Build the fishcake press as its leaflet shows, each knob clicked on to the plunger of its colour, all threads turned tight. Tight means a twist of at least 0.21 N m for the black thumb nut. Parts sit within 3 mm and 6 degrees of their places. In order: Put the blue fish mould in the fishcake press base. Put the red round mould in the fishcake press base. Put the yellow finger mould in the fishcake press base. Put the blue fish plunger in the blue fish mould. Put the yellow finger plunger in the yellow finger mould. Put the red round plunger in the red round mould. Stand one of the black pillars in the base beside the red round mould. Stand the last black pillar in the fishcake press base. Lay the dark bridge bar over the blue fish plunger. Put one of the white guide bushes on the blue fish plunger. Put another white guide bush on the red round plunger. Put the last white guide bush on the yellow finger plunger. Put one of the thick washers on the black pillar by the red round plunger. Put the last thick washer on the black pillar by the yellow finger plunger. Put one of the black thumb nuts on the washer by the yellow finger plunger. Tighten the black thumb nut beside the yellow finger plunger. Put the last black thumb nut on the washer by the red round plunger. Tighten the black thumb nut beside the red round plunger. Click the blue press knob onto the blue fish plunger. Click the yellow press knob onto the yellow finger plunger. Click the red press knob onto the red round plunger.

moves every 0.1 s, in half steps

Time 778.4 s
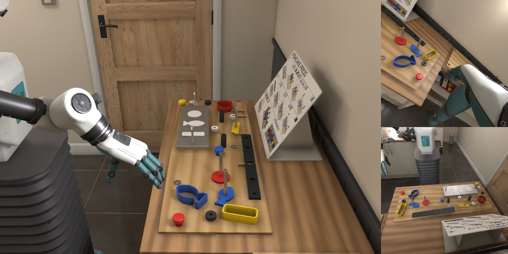C530 R462634419500600500600500498096t515488623i521606624m504606625r487607622l472604602e367554392

R498496503
R498492503
R498480503e497490498
R498466503e497472498
R499450502e497454501
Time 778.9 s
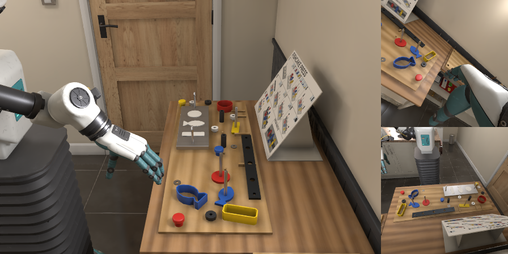C530 R462629419500600500600500498096t515488623i521606624m504606625r487607622l472604602e366551393

R498442503498500499500e498444506
R499436502e496440509
R499444502500500500500e497444508
R499450502e499450504
R498454503e500454500
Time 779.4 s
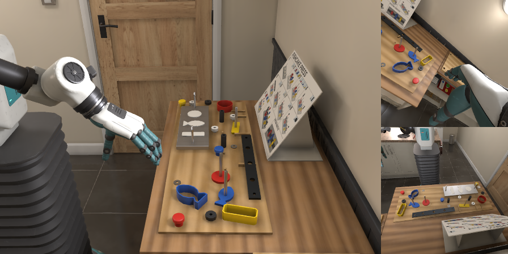C530 R462616419500600500600500499096t515488623i521606624m504606625r487607622l472604602e366536396

R499452502e500452500
R501450503e502450501
R501450503e503450502
R499452504e502452501
R499454504e501456498
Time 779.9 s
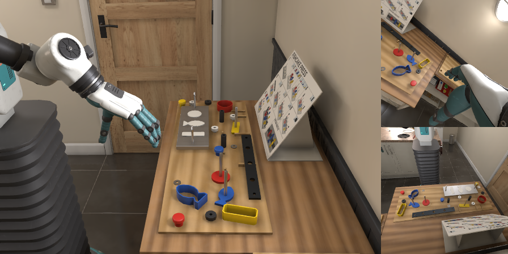C530 R462605419500600500600500498096t515488623i521606624m504606625r487607622l472604602e366523398

R499456502e502458497
R499458502e503460495
R499466502e505466489
R501478503500500500500e505480489
hold
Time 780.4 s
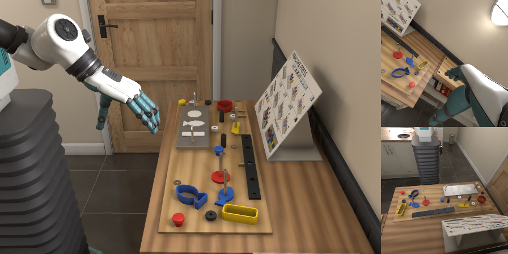C530 R462597419500600500600500498096t515488623i521606624m504606625r487607622l472604602e367513397

hold
hold
hold
hold
hold
Rr500499500
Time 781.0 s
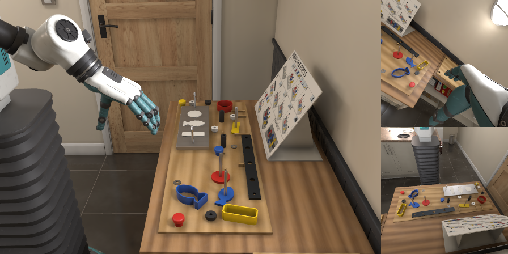C530 R462597419500600500600500498096t515488623i521606624m504606625r487607622l472604602e367513397

Ri501500500m501500500r500480501l501492504
Ri502500500m502500500r501448487l503463506
Ri502500500r502438457l507439486
Rr502460447l506448460
Rl504475456
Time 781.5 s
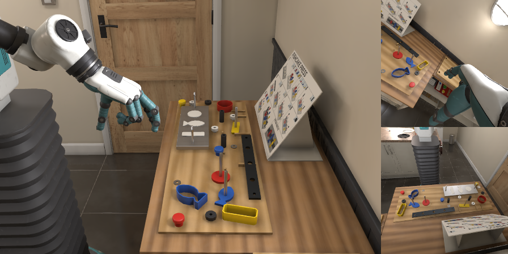C530 R462597419500600500600500498096t515488623i523606624m506606625r489540575l479539578e367513397

Rr501499488l500496471
Rr500500498l500500492
Rr500500498l501500498
R499496502r500501497l501500498
R499496497r500500498l500501498
R498494492498502499500r500500498
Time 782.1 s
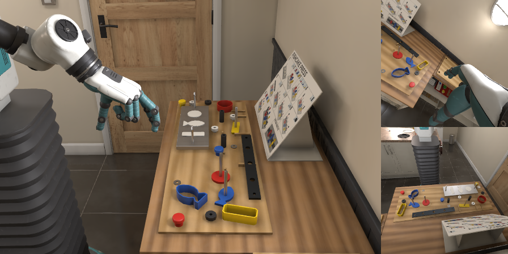C530 R462597418500600500600500498096t515488623i523606624m506606625r490540567l479539560e367513397

R498494484498504499500r500500499
R498492477497506501500
R498492470497506501500
R496492466496506499500
R495492461496506499500
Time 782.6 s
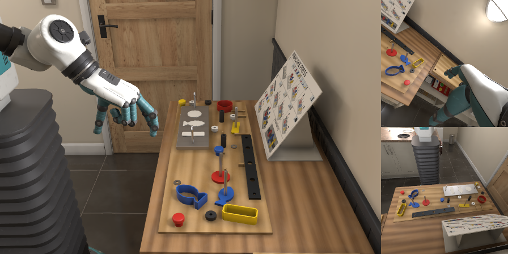C530 R462596412500600498600500494096t515488623i523606624m506606625r490540566l478539560e364517393

R492494454496508499500
R490496450497510501500
R488498446496510502500
R484502444497510505500
R480506443498510506500
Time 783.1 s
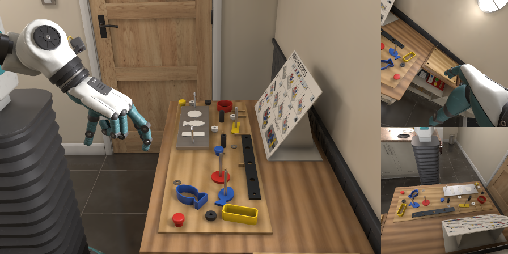C530 R459596399499600496599500487096t515488623i523606624m506606625r490540566l478539560e359527384

R476512443499510509500
R472518445501508510500
R469524448501508513500
R469530453503506514500
R467534459504504515500
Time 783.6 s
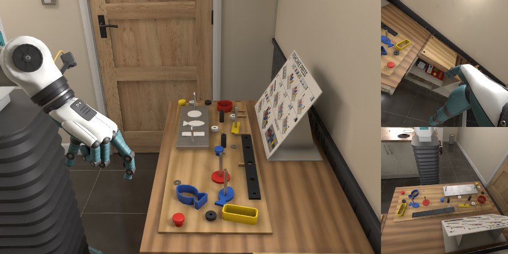C530 R453601386491600497598508480096t515488623i523606624m506606625r490540566l478539560e353544376

R467540466506500516500
R470544473508498517500
R476546479509494516500
R484546487509490511500e503606495
R494546494510486507500e511618498
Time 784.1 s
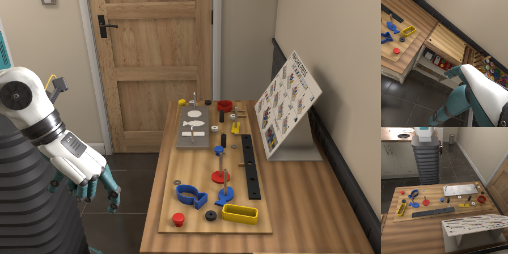C530 R445613378478597504596522484096t515488623i523606624m506606625r490540566l478539560e351567372

R504546498508486503500e516614508
R512544503507484500500
R521544512507482497500
R531544518506480494500
R539544524504480491500
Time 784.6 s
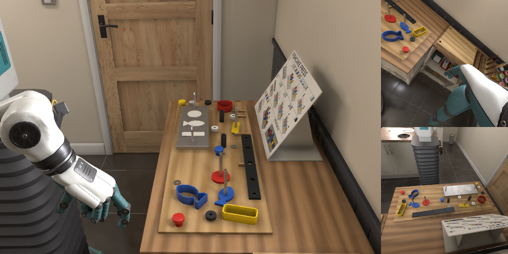C530 R448624379478597508598522499096t515488623i523606624m506606625r490540566l478539560e358594376

R544542532504480491500
R546540540504480491500
R547540548504478491500
R549538557501476491500
R552534563501476491500
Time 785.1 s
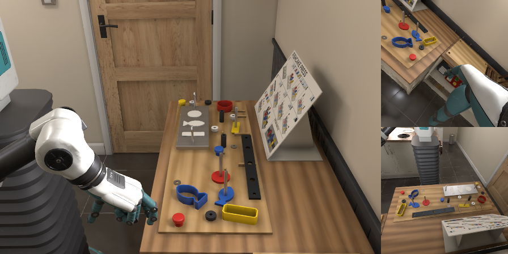C530 R460635389484598508597514518096t515488623i523606624m506606625r490540566l478539560e371615390

R552530570501476491500
R550526576501476491500
R548522583500474493500
R547516589500474493500
R544512592500472493500
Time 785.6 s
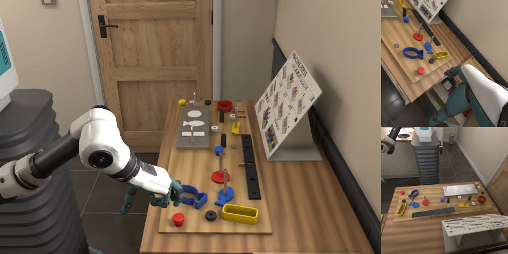C530 R473642407489599506592508538096t515488623i523606624m506606625r490540566l478539560e386625409

R542506593500474493500
R537502592500474493500
R534496593499474494500
R531494590499474494500
R528488588499476494500
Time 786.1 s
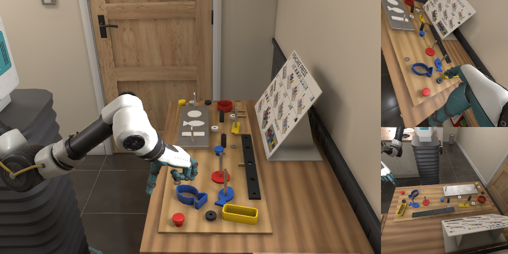C530 R483643429493600504581504558096t515488623i523606624m506606625r490540566l478539560e398628428

R523488585499478494500
R519484580499478494500
R518484574499478494500
R513484567499482494500
R509484562499484494500
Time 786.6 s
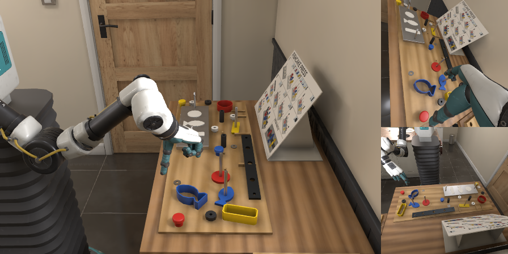C530 R489641447497600502570501572096t515488623i523606624m506606625r490540566l478539560e405626443

R508484553498486496500
R506484545498488496500
R504486537498490496500
R502490530499492497500
R500492522
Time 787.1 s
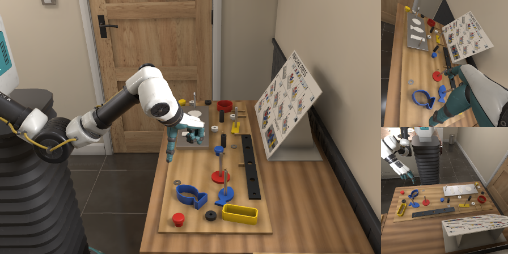C530 R491638457500600500562500578096t515488623i523606624m506606625r490540566l478539560e408624450

R499494512500498500500
R498496506500498500500
hold
hold
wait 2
R496496502
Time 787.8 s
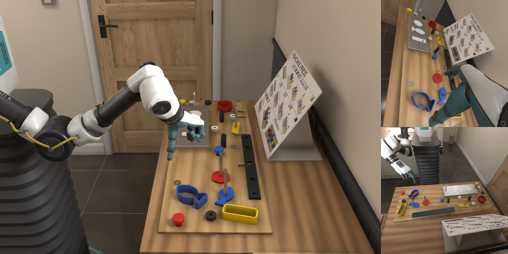C530 R491638459500600500561500579096t515488623i523606624m506606625r490540566l478539560e409623451

R495494504
hold
R498494503
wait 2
R497502501t500501500i500499500m500499500
R497528501t500512501i500485501m500488500
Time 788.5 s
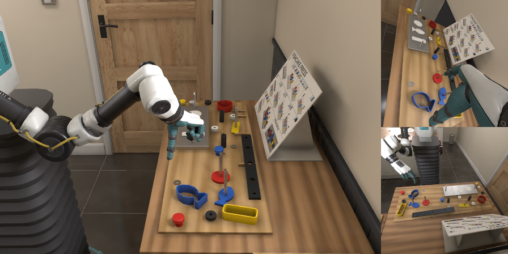C530 R491638459500600500561500579096t515489623i523604625m506605625r490540566l478539560e409623451

R496558502
R498586503t500514501i501488500m500488500
R498596503498500499500t500504500m500495500
R499600502t500505500i500498500m500495500
R497594501t500504500i500497500m500498500l500500499
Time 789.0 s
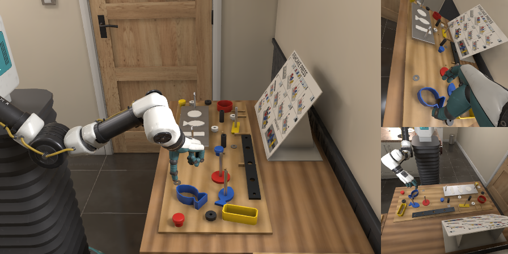C530 R491658459500600500561500579072t515503624i524589625m506591625r490540566l478539560e403629452

R497584501t500513500i499493500m500494499r500500498l500500498
R497570501t500505500i500498500m500497500r500500499l501500500
R499542502t500497500i500503500m501500500r500500501
Rr500500501
R498498503m500501500
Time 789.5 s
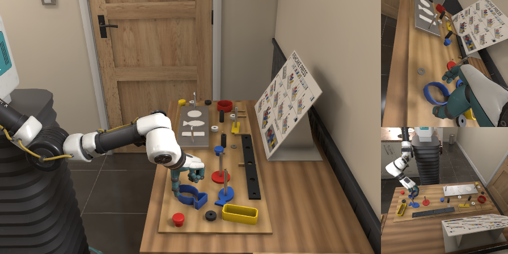C530 R491672459500600500561500579067t515506625i524588625m507588625r490540566l479539560e401631452

hold
hold
R503512502
R507528504503500499500
R507534504
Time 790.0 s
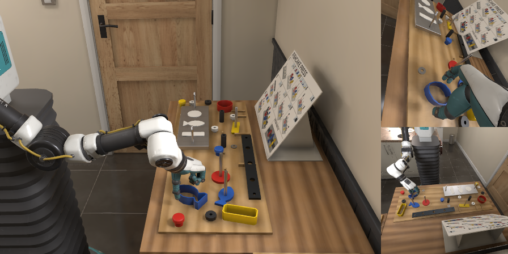C530 R491676459500600501561500579068t515505625i524588625m506588625r490540566l479539560e401631452

R502528504
R501516503
hold
hold
hold
Rt500504500i500495500m500495500
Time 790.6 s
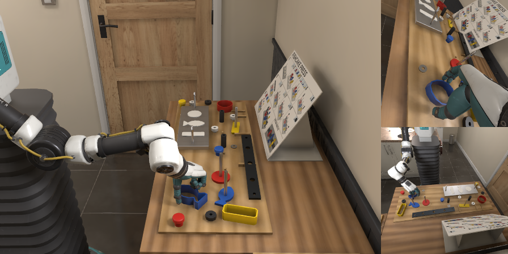C530 R492679459500600501561499579068t515505625i524588625m506588625r490540566l479539560e401631452

hold
Rt500504500i500495500m500495500
Rt500504500i500495500m500495500
Rt500504500i500495500m500495500
Rt500504500i500495500m500495500
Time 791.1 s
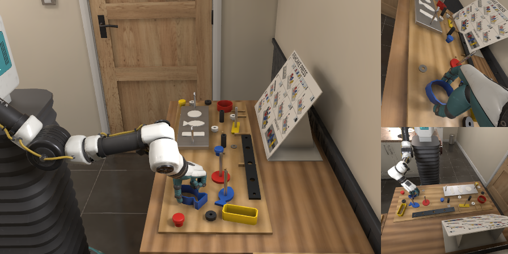C530 R492679459500600501561499579054t515511625i524580625m506580625r490540566l479539560e401631452

Rt500504500i500495500m500495500
Rt500499500i500499500m501500500
Rt500508499i500497500m500497499r500500499l500500499
Rt501517498i499494499m500494498r500500497l500500497
Rt501523496i499490498m500490497
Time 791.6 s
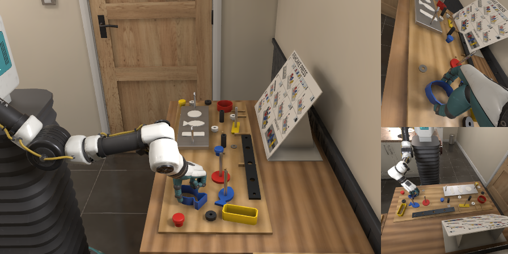C530 R492679459500600501561499579050t515513624i524578625m506578625r490540565l479539558e401631452

Rr500500497l501500497
Rt502522496i499488498m500488497r500500497
Rl501501498
Rm499488498r500500497l500500498
hold
Rr500501497l500500498
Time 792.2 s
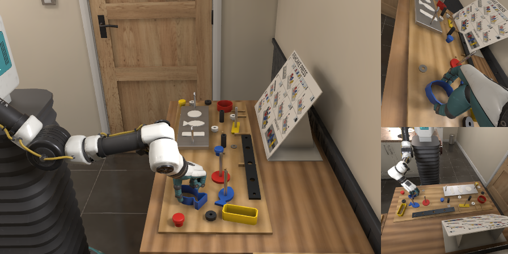C530 R492679459500600501561499579049t515514624i524577625m506578625r490540560l479539554e401631452

R496494502
R496486502
R499474502r500501498l500501499
R499450502
R499428502
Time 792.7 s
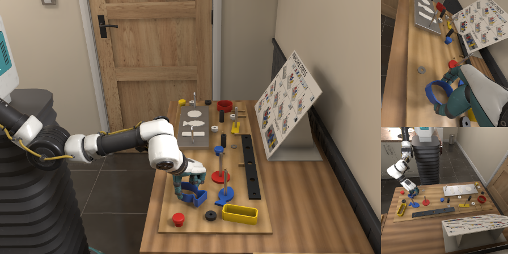C530 R492675459500600501561499579049t515514624i524577625m506577625r490542557l478541552e401631452

R499402502r499501499l500501499
R499388502
R498394503
R496416502
R496452502
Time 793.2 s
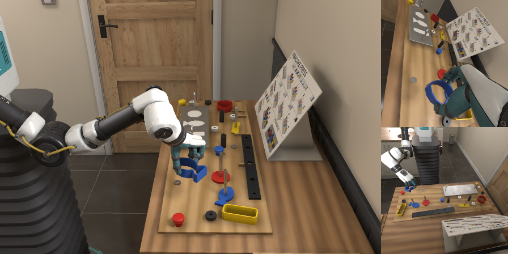C530 R492653459500600501561499579049t515514624i524577625m506577625r490542556l478542551e405628452

R499478502
hold
hold
hold
B500501500
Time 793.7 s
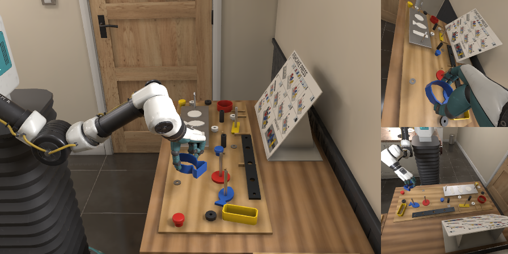C530 R492650459500600501561499579049t515514624i524577625m506577625r490542556l478542551e406627452

B501506501
B502513501
B503520501
B504526502
B506533503
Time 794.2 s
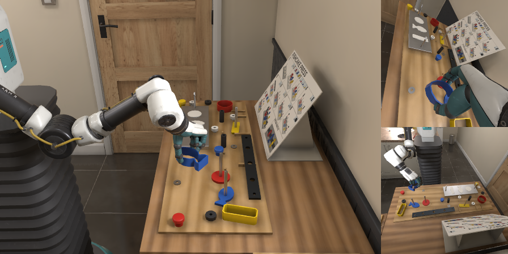C530 R493650468500600501561499579049t515514624i524577625m506577625r490542556l478542551e407627460

B507540504
B507545504
B508550504
B509555504
B510559505
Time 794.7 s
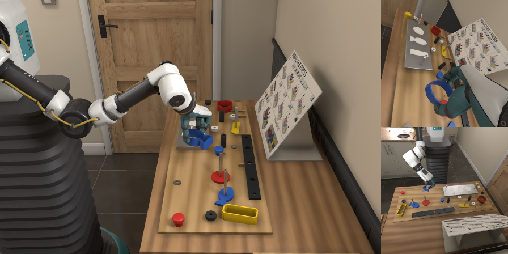C530 R499650498500600501560499580049t515514624i524577625m506577625r490542556l478542551e412627486

B510562506
B510567506
B511569505
B511571506
B511572506
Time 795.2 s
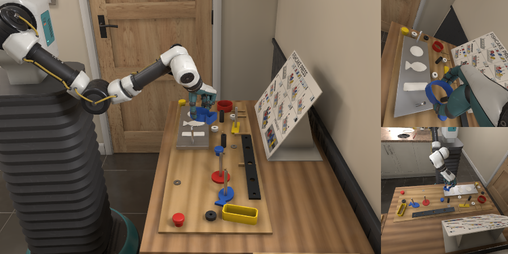C530 R505650538500600501558499582049t515514624i524577625m506577625r490542556l478542551e418627522

Rt500523496r500501500 B512573506
B512573506
B512572506
B511572506
B511570506
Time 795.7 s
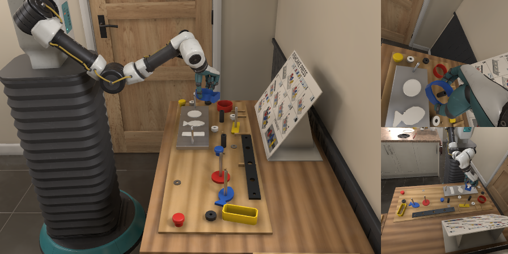C530 R510650576500600501556499583049t514514624i524577625m506578625r490543556l478542551e424627562

B511568506
B510565506
B509561505
Rt502522497m500488497 B509557505
B509551504
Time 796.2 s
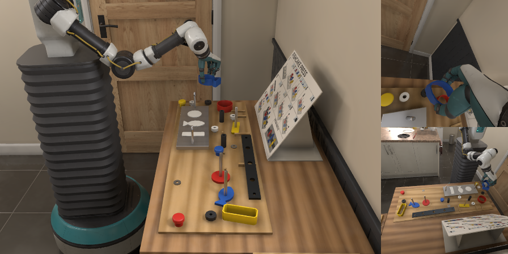C530 R515650616500600501554499584049t514513624i524577625m506577625r490543556l478542551e429627598

B508547504
B506542503
Rt502523496i499489499 B505536503
B505529503
B504523502
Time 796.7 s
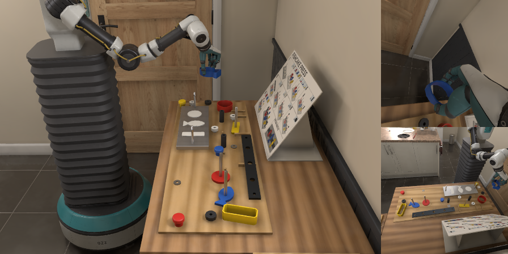C530 R516650638500600501553499585049t514513624i524577626m506577625r490543556l478542551e431627620

B503516501
B501509501
hold
hold
hold
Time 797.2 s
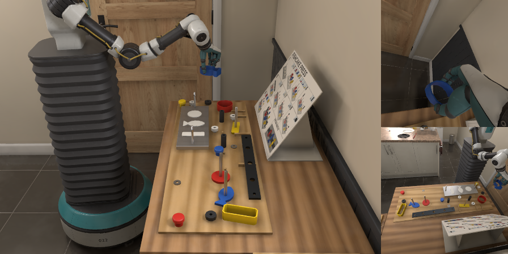C530 R517650641500600501553499585049t514513624i524577626m506577625r490543556l478542551e432627625

hold
hold
hold
Rt503523496
hold
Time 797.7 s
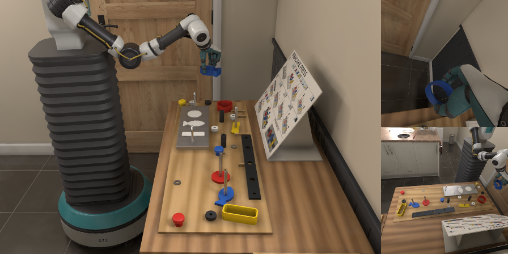C530 R517650641500600501553499585049t515513624i524577626m506577625r490543556l478542551e432627625

hold
R492496483500518500500
R488498463500540500500
R484498444500560500500
R483498436500568500500
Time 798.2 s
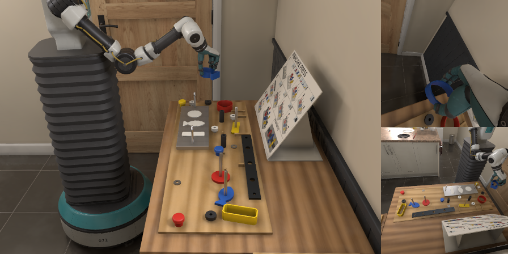C530 R515651635500600501571499571049t516513625i524577626m506577625r490543556l478542551e427631622

R481498427499574502500
R481500427499576502500
R483500428499574502500
R483500428497574501500
R481498427497574501500
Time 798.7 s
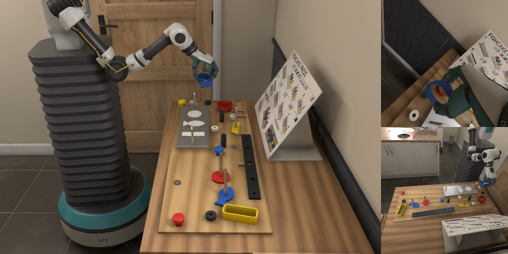C530 R511651615500600501599500510049t516513625i524577626m506577625r490543556l478542551e418638619

R480498429498576499500
R480498429500576500500
R482500430499576502500
R481500427499576502500
R483498428497574501500
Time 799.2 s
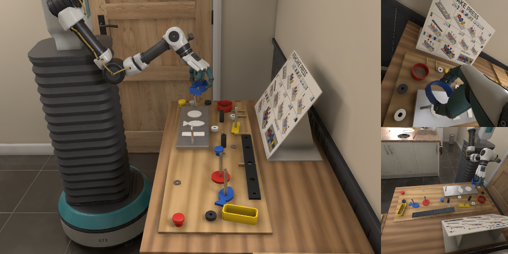C530 R507652597500600501586500449049t516513625i524577626m506577625r490543556l478542551e415640617

R481498427497574501500
R483498428499574502500
R481498427499576502500
R480500429499576502500
R482506430497574501500
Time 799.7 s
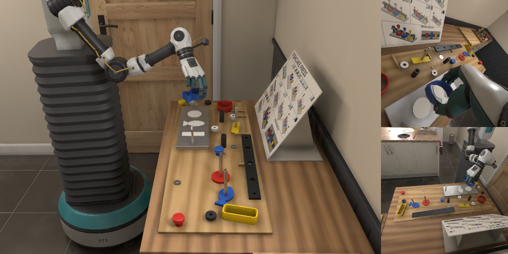C530 R502652579499600501539501408049t516513625i524577626m506577625r490543556l478542551e419637612

R482520430498574499500
R483540436498566499500
R485562447500556500500
R491570467500536500500
R493566486500518500500
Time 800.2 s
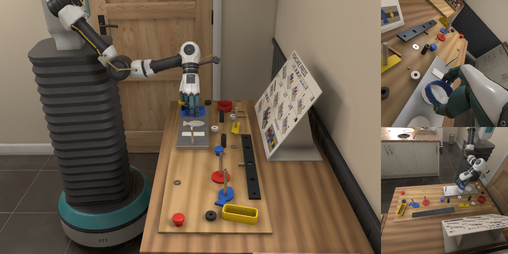C530 R500666566500600500494500400049t516513625i524577626m506577625r490543556l478542551e423633607

R495540497
R496514502
R499498502498500499500
hold
Rt501523496
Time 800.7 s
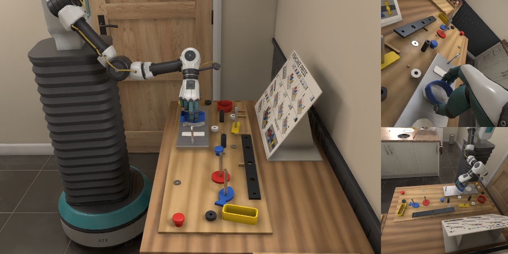C530 R499670565500600500493500400049t516513625i524577626m506577625r490543556l478542551e423634607

R501502503
R502514504500498500500
R505524503498496499500
R502524504
R499518502
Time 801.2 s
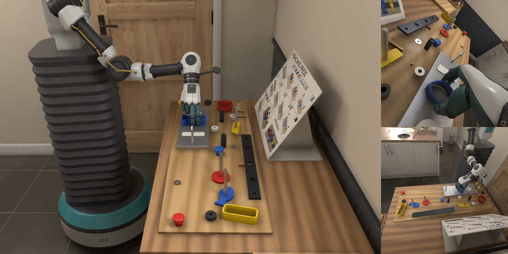C530 R500674566500600499495499400049t515513625i524577626m506577625r490543556l478542551e423634608

hold
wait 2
R497496501t500512499i499494499m500494499
R499494502t500501500i500500501m500499500
R499492502t500498500i500502500m500502500
R498488503t500496500i500504500m500504500
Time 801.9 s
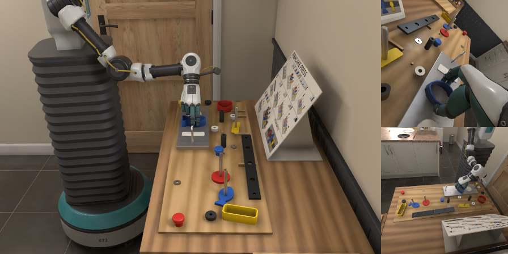C530 R500675566500600499495499400053t515511625i524579626m506579626r490543556l478542551e422634608

R498484503t500491499i500512499m500511499r500499502l500499501
R498478503t500485500i500517500m500517500r500500504l501498503
R503462509500492500500t500490500i500513500m500513500r500499504l501498505
R512446518500480500500r500497504
R526448537500460500500r500498504
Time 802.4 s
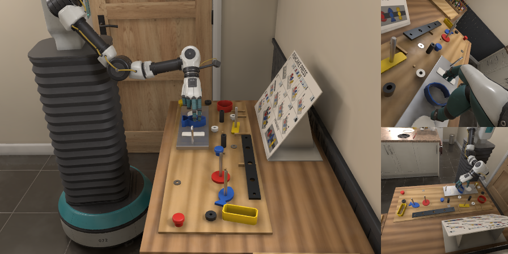C530 R502667568500600499503499400083t515498625i524595626m506595625r490540561l479539556e423634608

R539460553500442500500r500499505l500500502
R546478564499432502500r500501503
R548490565500430500500r500500502l500500502
R546498564500430500500r500500501
R547500563500430500500l501500502
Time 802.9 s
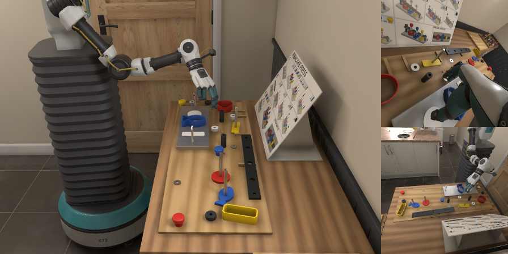C530 R513664581500600499551499414083t515498624i524596626m506595625r490540565l478539558e422635614

R547500563500430500500
R547498563501430498500
R546500564503430499500
R546502564503430499500
R547508563501430498500
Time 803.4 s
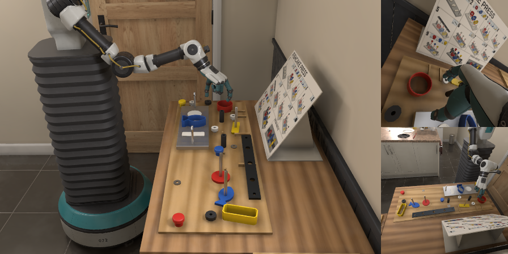C530 R525665596499600500590500457083t515498624i524596626m506595625r490540566l479539560e425633617

R547516560501432498500
R536530548500446500500
R522536532500464500500
R508528517
R501510506501494498500
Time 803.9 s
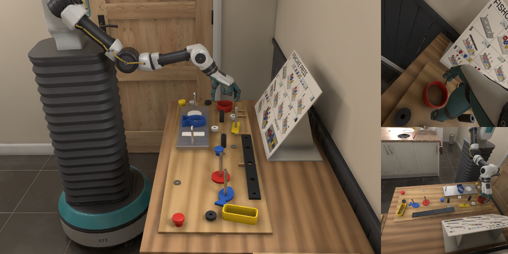C530 R533672606499600500600501495083t515498624i524596626m506595625r490540566l479539560e430629618

hold
hold
hold
R502514501
R502530501
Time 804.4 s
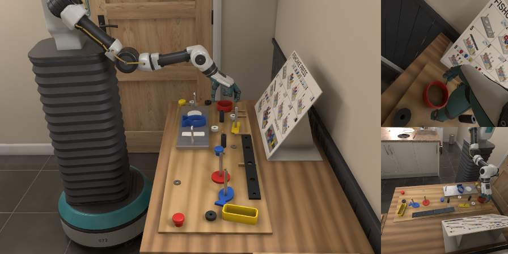C530 R533674606500600500600500496083t515498624i524596626m506595625r490540566l479539560e430629617

R502538501
R499530502
R499516502
R496504502
hold
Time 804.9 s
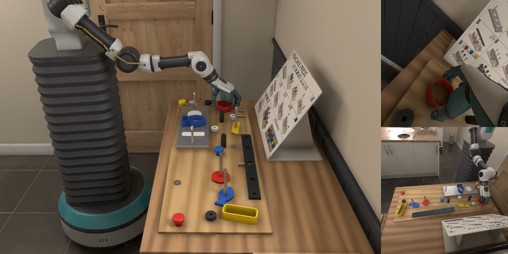C530 R533680605500600500600500496083t515498624i524596626m506595625r490540566l479539560e430628618

hold
hold
Rt500505500i500497500m500495500
hold
Rt500504500i500497500m500495500
Rt500504500i500497500m500495500
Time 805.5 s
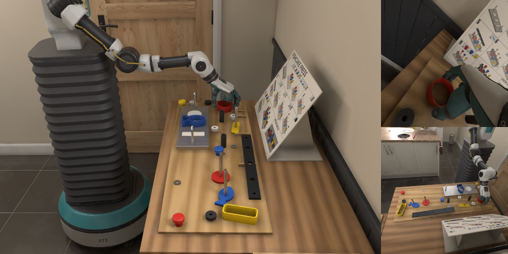C530 R533680606500600500600500496074t515503625i524592626m506590625r490540566l479539560e430628618

Rt500504500i500497500m500495500
Rt500504500i500497500m500495500
Rt500504500i500497500m500495500
Rt500499500i500497500m501500500
Ri500497500
Ri500496500m500501500
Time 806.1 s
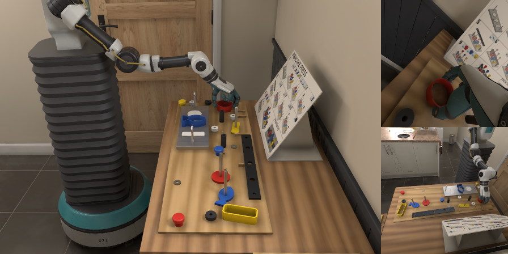C530 R533680606500600500600500496068t516504625i524587626m507587626r490540566l479539560e430628618

hold
Rt500505500i500499500m500497500
Rt500515500i500496500m500493499r500500498l500500498
Rt501523498i499492499m500490498r500500497
Rt501522498i499490499m500490498r500500497l501500497
Rt501523498i499488499m500488498r500500497
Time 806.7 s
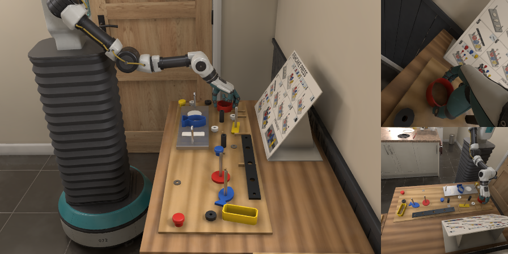C530 R533680606500600500600500496064t515507625i524586625m506585625r490540564l479539558e430628618

Rt501522498m500487498r500500497l501501498
Rr500500497l500500498
Rr500500497l500500498
hold
R499486502m500488498r500501497l500501498
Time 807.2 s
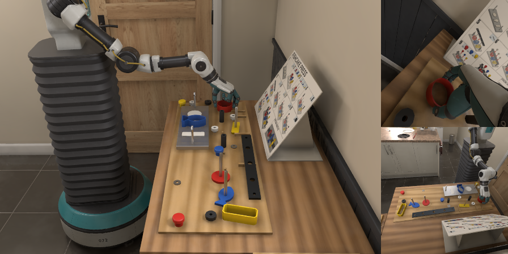C530 R533680606500600500600500496063t516507625i524586625m506585625r490540560l479539554e430628618

R497474501
R489452498
R475438491r500501499l500501498
R448436473
R421446457
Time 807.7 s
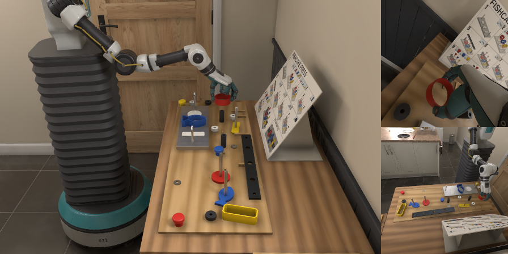C530 R529669603500600500600500496063t516507625i524586625m506585625r490542557l478541551e426632615

R400462448r499501499
R395474445
R395490445501500503500
R402500449
R425520462
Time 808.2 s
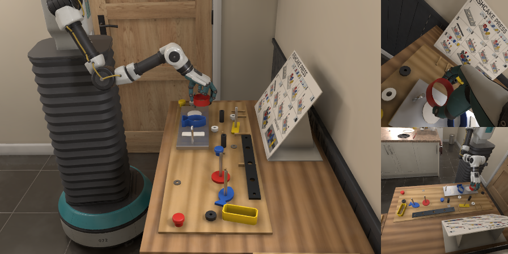C530 R505665590500600500600500496063t516507625i524586625m506585625r490542556l478541551e406641598

R451532477
R475526491
R491510499
hold
hold
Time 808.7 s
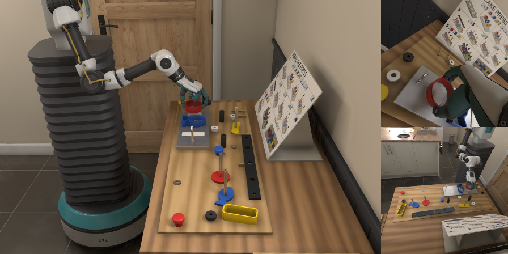C530 R499669587499600500600501496063t516507625i524586625m506585625r490542556l478541551e398643592

hold
hold
R502510501498500499500
R503524502
R501530503498500499500
R499524502
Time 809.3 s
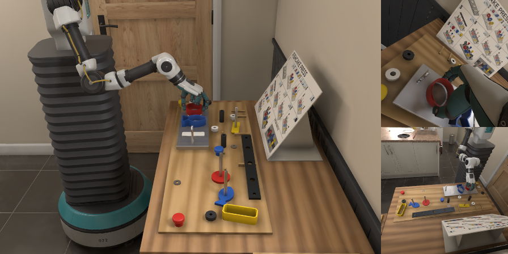C530 R499673587500600500600500496063t516507625i524586625m506585625r490542556l478541551e398643594

R499512502498500499500
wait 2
Rt501517499i499491500m500491499
R499496502t500506500i500497500m500497500
R499492502t500499500i500501500m500501500
R499490502t500497500i500503500m500503500
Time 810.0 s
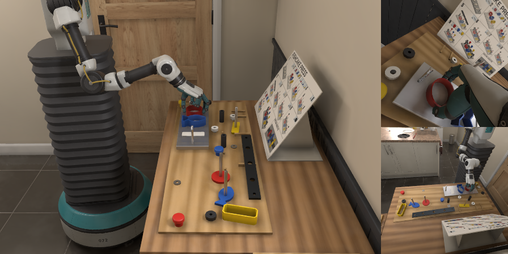C530 R499675587500600499600500496066t515506625i524587625m506586625r490542556l478541551e397644594

R499484502t500495500i500505500m500505500
R499478502t500493500i500507500m500508500r500500503l500500503
R499462502t500495500i500505500m500505500r500499504l500499503
R499448502t500498500r500500505l501498506
R499440502r500500504l500499504
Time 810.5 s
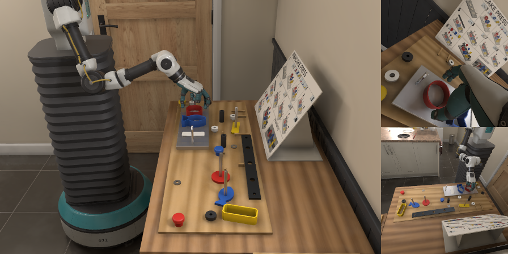C530 R499670587500600499600500496080t515499625i524594625m506594625r490542559l478541554e399643593

R498444503r500500503l500500503
R498462503r500500502l500500502
Rr500500502
R499496502l501500501
Rr500499501l501500501
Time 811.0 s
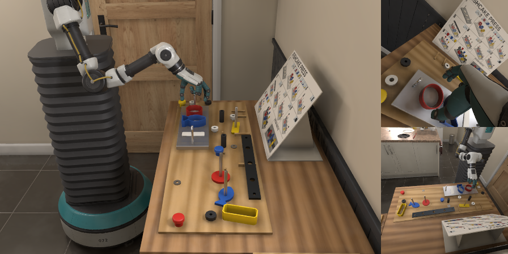C530 R499662587500600499600500496080t515499625i524594625m506594625r490542565l479540559e400641591

Rr500499501
hold
Rr500499501
B500498501
B499493504
B497488507
B496483509
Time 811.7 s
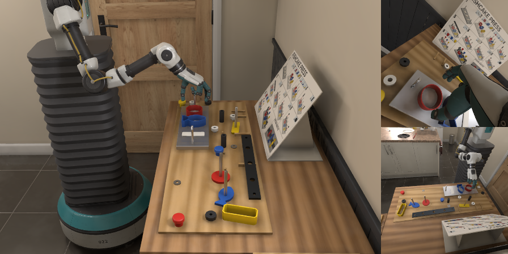C530 R500662586500600499600500497080t515499625i524594625m506594625r490540566l479540559e401641589

B496479511
B495475514
B494471516
B494466518
B494462520
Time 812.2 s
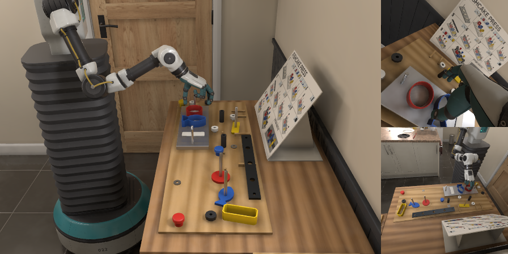C530 R502662579500600499600500502080t515499625i524594625m506594625r490540566l479540559e403641577

B493460522
B492457524
B492455525
B491453526
B491453526
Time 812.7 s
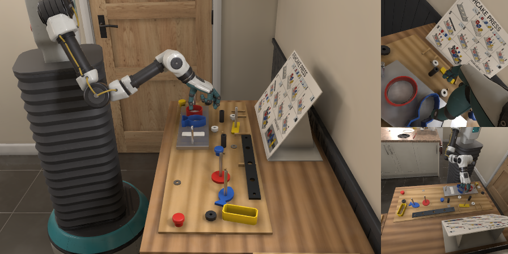C530 R509662566500600499599500512080t515499625i524594625m506594625r490540566l479540559e410641557

B491451526
B491450526
B491451527
B492452527
B492452526
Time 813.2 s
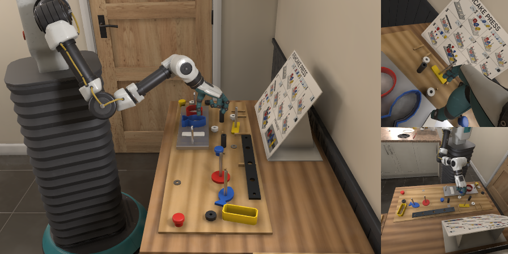C530 R516661555500600499598500522080t515499625i524594625m506594625r490540566l479540559e418641536

B492454524
B492457523
B492459523
B493463521
B494466519
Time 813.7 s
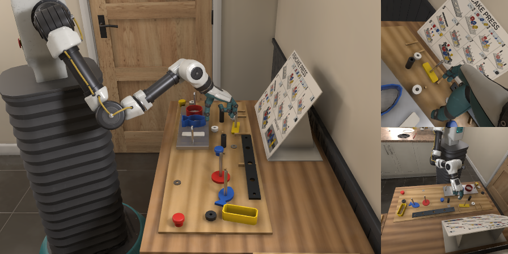C530 R523662545500600499596500530080t515499625i524594625m506594625r490540566l479540559e428641518

B494469517
B495473515
B496477512
B496482510
B497486508
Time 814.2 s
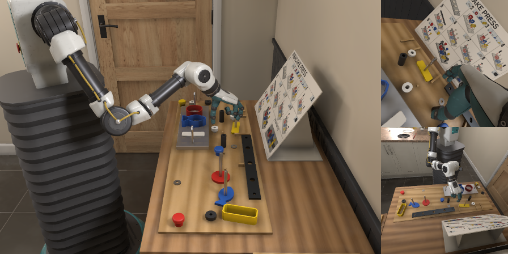C530 R528662540500600499594500534080t515499625i524594625m506594625r490540566l479540559e434641508

B498491505
hold
hold
hold
R497492472500518500500t500510500i500489500m500489500
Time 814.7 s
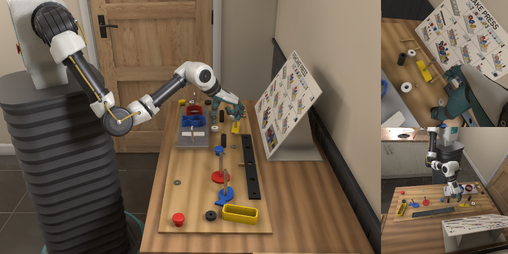C530 R528661540500600499594500534079t515500625i524594625m506593625r490540566l479540559e435641506

R497490436500538500500t500511500i500487500m500488500
R497486404500558500500t500511500i500488500m500488500
R495484389501568498500t500503500m500495500
R495480384501574498500t500503500m500497500
R495480384500574500500t500503500
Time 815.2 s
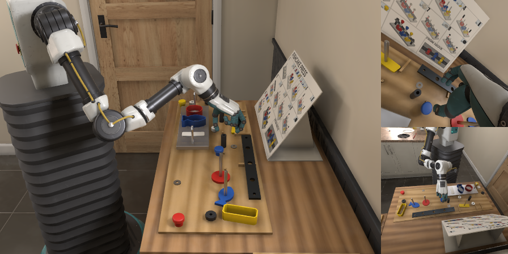C530 R527658515500600500599500483053t515512625i524580625m506580626r490540566l479540559e432637491

R495480384500574500500
R495482381500574500500t500504500i499497500m500497500
R497482382500576500500t499501500i499500500m500500499
R495482384499576502500m500501500
R497480382497576501500i500501500
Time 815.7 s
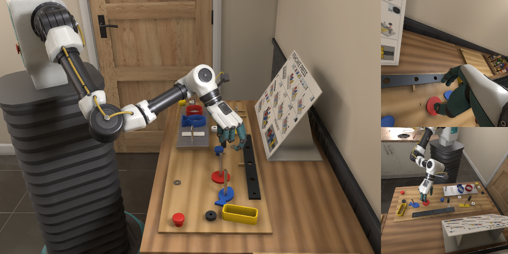C530 R526655486500600500570500428050t515515625i523579625m506579625r490540566l479540559e435627476

R497480382498574499500
R495480384500572500500
R495482384500574500500
R494484383500574500500
R494490386498574499500
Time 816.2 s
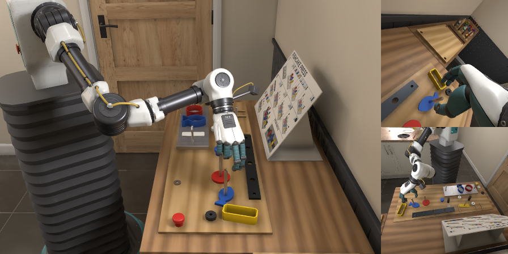C530 R525651457500600500515500401050t515514625i523579625m506579626r490540566l479540559e441617470

R495508391498570499500
R497534404499560502500
R496564430499544502500
R496580459499528502500
R495584482498516499500
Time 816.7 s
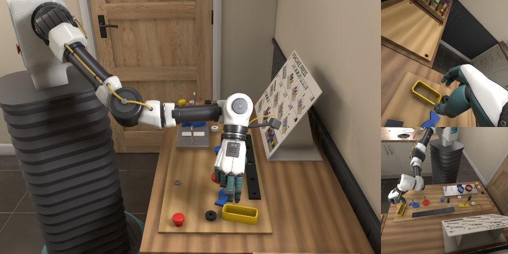C530 R525664438499600501474501403050t515514625i523579625m506579626r490540566l479540559e450616479

R496572495498506499500
R497544501
hold
R498498503
hold
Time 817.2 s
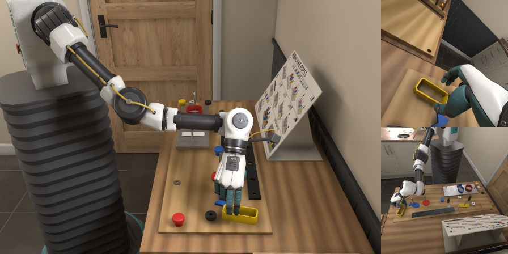C530 R525672438500600500473500404050t515514625i523579625m506579626r490540566l479540559e453618485

hold
hold
R498514503
R498530503499500502500
R498536503
R498528503
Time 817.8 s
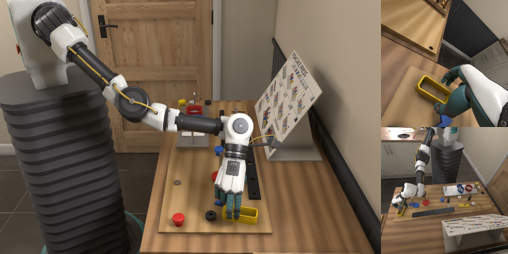C530 R525677438499600500473500404050t515514625i523579625m506579626r490540566l479540559e455618488

R496514502
R496504502
hold
hold
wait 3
R495494504
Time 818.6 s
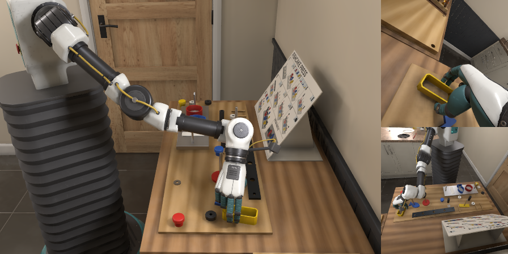C530 R525679438499600500473499404050t515514625i523579625m506579626r490540566l479540559e456618490

hold
hold
hold
Rt500505500i500495500m500495500
hold
Rt500505500i500495500m500495500
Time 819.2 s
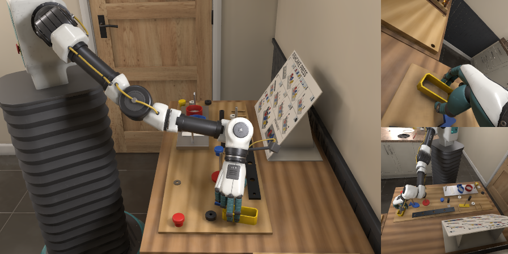C530 R525679438499600500473499404045t515516625i523577625m506577626r490540566l479540559e456618490

Rt500505500i500495500m500495500
Rt500505500i500495500m500494500
Rt500505500i500495500m500494500
Rt500504499i500498499m500498499
Rt501513497i500495499m500496498r500500498l500500499
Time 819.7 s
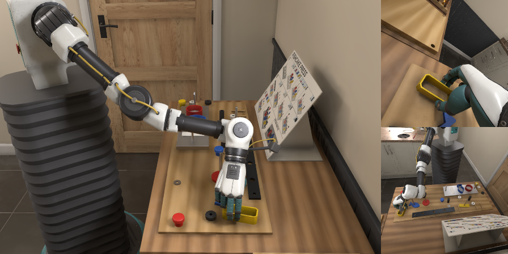C530 R525679438499600500473499404035t515521625i523571626m506570626r490540566l479540559e456618490

Rt502521495i499492498m500492497r500500497l500500497
Rt502522494i499490498m500490497r500500497
Rt502522494i499488497m499488496r500500497l501501498
Rr500500497l501501498
Rl501501498
Rr500500497l500500498
hold
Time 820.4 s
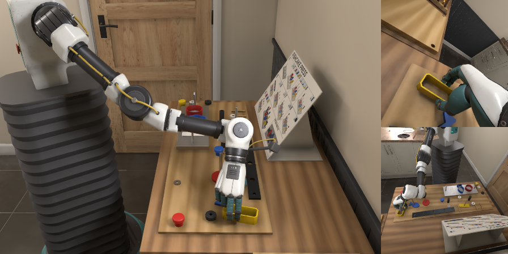C530 R525679438499600500473499404033t515523624i524571625m506571625r490540560l479541554e456618490

Rr500501497l500500498
R494490501
R494480501
R498460503r500501499l500501499
R502438508500496500500
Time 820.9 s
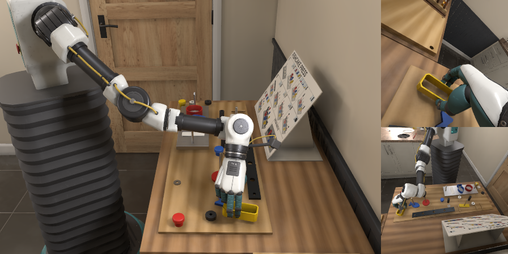C530 R525675438499600499473499404033t515523624i524571625m506571625r490541557l478541552e455618488

R516430527500482500500
R537438553501462498500r500501499l500500499
R555456580501446498500
R566470592500438500500
R563478597500432500500
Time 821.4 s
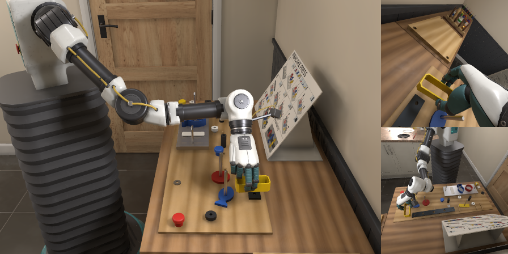C530 R535665451500600500505500400033t515523624i524571625m506571625r490542556l478542551e453620488

R551480596500430500500
R528482591500428500500
R505482587503428499500
R485480581503426499500
R468480577501426498500
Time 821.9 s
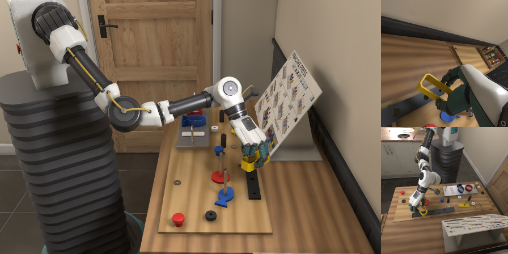C530 R542661473499600500561500420033t515523624i524571625m506571625r490542556l478541551e446625486

R459482576501426498500
R455482575503428499500
R455480575502428501500
R452482576502426501500
R452482576502426501500
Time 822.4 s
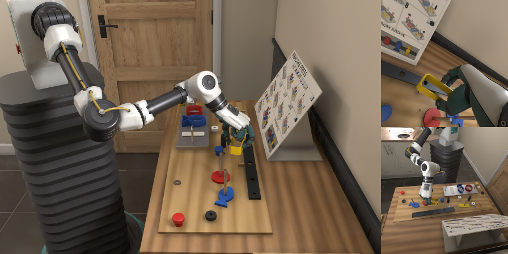C530 R531657493500600499597499476033t515523624i524571625m506570625r490542556l478541551e434620468

R453482577502426501500
R453482577502426501500
R453482577502428501500
R453482577502428501500
R455482578502428501500
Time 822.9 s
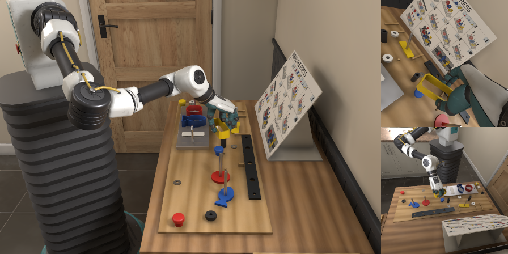C530 R520653511501600499593500536033t515523624i524571625m506570625r490542556l478541551e432601454

R455482578502426501500
R456482577502426501500
R456482577502428501500
R456484577502428501500
R455482578502426501500
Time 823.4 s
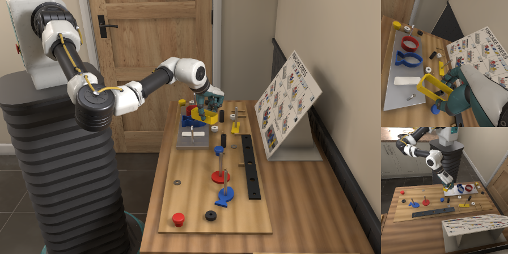C530 R509649529501600500555499583033t515523624i524571625m506570625r490542556l478541551e434604457

R456482577500426500500
R458496573500430500500
R463524567500436500500
R470556552500450500500
R482578531500470500500
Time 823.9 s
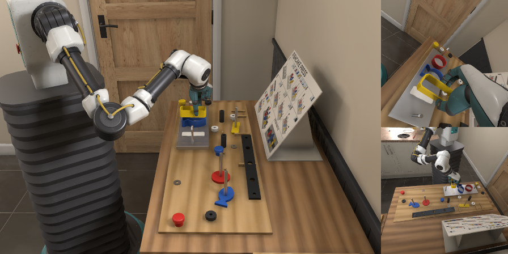C530 R501655545501600501507499600033t515523624i524571625m506570625r490542556l478541551e437627478

R490584515500486500500
R495578504
R497556501
R497528501
hold
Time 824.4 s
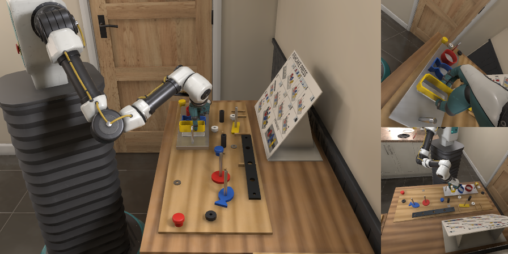C530 R500669545500600501503499600033t515523624i524571625m506570625r490542556l478541551e432635486

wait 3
R500498500
R502498501
R502498501
hold
hold
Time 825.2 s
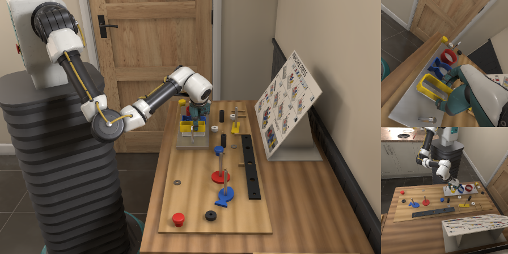C530 R500669545501600501504499600033t515523624i524571625m506570625r490542556l478541551e432635487

R499510502
R502524501
R502528501
R499522502t501521494i498488497m500489496r499501500
R498512503
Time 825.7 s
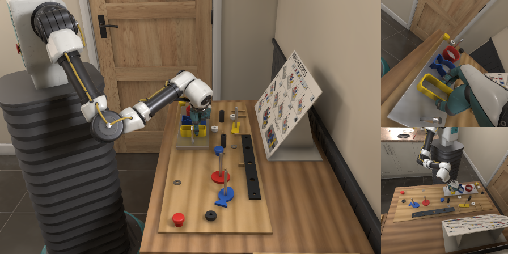C530 R501675545500600501504499600033t515523624i523571625m506570625r490543556l478541551e431637489

hold
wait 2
R500496500t500511498i499494499m500495499
R500494500t501500500i500500501m500499500
R499492502t500498500i500502500m500502500
R499490502t500496500i500504500m500504500
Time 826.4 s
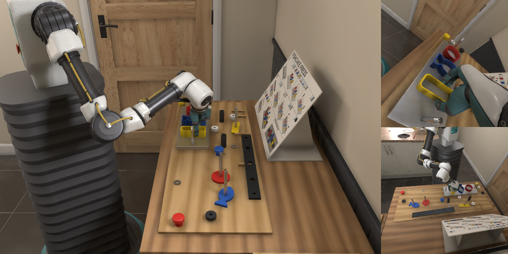C530 R501675545500600501504499600036t515521624i523572626m506572626r489543556l478541551e431637489

R499486502t500494500i500506500m500507500r500499502l500499501
R497482501r500500504l501497503
R497470501t500497500m500503500r500499504l501498505
R499456502
R499438502i501500500r501497504
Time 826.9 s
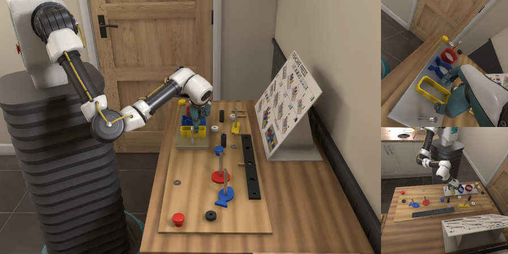C530 R501671545501600501504499600048t515515624i523578626m506578626r490542560l478539555e432635487

R499430502r500498504l501500502
R498436503t500501500r500499505
R498448503r500500502l500500502
R498470503r500500502l500500502
R499486502
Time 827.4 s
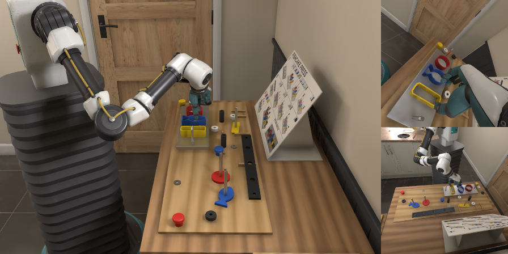C530 R501656545501600501504499600047t515516624i524577626m506578626r490540565l478539558e437630482

Rl500500502
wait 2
Rt500499500i499502500m500499499
Rt500493501i498509501m499489495
Rt500483501i495518501m499474480
Rt500477499i494523498m500469461
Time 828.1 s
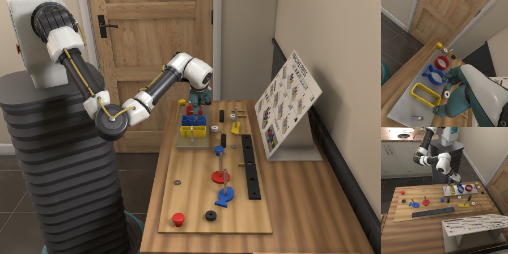C530 R501656545501600501504499600056t515504626i520592627m505557611r490540566l478539560e437630482

Rt501480498i494518497m500481462
Rm501492475
Rt500495499m501499489
Ri499501500m500499494
Rm500500496
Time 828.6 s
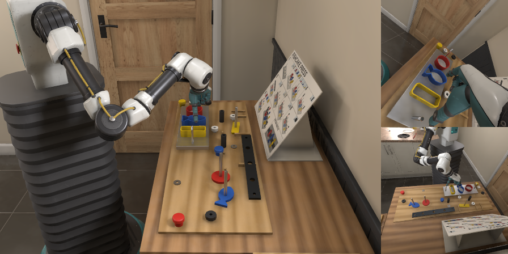C530 R501656545501600501504499600072t515488623i515606624m506544576r490540566l478539560e437630482

hold
R501496496t500506501i500495501
R512494472t500511501i500488501
R525490445t500515501i500488501
R538488415t500512500i500491499
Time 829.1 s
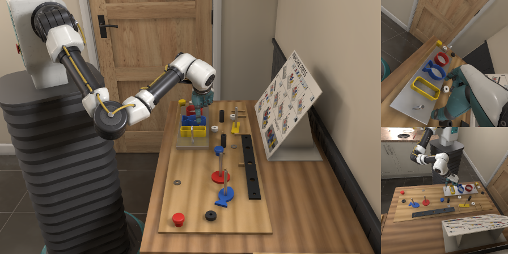C530 R504656538501600501504499600051t515502625i515591626m506544574r490540566l478539560e438625477

R546486398t500512500i500491499
R550484389t500513500i500489500
R550482389t500513500i500487500
R549482391t500511500i500488500
R549484391t500509500i500488500
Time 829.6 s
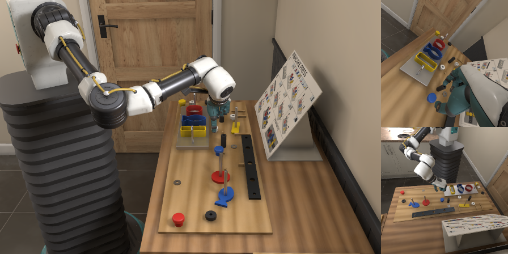C530 R516652511501600501504499600024t515520625i515574625m506544574r490540566l478539560e442606463

R549484391t500508500i500490500
R550484389497500501500t500504500i500495500
R547484390t500503500i499497500
R540484390i500498500
R525484387t501508498i501491498m500500499r500501498l501500498
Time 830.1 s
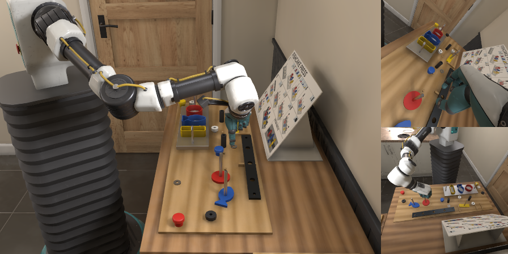C530 R528649483500600501504499600014t515526625i515566626m506544574r490540566l478539560e450602468

R506486386t500504499i500495499m500500499r500500499l501500499
R475490390t500501500i500502500m500500501
R451498400497502501500i499505501m500500501r500500501l500500501
R451518426
R464536457
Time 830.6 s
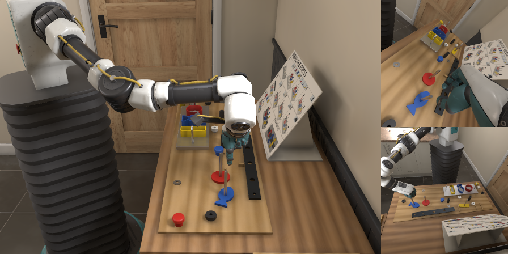C530 R522651460500600500505500600011t515528624i515565625m506544575r490540566l479539560e451595465

R481532485
hold
hold
hold
hold
hold
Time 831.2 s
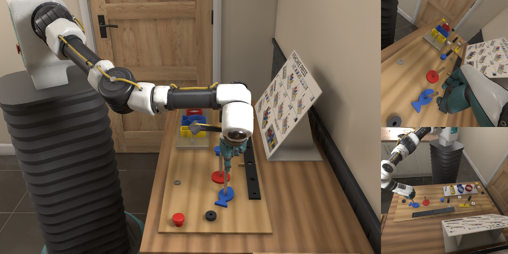C530 R521654459500600500505500600011t515528624i515565625m506544575r490540566l479539560e450597465

hold
R491496506
hold
R491494506
hold
hold
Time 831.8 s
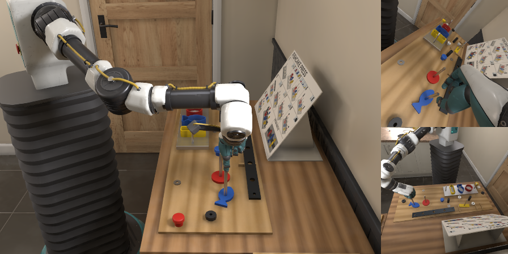C530 R520654459500600500505500600011t515528624i515565625m506544575r490540566l479539560e449596464

hold
R496516502
R498536503502498501500
R497546505
R496538507
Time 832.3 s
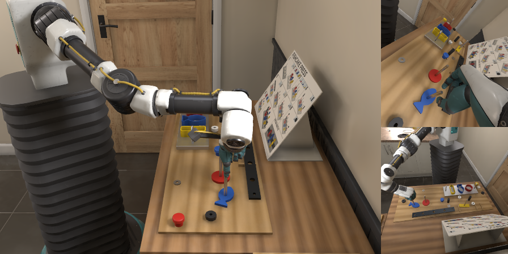C530 R520659459500600501504499600011t515528624i515565625m506544575r490540566l479539560e453599469

R495520504498500499500
hold
R493496503
hold
hold
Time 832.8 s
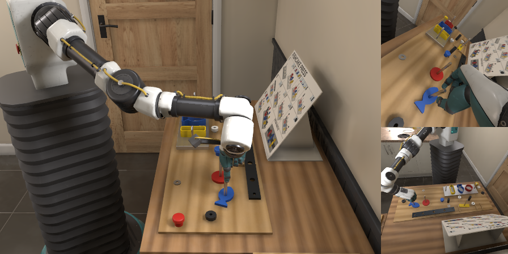C530 R521663459500600501504500600011t515528624i515565625m506544575r490540566l479539560e454600471

hold
hold
R493494507
hold
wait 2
Rt500505500i500495500
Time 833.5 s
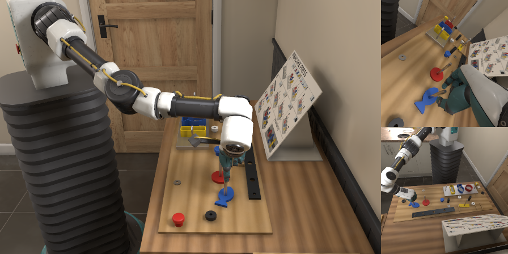C530 R520663459500600500504500600011t515528624i515565625m506544575r490540566l479539560e453600470

hold
Rt500505500i501495500
Rt500504500i501495500
Rt500504500i501495500
Rt499504500i500495500
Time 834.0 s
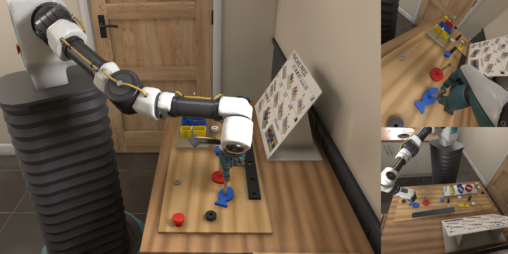C530 R520663459500600500504500600002t515535624i516559626m506544574r490540566l479539560e453600470

Rt500501500i500498500
Rt500505498i500495498m500500499r500500499l500500499
Rt501509497i501491496m500500497r500500497l501500497
Rt501511496i502489496
Rm500500497r500500497l501501497
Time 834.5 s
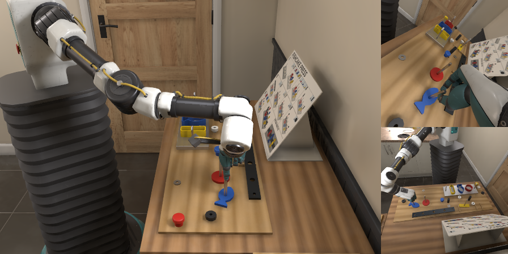C530 R520663459500600501504500600000t515536624i516556625m506544572r490540564l479539557e453600470

Rt501511496m500500497r500500497l501500497
Ri502489496m500500497r500500497l500500498
Rt501511497m500500497r500500497l500500498
hold
Rm500500497r500501497l500501498
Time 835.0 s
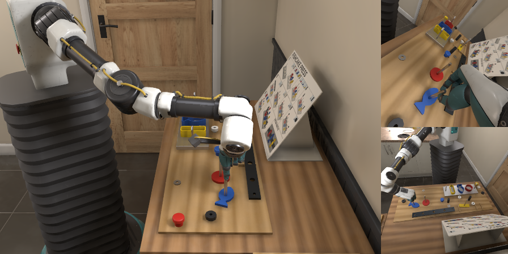C530 R520663459500600501504499600000t515536624i516556625m506544568r490540560l479540554e453600470

R493490503
R495482504m500500497l500501498
R495462504m500500497r500501499
R493438503
R492410502
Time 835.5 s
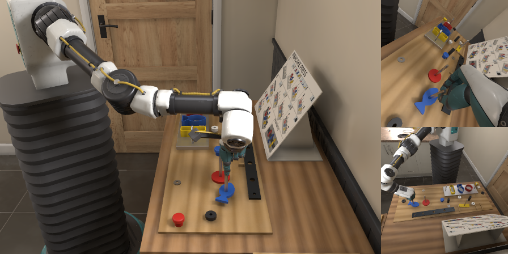C530 R521657459500600500504500600000t515536624i516556625m506544564r490541557l478541551e451598467

R492390504m500501499r499501499l500501499
R494388506
R495402504
R493434503
R495466504
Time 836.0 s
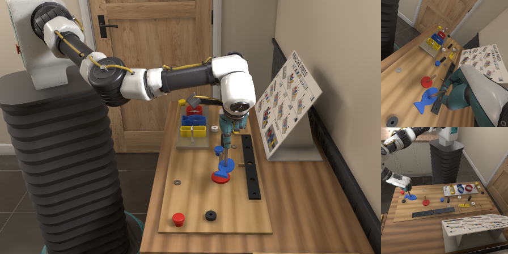C530 R520635459500600500504500600000t515536624i516556625m506545563r490542556l478542551e447587459

R495488504
hold
hold
hold
hold
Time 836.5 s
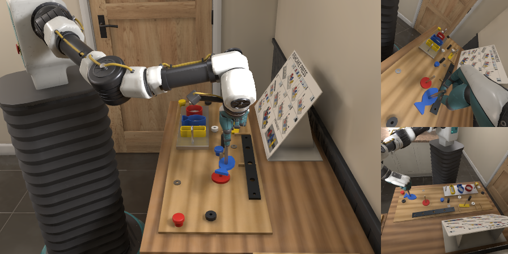C530 R520634459500600500504500600000t515536624i516556625m506545563r490542556l478542551e447587459

R493498503
hold
hold
R496496502
hold
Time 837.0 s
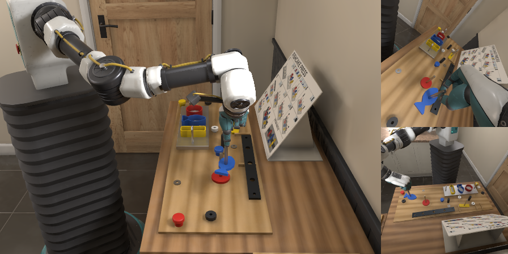C530 R520634459500600500504500600000t515536624i516556625m506545563r490542556l478542551e447587459

hold
hold
B498508501
Rt502511496r500501500 B494522501
B491535502
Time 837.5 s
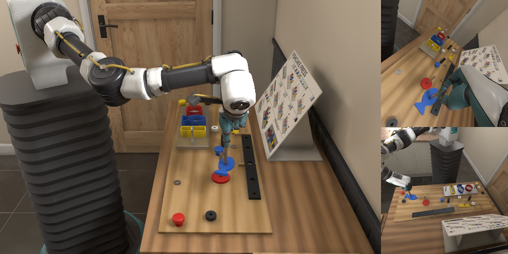C530 R519635461499600501504499600000t515536624i516556625m506545563r490542556l478542551e445587462

B490539502
B491533502
R490498501 B494520501
hold
hold
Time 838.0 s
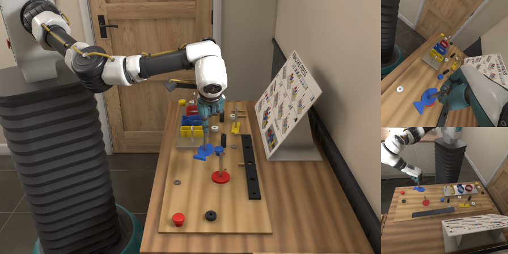C530 R506633475501600500503500600000t516536624i517556625m506545563r490543556l478542551e436587473

R513508492
hold
hold
hold
hold
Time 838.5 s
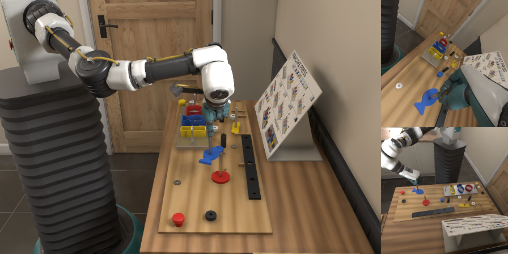C530 R509634473500600500503500600000t516536624i517556625m506545563r490543556l478542551e436587472

hold
hold
hold
R500496507
R515496524500506500500
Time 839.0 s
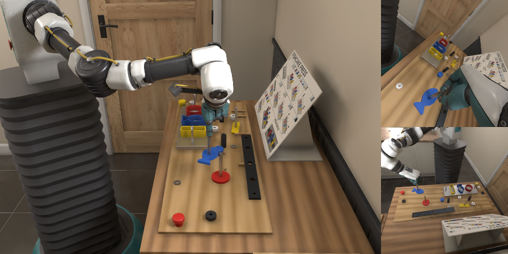C530 R509634473500600501503499600000t516536624i517556625m506545563r490543556l478542551e436587473

R538496544500512500500
R563498564500520500500
R577498580500524500500
R575498593498528499500
R561496600498532499500
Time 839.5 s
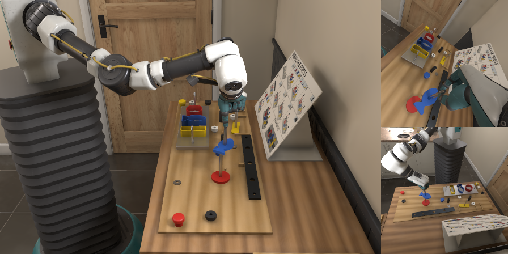C530 R524634488499600501519499598000t516536624i517556625m506545563r490543556l478542551e448594487

R530496596498534499500
R504496592498536499500
R482496589501536498500
R465496592501536498500
R454498594501536498500
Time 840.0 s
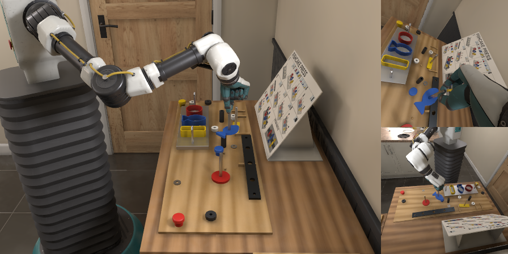C530 R527634510500600500547500588000t516536624i516556625m506545563r490543556l478542551e440601481

R447498602502538501500
R444498607502540501500
R441500610502542501500
R441500610503540499500
R449498603503538499500
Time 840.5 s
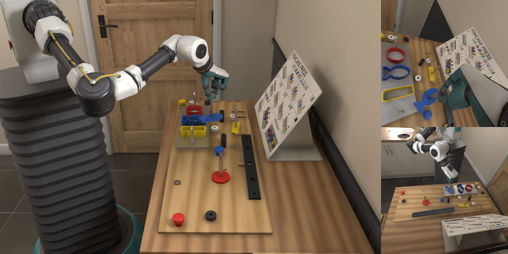C530 R514635535500600500573500568000t516536624i517556625m506545563r490543556l478542551e431606476

R454498594503536499500
R458498588500536500500
R460498582500532500500
R460498579500530500500
R459516576499530502500
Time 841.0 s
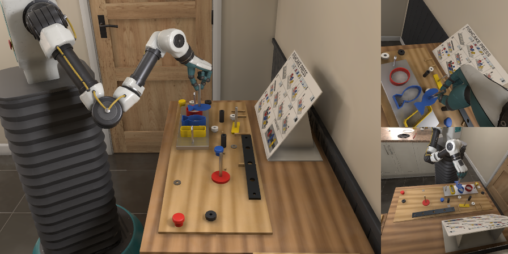C530 R504635556501600502589498545000t516536624i516556625m506545563r490543556l478542551e428635509

R461538573499528502500
R470556552497520501500
R485560526
R495544504497502501500
hold
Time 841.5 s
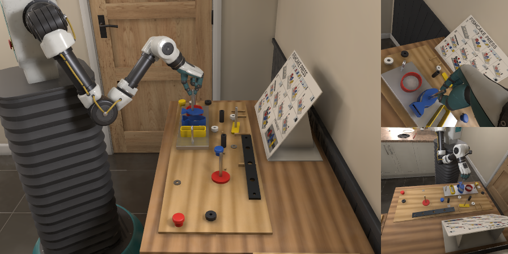C530 R498647566501600501595499532000t516536624i516556625m506545563r490543556l478542551e416646535

R498502499
hold
R497496505
R498502503
R499514502498496496500
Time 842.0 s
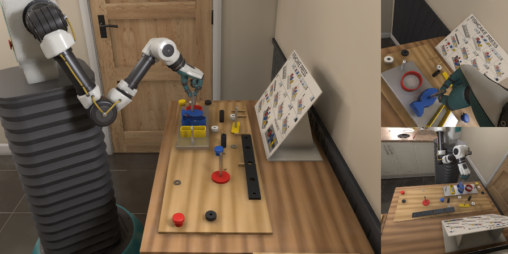C530 R498647566501600501595499532000t516536624i517556625m506545563r490543556l478542551e416647535

R500524500499496494500
R500524500499496494500
R499518502
R499508502
hold
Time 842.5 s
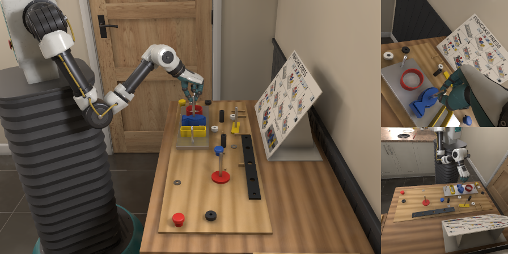C530 R499653566503600500594497534000t516536624i517556625m506545563r490543556l478542551e412648533

hold
hold
hold
hold
R499496502
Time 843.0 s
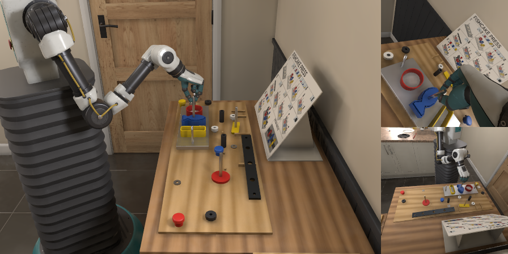C530 R499653566503600500594497534000t516536624i517556625m506545563r490543556l478542551e412648533

hold
hold
R499510502
R499520502
R497524501
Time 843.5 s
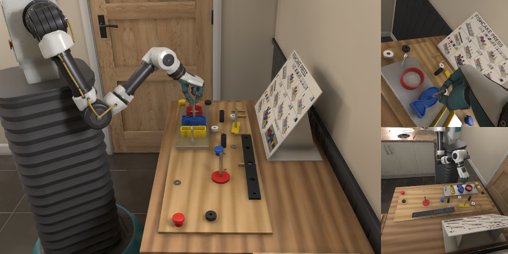C530 R499656566503600500594497534000t516536624i517556625m506545563r490543556l478542551e411648533

R497518501
hold
R499502502
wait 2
Rt501505498i501495498
R499496502t500501500i500500501
R499492502t500498500i500502500
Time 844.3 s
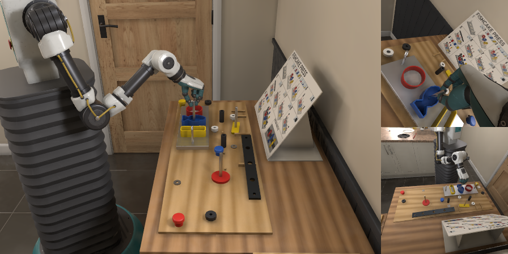C530 R499658566503600500594497534000t516536624i517557625m506545563r490543556l478542551e410649532

R499490502t500496500i499504500
R499486502t500493500i499508499m500500502r500499502l500499501
R501480503t500493500m500497504r500500504l501498505
R513466502500502500500t499496500m500500505r500498506l500499504
R533454498499504502500m500498505r500499503l501498504
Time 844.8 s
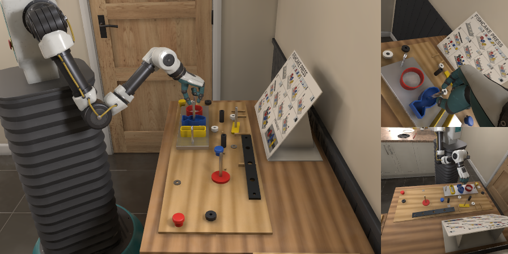C530 R500654566503600500594497534012t515528624i516565625m506543566r490542560l478540554e413648533

R568458492499506502500m500500507r500500502l501499504
R598472490501508503500r500500502l501499504
R616484488501510503500
R616490488501512503500m500501502r500500502
R613498489500512500500r500500502l500500501
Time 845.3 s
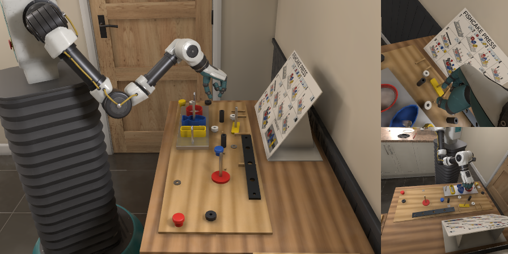C530 R522648563500600500596500527012t515528624i516566625m507543573r490541564l479539559e432638535

R605506490500510500500
R579522493498508499500r500499501
R549534494r500499501
R521530497
hold
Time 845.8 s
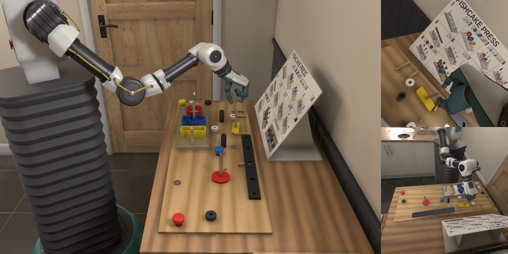C530 R540654561499600500598501522013t515528624i516566625m507544574r490540566l479539560e442630539

hold
hold
hold
R499516502
R499536502503500499500
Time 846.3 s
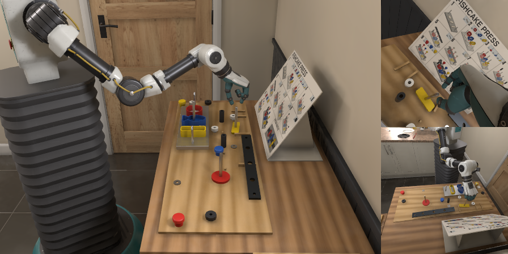C530 R540654561500600500598500522013t515528624i516566625m507544574r490540566l479539560e442630539

R497546501
R496538499
R496520499
hold
hold
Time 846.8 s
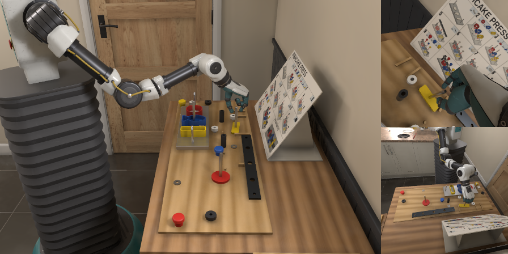C530 R540663561500600501598499522013t515528624i516566625m507544574r490540566l479539560e440632538

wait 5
Rt500504500i500496500
hold
Rt500504500i500496500
Rt500503500i500496500
Rt500503500i500496500
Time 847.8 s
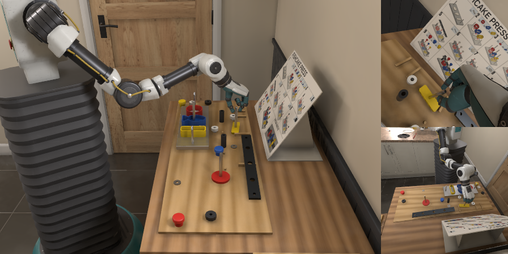C530 R540663561500600501598499522006t515532624i516562625m507544574r490540566l479539560e440632538

Rt500503500i500495500
Rt500503500i500495500
Rt500504500i501495500
Rt500501500i500498500
Rt501505498i501494497m500500499r500500499l500500499
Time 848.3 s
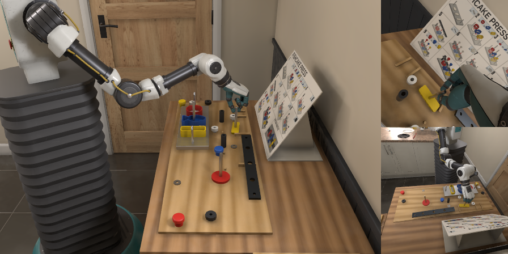C530 R540663561500600501598499522001t515535624i516556626m507544574r490540566l478539559e440632538

Rt501509497i502490496m500500497r500500497l501500497
Rt501511496i502490496
Rm500500497r500500497l501501497
Rt501511497m500500497r500500497l501501497
Ri501490496m500500497
Rm500500497r500500497l500500498
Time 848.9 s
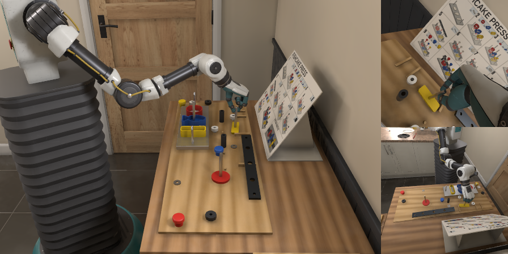C530 R540663561500600501598499522000t515536624i516556625m507544569r490540561l479540555e440632538

hold
R497494501m500500497r500501497l500500498
R497486501
R496474499500498500500m500500497r500501498l500501498
R485458497500488500500
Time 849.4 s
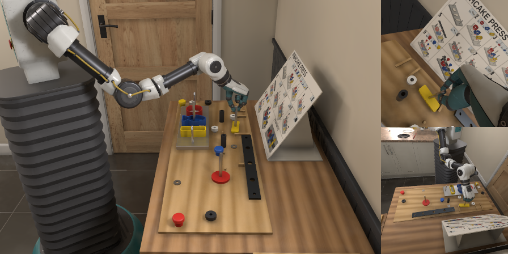C530 R540661561500600501597499522000t515536624i516556625m507544565r490541557l479540552e440632538

R472450491498472499500m500501498r499501499l500501499
R455450485498452499500
R441458480499436502500
R435466478499428502500m500500499r500501499l500501500
R432470479499424502500
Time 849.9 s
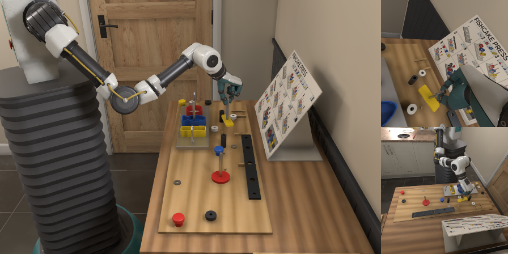C530 R530651557500600500581500559000t515536624i516556625m507545563r490542556l478541551e439631523

R432474479501426503500
R432472479501426503500
R432474479502426501500
R432474479502424501500
R433474477501424503500
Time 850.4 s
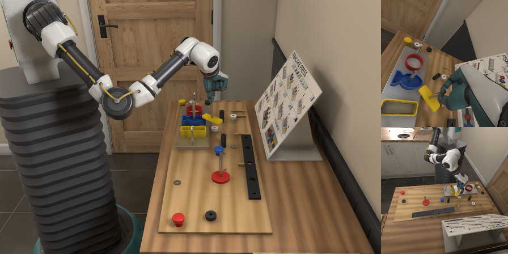C530 R516647553501600499538501593000t515536624i516556625m507545563r490543556l478542551e438625504

R433476477501426503500
R433480477501426503500
R435490478501428503500
R448508485501442503500
R463524490501460503500
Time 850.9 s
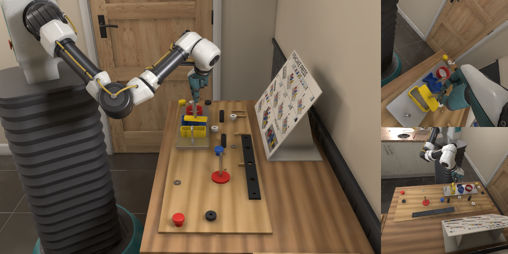C530 R500643547500600499478501597000t515536624i516556625m507545563r490543556l478542551e439619497

R480524494499480502500
hold
hold
hold
R499508502
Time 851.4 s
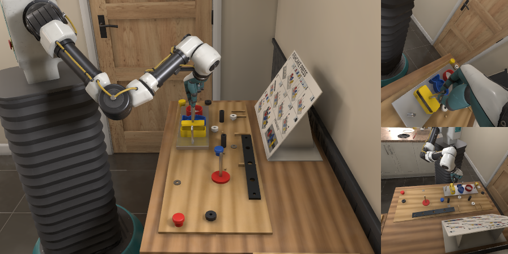C530 R497647546500600499465501594000t515536624i516556625m507545563r490543556l478542551e438621498

R501522503
R501528503
R499522502
R497512501501500498500
hold
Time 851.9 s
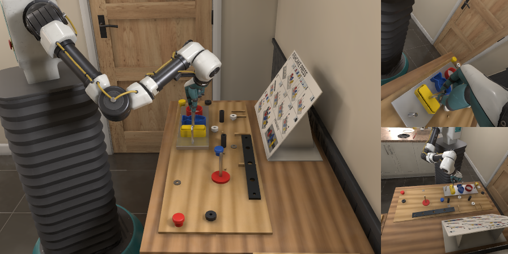C530 R497653546500600499465501594000t515536624i516556625m507545563r490543556l478542551e437623499

hold
hold
R499508502
R499520502
R497524501
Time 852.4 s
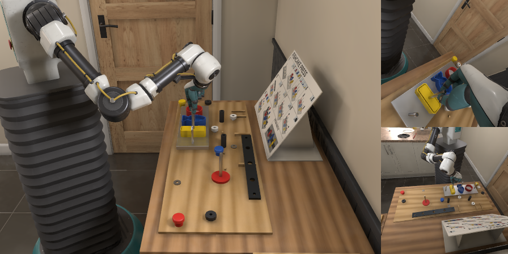C530 R498655546500600499465501594000t515536624i516556625m507545563r490543556l478542551e437624499

R497518501
R497508501
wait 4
R499498502
hold
hold
Rt501508497i501493498
R499496502t500503499i500498499
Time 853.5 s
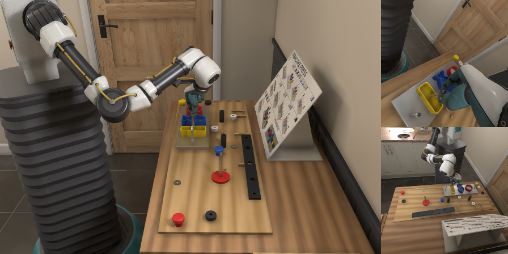C530 R498658546500600499465501594000t515536624i516556625m507545563r490543556l478542551e436625500

R499492502t500499500i500501500
R497490501t500497500i500503500
R497486501t500495500i499504500
R498480499t500493500i499508500m500498503r500500503l501498502
R503462488500504500500t500495500i499506500m500499504r500499504l500499503
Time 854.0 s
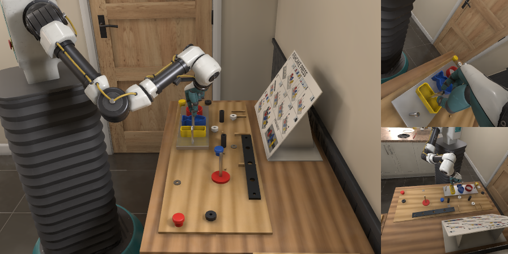C530 R498655546500600499465501594010t515529624i515563625m507544564r490542558l478541552e436624499

R508450469500510500500m500499507r500498507l501498506
R519456436500520500500i500501500r500499504
R530474405500528500500r500501503l500500502
R536488385500534500500m499500502r500500502l500500502
R538494381500536500500m499500502r500500502
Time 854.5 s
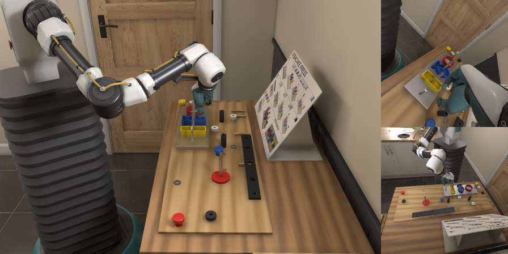C530 R504648526500600499485501599012t515528624i515565625m506543571r490541564l478539558e436611484

R537494383500536500500m500500502l501499502
R538492386501536498500m500500502r500499501
R538492386501536498500m500500502r500499501
R537494383498536499500m500500502r500499501
R537498383498534499500
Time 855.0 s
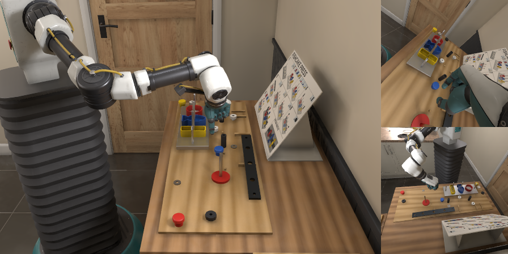C530 R513648500500600500513500599012t515528624i515566625m506543573r490540566l479539559e434597474

R534504391500532500500
R524524420500524500500
R512542457500514500500
R502534487
R498514499498502499500
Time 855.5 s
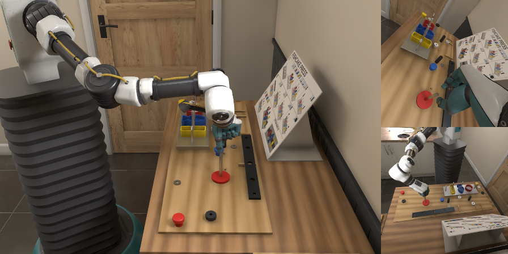C530 R519654482500600501530499595012t515528624i515566625m506543574r490540566l479539559e438599479

hold
hold
hold
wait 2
R495494504
hold
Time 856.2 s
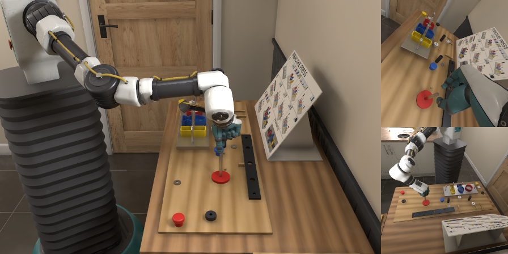C530 R519654482500600500530500595012t515528624i515566625m506543574r490540566l479539559e438599478

hold
hold
R496516502
R496536502
R498546503
R498536503
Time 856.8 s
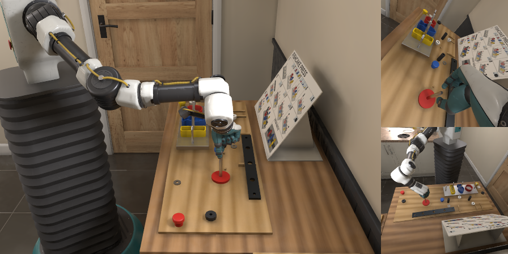C530 R519660482500600500530500595012t515528624i515566625m506543574r490540566l479539559e439602481

R497520505
R495506504499500502500
hold
hold
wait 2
Rt500504500i500496500
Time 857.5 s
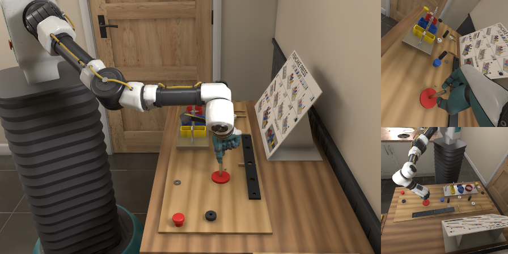C530 R519663483499600500530500595012t515528624i515566625m506543574r490540566l479539559e440603483

hold
Rt500504500i500495500
Rt500503500i500495500
Rt500503500i501495500
Rt500503500i501495500
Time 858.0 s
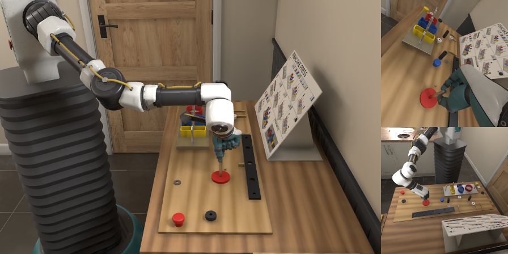C530 R519663483499600500530500595004t515533624i516559626m506543574r490540566l479539559e440603483

Rt500503500i501495500
Rt500504500i500499500
Rt500503499i500496498
Rt501507498i501492497m500500498r500500498l500501498
Rt501510496i502488495m500500497r500500497l501500497
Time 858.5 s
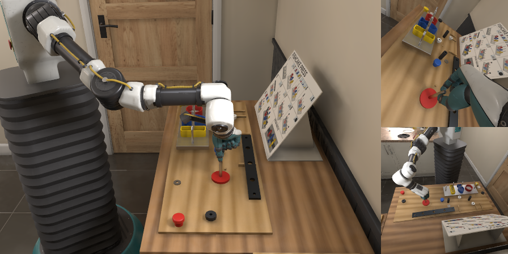C530 R519663482499600500530500595000t515535624i516556625m506543574r490540565l479539559e440603483

Ri502489496m500500497r500500497l501500497
Rt501511496i502489496m500500497r500500497l501501497
Rt501511497m500500497r500500497l501500498
Rm500500497r500500497l500500498
Rm500500497r500500497l500500498
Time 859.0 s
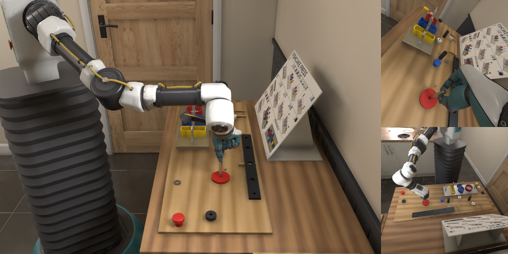C530 R519663483499600500530500595000t515535624i516555625m507543569r490540561l479539555e440603483

R494490501
R494480501m500500497r500501498l500501498
R495462504
R495440511m500500497r500501498l500501499
R495430533
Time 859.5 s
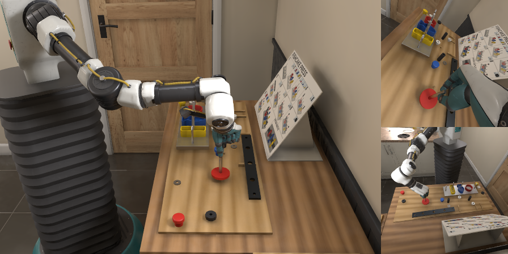C530 R519659483499600500530500595000t515535624i516555625m507544565r490541558l479540552e438601480

R495436566
R492452598m500501499r499501499l500501499
R493466615
R494476621
R495480619r500502500
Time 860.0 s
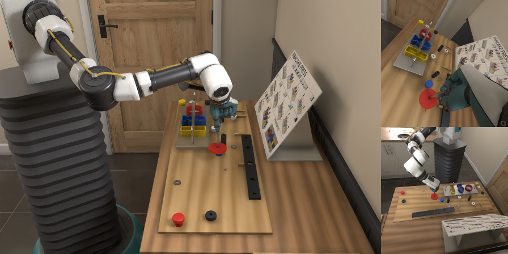C530 R518647505499600500530501595000t515535624i516555625m507545563r490542556l478542551e435600476

R495482619
R495480619
R495480619
R495480619501500498500
R495480619
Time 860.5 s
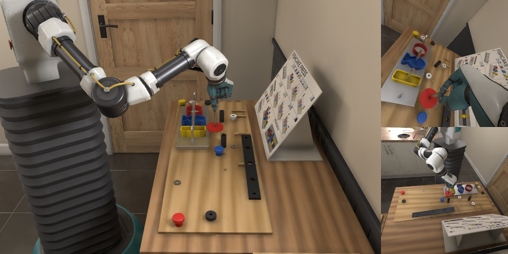C530 R518643530499600500530500595000t515535624i516555625m507545563r490543556l478542551e438613489

R495480619
R495480619
R493480618
R487480617
R477480617
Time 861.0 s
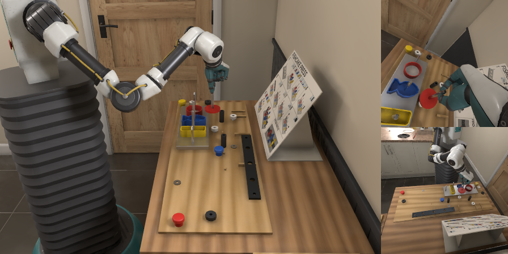C530 R517639562499600501530500595000t515535624i516555625m507545563r490543556l478542551e444625516

R460480610
R439482599
R426494583
R424516564
R440540544
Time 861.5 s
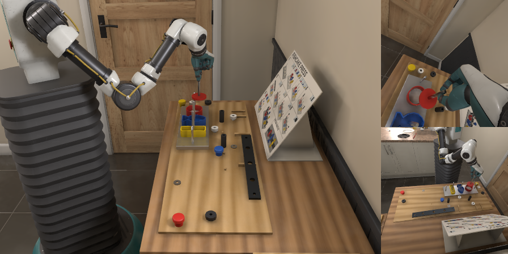C530 R503638584500600500530500595000t515535624i516555625m507545563r490543556l478542551e437634538

R465556524
R486548510
R496526502
hold
Rt502511497i501490497
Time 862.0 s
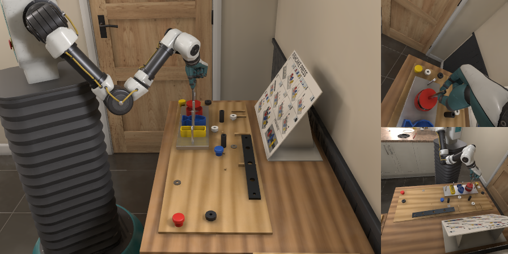C530 R499647587500600500530500595000t515535624i516555625m507545563r490543556l478542551e431639540

hold
R496498502
R499510502
R499522502499500497500
R500526500
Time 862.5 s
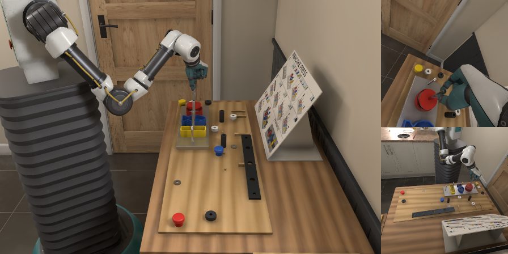C530 R499649588500600501530500595000t515536624i516556626m507545563r490543556l478542551e430639540

R497522501499500497500
R497510501
hold
hold
R497508501
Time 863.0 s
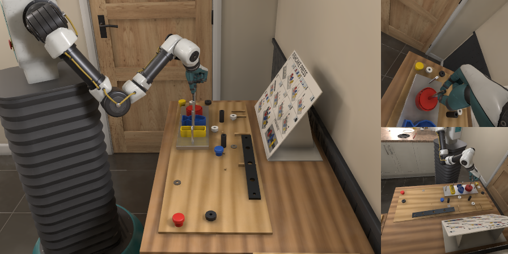C530 R499653588501600500530499595000t515536624i516556626m507545563r490543556l478542551e428640540

R497520501
R497526501
R497520501
hold
R496500502
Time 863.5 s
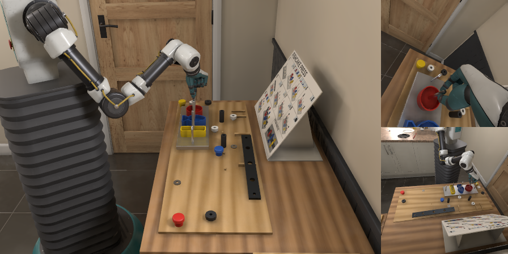C530 R500658587501600500530499595000t515536624i516556626m507545563r490543556l478542551e426642540

hold
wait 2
Rt501505498i501494498
R497496501t500501500i500499500
R497494501t500498500i500502500
R497490501t500496500i499504500
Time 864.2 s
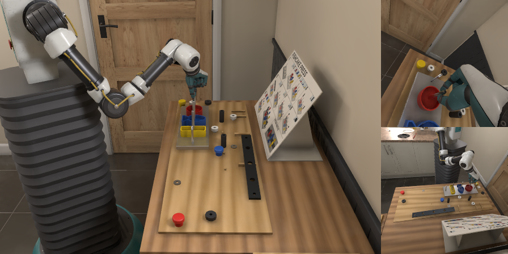C530 R499657587501600500530499595002t515534624i516557626m507545563r490543556l478542551e426642540

R499486502t500490500i499512499m500500502r500499502l500499501
R502480501t500489500i499513500m500497504r500498506l501497503
R515470496t500493500m500499507r500499504l501498505
R535466487t500498500i500503500m500500504r500497504
R567486475m499501506r500499504l500500502
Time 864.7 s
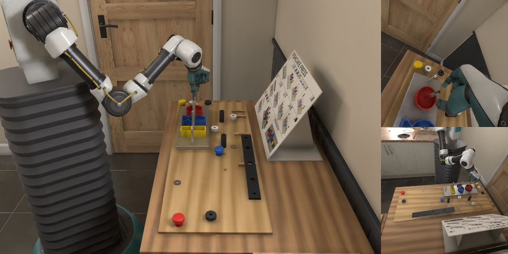C530 R501654587501600500530499595018t515523624i515570626m507543568r490542561l479539555e430639539

R594514467499500502500r500498503l500500502
R605538462m500499503r500500502
R597546466m500500502r500500502l500500502
R569554476
R540554486m500501501l501500502
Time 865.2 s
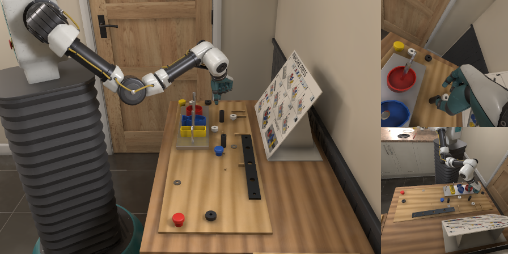C530 R525661578499600500530500595018t515524624i515570625m506543574r490540566l478539558e444628538

R515538496
R503514499
hold
R497496501500500500500
hold
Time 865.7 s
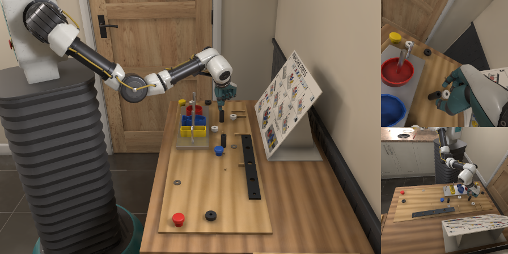C530 R527667578500600500530500595018t515524624i515570625m506543574r490540566l479539559e445627539

hold
R497514501
R500532500
R497542501
R499534502
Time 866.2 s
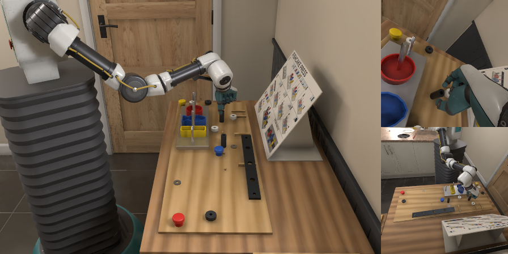C530 R528672578500600500530500595018t515524624i515570625m506543574r490540566l479539559e445627540

R497520501500500500500
hold
hold
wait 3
R498496499
hold
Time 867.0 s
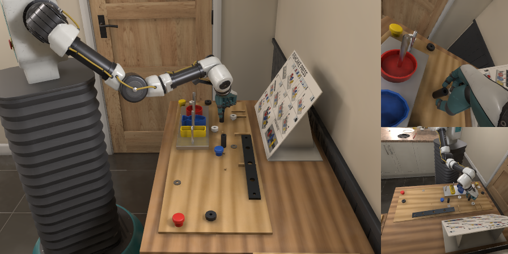C530 R528675577499600500530500595018t515524624i515570625m506543574r490540566l479539559e445627540

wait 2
Rt500505500i500495500
hold
Rt500505500i500495500
Rt500505500i500495500
Rt500504500i500495500
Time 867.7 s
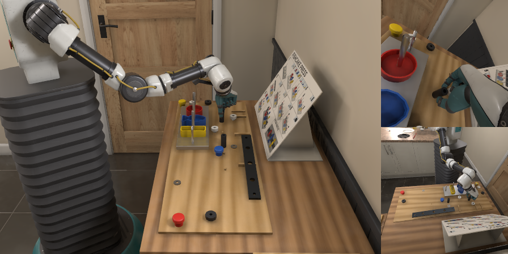C530 R528675577499600500530500595009t515530624i515564626m506543574r490540566l479539559e445627540

Rt500504500i501494500
Rt500501499i500497499
Rt501506498i501494498m500500499r500500499l500500499
Rt501510497i501490497m500500497r500500497l500500497
Rt501512497i502490497
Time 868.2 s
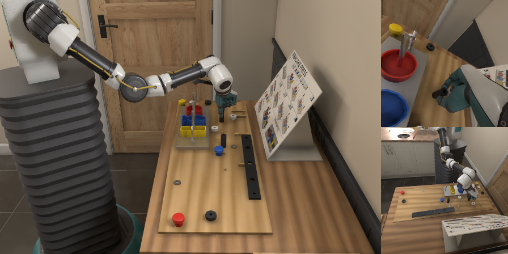C530 R528675577499600500530500595006t515531624i516561625m506544573r490540565l479539558e445627540

Rt501512497i502489497m500500497r500500497l501500497
Rm500500497r500500497
Ri501489496m500500497r500500497l501501498
Rm500500497r500500497l500500498
hold
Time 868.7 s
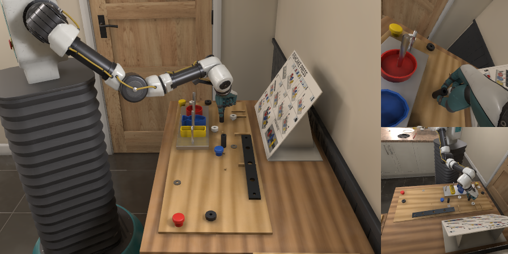C530 R528675577499600500530500595005t515532624i515561625m506544568r490540560l479540554e445627540

R497494501m500500497r500501497l500500498
R497486501
R496474502m500500497l500501499
R490450508m500500497r499501499l500501499
R480428516
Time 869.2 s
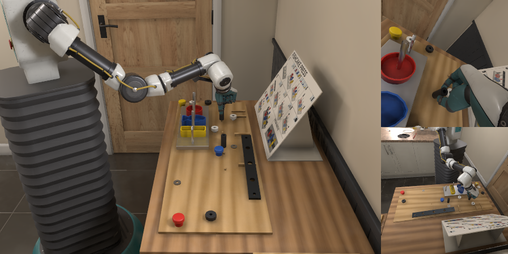C530 R527671578499600500530500595005t515532624i515561625m507544564r490541557l479540552e445627539

R462414532
R442412551m500501499r500501499l500501499
R425418566
R418426573
R416436576
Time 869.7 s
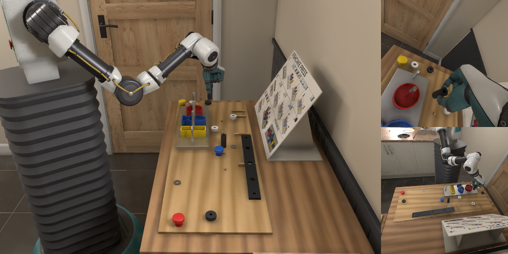C530 R514652590500600500530500595006t515532624i515561625m507545562r490542556l478542551e439632545

R418446573501500503500
R432476558
R453502541
R474514521
hold
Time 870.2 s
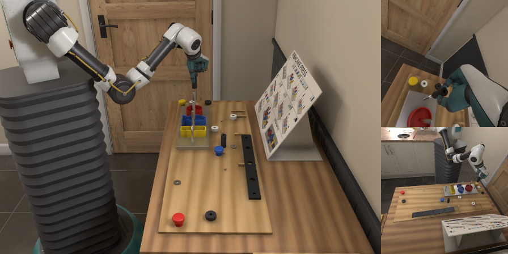C530 R500647602499600500530500595006t515532624i515561625m507545562r490542556l478542551e430636557

hold
hold
R501510503499500502500
R501522503
R501528503
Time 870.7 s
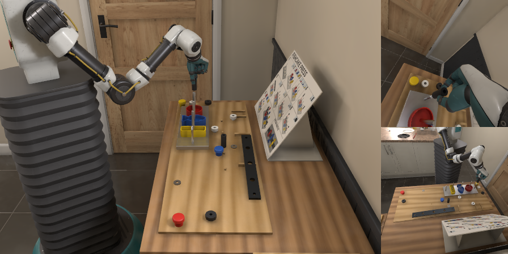C530 R500649602498600500530501595006t515532624i515561625m507545562r490542556l478542551e430636557

R497522501
R497512501
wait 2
R497496501
hold
R497510501
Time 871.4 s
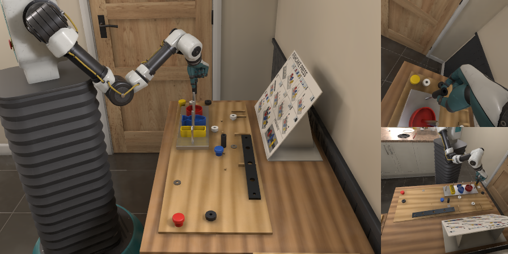C530 R501653602498600500530501595006t515532624i515561625m507545562r490542556l478542551e429637557

R497534501
R497556501
R497566501
R497562501
R497552501
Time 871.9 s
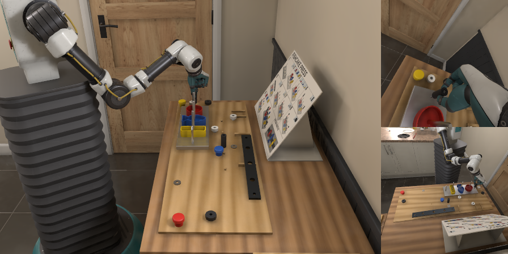C530 R501666602498600500530501595006t515532624i515561625m507545562r490542556l478542551e425640555

R497534501
hold
hold
R497498501
R497498501
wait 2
R497496501t501506499i501495499
R497494501t501500500i500499500
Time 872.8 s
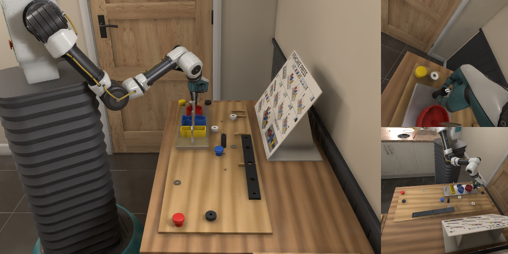C530 R501671602498600500530501595006t515532624i515561625m507545562r490542556l478542551e424640554

R497492501t500498500i500502500
R499488502t500496500i500504500
R499484502t500493500i500508500m500500502r500499502l500499501
R497478501m500499507r500497503l501498505
R498460499m500498508r500499506l500499504
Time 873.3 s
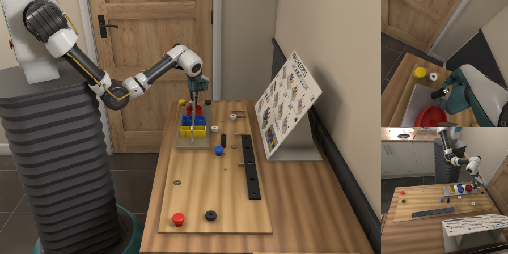C530 R501668602498600500530501595017t515525625i515569626m507544565r490540558l478540552e425640555

R499436494m500499507r500500504l501498504
R506414480500498500500m500500505r500499503l501499504
R512408460500494500500m500500502r500500502l501499504
R521420432500492500500m499500502r500500502
R527444412500490500500r500500502
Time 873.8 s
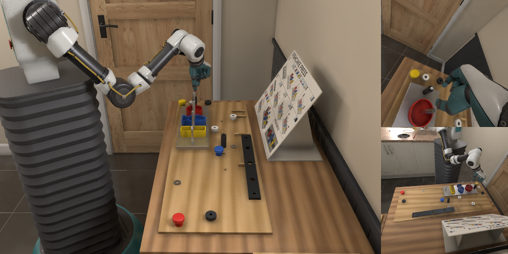C530 R503651595498600500527501596018t515524625i515570626m506543573r490540564l479539559e433636549

R532470398500490500500r500500502
R535486393500488500500
R533498392500488500500
R535500393501490498500
R535502393501490498500
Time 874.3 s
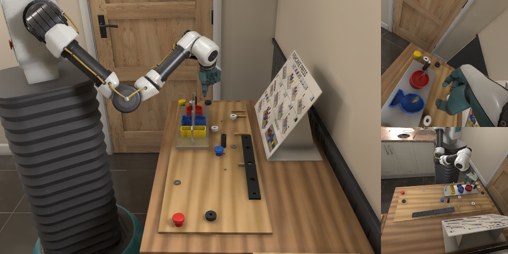C530 R511647572499600500519501598018t515523625i516570626m506543574r490540565l479539559e441630523

R535502393500490500500
R535502393500488500500
R536506392499488497500
R534516395499488497500
R529530402498490499500
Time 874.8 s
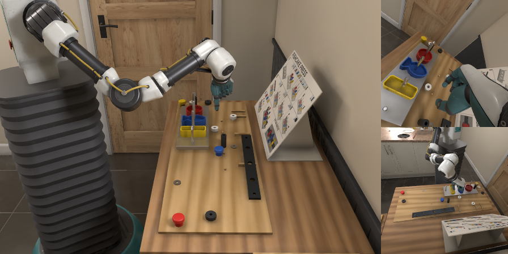C530 R521650543500600500509500600018t515523625i516570626m506543574r490540565l479539559e446619507

R524548420500492500500
R517560442500494500500
R509564468
R502558487498498499500
R498538496
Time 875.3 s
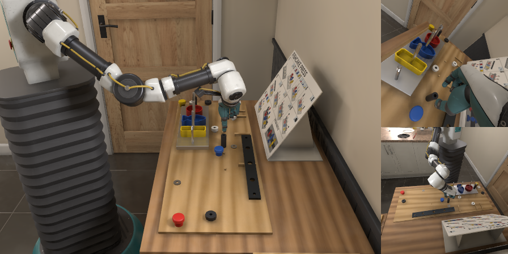C530 R525664530499600500504500600018t515523625i516570626m506543574r490540565l479539559e449616509

hold
hold
hold
R497514501
R497532501
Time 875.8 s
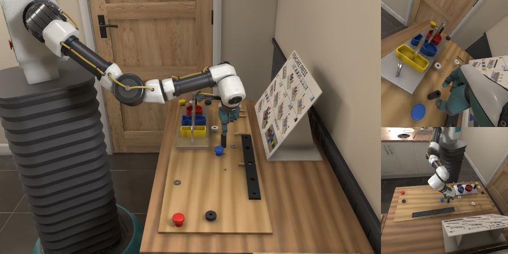C530 R525666529500600500504500600018t515523625i516570626m506543574r490540565l479539559e449616510

R496542502
R497532501
R497518501
hold
hold
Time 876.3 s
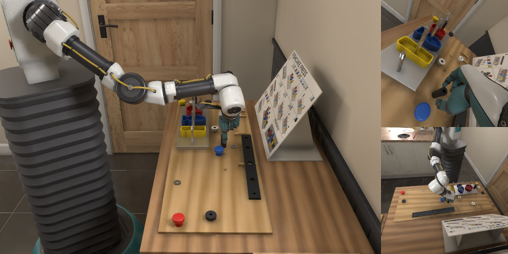C530 R526675529500600500504500600018t515523625i516570626m506543574r490540565l479539559e450617513

hold
hold
Rt500506500i500494500
hold
Rt500505500i500494500
Rt500505500i500494500
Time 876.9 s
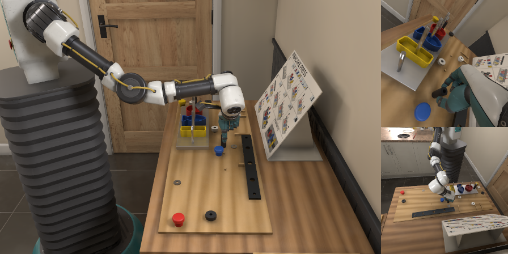C530 R526675529500600500504500600010t515529625i516564626m506543574r490540565l479539559e450617513

Rt500504500i500494500
Rt499505500i500493500
Rt500504498i500495498
Rt501508497i502491496m500500498r500501498l500501498
Rt501511497i502489496m501500497r500500497l501500497
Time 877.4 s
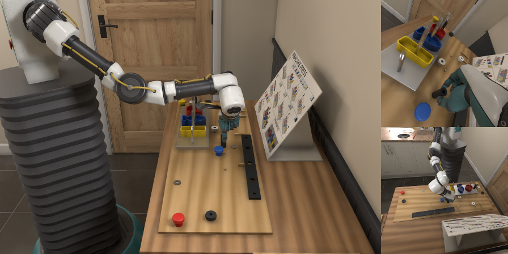C530 R526675529500600500504500600006t515531624i516560625m506543573r490540564l479539558e450617513

Rt501509498i501492498r500500497l501500497
Rt501505499i500496499m500500497r500500497l501500497
Rm500500497r500500497
Rm500500497r500501498l500501498
Rm500500497
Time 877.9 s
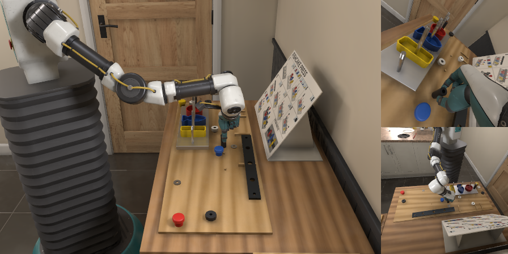C530 R526675529500600500504500600007t515531624i515561626m507544568r490540560l479540554e450617513

R494490501
R494482501
R494464501
R494442501500498500500
R482420502500492500500
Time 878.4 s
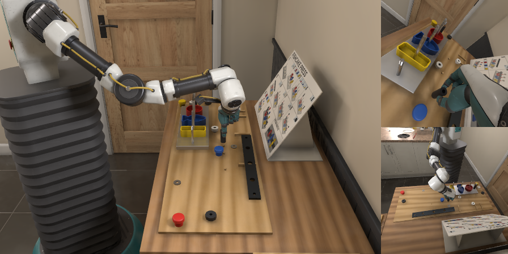C530 R525669530500600500504500600007t515531624i515561626m507544567r490541560l479540554e449617510

R461404501500482500500
R438404502499470502500t500506498r499501499
R421412503499460502500t500507498i501493498l500501499
R408428504501454503500t500508498i501492498m500501498r500501498
R398440505501448503500t500509498i501491497r500501498l500501498
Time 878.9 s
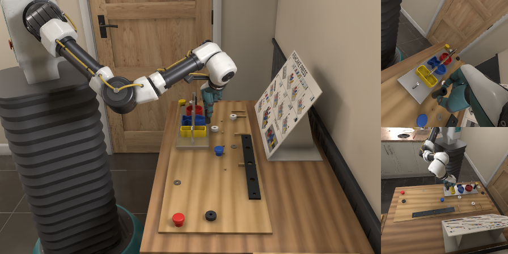C530 R509647530500600499475501597006t515531624i515561626m507544566r490542558l479541553e443614496

R407464503499452504500t501510497i502490497m500501498r500501498
R428496503499464504500t501511497i502489497m500500498
R460516502501480503500m500500498r500501499
R482514502t501509498i501491497r500501499l500500499
Rt501505499i501494498
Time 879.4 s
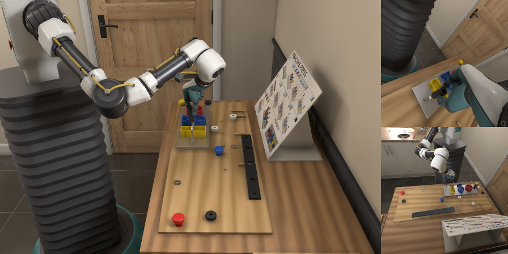C530 R497647530499600498454501589006t515532624i516560626m507545563r490543557l478541552e438613489

Rt501504499i501496499m500500502r500500501l500500501
Rr500499502
R499498502i500496499m500499503l501499502
R499510502i500495498
R501522503
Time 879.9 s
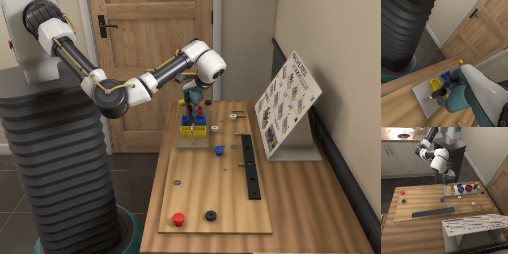C530 R497649530498600498454501589006t515531624i516561625m507544566r490542558l479540553e438614489

R501526503
R499522502
hold
R497502501
R499498502500500500500
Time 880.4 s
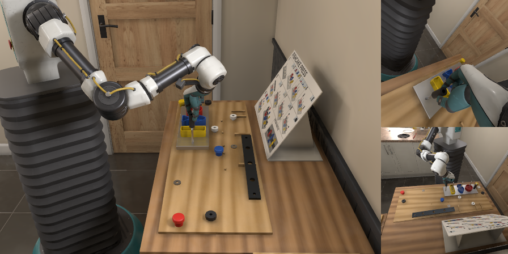C530 R497653531498600498454501589007t515531624i516561625m507544566r490542558l479540553e437616491

hold
hold
R496520502
R496546502
R496566502
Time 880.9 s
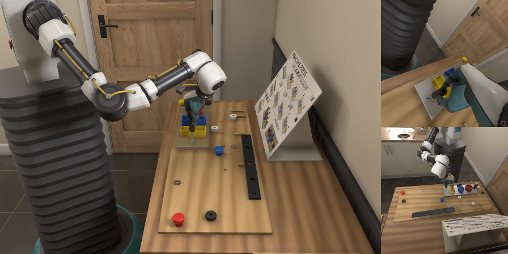C530 R497659531498600498454501589006t515531624i516561625m507544566r490542558l479540553e436618492

R500566500
R499556502
R497544501
R497524501
hold
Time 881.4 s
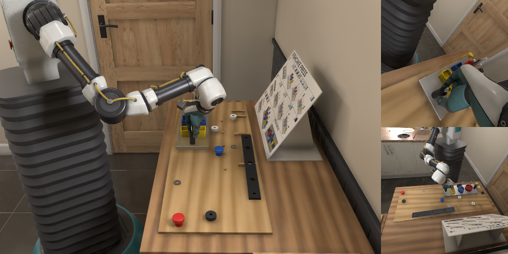C530 R497671531498600498454500589006t515531624i516561625m507544566r490542558l479540553e435624497

hold
hold
R497494501t500503499i500498499
Rt500501500i500499500
R499490502t500498500i500502500
R499488502t500496500i500504500
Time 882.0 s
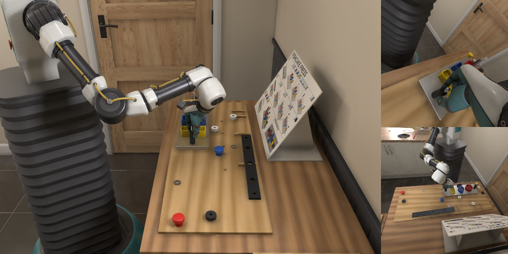C530 R497670531498600498454501589008t515530624i515562625m507544566r490542558l479540553e435623497

R499484502t500494500i500507500m500500502r500500502l500500502
R496480502m500499503r500499504l500498503
R496462502t500498500m500498504r500499505
R497446501m500499504r500499504l501499503
R497454501r500499503
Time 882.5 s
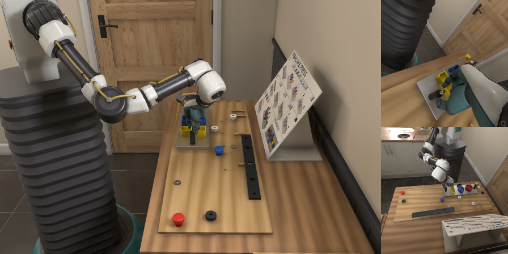C530 R497663531498600498454501589016t515525624i515569625m507542571r490541563l479538557e436621494

Rm500500502r500500502
Rm499501502r500500502l500500501
Rl500500501
Rl500500501
R499496502m500501501
hold
Rt500496501i500505501m500500505
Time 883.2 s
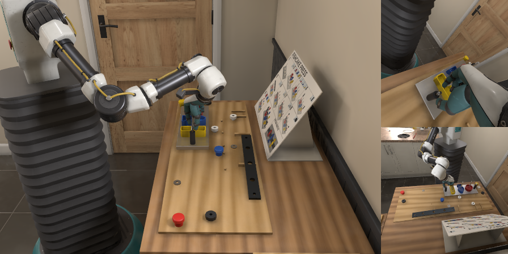C530 R497661531498600498454501589017t515525624i515570626m506543574r490541566l479539559e436620493

Rt500485502i502517502m499504522
Rt500473501i505528501m498527543
Rt500469498i504526498m499552544
Rt500478497i506518497m501555526
Rt500489497m502534506
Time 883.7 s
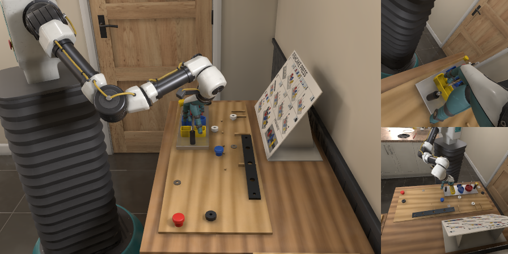C530 R497661531498600498454501589088t515492624i521599626m505590626r490541566l479539559e436620493

Rm502516500
hold
Rt500499500
hold
R497482501t500516501i500490500m500490499
R497454501i500489500m500489499
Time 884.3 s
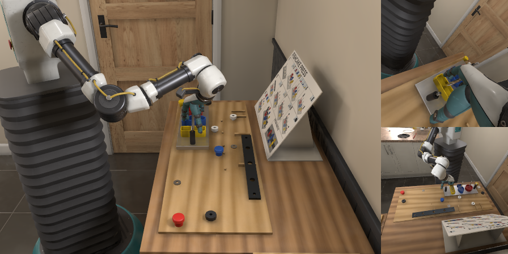C530 R497660531498600498454501589096t515492624i523601626m507603626r490541566l479539559e436620493

R500420500t500513501i500489500m500489500
R500394500500502500500t500512500i500490500m500487500
R504380498500508500500t500512500i500488500m500488500
R507376493500514500500t500505500i500490500m500488500
R517400485500526500500t500503500i500496500m500495500
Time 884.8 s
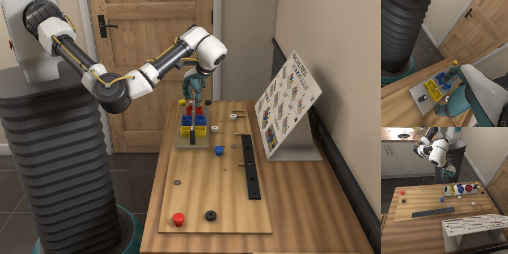C530 R499634529498600498460501592054t515512625i523580626m507581625r490541566l479539559e440608487

R533444472502544501500t500499500m499500500
R547492462503562499500t500505500i500498500m500499500r500500499l500501500
R553528456503572499500t500502500m500498500r499500500
R554544454501574498500t500502500
R555550453501574498500l500500501
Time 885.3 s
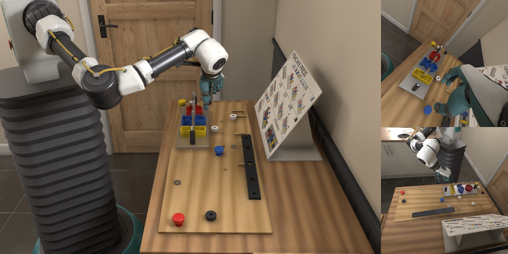C530 R510636520498600501512500599049t515515625i523578626m506580625r490541566l479539559e436599477

R555552453501574498500m500499500
R556552456501574498500r501500500
R556552456501574498500
R556552456503574499500
R554554454503574499500
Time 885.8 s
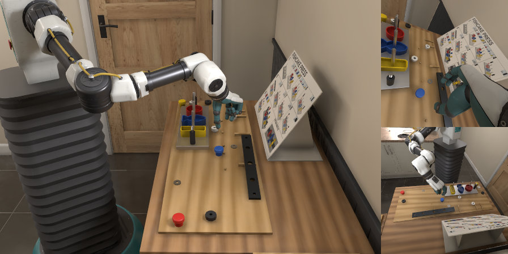C530 R524648508498600504567498574049t515515625i523578626m506579625r490541566l479539560e432600474

R554554454502576501500
R556554456502576501500
R558552457502574501500
R556556456501574503500
R556560456501574503500
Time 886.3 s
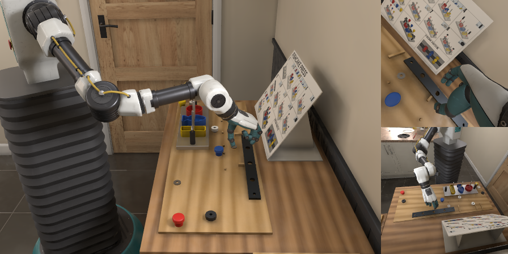C530 R538661497499600507598499521049t515515625i523578626m506579625r490541566l479539560e434614485

R545564465501562503500
R529568478499542502500
R510558492497522501500
R500532500
R497508501
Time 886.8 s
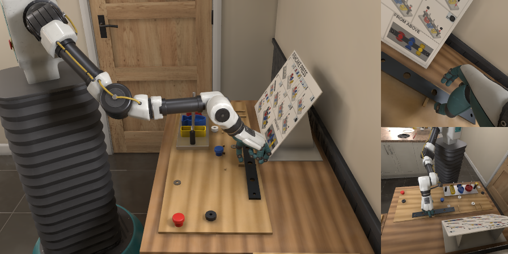C530 R544674492500600508600500495049t515515625i523578626m506579625r490541566l479539560e439620499

hold
hold
R496512502
R496526502
R496530502
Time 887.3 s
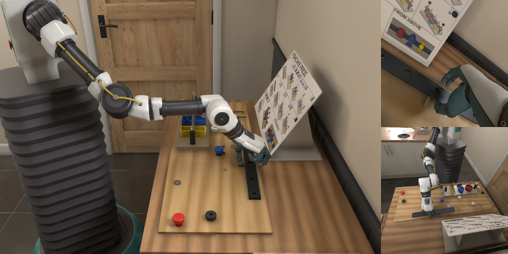C530 R544678492500600507600500495049t515515625i523578626m506579625r490541566l479539560e440621500

R496522502
R496512502
hold
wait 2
Rt500505500i500495500m500495500
hold
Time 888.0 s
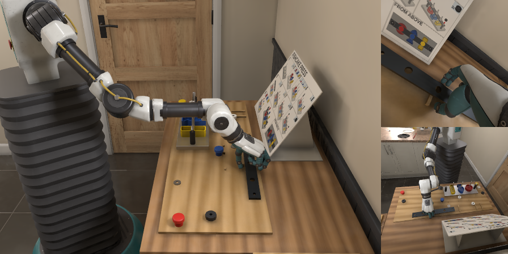C530 R544680492500600507600500495046t515516625i523577626m506578625r490541566l479539560e440622502

Rt500505500i500495500m500495500
Rt500505500i500494500m500495500
Rt500504500i501494500m500495500
Rt500505500i500494500m500495500
Rt500501500i500498500m500499500
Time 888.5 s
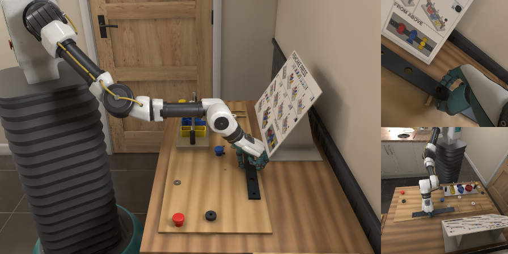C530 R544680492500600507600500495034t515522625i524570626m506571625r490541566l479539560e440622502

Rt500510498i499495499m500497499r500500499l500500499
Rt501518495i499492497m500494497r500500497l501500497
Rt502523493i499489496m500491496
Rr500500497l501500497
Rt502522494i499487497m499490497r499500497l501500497
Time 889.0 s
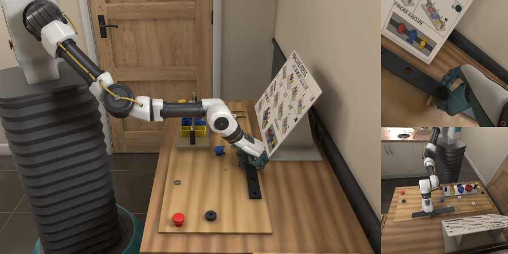C530 R544681492500600507600500495031t515524624i524569625m507570625r491541563l479539556e440622502

hold
Rr500500497l500500498
hold
Rr500501497l500500498
hold
R496490502
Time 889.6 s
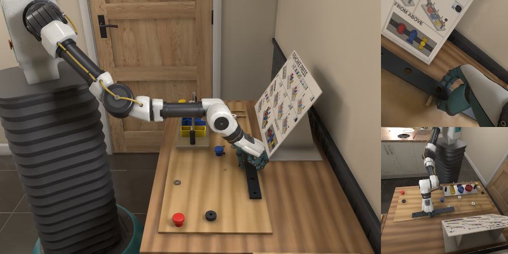C530 R544680492500600507600500495031t515524624i524569625m506570625r490541558l479539553e440622502

R497482501t503522494r500501498l500501499
R497464501
R497444501
R496442502r499501499l500501499
R496462502
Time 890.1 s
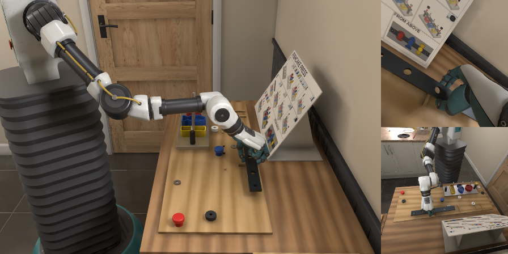C530 R544673492500600507600500495031t516524624i524569626m506569625r490542556l478541551e439620498

hold
R497494501
hold
B500501500
B505509500
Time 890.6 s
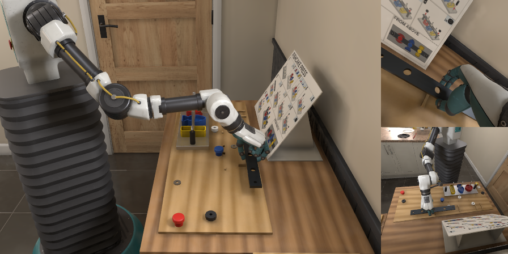C530 R544671492500600507600500495031t516524624i524569626m506569625r490543556l478541551e439620498

B513522500
B520534499
B524541499
B524541500
B520533500
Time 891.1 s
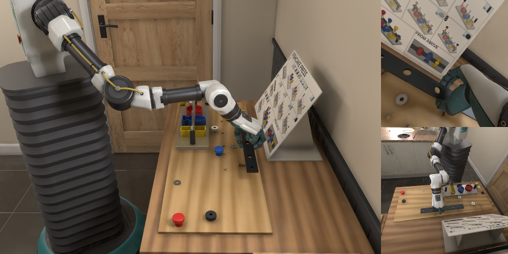C530 R545671513500600507600500495031t516524624i524569626m506569625r490543556l478541551e439620517

B511519500
hold
hold
hold
hold
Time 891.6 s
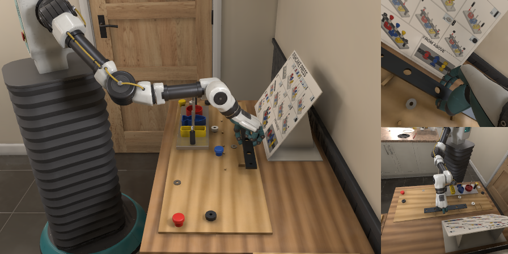C530 R545672516500600507600500494031t516524624i524569626m506569625r490543556l478541551e440620522

hold
hold
hold
hold
hold
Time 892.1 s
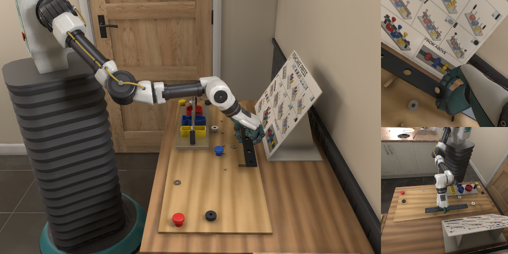C530 R545671518500600507600500495031t516524624i524569626m506569625r490543556l478541551e440620523

hold
hold
R476480522
R454466544498500499500
R433454561497500501500
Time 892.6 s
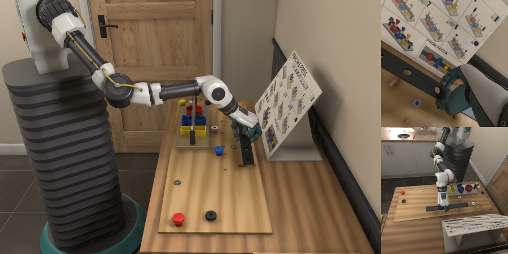C530 R543670519500600507600500494031t516524624i524569626m506569625r490543556l478541551e435621518

R424448572
R417444577497500501500
R417444582
R418444580499500502500
R418442580499500502500
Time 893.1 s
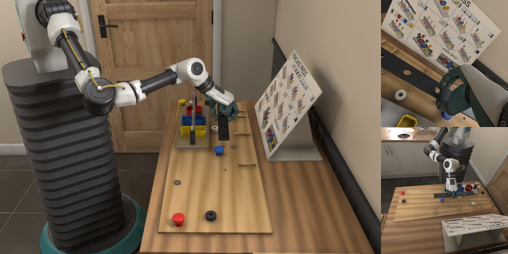C530 R523657538501600504600499494031t516524624i524569626m506569625r490543556l478541551e424619506

R418444580497502501500
R417446582
R419450583498500503500
R422460578498500503500
R439486563
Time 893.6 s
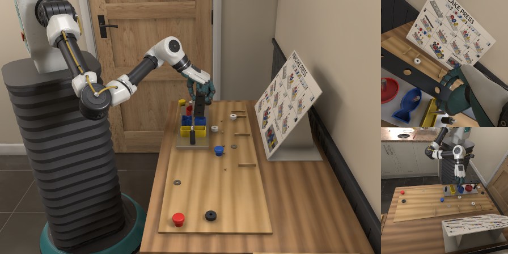C530 R503646557500600502600500493031t516524624i524569626m506569625r490543556l478541551e419627511

R457510546499500502500
R479516524
R491506511
hold
hold
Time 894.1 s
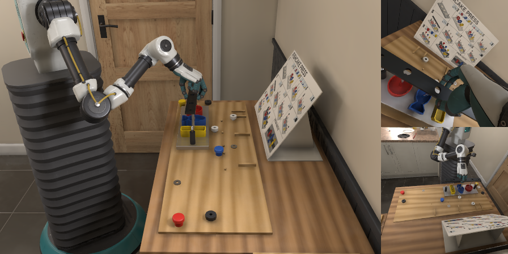C530 R498648562500600501600500493031t516524624i524569626m506569625r490543556l478541551e415636521

hold
hold
R499496504
R500496507
R503498507
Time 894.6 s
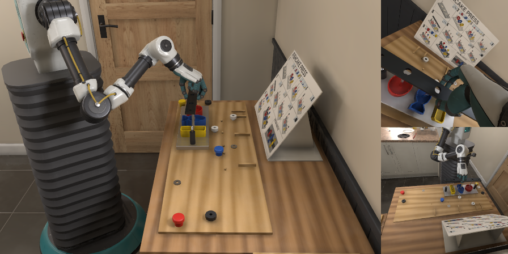C530 R498648563500600501600500493031t516524624i524569626m506569625r490543556l478541551e415637522

Rt502522494i497486496m500491497l500501500
R501496503498500499500
hold
hold
R499506502506496499500
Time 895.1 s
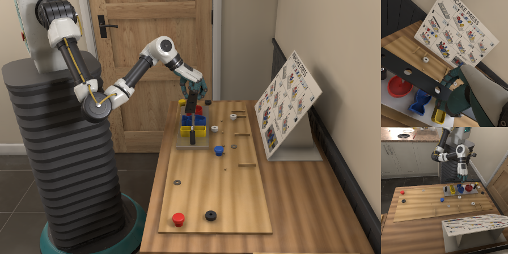C530 R498648563500600501600500493031t516524624i522569626m506569625r489543556l478542551e415638524

R499516502511494498500
R498524499511494498500
R497524501
R496514502
hold
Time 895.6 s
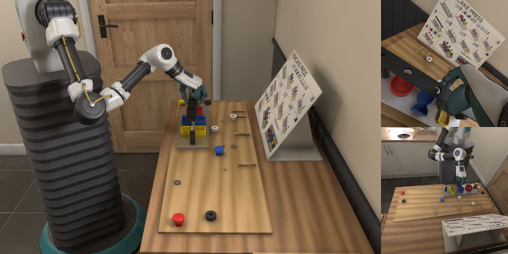C530 R498654563501600507600499497031t516524624i522569625m506569625r489543556l478542551e412635516

R499496504
hold
Rt501522494i499487497m500491498
hold
hold
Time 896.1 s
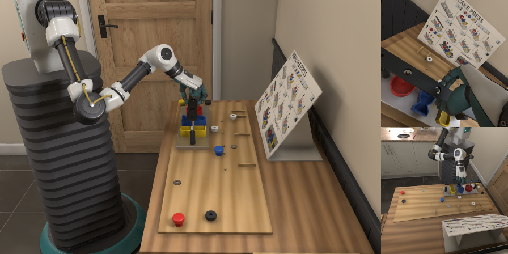C530 R498654563501600507600499497031t515524624i523569626m506569625r489543556l478542551e412635516

R499494502
hold
hold
hold
R499516502500502500500
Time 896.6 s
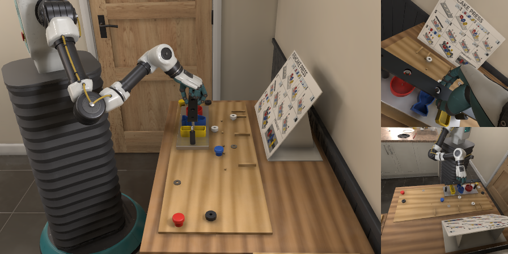C530 R498653563501600507600499497031t515524624i523569626m507570625r489543556l478542551e412634516

R499532502501504498500
R498538503
R498528503
R499514504
hold
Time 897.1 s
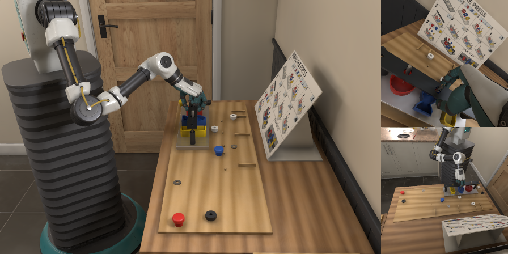C530 R498661563502600507600499495031t515524624i523569626m507570625r489543556l478542551e408638519

hold
R499496502
hold
R499502502
R499514502
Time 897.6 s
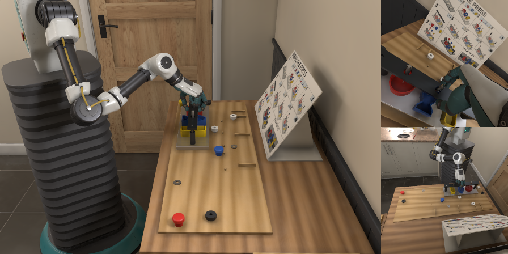C530 R498661563502600507600498495031t515524624i523569626m507570625r489543556l478542551e408638520

R499522502
R499522502
R499514502
hold
hold
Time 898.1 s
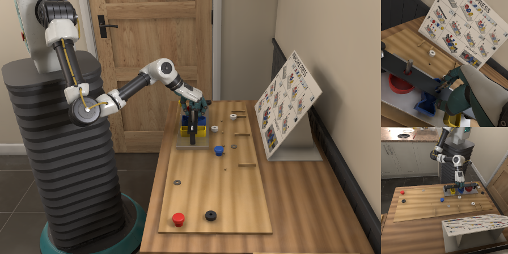C530 R498666563502600507600499495031t515524624i523569626m507570625r489543556l478542551e405640521

hold
Rt501511498i500493499m500495499
R498494503t499500500i500499500m500499500
R498492503t500498500i500502500m500502500
R501488503t500496500i499504500m500504500
R501486503t500493499i500508499m500508499r500499502l500499501
R499480502t500494500m500506500r501497503l501498505
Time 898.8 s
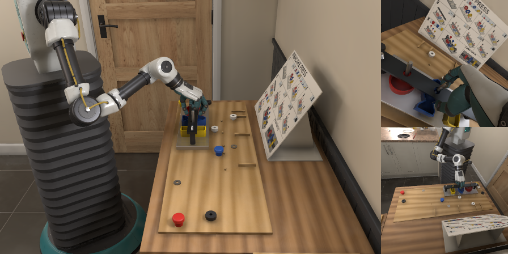C530 R498665563502600507600498495041t515519624i523574626m507574625r490542556l478542551e406640521

R499468502t500497500i501504500r500498506l501499503
R499456502i501500500r500499504l501499505
R499466502r500500503l501499504
Rt500501500r500500502
Rr500500502l500499502
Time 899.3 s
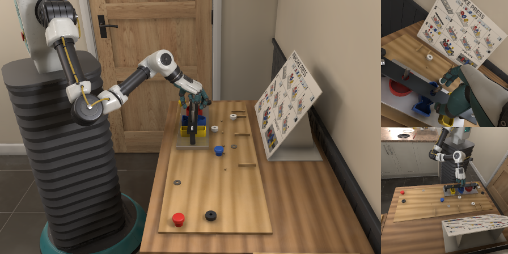C530 R498658563502600507600498495047t515516624i524577625m507578626r490540563l479539558e409637518

Rr500500502
Rr500500502l500500501
Rt500499500i499502500m500499499
Rt500493501i498509501m499489495
Rt500483501i495519501m498474480
Rt500477499i494522499m499469461r500500501
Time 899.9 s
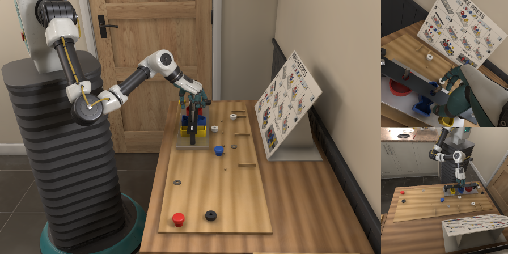C530 R498658563502600507600498495055t514504626i520592627m505557611r490540565l478539559e409637518

Rt501479498i494518497m501481462
Rm501493473
hold
Rm500499494
hold
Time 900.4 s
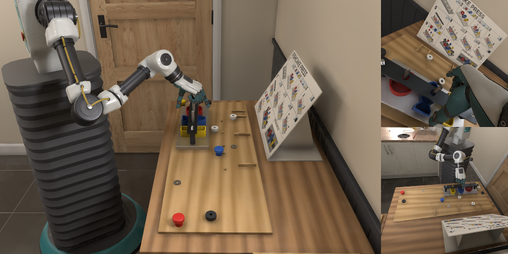C530 R498658563502600507600498495072t516488623i516606624m506544575r490540566l478539559e409637518

R502482504t499516501i499489501
R507458507
R526442515497500501500t500514501i500487501
R554446527t500512500i500487500
R580470539494500501500t500513500i500487500
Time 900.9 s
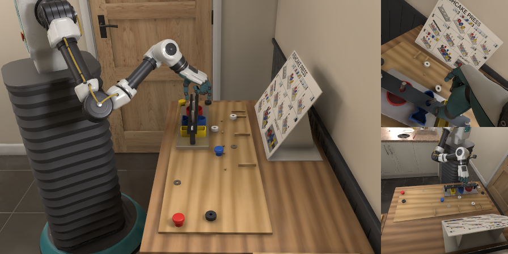C530 R503650565502600506600499495045t515506625i515589625m506544574r490540566l478539559e417637524

R593500545494500501500t500512500i500488500
R593526548494500501500t500501500i500498500
R590538545496500499500t501507499i501492499m500500498r500501499l501500499
R587546543496500499500t500502500i500495500m501500500r500501500l501500500
R583552538496500499500t500503500m500500501
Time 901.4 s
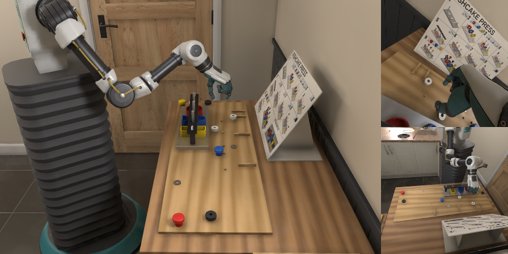C530 R528657576500600503600500495026t515519624i515575625m506543574r490541566l479539559e431639552

R575560535496500499500t500504500i500496500m500500501
R560564528t501513498i501487498m500500497r500500498l500500498
R542566520497500498500t500504499i500496499m500500499r500499500l499500500
R524564511t499496501i499504501m500500501l500500501
R509548504t499493501r500500501
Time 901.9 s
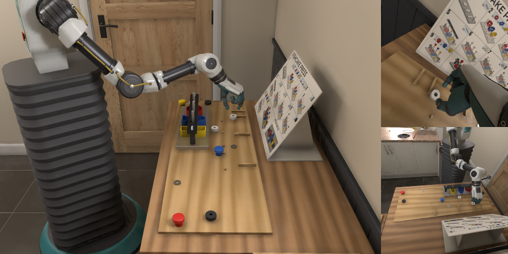C530 R539671581499600500600501496017t515524624i515569625m506543573r490540565l478539559e438635565

R500524500
Ri500501500
hold
hold
R497498501
hold
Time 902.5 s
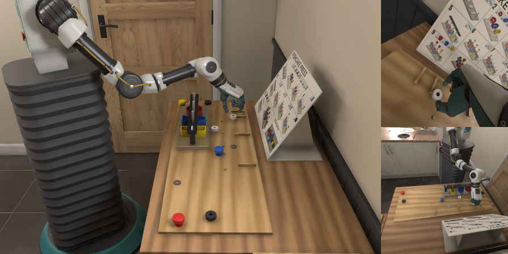C530 R540674581500600500600500495023t515520624i515573626m506543574r490540566l479539560e437635565

R497504501
R498516499
R498524499
R497526501
R497516501
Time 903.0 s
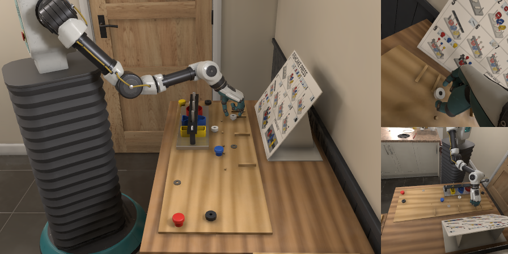C530 R540679581500600500600500495024t515520624i515573626m506543574r490540566l479539560e437635566

hold
R497498501
hold
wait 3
R497494501
hold
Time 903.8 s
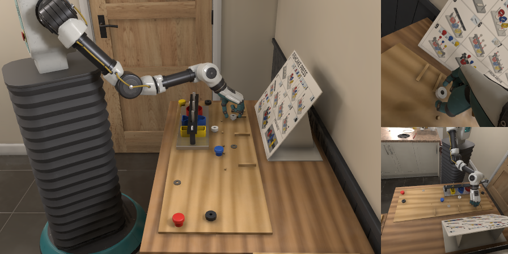C530 R540680581500600500600500495024t515520624i515573626m506543574r490540566l479539560e437635566

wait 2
Rt500505500i500494500
hold
Rt500505500i500494500
Rt500504500i500494500
Rt500504500i500494500
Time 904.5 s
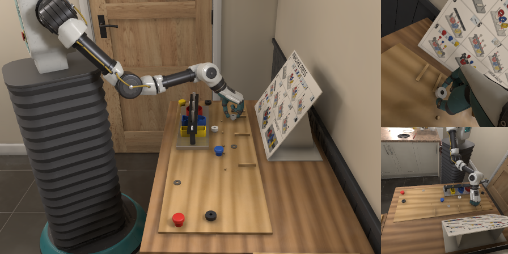C530 R540680581500600500600500495014t515526624i515566626m506543574r490540566l479539560e437635566

Rt500504500i500494500
Rt500502500i500496499
Rt501507498i501493497m500500498r500500498l500500498
Rt501512497i502489496m500500497r500500497
Rm500500497r500500497l501500497
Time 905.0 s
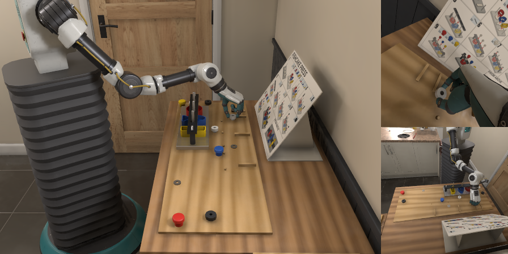C530 R540680581500600500600500495012t515527624i515563625m506544573r490540564l479539558e437635566

Rt501512497i502489497m500500497r500500497
Rm500500497r500500497l501501497
Rm500500497r500500497
Rm500500497r500500497l500500498
Rm500500497r500501497l500500498
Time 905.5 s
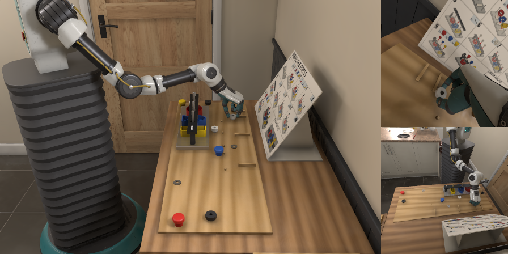C530 R540680581500600500600500495011t515527624i516564625m507544569r490540560l479540555e437635566

hold
R497486501m500500497r500501498l500501498
R496474499
R492448497
R485428497m500501498r499501499l500501499
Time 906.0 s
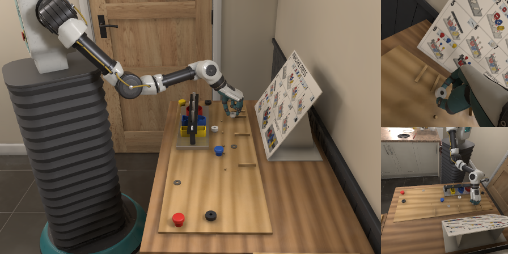C530 R539676581500600500600500495011t515528624i516564625m507544564r491541557l479541552e437635565

R466406489
R443400481
R422406472
R408416468
R399428464
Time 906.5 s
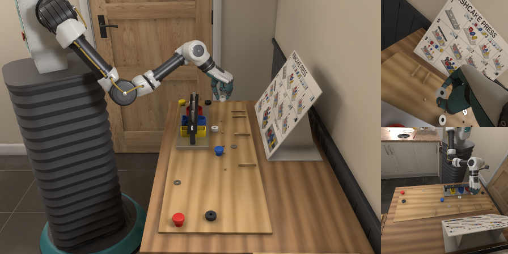C530 R526654576501600500600499495012t515528624i516564625m507545563r490542556l478542551e431639555

R395434464
R395442464
R397452463
R416480471
R438506481
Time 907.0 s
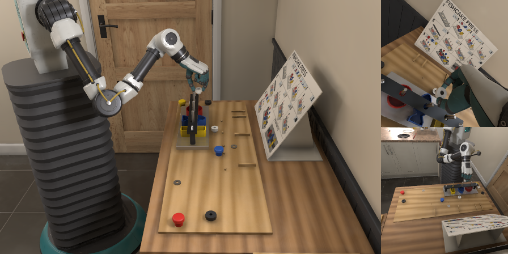C530 R502642567501600500600499495012t515528624i516564625m507545563r490542556l478542551e421640534

R467514492
hold
hold
R501498503499498502500
hold
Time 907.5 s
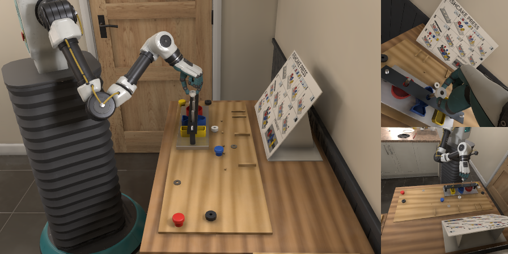C530 R498645566500600500600500496012t515528624i516564625m507545563r490542556l478542551e417639529

hold
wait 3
R501498503
hold
hold
R499498504
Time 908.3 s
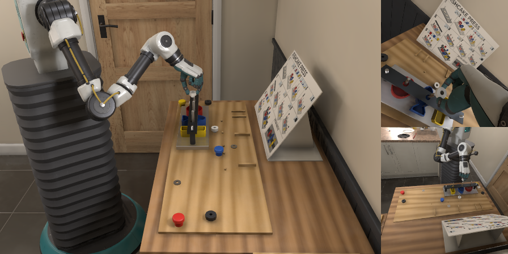C530 R498645566500600500600500496012t515528624i516564625m507545563r490542556l478542551e418639529

hold
hold
R501510503
R503524502497500501500
R501530503
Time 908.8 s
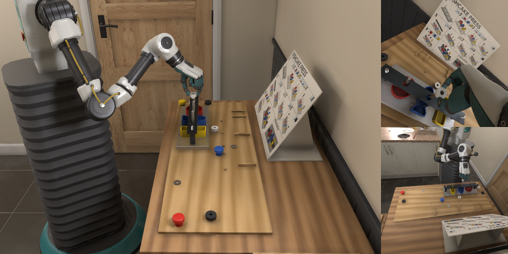C530 R499647566499600499600501496012t515528624i516564625m507545563r490542556l478542551e417640530

R501522503
R499512502
hold
hold
hold
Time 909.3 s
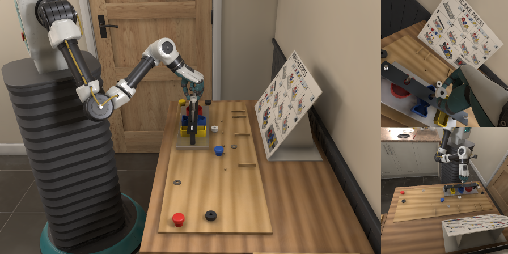C530 R499651566499600499600501496012t515528624i516564625m507545563r490542556l478542551e415642531

R496518502
R495538504
R495546504501500498500
R498538503
R498530503
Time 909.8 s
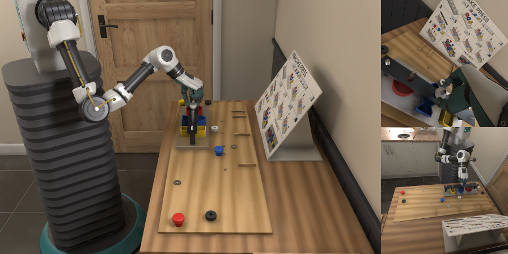C530 R499658566500600499600500496012t515528624i516564625m507545563r490542556l478542551e410644532

R499524502
R499514502
hold
hold
hold
R498500503
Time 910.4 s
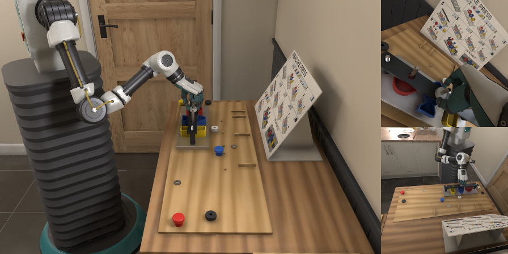C530 R499662566500600499600500496012t515528624i516564625m507545563r490542556l478542551e408645533

R498504503
R499506502
hold
hold
R499496502t501509498i501492498r500501500
R499494502t500503499i500497499
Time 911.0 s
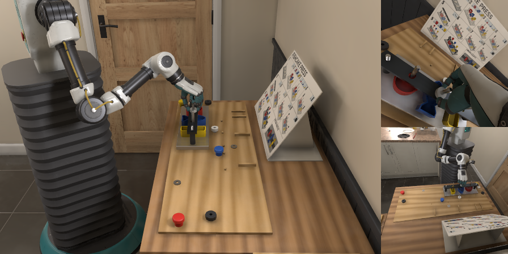C530 R498663566500600499600500496012t515528624i516564625m507545563r490542556l478542551e408645533

R499492502t500499500i500501500r500499500
R499490502t500497500i500503500r500499500
R499486502t500495500i500505500
R499480504t500492500i500509500m500499505r500500503l501498502
R499458512500496500500t500495500i500507500m500499506r500499504l501497503
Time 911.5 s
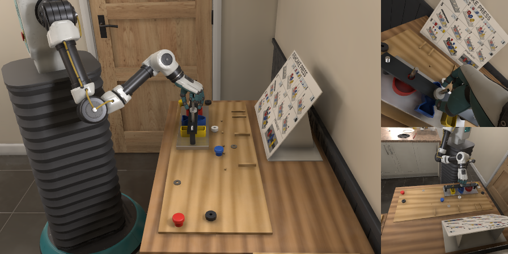C530 R498661566500600499600500496021t515522624i515570625m507544564r490541557l478541552e409644533

R499440523500488500500m500500507r500499507l500498505
R497438555500468500500m500500506
R496454589500448500500m500500505r500500504l500499503
R497480613500436500500r500500502l501500502
R495502619500432500500r500500502l501500502
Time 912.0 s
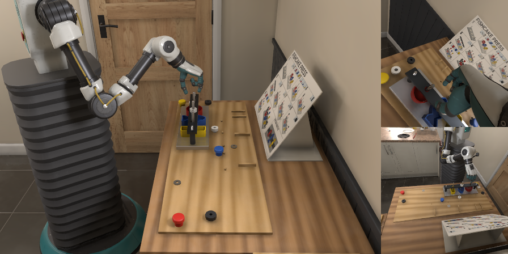C530 R498650584500600499595500531025t515519624i515574625m507544573r490540565l479539558e415646545

R494518621500430500500
R495524616500432500500l500500501
R495536612502434501500l500500501
R495548605502438501500
R495562583501450498500m500500501
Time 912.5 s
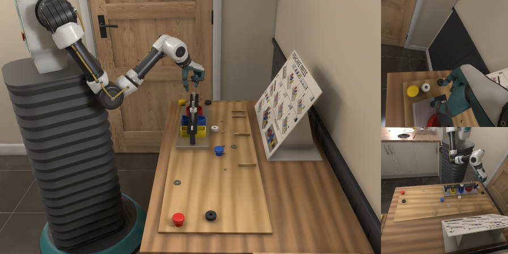C530 R497659611500600500564501576025t515519624i515574625m507544574r490540566l479539559e417646568

R497572563501464498500
R497574534501480498500
R497566515500490500500
R498540503
hold
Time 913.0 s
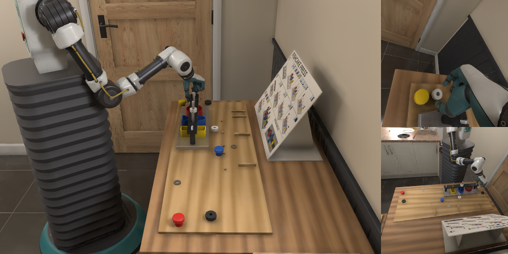C530 R497674617500600499553501585025t515519624i515574625m507544574r490540566l479539559e414647572

hold
hold
R497498501
R497500501
R499510502
R500522500501500498500
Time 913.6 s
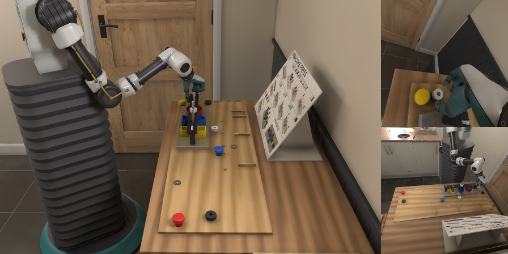C530 R498676617500600500554500584025t515519624i515574625m507544574r490540566l479539559e414647572

R500526500
R498524499
R499512502
hold
hold
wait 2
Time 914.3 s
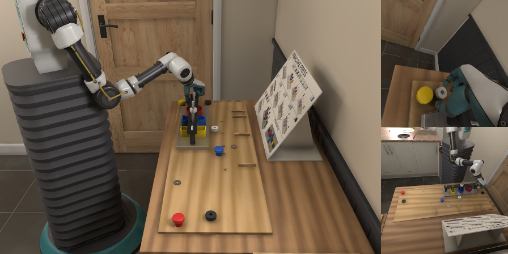C530 R498680617501600500554500584025t515519624i515574625m507544574r490540566l479539559e413647571

R497496501
hold
R496496499
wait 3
Rt500505500i500495500
hold
Ri500495500
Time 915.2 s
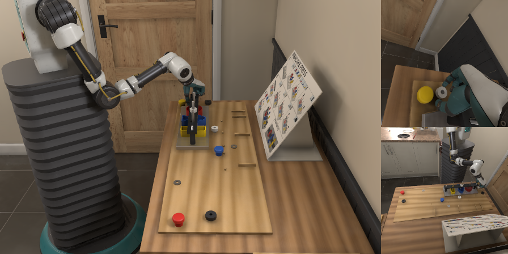C530 R497680617501600500554500584020t515523624i515571625m507544574r490540566l479539559e413647571

Rt500504500i500495500
Ri500495500
Rt500504500i500495500
Rt500504500i500495500
Rt500502499i500497499
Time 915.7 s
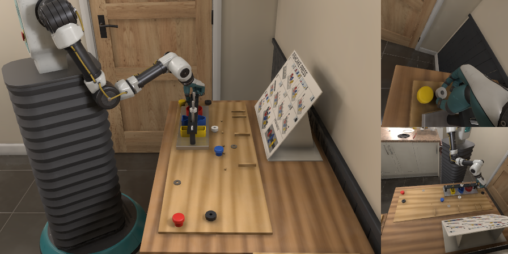C530 R497680617501600500554500584014t515526624i515566626m507544574r490540566l479539559e413647571

Rt501506499i501493498m500500498r500500498l500501499
Rt501511497i501489496m500500497r500500497l501500497
Ri501490497m500500497r500500497l501501497
Rt501512497i501489497m500500497r500500497
Rm500500497r500500497l501500498
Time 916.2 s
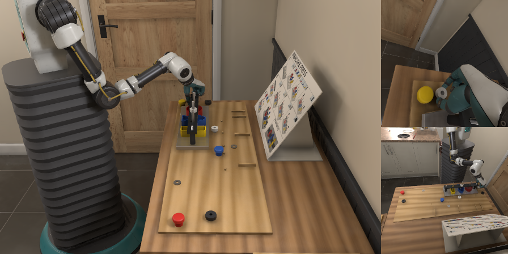C530 R498680617501600500554500584012t515527624i515564625m507544571r490540562l479540556e413647571

Rm500500497r500500497l500500498
Rm500500497r500500497l500500498
R499496502
R499488502m500500497r500501497l500501498
R499474502
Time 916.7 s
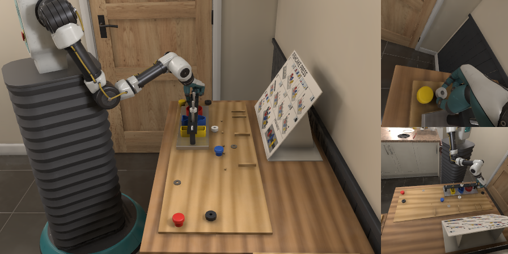C530 R498680617501600500554500584012t515527624i515564625m507544567r490540558l479540553e413647571

R497454501m500500497l500501498
R499436497
R498416489m500501498r499501499l500501499
R500402478
R501398462
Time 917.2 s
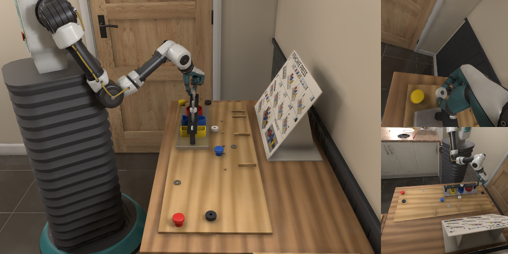C530 R498664615501600500554499584012t515527624i515564625m507545563r490542556l478542551e417646570

R502402446
R502416432499500502500
R503428420
R504440411
R502456410
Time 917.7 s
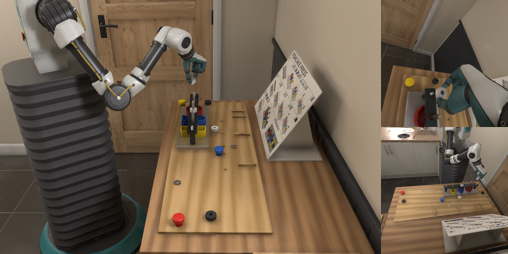C530 R499646600501600500554500584012t515527624i515564625m507545563r490542556l478542551e428640548

R500484431
R500510457
R498516482
hold
hold
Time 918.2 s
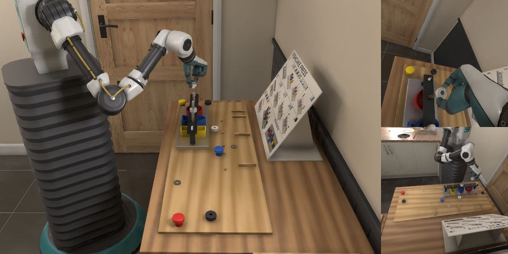C530 R499645587500600500554500584012t515527624i515564625m507545563r490542556l478542551e428634529

hold
hold
hold
R499498502
R499500502
hold
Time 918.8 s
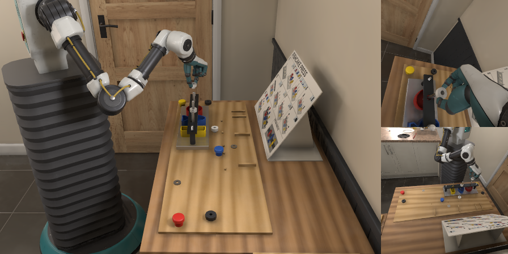C530 R499645587500600500554500584012t515527624i515564625m507545563r490542556l478542551e428634529

R499498502
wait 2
R499510502
R501522503502500501500
R499528504
R498522503
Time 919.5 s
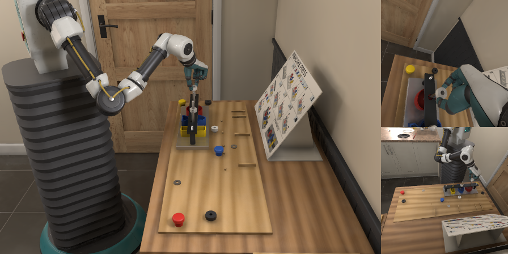C530 R500649587500600501554500584012t515527624i515564625m507545563r490542556l478542551e426635530

R499512502
hold
hold
hold
R497518501
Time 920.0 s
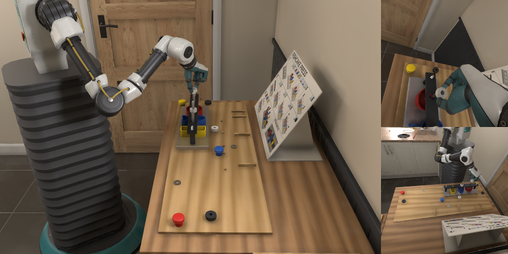C530 R500651587500600501554500584012t515527624i515564625m507545563r490542556l478542551e426636530

R497538501
R496546502499500502500
R498538503
R499530502
R499524502
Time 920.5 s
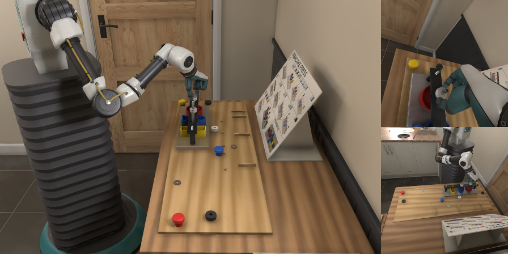C530 R499660587499600500554500584012t515527624i515564625m507545563r490542556l478542551e422639532

hold
R497504501
hold
hold
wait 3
R499494504
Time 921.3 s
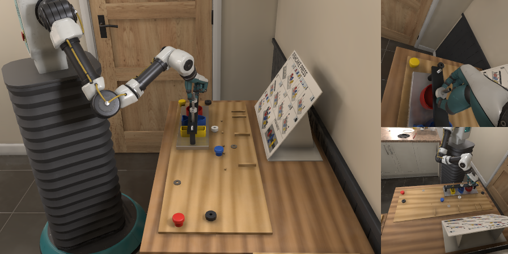C530 R499662587499600500554500584012t515527624i515564625m507545563r490542556l478542551e421639533

hold
hold
hold
R497502501
R497506501
hold
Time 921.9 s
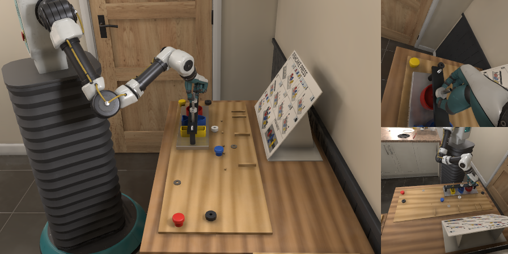C530 R499663587499600500554500584012t515527624i515564625m507545563r490542556l478542551e421640533

R499500502
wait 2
R499498502t500506499i501495499
R499496502t500501500i500499500
R499494502t500498500i500502500
R499490502t500496500i500504500
R499486502t500493500i500509500m500500502r500499502l500499501
R500480500m500499506l500500503
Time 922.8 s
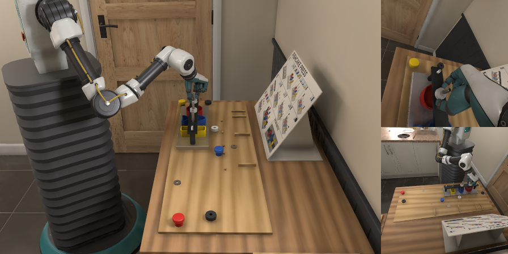C530 R500662587499600500554500584020t515523624i515569625m507545563r490542557l478541551e421639533

R504466493500492500500t501497500m499498508r500499506l500499503
R513454480500482500500m499499507r500499504l501498506
R530458455500464500500m500500505
R544474431500448500500m500500502r500500502l500500503
R555494414500438500500m500500502r500500502l500500502
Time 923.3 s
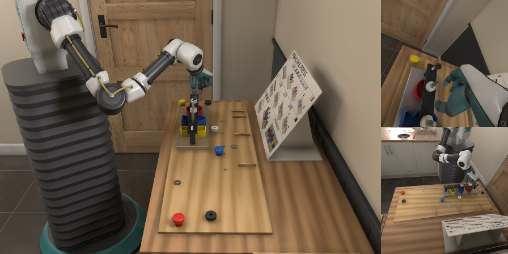C530 R505654579499600500534501594025t515519624i515574626m506543573r490540562l478539558e431629523

R555508414501436498500r500500502
R551524423501440498500r500500502
R545538432501444498500r500500502
R535556447500456500500l501500500
R524568461498466499500
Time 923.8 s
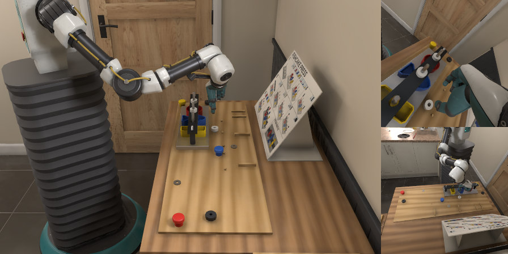C530 R517662560500600501488499599025t515519624i515574626m506543574r490540565l478539559e445620530

R510568478498480499500
R502560489498490499500
R498536496
R496514499
hold
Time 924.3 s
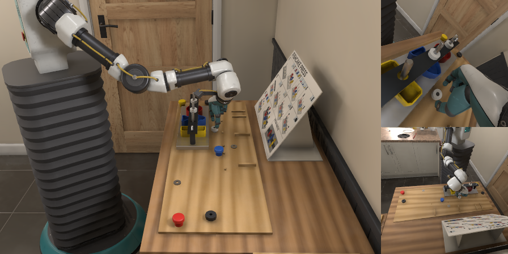C530 R519674557500600500478500598025t515519624i515574626m506543574r490540566l479539559e449619538

hold
hold
hold
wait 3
R497508501
R497522501
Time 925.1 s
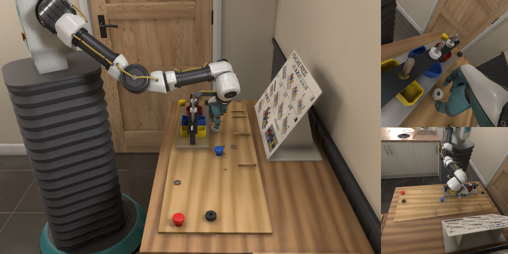C530 R519676557500600500479500598025t515519624i515574626m506543574r490540566l479539559e449619538

R499526502500498500500
R498522503
hold
R496502499
hold
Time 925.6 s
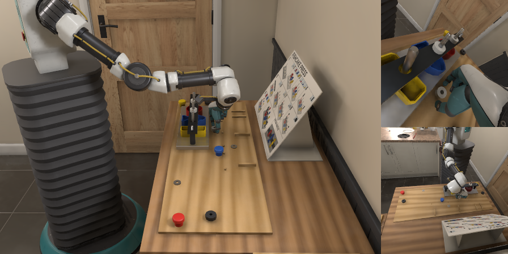C530 R519680557499600500478500597025t515519624i515574626m506543574r490540566l479539559e451618541

R496496499
hold
Rt500505500i500495500
hold
Rt500505500i500495500
Rt500504500i500494500
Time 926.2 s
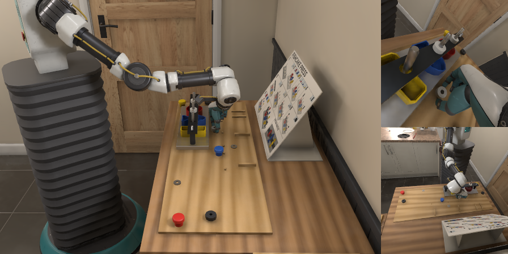C530 R519680557500600500478500597018t516524624i515570626m506543574r490540566l479539559e451618541

Rt500504500i500494500
Rt499504500i500494500
Rt499501500
Rt500503499i500495498
Rt501508498i501491497m500500497r500501498l500500498
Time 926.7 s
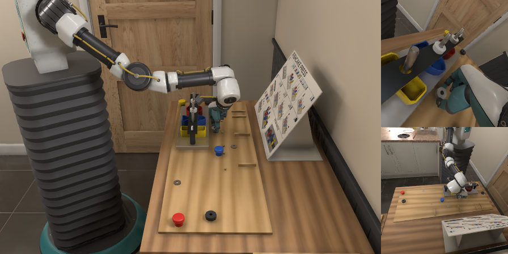C530 R519680557500600500478500597013t515526625i515564626m506543574r490540566l479539559e451618541

Rt502512497i502489497r500500497
Rt501512497m500500497r500500497l501500497
Rt501512497m500500497r500500497
Rm500500497r500500497l501501498
Rm500500497r500500497l500500498
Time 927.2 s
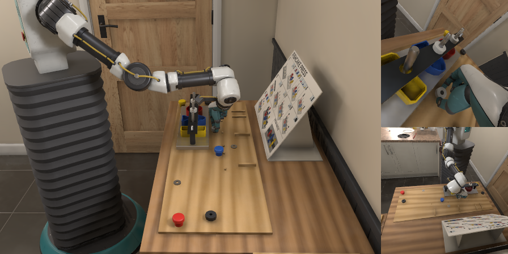C530 R519680557500600500478500597011t516528624i516564626m506544569r490540561l479540556e451618541

hold
R496494499m500500497r500501497l500500498
R496486499
R496472499m500500497r500501498l500501498
R494450501
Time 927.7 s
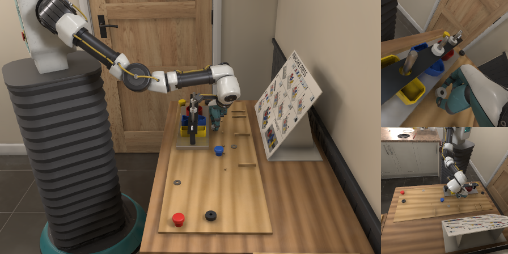C530 R519677557500600500478500597011t516528624i516564626m507544565r490541558l478540553e450618540

R493426500m500501498r500501498l500501498
R484402494500496500500
R473386487500492500500
R457386478500486500500m500501499r499502500l500501500
R440396472500482500500
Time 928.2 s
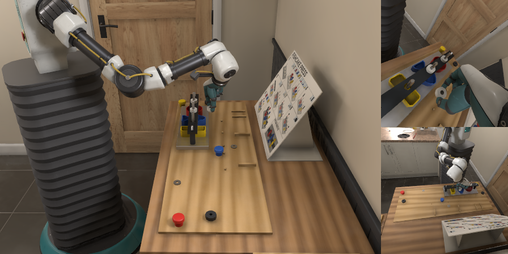C530 R514654554500600499471501596012t516528624i516564626m507545563r490543556l478542551e446616528

R422410462502476501500
R413428457502472501500
R425466465502476501500
R446500476502482501500
R472512488
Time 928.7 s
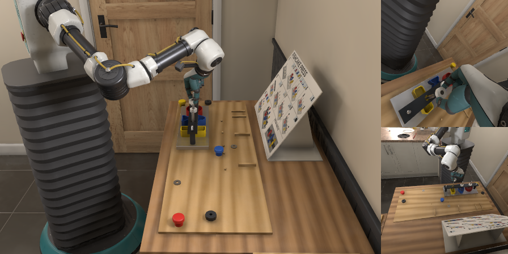C530 R497644546501600500455500589012t516528624i516564626m507546563r489543556l478542551e437606506

R491506496500496500500
hold
hold
hold
R500510500501500503500
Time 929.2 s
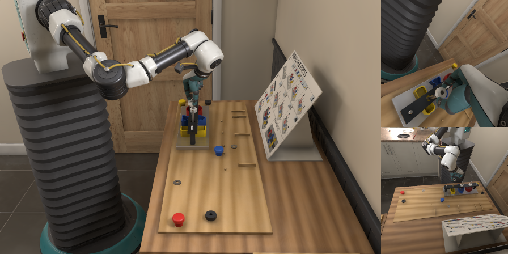C530 R497645546501600500454500589012t516528624i516564626m507546563r489543556l478542551e436605504

R502522501
R502526501
R502520501
R499512502
hold
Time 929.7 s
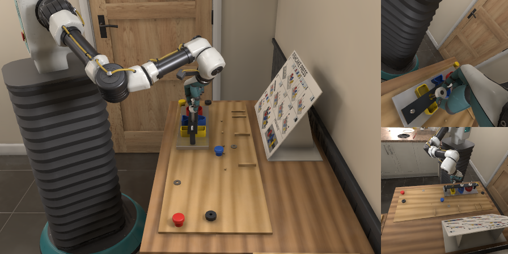C530 R498650546499600500454499589012t516528624i516564626m507546563r489543556l478542551e436609507

hold
hold
R497516501
R497536501
R498546503
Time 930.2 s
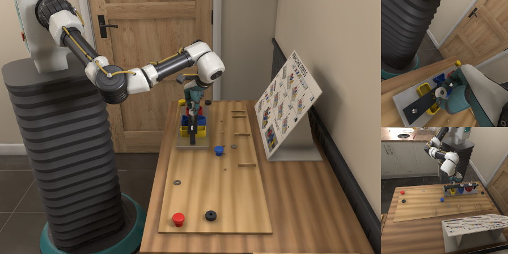C530 R498655546499600500454499589012t516528624i516564626m507546563r489543556l478542551e436611508

R498542503
R498532503
R497522501500500500500
R497510501
hold
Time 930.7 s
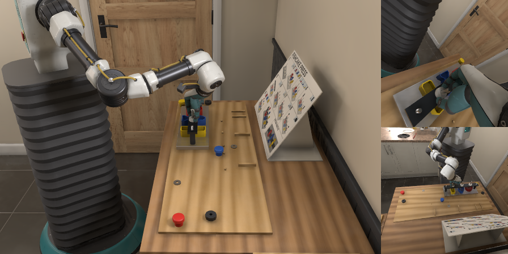C530 R498662546499600500454499589012t516528624i516564626m507546563r489543556l478542551e435615511

hold
hold
R499502502
R499504502
R498504503
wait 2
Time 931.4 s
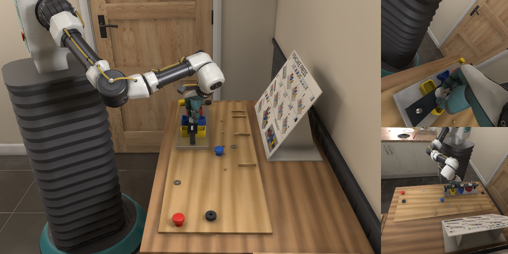C530 R498663546499600500454499589012t516528624i516564626m507546563r489543556l478542551e435615512

R499496502t501506499i500494499
Rt500501500i500501500
R499492502t500498500i500502500
R497490501t500496500i501504500
R497486501t500493500i500508500m500499503r500499502l500499501
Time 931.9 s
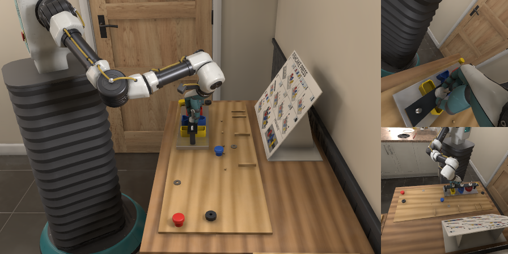C530 R498662546499600500454499589016t516525624i516566626m507545563r489543556l478542551e435615512

R497480501m500499506r501497504l501498505
R499466502t499498500i499504500r500499503l500499503
R499456502m500500506r500497504l501498503
R498464503m500500505r500498504l501498503
Rm500499505
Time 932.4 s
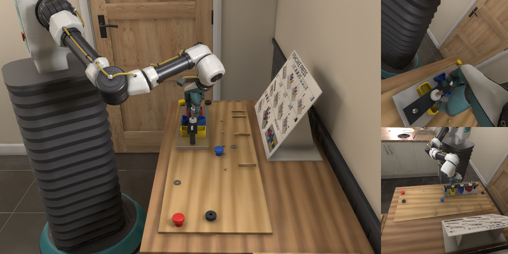C530 R498656546499600500454499589023t515521624i515573626m507544570r490540561l478539556e436612509

R496494502m500500502r500500502
Rm500500502r500500502l500500501
hold
Rt500499500i500501500
Rt500492501i500509501
Rt500480502i500521501r500501501l501501501
Rt500472499i500527498
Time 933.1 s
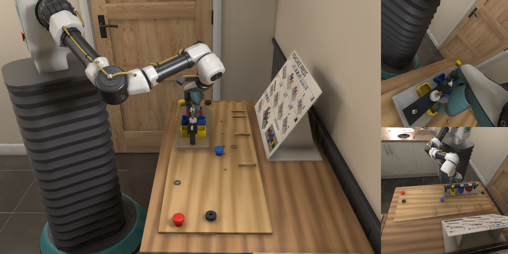C530 R498655546499600500454499589031t515516625i515579627m507544574r490539565l478538558e436611509

Rt500476497i500522496
hold
hold
hold
hold
hold
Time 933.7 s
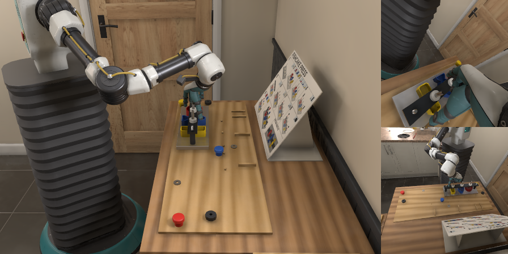C530 R498655546499600500454499589072t515488623i515606623m507544574r490540566l479539559e436611509

R514498493500520500500t500510501i500490502
R532498485500542500500t500516500i500481498
R547500476500560500500t500515497i500483496
R555500474498570499500t500512491i500486486
R559500472498576499500t501512484i501489485
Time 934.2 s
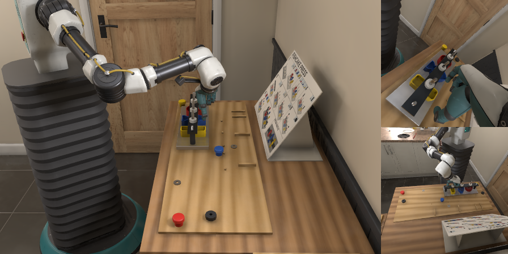C530 R506656542499600500487499599042t515507620i515584618m507544574r490540566l479539559e435608505

R561500473498578499500t501510486i502490489
R561500473498578499500t501511491i501495496
R561500473499576497500t500503498m500500499
R561502473499578497500t500501499i500497500m499500500
R559510472499578497500t500500499i500498500
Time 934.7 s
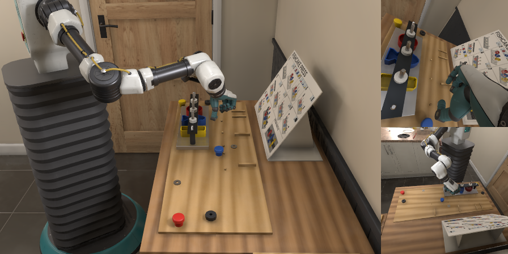C530 R523657534499600500555500583025t516518607i516573608m506544574r490540566l479539559e433606502

R558528474498576499500t500503499i500496499m500500499r500500499l500500499
R557548476498570499500t499500500i500499500m501500500r499500500l500500501
R545572482498558499500t500502500i500497499m500500499r500500499l500500499
R531586489499540497500t500499500i500499500m500500501r500500501l500500501
R515588496498524499500t501502500i501497500m500500499r500500499l500500499
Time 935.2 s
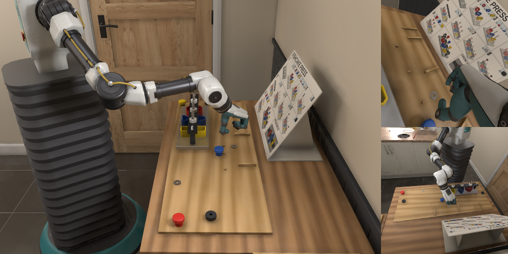C530 R534670529499600501586500550022t516521606i517570607m506544574r490540565l479539559e433618513

R504574501t500499500i500501500m500500501r500500501l500500501
R499546502t500502500i500499500m500500499r500500499l500500499
Rt500501500i499502500m500500501r500500501l500500501
hold
R496496502
Rl501500500
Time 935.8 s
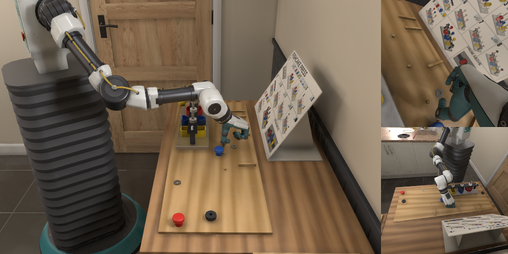C530 R535680529500600500589500546020t516522606i517571607m506544574r490540566l478539560e434622519

R496506502
R498522503
R498532503
R499526502
R497514501
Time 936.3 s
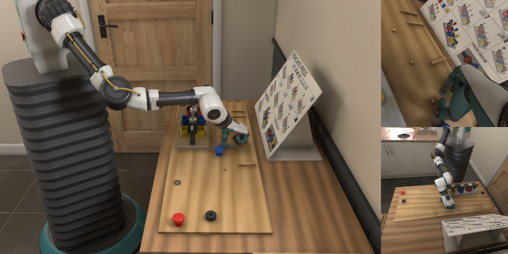C530 R535685529500600500589500546021t516522606i517571607m506544575r490540566l479539560e435624522

hold
hold
Ri500501501
hold
Rt501504501i501496501
Rt501504500
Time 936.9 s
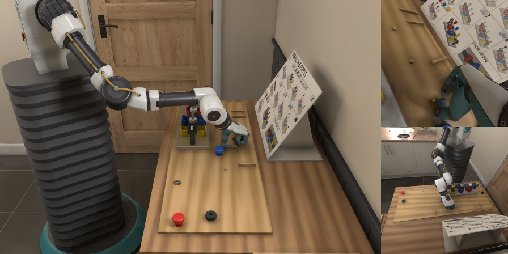C530 R535687529500600500589500546020t516523606i517571608m506544575r490540566l479539560e435624522

Rt501504500i501495500
Rt500503500i500495500
Rt500502500i500495500
Rt500502500i500495500
Rt500502500i500495500
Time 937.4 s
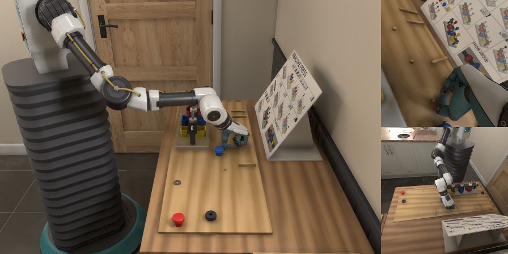C530 R535687529500600500589500546011t517528606i518563608m506544574r490540566l479539560e435624522

Rt500503500i500495500
Rt500503500i500495500
Rt500501499i500498499m500500499r500500499
Rt501502498i501497498m500500497r500500497l500500498
hold
Rt501504499i501496499m500500497r500500497l501500497
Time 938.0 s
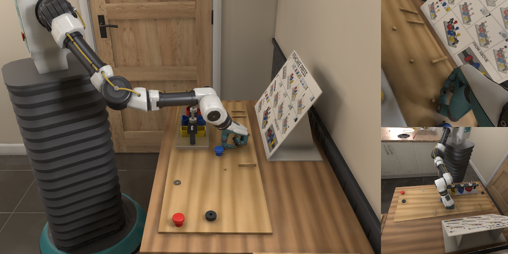C530 R535687529500600500589500546009t517529606i518562608m506544572r490540564l479539558e435624522

Rm500500497r500500497
Rm500500497r500500497l501500498
hold
R498496503m500500497r500501498l500501498
R498492503
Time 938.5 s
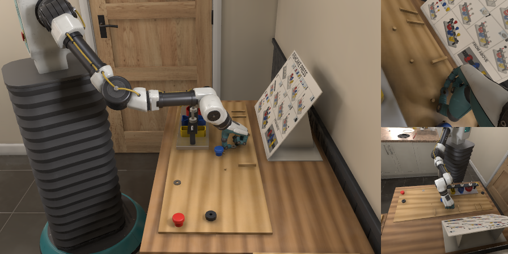C530 R534686529500600500589500546009t517530607i518562608m506544567r490540560l479540554e435624522

R498486503
R499478502501500498500
R493466510
R485452526500498500500t500503498r500501499
R473446552500496500500
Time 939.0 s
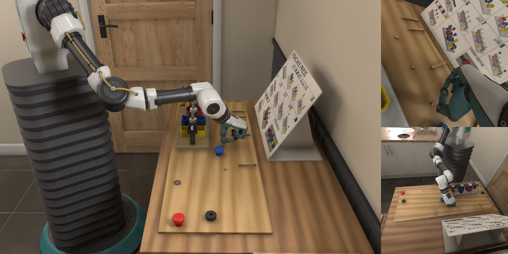C530 R534681531500600500588500547009t518530607i518562608m506544566r490541560l479540554e433623519

R463442577500492500500
R455446593500490500500
R452448600500490500500
R451452602500490500500
R451454602500490500500
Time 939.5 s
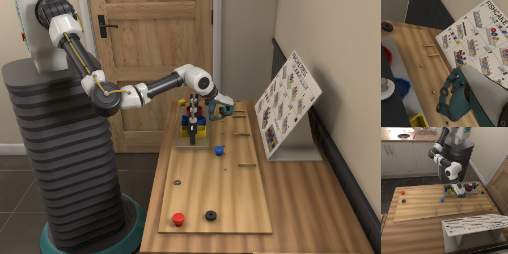C530 R524669551500600500585500553009t518530607i518562609m506544566r490541559l479540554e427627516

R450454604502488501500
R451454602501488503500
R451454602499490502500
R453454603500490500500
R450454604500490500500
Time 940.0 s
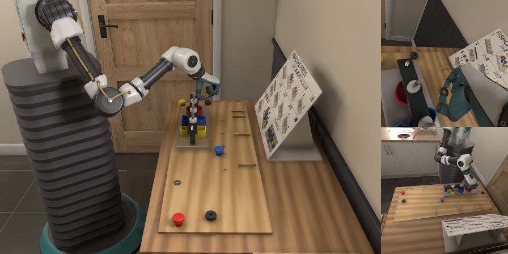C530 R511658579500600500579500561009t518530607i518562609m506544566r490541559l479540554e425636530

R452456605500488500500
R451466602499490502500
R454484599499490502500
R461508580500492500500
R476536551500494500500
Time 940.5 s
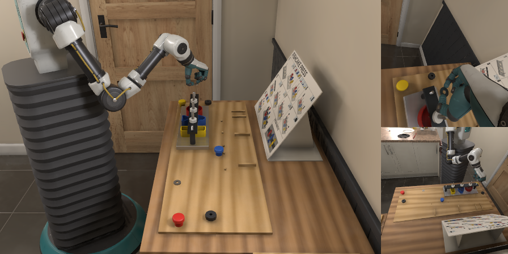C530 R501654601500600500574500567009t518530607i518562609m506544566r490541559l479540554e421645559

R487542523
R493526507
hold
hold
hold
hold
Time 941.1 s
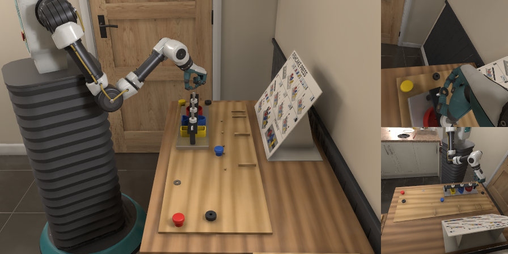C530 R500659603500600499574501567009t518530607i518562609m506544566r490541559l479540554e417646562

hold
R500506500508500506500
R503516499515500510500
R501524498
R500524500505500503500
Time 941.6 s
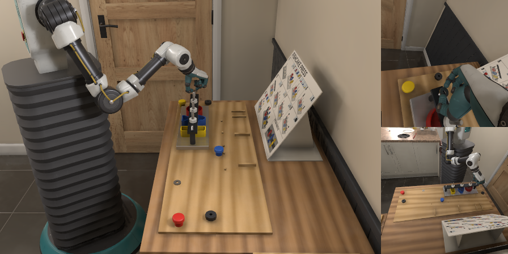C530 R501663603495600506574499567009t518530607i518562609m506544566r490541559l479540554e418646557

R498516503502500501500
R498506503
hold
hold
R497508501
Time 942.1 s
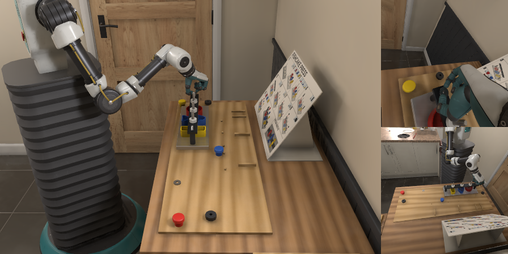C530 R500665603495600507574499567009t518530607i518562609m506544566r490541559l479540554e417646557

R497520501
R497518501
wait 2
R499498502t500502498
R499496502t500501500i500499500
R499494502t500499500i500501500
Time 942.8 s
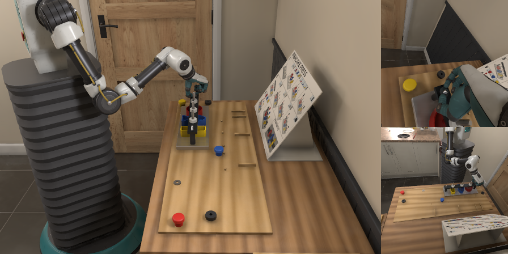C530 R500667603495600507574499567009t518530607i518562608m506544566r490541559l479540554e416647557

R499490502t500496500i500503500
R499486502t499494501i499506500
R497478501t499492500i499510500m500500504r500500502l500500502
R497456501i499508499m500500506r500500503l500500503
R497430501m500500506r500500504l500500503
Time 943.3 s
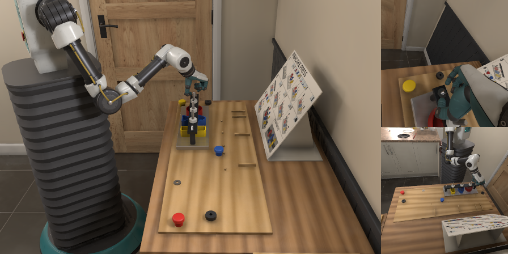C530 R500663603495600506574500567022t517521607i517572608m506544570r490541561l479540556e418646557

R499418502
R499424502t500500499m500500502r500500502l500500502
R499450502r500500502
hold
Rr500499501l500499501
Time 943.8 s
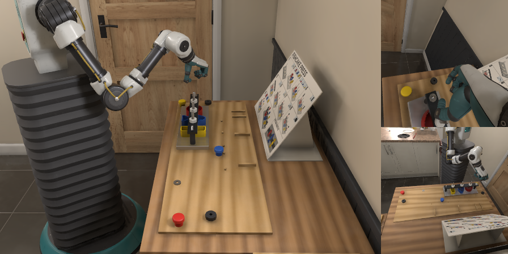C530 R501650603495600506574499567023t517521606i517573607m506544574r490541565l478540558e424643557

Rr500499501
hold
hold
hold
R498498503
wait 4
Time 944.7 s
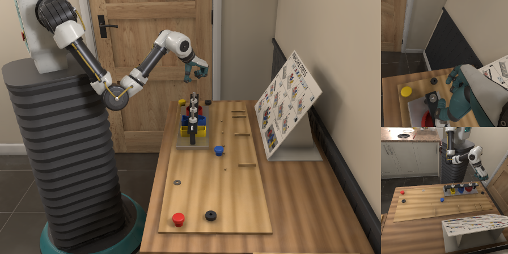C530 R501650603495600507574499567023t517521606i517573607m506544574r490540566l478539559e424644558

B497498500
B493493500
B487488500
B482483500
B477479499
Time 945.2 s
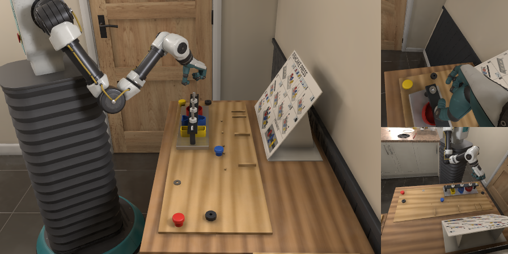C530 R499650597495600506574500567023t517521606i517573607m506544574r490540566l478539559e421644551

B473475499
B470473499
B467470500
B465468500
B465468499
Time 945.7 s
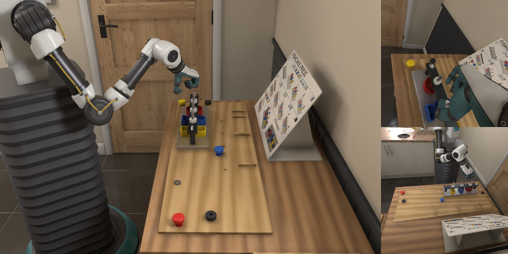C530 R490650573495600507574499567023t517521606i517573607m506544574r490540566l478539559e414643530

B465468499
B466469499
B468470500
B470473500
B473475500
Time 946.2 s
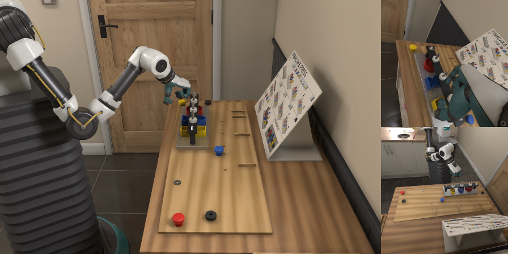C530 R482650551495600507574499567023t517521606i517573607m506544574r490540566l478539559e406644508

B477479499
B483484499
B488489500
B493493500
hold
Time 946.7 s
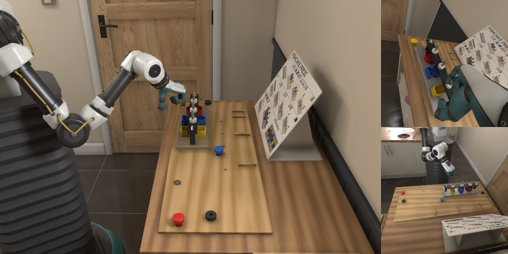C530 R478650541495600507574499567023t517521606i517573607m506544574r490540566l478539559e401644498

hold
hold
hold
hold
hold
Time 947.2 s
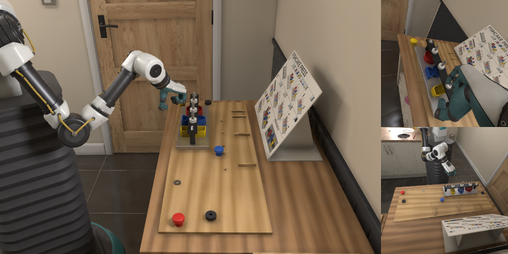C530 R479650542495600507574499567023t517521606i517573607m506544574r490540566l478539559e402643497

hold
hold
hold
R501508474497516501500t500501500i500499500l501500500
R503518442497534501500t500503499i500497499m500500498r500500498l501500499
R504530411494552501500t500502500i500499500m500500501r499500500l501500500
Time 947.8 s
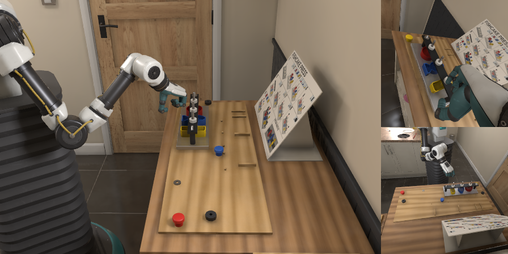C530 R479652537495600506581501559022t517522606i517572607m506544573r490540565l479539559e400644493

R505536395494562501500t500503500i500497500m500500498r500500498l500500499
R505540388493566500500t500500501i500500501m500500501r500500501l500500501
R507540389494566498500
R505538391494566498500
R505540391494568498500
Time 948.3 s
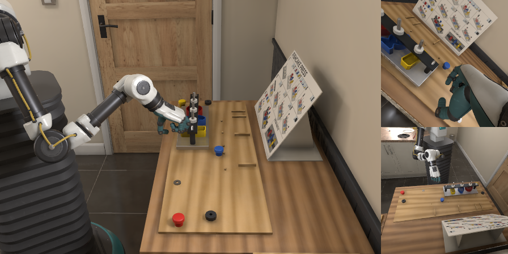C530 R481662510497600504600502510020t517523607i517571608m506544574r490540566l479539560e391643473

R507540389494568498500
R507542392494566498500
R507546396496564499500
R505550405496558499500
R505554431497544498500
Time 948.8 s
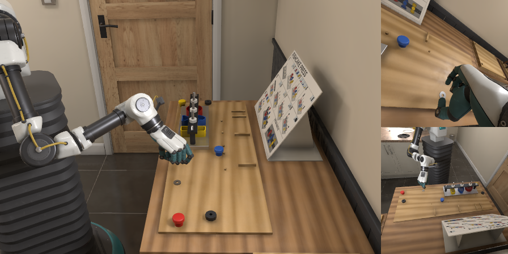C530 R483672486499600501592501461020t517523607i517571608m506544574r490540566l479539560e388639462

R502552461497526498500
R498536484498512499500
hold
hold
hold
hold
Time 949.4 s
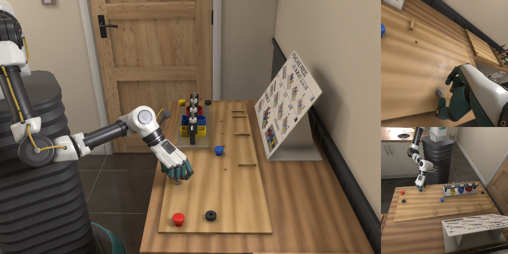C530 R483681478500600500584500446020t517523607i517571608m506544574r490540566l479539560e386640463

R502496501
hold
R502496501
hold
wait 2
R498514503
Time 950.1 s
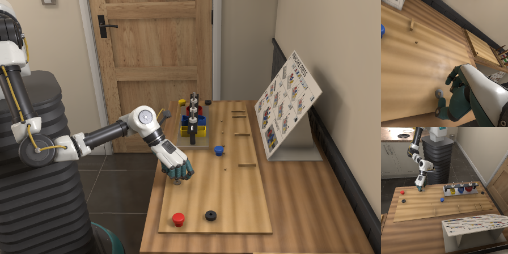C530 R483680478500600500584500446020t517523607i517571608m506544574r490540566l479539560e387640463

R498530503
R498534503
R498522503
R499510502
R499502502
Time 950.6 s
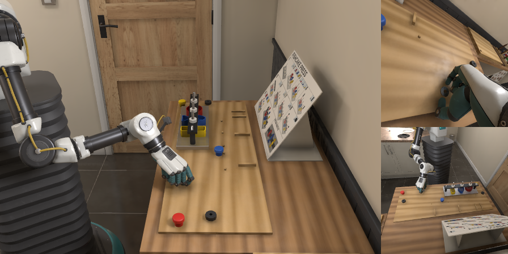C530 R483687478500600500584500446020t517523607i517571608m506544574r490540566l479539560e385642466

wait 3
Ri499501500
R499500502
hold
hold
Rt500505500i500496501
hold
Ri500495500
Ri501495500
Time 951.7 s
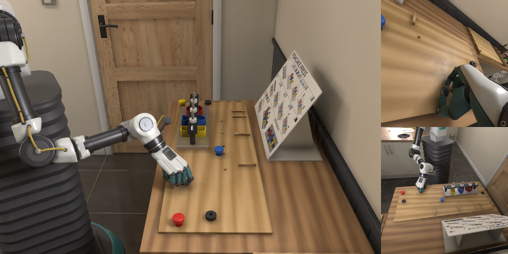C530 R483687478500600500584500446014t517527607i517569608m506544574r490540566l479539560e385642466

Ri501495500
Rt501501500i501495500
Rt500502500i500495500
Rt500503500i500495500
Rt500504500i500495500
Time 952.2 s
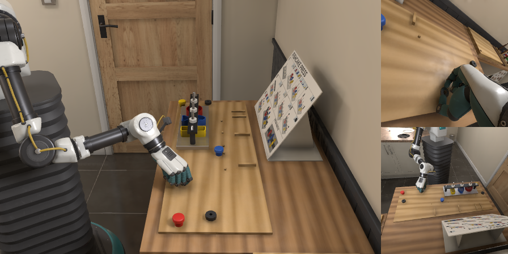C530 R483687478500600500584500446010t517529607i518563608m506544574r490540566l479539560e385642466

Rt500501499i500499499
Rt501502498i501497498m500500497r500500497l500500498
hold
Rt501503499i501496499m500500497r500500497l501500497
Rt500503499m500500497r500500497
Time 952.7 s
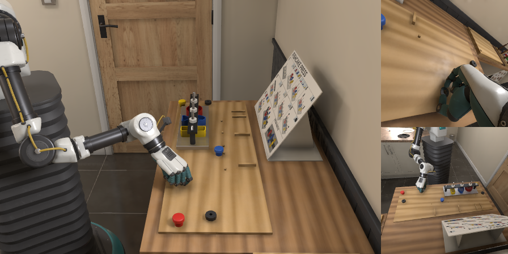C530 R483687478500600500584500446009t518529607i518563607m506544571r490540563l479539557e385642466

Rm500500497l501501498
hold
R499496502m500500498r500501498l500501498
R499492502
R499486502
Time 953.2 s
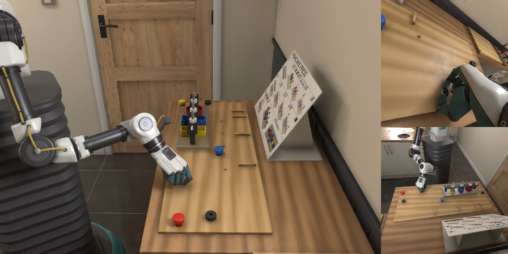C530 R483686478500600500584500446009t518530607i518562608m506544567r490541560l479540554e385642465

R501480503
R504466512
R509450530500496500500
R514438558500492500500
R521434584500488500500
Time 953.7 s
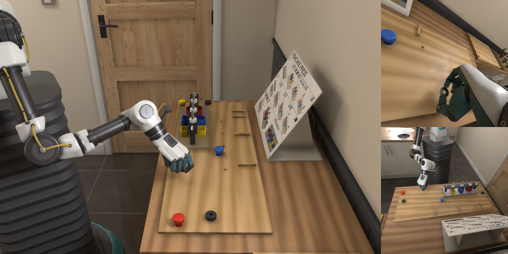C530 R485676485500600500586500449009t518530607i518562608m506544567r490541559l479540554e388642468

R525434603500486500500
R528438610500484500500
R528440610500484500500
R528442610500484500500
R527442611500484500500
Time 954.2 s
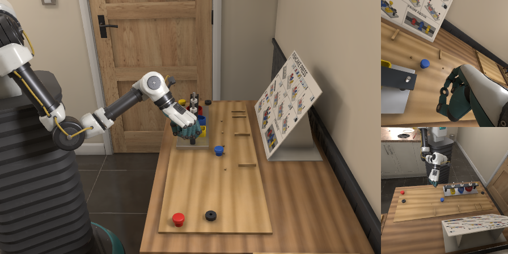C530 R492662511500600500592500461009t518530607i518562608m506544567r490541559l479540554e398645495

R527450611500484500500
R525468600500484500500
R517496576500488500500
R509514544
R502512518501498498500
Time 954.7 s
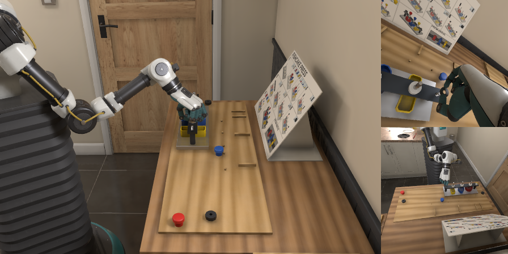C530 R497659530499600500595500470009t518530607i518562608m506544567r490541559l479540554e403641515

hold
hold
hold
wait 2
R497494501
hold
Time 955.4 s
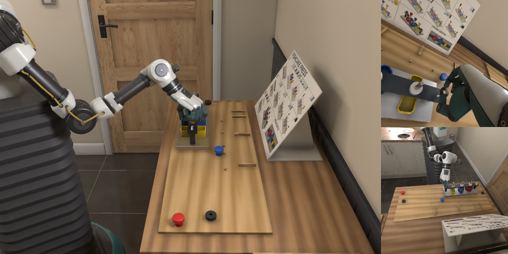C530 R497659530500600500595500470009t518530607i518562608m506544567r490541559l479540554e403641516

hold
hold
R496504499507500497500
R494512498513500492500
R494522498512500493500
R496524499
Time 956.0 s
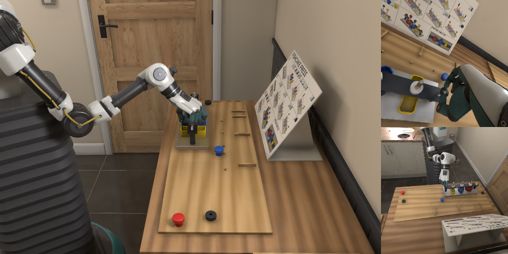C530 R497661530503600505595499470009t518530607i518562608m506544567r490541559l479540554e400643512

R496516502
hold
hold
hold
R499508502
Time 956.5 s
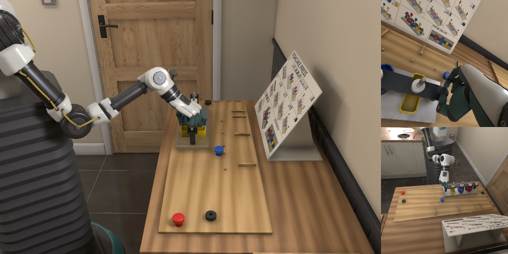C530 R497664530504600507595499470009t518530607i518562608m506544567r490541559l479540554e399644512

R500518500
R497518501
hold
hold
hold
R497496501t500501499i500498499
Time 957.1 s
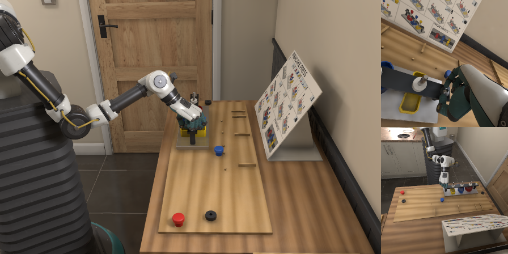C530 R497667530504600507595499470009t518530607i518562608m506544567r490541559l479540554e398644512

R497494501t499500500i500499500
R497492501t500498500i500502500
R499488502t500495501i500505500
R499484502t500490501i499511500m500500502r500500502l500500501
R497480501t499493501m500500504r500499504
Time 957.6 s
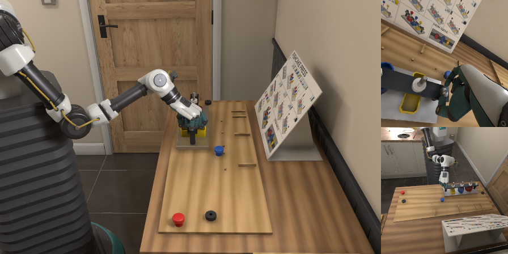C530 R497666530504600507595499470017t517524608i518568608m506544567r491541560l479540554e399644512

R497466501t499496499m500500505r500499504l500500502
R497454501i499501499m500500504r500500504
R499462502t500500499m500500503r500500502l500500502
Rr499500502
Rl500500502
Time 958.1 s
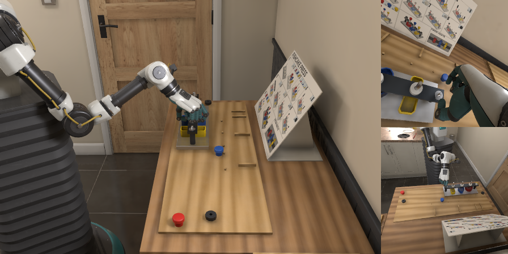C530 R497659530504600507595499470023t517520607i517573607m506544573r490540565l479540557e401643513

Rm500500501r500500501
hold
Rt500500501i500501502m500500501
Rt501496508i500508511m499501512
Rt502484516i501520517m498513534l500499501
Rt500474515i505527513m499541546
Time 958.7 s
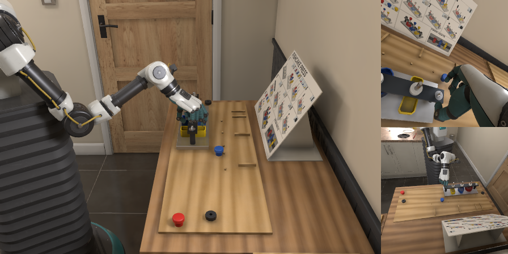C530 R497659530504600507595499470035t518515616i516584620m505545590r490540566l478540559e401643513

Rt498475507i506519505m501555535
Rt498484500i506508501m502543516
Rt498492499i503505499m501526502
hold
hold
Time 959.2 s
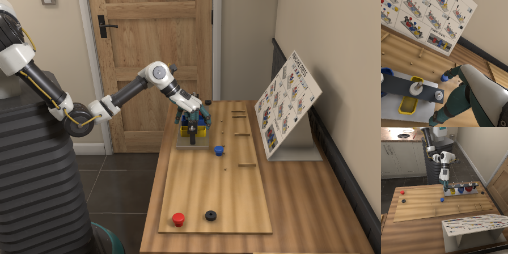C530 R497660530504600507595499470096t515488623i523604625m506605625r490540566l478539559e401643513

hold
R501500469500510500500t500508501i500496500m500495500
R506502437499520502500t500516501i500489500m500488500
R509504403499532502500t500515501m500488500
R512506388498536503500t500513500i501494498m500488500
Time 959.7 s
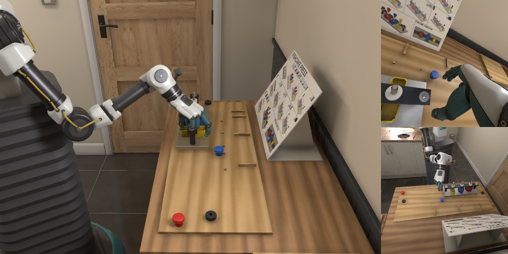C530 R499661517504600506590499456075t515503624i523592626m506594625r490540566l478539559e403643505

R512508381498538503500t500513500i501491499m500488500
R513506379498540503500t500513500i500488500m500488500
R512506381498540503500t500506500i500487500m500488500
R512506381498540503500t500503500i500495500m500495500
R512508381498540503500t500502500i500495500m500495500
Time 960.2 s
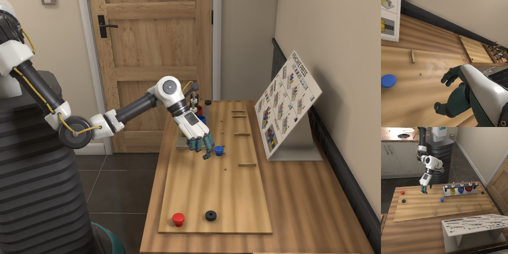C530 R502663487502600504571501429048t515516624i524578625m506578625r490540566l478539559e408639486

R513506379498540503500t500503500
R512506381497538501500r500500499
R514506382497538501500r499500500
R513508383496538502500t500503500i500498500m500498500r500500499
R514508382496540502500t499500500i500500501m501500500r500500501
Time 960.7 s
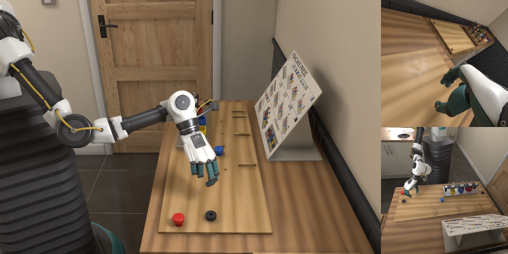C530 R506666458500600502544501410040t515519624i524574625m506575625r490540565l478539559e413631473

R510514387496538502500t500499500i500501500
R510520394497536501500t500499500i500501500m500501500
R507532421497526501500
R503540449498516499500
R500530478498508499500
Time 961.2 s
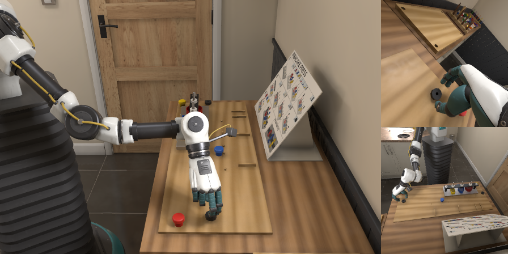C530 R508673438500600501523501403042t515518624i524575625m506576625r490540566l478539559e421623472

hold
hold
hold
hold
R496510502
R495524504
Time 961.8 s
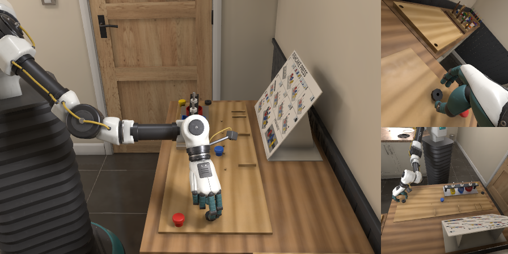C530 R508676437500600500521500402042t515518624i524576625m506576625r490540566l478539559e421623473

R495530504
R496522502
R497512501
hold
hold
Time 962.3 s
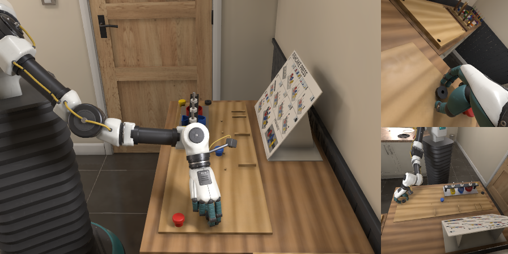C530 R508681437500600500521500402042t515518624i524576625m506576625r490540566l478539559e422624475

hold
R496494502
Rt500505500i500495500m500495500
hold
Rt500505500i500495500m500495500
Rt500504500i500495500m500495500
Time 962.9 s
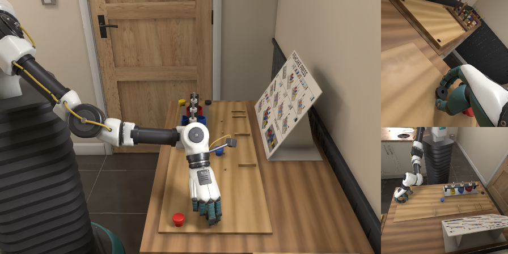C530 R508681437500600500522500402032t515523624i524570626m506570625r490540566l478539559e422624475

Rt500504500i500495500m500495500
Rt500504500i500495500m500495500
Rt500500499i500499500m500495500
Rt500503499i500498499m500499499
Rt501509498i499496499m500498499r500500498l501500499
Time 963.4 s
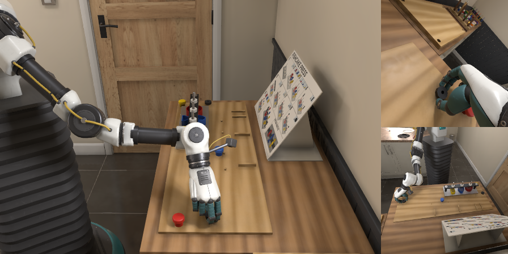C530 R508681437500600500521500402027t515525624i524566625m506566625r490540566l478539559e422624475

Rt501515497i499494498m500496498r500500497l501500497
Rm500495498r500500497
Ri499493498m500494498r500500497l501500497
Rr500500497
Rr500500497l500500498
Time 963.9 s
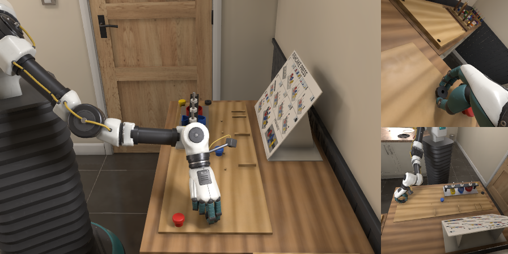C530 R508681437500600500521500402024t515527624i524566625m506566625r490540561l479539555e422624475

Rt501513497i499492498r500500497l500500498
Rl500500498
R497490501r500501497l500501498
R497482501t501514496l500501498
R496466509500494500500
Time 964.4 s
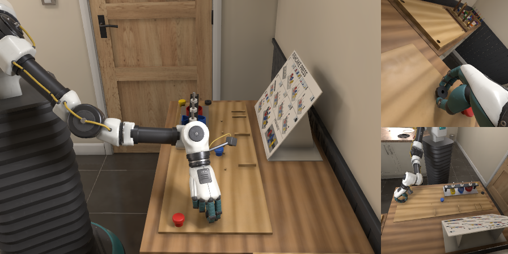C530 R508680437500600500522500402024t515527624i524566625m506565625r490541558l479540552e422624475

R493452524500482500500r499501499l500501499
R491446547500464500500
R487450573500446500500
R484458593500434500500r500501499
R484464600500430500500
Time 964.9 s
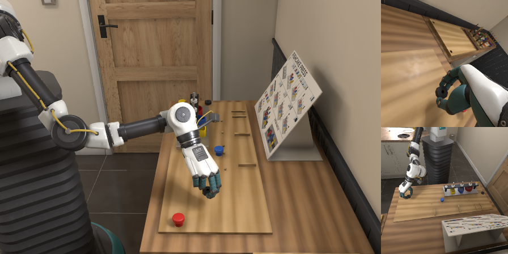C530 R506670450500600500552500414024t515527624i524566625m506566625r490541557l478541551e412629466

R485466598502428501500
R487468599502428501500
R487468599503428499500
R487470599503428499500
R487470599501428498500
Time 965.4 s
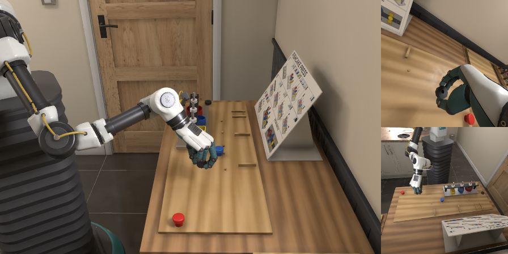C530 R503663474500600500591500459024t515527624i524566625m506566625r490542556l478541551e404631461

R487468599500428500500
R487470599500428500500
R488468598503428499500
R488468598503428499500
R487466599502428501500
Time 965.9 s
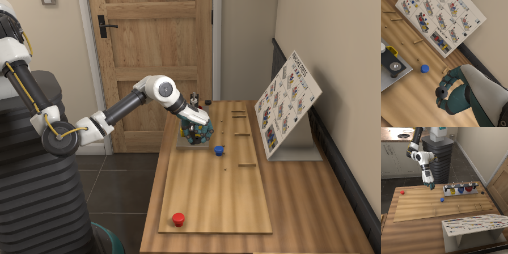C530 R500656497500600500598500518024t515527624i524566625m506566625r490542556l478541551e405632464

R487468599500428500500
R487470599501428498500
R487474599501428498500
R486478597500430500500
R487494585500438500500
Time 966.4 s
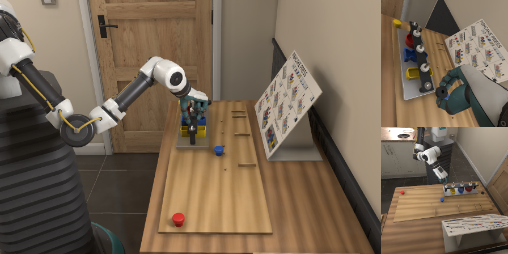C530 R497650523500600500567500574024t515527624i524566625m506566625r490542556l478541551e413633478

R491516561500456500500
R493526536501474498500
R496514514501488498500
hold
hold
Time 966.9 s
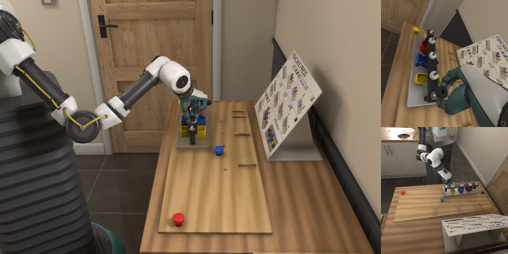C530 R496653530501600501553499585024t515527624i524566625m506566625r490542556l478541551e414634486

hold
R499514502
R499528502501500498500m500493497r500501499l500501500
R497534501
R497526501
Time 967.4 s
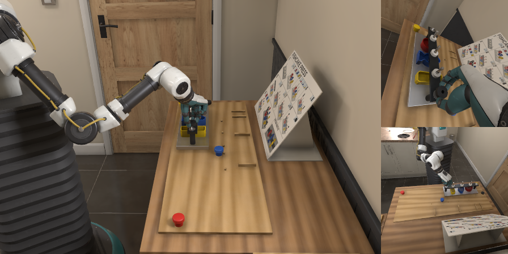C530 R497659530501600501553498585024t515527624i524566625m506565625r490543556l478542551e413635486

R497516501
hold
hold
hold
R496496502500514500500t501515496i499491498m499492497
R494496501500532500500t501516496
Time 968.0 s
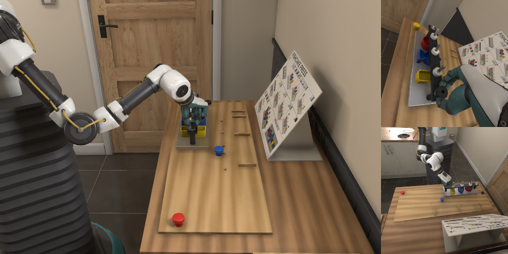C530 R497660530501600501555498583024t515527624i524566625m506565625r490543556l478542551e412636486

R494498501500564500500
R496498502500594500500
R496496502501614503500
R497496501501620503500
R497498501499622502500
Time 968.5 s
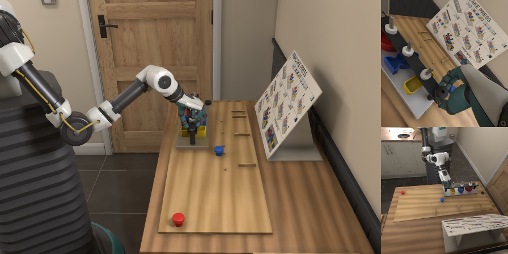C530 R496660530500600501594499533024t514527624i524566625m506566625r490543556l478542551e403643501

R497498501497622501500
R496496502497622501500
R497496501499622502500t504516496
R499496502499620502500
R499496502499620502500
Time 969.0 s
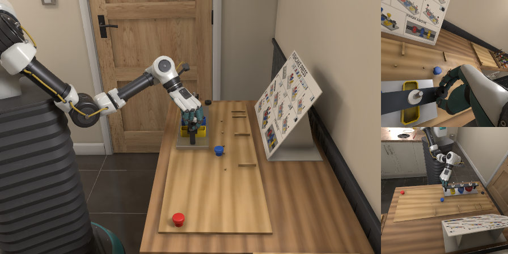C530 R496660530500600501578501438024t515527624i524566625m506565625r490543556l478542551e406638523

R499496502499618502500
R497496501499612502500
R497494501497576501500
R497494501497534501500
R497494501500508500500
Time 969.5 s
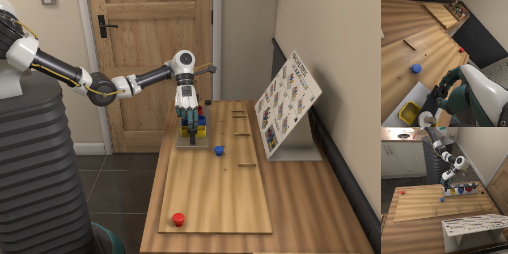C530 R496660530500600500507500400024t515527624i524565625m506565625r490543556l478542551e418624531

hold
hold
R497496501500496500500t501509498i499496499m500496499
R498496503500490500500t499500500i500500501m500501500
R498496503500478500500t500498500i500502500m500502500
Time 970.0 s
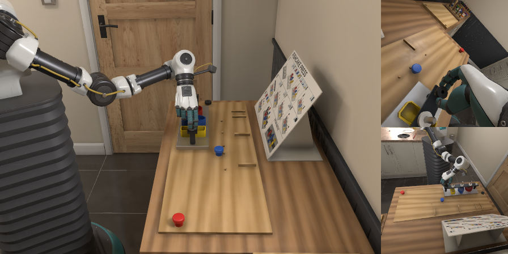C530 R496660530500600500508500400025t515526624i524566626m506565625r490543556l478542551e418624531

R496496502500462500500t500496500i500504500m500504500
R497498501500432500500t500494500i500506499m500506500r500499502l500499501
R497498501500406500500t500496500m500506500r500497503l501498505
R496498499501390498500m500503500r500498506l500499503
R496496499501386498500r500499504l501498505
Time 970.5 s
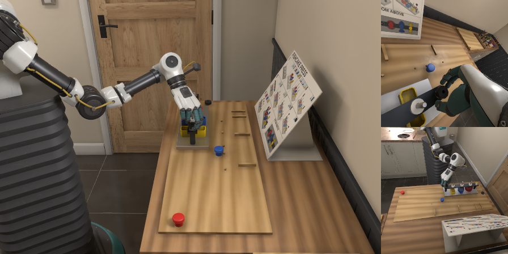C530 R496660530499600501564501423038t515520624i524573625m506573625r490540559l478540554e408636526

R496496499498386499500m501500500l501499504
R497496501498386499500i500499500r500500502
R497496501500386500500r500500502
R497496501500386500500r500500502l500500502
R498496499500386500500r500500502
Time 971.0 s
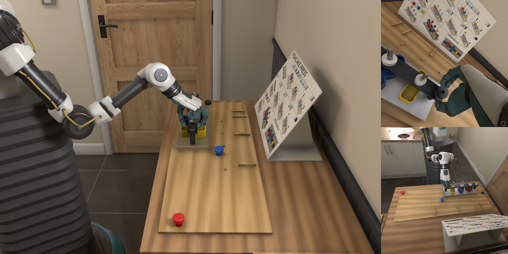C530 R496660530499600500600501498038t515520624i524573625m507573625r490540563l479539558e402643507

R497498501502386501500r500500502
R497496501502386501500r500500502
R497496501502386501500
R498496499502386501500
R500496500502386501500
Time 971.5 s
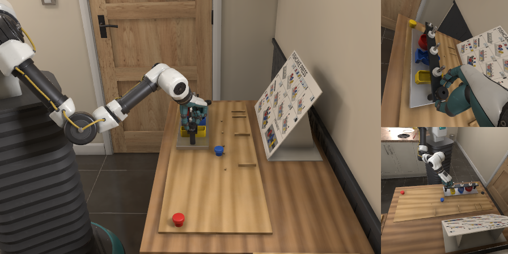C530 R496660530500600499560501580038t515520624i524572625m507573625r490540566l479539560e413635488

R500496500502386501500
R500496500501388503500
R497494501501392503500
R496494502502400501500
R497494501500426500500
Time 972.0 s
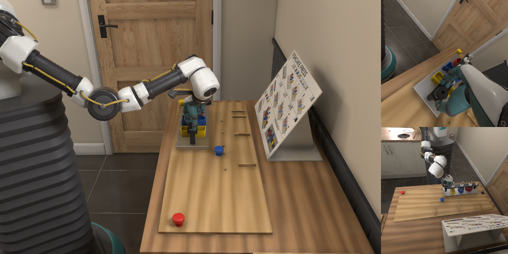C530 R497660530500600500464500593038t515520624i524572625m507573625r490540566l479539560e431619499

R496494502500460500500
hold
hold
R497496498
hold
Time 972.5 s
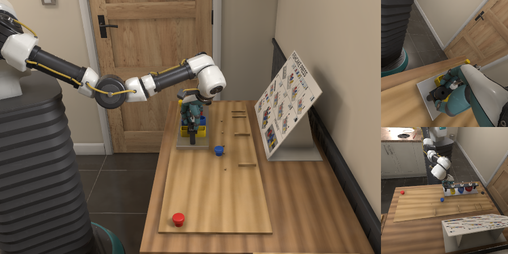C530 R496660530499600500448500586038t515520624i524572625m507573625r490540566l479539560e434614504

Rt500501500i500499500m500499500
Rt500511500i500490500m500489500
R500496500500504500500t500505499i499498500m500498500l500500499
R498496499500506500500t500504500i500496500m500496500
R498496499501508498500t500503499i499498499m499498499
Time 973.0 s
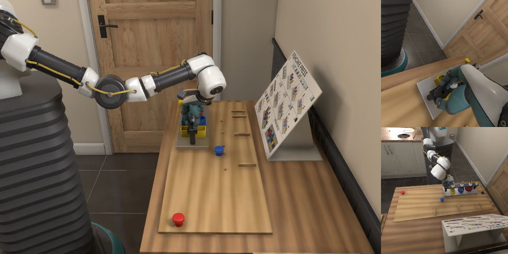C530 R497660530499600500450500587028t515526624i524568625m507569625r490540566l478539559e434614503

R497496501501510498500t501510498i499493499m499493498r500500498l501500499
R497496501500514500500t501516496i499491498m499491497r500500497l501500497
R497496501498538499500t501516496i499490498m500491497r500500497
R497498501498570499500r500500497l501500497
R497498501500598500500t501516495r500500497
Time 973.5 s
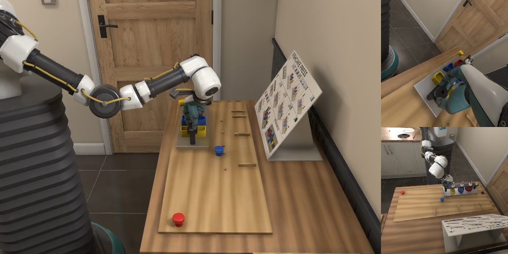C530 R497660530500600499474501597024t515528624i525566626m506566625r490540562l479539556e429621497

R497498498500610500500r500500497l500500498
R497498501500616500500r500500497l500500498
R497498501500616500500
R497498501501616498500t502515496r500501497l500501498
R497498501498616499500
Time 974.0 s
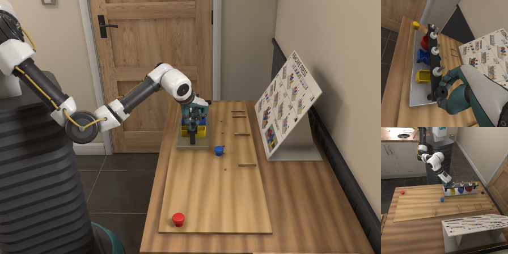C530 R497660530499600500563500578024t514528624i525566626m506566625r490540558l479540553e411637488

R499498502498616499500
R499498502497618501500r499501499l500501499
R497498501498618499500
R497498501497618501500
R499498502497616501500t503516495i498491497r500502499l500501499
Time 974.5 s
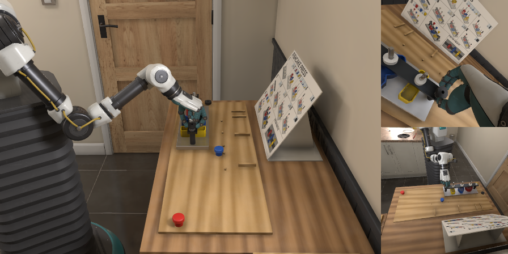C530 R497660530500600501600500501024t514528624i525566626m506566625r490541557l478541551e402643510

R499498502497616501500
R497498501497616501500
R497498501497618501500
R499496502499618502500
R499496502499616502500
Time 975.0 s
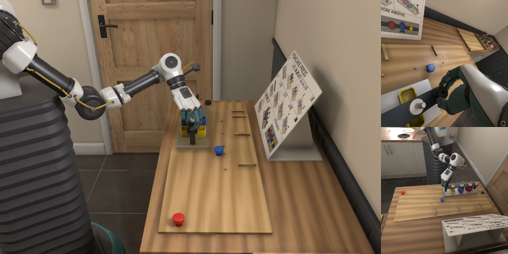C530 R497661530499600500549501413024t514527624i524566625m506566625r490543556l478542551e411633527

R497496501498596499500
R497496501498556499500
hold
R497496501502504501500t504511498i498494499m500495499
hold
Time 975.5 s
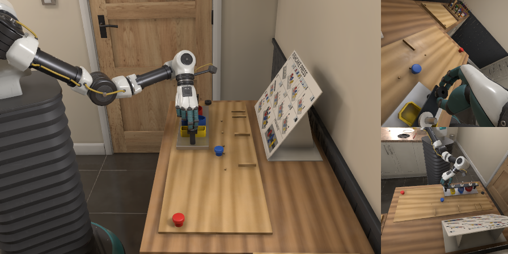C530 R497661530500600500507500400024t515527624i524566625m506566625r490543556l478542551e419624531

hold
R496496502500496500500t502510498i499494499m500496499
R496498502500490500500t500504499i500498499m500499499
R496498502500478500500t500499500i500501500m500501500
R496498502500460500500t500497500i500503500m500503500
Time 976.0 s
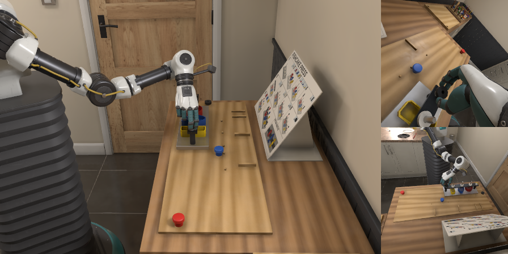C530 R497660530499600500513500401026t516526624i524567626m506567625r490543556l478542551e418625531

R496498502500432500500t499495500i500504500m500505500
R496498502501406498500t499494500i500506500m500506500r500499502l500499501
R497496501501390498500t500497500i500504500m500504500r500498506l501498505
R497496498500388500500i500501500m500501500r500499504l500498504
R497496498500386500500r500497504l501498505
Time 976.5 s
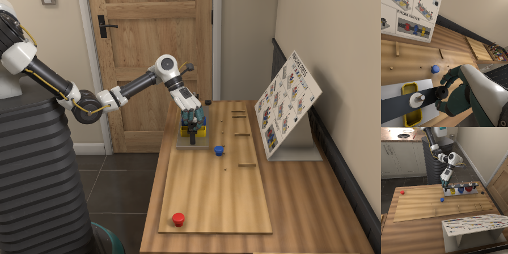C530 R496661530499600500577501437038t515521624i524573626m506573626r490541560l478540554e405638523

R498496499500386500500r500498504l501499504
R497496501501386498500l501499504
R497496501501386498500l500500502
R497496501500386500500r500501502l500500501
R497496501500386500500
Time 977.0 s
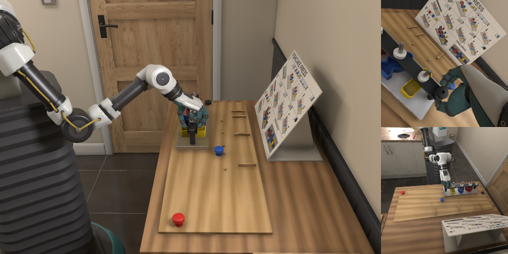C530 R496661530500600499596501527037t515521624i524573626m506573625r490540565l479539559e403643501

R497496501502386501500
R497498501502386501500
R498496499502388501500
R498496499501386503500
R500496500501388503500
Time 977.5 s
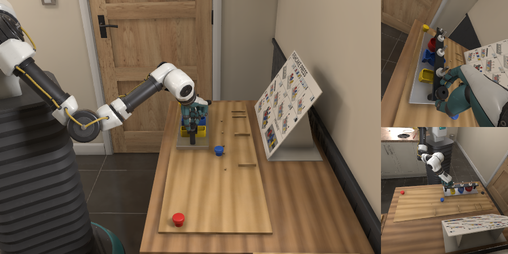C530 R496661530500600499534501594037t515521624i524573626m506573625r490540566l479539559e416633488

R499494502503388502500
R499494502502394501500
R497494501502402501500
R497496501500426500500
R494494501500458500500
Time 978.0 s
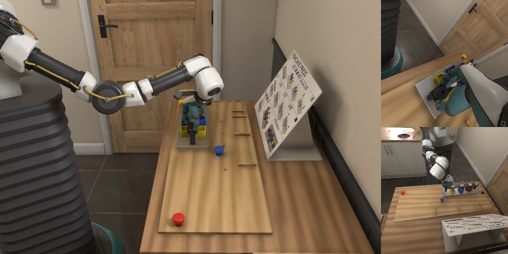C530 R497661530500600500454500589037t515521624i524573626m506573625r490540566l479539559e433616502

hold
hold
hold
R498498499500504500500t500506500i500494500m500494500
R500498500500506500500t500510500m500489500
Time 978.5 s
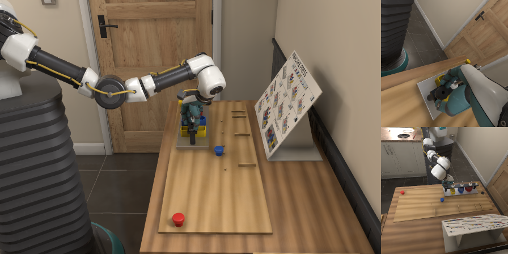C530 R497661530500600500449500586034t515522624i524571626m506572626r490540566l479539559e434614504

R500496500500508500500t500504500i500493500m500495500
R497496501500508500500t499500500m500498500
R497496501500512500500t500506498i499496499m500497498
R497496501500520500500t501513497i499494498m500494497r500500497l501500498
R498496499498550499500
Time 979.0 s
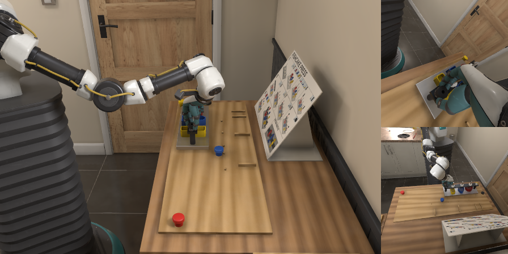C530 R497661530499600500457500590025t515526624i524566626m506566625r490540565l479539559e433616501

R497496501498582499500t501512497i499493498m500493498r500500497l501500497
R496496499499604497500t501513497r500500497
R496496499501614498500t501514497i498492498m500492498l501500497
R497496501501616498500t501512497m500493498r500500497
R496496502500616500500t502514496m499492497l500500498
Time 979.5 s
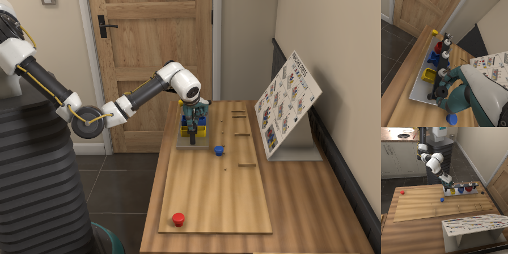C530 R497661530500600499527501596024t515527624i524566626m507566626r490540561l480539555e416633487

R498496503500616500500t502516495i499491497m499491496r500501497l500500498
R498496503500616500500i499490497l500501498
R499496502498616499500t502517495
R499496502498616499500i498491498m500492497r499501498l500501499
R499496502498618499500
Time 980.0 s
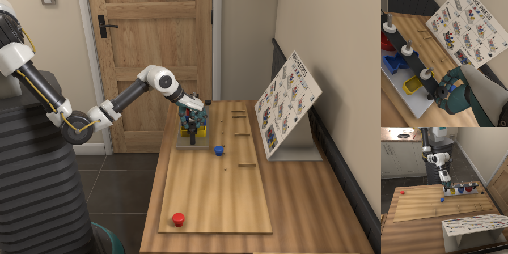C530 R497661530499600500595501532024t515527624i524566625m506565625r491541558l479540552e403643502

R499494502497618501500
R499496502497618501500r500502499l500501499
R499496502497616501500
R499494502497616501500
R499494502497616501500
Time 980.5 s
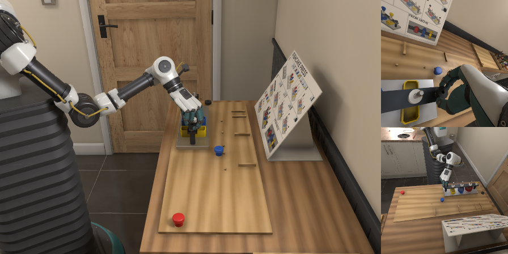C530 R497661530500600501574501432024t515527624i524565626m506565625r490543556l478541551e406638523

R499494502497618501500
R499494502499616502500
R498494499499584502500
R497494498499542502500
R496494499
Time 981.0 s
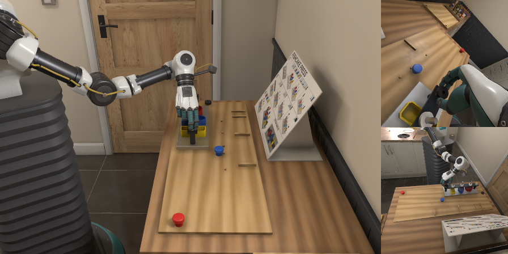C530 R497661530500600500508500400024t514527624i524565626m506566625r490543556l478541551e419624531

hold
Rt504516496i499493498m500493498l500501500
Rt504513497i499495498m500494498
Rt503511498i499496499m500495499
R497494501500496500500t501505499i500498499m500498499
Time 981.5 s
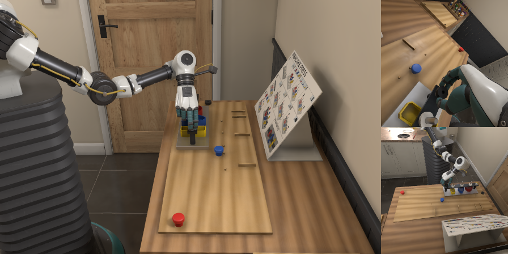C530 R497661530500600500507500400025t515526624i524566625m506566625r490543556l478542551e419623531

R496494502500492500500t499500500i500500501m500501500l500499500
R496496502500480500500t499498500i500502500m500503500
R496496502500466500500t499496500i500504500m500505500
R496498502500438500500t500494499i500507499m500506499r500498504l500500502
R496496502500410500500t500496500i500505500r500499504l501499503
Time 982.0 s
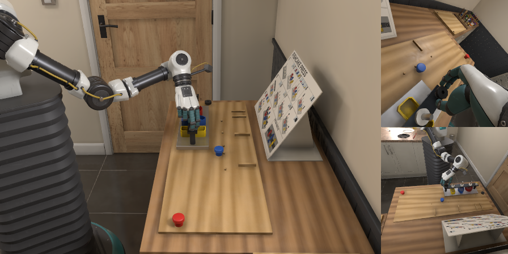C530 R497660530499600500529500404034t514522624i524570626m506571625r490542557l478541551e414629530

R496498499500392500500t501499500m500502500r500498507l501498506
R496496499500388500500r500500504l501499503
R496496499500386500500r500500503
R497496501501386498500r500500502l500500502
R498498499501386498500r500500502
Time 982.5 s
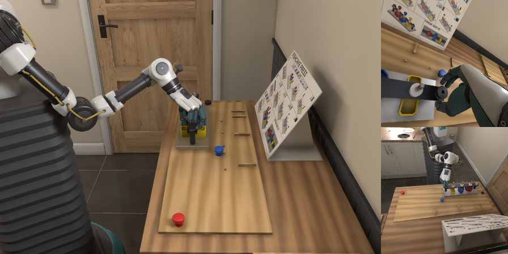C530 R496660530499600500594501466038t515521624i524573626m506573625r490541563l478540556e402641517

R497498501500386500500r500500502
R497496501500386500500l501500502
R497496501502386501500r500499501
R497496501502386501500r500499501
R497498501502386501500
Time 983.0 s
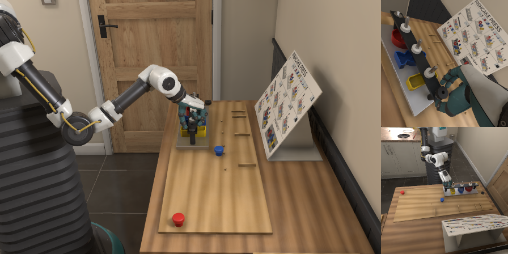C530 R496661530500600499582501557038t515521624i524573626m506573625r490540566l479539559e407640493

R498496499502386501500
R498496499502388501500
R500496500501386503500
R500496500501386503500
R499494502502392501500
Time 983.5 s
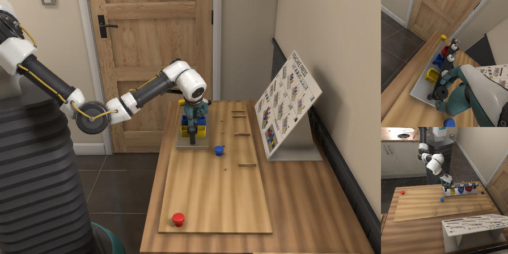C530 R497661530500600499501501600038t515521624i524573626m506573625r490540566l479539559e423627492

R497494501502402501500
R494494501502420501500
R494494501500452500500
hold
hold
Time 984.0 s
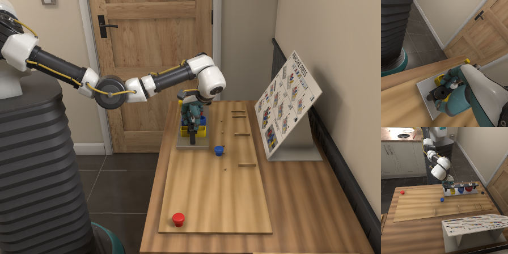C530 R497661530500600500449500586038t515521624i524573626m506573625r490540566l479539559e434614503

R497496501500500500500
R497496501
hold
Rt500504500i500495500m500496500
R497496501t500511500i500494500m500489500
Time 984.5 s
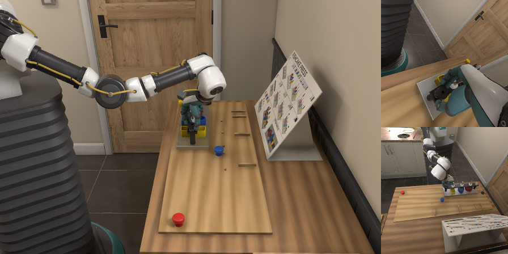C530 R497661530499600500449500586036t515522624i524572626m506572625r490540566l479539559e434614504

R498496499500504500500t500510500i500494500m500495500
R498496499500506500500t500501500i500493500m500495500
R497496501500508500500t500504498i500496499m500497498
R497496501498512499500t501510497i499494498m500493497r500500497l500500498
R498496499498518499500t502517495i498493497m500491496
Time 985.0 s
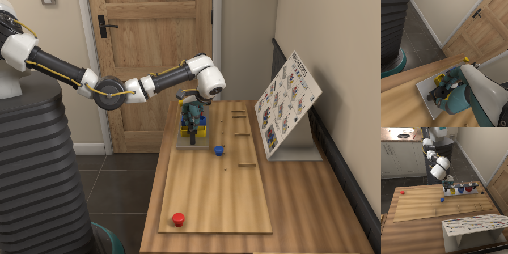C530 R497661530499600500453500588025t515526624i524566626m506567625r490540565l479539559e433615502

R498496499501542498500t501512497i499495498m500494498r500500497l501500497
R497496501501572498500t501513497i499494499m499493498r500500497
R497496501500598500500t501514496i499492498m499492497r500500497l501501498
R497496501500610500500t501515496i498491498m499491497r500500497l500500498
R497496501500616500500r500500497l500500498
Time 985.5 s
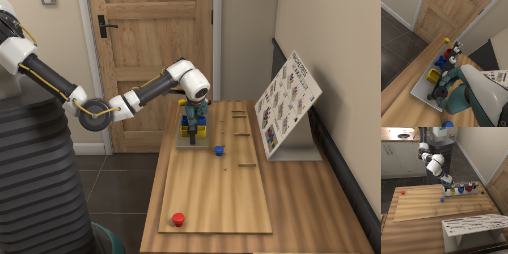C530 R497661530499600499502501600024t515528624i524567625m506567625r490540561l479540555e422629490

R496496502498616499500t501515496m500491497l500500498
R496496502498616499500t501513496i499492498m500492497r500501497l500501498
R498496503499616497500t501515496l500501498
R499496502501616498500
R497496501500618500500m500492497r499501499l500501499
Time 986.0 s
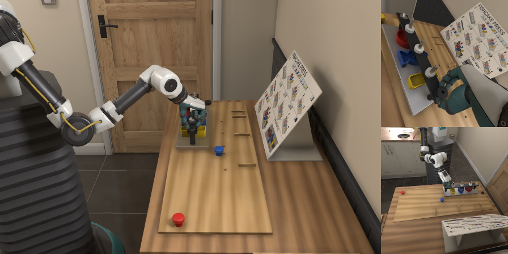C530 R497661530500600500589500546024t515527624i524566625m506566625r491541557l479541552e405641495

R499496502497616501500l500501499
R498496503497616501500
R498496503497616501500r500502499
R497496501497618501500
R499496502497618501500
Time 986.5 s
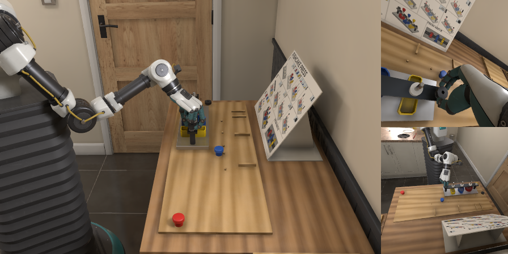C530 R497661530500600501588501453024t514527624i524566625m506566625r490543556l478542551e403640519

R499496502497616501500
R498496503499616502500
R499496502499616502500
R497494501499596502500t504516496
R497494501499554502500
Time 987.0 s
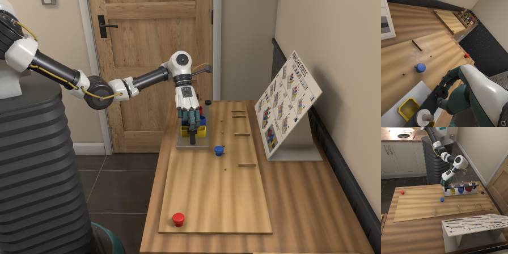C530 R497661530500600500515500401024t513527624i524566625m506566625r490543556l478542551e417625531

hold
hold
R496494502500500500500
hold
Rt503511497i499495498m500494498
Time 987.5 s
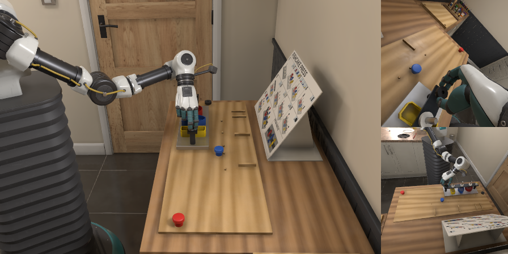C530 R497661530500600500507500400024t515528624i524566625m506566625r490543556l478542551e419623532

hold
R497494501
R497494501500498500500t501505499i499497500m500497499
R496494502500494500500t499500500i500499500m500499500
R496494502500484500500t500498500i500502500m500502500
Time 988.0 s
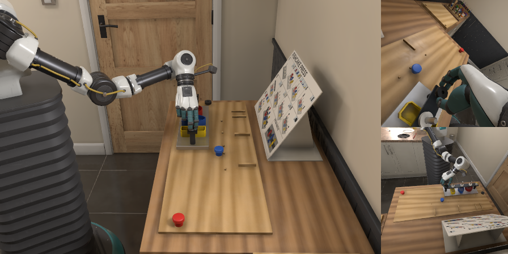C530 R497661530500600500508500400026t515527624i524567626m506567626r490543556l478542551e419624531

R496496502500472500500t500496500i500504500m500504500
R496498502500448500500t500494500i500506500m500506499r500499502l500499501
R496498502500418500500t500496500i500504500r500496503l501497503
R496498499502396501500m500502500r500499505l500499504
R497496498500388500500r500499504l500499503
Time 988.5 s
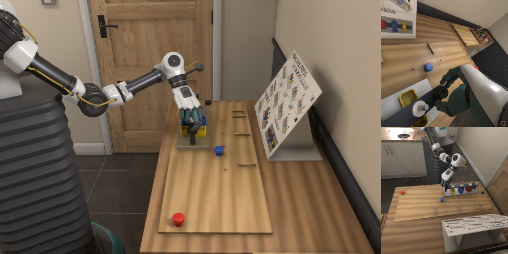C530 R497661531499600500548500413037t515521624i524573625m506573625r490541558l478540553e409634527

R497496498500386500500r500501505l500501504
R497496501501386498500l501499504
R497496501501386498500r500500503l501499504
R497498501501386498500i499500500
R497498501500386500500r500499501
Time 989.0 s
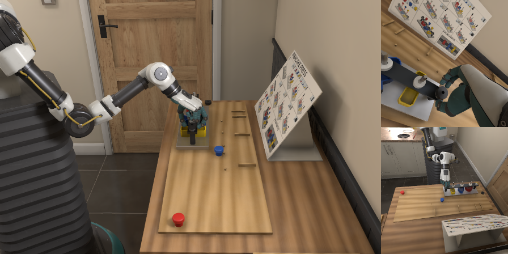C530 R496661530500600500600500498037t515521624i524573625m506573625r490541565l479539559e402643509

R497496501500386500500r500499501
R497496501502386501500
R497496501502386501500r500500501
R498496499502386501500
R498496499502386501500
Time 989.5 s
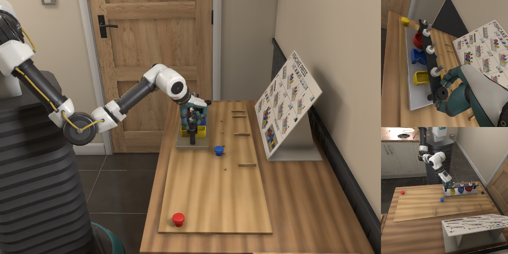C530 R496661530500600499567501574037t515521624i523573625m506573625r490540566l479539560e412637489

R498496499501386503500
R500496500501386503500
R499494502502390501500
R499496502502398501500
R497496501502410501500
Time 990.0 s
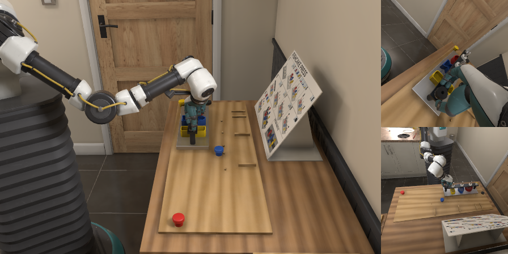C530 R497661530500600500472500596037t515521624i523573625m506573625r490540566l479539560e429621497

R494494501500442500500
R494494501500474500500
hold
hold
hold
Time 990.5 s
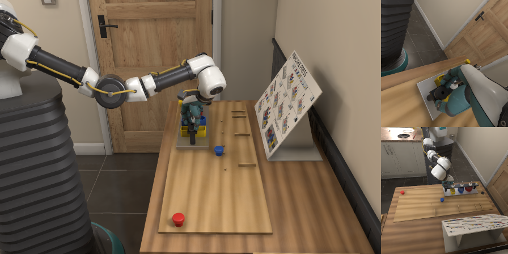C530 R497661530499600500448500586037t515521624i523573625m506573625r490540566l479539560e434614504

R498496499498502499500t500510500i500489500m501489500
R498496499500504500500t500504499i500498499m500498499r500500499
R498496499500508500500t500503500i500496500m500496500r499500500
R496496499500510500500t500502499i500497499m500498499
R496496499500512500500t501509498i500493499m500494499r500500498l500501498
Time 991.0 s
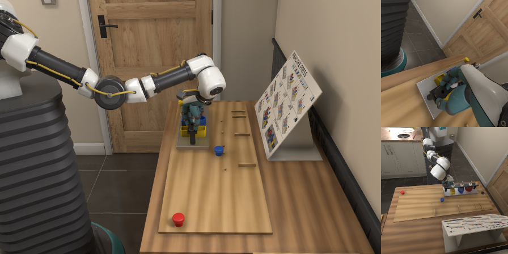C530 R497661530499600500451500587028t515525624i523568625m506568625r490540566l479539560e434615503

R496496499500520500500t501515496i499491498m500492497r500500497l501500497
R498496499498550499500t502514497m500493498l501500497
R497496501498582499500t503515497m500493498r500500497l501500497
R496496499499604497500t503515496i499492498m499493498r500500497
R496498499501612498500i499491498m499492497l500500498
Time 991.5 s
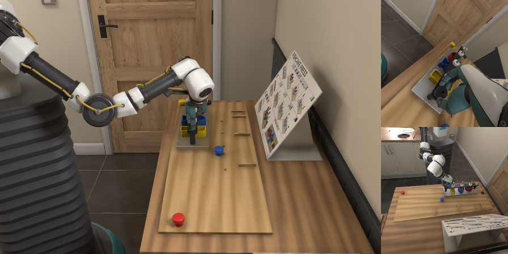C530 R497661530499600499489501599024t515527624i524566625m507566625r490540562l479539556e424626492

R496498499501616498500r500501497l500500498
R497498501500618500500l500501498
R496498502500618500500
R498498503498618499500r500501498l500501498
R496498502498616499500
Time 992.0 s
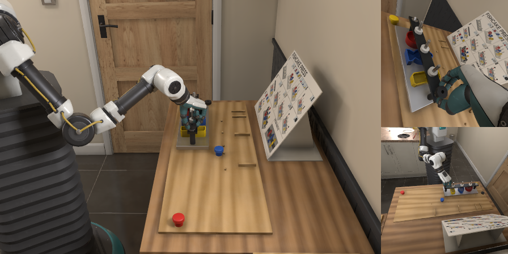C530 R497661530499600500581501558023t515528624i524566626m506566625r490541558l478540553e407640492

R497496501498618499500
R499498502497618501500m500493498r500501499l500501499
R499498502497618501500
R499498502497618501500
R499498502497618501500
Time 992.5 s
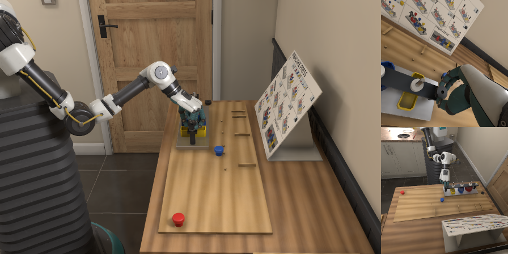C530 R496661530499600502594501465024t515527624i524565625m506565625r490542556l478542551e402642516

R499498502496618502500
R499498502496618502500
R499498502496616502500
R499496502497614501500
R497496501497582501500
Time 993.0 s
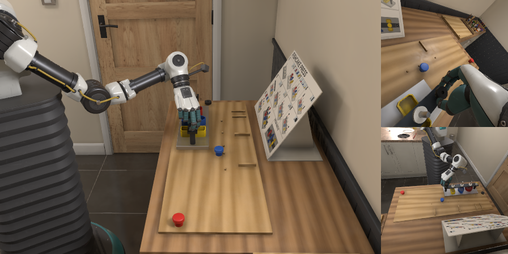C530 R497661530500600501524501403024t514526624i524565625m506565625r490542556l478542551e415628530

R497496501497540501500t504517496i498493498m500495498r499501499
hold
hold
R496496502499496502500t504515496i499494498
R496496502499492502500t501506499i500497499m500498499
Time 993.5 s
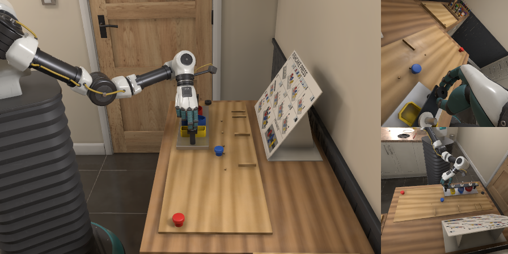C530 R497661530500600500507500400024t515526624i523565625m506565625r489543556l478542551e419624531

R496496502500478500500t499499500i500501500m500501500
R496496502500460500500t499497500i500502500m500503500
R496498502500430500500t499495500i500504500m500505500
R496498502500406500500t500495500i500506500m500507500r500498504l501499503
R496498502500392500500t500497500i500506500m500505500r500499504l500499503
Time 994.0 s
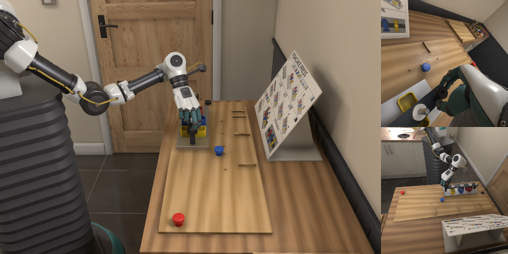C530 R497661530500600500540500409032t514522624i524569625m506569625r489543556l478542551e410633528

R497496501500388500500t501499500i500503500r501498507l501498506
R497496501500386500500l500500503
R497496498500384500500r500500503l500500503
R497496501500386500500r500500502l500500502
R497496501501386498500r500500502
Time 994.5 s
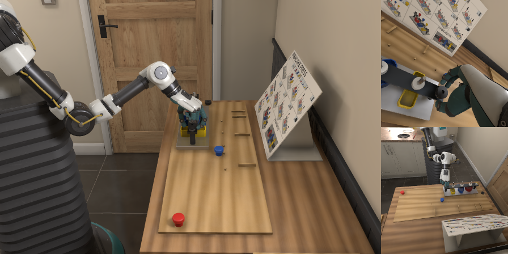C530 R496661530499600499599501488038t515520624i524573625m506573625r490541564l478540557e402643511

R497496501503386499500
R497496501502386501500r500500501l501500501
R497496501502386501500r500500501
R498498499502386501500l500499501
R498498499502386501500l500499501
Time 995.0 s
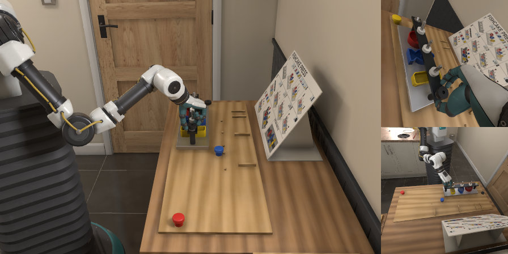C530 R496661530500600499567501574038t515520624i524573625m506573625r490540566l479540559e410638489

R498496499502386501500
R499494502502386501500
R500494500501386503500
R499494502502394501500
R497496501500402500500
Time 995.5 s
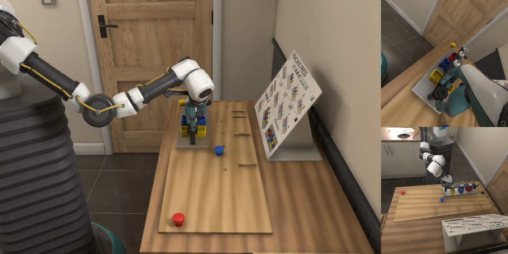C530 R497661530500600500480500598038t515520624i524573625m506573625r490540566l479539560e428623495

R496494499500426500500
R494494501500460500500
hold
hold
hold
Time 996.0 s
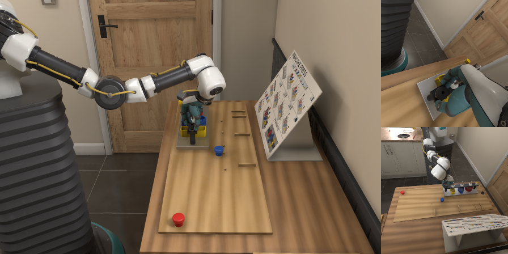C530 R496661530500600500449500586038t515520624i524573625m506573625r490540566l479539560e434615503

R500496500500502500500t500505500i500494500m500495500
R500496500500504500500t500501500i500499500m500499500
R499496502500506500500t501507499i500497499m500497499r500500499l500500499
R497496501500510500500t500504500i500495500m500495500r499500500l501500500
R496496499500512500500i500496500m500496500
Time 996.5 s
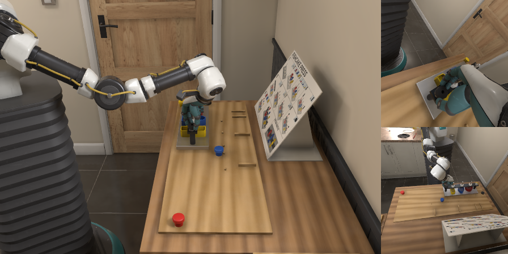C530 R497661530500600500451500587030t515525624i524570625m506570625r490540566l478539559e434615503

R496496499500522500500t500497501i500499501m500496501
R498496499498550499500t501503499i500498499m500499499
R498498499498582499500t501510497i499495498m500496498r500500497l500500498
R497498498500604500500t501517496i499492498m500494497
R494496501501612498500t501514497i499492498l501500497
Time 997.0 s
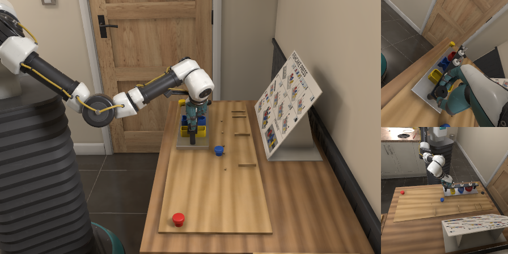C530 R497661530499600499500501600024t514529623i524568625m506566624r490540564l479539558e424626491

R494496501501614498500t502513497i499491498m500493498r500500497l501501497
R495496504500616500500
R498496503500616500500r500500497l500500498
R498496503500616500500r500501497l500500498
R498496503498616499500t504514496l500500498
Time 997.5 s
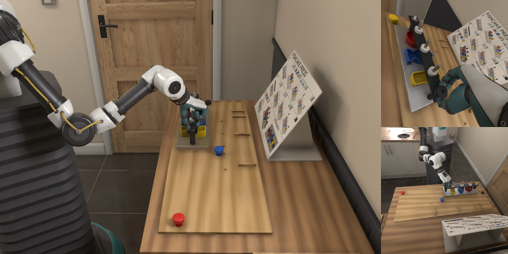C530 R497661530499600500576501565023t514529624i524567625m506566625r490540560l479540555e407640492

R498496503498618499500r500501497l500501498
R498496503498618499500
R498496503497618501500
R499496504497618501500r500501499l500501499
R501496503497616501500
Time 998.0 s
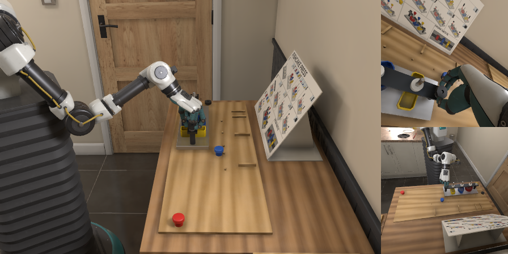C530 R496661530499600501593501464023t515528624i524567625m506565625r490541557l478541552e402642516

R501496503497616501500
R501496503497616501500r500501499l500501499
R501496503497616501500
R501494503499614502500
R499494502499584502500
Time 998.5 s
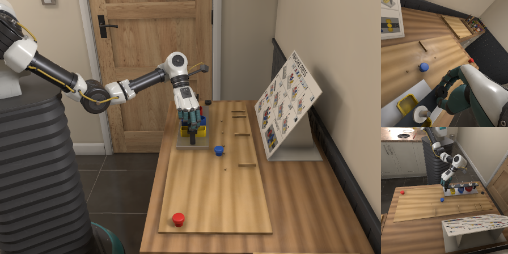C530 R496661530500600501524501403023t514528624i524566625m506565625r490543556l478542551e415628530

hold
Rt506516496
R498494499499502502500
hold
hold
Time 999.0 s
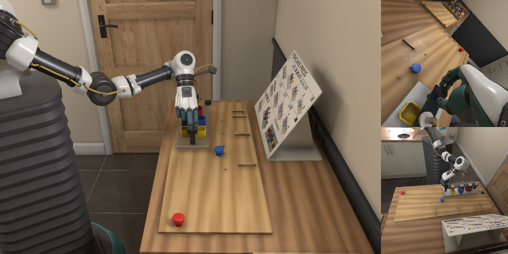C530 R496661530500600500506500400023t514527624i524566625m506565625r490543556l478542551e419624531

R499494502499496502500t503510498i499496499m500497499
R499494502500490500500t500502500i500499500m500499500
R499494502500478500500t500498500i500502500m500502500
R498496503500460500500t500496500i500504500m500504500
R496496502501430503500t501496500i500506500m500506500r500499501l500499501
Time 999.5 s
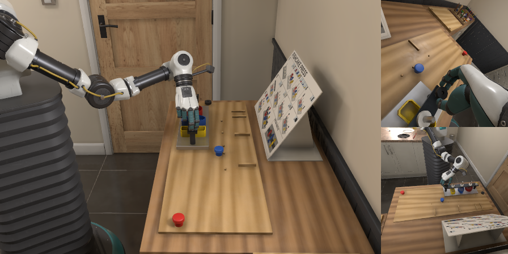C530 R497661530500600500520500402028t514524624i524568625m506567625r490543556l478542551e416627530

R496498502501404503500t501496500i500504500m500506500r500497503l501498504
R494496501500390500500i500502500r500498506l501499503
R494496501500386500500r500500505l501498505
R496496499500388500500r500500503l500500503
R498496499501388498500r500500502l500500503
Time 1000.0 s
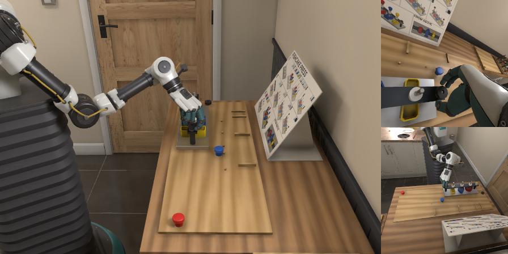C530 R496661530499600500588501452037t515521624i524572625m506573625r490541562l478540556e403640519

R497496501501386498500r500500502l500500502
R497496501501386498500r500500502
R497496501500386500500r500500502
R497498501500386500500r500500502l501500501
R497496501502386501500
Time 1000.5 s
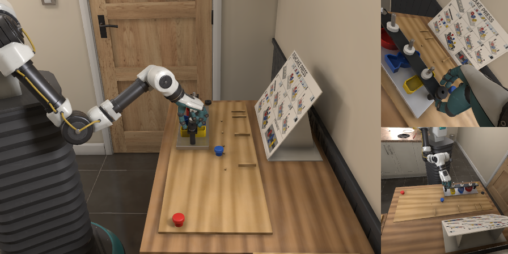C530 R496661530500600499590501544037t515521624i524572625m506573625r490540565l478540558e405642497

R497496501502386501500
R500496500502386501500l500499501
R500496500501386503500
R500496500501386503500
R497494501502388501500
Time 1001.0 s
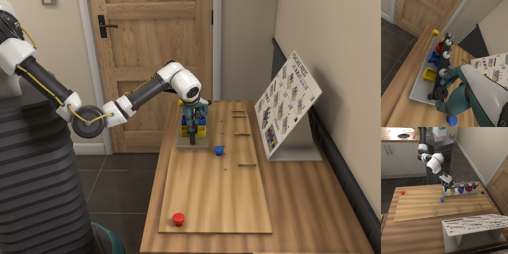C530 R497661530500600499517501599037t515521624i524572625m506573625r490540566l479539560e420630489

R497494501502394501500
R497494501502402501500
R497494501502426501500
R495494504500458500500
R494496501
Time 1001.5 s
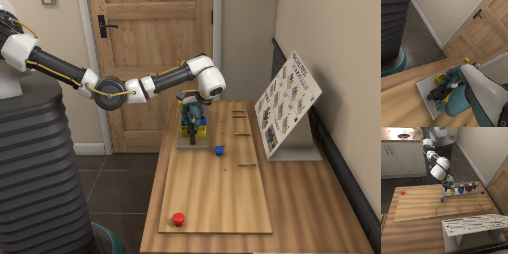C530 R497661530499600500451499587037t515521624i524572625m506573625r490540566l479539560e434614503

hold
hold
hold
hold
R499496502500502500500t500511500i500490500m500489500
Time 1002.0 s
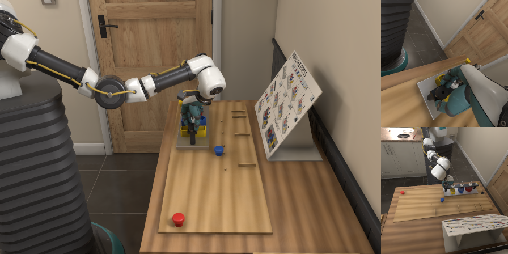C530 R497661530500600500449500586037t515521624i524572625m506573625r490540566l479539560e434614504

R499496502500504500500t500504500i500498500m500499500l500500499
R498496499500508500500t500503500i500497500m500497500l500501500
R497496501500510500500t500499500m500495500
R497496501500512500500i499500500m500496500
R497496501500520500500t500501500i500499500m501500500
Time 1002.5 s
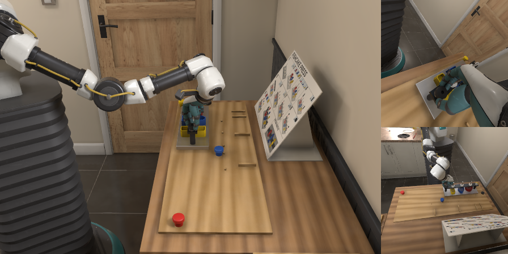C530 R497661530499600500454500589028t515524625i524568625m506566626r490540566l478540560e433616502

R498498499500548500500t501508498i499496499m500498498r500500499l501500499
R496498499500578500500t501515496i499493498m500494497r500500497l501500497
R496498499498600499500t501517495i499491497m499492497
R496496499499610497500i499491498r500500497l500500497
R496496502501616498500t503515496r500500497
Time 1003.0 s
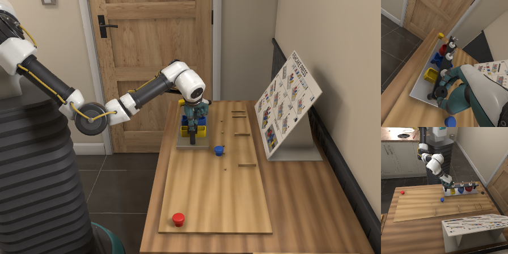C530 R497661530500600499525501597024t514528624i524567625m506567625r490540562l479540556e421629489

R496496502501616498500i498491498r500500497l500500498
R498496503500616500500r500500497l501501498
R498496503500616500500r500500497l501501498
R498496503500618500500
R498496503498618499500r500501498l500500498
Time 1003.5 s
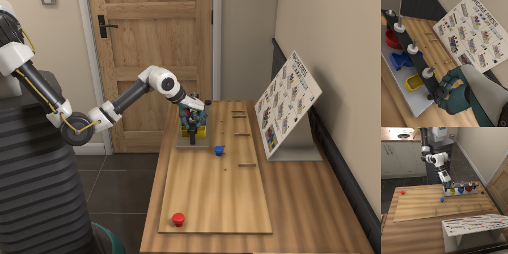C530 R497661530500600501594500534024t514528624i524567625m506566624r490540558l479541553e405642496

R498496503497618501500
R498496503497618501500
R498496503497616501500m500494498r499501499l500501499
R498496503497616501500
R499496502499616502500
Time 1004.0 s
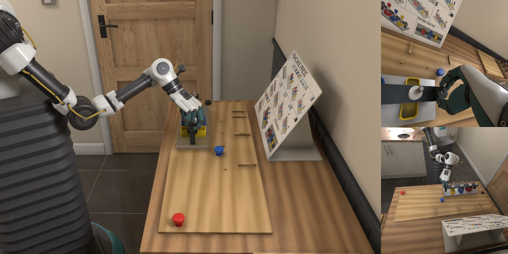C530 R496661530500600501586500449024t514528624i524567625m506566625r490542557l479541552e403640520

R499496502499616502500r500501499
R501496503499618502500
R501496503498616503500
R499496502498586503500
R497496501499544502500
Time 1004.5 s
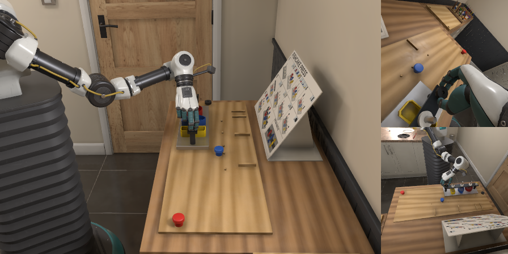C530 R497661530500600500509500400024t512528624i524566625m506566625r490542556l478542551e418625531

R497496501499514502500
Rt506516496
hold
Rt504510498i499495499m500496499
R496496502501496503500t500503500i500499500m500499500
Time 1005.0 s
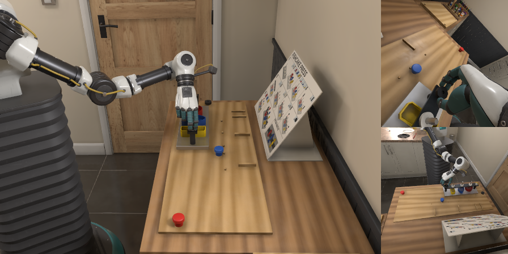C530 R497661530500600500506500400024t513527624i524566625m505566625r490542556l478542551e419624531

R496496502501488503500t499499500i500502500m500502500
R495496504500474500500t499497500i500504500m500504500
R495496504500454500500t500496500i500505500m500505500
R493498503500426500500
R496498499500402500500t501497500r500500503l500499502
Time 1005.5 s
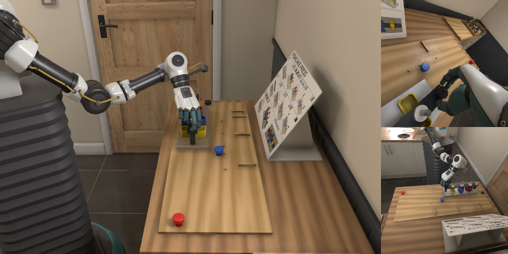C530 R497661530500600500543500410034t513522624i524572625m505572625r490542556l478542551e413630529

R496498499500390500500t502498500r500499504l501497503
R497496501500386500500m501501500r500497504l500498505
R497496501500386500500r500499505
R498496499500386500500r500499504l500500502
R497496501500386500500r500500504l501500502
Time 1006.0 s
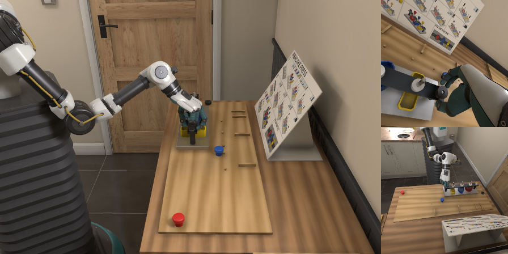C530 R496661530499600500598501483037t514521624i524572625m506573625r490540563l478539557e402642515

R497496501500386500500
R497496501502386501500r500500502l500500502
R497496501502386501500l500500502
R497496501502386501500t501500500
R497496501502386501500
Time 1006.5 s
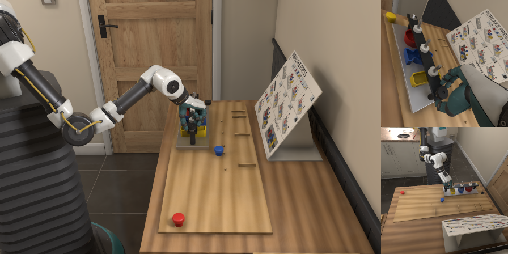C530 R496661530500600499578501563037t515521624i524572625m506573625r490540566l478539559e408640492

R500496500502386501500
R500496500503386502500
R500496500502386504500
R497494501502388501500
R496494502502396501500
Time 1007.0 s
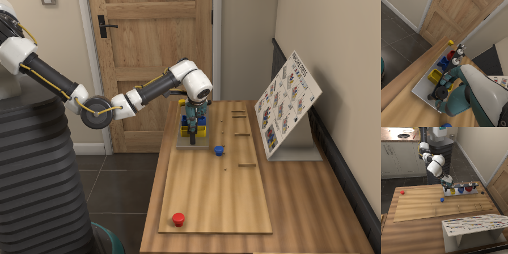C530 R497661530500600500485500599037t515521624i524572625m506573625r490540566l479539560e425626493

R497494501500404500500
R497494501500432500500
R496494502500466500500
hold
hold
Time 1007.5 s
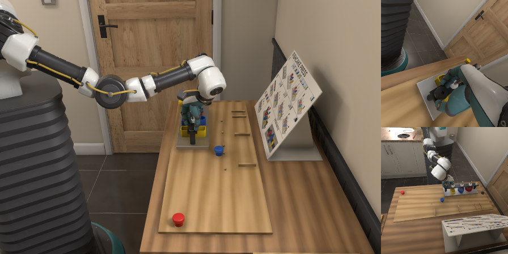C530 R497661530499600500449500586037t515521624i524572625m506573625r490540566l479539560e434614504

R497496498500500500500
hold
hold
R497496501500502500500t500508500i500495500m500492500
R497496501500504500500t500510500m500490500
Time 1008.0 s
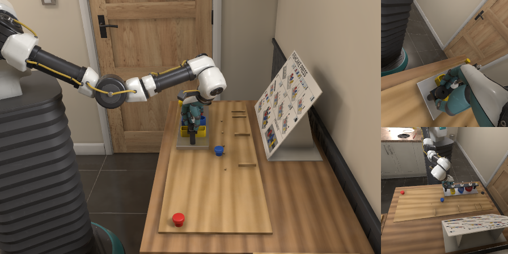C530 R497661530499600500449500586030t515525624i524570625m506568625r490540566l479539560e434614504

R497496501498506499500t500504500i500495500m500495500
R497496501500508500500t500498500i500495500m499500500
R497496501500512500500t500502500i500499500m500498500
R497496501501520498500t501514497i499496499m500493498r500500499l500500499
R497498501498544499500t502523494i498491497m500489496r500500497l501500497
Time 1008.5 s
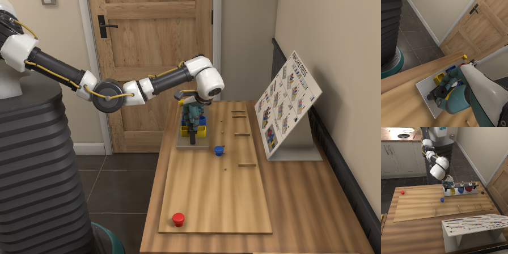C530 R497661530500600500460500592025t515527625i524566626m506566626r490540565l478539559e433616501

R497498501500568500500t502522493i498490497
R496496499500584500500t502522493i499489497m499489496r500500497l501501497
R494496501501586498500t503524492i498487496m499487495r500500497l501500497
R496496502500588500500t503527490i498486495m499486494r500500497l500500498
R496498502500588500500t504529489i498484495m500485493r500500497l500500498
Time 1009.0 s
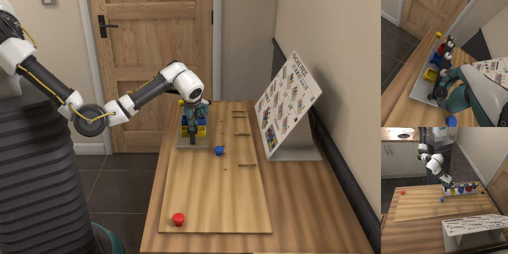C530 R497661530499600500527500596022t514528624i524566625m505565625r490540560l479539555e420630489

R496496502500588500500i498485495m500485494r500500497l500500498
R496496502498586499500l500501498
R496496502498586499500r500501498l500501498
R498498503498588499500
R498498503500588500500
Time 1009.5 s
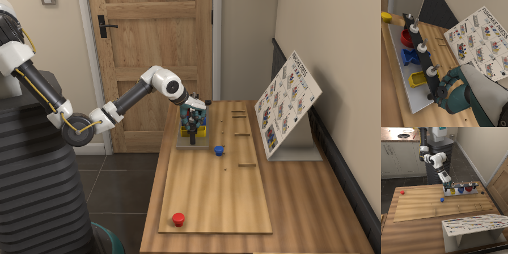C530 R497661530499600500584500554022t514528624i524565625m506565625r491541557l479541552e407640492

R498496503500588500500r499501499l500501499
R498498503497588501500
R498498503497588501500t505528490i498486496m500486494r500501499
R498498503497588501500
R499498502497588501500i498487496m499486494r500502499
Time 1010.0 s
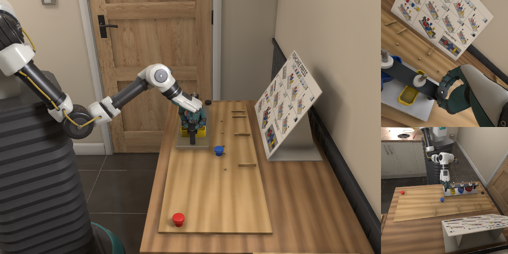C530 R497661530500600501600500491022t513528624i524565625m507565625r490542556l478541551e401643510

R499498502499588502500t506527490
R499498502499588502500t507526491i498488496m499487494
R499498502497588501500t508525492i498489497
R497498501497588501500t509526491
R497498501499590502500t511527491m499485494
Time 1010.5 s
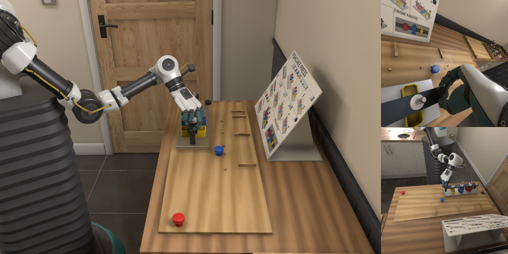C530 R497661530500600500564500423022t509528624i524563625m507567625r490543556l478541551e406637524

R496498499499590502500
R494498498499590502500
R494496498499584502500t514526491i498493497m498483493
R491496499499556502500
R491496499499526502500t515525492i498494498m498484494
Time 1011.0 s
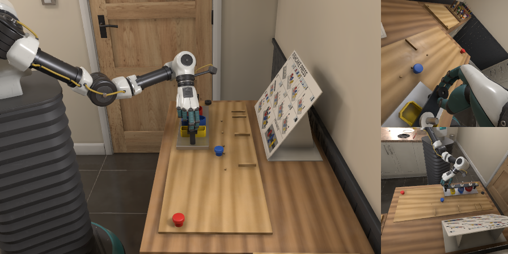C530 R497661530500600499509500400022t513528624i524563625m506566625r490543556l478541551e418624531

Rt512527490i498491497m499484493
Rt510529489i497489497m499483493
hold
Rt507525491i498490497m499486494
Rt503511498i499496499m500494498
Rt500499500i500501500m500501500
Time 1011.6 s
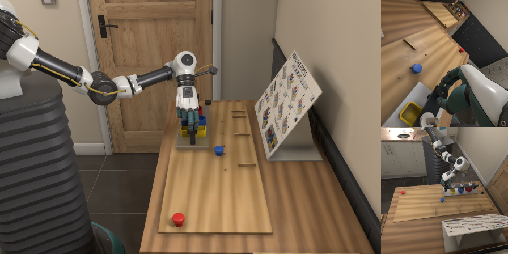C530 R497661530499600499508500400023t515527624i524564625m506566625r490543556l478541551e419623531

Rt501497500i500503500m500503500
Rt501496500i500505500m500505500
Rt501494500i500508500m500507500r500498504l500499503
Ri500507500m500504500
Rt500498500i500504500r500498507l501498506
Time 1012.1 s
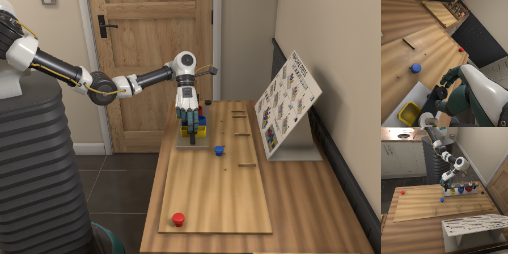C530 R497661530499600500507500400038t515520625i524573625m506573626r490541559l478540554e419623531

hold
Rt500501500r500499504l500500503
Rr500500502l500500502
Rr500500502l500500502
Rr500500502
hold
R496496502501494498500
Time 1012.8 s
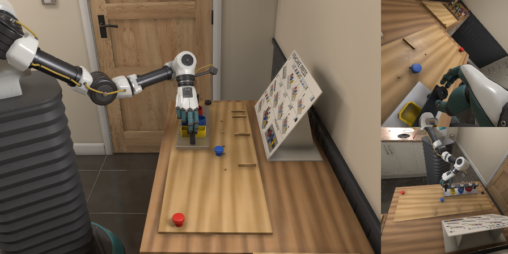C530 R497661530499600500507500400038t515521625i524573625m506573626r490540566l478539559e419623531

R496496502501478498500
R495498504500456500500
R496498502500426500500
R496496502500402500500
R496496499501390498500
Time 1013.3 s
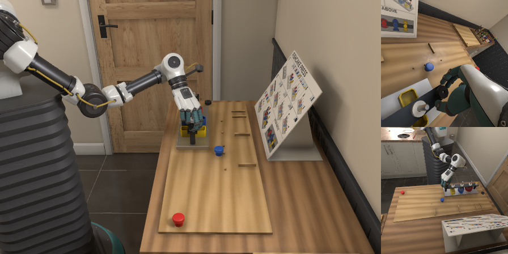C530 R497662531499600500550501413038t515521625i524573625m506573626r490540566l478539559e410633528

R496496499501388498500
R498496499500388500500
R498496499500390500500
R497496501500390500500
R496496502501404498500
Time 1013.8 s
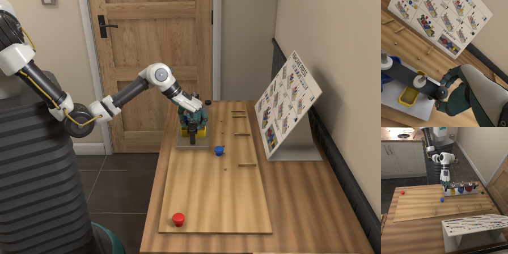C530 R496661530499600499600501497038t515521625i524573625m506573626r490540566l478539559e402643511

R497496501501442498500
hold
hold
hold
Rt500504500i499497500m501496500
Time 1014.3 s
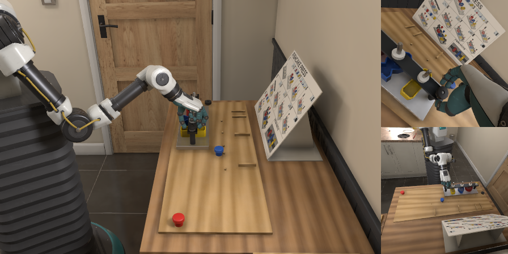C530 R496661530500600500599500514037t515521625i524573625m506573626r490540566l478539559e402643505

Rt500505500i499494500m501495500
R497496498500502500500t500509498i499496499m500496498r500500499
Rt500504500i500496500m500495500r499500500
R497496501500502500500t500503500i500496500m500495500r500500501
R496496502500504500500t500505499i500498500m500497499r500501500
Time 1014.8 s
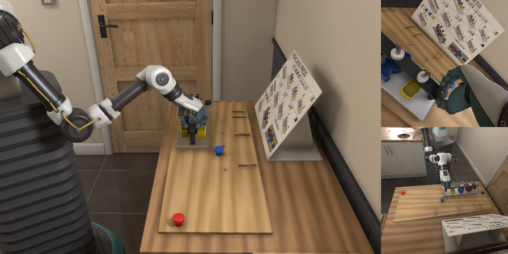C530 R496661530500600500599500513026t515527625i524567625m507567626r490540566l478539559e402643505

R496498502500510500500t501517495i499494498m499493496r500500497l501500498
R496498502500518500500t502527490i498489496m499488494
R497496501500542500500t503526490i498488496m499487495r500500497l501500497
R498496499500566500500t504527490i499487496m500485494r500500497
R498496499498582499500r500500497l501500498
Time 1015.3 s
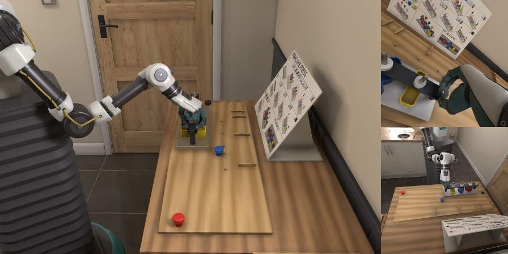C530 R496662531499600501598501480022t510530623i525565624m507569625r490540562l479539556e401643511

R498496499498588499500t508526490i498488497m499484494r500500497l500500498
R497496498497588501500t511527490r500500497l500500498
R497494498499582502500t515526490l500500498
R497494501500556500500i497488496r500501497l500501498
Rt516526490l500501498
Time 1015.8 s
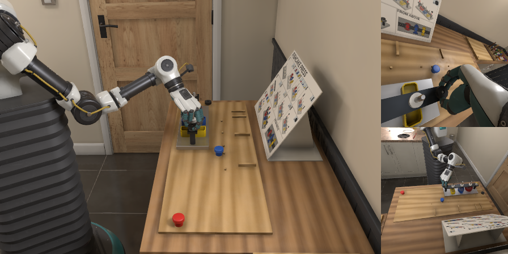C530 R496662530500600501571501430020t508530623i525565625m506566625r490540558l479540553e406637524

hold
Rt518527490r500501499l500501499
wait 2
Rt519527489i496487496r499502499
hold
Rt521528489
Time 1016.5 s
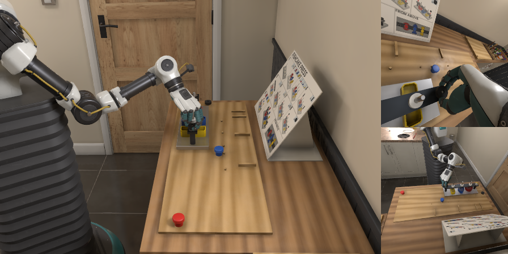C530 R496661530500600500570500429021t510530623i524566625m506566624r490543556l478541551e406637524

R497494501
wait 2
Rt510515496i498493498m500494498
Rt499500500i500499500m500499500
Rt500498500i500502500m500502500
Rt501496500i500504500m500504500
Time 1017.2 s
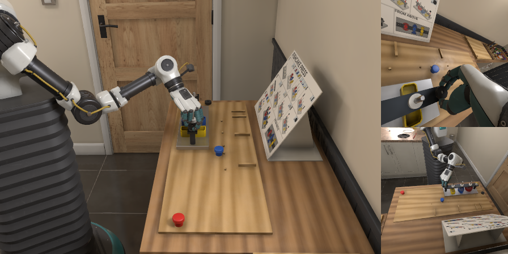C530 R496661530500600501570500428024t509528624i524567625m506567625r490543556l478541551e406637524

Rt503492500i500507500m500507500r500499502l500500502
R496496502t505492500r501497503l500499504
Rt504496500i500502500m500502500r500499505l500499503
Rt503499501i499500500r500499503l501498505
Rr500500502l501500503
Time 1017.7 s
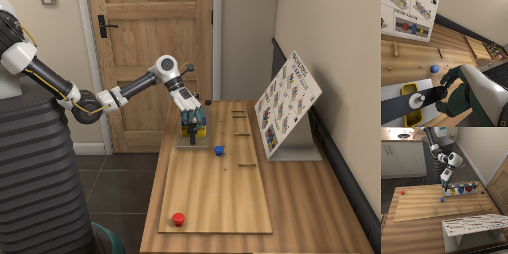C530 R496661530500600501569501428038t514520624i524573625m506573625r490541561l478539556e406637524

Rr500500502l501500502
Rr500500502l500500502
Rr500500502l500499502
Rr500500502
Rr500500502
Rr500500502
R497498501
hold
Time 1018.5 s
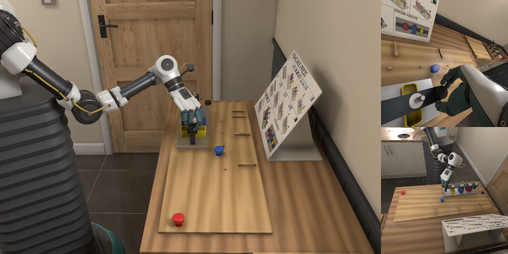C530 R496661530500600501569501428038t515520625i523573625m506573625r490541565l478539559e406637524

hold
hold
R497496501500484500500
R497496501500462500500
R497498501500430500500
R498496499500402500500
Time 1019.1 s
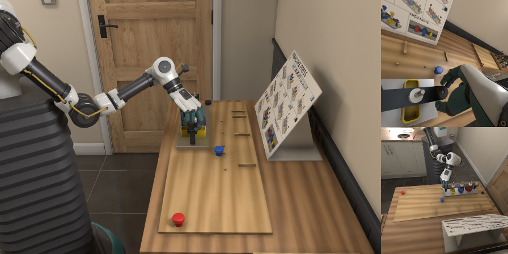C530 R496662530499600501584501446038t515520625i523573625m506573625r490541565l478539559e403640521

R497496498499386497500
R496494499499388497500
R496496502501426498500
R498494503501466498500
hold
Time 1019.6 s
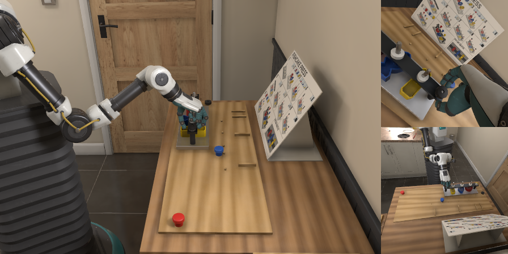C530 R496661530500600500599500514038t515520625i523573625m506573625r490541565l478539559e402643505

hold
hold
R498498499t500506500i500489500m500490500
hold
R498498499500502500500t500506500i500495500m500495500
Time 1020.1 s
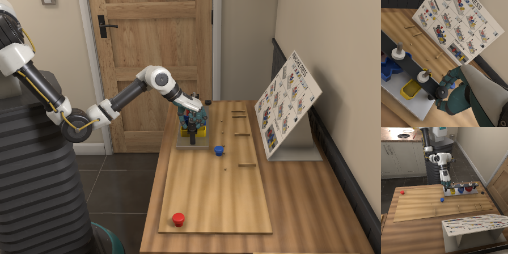C530 R496661530501600500599499514027t515525625i524566626m506567626r490541565l478539559e402643504

Rt500505500i500500499m500502500
R496498499499502502500t501507498i499495498m500496498
R497498501499504502500t502519494i498487497m499489496r500500498l501501498
R497496501500510500500t503529488i497481494m499482493r500500497
R497496501500518500500t504532488i497480494m499482493l501501497
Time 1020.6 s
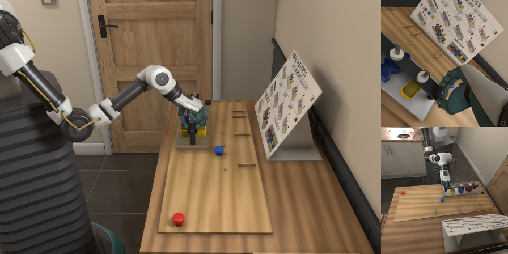C530 R496661530500600500599500510023t514528624i524565626m506565625r490541564l479540558e402643505

R497496501500542500500t505532487r500500497
R497496501500568500500r500500497l500500498
R496496499500584500500t508531488m500484493l500500498
R497496498499588502500t511529489i498485494m500484493r500500497l500500498
R496496495499588502500t512526491i498488496m499485494l500501498
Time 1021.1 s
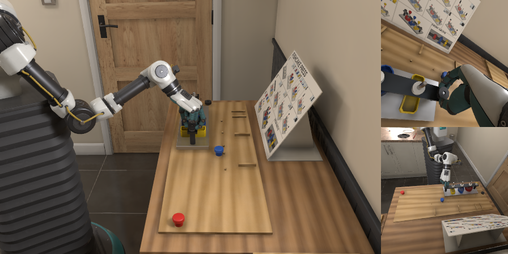C530 R497661531500600501592501460021t508529623i524561625m508567626r490541560l479540554e402641518

R494496494497584501500t514523493i498490497m498485495r500501497l500501498
R493496493497558501500t515521494i497493498m498485495l500501498
Rt516520494l500501498
R490496493499510502500t517518495i498495498m497485495r499501499
Rt517517495m497486495
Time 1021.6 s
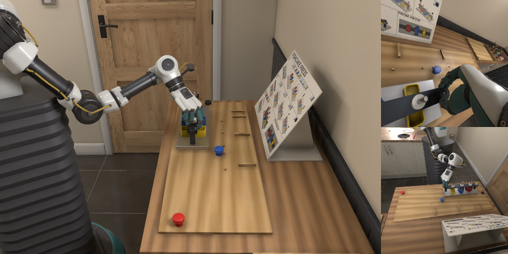C530 R497661531500600501571500430021t507529623i524560625m508569626r490542557l478542551e406637524

Rt516516496i498495498r500501499
Rt508508498i498497499m499492497
Rt498500500i499499500m501500500r500499500
Rt498498500i499501500m501502500
Rt498496500i499503500m501503500
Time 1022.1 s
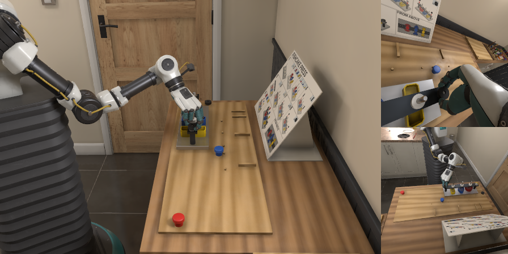C530 R497661531500600501570500429024t509528623i526562625m507571627r490542556l478542551e406637524

R493498493t502492500i500511500m501506499r500500502l500499501
Rt504494501i500511500m500505499r500499504l501497503
Rt505496501i498510499m499500499r500499507l500499504
Rt504499501i498503500l500499503
Rt503500500i498499500m499497500r500500504l500500502
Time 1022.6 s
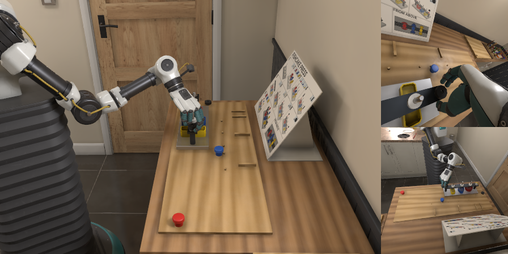C530 R496661530500600500569501428040t513520624i524575625m507575626r490540563l478540555e406637524

Rr500500502l500501503
Rr500500502l500501503
Rr500500502l501500502
hold
R496492499
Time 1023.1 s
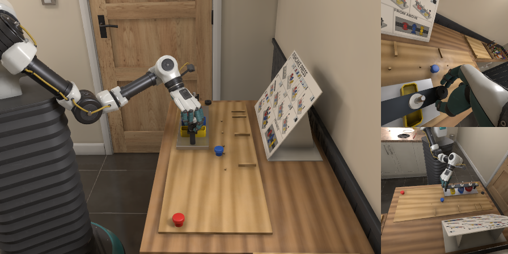C530 R496661530500600500569501428038t515521624i523573625m506573626r490540566l479540558e406637524

R497476501l500499501
R497456501
R499432502
R497422501
R499424502
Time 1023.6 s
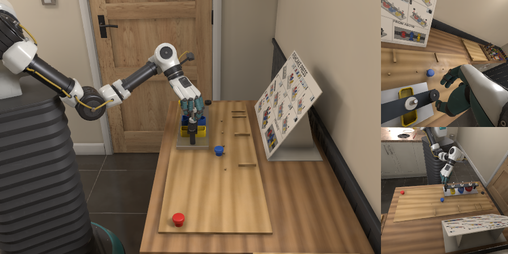C530 R496649530500600500569500428038t515521624i523573625m506573626r490540566l478539559e409634526

R497444501
R497466501
hold
hold
hold
hold
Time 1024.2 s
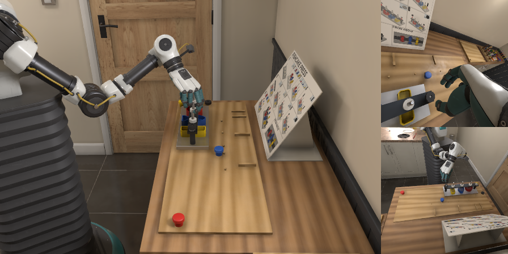C530 R496643530500600500569501428038t515521624i523573625m506573626r490540566l478539559e411632527

B503505500
B508515500
B513526501
B518537502
B523545502
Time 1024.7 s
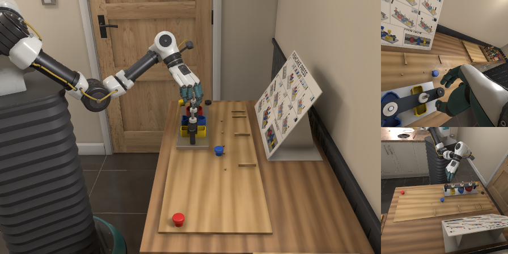C530 R496643544500600501569501428038t515521624i523573625m506573626r490540566l478539559e411632539

B527552501
B530556502
B530558502
B530559502
B529557502
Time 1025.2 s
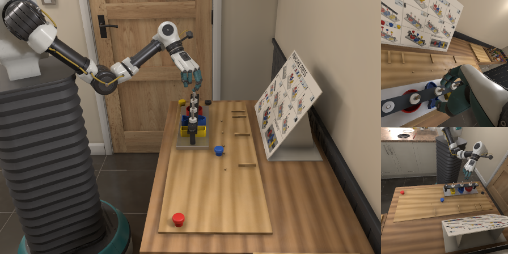C530 R496644576500600500570501428038t515521624i523573625m506573626r490540566l478539559e411632572

B528554502
B525548502
B521541501
B516532501
B511522501
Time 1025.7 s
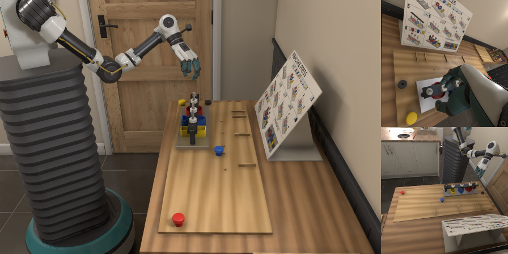C530 R496643606500600500570500429038t515521624i523573625m506573626r490540566l478539559e411632599

B505510501
hold
hold
R516510506500482500500t500498500i500502500m500502499 B500500500
R532522524500462500500
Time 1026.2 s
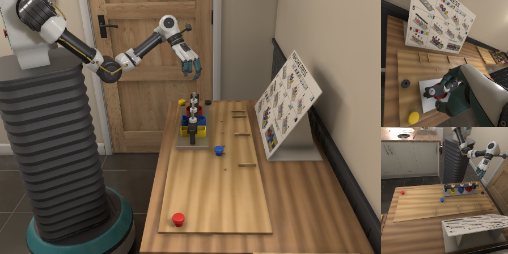C530 R498645607499600500575501434040t514520624i523574625m506574625r490540566l478539559e411632602

R549536538498444499500m500502500
R556544539501436498500
R561558535501432498500
R558570532501434498500
R546580525501446498500
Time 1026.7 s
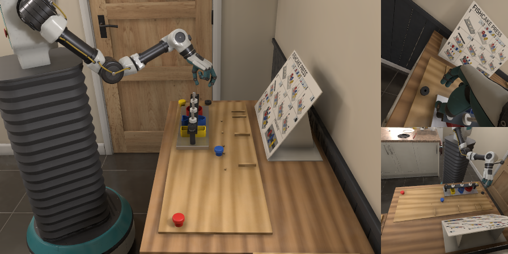C530 R512659616499600500598501481042t514519624i523575625m507576625r490540566l478539559e414632598

R532584521501460498500
R517580514501476498500
R507568507501488498500
R499540502
hold
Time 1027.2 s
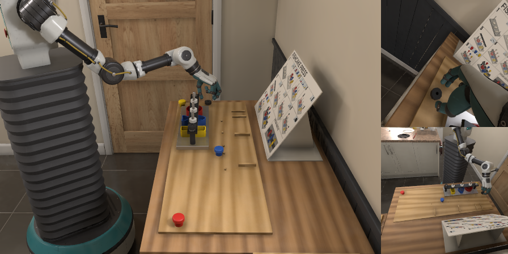C530 R515675618499600500600501496042t514519624i523575625m507576625r490540566l478539559e415632595

R497498501
hold
hold
R498510503
R499522504499500497500
R498528503
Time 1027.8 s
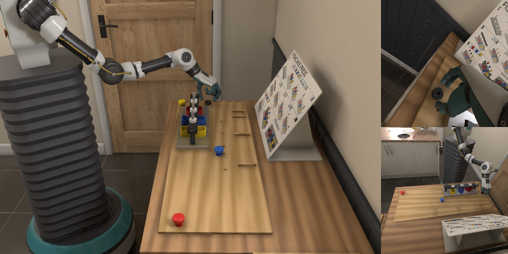C530 R515678618500600500600500495042t514519624i523575625m507576625r490540566l478539559e414632596

R498522503
R496514502
hold
hold
hold
Rt501505500i500495500m500495500
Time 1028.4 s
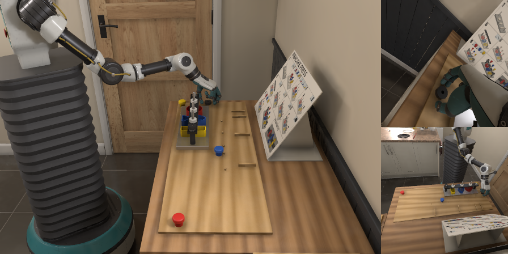C530 R515681618500600500600500495042t514519624i523575625m507576625r490540566l478539559e414633596

hold
Rt500505500i500495500m500495500
Rt500504500i500495500m500495500
Rt500503500i500495500m500495500
Rt500504500i500495500m500494500
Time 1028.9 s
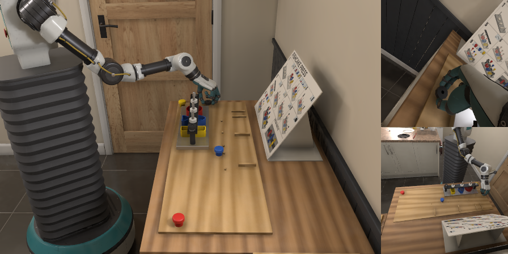C530 R515681618500600500600500496028t515525624i524568626m506567626r490540566l478539559e414633596

Rt500499500i500500499m500494500
Rt500503499i500498499m500499499
Rt501509498i500496499m500498498r500500498l501500499
Rt501513497i499495499m500497498r500500497l501500497
Rt501509498r500500497
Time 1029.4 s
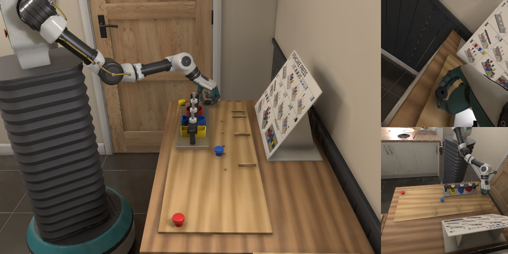C530 R515681618500600500600500496026t515525624i524566625m507566625r490540565l479539559e414633596

Rt501510498i499495499m499495499r500500497l501500497
Rr500500497
Rm500495498r500500497l500501498
Ri499494499r500500497l500500498
Rt501510498l500500498
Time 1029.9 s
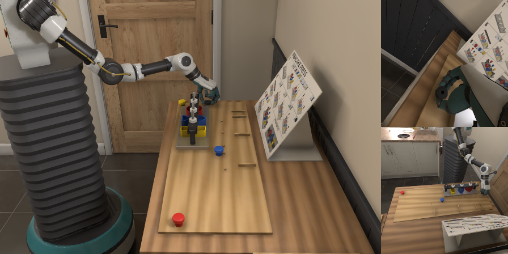C530 R515681618501600500600499495025t515526624i524566625m506565625r490540560l479540554e414633596

R497490501t501511498r500501497l500501498
R497482501
R497462501500498500500l500501499
R496438499500496500500t501511497r500501499l500501499
R492412494500484500500
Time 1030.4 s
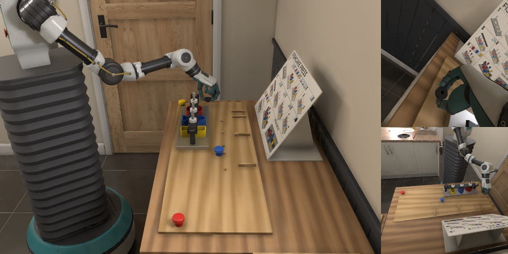C530 R515675618501600500600500497025t515526624i523566626m506565625r490541557l478541552e414633596

R486396486500468500500
R477398477500450500500t501512497i499493498r499501499
R471416471500436500500t501513497m500494498
R468440469499426502500i499492498r499501499
R468456469499424502500t501514497r500501499
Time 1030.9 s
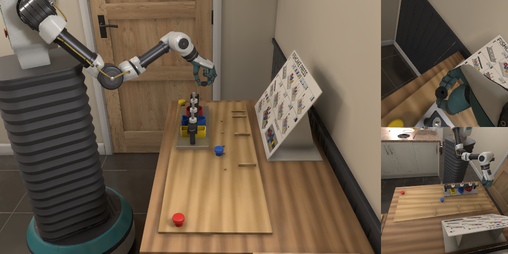C530 R510655613501600500593499538025t515526624i523566625m507565625r490542556l478542551e416634583

R468468469502424501500
R466476468502424501500
R466482468502424501500
R468488469500424500500
R471500471500434500500
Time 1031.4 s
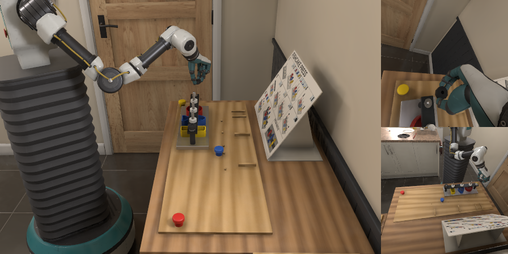C530 R503650605501600500553500585024t515526624i524566625m507565625r490543556l478542551e421629564

R478520478502450501500
R484526487501470503500
R492516494
R496502499500496500500
hold
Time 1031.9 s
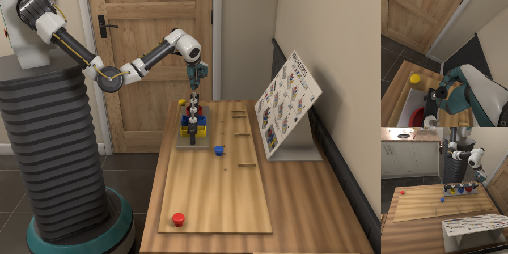C530 R500654602500600500530500595024t515526624i524566625m507565625r490543556l478542551e422628560

hold
R500506500503500507500
R502514501505500511500
R502520501
R499520502
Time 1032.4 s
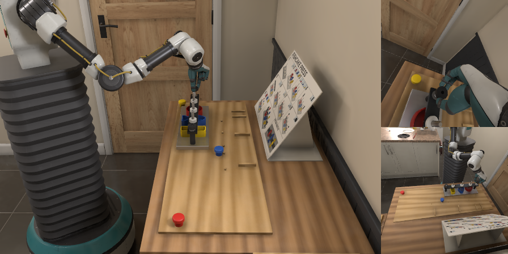C530 R501657602495600503530499595024t515526624i524566625m507565625r490543556l478542551e423627561

R496520502
R494516501
R497510501
hold
hold
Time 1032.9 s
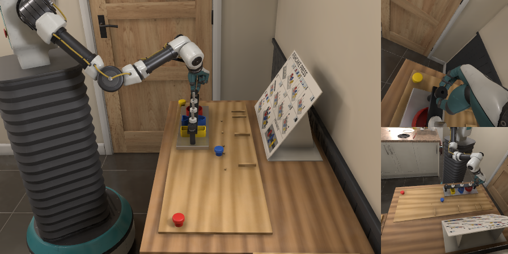C530 R501660602495600503530499595024t515526624i524566625m507565625r490543556l478542551e422628562

R496498499498512499500t502515496i499491497m499494498
R497498498497530501500t502516496
R495498497496564499500
R496498499494594501500m500493498
R496498499496612499500
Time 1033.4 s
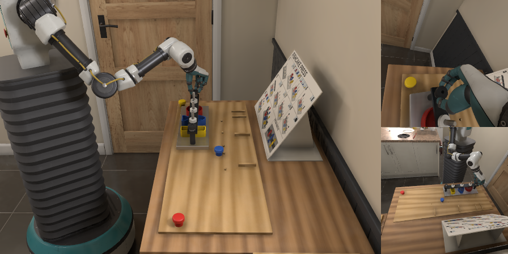C530 R500660602496600502569502572023t514527624i524566625m506565625r490543556l478542551e415633560

R497498501496618499500
R496498502496620499500
R496498502494622501500
R496498502494624501500
R496498502493624500500
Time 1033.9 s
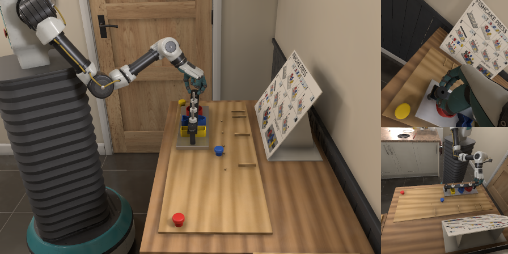C530 R500660602497600502598503481023t514527624i524566625m506565625r490543556l478542551e406641581

R496498502494624498500t504516496i498490497m500494498
R499498502496624499500
R499498502496624499500
R499498502497624501500
R498496503496618499500
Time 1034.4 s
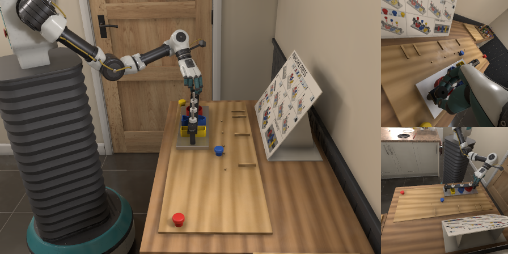C530 R500661602499600501535501406023t513527624i524565625m506565625r490543556l478542551e415630600

R499496502498606499500
R499496502498588499500t506516495
R499496502500552500500
hold
R500496500500504500500
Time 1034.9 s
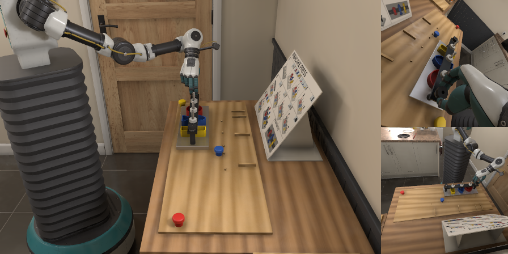C530 R500661602500600500486500401023t514527624i524565625m506565625r490543556l478542551e426615606

hold
hold
R499496502500498500500t506514497i498492498m500495498
R499496502500492500500t502506499i499496499m500498499
R499496502501478498500t500499500i500501500m500501500
R499496502501460498500t500497500i500503500m500503500
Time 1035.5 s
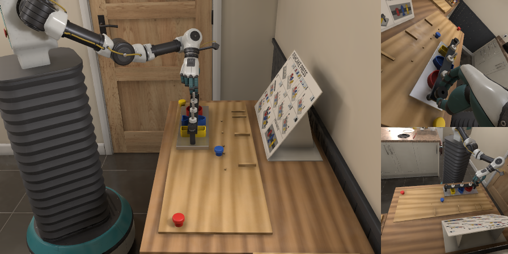C530 R500661602499600500489500401025t514526624i524566625m506565625r490543556l478542551e425617606

R499498502501430498500t500495500i500504500m500505500
R497496501500406500500t501495500i500506500m500507500r500499504l500499501
R494496501498390499500t501497500i500503500l501498505
R496494499498388499500i500502500m500502500r500498507l500499504
R496496499498388499500l500499503
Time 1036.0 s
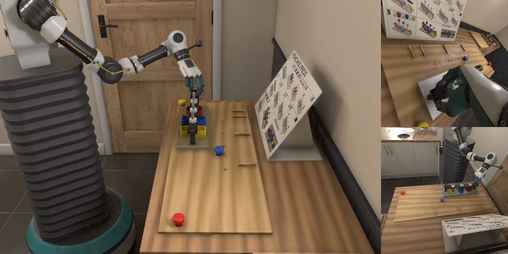C530 R500661603500600500562500421037t515521624i524572625m506573626r490541561l478540555e411634598

R497496498500388500500r500500503l500500502
R497498501500386500500r500500502
R497496501500388500500r500500502l501500502
R497496501500388500500r500500502
R497496501501388498500r500500502l500500502
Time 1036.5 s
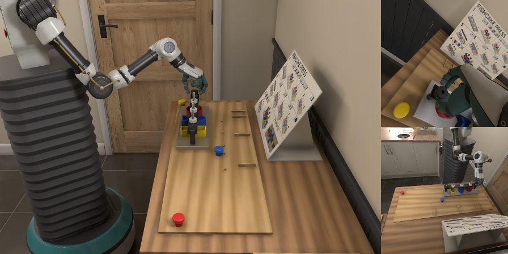C530 R500661602500600499600500494037t515521624i524573625m506573626r490541565l479540557e405642579

R497496501500386500500
R497496501502386501500
R497496501502388501500
R498496499502388501500l501499501
R499496502501388503500
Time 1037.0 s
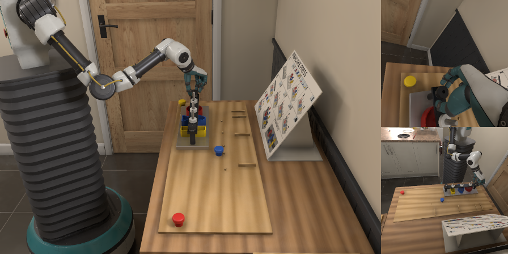C530 R500661602501600499555501583037t515521624i524573625m506573626r490541566l478539559e415634560

R500494500501388503500
R499494502502392501500
R499494502502398501500
R496494502502426501500
hold
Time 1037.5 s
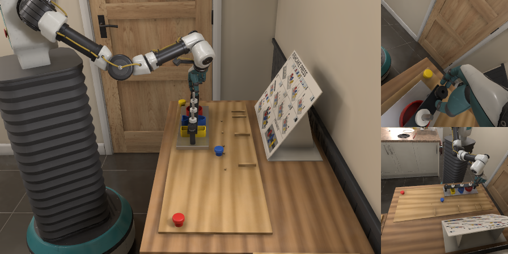C530 R500660602500600500475500597037t515521624i524573625m506573626r490540566l479539560e431618571

R494496498498490499500
hold
hold
R499498502500504500500t500508500i500493500m500491499
Rt501502500i499500500m500498499
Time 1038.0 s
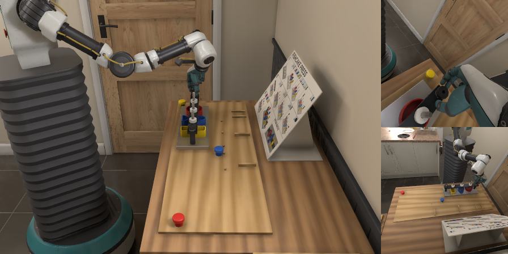C530 R500661602500600500471500596034t515522624i524571625m506571625r490540566l479539560e432617572

R499496502500506500500t501508499i499497500m500496499r500500498l500501498
R497496501500508500500t500503500i500496500m500496500r500500499l500501500
R496496499500514500500t500500501i500496500m500496500
R496496499500522500500t500499500i500501500m500501500r500500501l500500501
R496496499500552500500t501507498i500499499m500499499r500500499l500500499
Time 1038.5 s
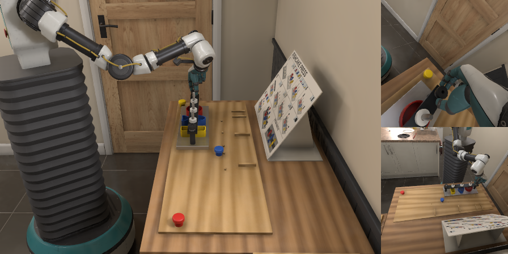C530 R500661602500600500481500598028t515525625i523568625m506567625r490540566l479540560e430619570

R498498499500584500500t501513497i499495499m500495498r500500497l500500497
R496498499501606498500t501516495i499492498m500492497
R496496499501614498500t501514496r500500497l501500497
R496496502500616500500t501514496i499492498m500491497r500500497
R498496503500616500500l501501498
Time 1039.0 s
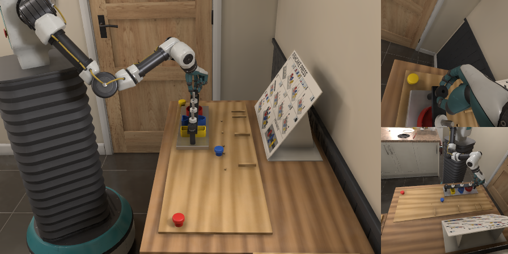C530 R500661602500600500559500581024t515529623i524568625m506568625r490540562l479540556e414634560

R498496503498614499500r500500497l500501498
R499496502498616499500t502514496l500500498
R499496502498616499500r500501497l500500498
R499496502498616499500
R499496502497616501500l500501498
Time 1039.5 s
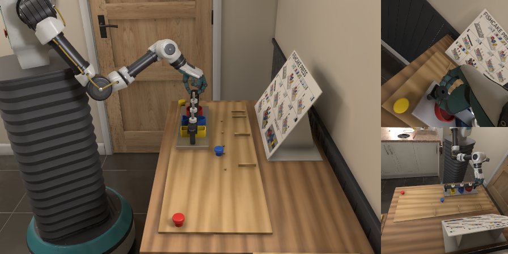C530 R500661602500600501600500498024t515528624i524567625m506567625r490541558l479540553e405642580

R499496502499616502500r499501499
R499496502499616502500
R499496502497616501500
R499494502497616501500m499493498r500501499
R499494502497614501500
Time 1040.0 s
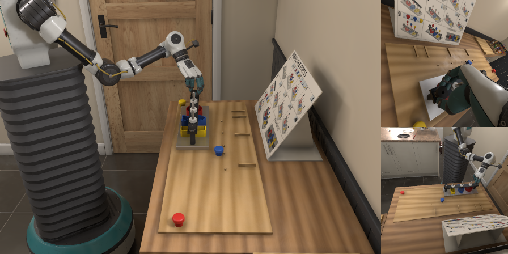C530 R500661602500600500563500422024t515527624i524566625m506566624r490542557l478541551e412633599

R499494502500610500500
R497494501499604502500
R496494499499580502500
R496494499499542502500
hold
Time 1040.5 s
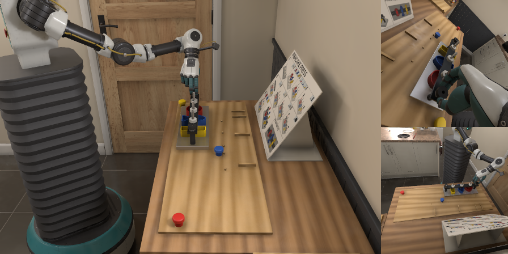C530 R500661603500600499487499401024t514527624i524566625m505566625r490543556l478541551e426615606

hold
hold
hold
R497494501500498500500t502511497i499496499m500495498
R496494502500492500500t501503500i500499500m500498500
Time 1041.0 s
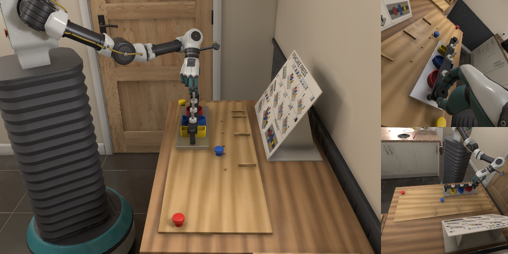C530 R500661602500600500486500401024t514527624i524566625m505566625r490543556l478541551e426615606

R496494502500478500500t500499500i500501500m500501500
R496496502500460500500t500497500i500503500m500503500
R496498502500432500500t499496500i500504500m500504500
R496498502500406500500i500503500m500503500
R494498501500392500500t500498500m500503500r500499502l500499502
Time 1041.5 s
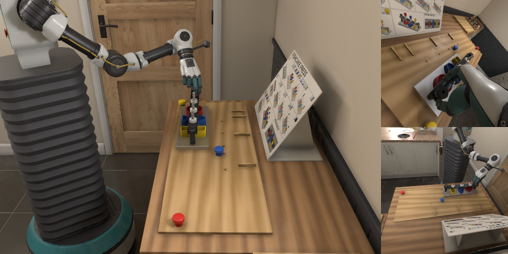C530 R500661603500600500538500407033t514523624i524571625m505571625r490542556l478541551e417627603

R496496499500388500500t500499500i500501500r500499504l500499503
R497496498500388500500t501499500i500501500m501502500r500497505l501497504
R498496499501388498500i500502500r500499506l501499505
R497496501501386498500t500499500
R497496501500386500500r500501503l500501503
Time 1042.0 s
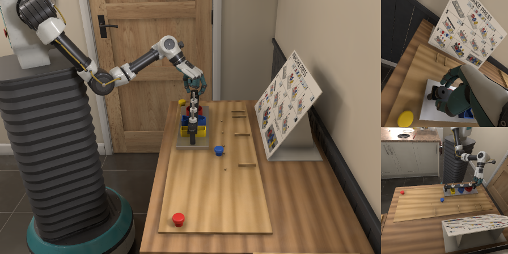C530 R500661602500600500597500476037t515522624i524573625m506573625r490540564l479539558e405640588

R497496501500386500500r500500502l500500502
R497496501500388500500r500500502
R497496501500388500500
R497496501502388501500
R497496501502388501500
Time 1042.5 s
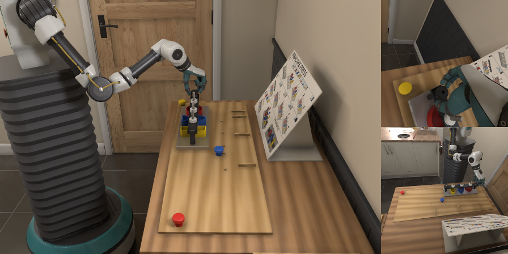C530 R500661602500600499576500564037t515521624i524573625m506573625r490541566l478539559e409638565

R497496501502388501500
R497496501502388501500
R500496500502388501500
R500494500501392503500
R499494502501398503500
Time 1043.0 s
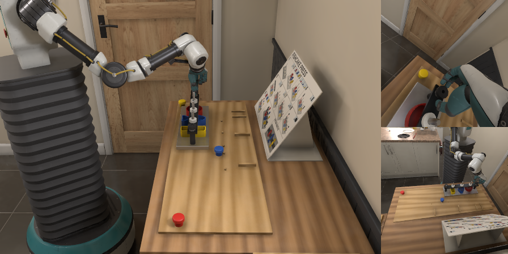C530 R500661602500600499495501600037t515521624i524573625m506573625r490541566l478539559e425625565

R496494502502426501500
hold
hold
hold
R496496499
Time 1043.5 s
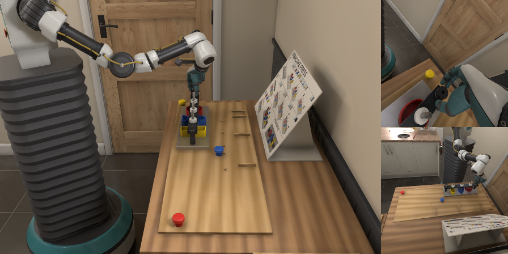C530 R500660602500600500471500596037t515521624i524573625m506573625r490541566l478539559e432617572

Rt500507500i500493500m500492500
Rt500502500i500500501m500499500
R499496502500504500500t500500501i500500501m500499500
R497496501500508500500t500499500i500495500m500495500
R497496501500510500500t500499500m500495500
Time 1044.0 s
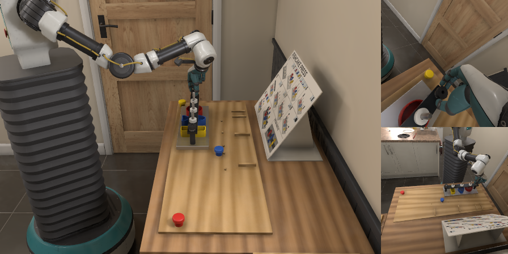C530 R500661602500600500475500597029t515523624i524568626m506567626r490541566l478539559e432618571

R496496499500512500500i500493500m500495500
R497496501500526500500t501504499i500498499m500498499
R498498499498558499500t501511498i499496498m500496498r500500498l501500498
R498496499498590499500t502517496i499493497m499493497r500500497
R496496499501608498500t502517496i499492498m499492497r500500497l501500497
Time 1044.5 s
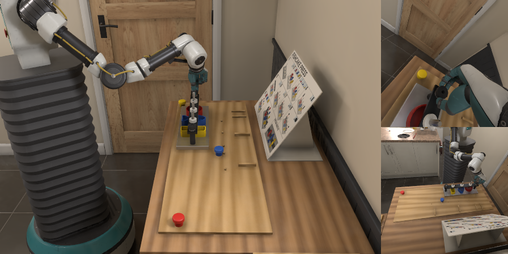C530 R500661602500600499519501598024t515527624i524566625m506566625r490540564l479539557e424626564

R496496499501614498500t501515496i498491498r500500497
R497496501500616500500m500491497r500500497l501500498
R496496502500616500500r500500497l500500498
R498496503500616500500i499490497r500500497l500500498
R497496501500614500500
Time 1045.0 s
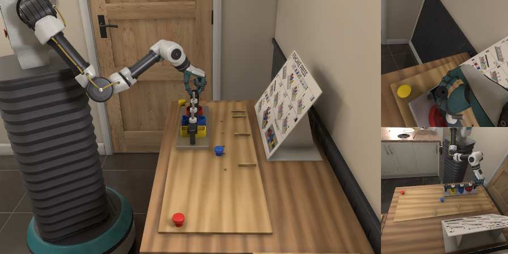C530 R500661602500600500591500541024t514527624i524565625m506566625r490540559l479539554e408639566

R497496501500616500500r500501497l500501498
R497496501498616499500
R497496501497616501500
R497496501497616501500i498492498r499501499l500501499
R497496501497616501500
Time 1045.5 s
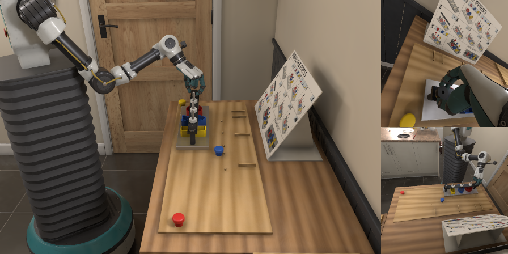C530 R500661602500600501586501449024t514526624i524565625m506565625r490542557l478541552e406640590

R497494501497616501500
R497494501499616502500r500501499l500501499
R497494501500614500500
R497494501498610499500
R497494501498600499500
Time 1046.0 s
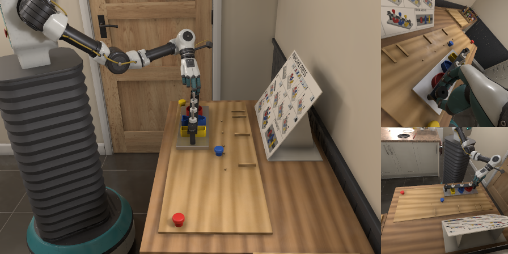C530 R500661603500600500517500401024t514526624i524565625m506565625r490542556l478542551e420624604

R496494499500570500500
R496494499500534500500
hold
hold
R494494501500498500500t502513497i499493498m500493497
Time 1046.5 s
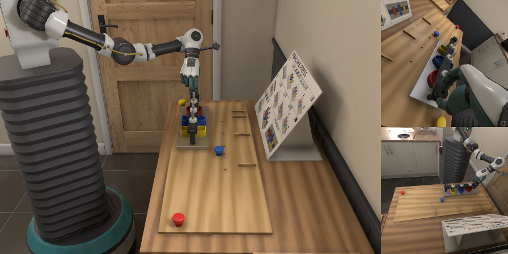C530 R500661602500600500486500401024t514526624i524565625m506565625r490542556l478542551e426615606

R496494502500492500500t501506499i500497499m500497499
R496494502500478500500t500499500i500501500m500501500
R496494502501460498500t499497500i500503500m500503500
R496496502501432498500t499495500i499504500m500505500
R496498502500406500500t500495500i500506500m500507500r500500503l500499503
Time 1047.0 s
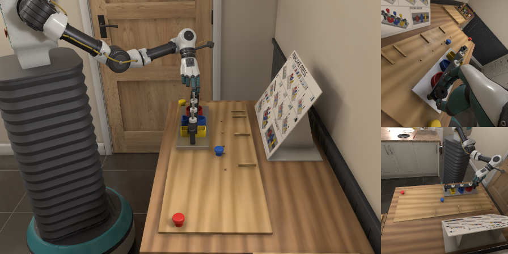C530 R500660603500600501512501401031t514523624i524569625m507569626r490542556l478542551e421623604

R496498499500392500500t500498500i500505500m500505500r500499504
R496498499498388499500m500502500r500497504l501498506
R497496498498386499500i500501500r500499505l501499503
R497496501498386499500t501500500i500499500r500499505l500500503
R497496501500388500500i500499500r500500504l500500502
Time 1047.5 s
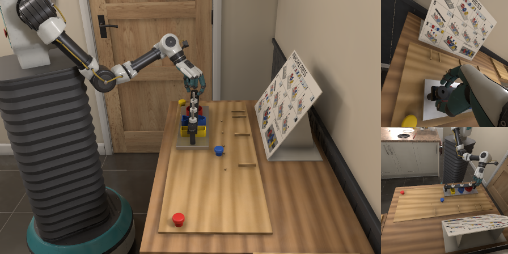C530 R500660603500600500591500458037t515521624i524573626m507573626r490540564l478540557e406639592

R497498501500388500500
R497496501500388500500r500500502
R497496501501388498500r500500501l501500501
R497496501502388501500
R497496501502386501500
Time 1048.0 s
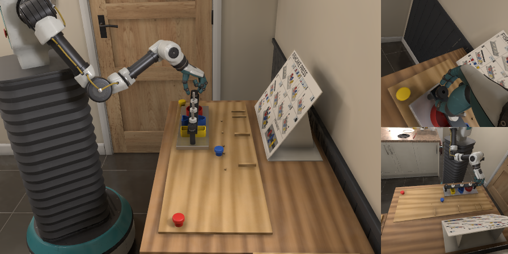C530 R500661603500600499587500549037t515521624i524573625m507573626r490540566l479540559e407640569

R497496501502388501500l500499501
R498496499502388501500
R498496499501386503500
R500494500502388501500
R499496502502390501500
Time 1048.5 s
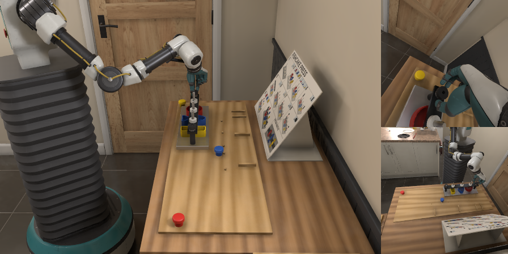C530 R500661602500600499521501598037t515521624i524573625m507573626r490540566l479539560e421628562

R499496502500396500500
R496494502500426500500
R494492501500464500500
hold
hold
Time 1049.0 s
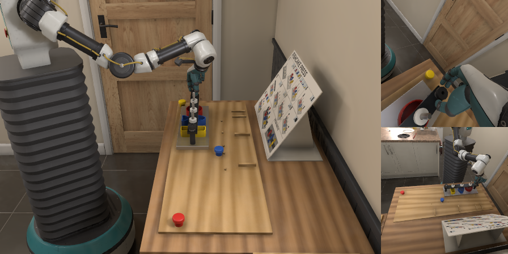C530 R500660602500600500471500596037t515521624i524573625m507573626r490540566l479539560e432618572

hold
R500498500500502500500t500509500i500495500m500490500
R502498501500504500500t500510500m500489500
R500496500500508500500t500506501i500494500m500494500
R498496499500510500500t500498500i500494500m500500499
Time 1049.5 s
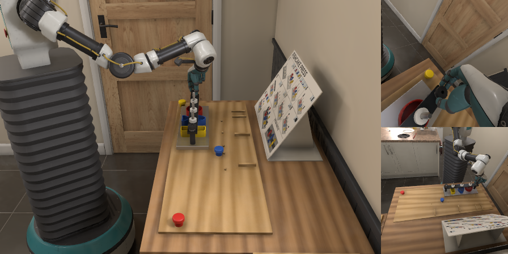C530 R500660602500600500474500597027t515526625i524568626m507567627r490540566l479539560e432618572

R497498501500512500500t500503499i500498499m500495498
R497498501500520500500t500510497i499496498m499492497r500500498l500500498
R498498499500552500500t501517496i498494498m499490497r500500497l501500497
R498496499500584500500t501513497i499495499m499492498r500500497
R496496499500606500500t502513497i499494499m500493498r500500497l501501497
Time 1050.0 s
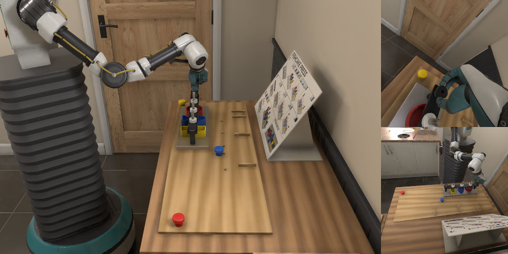C530 R500661602500600500515500599024t515528624i524567625m506566626r490540563l479539557e425625564

R494498501501612498500t502514496i499492498m500492497r500500497
R496498502501616498500t502516496i499491498m500491497r500500497l501501498
R496498502500616500500t502516495m500490496r500500497l500500498
R498498503500616500500l500500498
R498498503500616500500r500501497l500500498
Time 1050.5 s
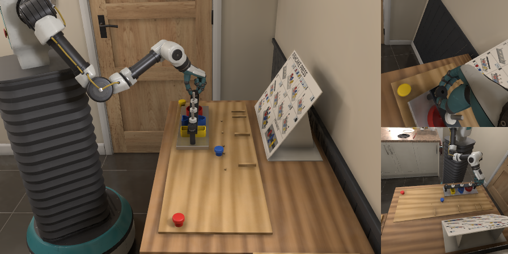C530 R500661602500600501590500544023t515528624i524566625m507565625r490540559l479540553e409639565

R498498503498616499500
R498496503497616501500
R498496503497616501500t503517495m499492497r500501499l500501499
R498498503499616502500
R499498502499616502500
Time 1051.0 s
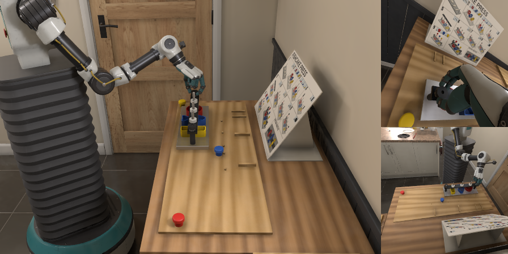C530 R500661602500600501588500452023t515527624i524566625m506565625r490541557l478541551e405640589

R499498502499616502500t503518495i498493498r499501499l500501499
R499496502497616501500
R499496502497614501500
R499496502499610502500
R499496502499604502500
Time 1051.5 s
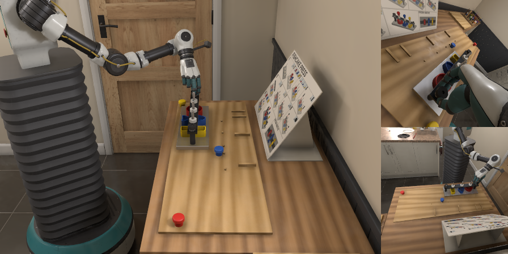C530 R500661602501600501513500401023t513527624i523566625m506565625r490542556l478542551e418626603

R497496501499580502500
R497496501499544502500
R497496501501514503500t506517495r500501500
hold
hold
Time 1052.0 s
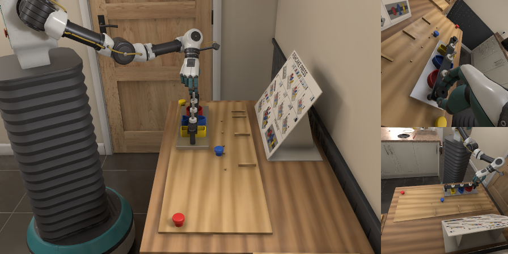C530 R500661602500600500485500401023t514527624i523566625m506565625r490543556l478542551e426615606

R497496501500496500500t503513497i499495499m500494499
R497496501500490500500t500504500i500498500m500498500
R496496502499478502500t499499500i500501500m500501500
R496496502501460503500t499497500i500503500m500504500
R496498502502430501500t500495499i500505499m500507499r500499500
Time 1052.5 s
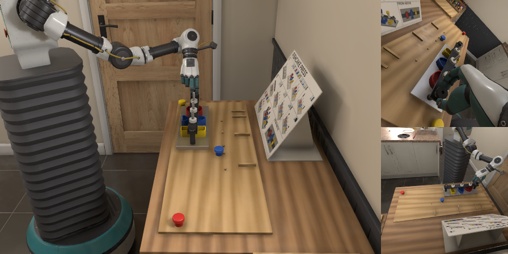C530 R500661602500600500504500400029t514525624i523569625m505568626r490543556l478542551e423619605

R496498502500406500500t501494500i500506500m501508500r500500503l500499501
R494496501498392499500t501497500i500503500m501505499r500499504l501498505
R494494501498388499500m501502500r500497505l500499504
R496496499500388500500m500499500r500498506l501499506
R498496499500388500500m500499500
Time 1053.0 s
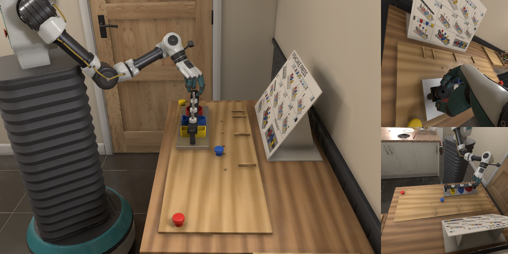C530 R500661602500600500581501442037t514521624i523573625m506573625r490540563l478540557e408637595

R498496499500388500500r500501503l501499504
R497496501501386498500r500500502
R496496502501386498500
R496496502500388500500
R497496501500388500500
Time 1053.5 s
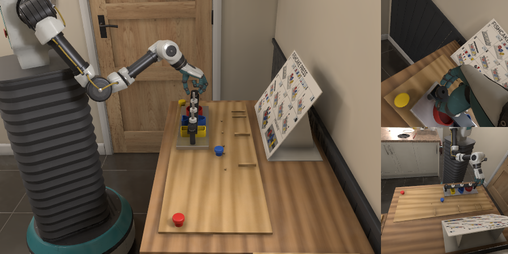C530 R500661602500600500597500523037t515521624i523573625m506573625r490540566l479539560e406641574

R497496501500388500500
R498496499502388501500
R500496500502386501500
R500496500502386501500
R499494502502390501500
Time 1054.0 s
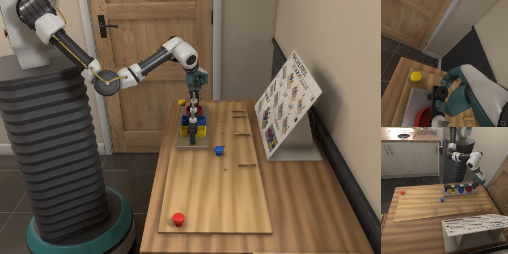C530 R500661602501600499530500595037t515521624i523573625m506573625r490540566l479539560e418631561

R497494501502394501500
R497494501500398500500
R496494502500426500500
R496494502500462500500
hold
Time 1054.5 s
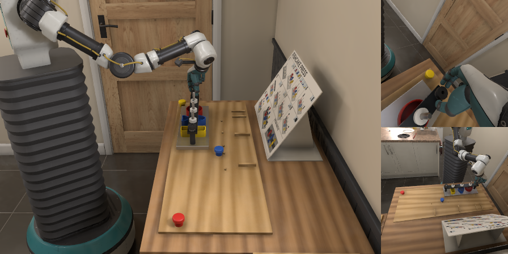C530 R500661603500600500471500596037t515521624i523573625m506573625r490540566l479539560e432618572

hold
hold
R497496501500504500500t500508500i500492500m500492500
R499496502500506500500t501503500i500499500m500499500
R499496502500506500500t501508498i500497499m500497499r500500499l500500499
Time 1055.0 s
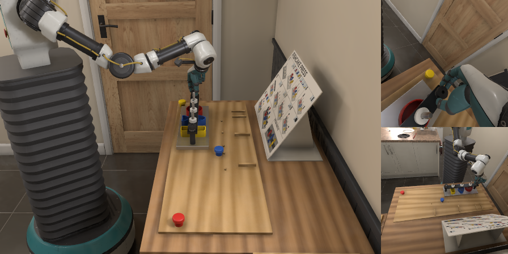C530 R500661602500600500473500596029t515525624i523569625m506569625r490540566l479539560e432618572

R497496501500508500500t500504500i500495500m500495500r500500501l500501500
R497496501500512500500t500498500i500496500m500496500l500500501
R497496501500522500500t500499500i500501500m500501500r500500501l500500501
R498498499500552500500t501507498i500500499m500499498r500500499l500500499
R498498499498584499500t501513497i499496499m500495498r500500497l501500497
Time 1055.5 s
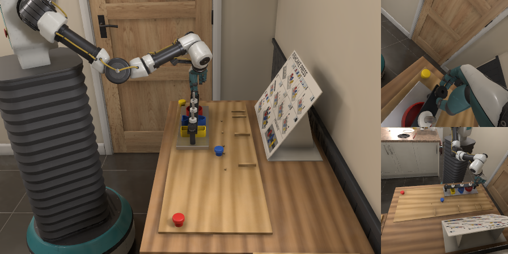C530 R501661602500600500498500600026t515527623i524568625m506568624r490540566l478539559e428622568

R496496499500606500500t501516496i499492498m500493498
R494496501500612500500t502513497r500500497l501501497
R496496502501614498500t503513497i499491498m499493498r500500497
R497496505501616498500r500500497l500500498
R497496505500616500500t503514497i498490498r500500497l500500498
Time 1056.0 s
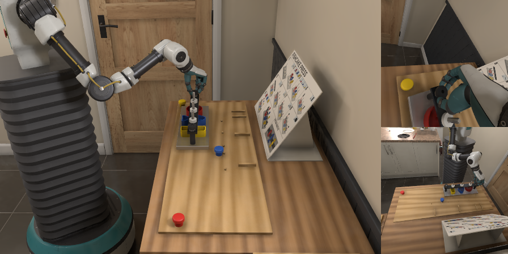C530 R500661602500600500580500560023t514528624i524567625m506566624r490540561l479540555e411637562

R498496503500614500500t504514496i498491498r500500497l500500498
R498496503500616500500
R498496503498616499500t504515496r500501497l500501498
R498496503497616501500
R498496503499616502500
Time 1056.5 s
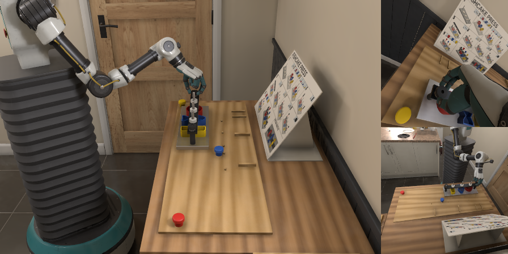C530 R500661602500600501595500470023t514528624i524567625m506565624r490541557l478541552e404641584

R501496503499616502500r500501499l500501499
R501496503497616501500
R501496503497616501500
R501496503499616502500r499502499
R499496502499610502500
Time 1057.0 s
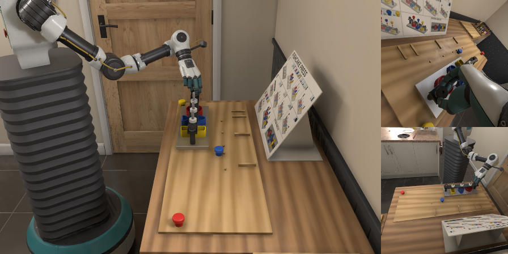C530 R500661602501600501530501405023t513528624i523566625m505565624r490542556l478542551e415629601

R499496502499604502500
R498494499499580502500
R498494499499544502500t506516496
hold
hold
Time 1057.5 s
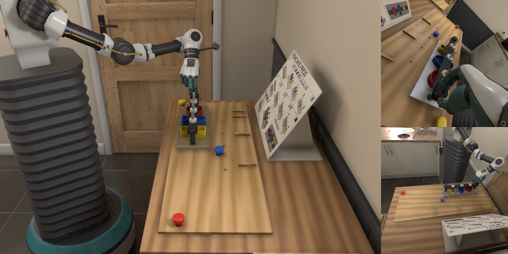C530 R500661603501600500486500401023t513528624i523566625m505565624r490543556l478542551e426615606

Rt506515496
R497494501501496503500t503507498i500496499m500498499
R497494501501492503500t499500500i500501500m500501500
R497494501499478502500t500498500i500502500m500503500
R496496502500460500500t500496500i500504500m500504500
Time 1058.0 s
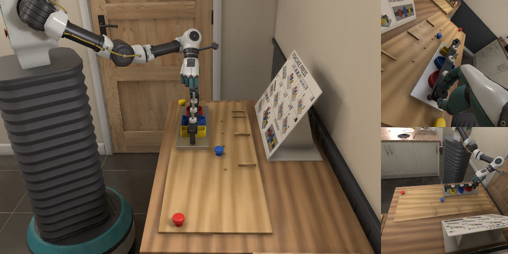C530 R500661602500600500495500400028t513525624i523568625m505568625r490543556l478542551e425617606

R494498501500432500500t501495500i500505500m500506500r500499502l500499502
R494496501500406500500t502495500m501506500r500499504
R494496501499392502500t502497500m501503501r501497505l501498505
R494496501500388500500t501499500r500499506l500499504
R497496501500388500500l500500503
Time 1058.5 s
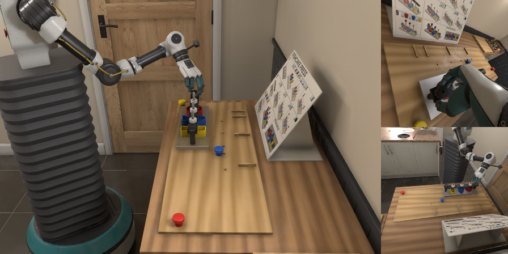C530 R500661603499600500561501421038t515521624i524573625m506573625r490540562l478540556e411634598

R498496499500386500500r500501503l500500502
R497496501498386499500r500500502
R497496501501386498500r500500502l501500501
R497496501501388498500l501500501
R497494501500388500500r500500501
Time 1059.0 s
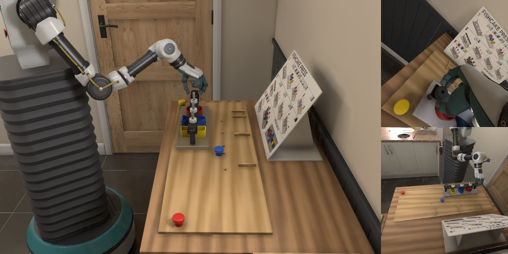C530 R500661602500600499599500513038t515521624i523573625m506573625r490541566l479540558e405642579

R497496501500386500500
R497496501502386501500l500499501
R497496501502388501500
R499496502502388501500
R499496502501388503500
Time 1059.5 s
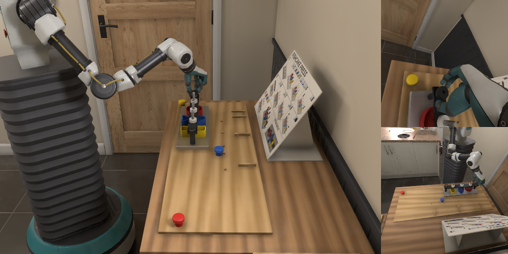C530 R500661602501600499548500588038t515521624i523573625m506573625r490541566l478539559e414634561

R500494500501388503500
R499494502502392501500
R499494502502398501500
R496494502502426501500
R494494501500462500500
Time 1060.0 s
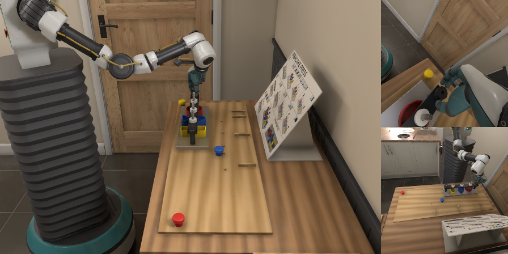C530 R500661603500600500476500597038t515521624i523573625m506573625r490541566l478539559e431618571

R494496498
hold
hold
R500496500500502500500t500508500i500492500m500491500
R502496501500504500500t501502500i500499500m500498500
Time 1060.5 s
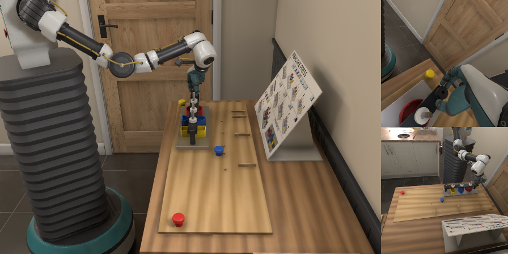C530 R500661602500600500472500596030t515524624i524569626m506569626r490541566l478539559e432617572

R500496500500508500500t501508499i500496499m500496499r500500498l501500499
R497496501500510500500t500503500i500495500m500494500r500499500l501500500
R496496499500512500500i500496500m500495500
R496496499500520500500t500501500i500501500m500499499r500500501
R497498498498552499500t501509498i499499499m500498498r500501498l500500499
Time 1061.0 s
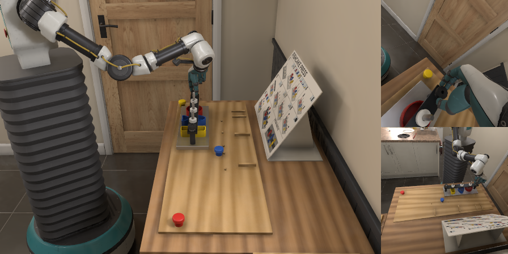C530 R500661602500600500484500599027t515526624i524568625m507567626r490540566l479539559e430619570

R498498499498584499500t502515496i499495498m499494497r500500497l500500497
R496498499501606498500t502515496i499493498m499492497r500500497
R497498501501614498500t502515496i499491498m499490497r500500497l501500497
R496498502501616498500t501514496r500500497
R498496503500616500500r500500497l501501498
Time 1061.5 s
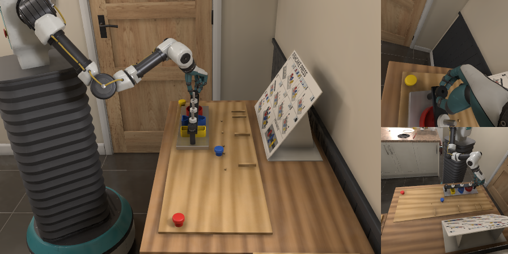C530 R500661602500600499559500581024t516528624i524567625m506567625r490540561l479539555e414634561

R498498503500614500500i499492498r500500497l500500498
R499498502500616500500
R497498501500616500500t501515496i499493498m500492497r500501497l500500498
R497498501500616500500
R499498502497618501500
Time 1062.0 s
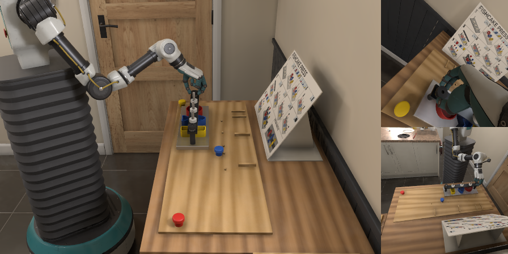C530 R500661602500600501599500489024t515528624i524566625m506566625r490541557l479540552e405642579

R499498502497616501500r499501499l500501499
R499498502497616501500
R498498499498616499500
R498496499497616501500i499494499r500502499l500501499
R498496499499616502500
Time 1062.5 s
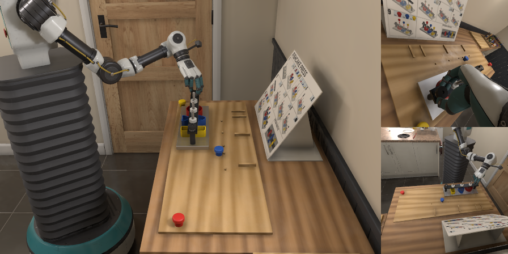C530 R500661603500600500547500412024t515527624i524566625m506566625r490543556l478541551e412633599

R500496500500610500500
R498496499500604500500
R497496498498578499500
R497496498500542500500
hold
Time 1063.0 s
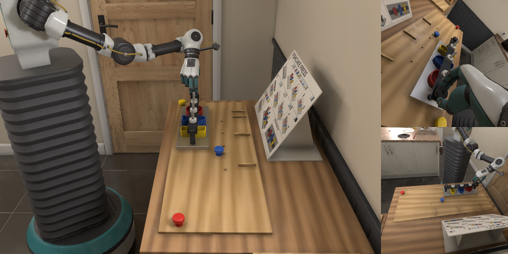C530 R500661602500600500486500401024t514527624i523566625m506566625r490543556l478541551e426615606

hold
hold
R497496501500496500500t501508498i500497499m500496499
R496496502500490500500t499500500i500501500m500501500
R494498501500478500500t500498500i500503500m500503500
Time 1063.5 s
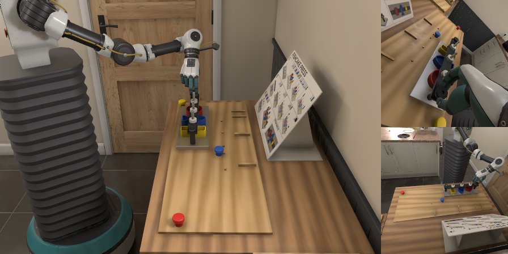C530 R500661603500600500489500401026t514526624i524567625m506567625r490543556l478541551e426616606

R496498499500460500500t500496500i500504500m500504500
R497498501500432500500t500496500i500504500m500504500
R496496502500406500500t499497500m500503500
R494496501500392500500t500498500i500502500m500502500r500499502l500499501
R496496499498388499500r500498504l500499503
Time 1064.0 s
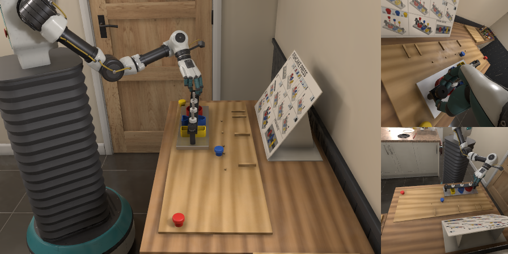C530 R500661603499600500546501411035t514522624i524572625m506572625r490543556l478541551e414631601

R497496498499388497500r500497505l501498507
R497496501501386498500r500499506
R497496501500386500500
R497496501500388500500r500500504l500500502
R497496501500388500500r500500502l500500502
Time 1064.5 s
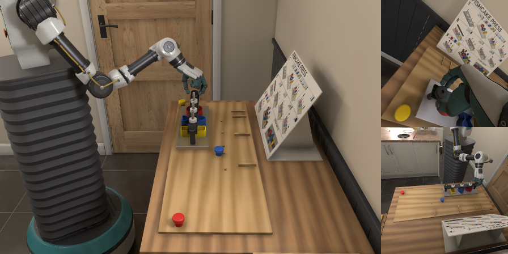C530 R500661602500600500600500494036t514521624i524572625m506572625r490540565l479539558e404642583

R497496501500388500500r500500502
R499496502500388500500r500500501
R497498501502388501500
R499496502502388501500
R500496500502388501500
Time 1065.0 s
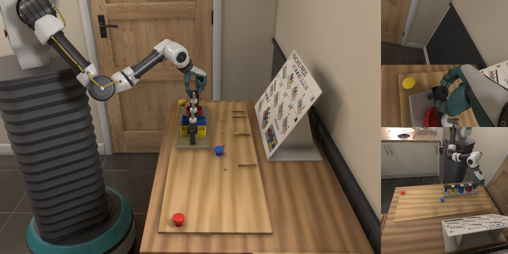C530 R500661602501600499563501577036t514521624i524572625m506572625r490540566l478539560e412636562

R500496500502388501500
R497496501502388501500
R497494501502392501500
R499494502502398501500
R498494503502426501500
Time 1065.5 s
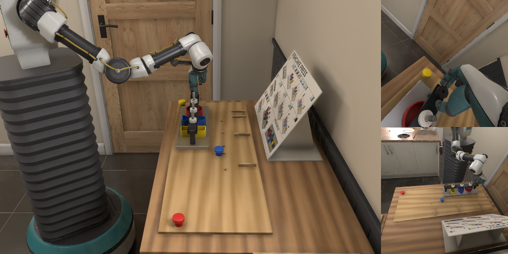C530 R500661602500600500480500598036t514521624i524572625m506572625r490540566l478539560e428622568

R496494502500462500500
hold
hold
R496496499
Rt501508500i500492500m500492500
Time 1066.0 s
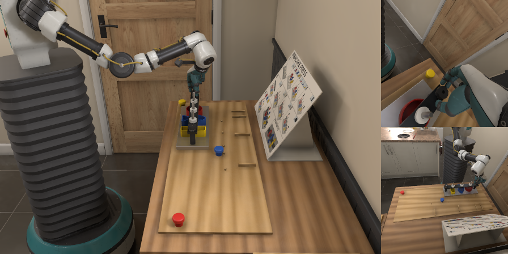C530 R500661602501600500471500596036t514521624i524572625m506572625r490540566l478539560e432617572

R496496502500502500500t501503500i500499500m500499500
R497496501500504500500t500501500i500499500m500499500
R497496501500508500500t500499500i500495500m500495500
R497496501500510500500t500499500i500495500m500495500
R497496501500514500500i500495500m500495500
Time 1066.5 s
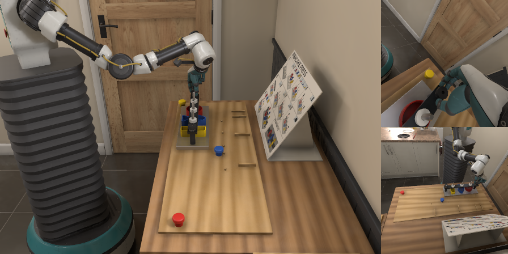C530 R500661602500600500476500597028t515524624i524566626m506566626r490540566l478539560e431619571

R498496499500526500500t500505499i499498499m500498499
R498498499500558500500t501512498i499496499m500495498r500500497l500500498
R497498498500590500500t502518496i499493498m500492497l501500497
R496496499500608500500t502516496i499492498m500492497r500500497
R496496499500614500500t502516496i499490497m500491496r500500497l501501497
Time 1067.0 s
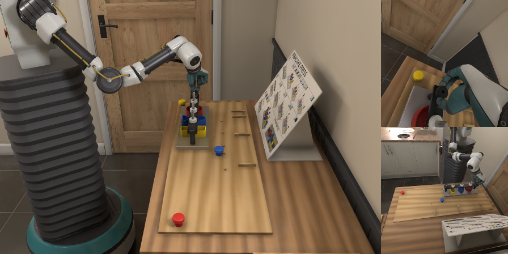C530 R500661602500600500537500593024t514527624i524566625m506566626r490540563l479539557e420629561

R496496502500616500500t502515496m499490496r500500497
R496496502498616499500r500500497l500500498
R496496502498616499500i498490497r500500497l500500498
R497496501498616499500
R497496501498616499500r500501498l500501498
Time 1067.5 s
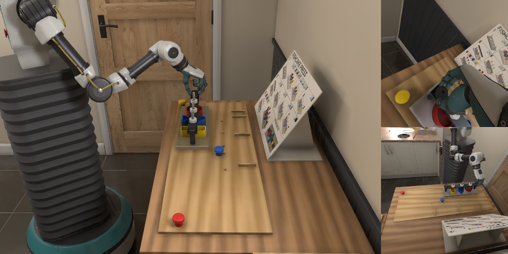C530 R500661602499600501597500523023t515527624i524566625m506565625r490540558l479540553e407641571

R497496501498616499500
R497496501498616499500
R497496501497616501500m500492497r499501499l500501499
R497496501497616501500
R497496501497616501500
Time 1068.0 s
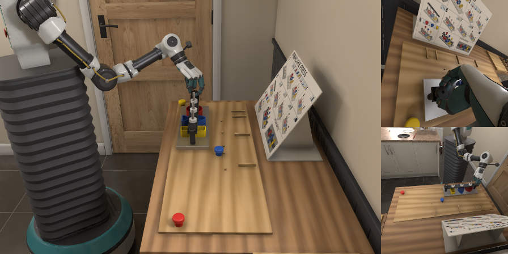C530 R500661602499600500574501433023t515527624i524565625m506565625r490542557l478541552e407638593

R497496501498616499500r500501499
R497496501498614499500
R497496501498610499500
R497494501500602500500
R497494501500570500500
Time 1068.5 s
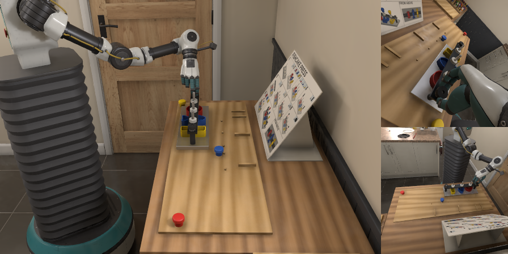C530 R500661602500600500494500400023t514527624i524565625m506565625r490543556l478541551e423620605

R496494499500534500500
hold
hold
R496494499500496500500t502514497i499492498m500493498
R494496501500492500500t501506499i499497499m500497499
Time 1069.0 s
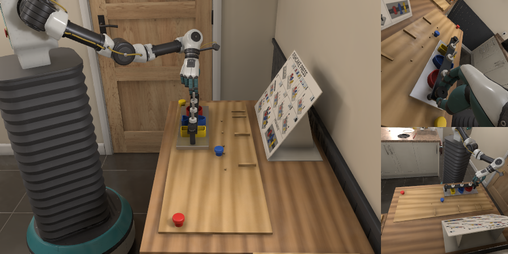C530 R500661602500600500487500401024t515526624i524565625m506565625r490543556l478541551e426616606

R494496501500478500500t500499500i500501500m500501500
R496496502500460500500t499498500i500503500m500503500
R496496502500430500500t499496500i500504500m500505500
R496496502501404498500t499495500i500506500m500507500r500499502l500499502
R496498499501388498500t500497500i500505500r500498506l501497503
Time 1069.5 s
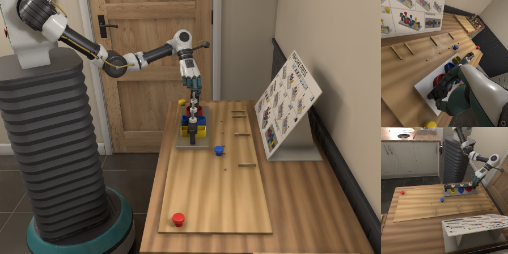C530 R500661603500600501538501408035t514521624i524572625m506571626r490542558l478541552e417627603

R496498499498382499500i500503500l501498505
R498496499498380499500
R497496501498380499500i500499500r500500502l500500503
R497496501500378500500r500500502
R497498501500380500500r500500502l500500502
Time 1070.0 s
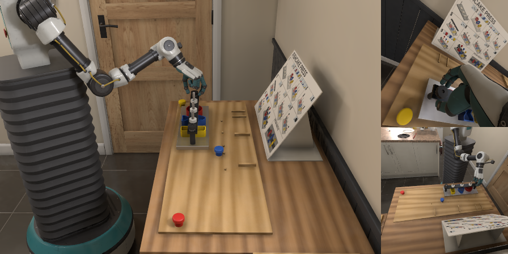C530 R500661602499600499599500483037t515521624i524573625m506573626r490541564l478539558e404641586

R497496501501380498500r500500502
R497496501503380499500r500500502l501500502
R497496501502378501500
R497496501502378501500
R499496502502382501500
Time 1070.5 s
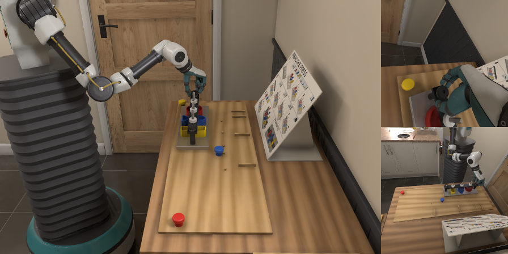C530 R500662602501600499567500574037t515521624i524573625m506573626r490541566l479539560e411637563

R499496502502384501500
R499496502502384501500
R500494500502384501500
R498494499502396501500
R497494501502412501500
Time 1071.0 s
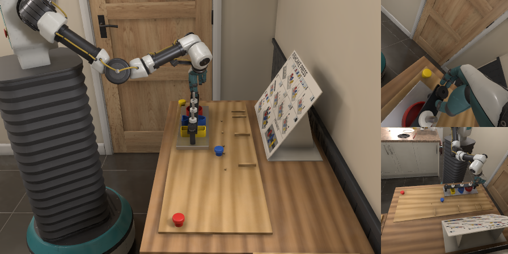C530 R500662602500600500482500598037t515521624i524572625m506573626r490541566l479539560e428622568

R496496502500424500500
R496494502498438499500
R494494501498464499500
hold
R496496499500498500500
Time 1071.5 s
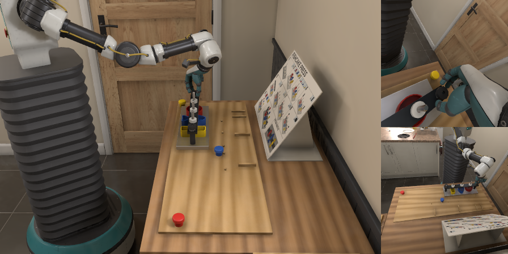C530 R500662602500600500449500586037t515521624i524572625m506573626r490541566l479539560e437610579

hold
hold
hold
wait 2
R494494501
hold
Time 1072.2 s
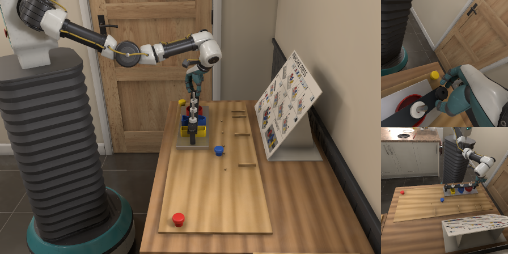C530 R500661603500600500449500586037t515521624i524572625m506573626r490541566l479539560e437609579

hold
hold
R498496499500502500500t500510500i500490500m500490500
R500496500500504500500t501505499i499498499m500497499
R498496499500508500500t501514497i499493499m500493498r500500498l500500498
R497496501500510500500t502522493i498491497m500491496r500500497l500500497
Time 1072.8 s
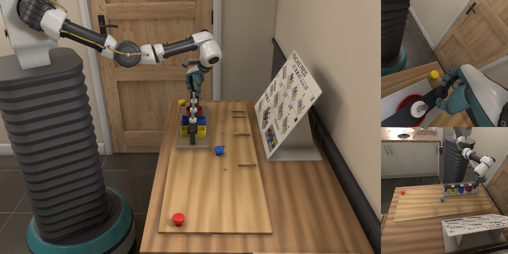C530 R500661602500600500451500587027t515526624i524568625m506568625r490541565l479539559e437609578

R496496502500512500500t503528490i498487496m500488495l501500497
R496496502500518500500r500500497l501501497
R496496502498542499500t503527490i498487496m500487495r500500497
R496494502500564500500l500500498
R496494502501580498500t502527490r500500497l500500498
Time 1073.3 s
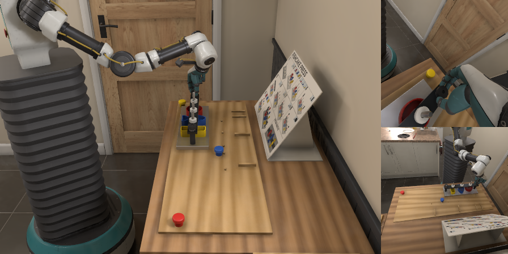C530 R500662602500600499476501597023t515528624i523566625m507566624r490541561l479540555e431618571

R497496501501584498500l500500498
R496496502501586498500
R496496502500586500500t503527490r500501498l500501498
R499496502500586500500
R499496502500588500500
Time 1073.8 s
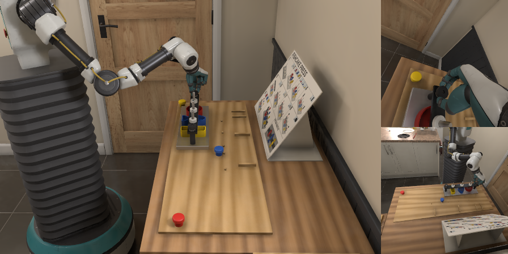C530 R500662602500600500546500589023t515528624i523566624m507566624r490541557l478540552e417632560

R499494502500586500500r499501499l500501499
R499494502500586500500
R499496502500586500500
R499496502500588500500r500501499
R499494502500586500500
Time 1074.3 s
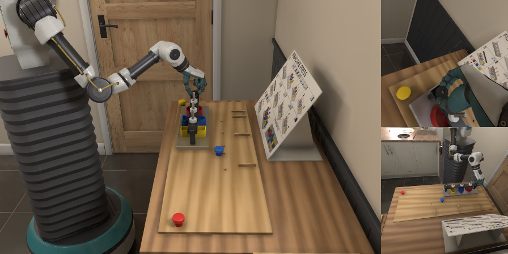C530 R500662602500600501590500543023t515528624i523566625m507566624r490542557l478541551e407641569

R499494502498586499500
R499496502498586499500
R500496500497588501500
R500494500499586502500
R498494499499586502500
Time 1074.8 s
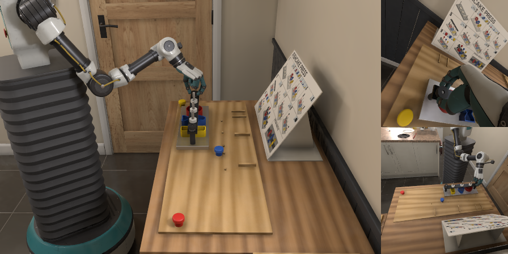C530 R500662603500600501594500466023t515528624i523565624m507566624r490543556l478541551e405641588

R498494499499588502500
R498494499497588501500
R498494499497588501500
R497494498498588499500t506528490i499489497
R497494498500588500500
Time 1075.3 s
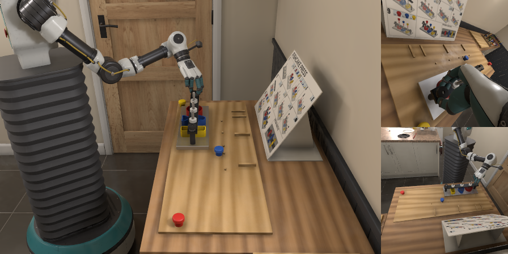C530 R500662603500600500548500412023t512528624i524565624m507567625r490543556l478541551e413631600

R497494498500584500500
R496494499499558502500t510528490m498486495
R494494498499528502500
hold
Rt513528490m499485494
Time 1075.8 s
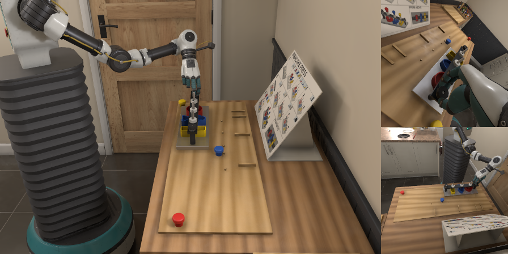C530 R501662603500600500510500401022t511528624i525564625m506567625r490543556l478541551e421622604

hold
Rt507516495i498495498m499492497
Rt500502500i500499500m500499500
Rt499498500i500502500m500502500
Rt499497500i500504500m500504500
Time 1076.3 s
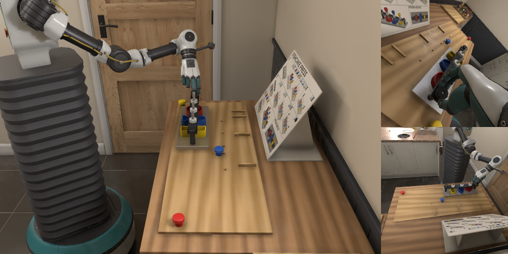C530 R500661602500600500510500400026t511526624i525565625m507568625r490543556l478541551e421622604

Rt501494500i500507500m500507500r500499502l500499501
Rt503494500i499507500m500504500r500499504l500499503
Rt504496500i499504500
Rt503499500r500499506l501499505
hold
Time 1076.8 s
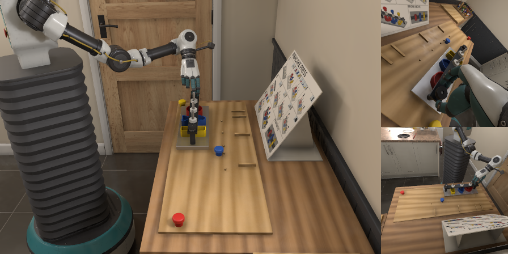C530 R500661602500600500510500400039t514520624i524573625m507573625r490542560l478540554e421622604

Rt501501500r500499505l500500503
Rr500500502l500500502
Rr500500502
Rl501500501
Rl501500501
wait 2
R499498502
hold
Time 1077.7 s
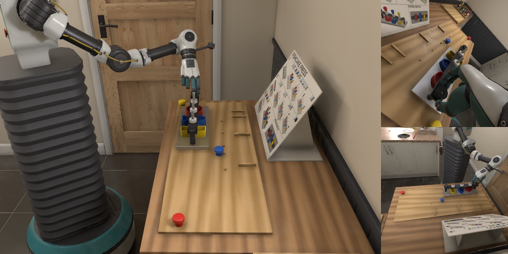C530 R500661602500600500510500400038t515521624i524573625m507573625r490541566l479540559e421622604

hold
hold
R496496499500484500500
R496496499501462498500
R494498501501428498500
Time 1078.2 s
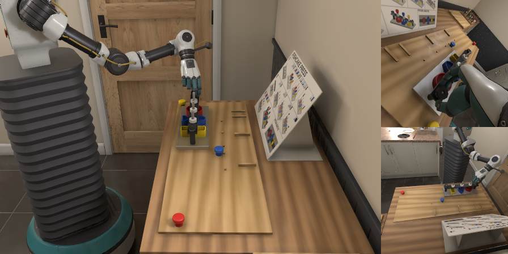C530 R500662602500600500520500402038t515521624i524573625m507573625r490541566l479540559e419625603

R494496501500400500500
R496496499498384499500
R497496498498380499500
R497496498501380498500
R497496501500378500500
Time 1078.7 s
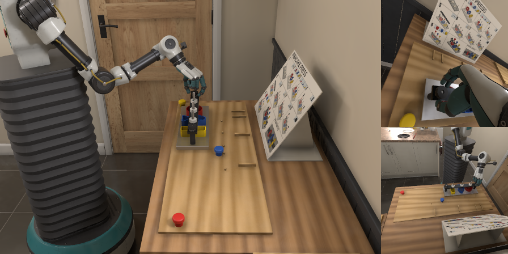C530 R500662602500600500590501456038t515521624i524573625m507573625r490541566l479540559e406640590

R497496501500378500500
R499496502501386498500
R497496501501424498500
R496496502
hold
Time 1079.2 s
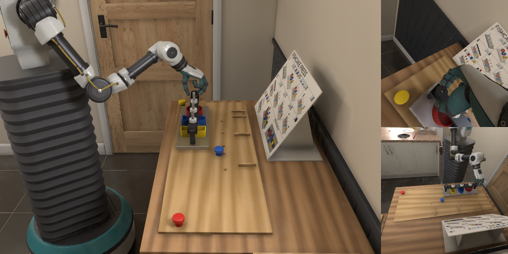C530 R500662602500600500596500529038t515521624i524573625m507573625r490541566l479540559e406641572

hold
hold
R500496500t500511500i500490500m500489500
R502498501t500506499i500498500m499497499r500500499
Rt500502500i500498500m499497500r500499500
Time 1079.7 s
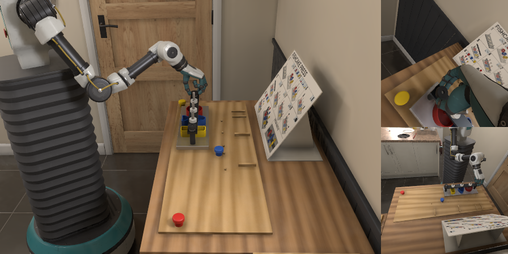C530 R500662602500600500596500529028t515526624i524568625m506568625r490540566l479540559e406641572

R499496502500502500500t500502500i500499500m500498500
Rt501514497i499493499m500492498r500500498l500500499
R497496501500504500500t502525492i498488497m500488495r500500497l500500497
R497498501500508500500t502525492m499489496r500500497
R499496502500518500500t502525492i499489497m499488496r500500497l501500498
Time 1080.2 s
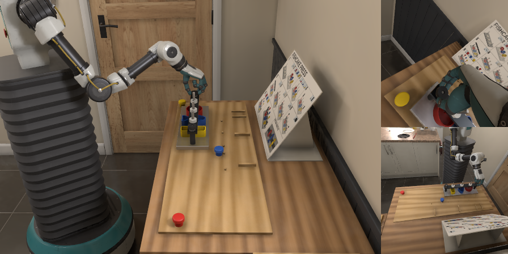C530 R500662602500600500597500526023t515528624i523565625m506566625r490540563l479540557e406641573

R499496502500538500500r500500497l501501498
R499496502500558500500t504527490i498488497m500486495r500500497l501501498
R498496499500570500500t505528490m500486494r500500497l500500498
R498496499498574499500t508528490m499485494r500501497l500500498
R497496498497574501500t511528490i498491497l500500498
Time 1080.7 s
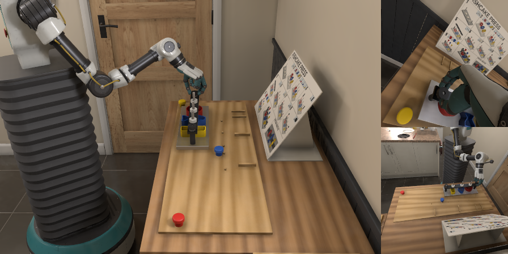C530 R500662603500600501597500475022t507528623i524563625m507567625r490540559l479540553e404641584

R497496498497576501500t514528490m499484493r500501498l500501498
R496496495500576500500
R497496498500576500500t517527490i497490496r500501499l500501499
R498496503500574500500
R498496503499570502500t519527490i497489496r499501499
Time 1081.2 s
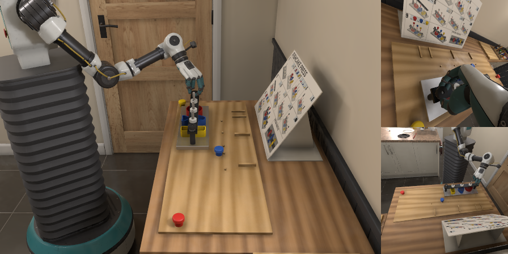C530 R500662602500600500565500424019t505530623i524563624m507565624r490541557l478542551e409636596

R498494503500548500500
R496494502500524500500t522527490i497489496m498486494r499501499
hold
Rt524527489m498485494r500501499
hold
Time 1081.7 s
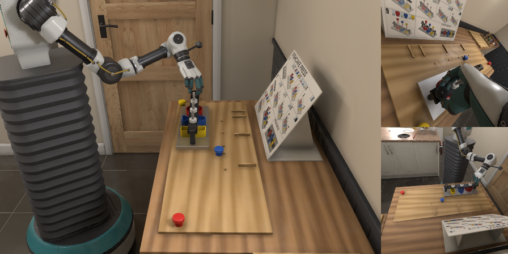C530 R500662602500600500554500416019t505530622i524564624m507565625r490542556l478542551e412633599

Rt513514497i498494498m499492497
Rt499500500i500499500m500499500r500499500
Rt500498500i500502500m500502500
Rt501496500i500504500m500504500
Rt505491501i500508500m500507500r500499502l500499501
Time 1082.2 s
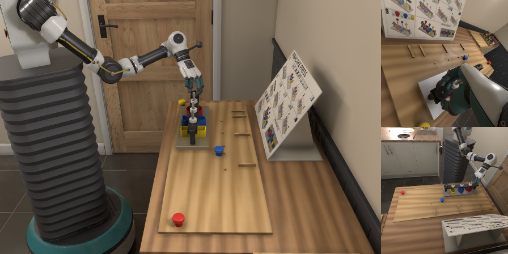C530 R500661603500600500553500415027t504527623i525568625m507570625r490542556l478542551e412633600

Rt508491502i499509501m500507500r500499504l501497503
Rt508495501i499504500m500502500r500499507l501498505
Rt506499501i499500500l500499503
Rr500499503l500500502
Rt502500500r500500502l500500502
Rr500500502
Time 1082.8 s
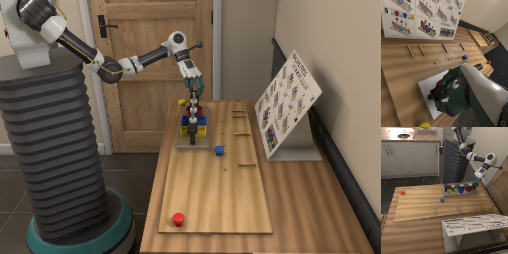C530 R500661603500600500553500415037t515521624i524572625m507573625r490540564l478539557e412632600

Rt501500500r500500502
Rr500500502l501500502
R497498501500498500500
R497498501500484500500
R497496501500464500500l500500501
R498496499500430500500
R497498498500402500500
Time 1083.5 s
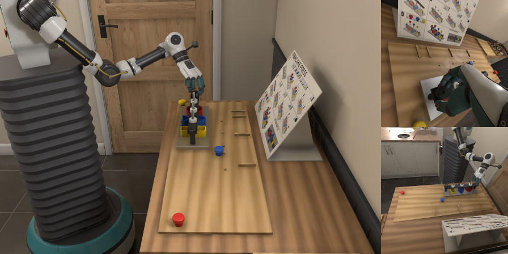C530 R500662603500600500565500424037t515521624i524572625m507573625r490540566l479539559e409636596

R496498499500386500500
R496494499499390497500
R497494501499424497500
hold
hold
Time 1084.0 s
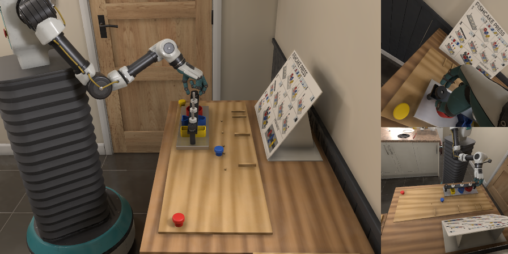C530 R500661602501600500600499493037t515521624i524572625m507573625r490540566l479539560e404642582

hold
hold
R496496502t500511500i500490500m500490500
Rt501507499i500498500m499497499r500500499l500500499
Rt500503500i500497500m500497500r500501500l501500500
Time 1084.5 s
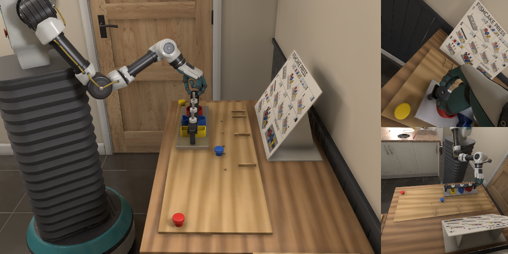C530 R500662603500600500600500492027t515525625i524568625m507568625r490540566l479539560e404642582

R499496502500502500500t500504499i500498499m500498499
Rt501516496i499491498m500492498r500500498l500500499
R499496502500504500500t502526492i498487497m499487496r500500497l500500497
R497496501500508500500t503529489i498487496m499486495
R497496501500518500500t503529489i498487496r500500497l501501497
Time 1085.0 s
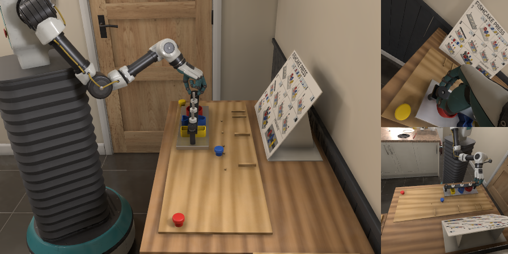C530 R500662603500600500599500489023t515528624i523565625m506566625r490540563l479539557e404642583

R497496501500542500500m500486495r500500497
R497496501500568500500l501501498
R497496501500584500500m499485494r500500497l500500498
R497498498500586500500t509528489m498484493l500500498
R495496497499586502500t513528490m498482493r500501497l500500498
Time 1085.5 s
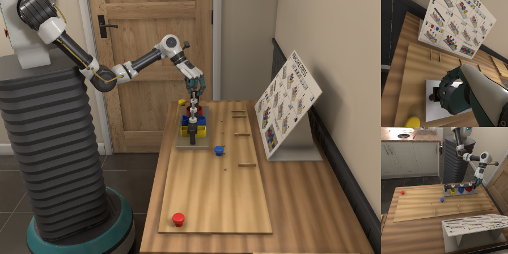C530 R501662604500600501585500447021t506529623i524563624m507568626r490540560l479540554e407638594

R493496496499582502500t518528490i498491497m498481492l500501498
R492496494499558502500
R492496494499530502500t522527490r499501498l500501499
hold
Rt524526490r500501499
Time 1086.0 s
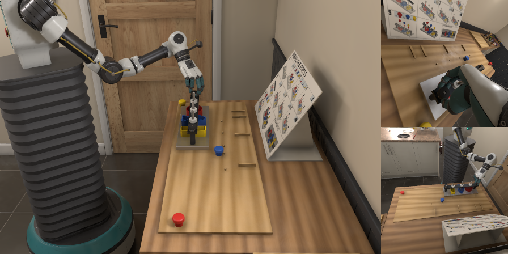C530 R501662603501600501554500416019t504531622i525562624m506568625r490542556l478541551e412633600

hold
Rt510513497i498494498m500493497
Rt495501499i500498499m500502500
Rt496498499i500500499m500504500r499500500
R497496501t497496500i500502500m500506501
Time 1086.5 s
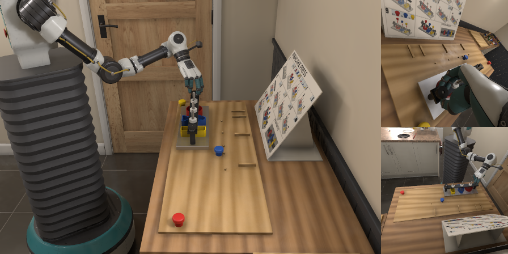C530 R500662603500600500553500415023t504529623i526565624m506568625r490542556l478541551e412632600

Rt502491500i500506500m500509500r500499502l500499501
Rt507492501i499508501m500504500r500499504l501497503
Rt508495502i498506501m500500499l501498505
Rt507499501i498502500m500498500r500499506l500499504
Ri499500500l500500503
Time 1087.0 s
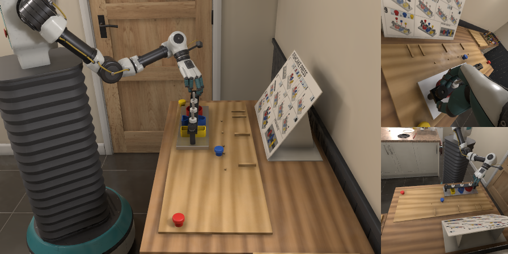C530 R500662603500600500552500415038t512520624i524573625m506574625r490541561l479539556e412632600

Rt503500500r500500504
Rr500500502l501500502
Rt501500500r500500502
Rl500500502
R497492501t500496500i500504500m500504500
R497466498
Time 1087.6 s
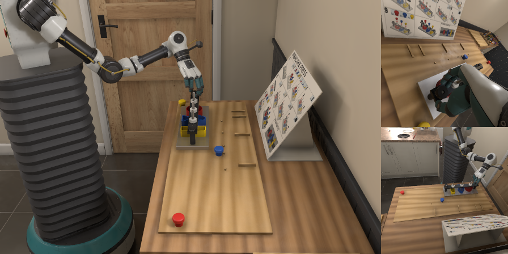C530 R500661603500600500552500415042t515519624i524575625m506575625r490540566l478539559e412632600

R501436488500496500500
R508422459500490500500
R515432426500482500500
R522456399500476500500
R524482384500472500500
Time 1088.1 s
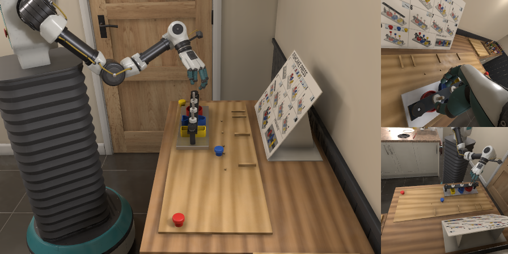C530 R504648587500600500563501422045t515517624i524577625m506577625r490540566l478539559e417632590

R524500381500470500500
R525506382498472499500
R524508384499472497500
R524510384501472498500
R524510381500470500500
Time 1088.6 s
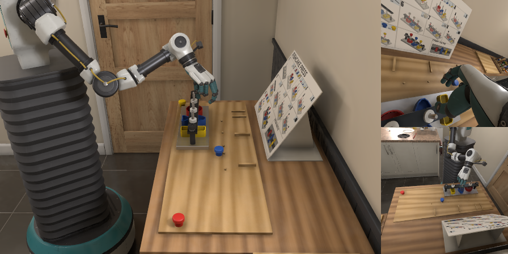C530 R510650558500600501580501440045t515517624i524577625m506577625r490540566l478539559e417632559

R525510380500472500500
R525512382500472500500
R525514382501472498500
R525522387499472497500
R522534392499474497500
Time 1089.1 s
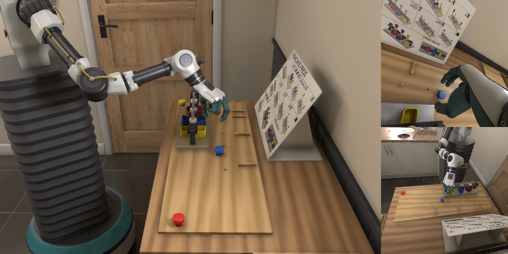C530 R516654532499600500591501459045t515517624i524577625m506577625r490540566l478539559e414620533

R518552411499478497500
R513566434500484500500
R507574464500490500500
R503568485
R499544497
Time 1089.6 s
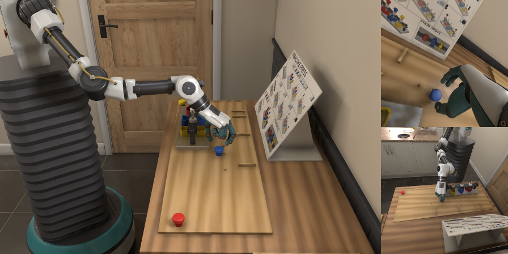C530 R520671517499600501596501470045t515517624i524577625m506577625r490540566l478539559e415619532

hold
hold
hold
hold
R496510502
R494524501
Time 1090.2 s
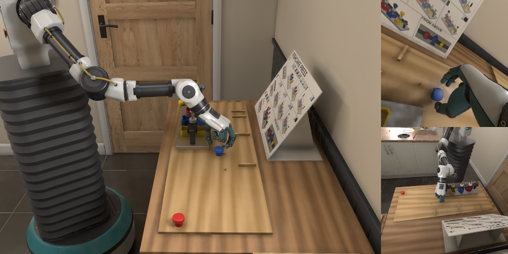C530 R520673517500600500595500470045t515517624i524577625m506577625r490540566l478539559e416620534

R496528502
R496522502
R496512502
hold
hold
hold
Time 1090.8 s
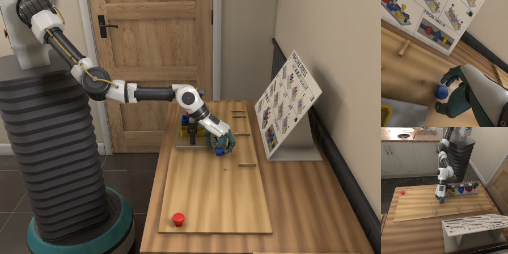C530 R520678517500600500595500470045t515517624i524577625m506577625r490540566l478539559e416621536

Rt500506500i500495500m500495500
hold
Ri500495500m500495500
Rt500504500i500495500m500495500
Rt500503500i500495500m500495500
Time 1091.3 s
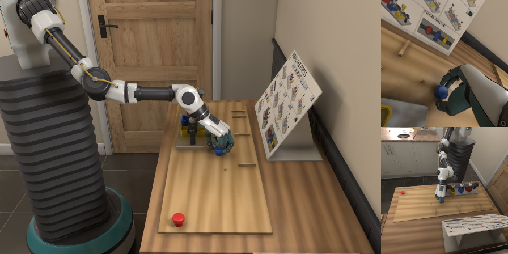C530 R520678517500600500595500470031t515524624i524570625m506570625r490540566l478539559e416621536

Rt500503500i500495500m500495500
Rt500504500i500495500m500495500
Rt501500500i500499500m501500500
Rt501513497i499494499m500495498r500500499l501500499
Rt503527491i498488496m499489495r500500497l501500497
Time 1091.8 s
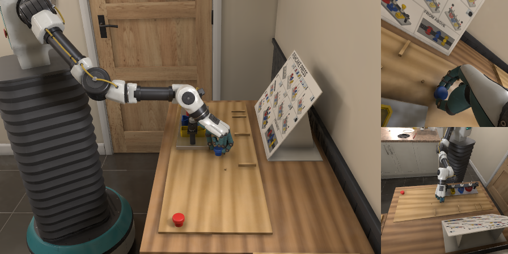C530 R520678517500600500595500470027t515525624i524566626m507567625r490540566l479539559e416621536

Rt504536486i497483494m499483493
Ri498482494r500500497l501500497
Rt504534486i498481493m500483493r500500497l501501497
Rr500500497
Rr500500497l500500498
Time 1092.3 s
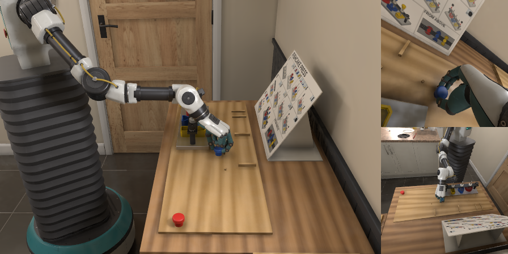C530 R520678517500600500595500470024t515527624i525566625m507566625r490540561l479540554e416621536

Rr500500497l500500498
R498490503
R498482503
R496462502r500501498l500501499
R494440506
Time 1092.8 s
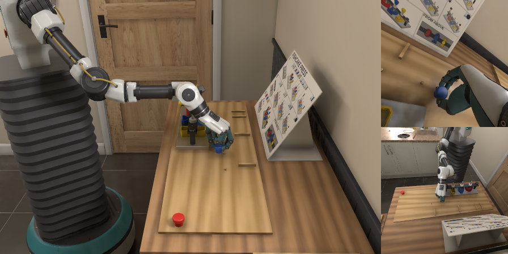C530 R520674518500600500595500470024t515527624i525565625m507566625r490540558l479540552e416621535

R488420518
R480408542r499501499l500501499
R470408564
R463418581500500500500
R457430594r500502499
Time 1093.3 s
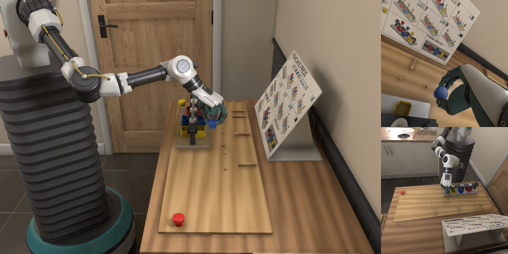C530 R514655530501600500595499470024t515527624i525565625m507566625r490542556l478541551e411617525

R455440600500500500500
R454446602
R456448603
R456452603
R455458604500500500500
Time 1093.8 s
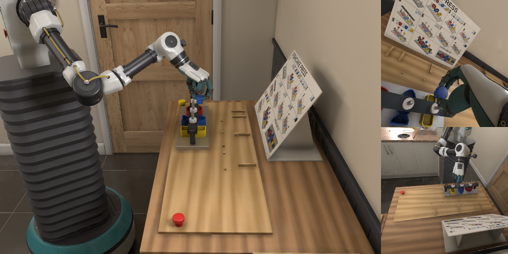C530 R504644552501600500595499470024t515527624i525565625m507566625r490543556l478541551e410622530

R459476590
R470502567
R482518541
hold
hold
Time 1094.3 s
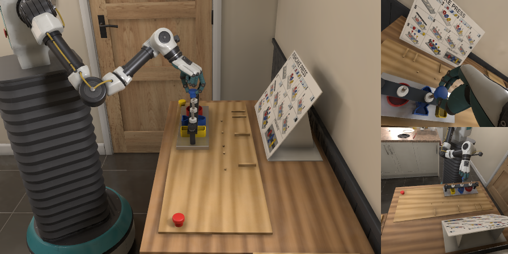C530 R498644566501600499595499470024t515527624i525565625m507566625r490543556l478541551e409632544

hold
hold
R498510503
R497522505498500499500
R495528504
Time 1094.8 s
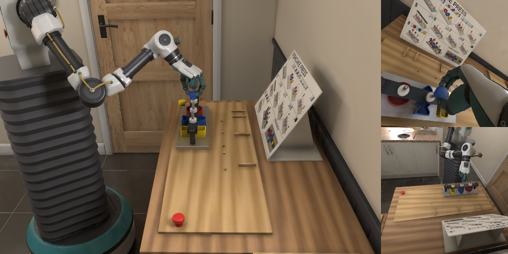C530 R498647567501600499595499470024t515527624i525565625m507566625r490543556l478541551e408633545

R497522501t505534486
R497520501
R499518502
hold
R499502502
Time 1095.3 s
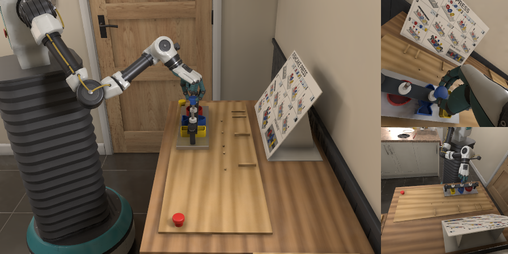C530 R498651566501600499595499470024t515527624i525565625m507566625r490543556l478541551e406635545

hold
hold
R499506502
R499514502
R497520501
R497526501
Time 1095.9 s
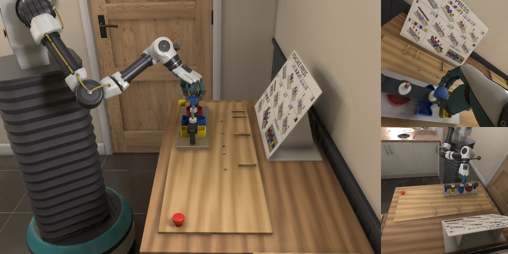C530 R498651566502600499595497470024t515527624i525566625m507566625r490543556l478541551e405635545

R499530502
R499534502
R499536502
R497536501
R497536501
hold
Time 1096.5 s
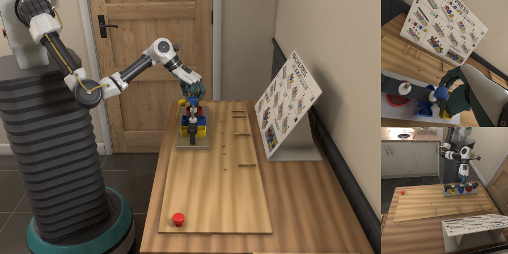C530 R498652566503600499595496470024t515526624i525565625m507565624r490543556l478541551e405635545

hold
R497542501
R497546501
R497548501
hold
hold
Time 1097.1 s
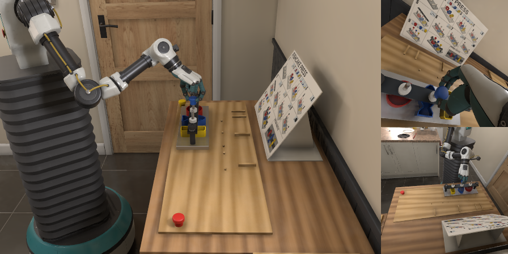C530 R498652566504600499595496470024t515526624i525564625m507565624r490543556l478541551e405636546

R497526501
R497506501
R497488501
R496472502
R495470504
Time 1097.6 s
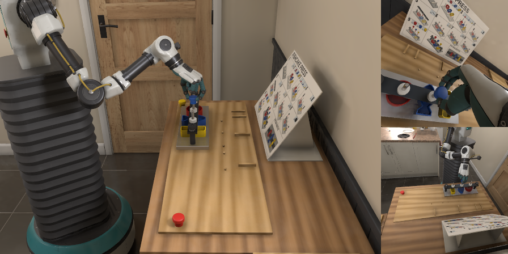C530 R498650566501600499595499470024t515526624i525565625m507565625r490543556l478541551e406635545

hold
hold
hold
hold
hold
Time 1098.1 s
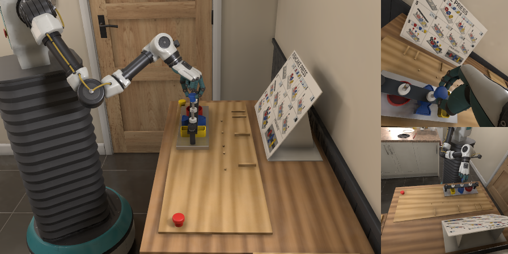C530 R498648567501600499595499470024t515527624i525565625m507565625r490543556l478541551e407634545

R500508500t504535486
R501518498
R500518500
hold
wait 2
R497496501t502519495i498491498m499491497
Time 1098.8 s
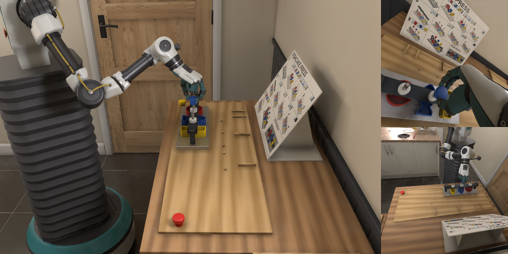C530 R498651566501600499595499470024t515527624i525565625m507565625r490543556l478541551e406635545

R497494501t501500500i500499500m500499500
R497492501t500498500i500502500m500502500
R499488502t500497500i500504500m500504500
R499484502t500491500i500511500m500511500r500499502l500499501
R497480505500498500500i499511500m500510500r500497503l501497503
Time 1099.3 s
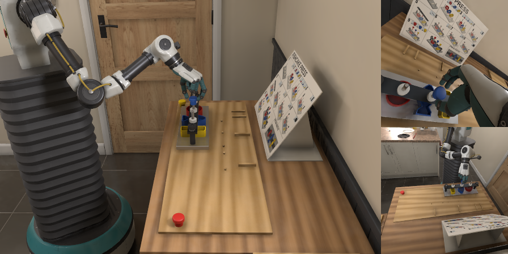C530 R498649566501600499595499470040t515519624i525574625m507574625r490542557l478541551e406634545

R493466517500490500500t500495500i499506500m500506500r500499505l501498505
R489456538500478500500r500499504
R482466570500460500500
R473492598499444502500r500500502l500500502
R471514613501434503500r500500502
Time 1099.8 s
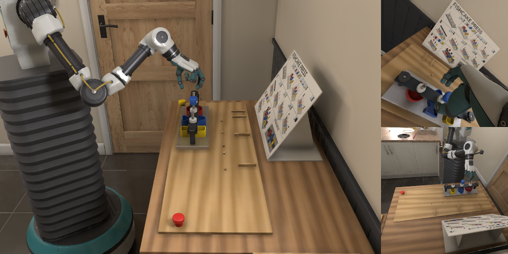C530 R495644580501600499600499499046t515516624i524577625m507577625r490541562l479539557e407636550

R470524614502434501500r500500502l500500502
R471530613502434501500r500500502
R470534610500434500500r500500502l501500502
R472544604500436500500r500500502
R473554595502442501500
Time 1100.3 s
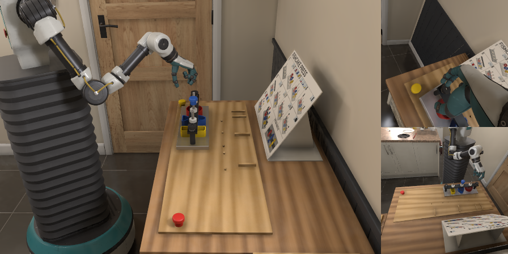C530 R488654607500600499586500551046t515516624i524577625m507577625r490541565l479539559e403642567

R479568575502456501500
R485574555503468499500
R489574531501482498500
R494564513500492500500
R495540504500498500500
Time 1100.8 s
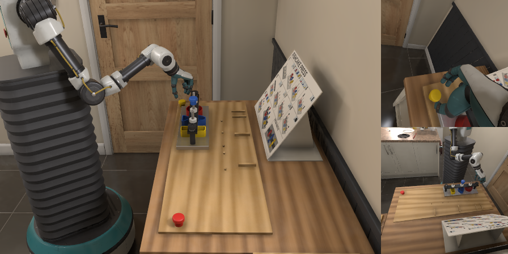C530 R486671616500600500574500567046t515516624i524577625m507577625r490541566l479539559e398645575

R497516501
hold
hold
R499510502
R500524500
R498530499
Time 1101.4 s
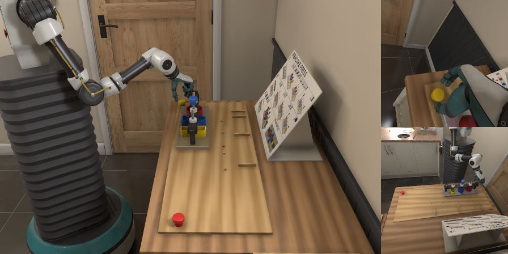C530 R486674617500600500574500567046t515516624i524577625m507577625r490541566l479539559e397646574

R498524499
R497514501
hold
hold
hold
Rt500505500i500495500m500495500
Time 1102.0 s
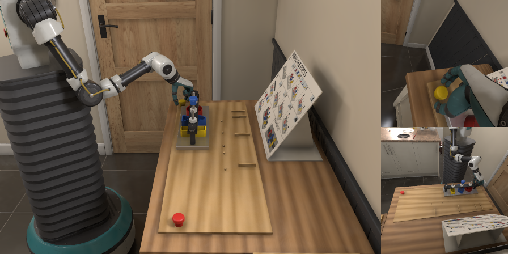C530 R486678616500600500574500567046t515516624i524577625m507577625r490541566l479539559e396646574

hold
Rt500505500i500495500m500495500
Rt500504500i500495500m500495500
Rt500504500i500495500m500495500
Rt500504500i500495500m500495500
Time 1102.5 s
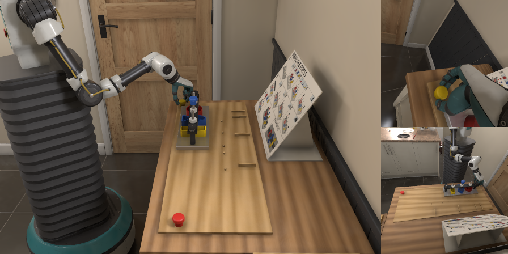C530 R486678616500600500574500567031t515523624i524569625m507569625r490541566l479539559e396646574

Rt500504500i500495500m500495500
Rt500499500i500495500m500498500
Rt500507499i499497499m500497499
Rt502522494i498491497m499491496r500500498l500500498
Rt504535487i498486495m499486494r500500497l500500497
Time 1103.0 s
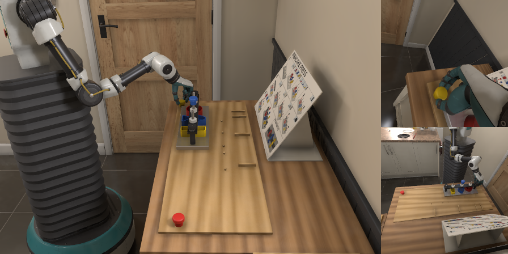C530 R486678616500600500574500567027t515524625i524565625m507566625r490541566l479539559e396646574

Rt504536485i498483494m499484493
Rt504535485i497481493m499483492r500500497l501501497
Rt504534486r500500497
Rl501501498
Rm500483493r500500497l500500498
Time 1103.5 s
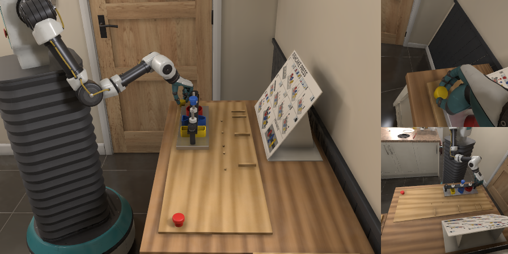C530 R486678616500600500574500567023t515527624i524566625m505565625r490541561l479540555e396646574

hold
R499496502r500501497l500500498
R499488502
R499476502
R497456501t503535485r499501499l500501499
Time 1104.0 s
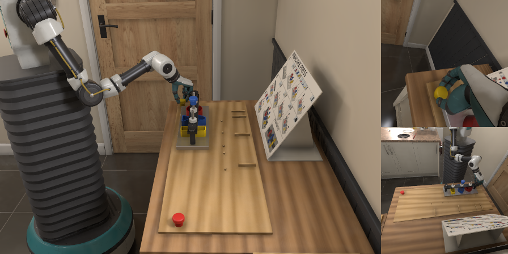C530 R486676616500600500574500567023t515527624i523565625m505565625r490542557l479540552e396646574

R497440501
R499418502
R499404502
R497396501
R497396501
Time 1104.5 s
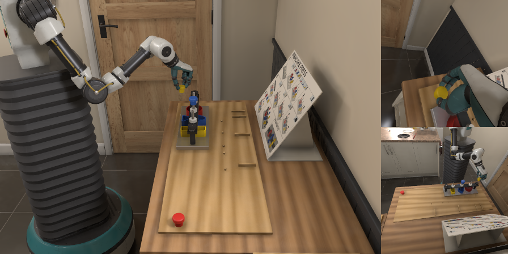C530 R486658616500600500574500567023t515527624i523565625m505565625r490542557l478541551e402643575

R497412501
R497432501
R497462501
R499482502
hold
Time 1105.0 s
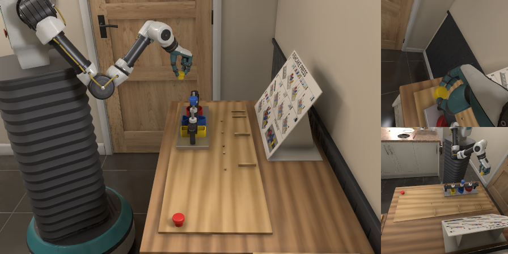C530 R486644616500600500574500567023t515527624i523565625m505565625r490542557l478541551e408640576

hold
R496498502
B499498497
B497491487
B493481473
B489471461
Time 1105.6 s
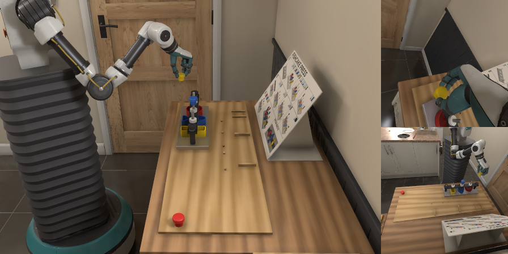C530 R486644608500600499576500565023t515527624i523565625m505565625r490542557l478541551e407640569

B486466454
B486465451
B487467454
B489473463
B492481474
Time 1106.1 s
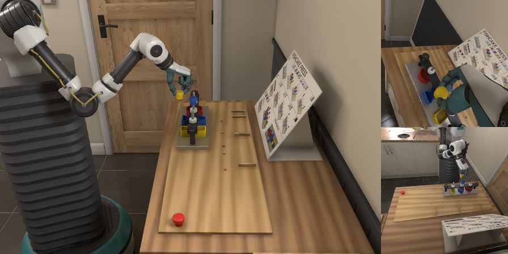C530 R485644566500600501585500552023t515527624i523565625m505565625r490542557l478541551e400640541

B496492488
hold
hold
hold
hold
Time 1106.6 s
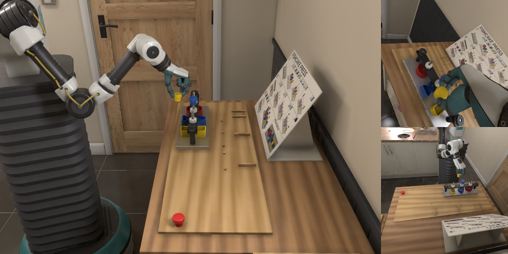C530 R484644561500600500587500550023t515527624i523565625m505565625r490542557l478541551e399640538

Rt503534486i497480493r500501499l500501499
hold
hold
hold
hold
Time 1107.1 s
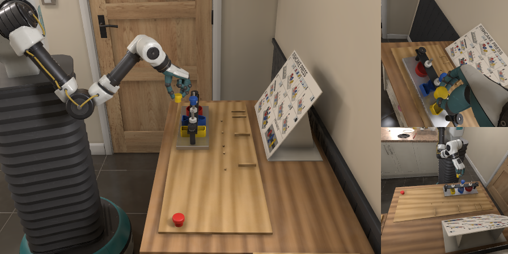C530 R484644559500600500587500550023t514527624i523565625m505565625r490543556l478542550e399640538

hold
R514486483500492500500
R534478463500484500500
R554470444500474500500
R558476438501470498500
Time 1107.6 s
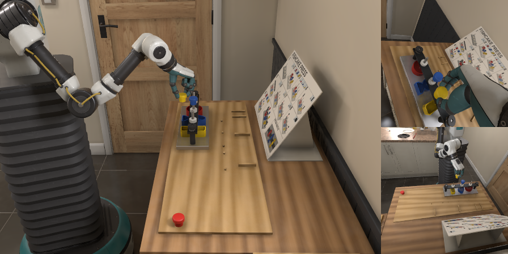C530 R488642555500600500583500555023t514527624i523565625m505565625r490543556l478542550e405635529

R549494448501476498500
R532514466501484498500
R513516487
R502506497
hold
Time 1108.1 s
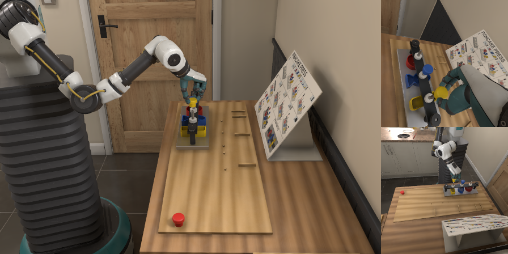C530 R497643546500600501574499568023t514527624i523565625m505565625r490543556l478542550e409629523

R497496501498500499500
hold
hold
R499510502
R499522502
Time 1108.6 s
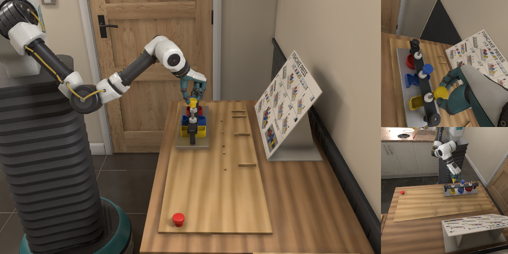C530 R498644545501600500574500568023t514527624i523565625m505565625r490543556l478542550e409629523

R498528503502500501500
R496522502
R497520501
R497518501
hold
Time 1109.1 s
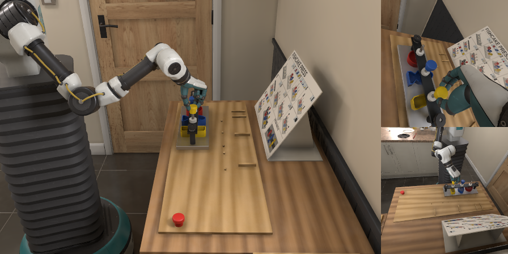C530 R498650545500600501574500568023t514527624i523565625m505565625r490543556l478542550e407630523

hold
hold
R498508503
R496518502
R497526501t502534486
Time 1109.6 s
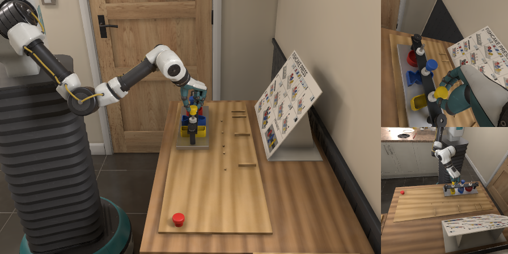C530 R498651546501600501574498567023t514527624i523565625m505565625r490543556l478542550e407631523

R497532501
R497538501t505535485i498481493
R497540501
R497544501
R497546501
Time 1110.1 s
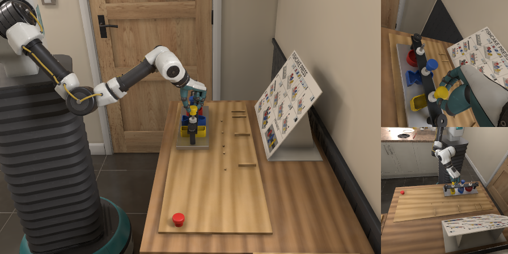C530 R498652546503600501574497568023t514526624i523565625m505564624r490543556l478542550e407631524

hold
hold
R497526501
R496506499
R497486501
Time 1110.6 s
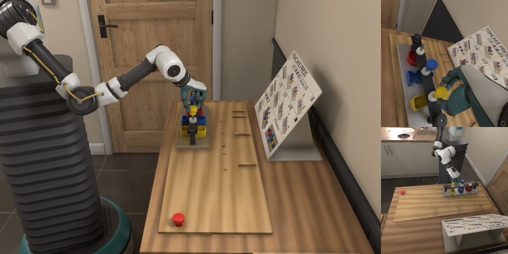C530 R498651546501600501574499568023t514526624i523565625m505564625r490543556l478542550e407631524

R497472501
R496470502
hold
R493490503
R496494502
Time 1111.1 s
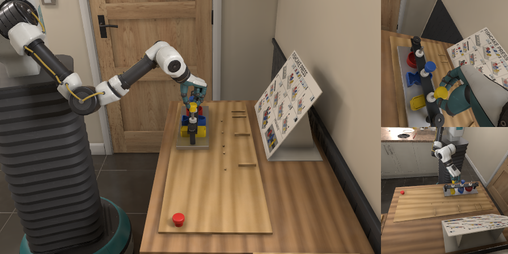C530 R497648546500600501574499568023t514527624i523565625m505565625r490543556l478542550e408630523

hold
hold
R497504501
R496516502
R496518502
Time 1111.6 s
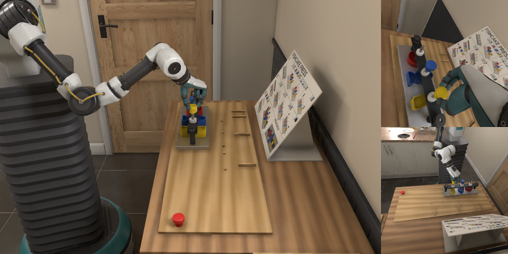C530 R497650546500600501574500568023t514527624i523565625m505565625r490543556l478542550e408630523

hold
hold
hold
Rt503524492i499488496m501489495
R497494501t501506499i500497499m500497499
R497490501t500499500i500502500m500501500
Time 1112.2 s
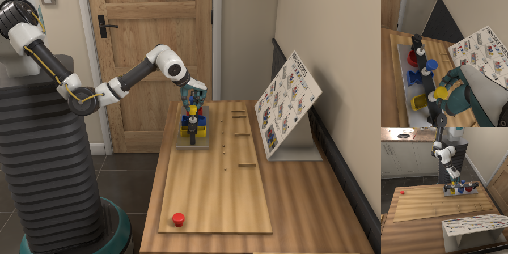C530 R498651546500600501574499568026t515525624i524566625m505565625r490543556l478542550e407631523

R497488501t500497500i499504500m499503500
R498484503t500494500i499506500m500506500r500500501l500500501
R497480501t500490500i500511500m500511500r500498504l500498504
R497464483500506500500t500493500i501507500m501509500r500499503l501497504
R493454460500514500500t500497500i501504500m501505500r500498506l501499503
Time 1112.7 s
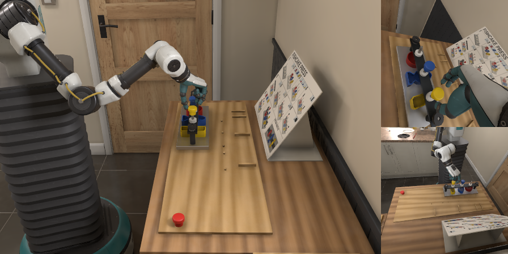C530 R497647545500600501574499567045t514516624i523576625m505576625r490542559l478540554e408630522

R490464424498526499500r500500504
R485488396500534500500r500500504l500500502
R483508381500540500500r500500502
R484516379500540500500r500500502l500500502
R485522382500540500500t501501500r500500502
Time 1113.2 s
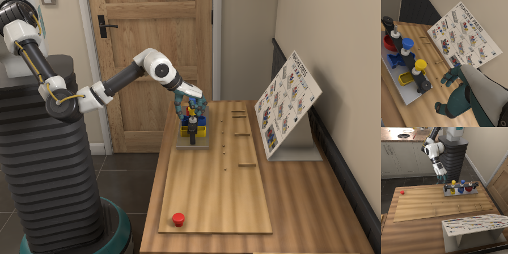C530 R495646518500600501591499541046t514516624i524577625m506577625r490541564l478540557e399624501

R487522383500540500500l501500502
R487524383499540502500r500499501
R486524380497540501500r500499501
R485524382498540499500l500500501
R486524380498542499500
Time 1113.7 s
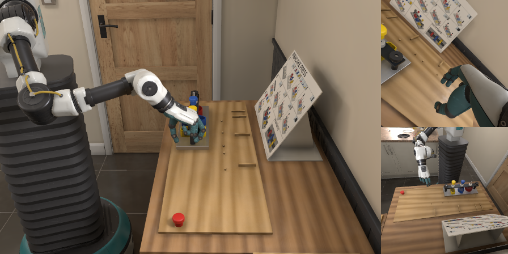C530 R491652488500600500600500508045t515517624i524577625m506577625r490540566l479540559e388613483

R485524382500540500500
R486524380500540500500
R487524383498540499500
R488524381498542499500
R487524383497540501500
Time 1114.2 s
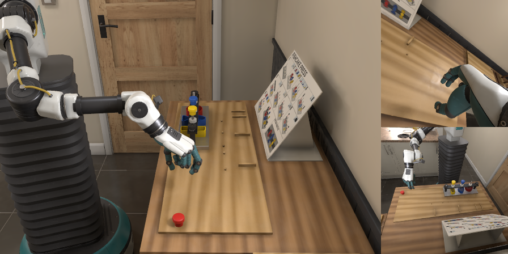C530 R488659459500600501597500474045t515517624i524577625m506577625r490540566l478540559e384606477

R487524383499540502500
R486530387498538499500
R487538397498536499500
R489546423497526501500
R494550455499518502500
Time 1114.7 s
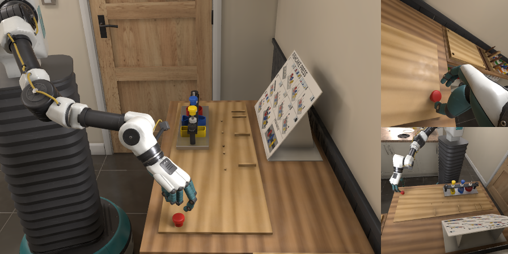C530 R486667435500600500586500449045t515517624i524577625m506577625r490540566l478540559e392610483

R496534485
R497514501
hold
hold
hold
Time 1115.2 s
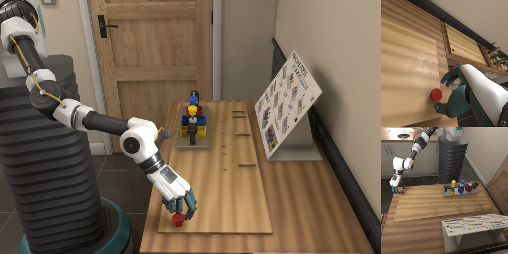C530 R486672433500600500584500446045t515517624i524577625m506577625r490540566l478540559e395612487

hold
hold
R497494505
hold
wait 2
R495510504
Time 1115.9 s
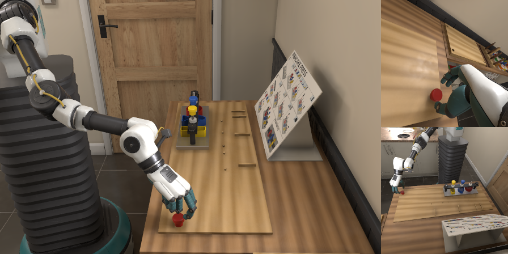C530 R486672433500600500584500446045t515517624i524577625m506577625r490540566l478540559e395612487

R495524504
R497530505
R498522503
R497512505
hold
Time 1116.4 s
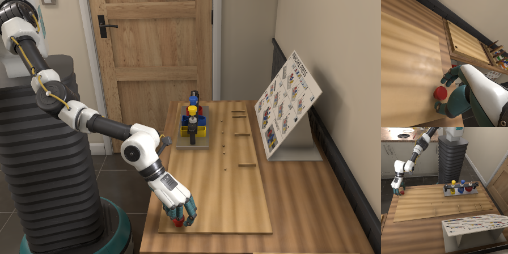C530 R486678433500600500584500446045t515517624i524577625m506577625r490540566l478540559e398614490

hold
R495496504
hold
Rt500504500i500495500m500495500
hold
Rt500504500i500495500m500495500
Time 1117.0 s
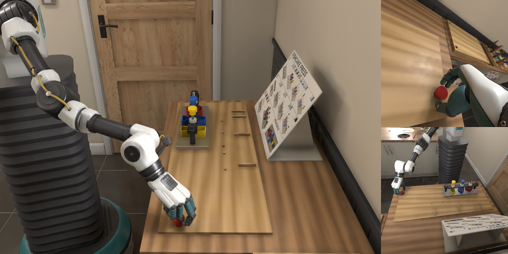C530 R485678433500600500584500446039t515520624i524573625m506573625r490540566l478540559e398614490

Rt500503500i500495500m500495500
Rt500503500i500495500m500495500
Rt500503500i500495500m500495500
Rt500503500i500495500m500495500
Rt500503500i500495500m500495500
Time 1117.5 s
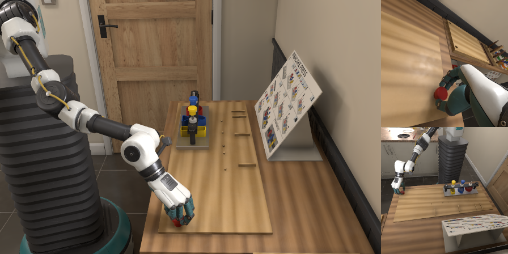C530 R485678433500600500584500446028t515523624i524565626m506566625r490540566l478540559e398614490

Rt500499500i500499500m501500500
Rt501514497i499495498m500495498r500500499l501500499
Rt502528492i498489496m500489495r500500497l501500498
Rt504536486i498483494m499484492l501500497
Rt503534487r500500497
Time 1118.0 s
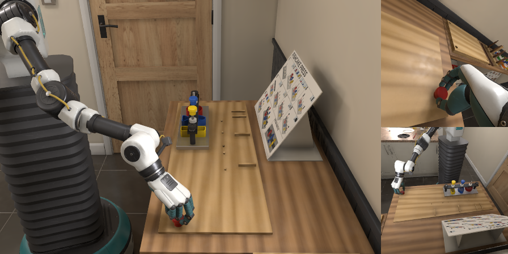C530 R485678433500600500584500446023t516526624i524564625m506565625r490540564l479540557e398614490

Rt503534486i497481493m499482492r500500497l500500498
Rr500500497l500500498
Rr500500497l500500498
hold
R496494502r500501497l500501498
R496484502
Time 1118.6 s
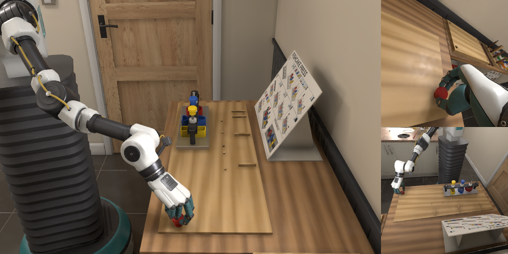C530 R485678433500600500584500446023t516527624i524564625m506565625r490540560l479540554e398614490

R497472505
R496448509500498500500r500501498l500501498
R498426518500494500500
R500412543498486499500
R502414576501476498500r499502499
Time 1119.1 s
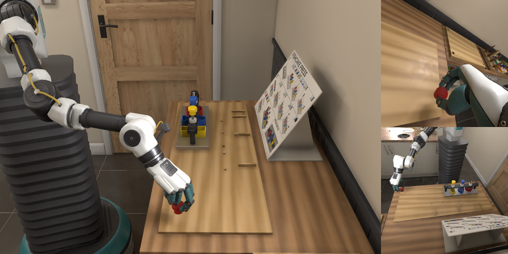C530 R486666436500600499586500450023t516527624i524564625m506565625r490541556l478542551e391610482

R504430606500466500500
R505448619502460501500
R508466625502458501500
R510472626503458499500
R510474626501458498500
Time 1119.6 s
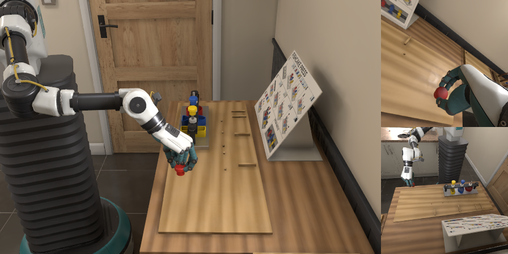C530 R488654463500600500598500479023t516527624i524564625m506565625r490543556l478542551e383602474

R509472624500458500500
R510472626500456500500
R510472626502458501500
R510474626502458501500
R511474625500458500500
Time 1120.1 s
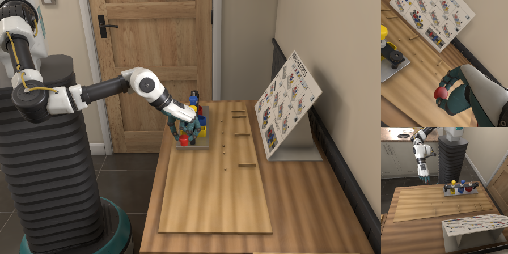C530 R490649493500600500599500514023t516527624i524564625m506565625r490543556l478542551e387611481

R511474625501458498500
R510472626501458498500
R508472625500458500500
R509474624500458500500
R509474624500458500500
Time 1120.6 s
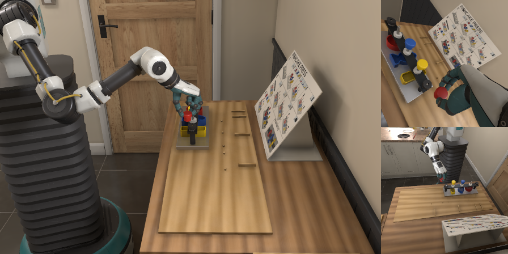C530 R493643523501600500588499548023t516527624i524564625m506565625r490543556l478542551e399624501

R509474624500458500500
R508472625500458500500
R508474625500458500500
R508474625500458500500
R509474624500458500500
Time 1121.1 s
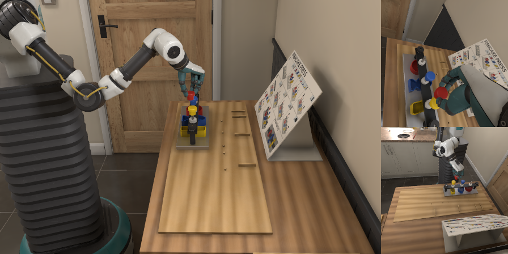C530 R496638553501600500566500576023t516527624i524564625m506565625r490543556l478542551e413628528

R509474624500458500500
R507478623500458500500
R505494619500460500500
R506512607500464500500
R502536576500474500500
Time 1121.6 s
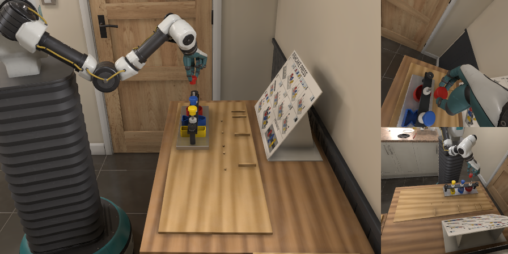C530 R498635580500600500539500592023t516527624i524564625m506565625r490543556l478542551e421620554

R501548542501486498500
R499538516
R498516503
hold
R497496501498500499500
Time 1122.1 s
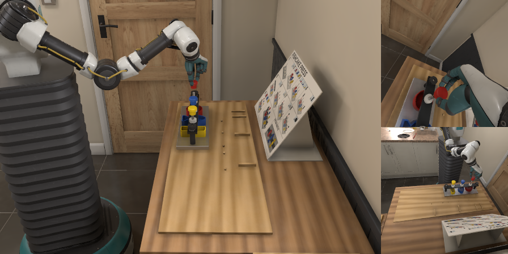C530 R499643587501600501530499595023t516527624i524564625m506565625r490543556l478542551e420621557

hold
hold
hold
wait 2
R497498498
hold
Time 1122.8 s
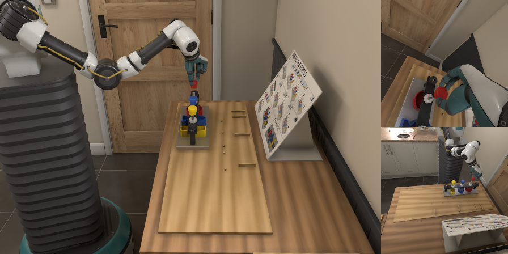C530 R499643587501600500530500595023t516527624i524564625m506565625r490543556l478542551e420621557

hold
hold
R496508502
R494522501499500497500
R494528501
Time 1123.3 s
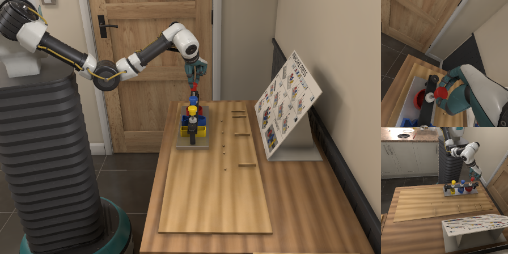C530 R499645587501600500530500595023t516527624i524564625m506565625r490543556l478542551e419622557

R497522501499500497500
R499520502
R498518503
R496510502
hold
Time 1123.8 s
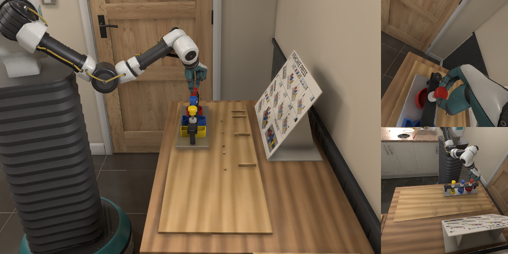C530 R499651587502600500530500595023t516527624i524564625m506565625r490543556l478542551e418624557

hold
hold
R497508501
R497518501
R497526501
R497532501
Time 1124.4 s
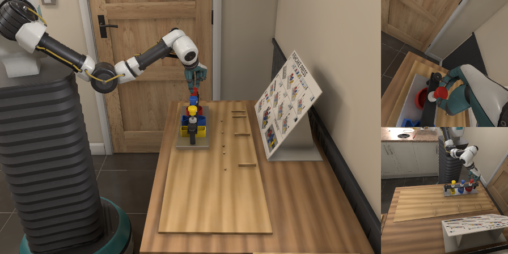C530 R499651587503600500530499595023t515526624i524564625m506565625r490543556l478542551e418624557

R497538501
R497542501
R497544501
R497546501
hold
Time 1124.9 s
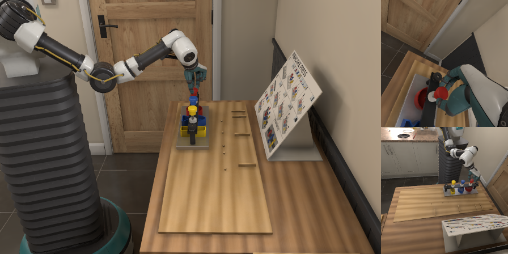C530 R499652587505600500530499595023t515526623i524563625m505564624r490543556l478542551e418624557

hold
R497526498
R496506499
R497486501
R497472501
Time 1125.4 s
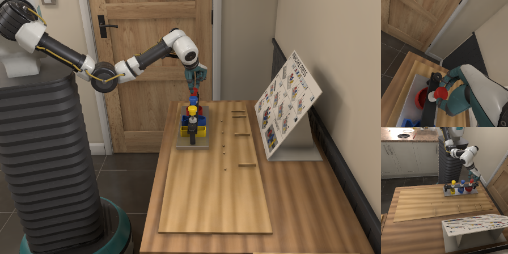C530 R499651587503600500530500595023t515526623i524563625m505564624r490543556l478542551e418624557

R497470501
R494476501
hold
hold
hold
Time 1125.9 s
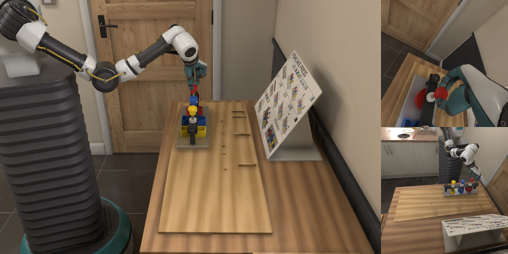C530 R499648587502600499530500595023t515526624i524563625m505564625r490543556l478542551e418623557

hold
hold
R499496502
hold
hold
hold
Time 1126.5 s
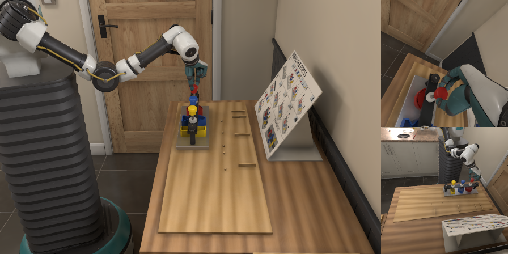C530 R499648587502600499530500595023t515526624i524563625m505564625r490543556l478542551e419623557

R498510503
R498520503
R498518503
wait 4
Rt503527491i498487496m500487494
R497494501t501509498i499495499m500495498
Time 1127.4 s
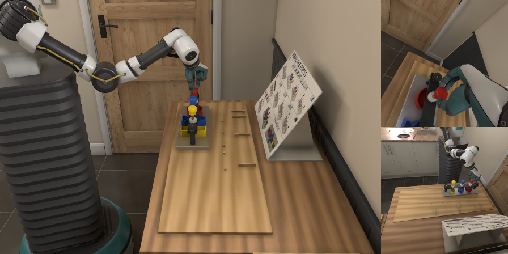C530 R499651587502600499530500595024t515526624i524564625m506564625r490543556l478542551e418623557

R497492501t500499500i500501500m500501500
R497488501t500497500i500503500m500503500
R497484501t500496500i500505500m500505500
R497478501t500492500i500511500m500511500r500498504l500499504
R491466492t500494500r500499504l500499503
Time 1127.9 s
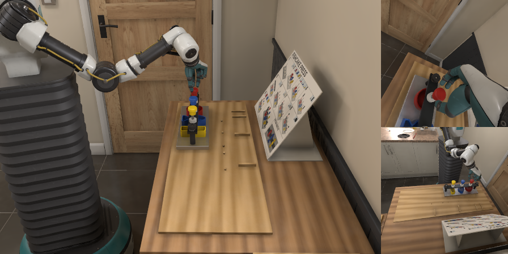C530 R499648587502600500530500595040t515518624i524573625m506573625r490542558l478541553e418623557

R484450480t500497500m501506500r500498507l501498506
R474442463l501499503
R467444449501500503500r500500503l500500503
R461450440i499500500r500500502l500500502
R460454437r500500502l501499502
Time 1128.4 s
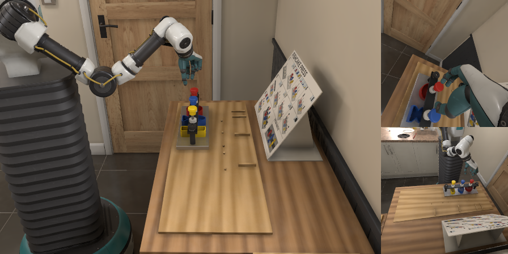C530 R493636576502600500530500595045t515517624i524576625m507577625r490541564l478540558e418624549

R463458444501500503500l501500501
R469464453r500500501l501500501
R480478472r500500501
hold
R496496502
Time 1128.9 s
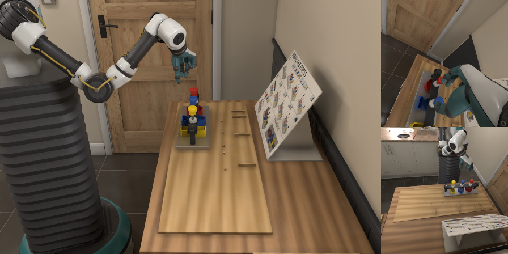C530 R488631568501600500530500595045t515517624i523576625m507577625r490540566l479539559e417625538

R498498503499500502500
hold
R497496501
hold
hold
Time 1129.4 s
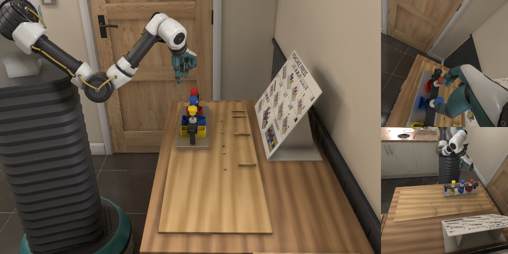C530 R488631568500600500530500595045t515517624i523576625m507577625r490540566l479539559e417625538

hold
hold
hold
hold
hold
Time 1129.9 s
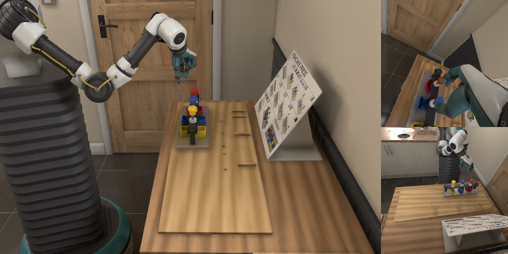C530 R488631568500600500530500595045t515517624i523576625m507577625r490540566l479539559e417625538

hold
hold
hold
hold
hold
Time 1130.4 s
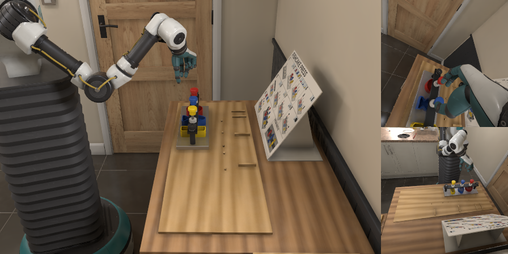C530 R488631568500600500530500595045t515517624i523576625m507577625r490540566l479539559e417625538

done
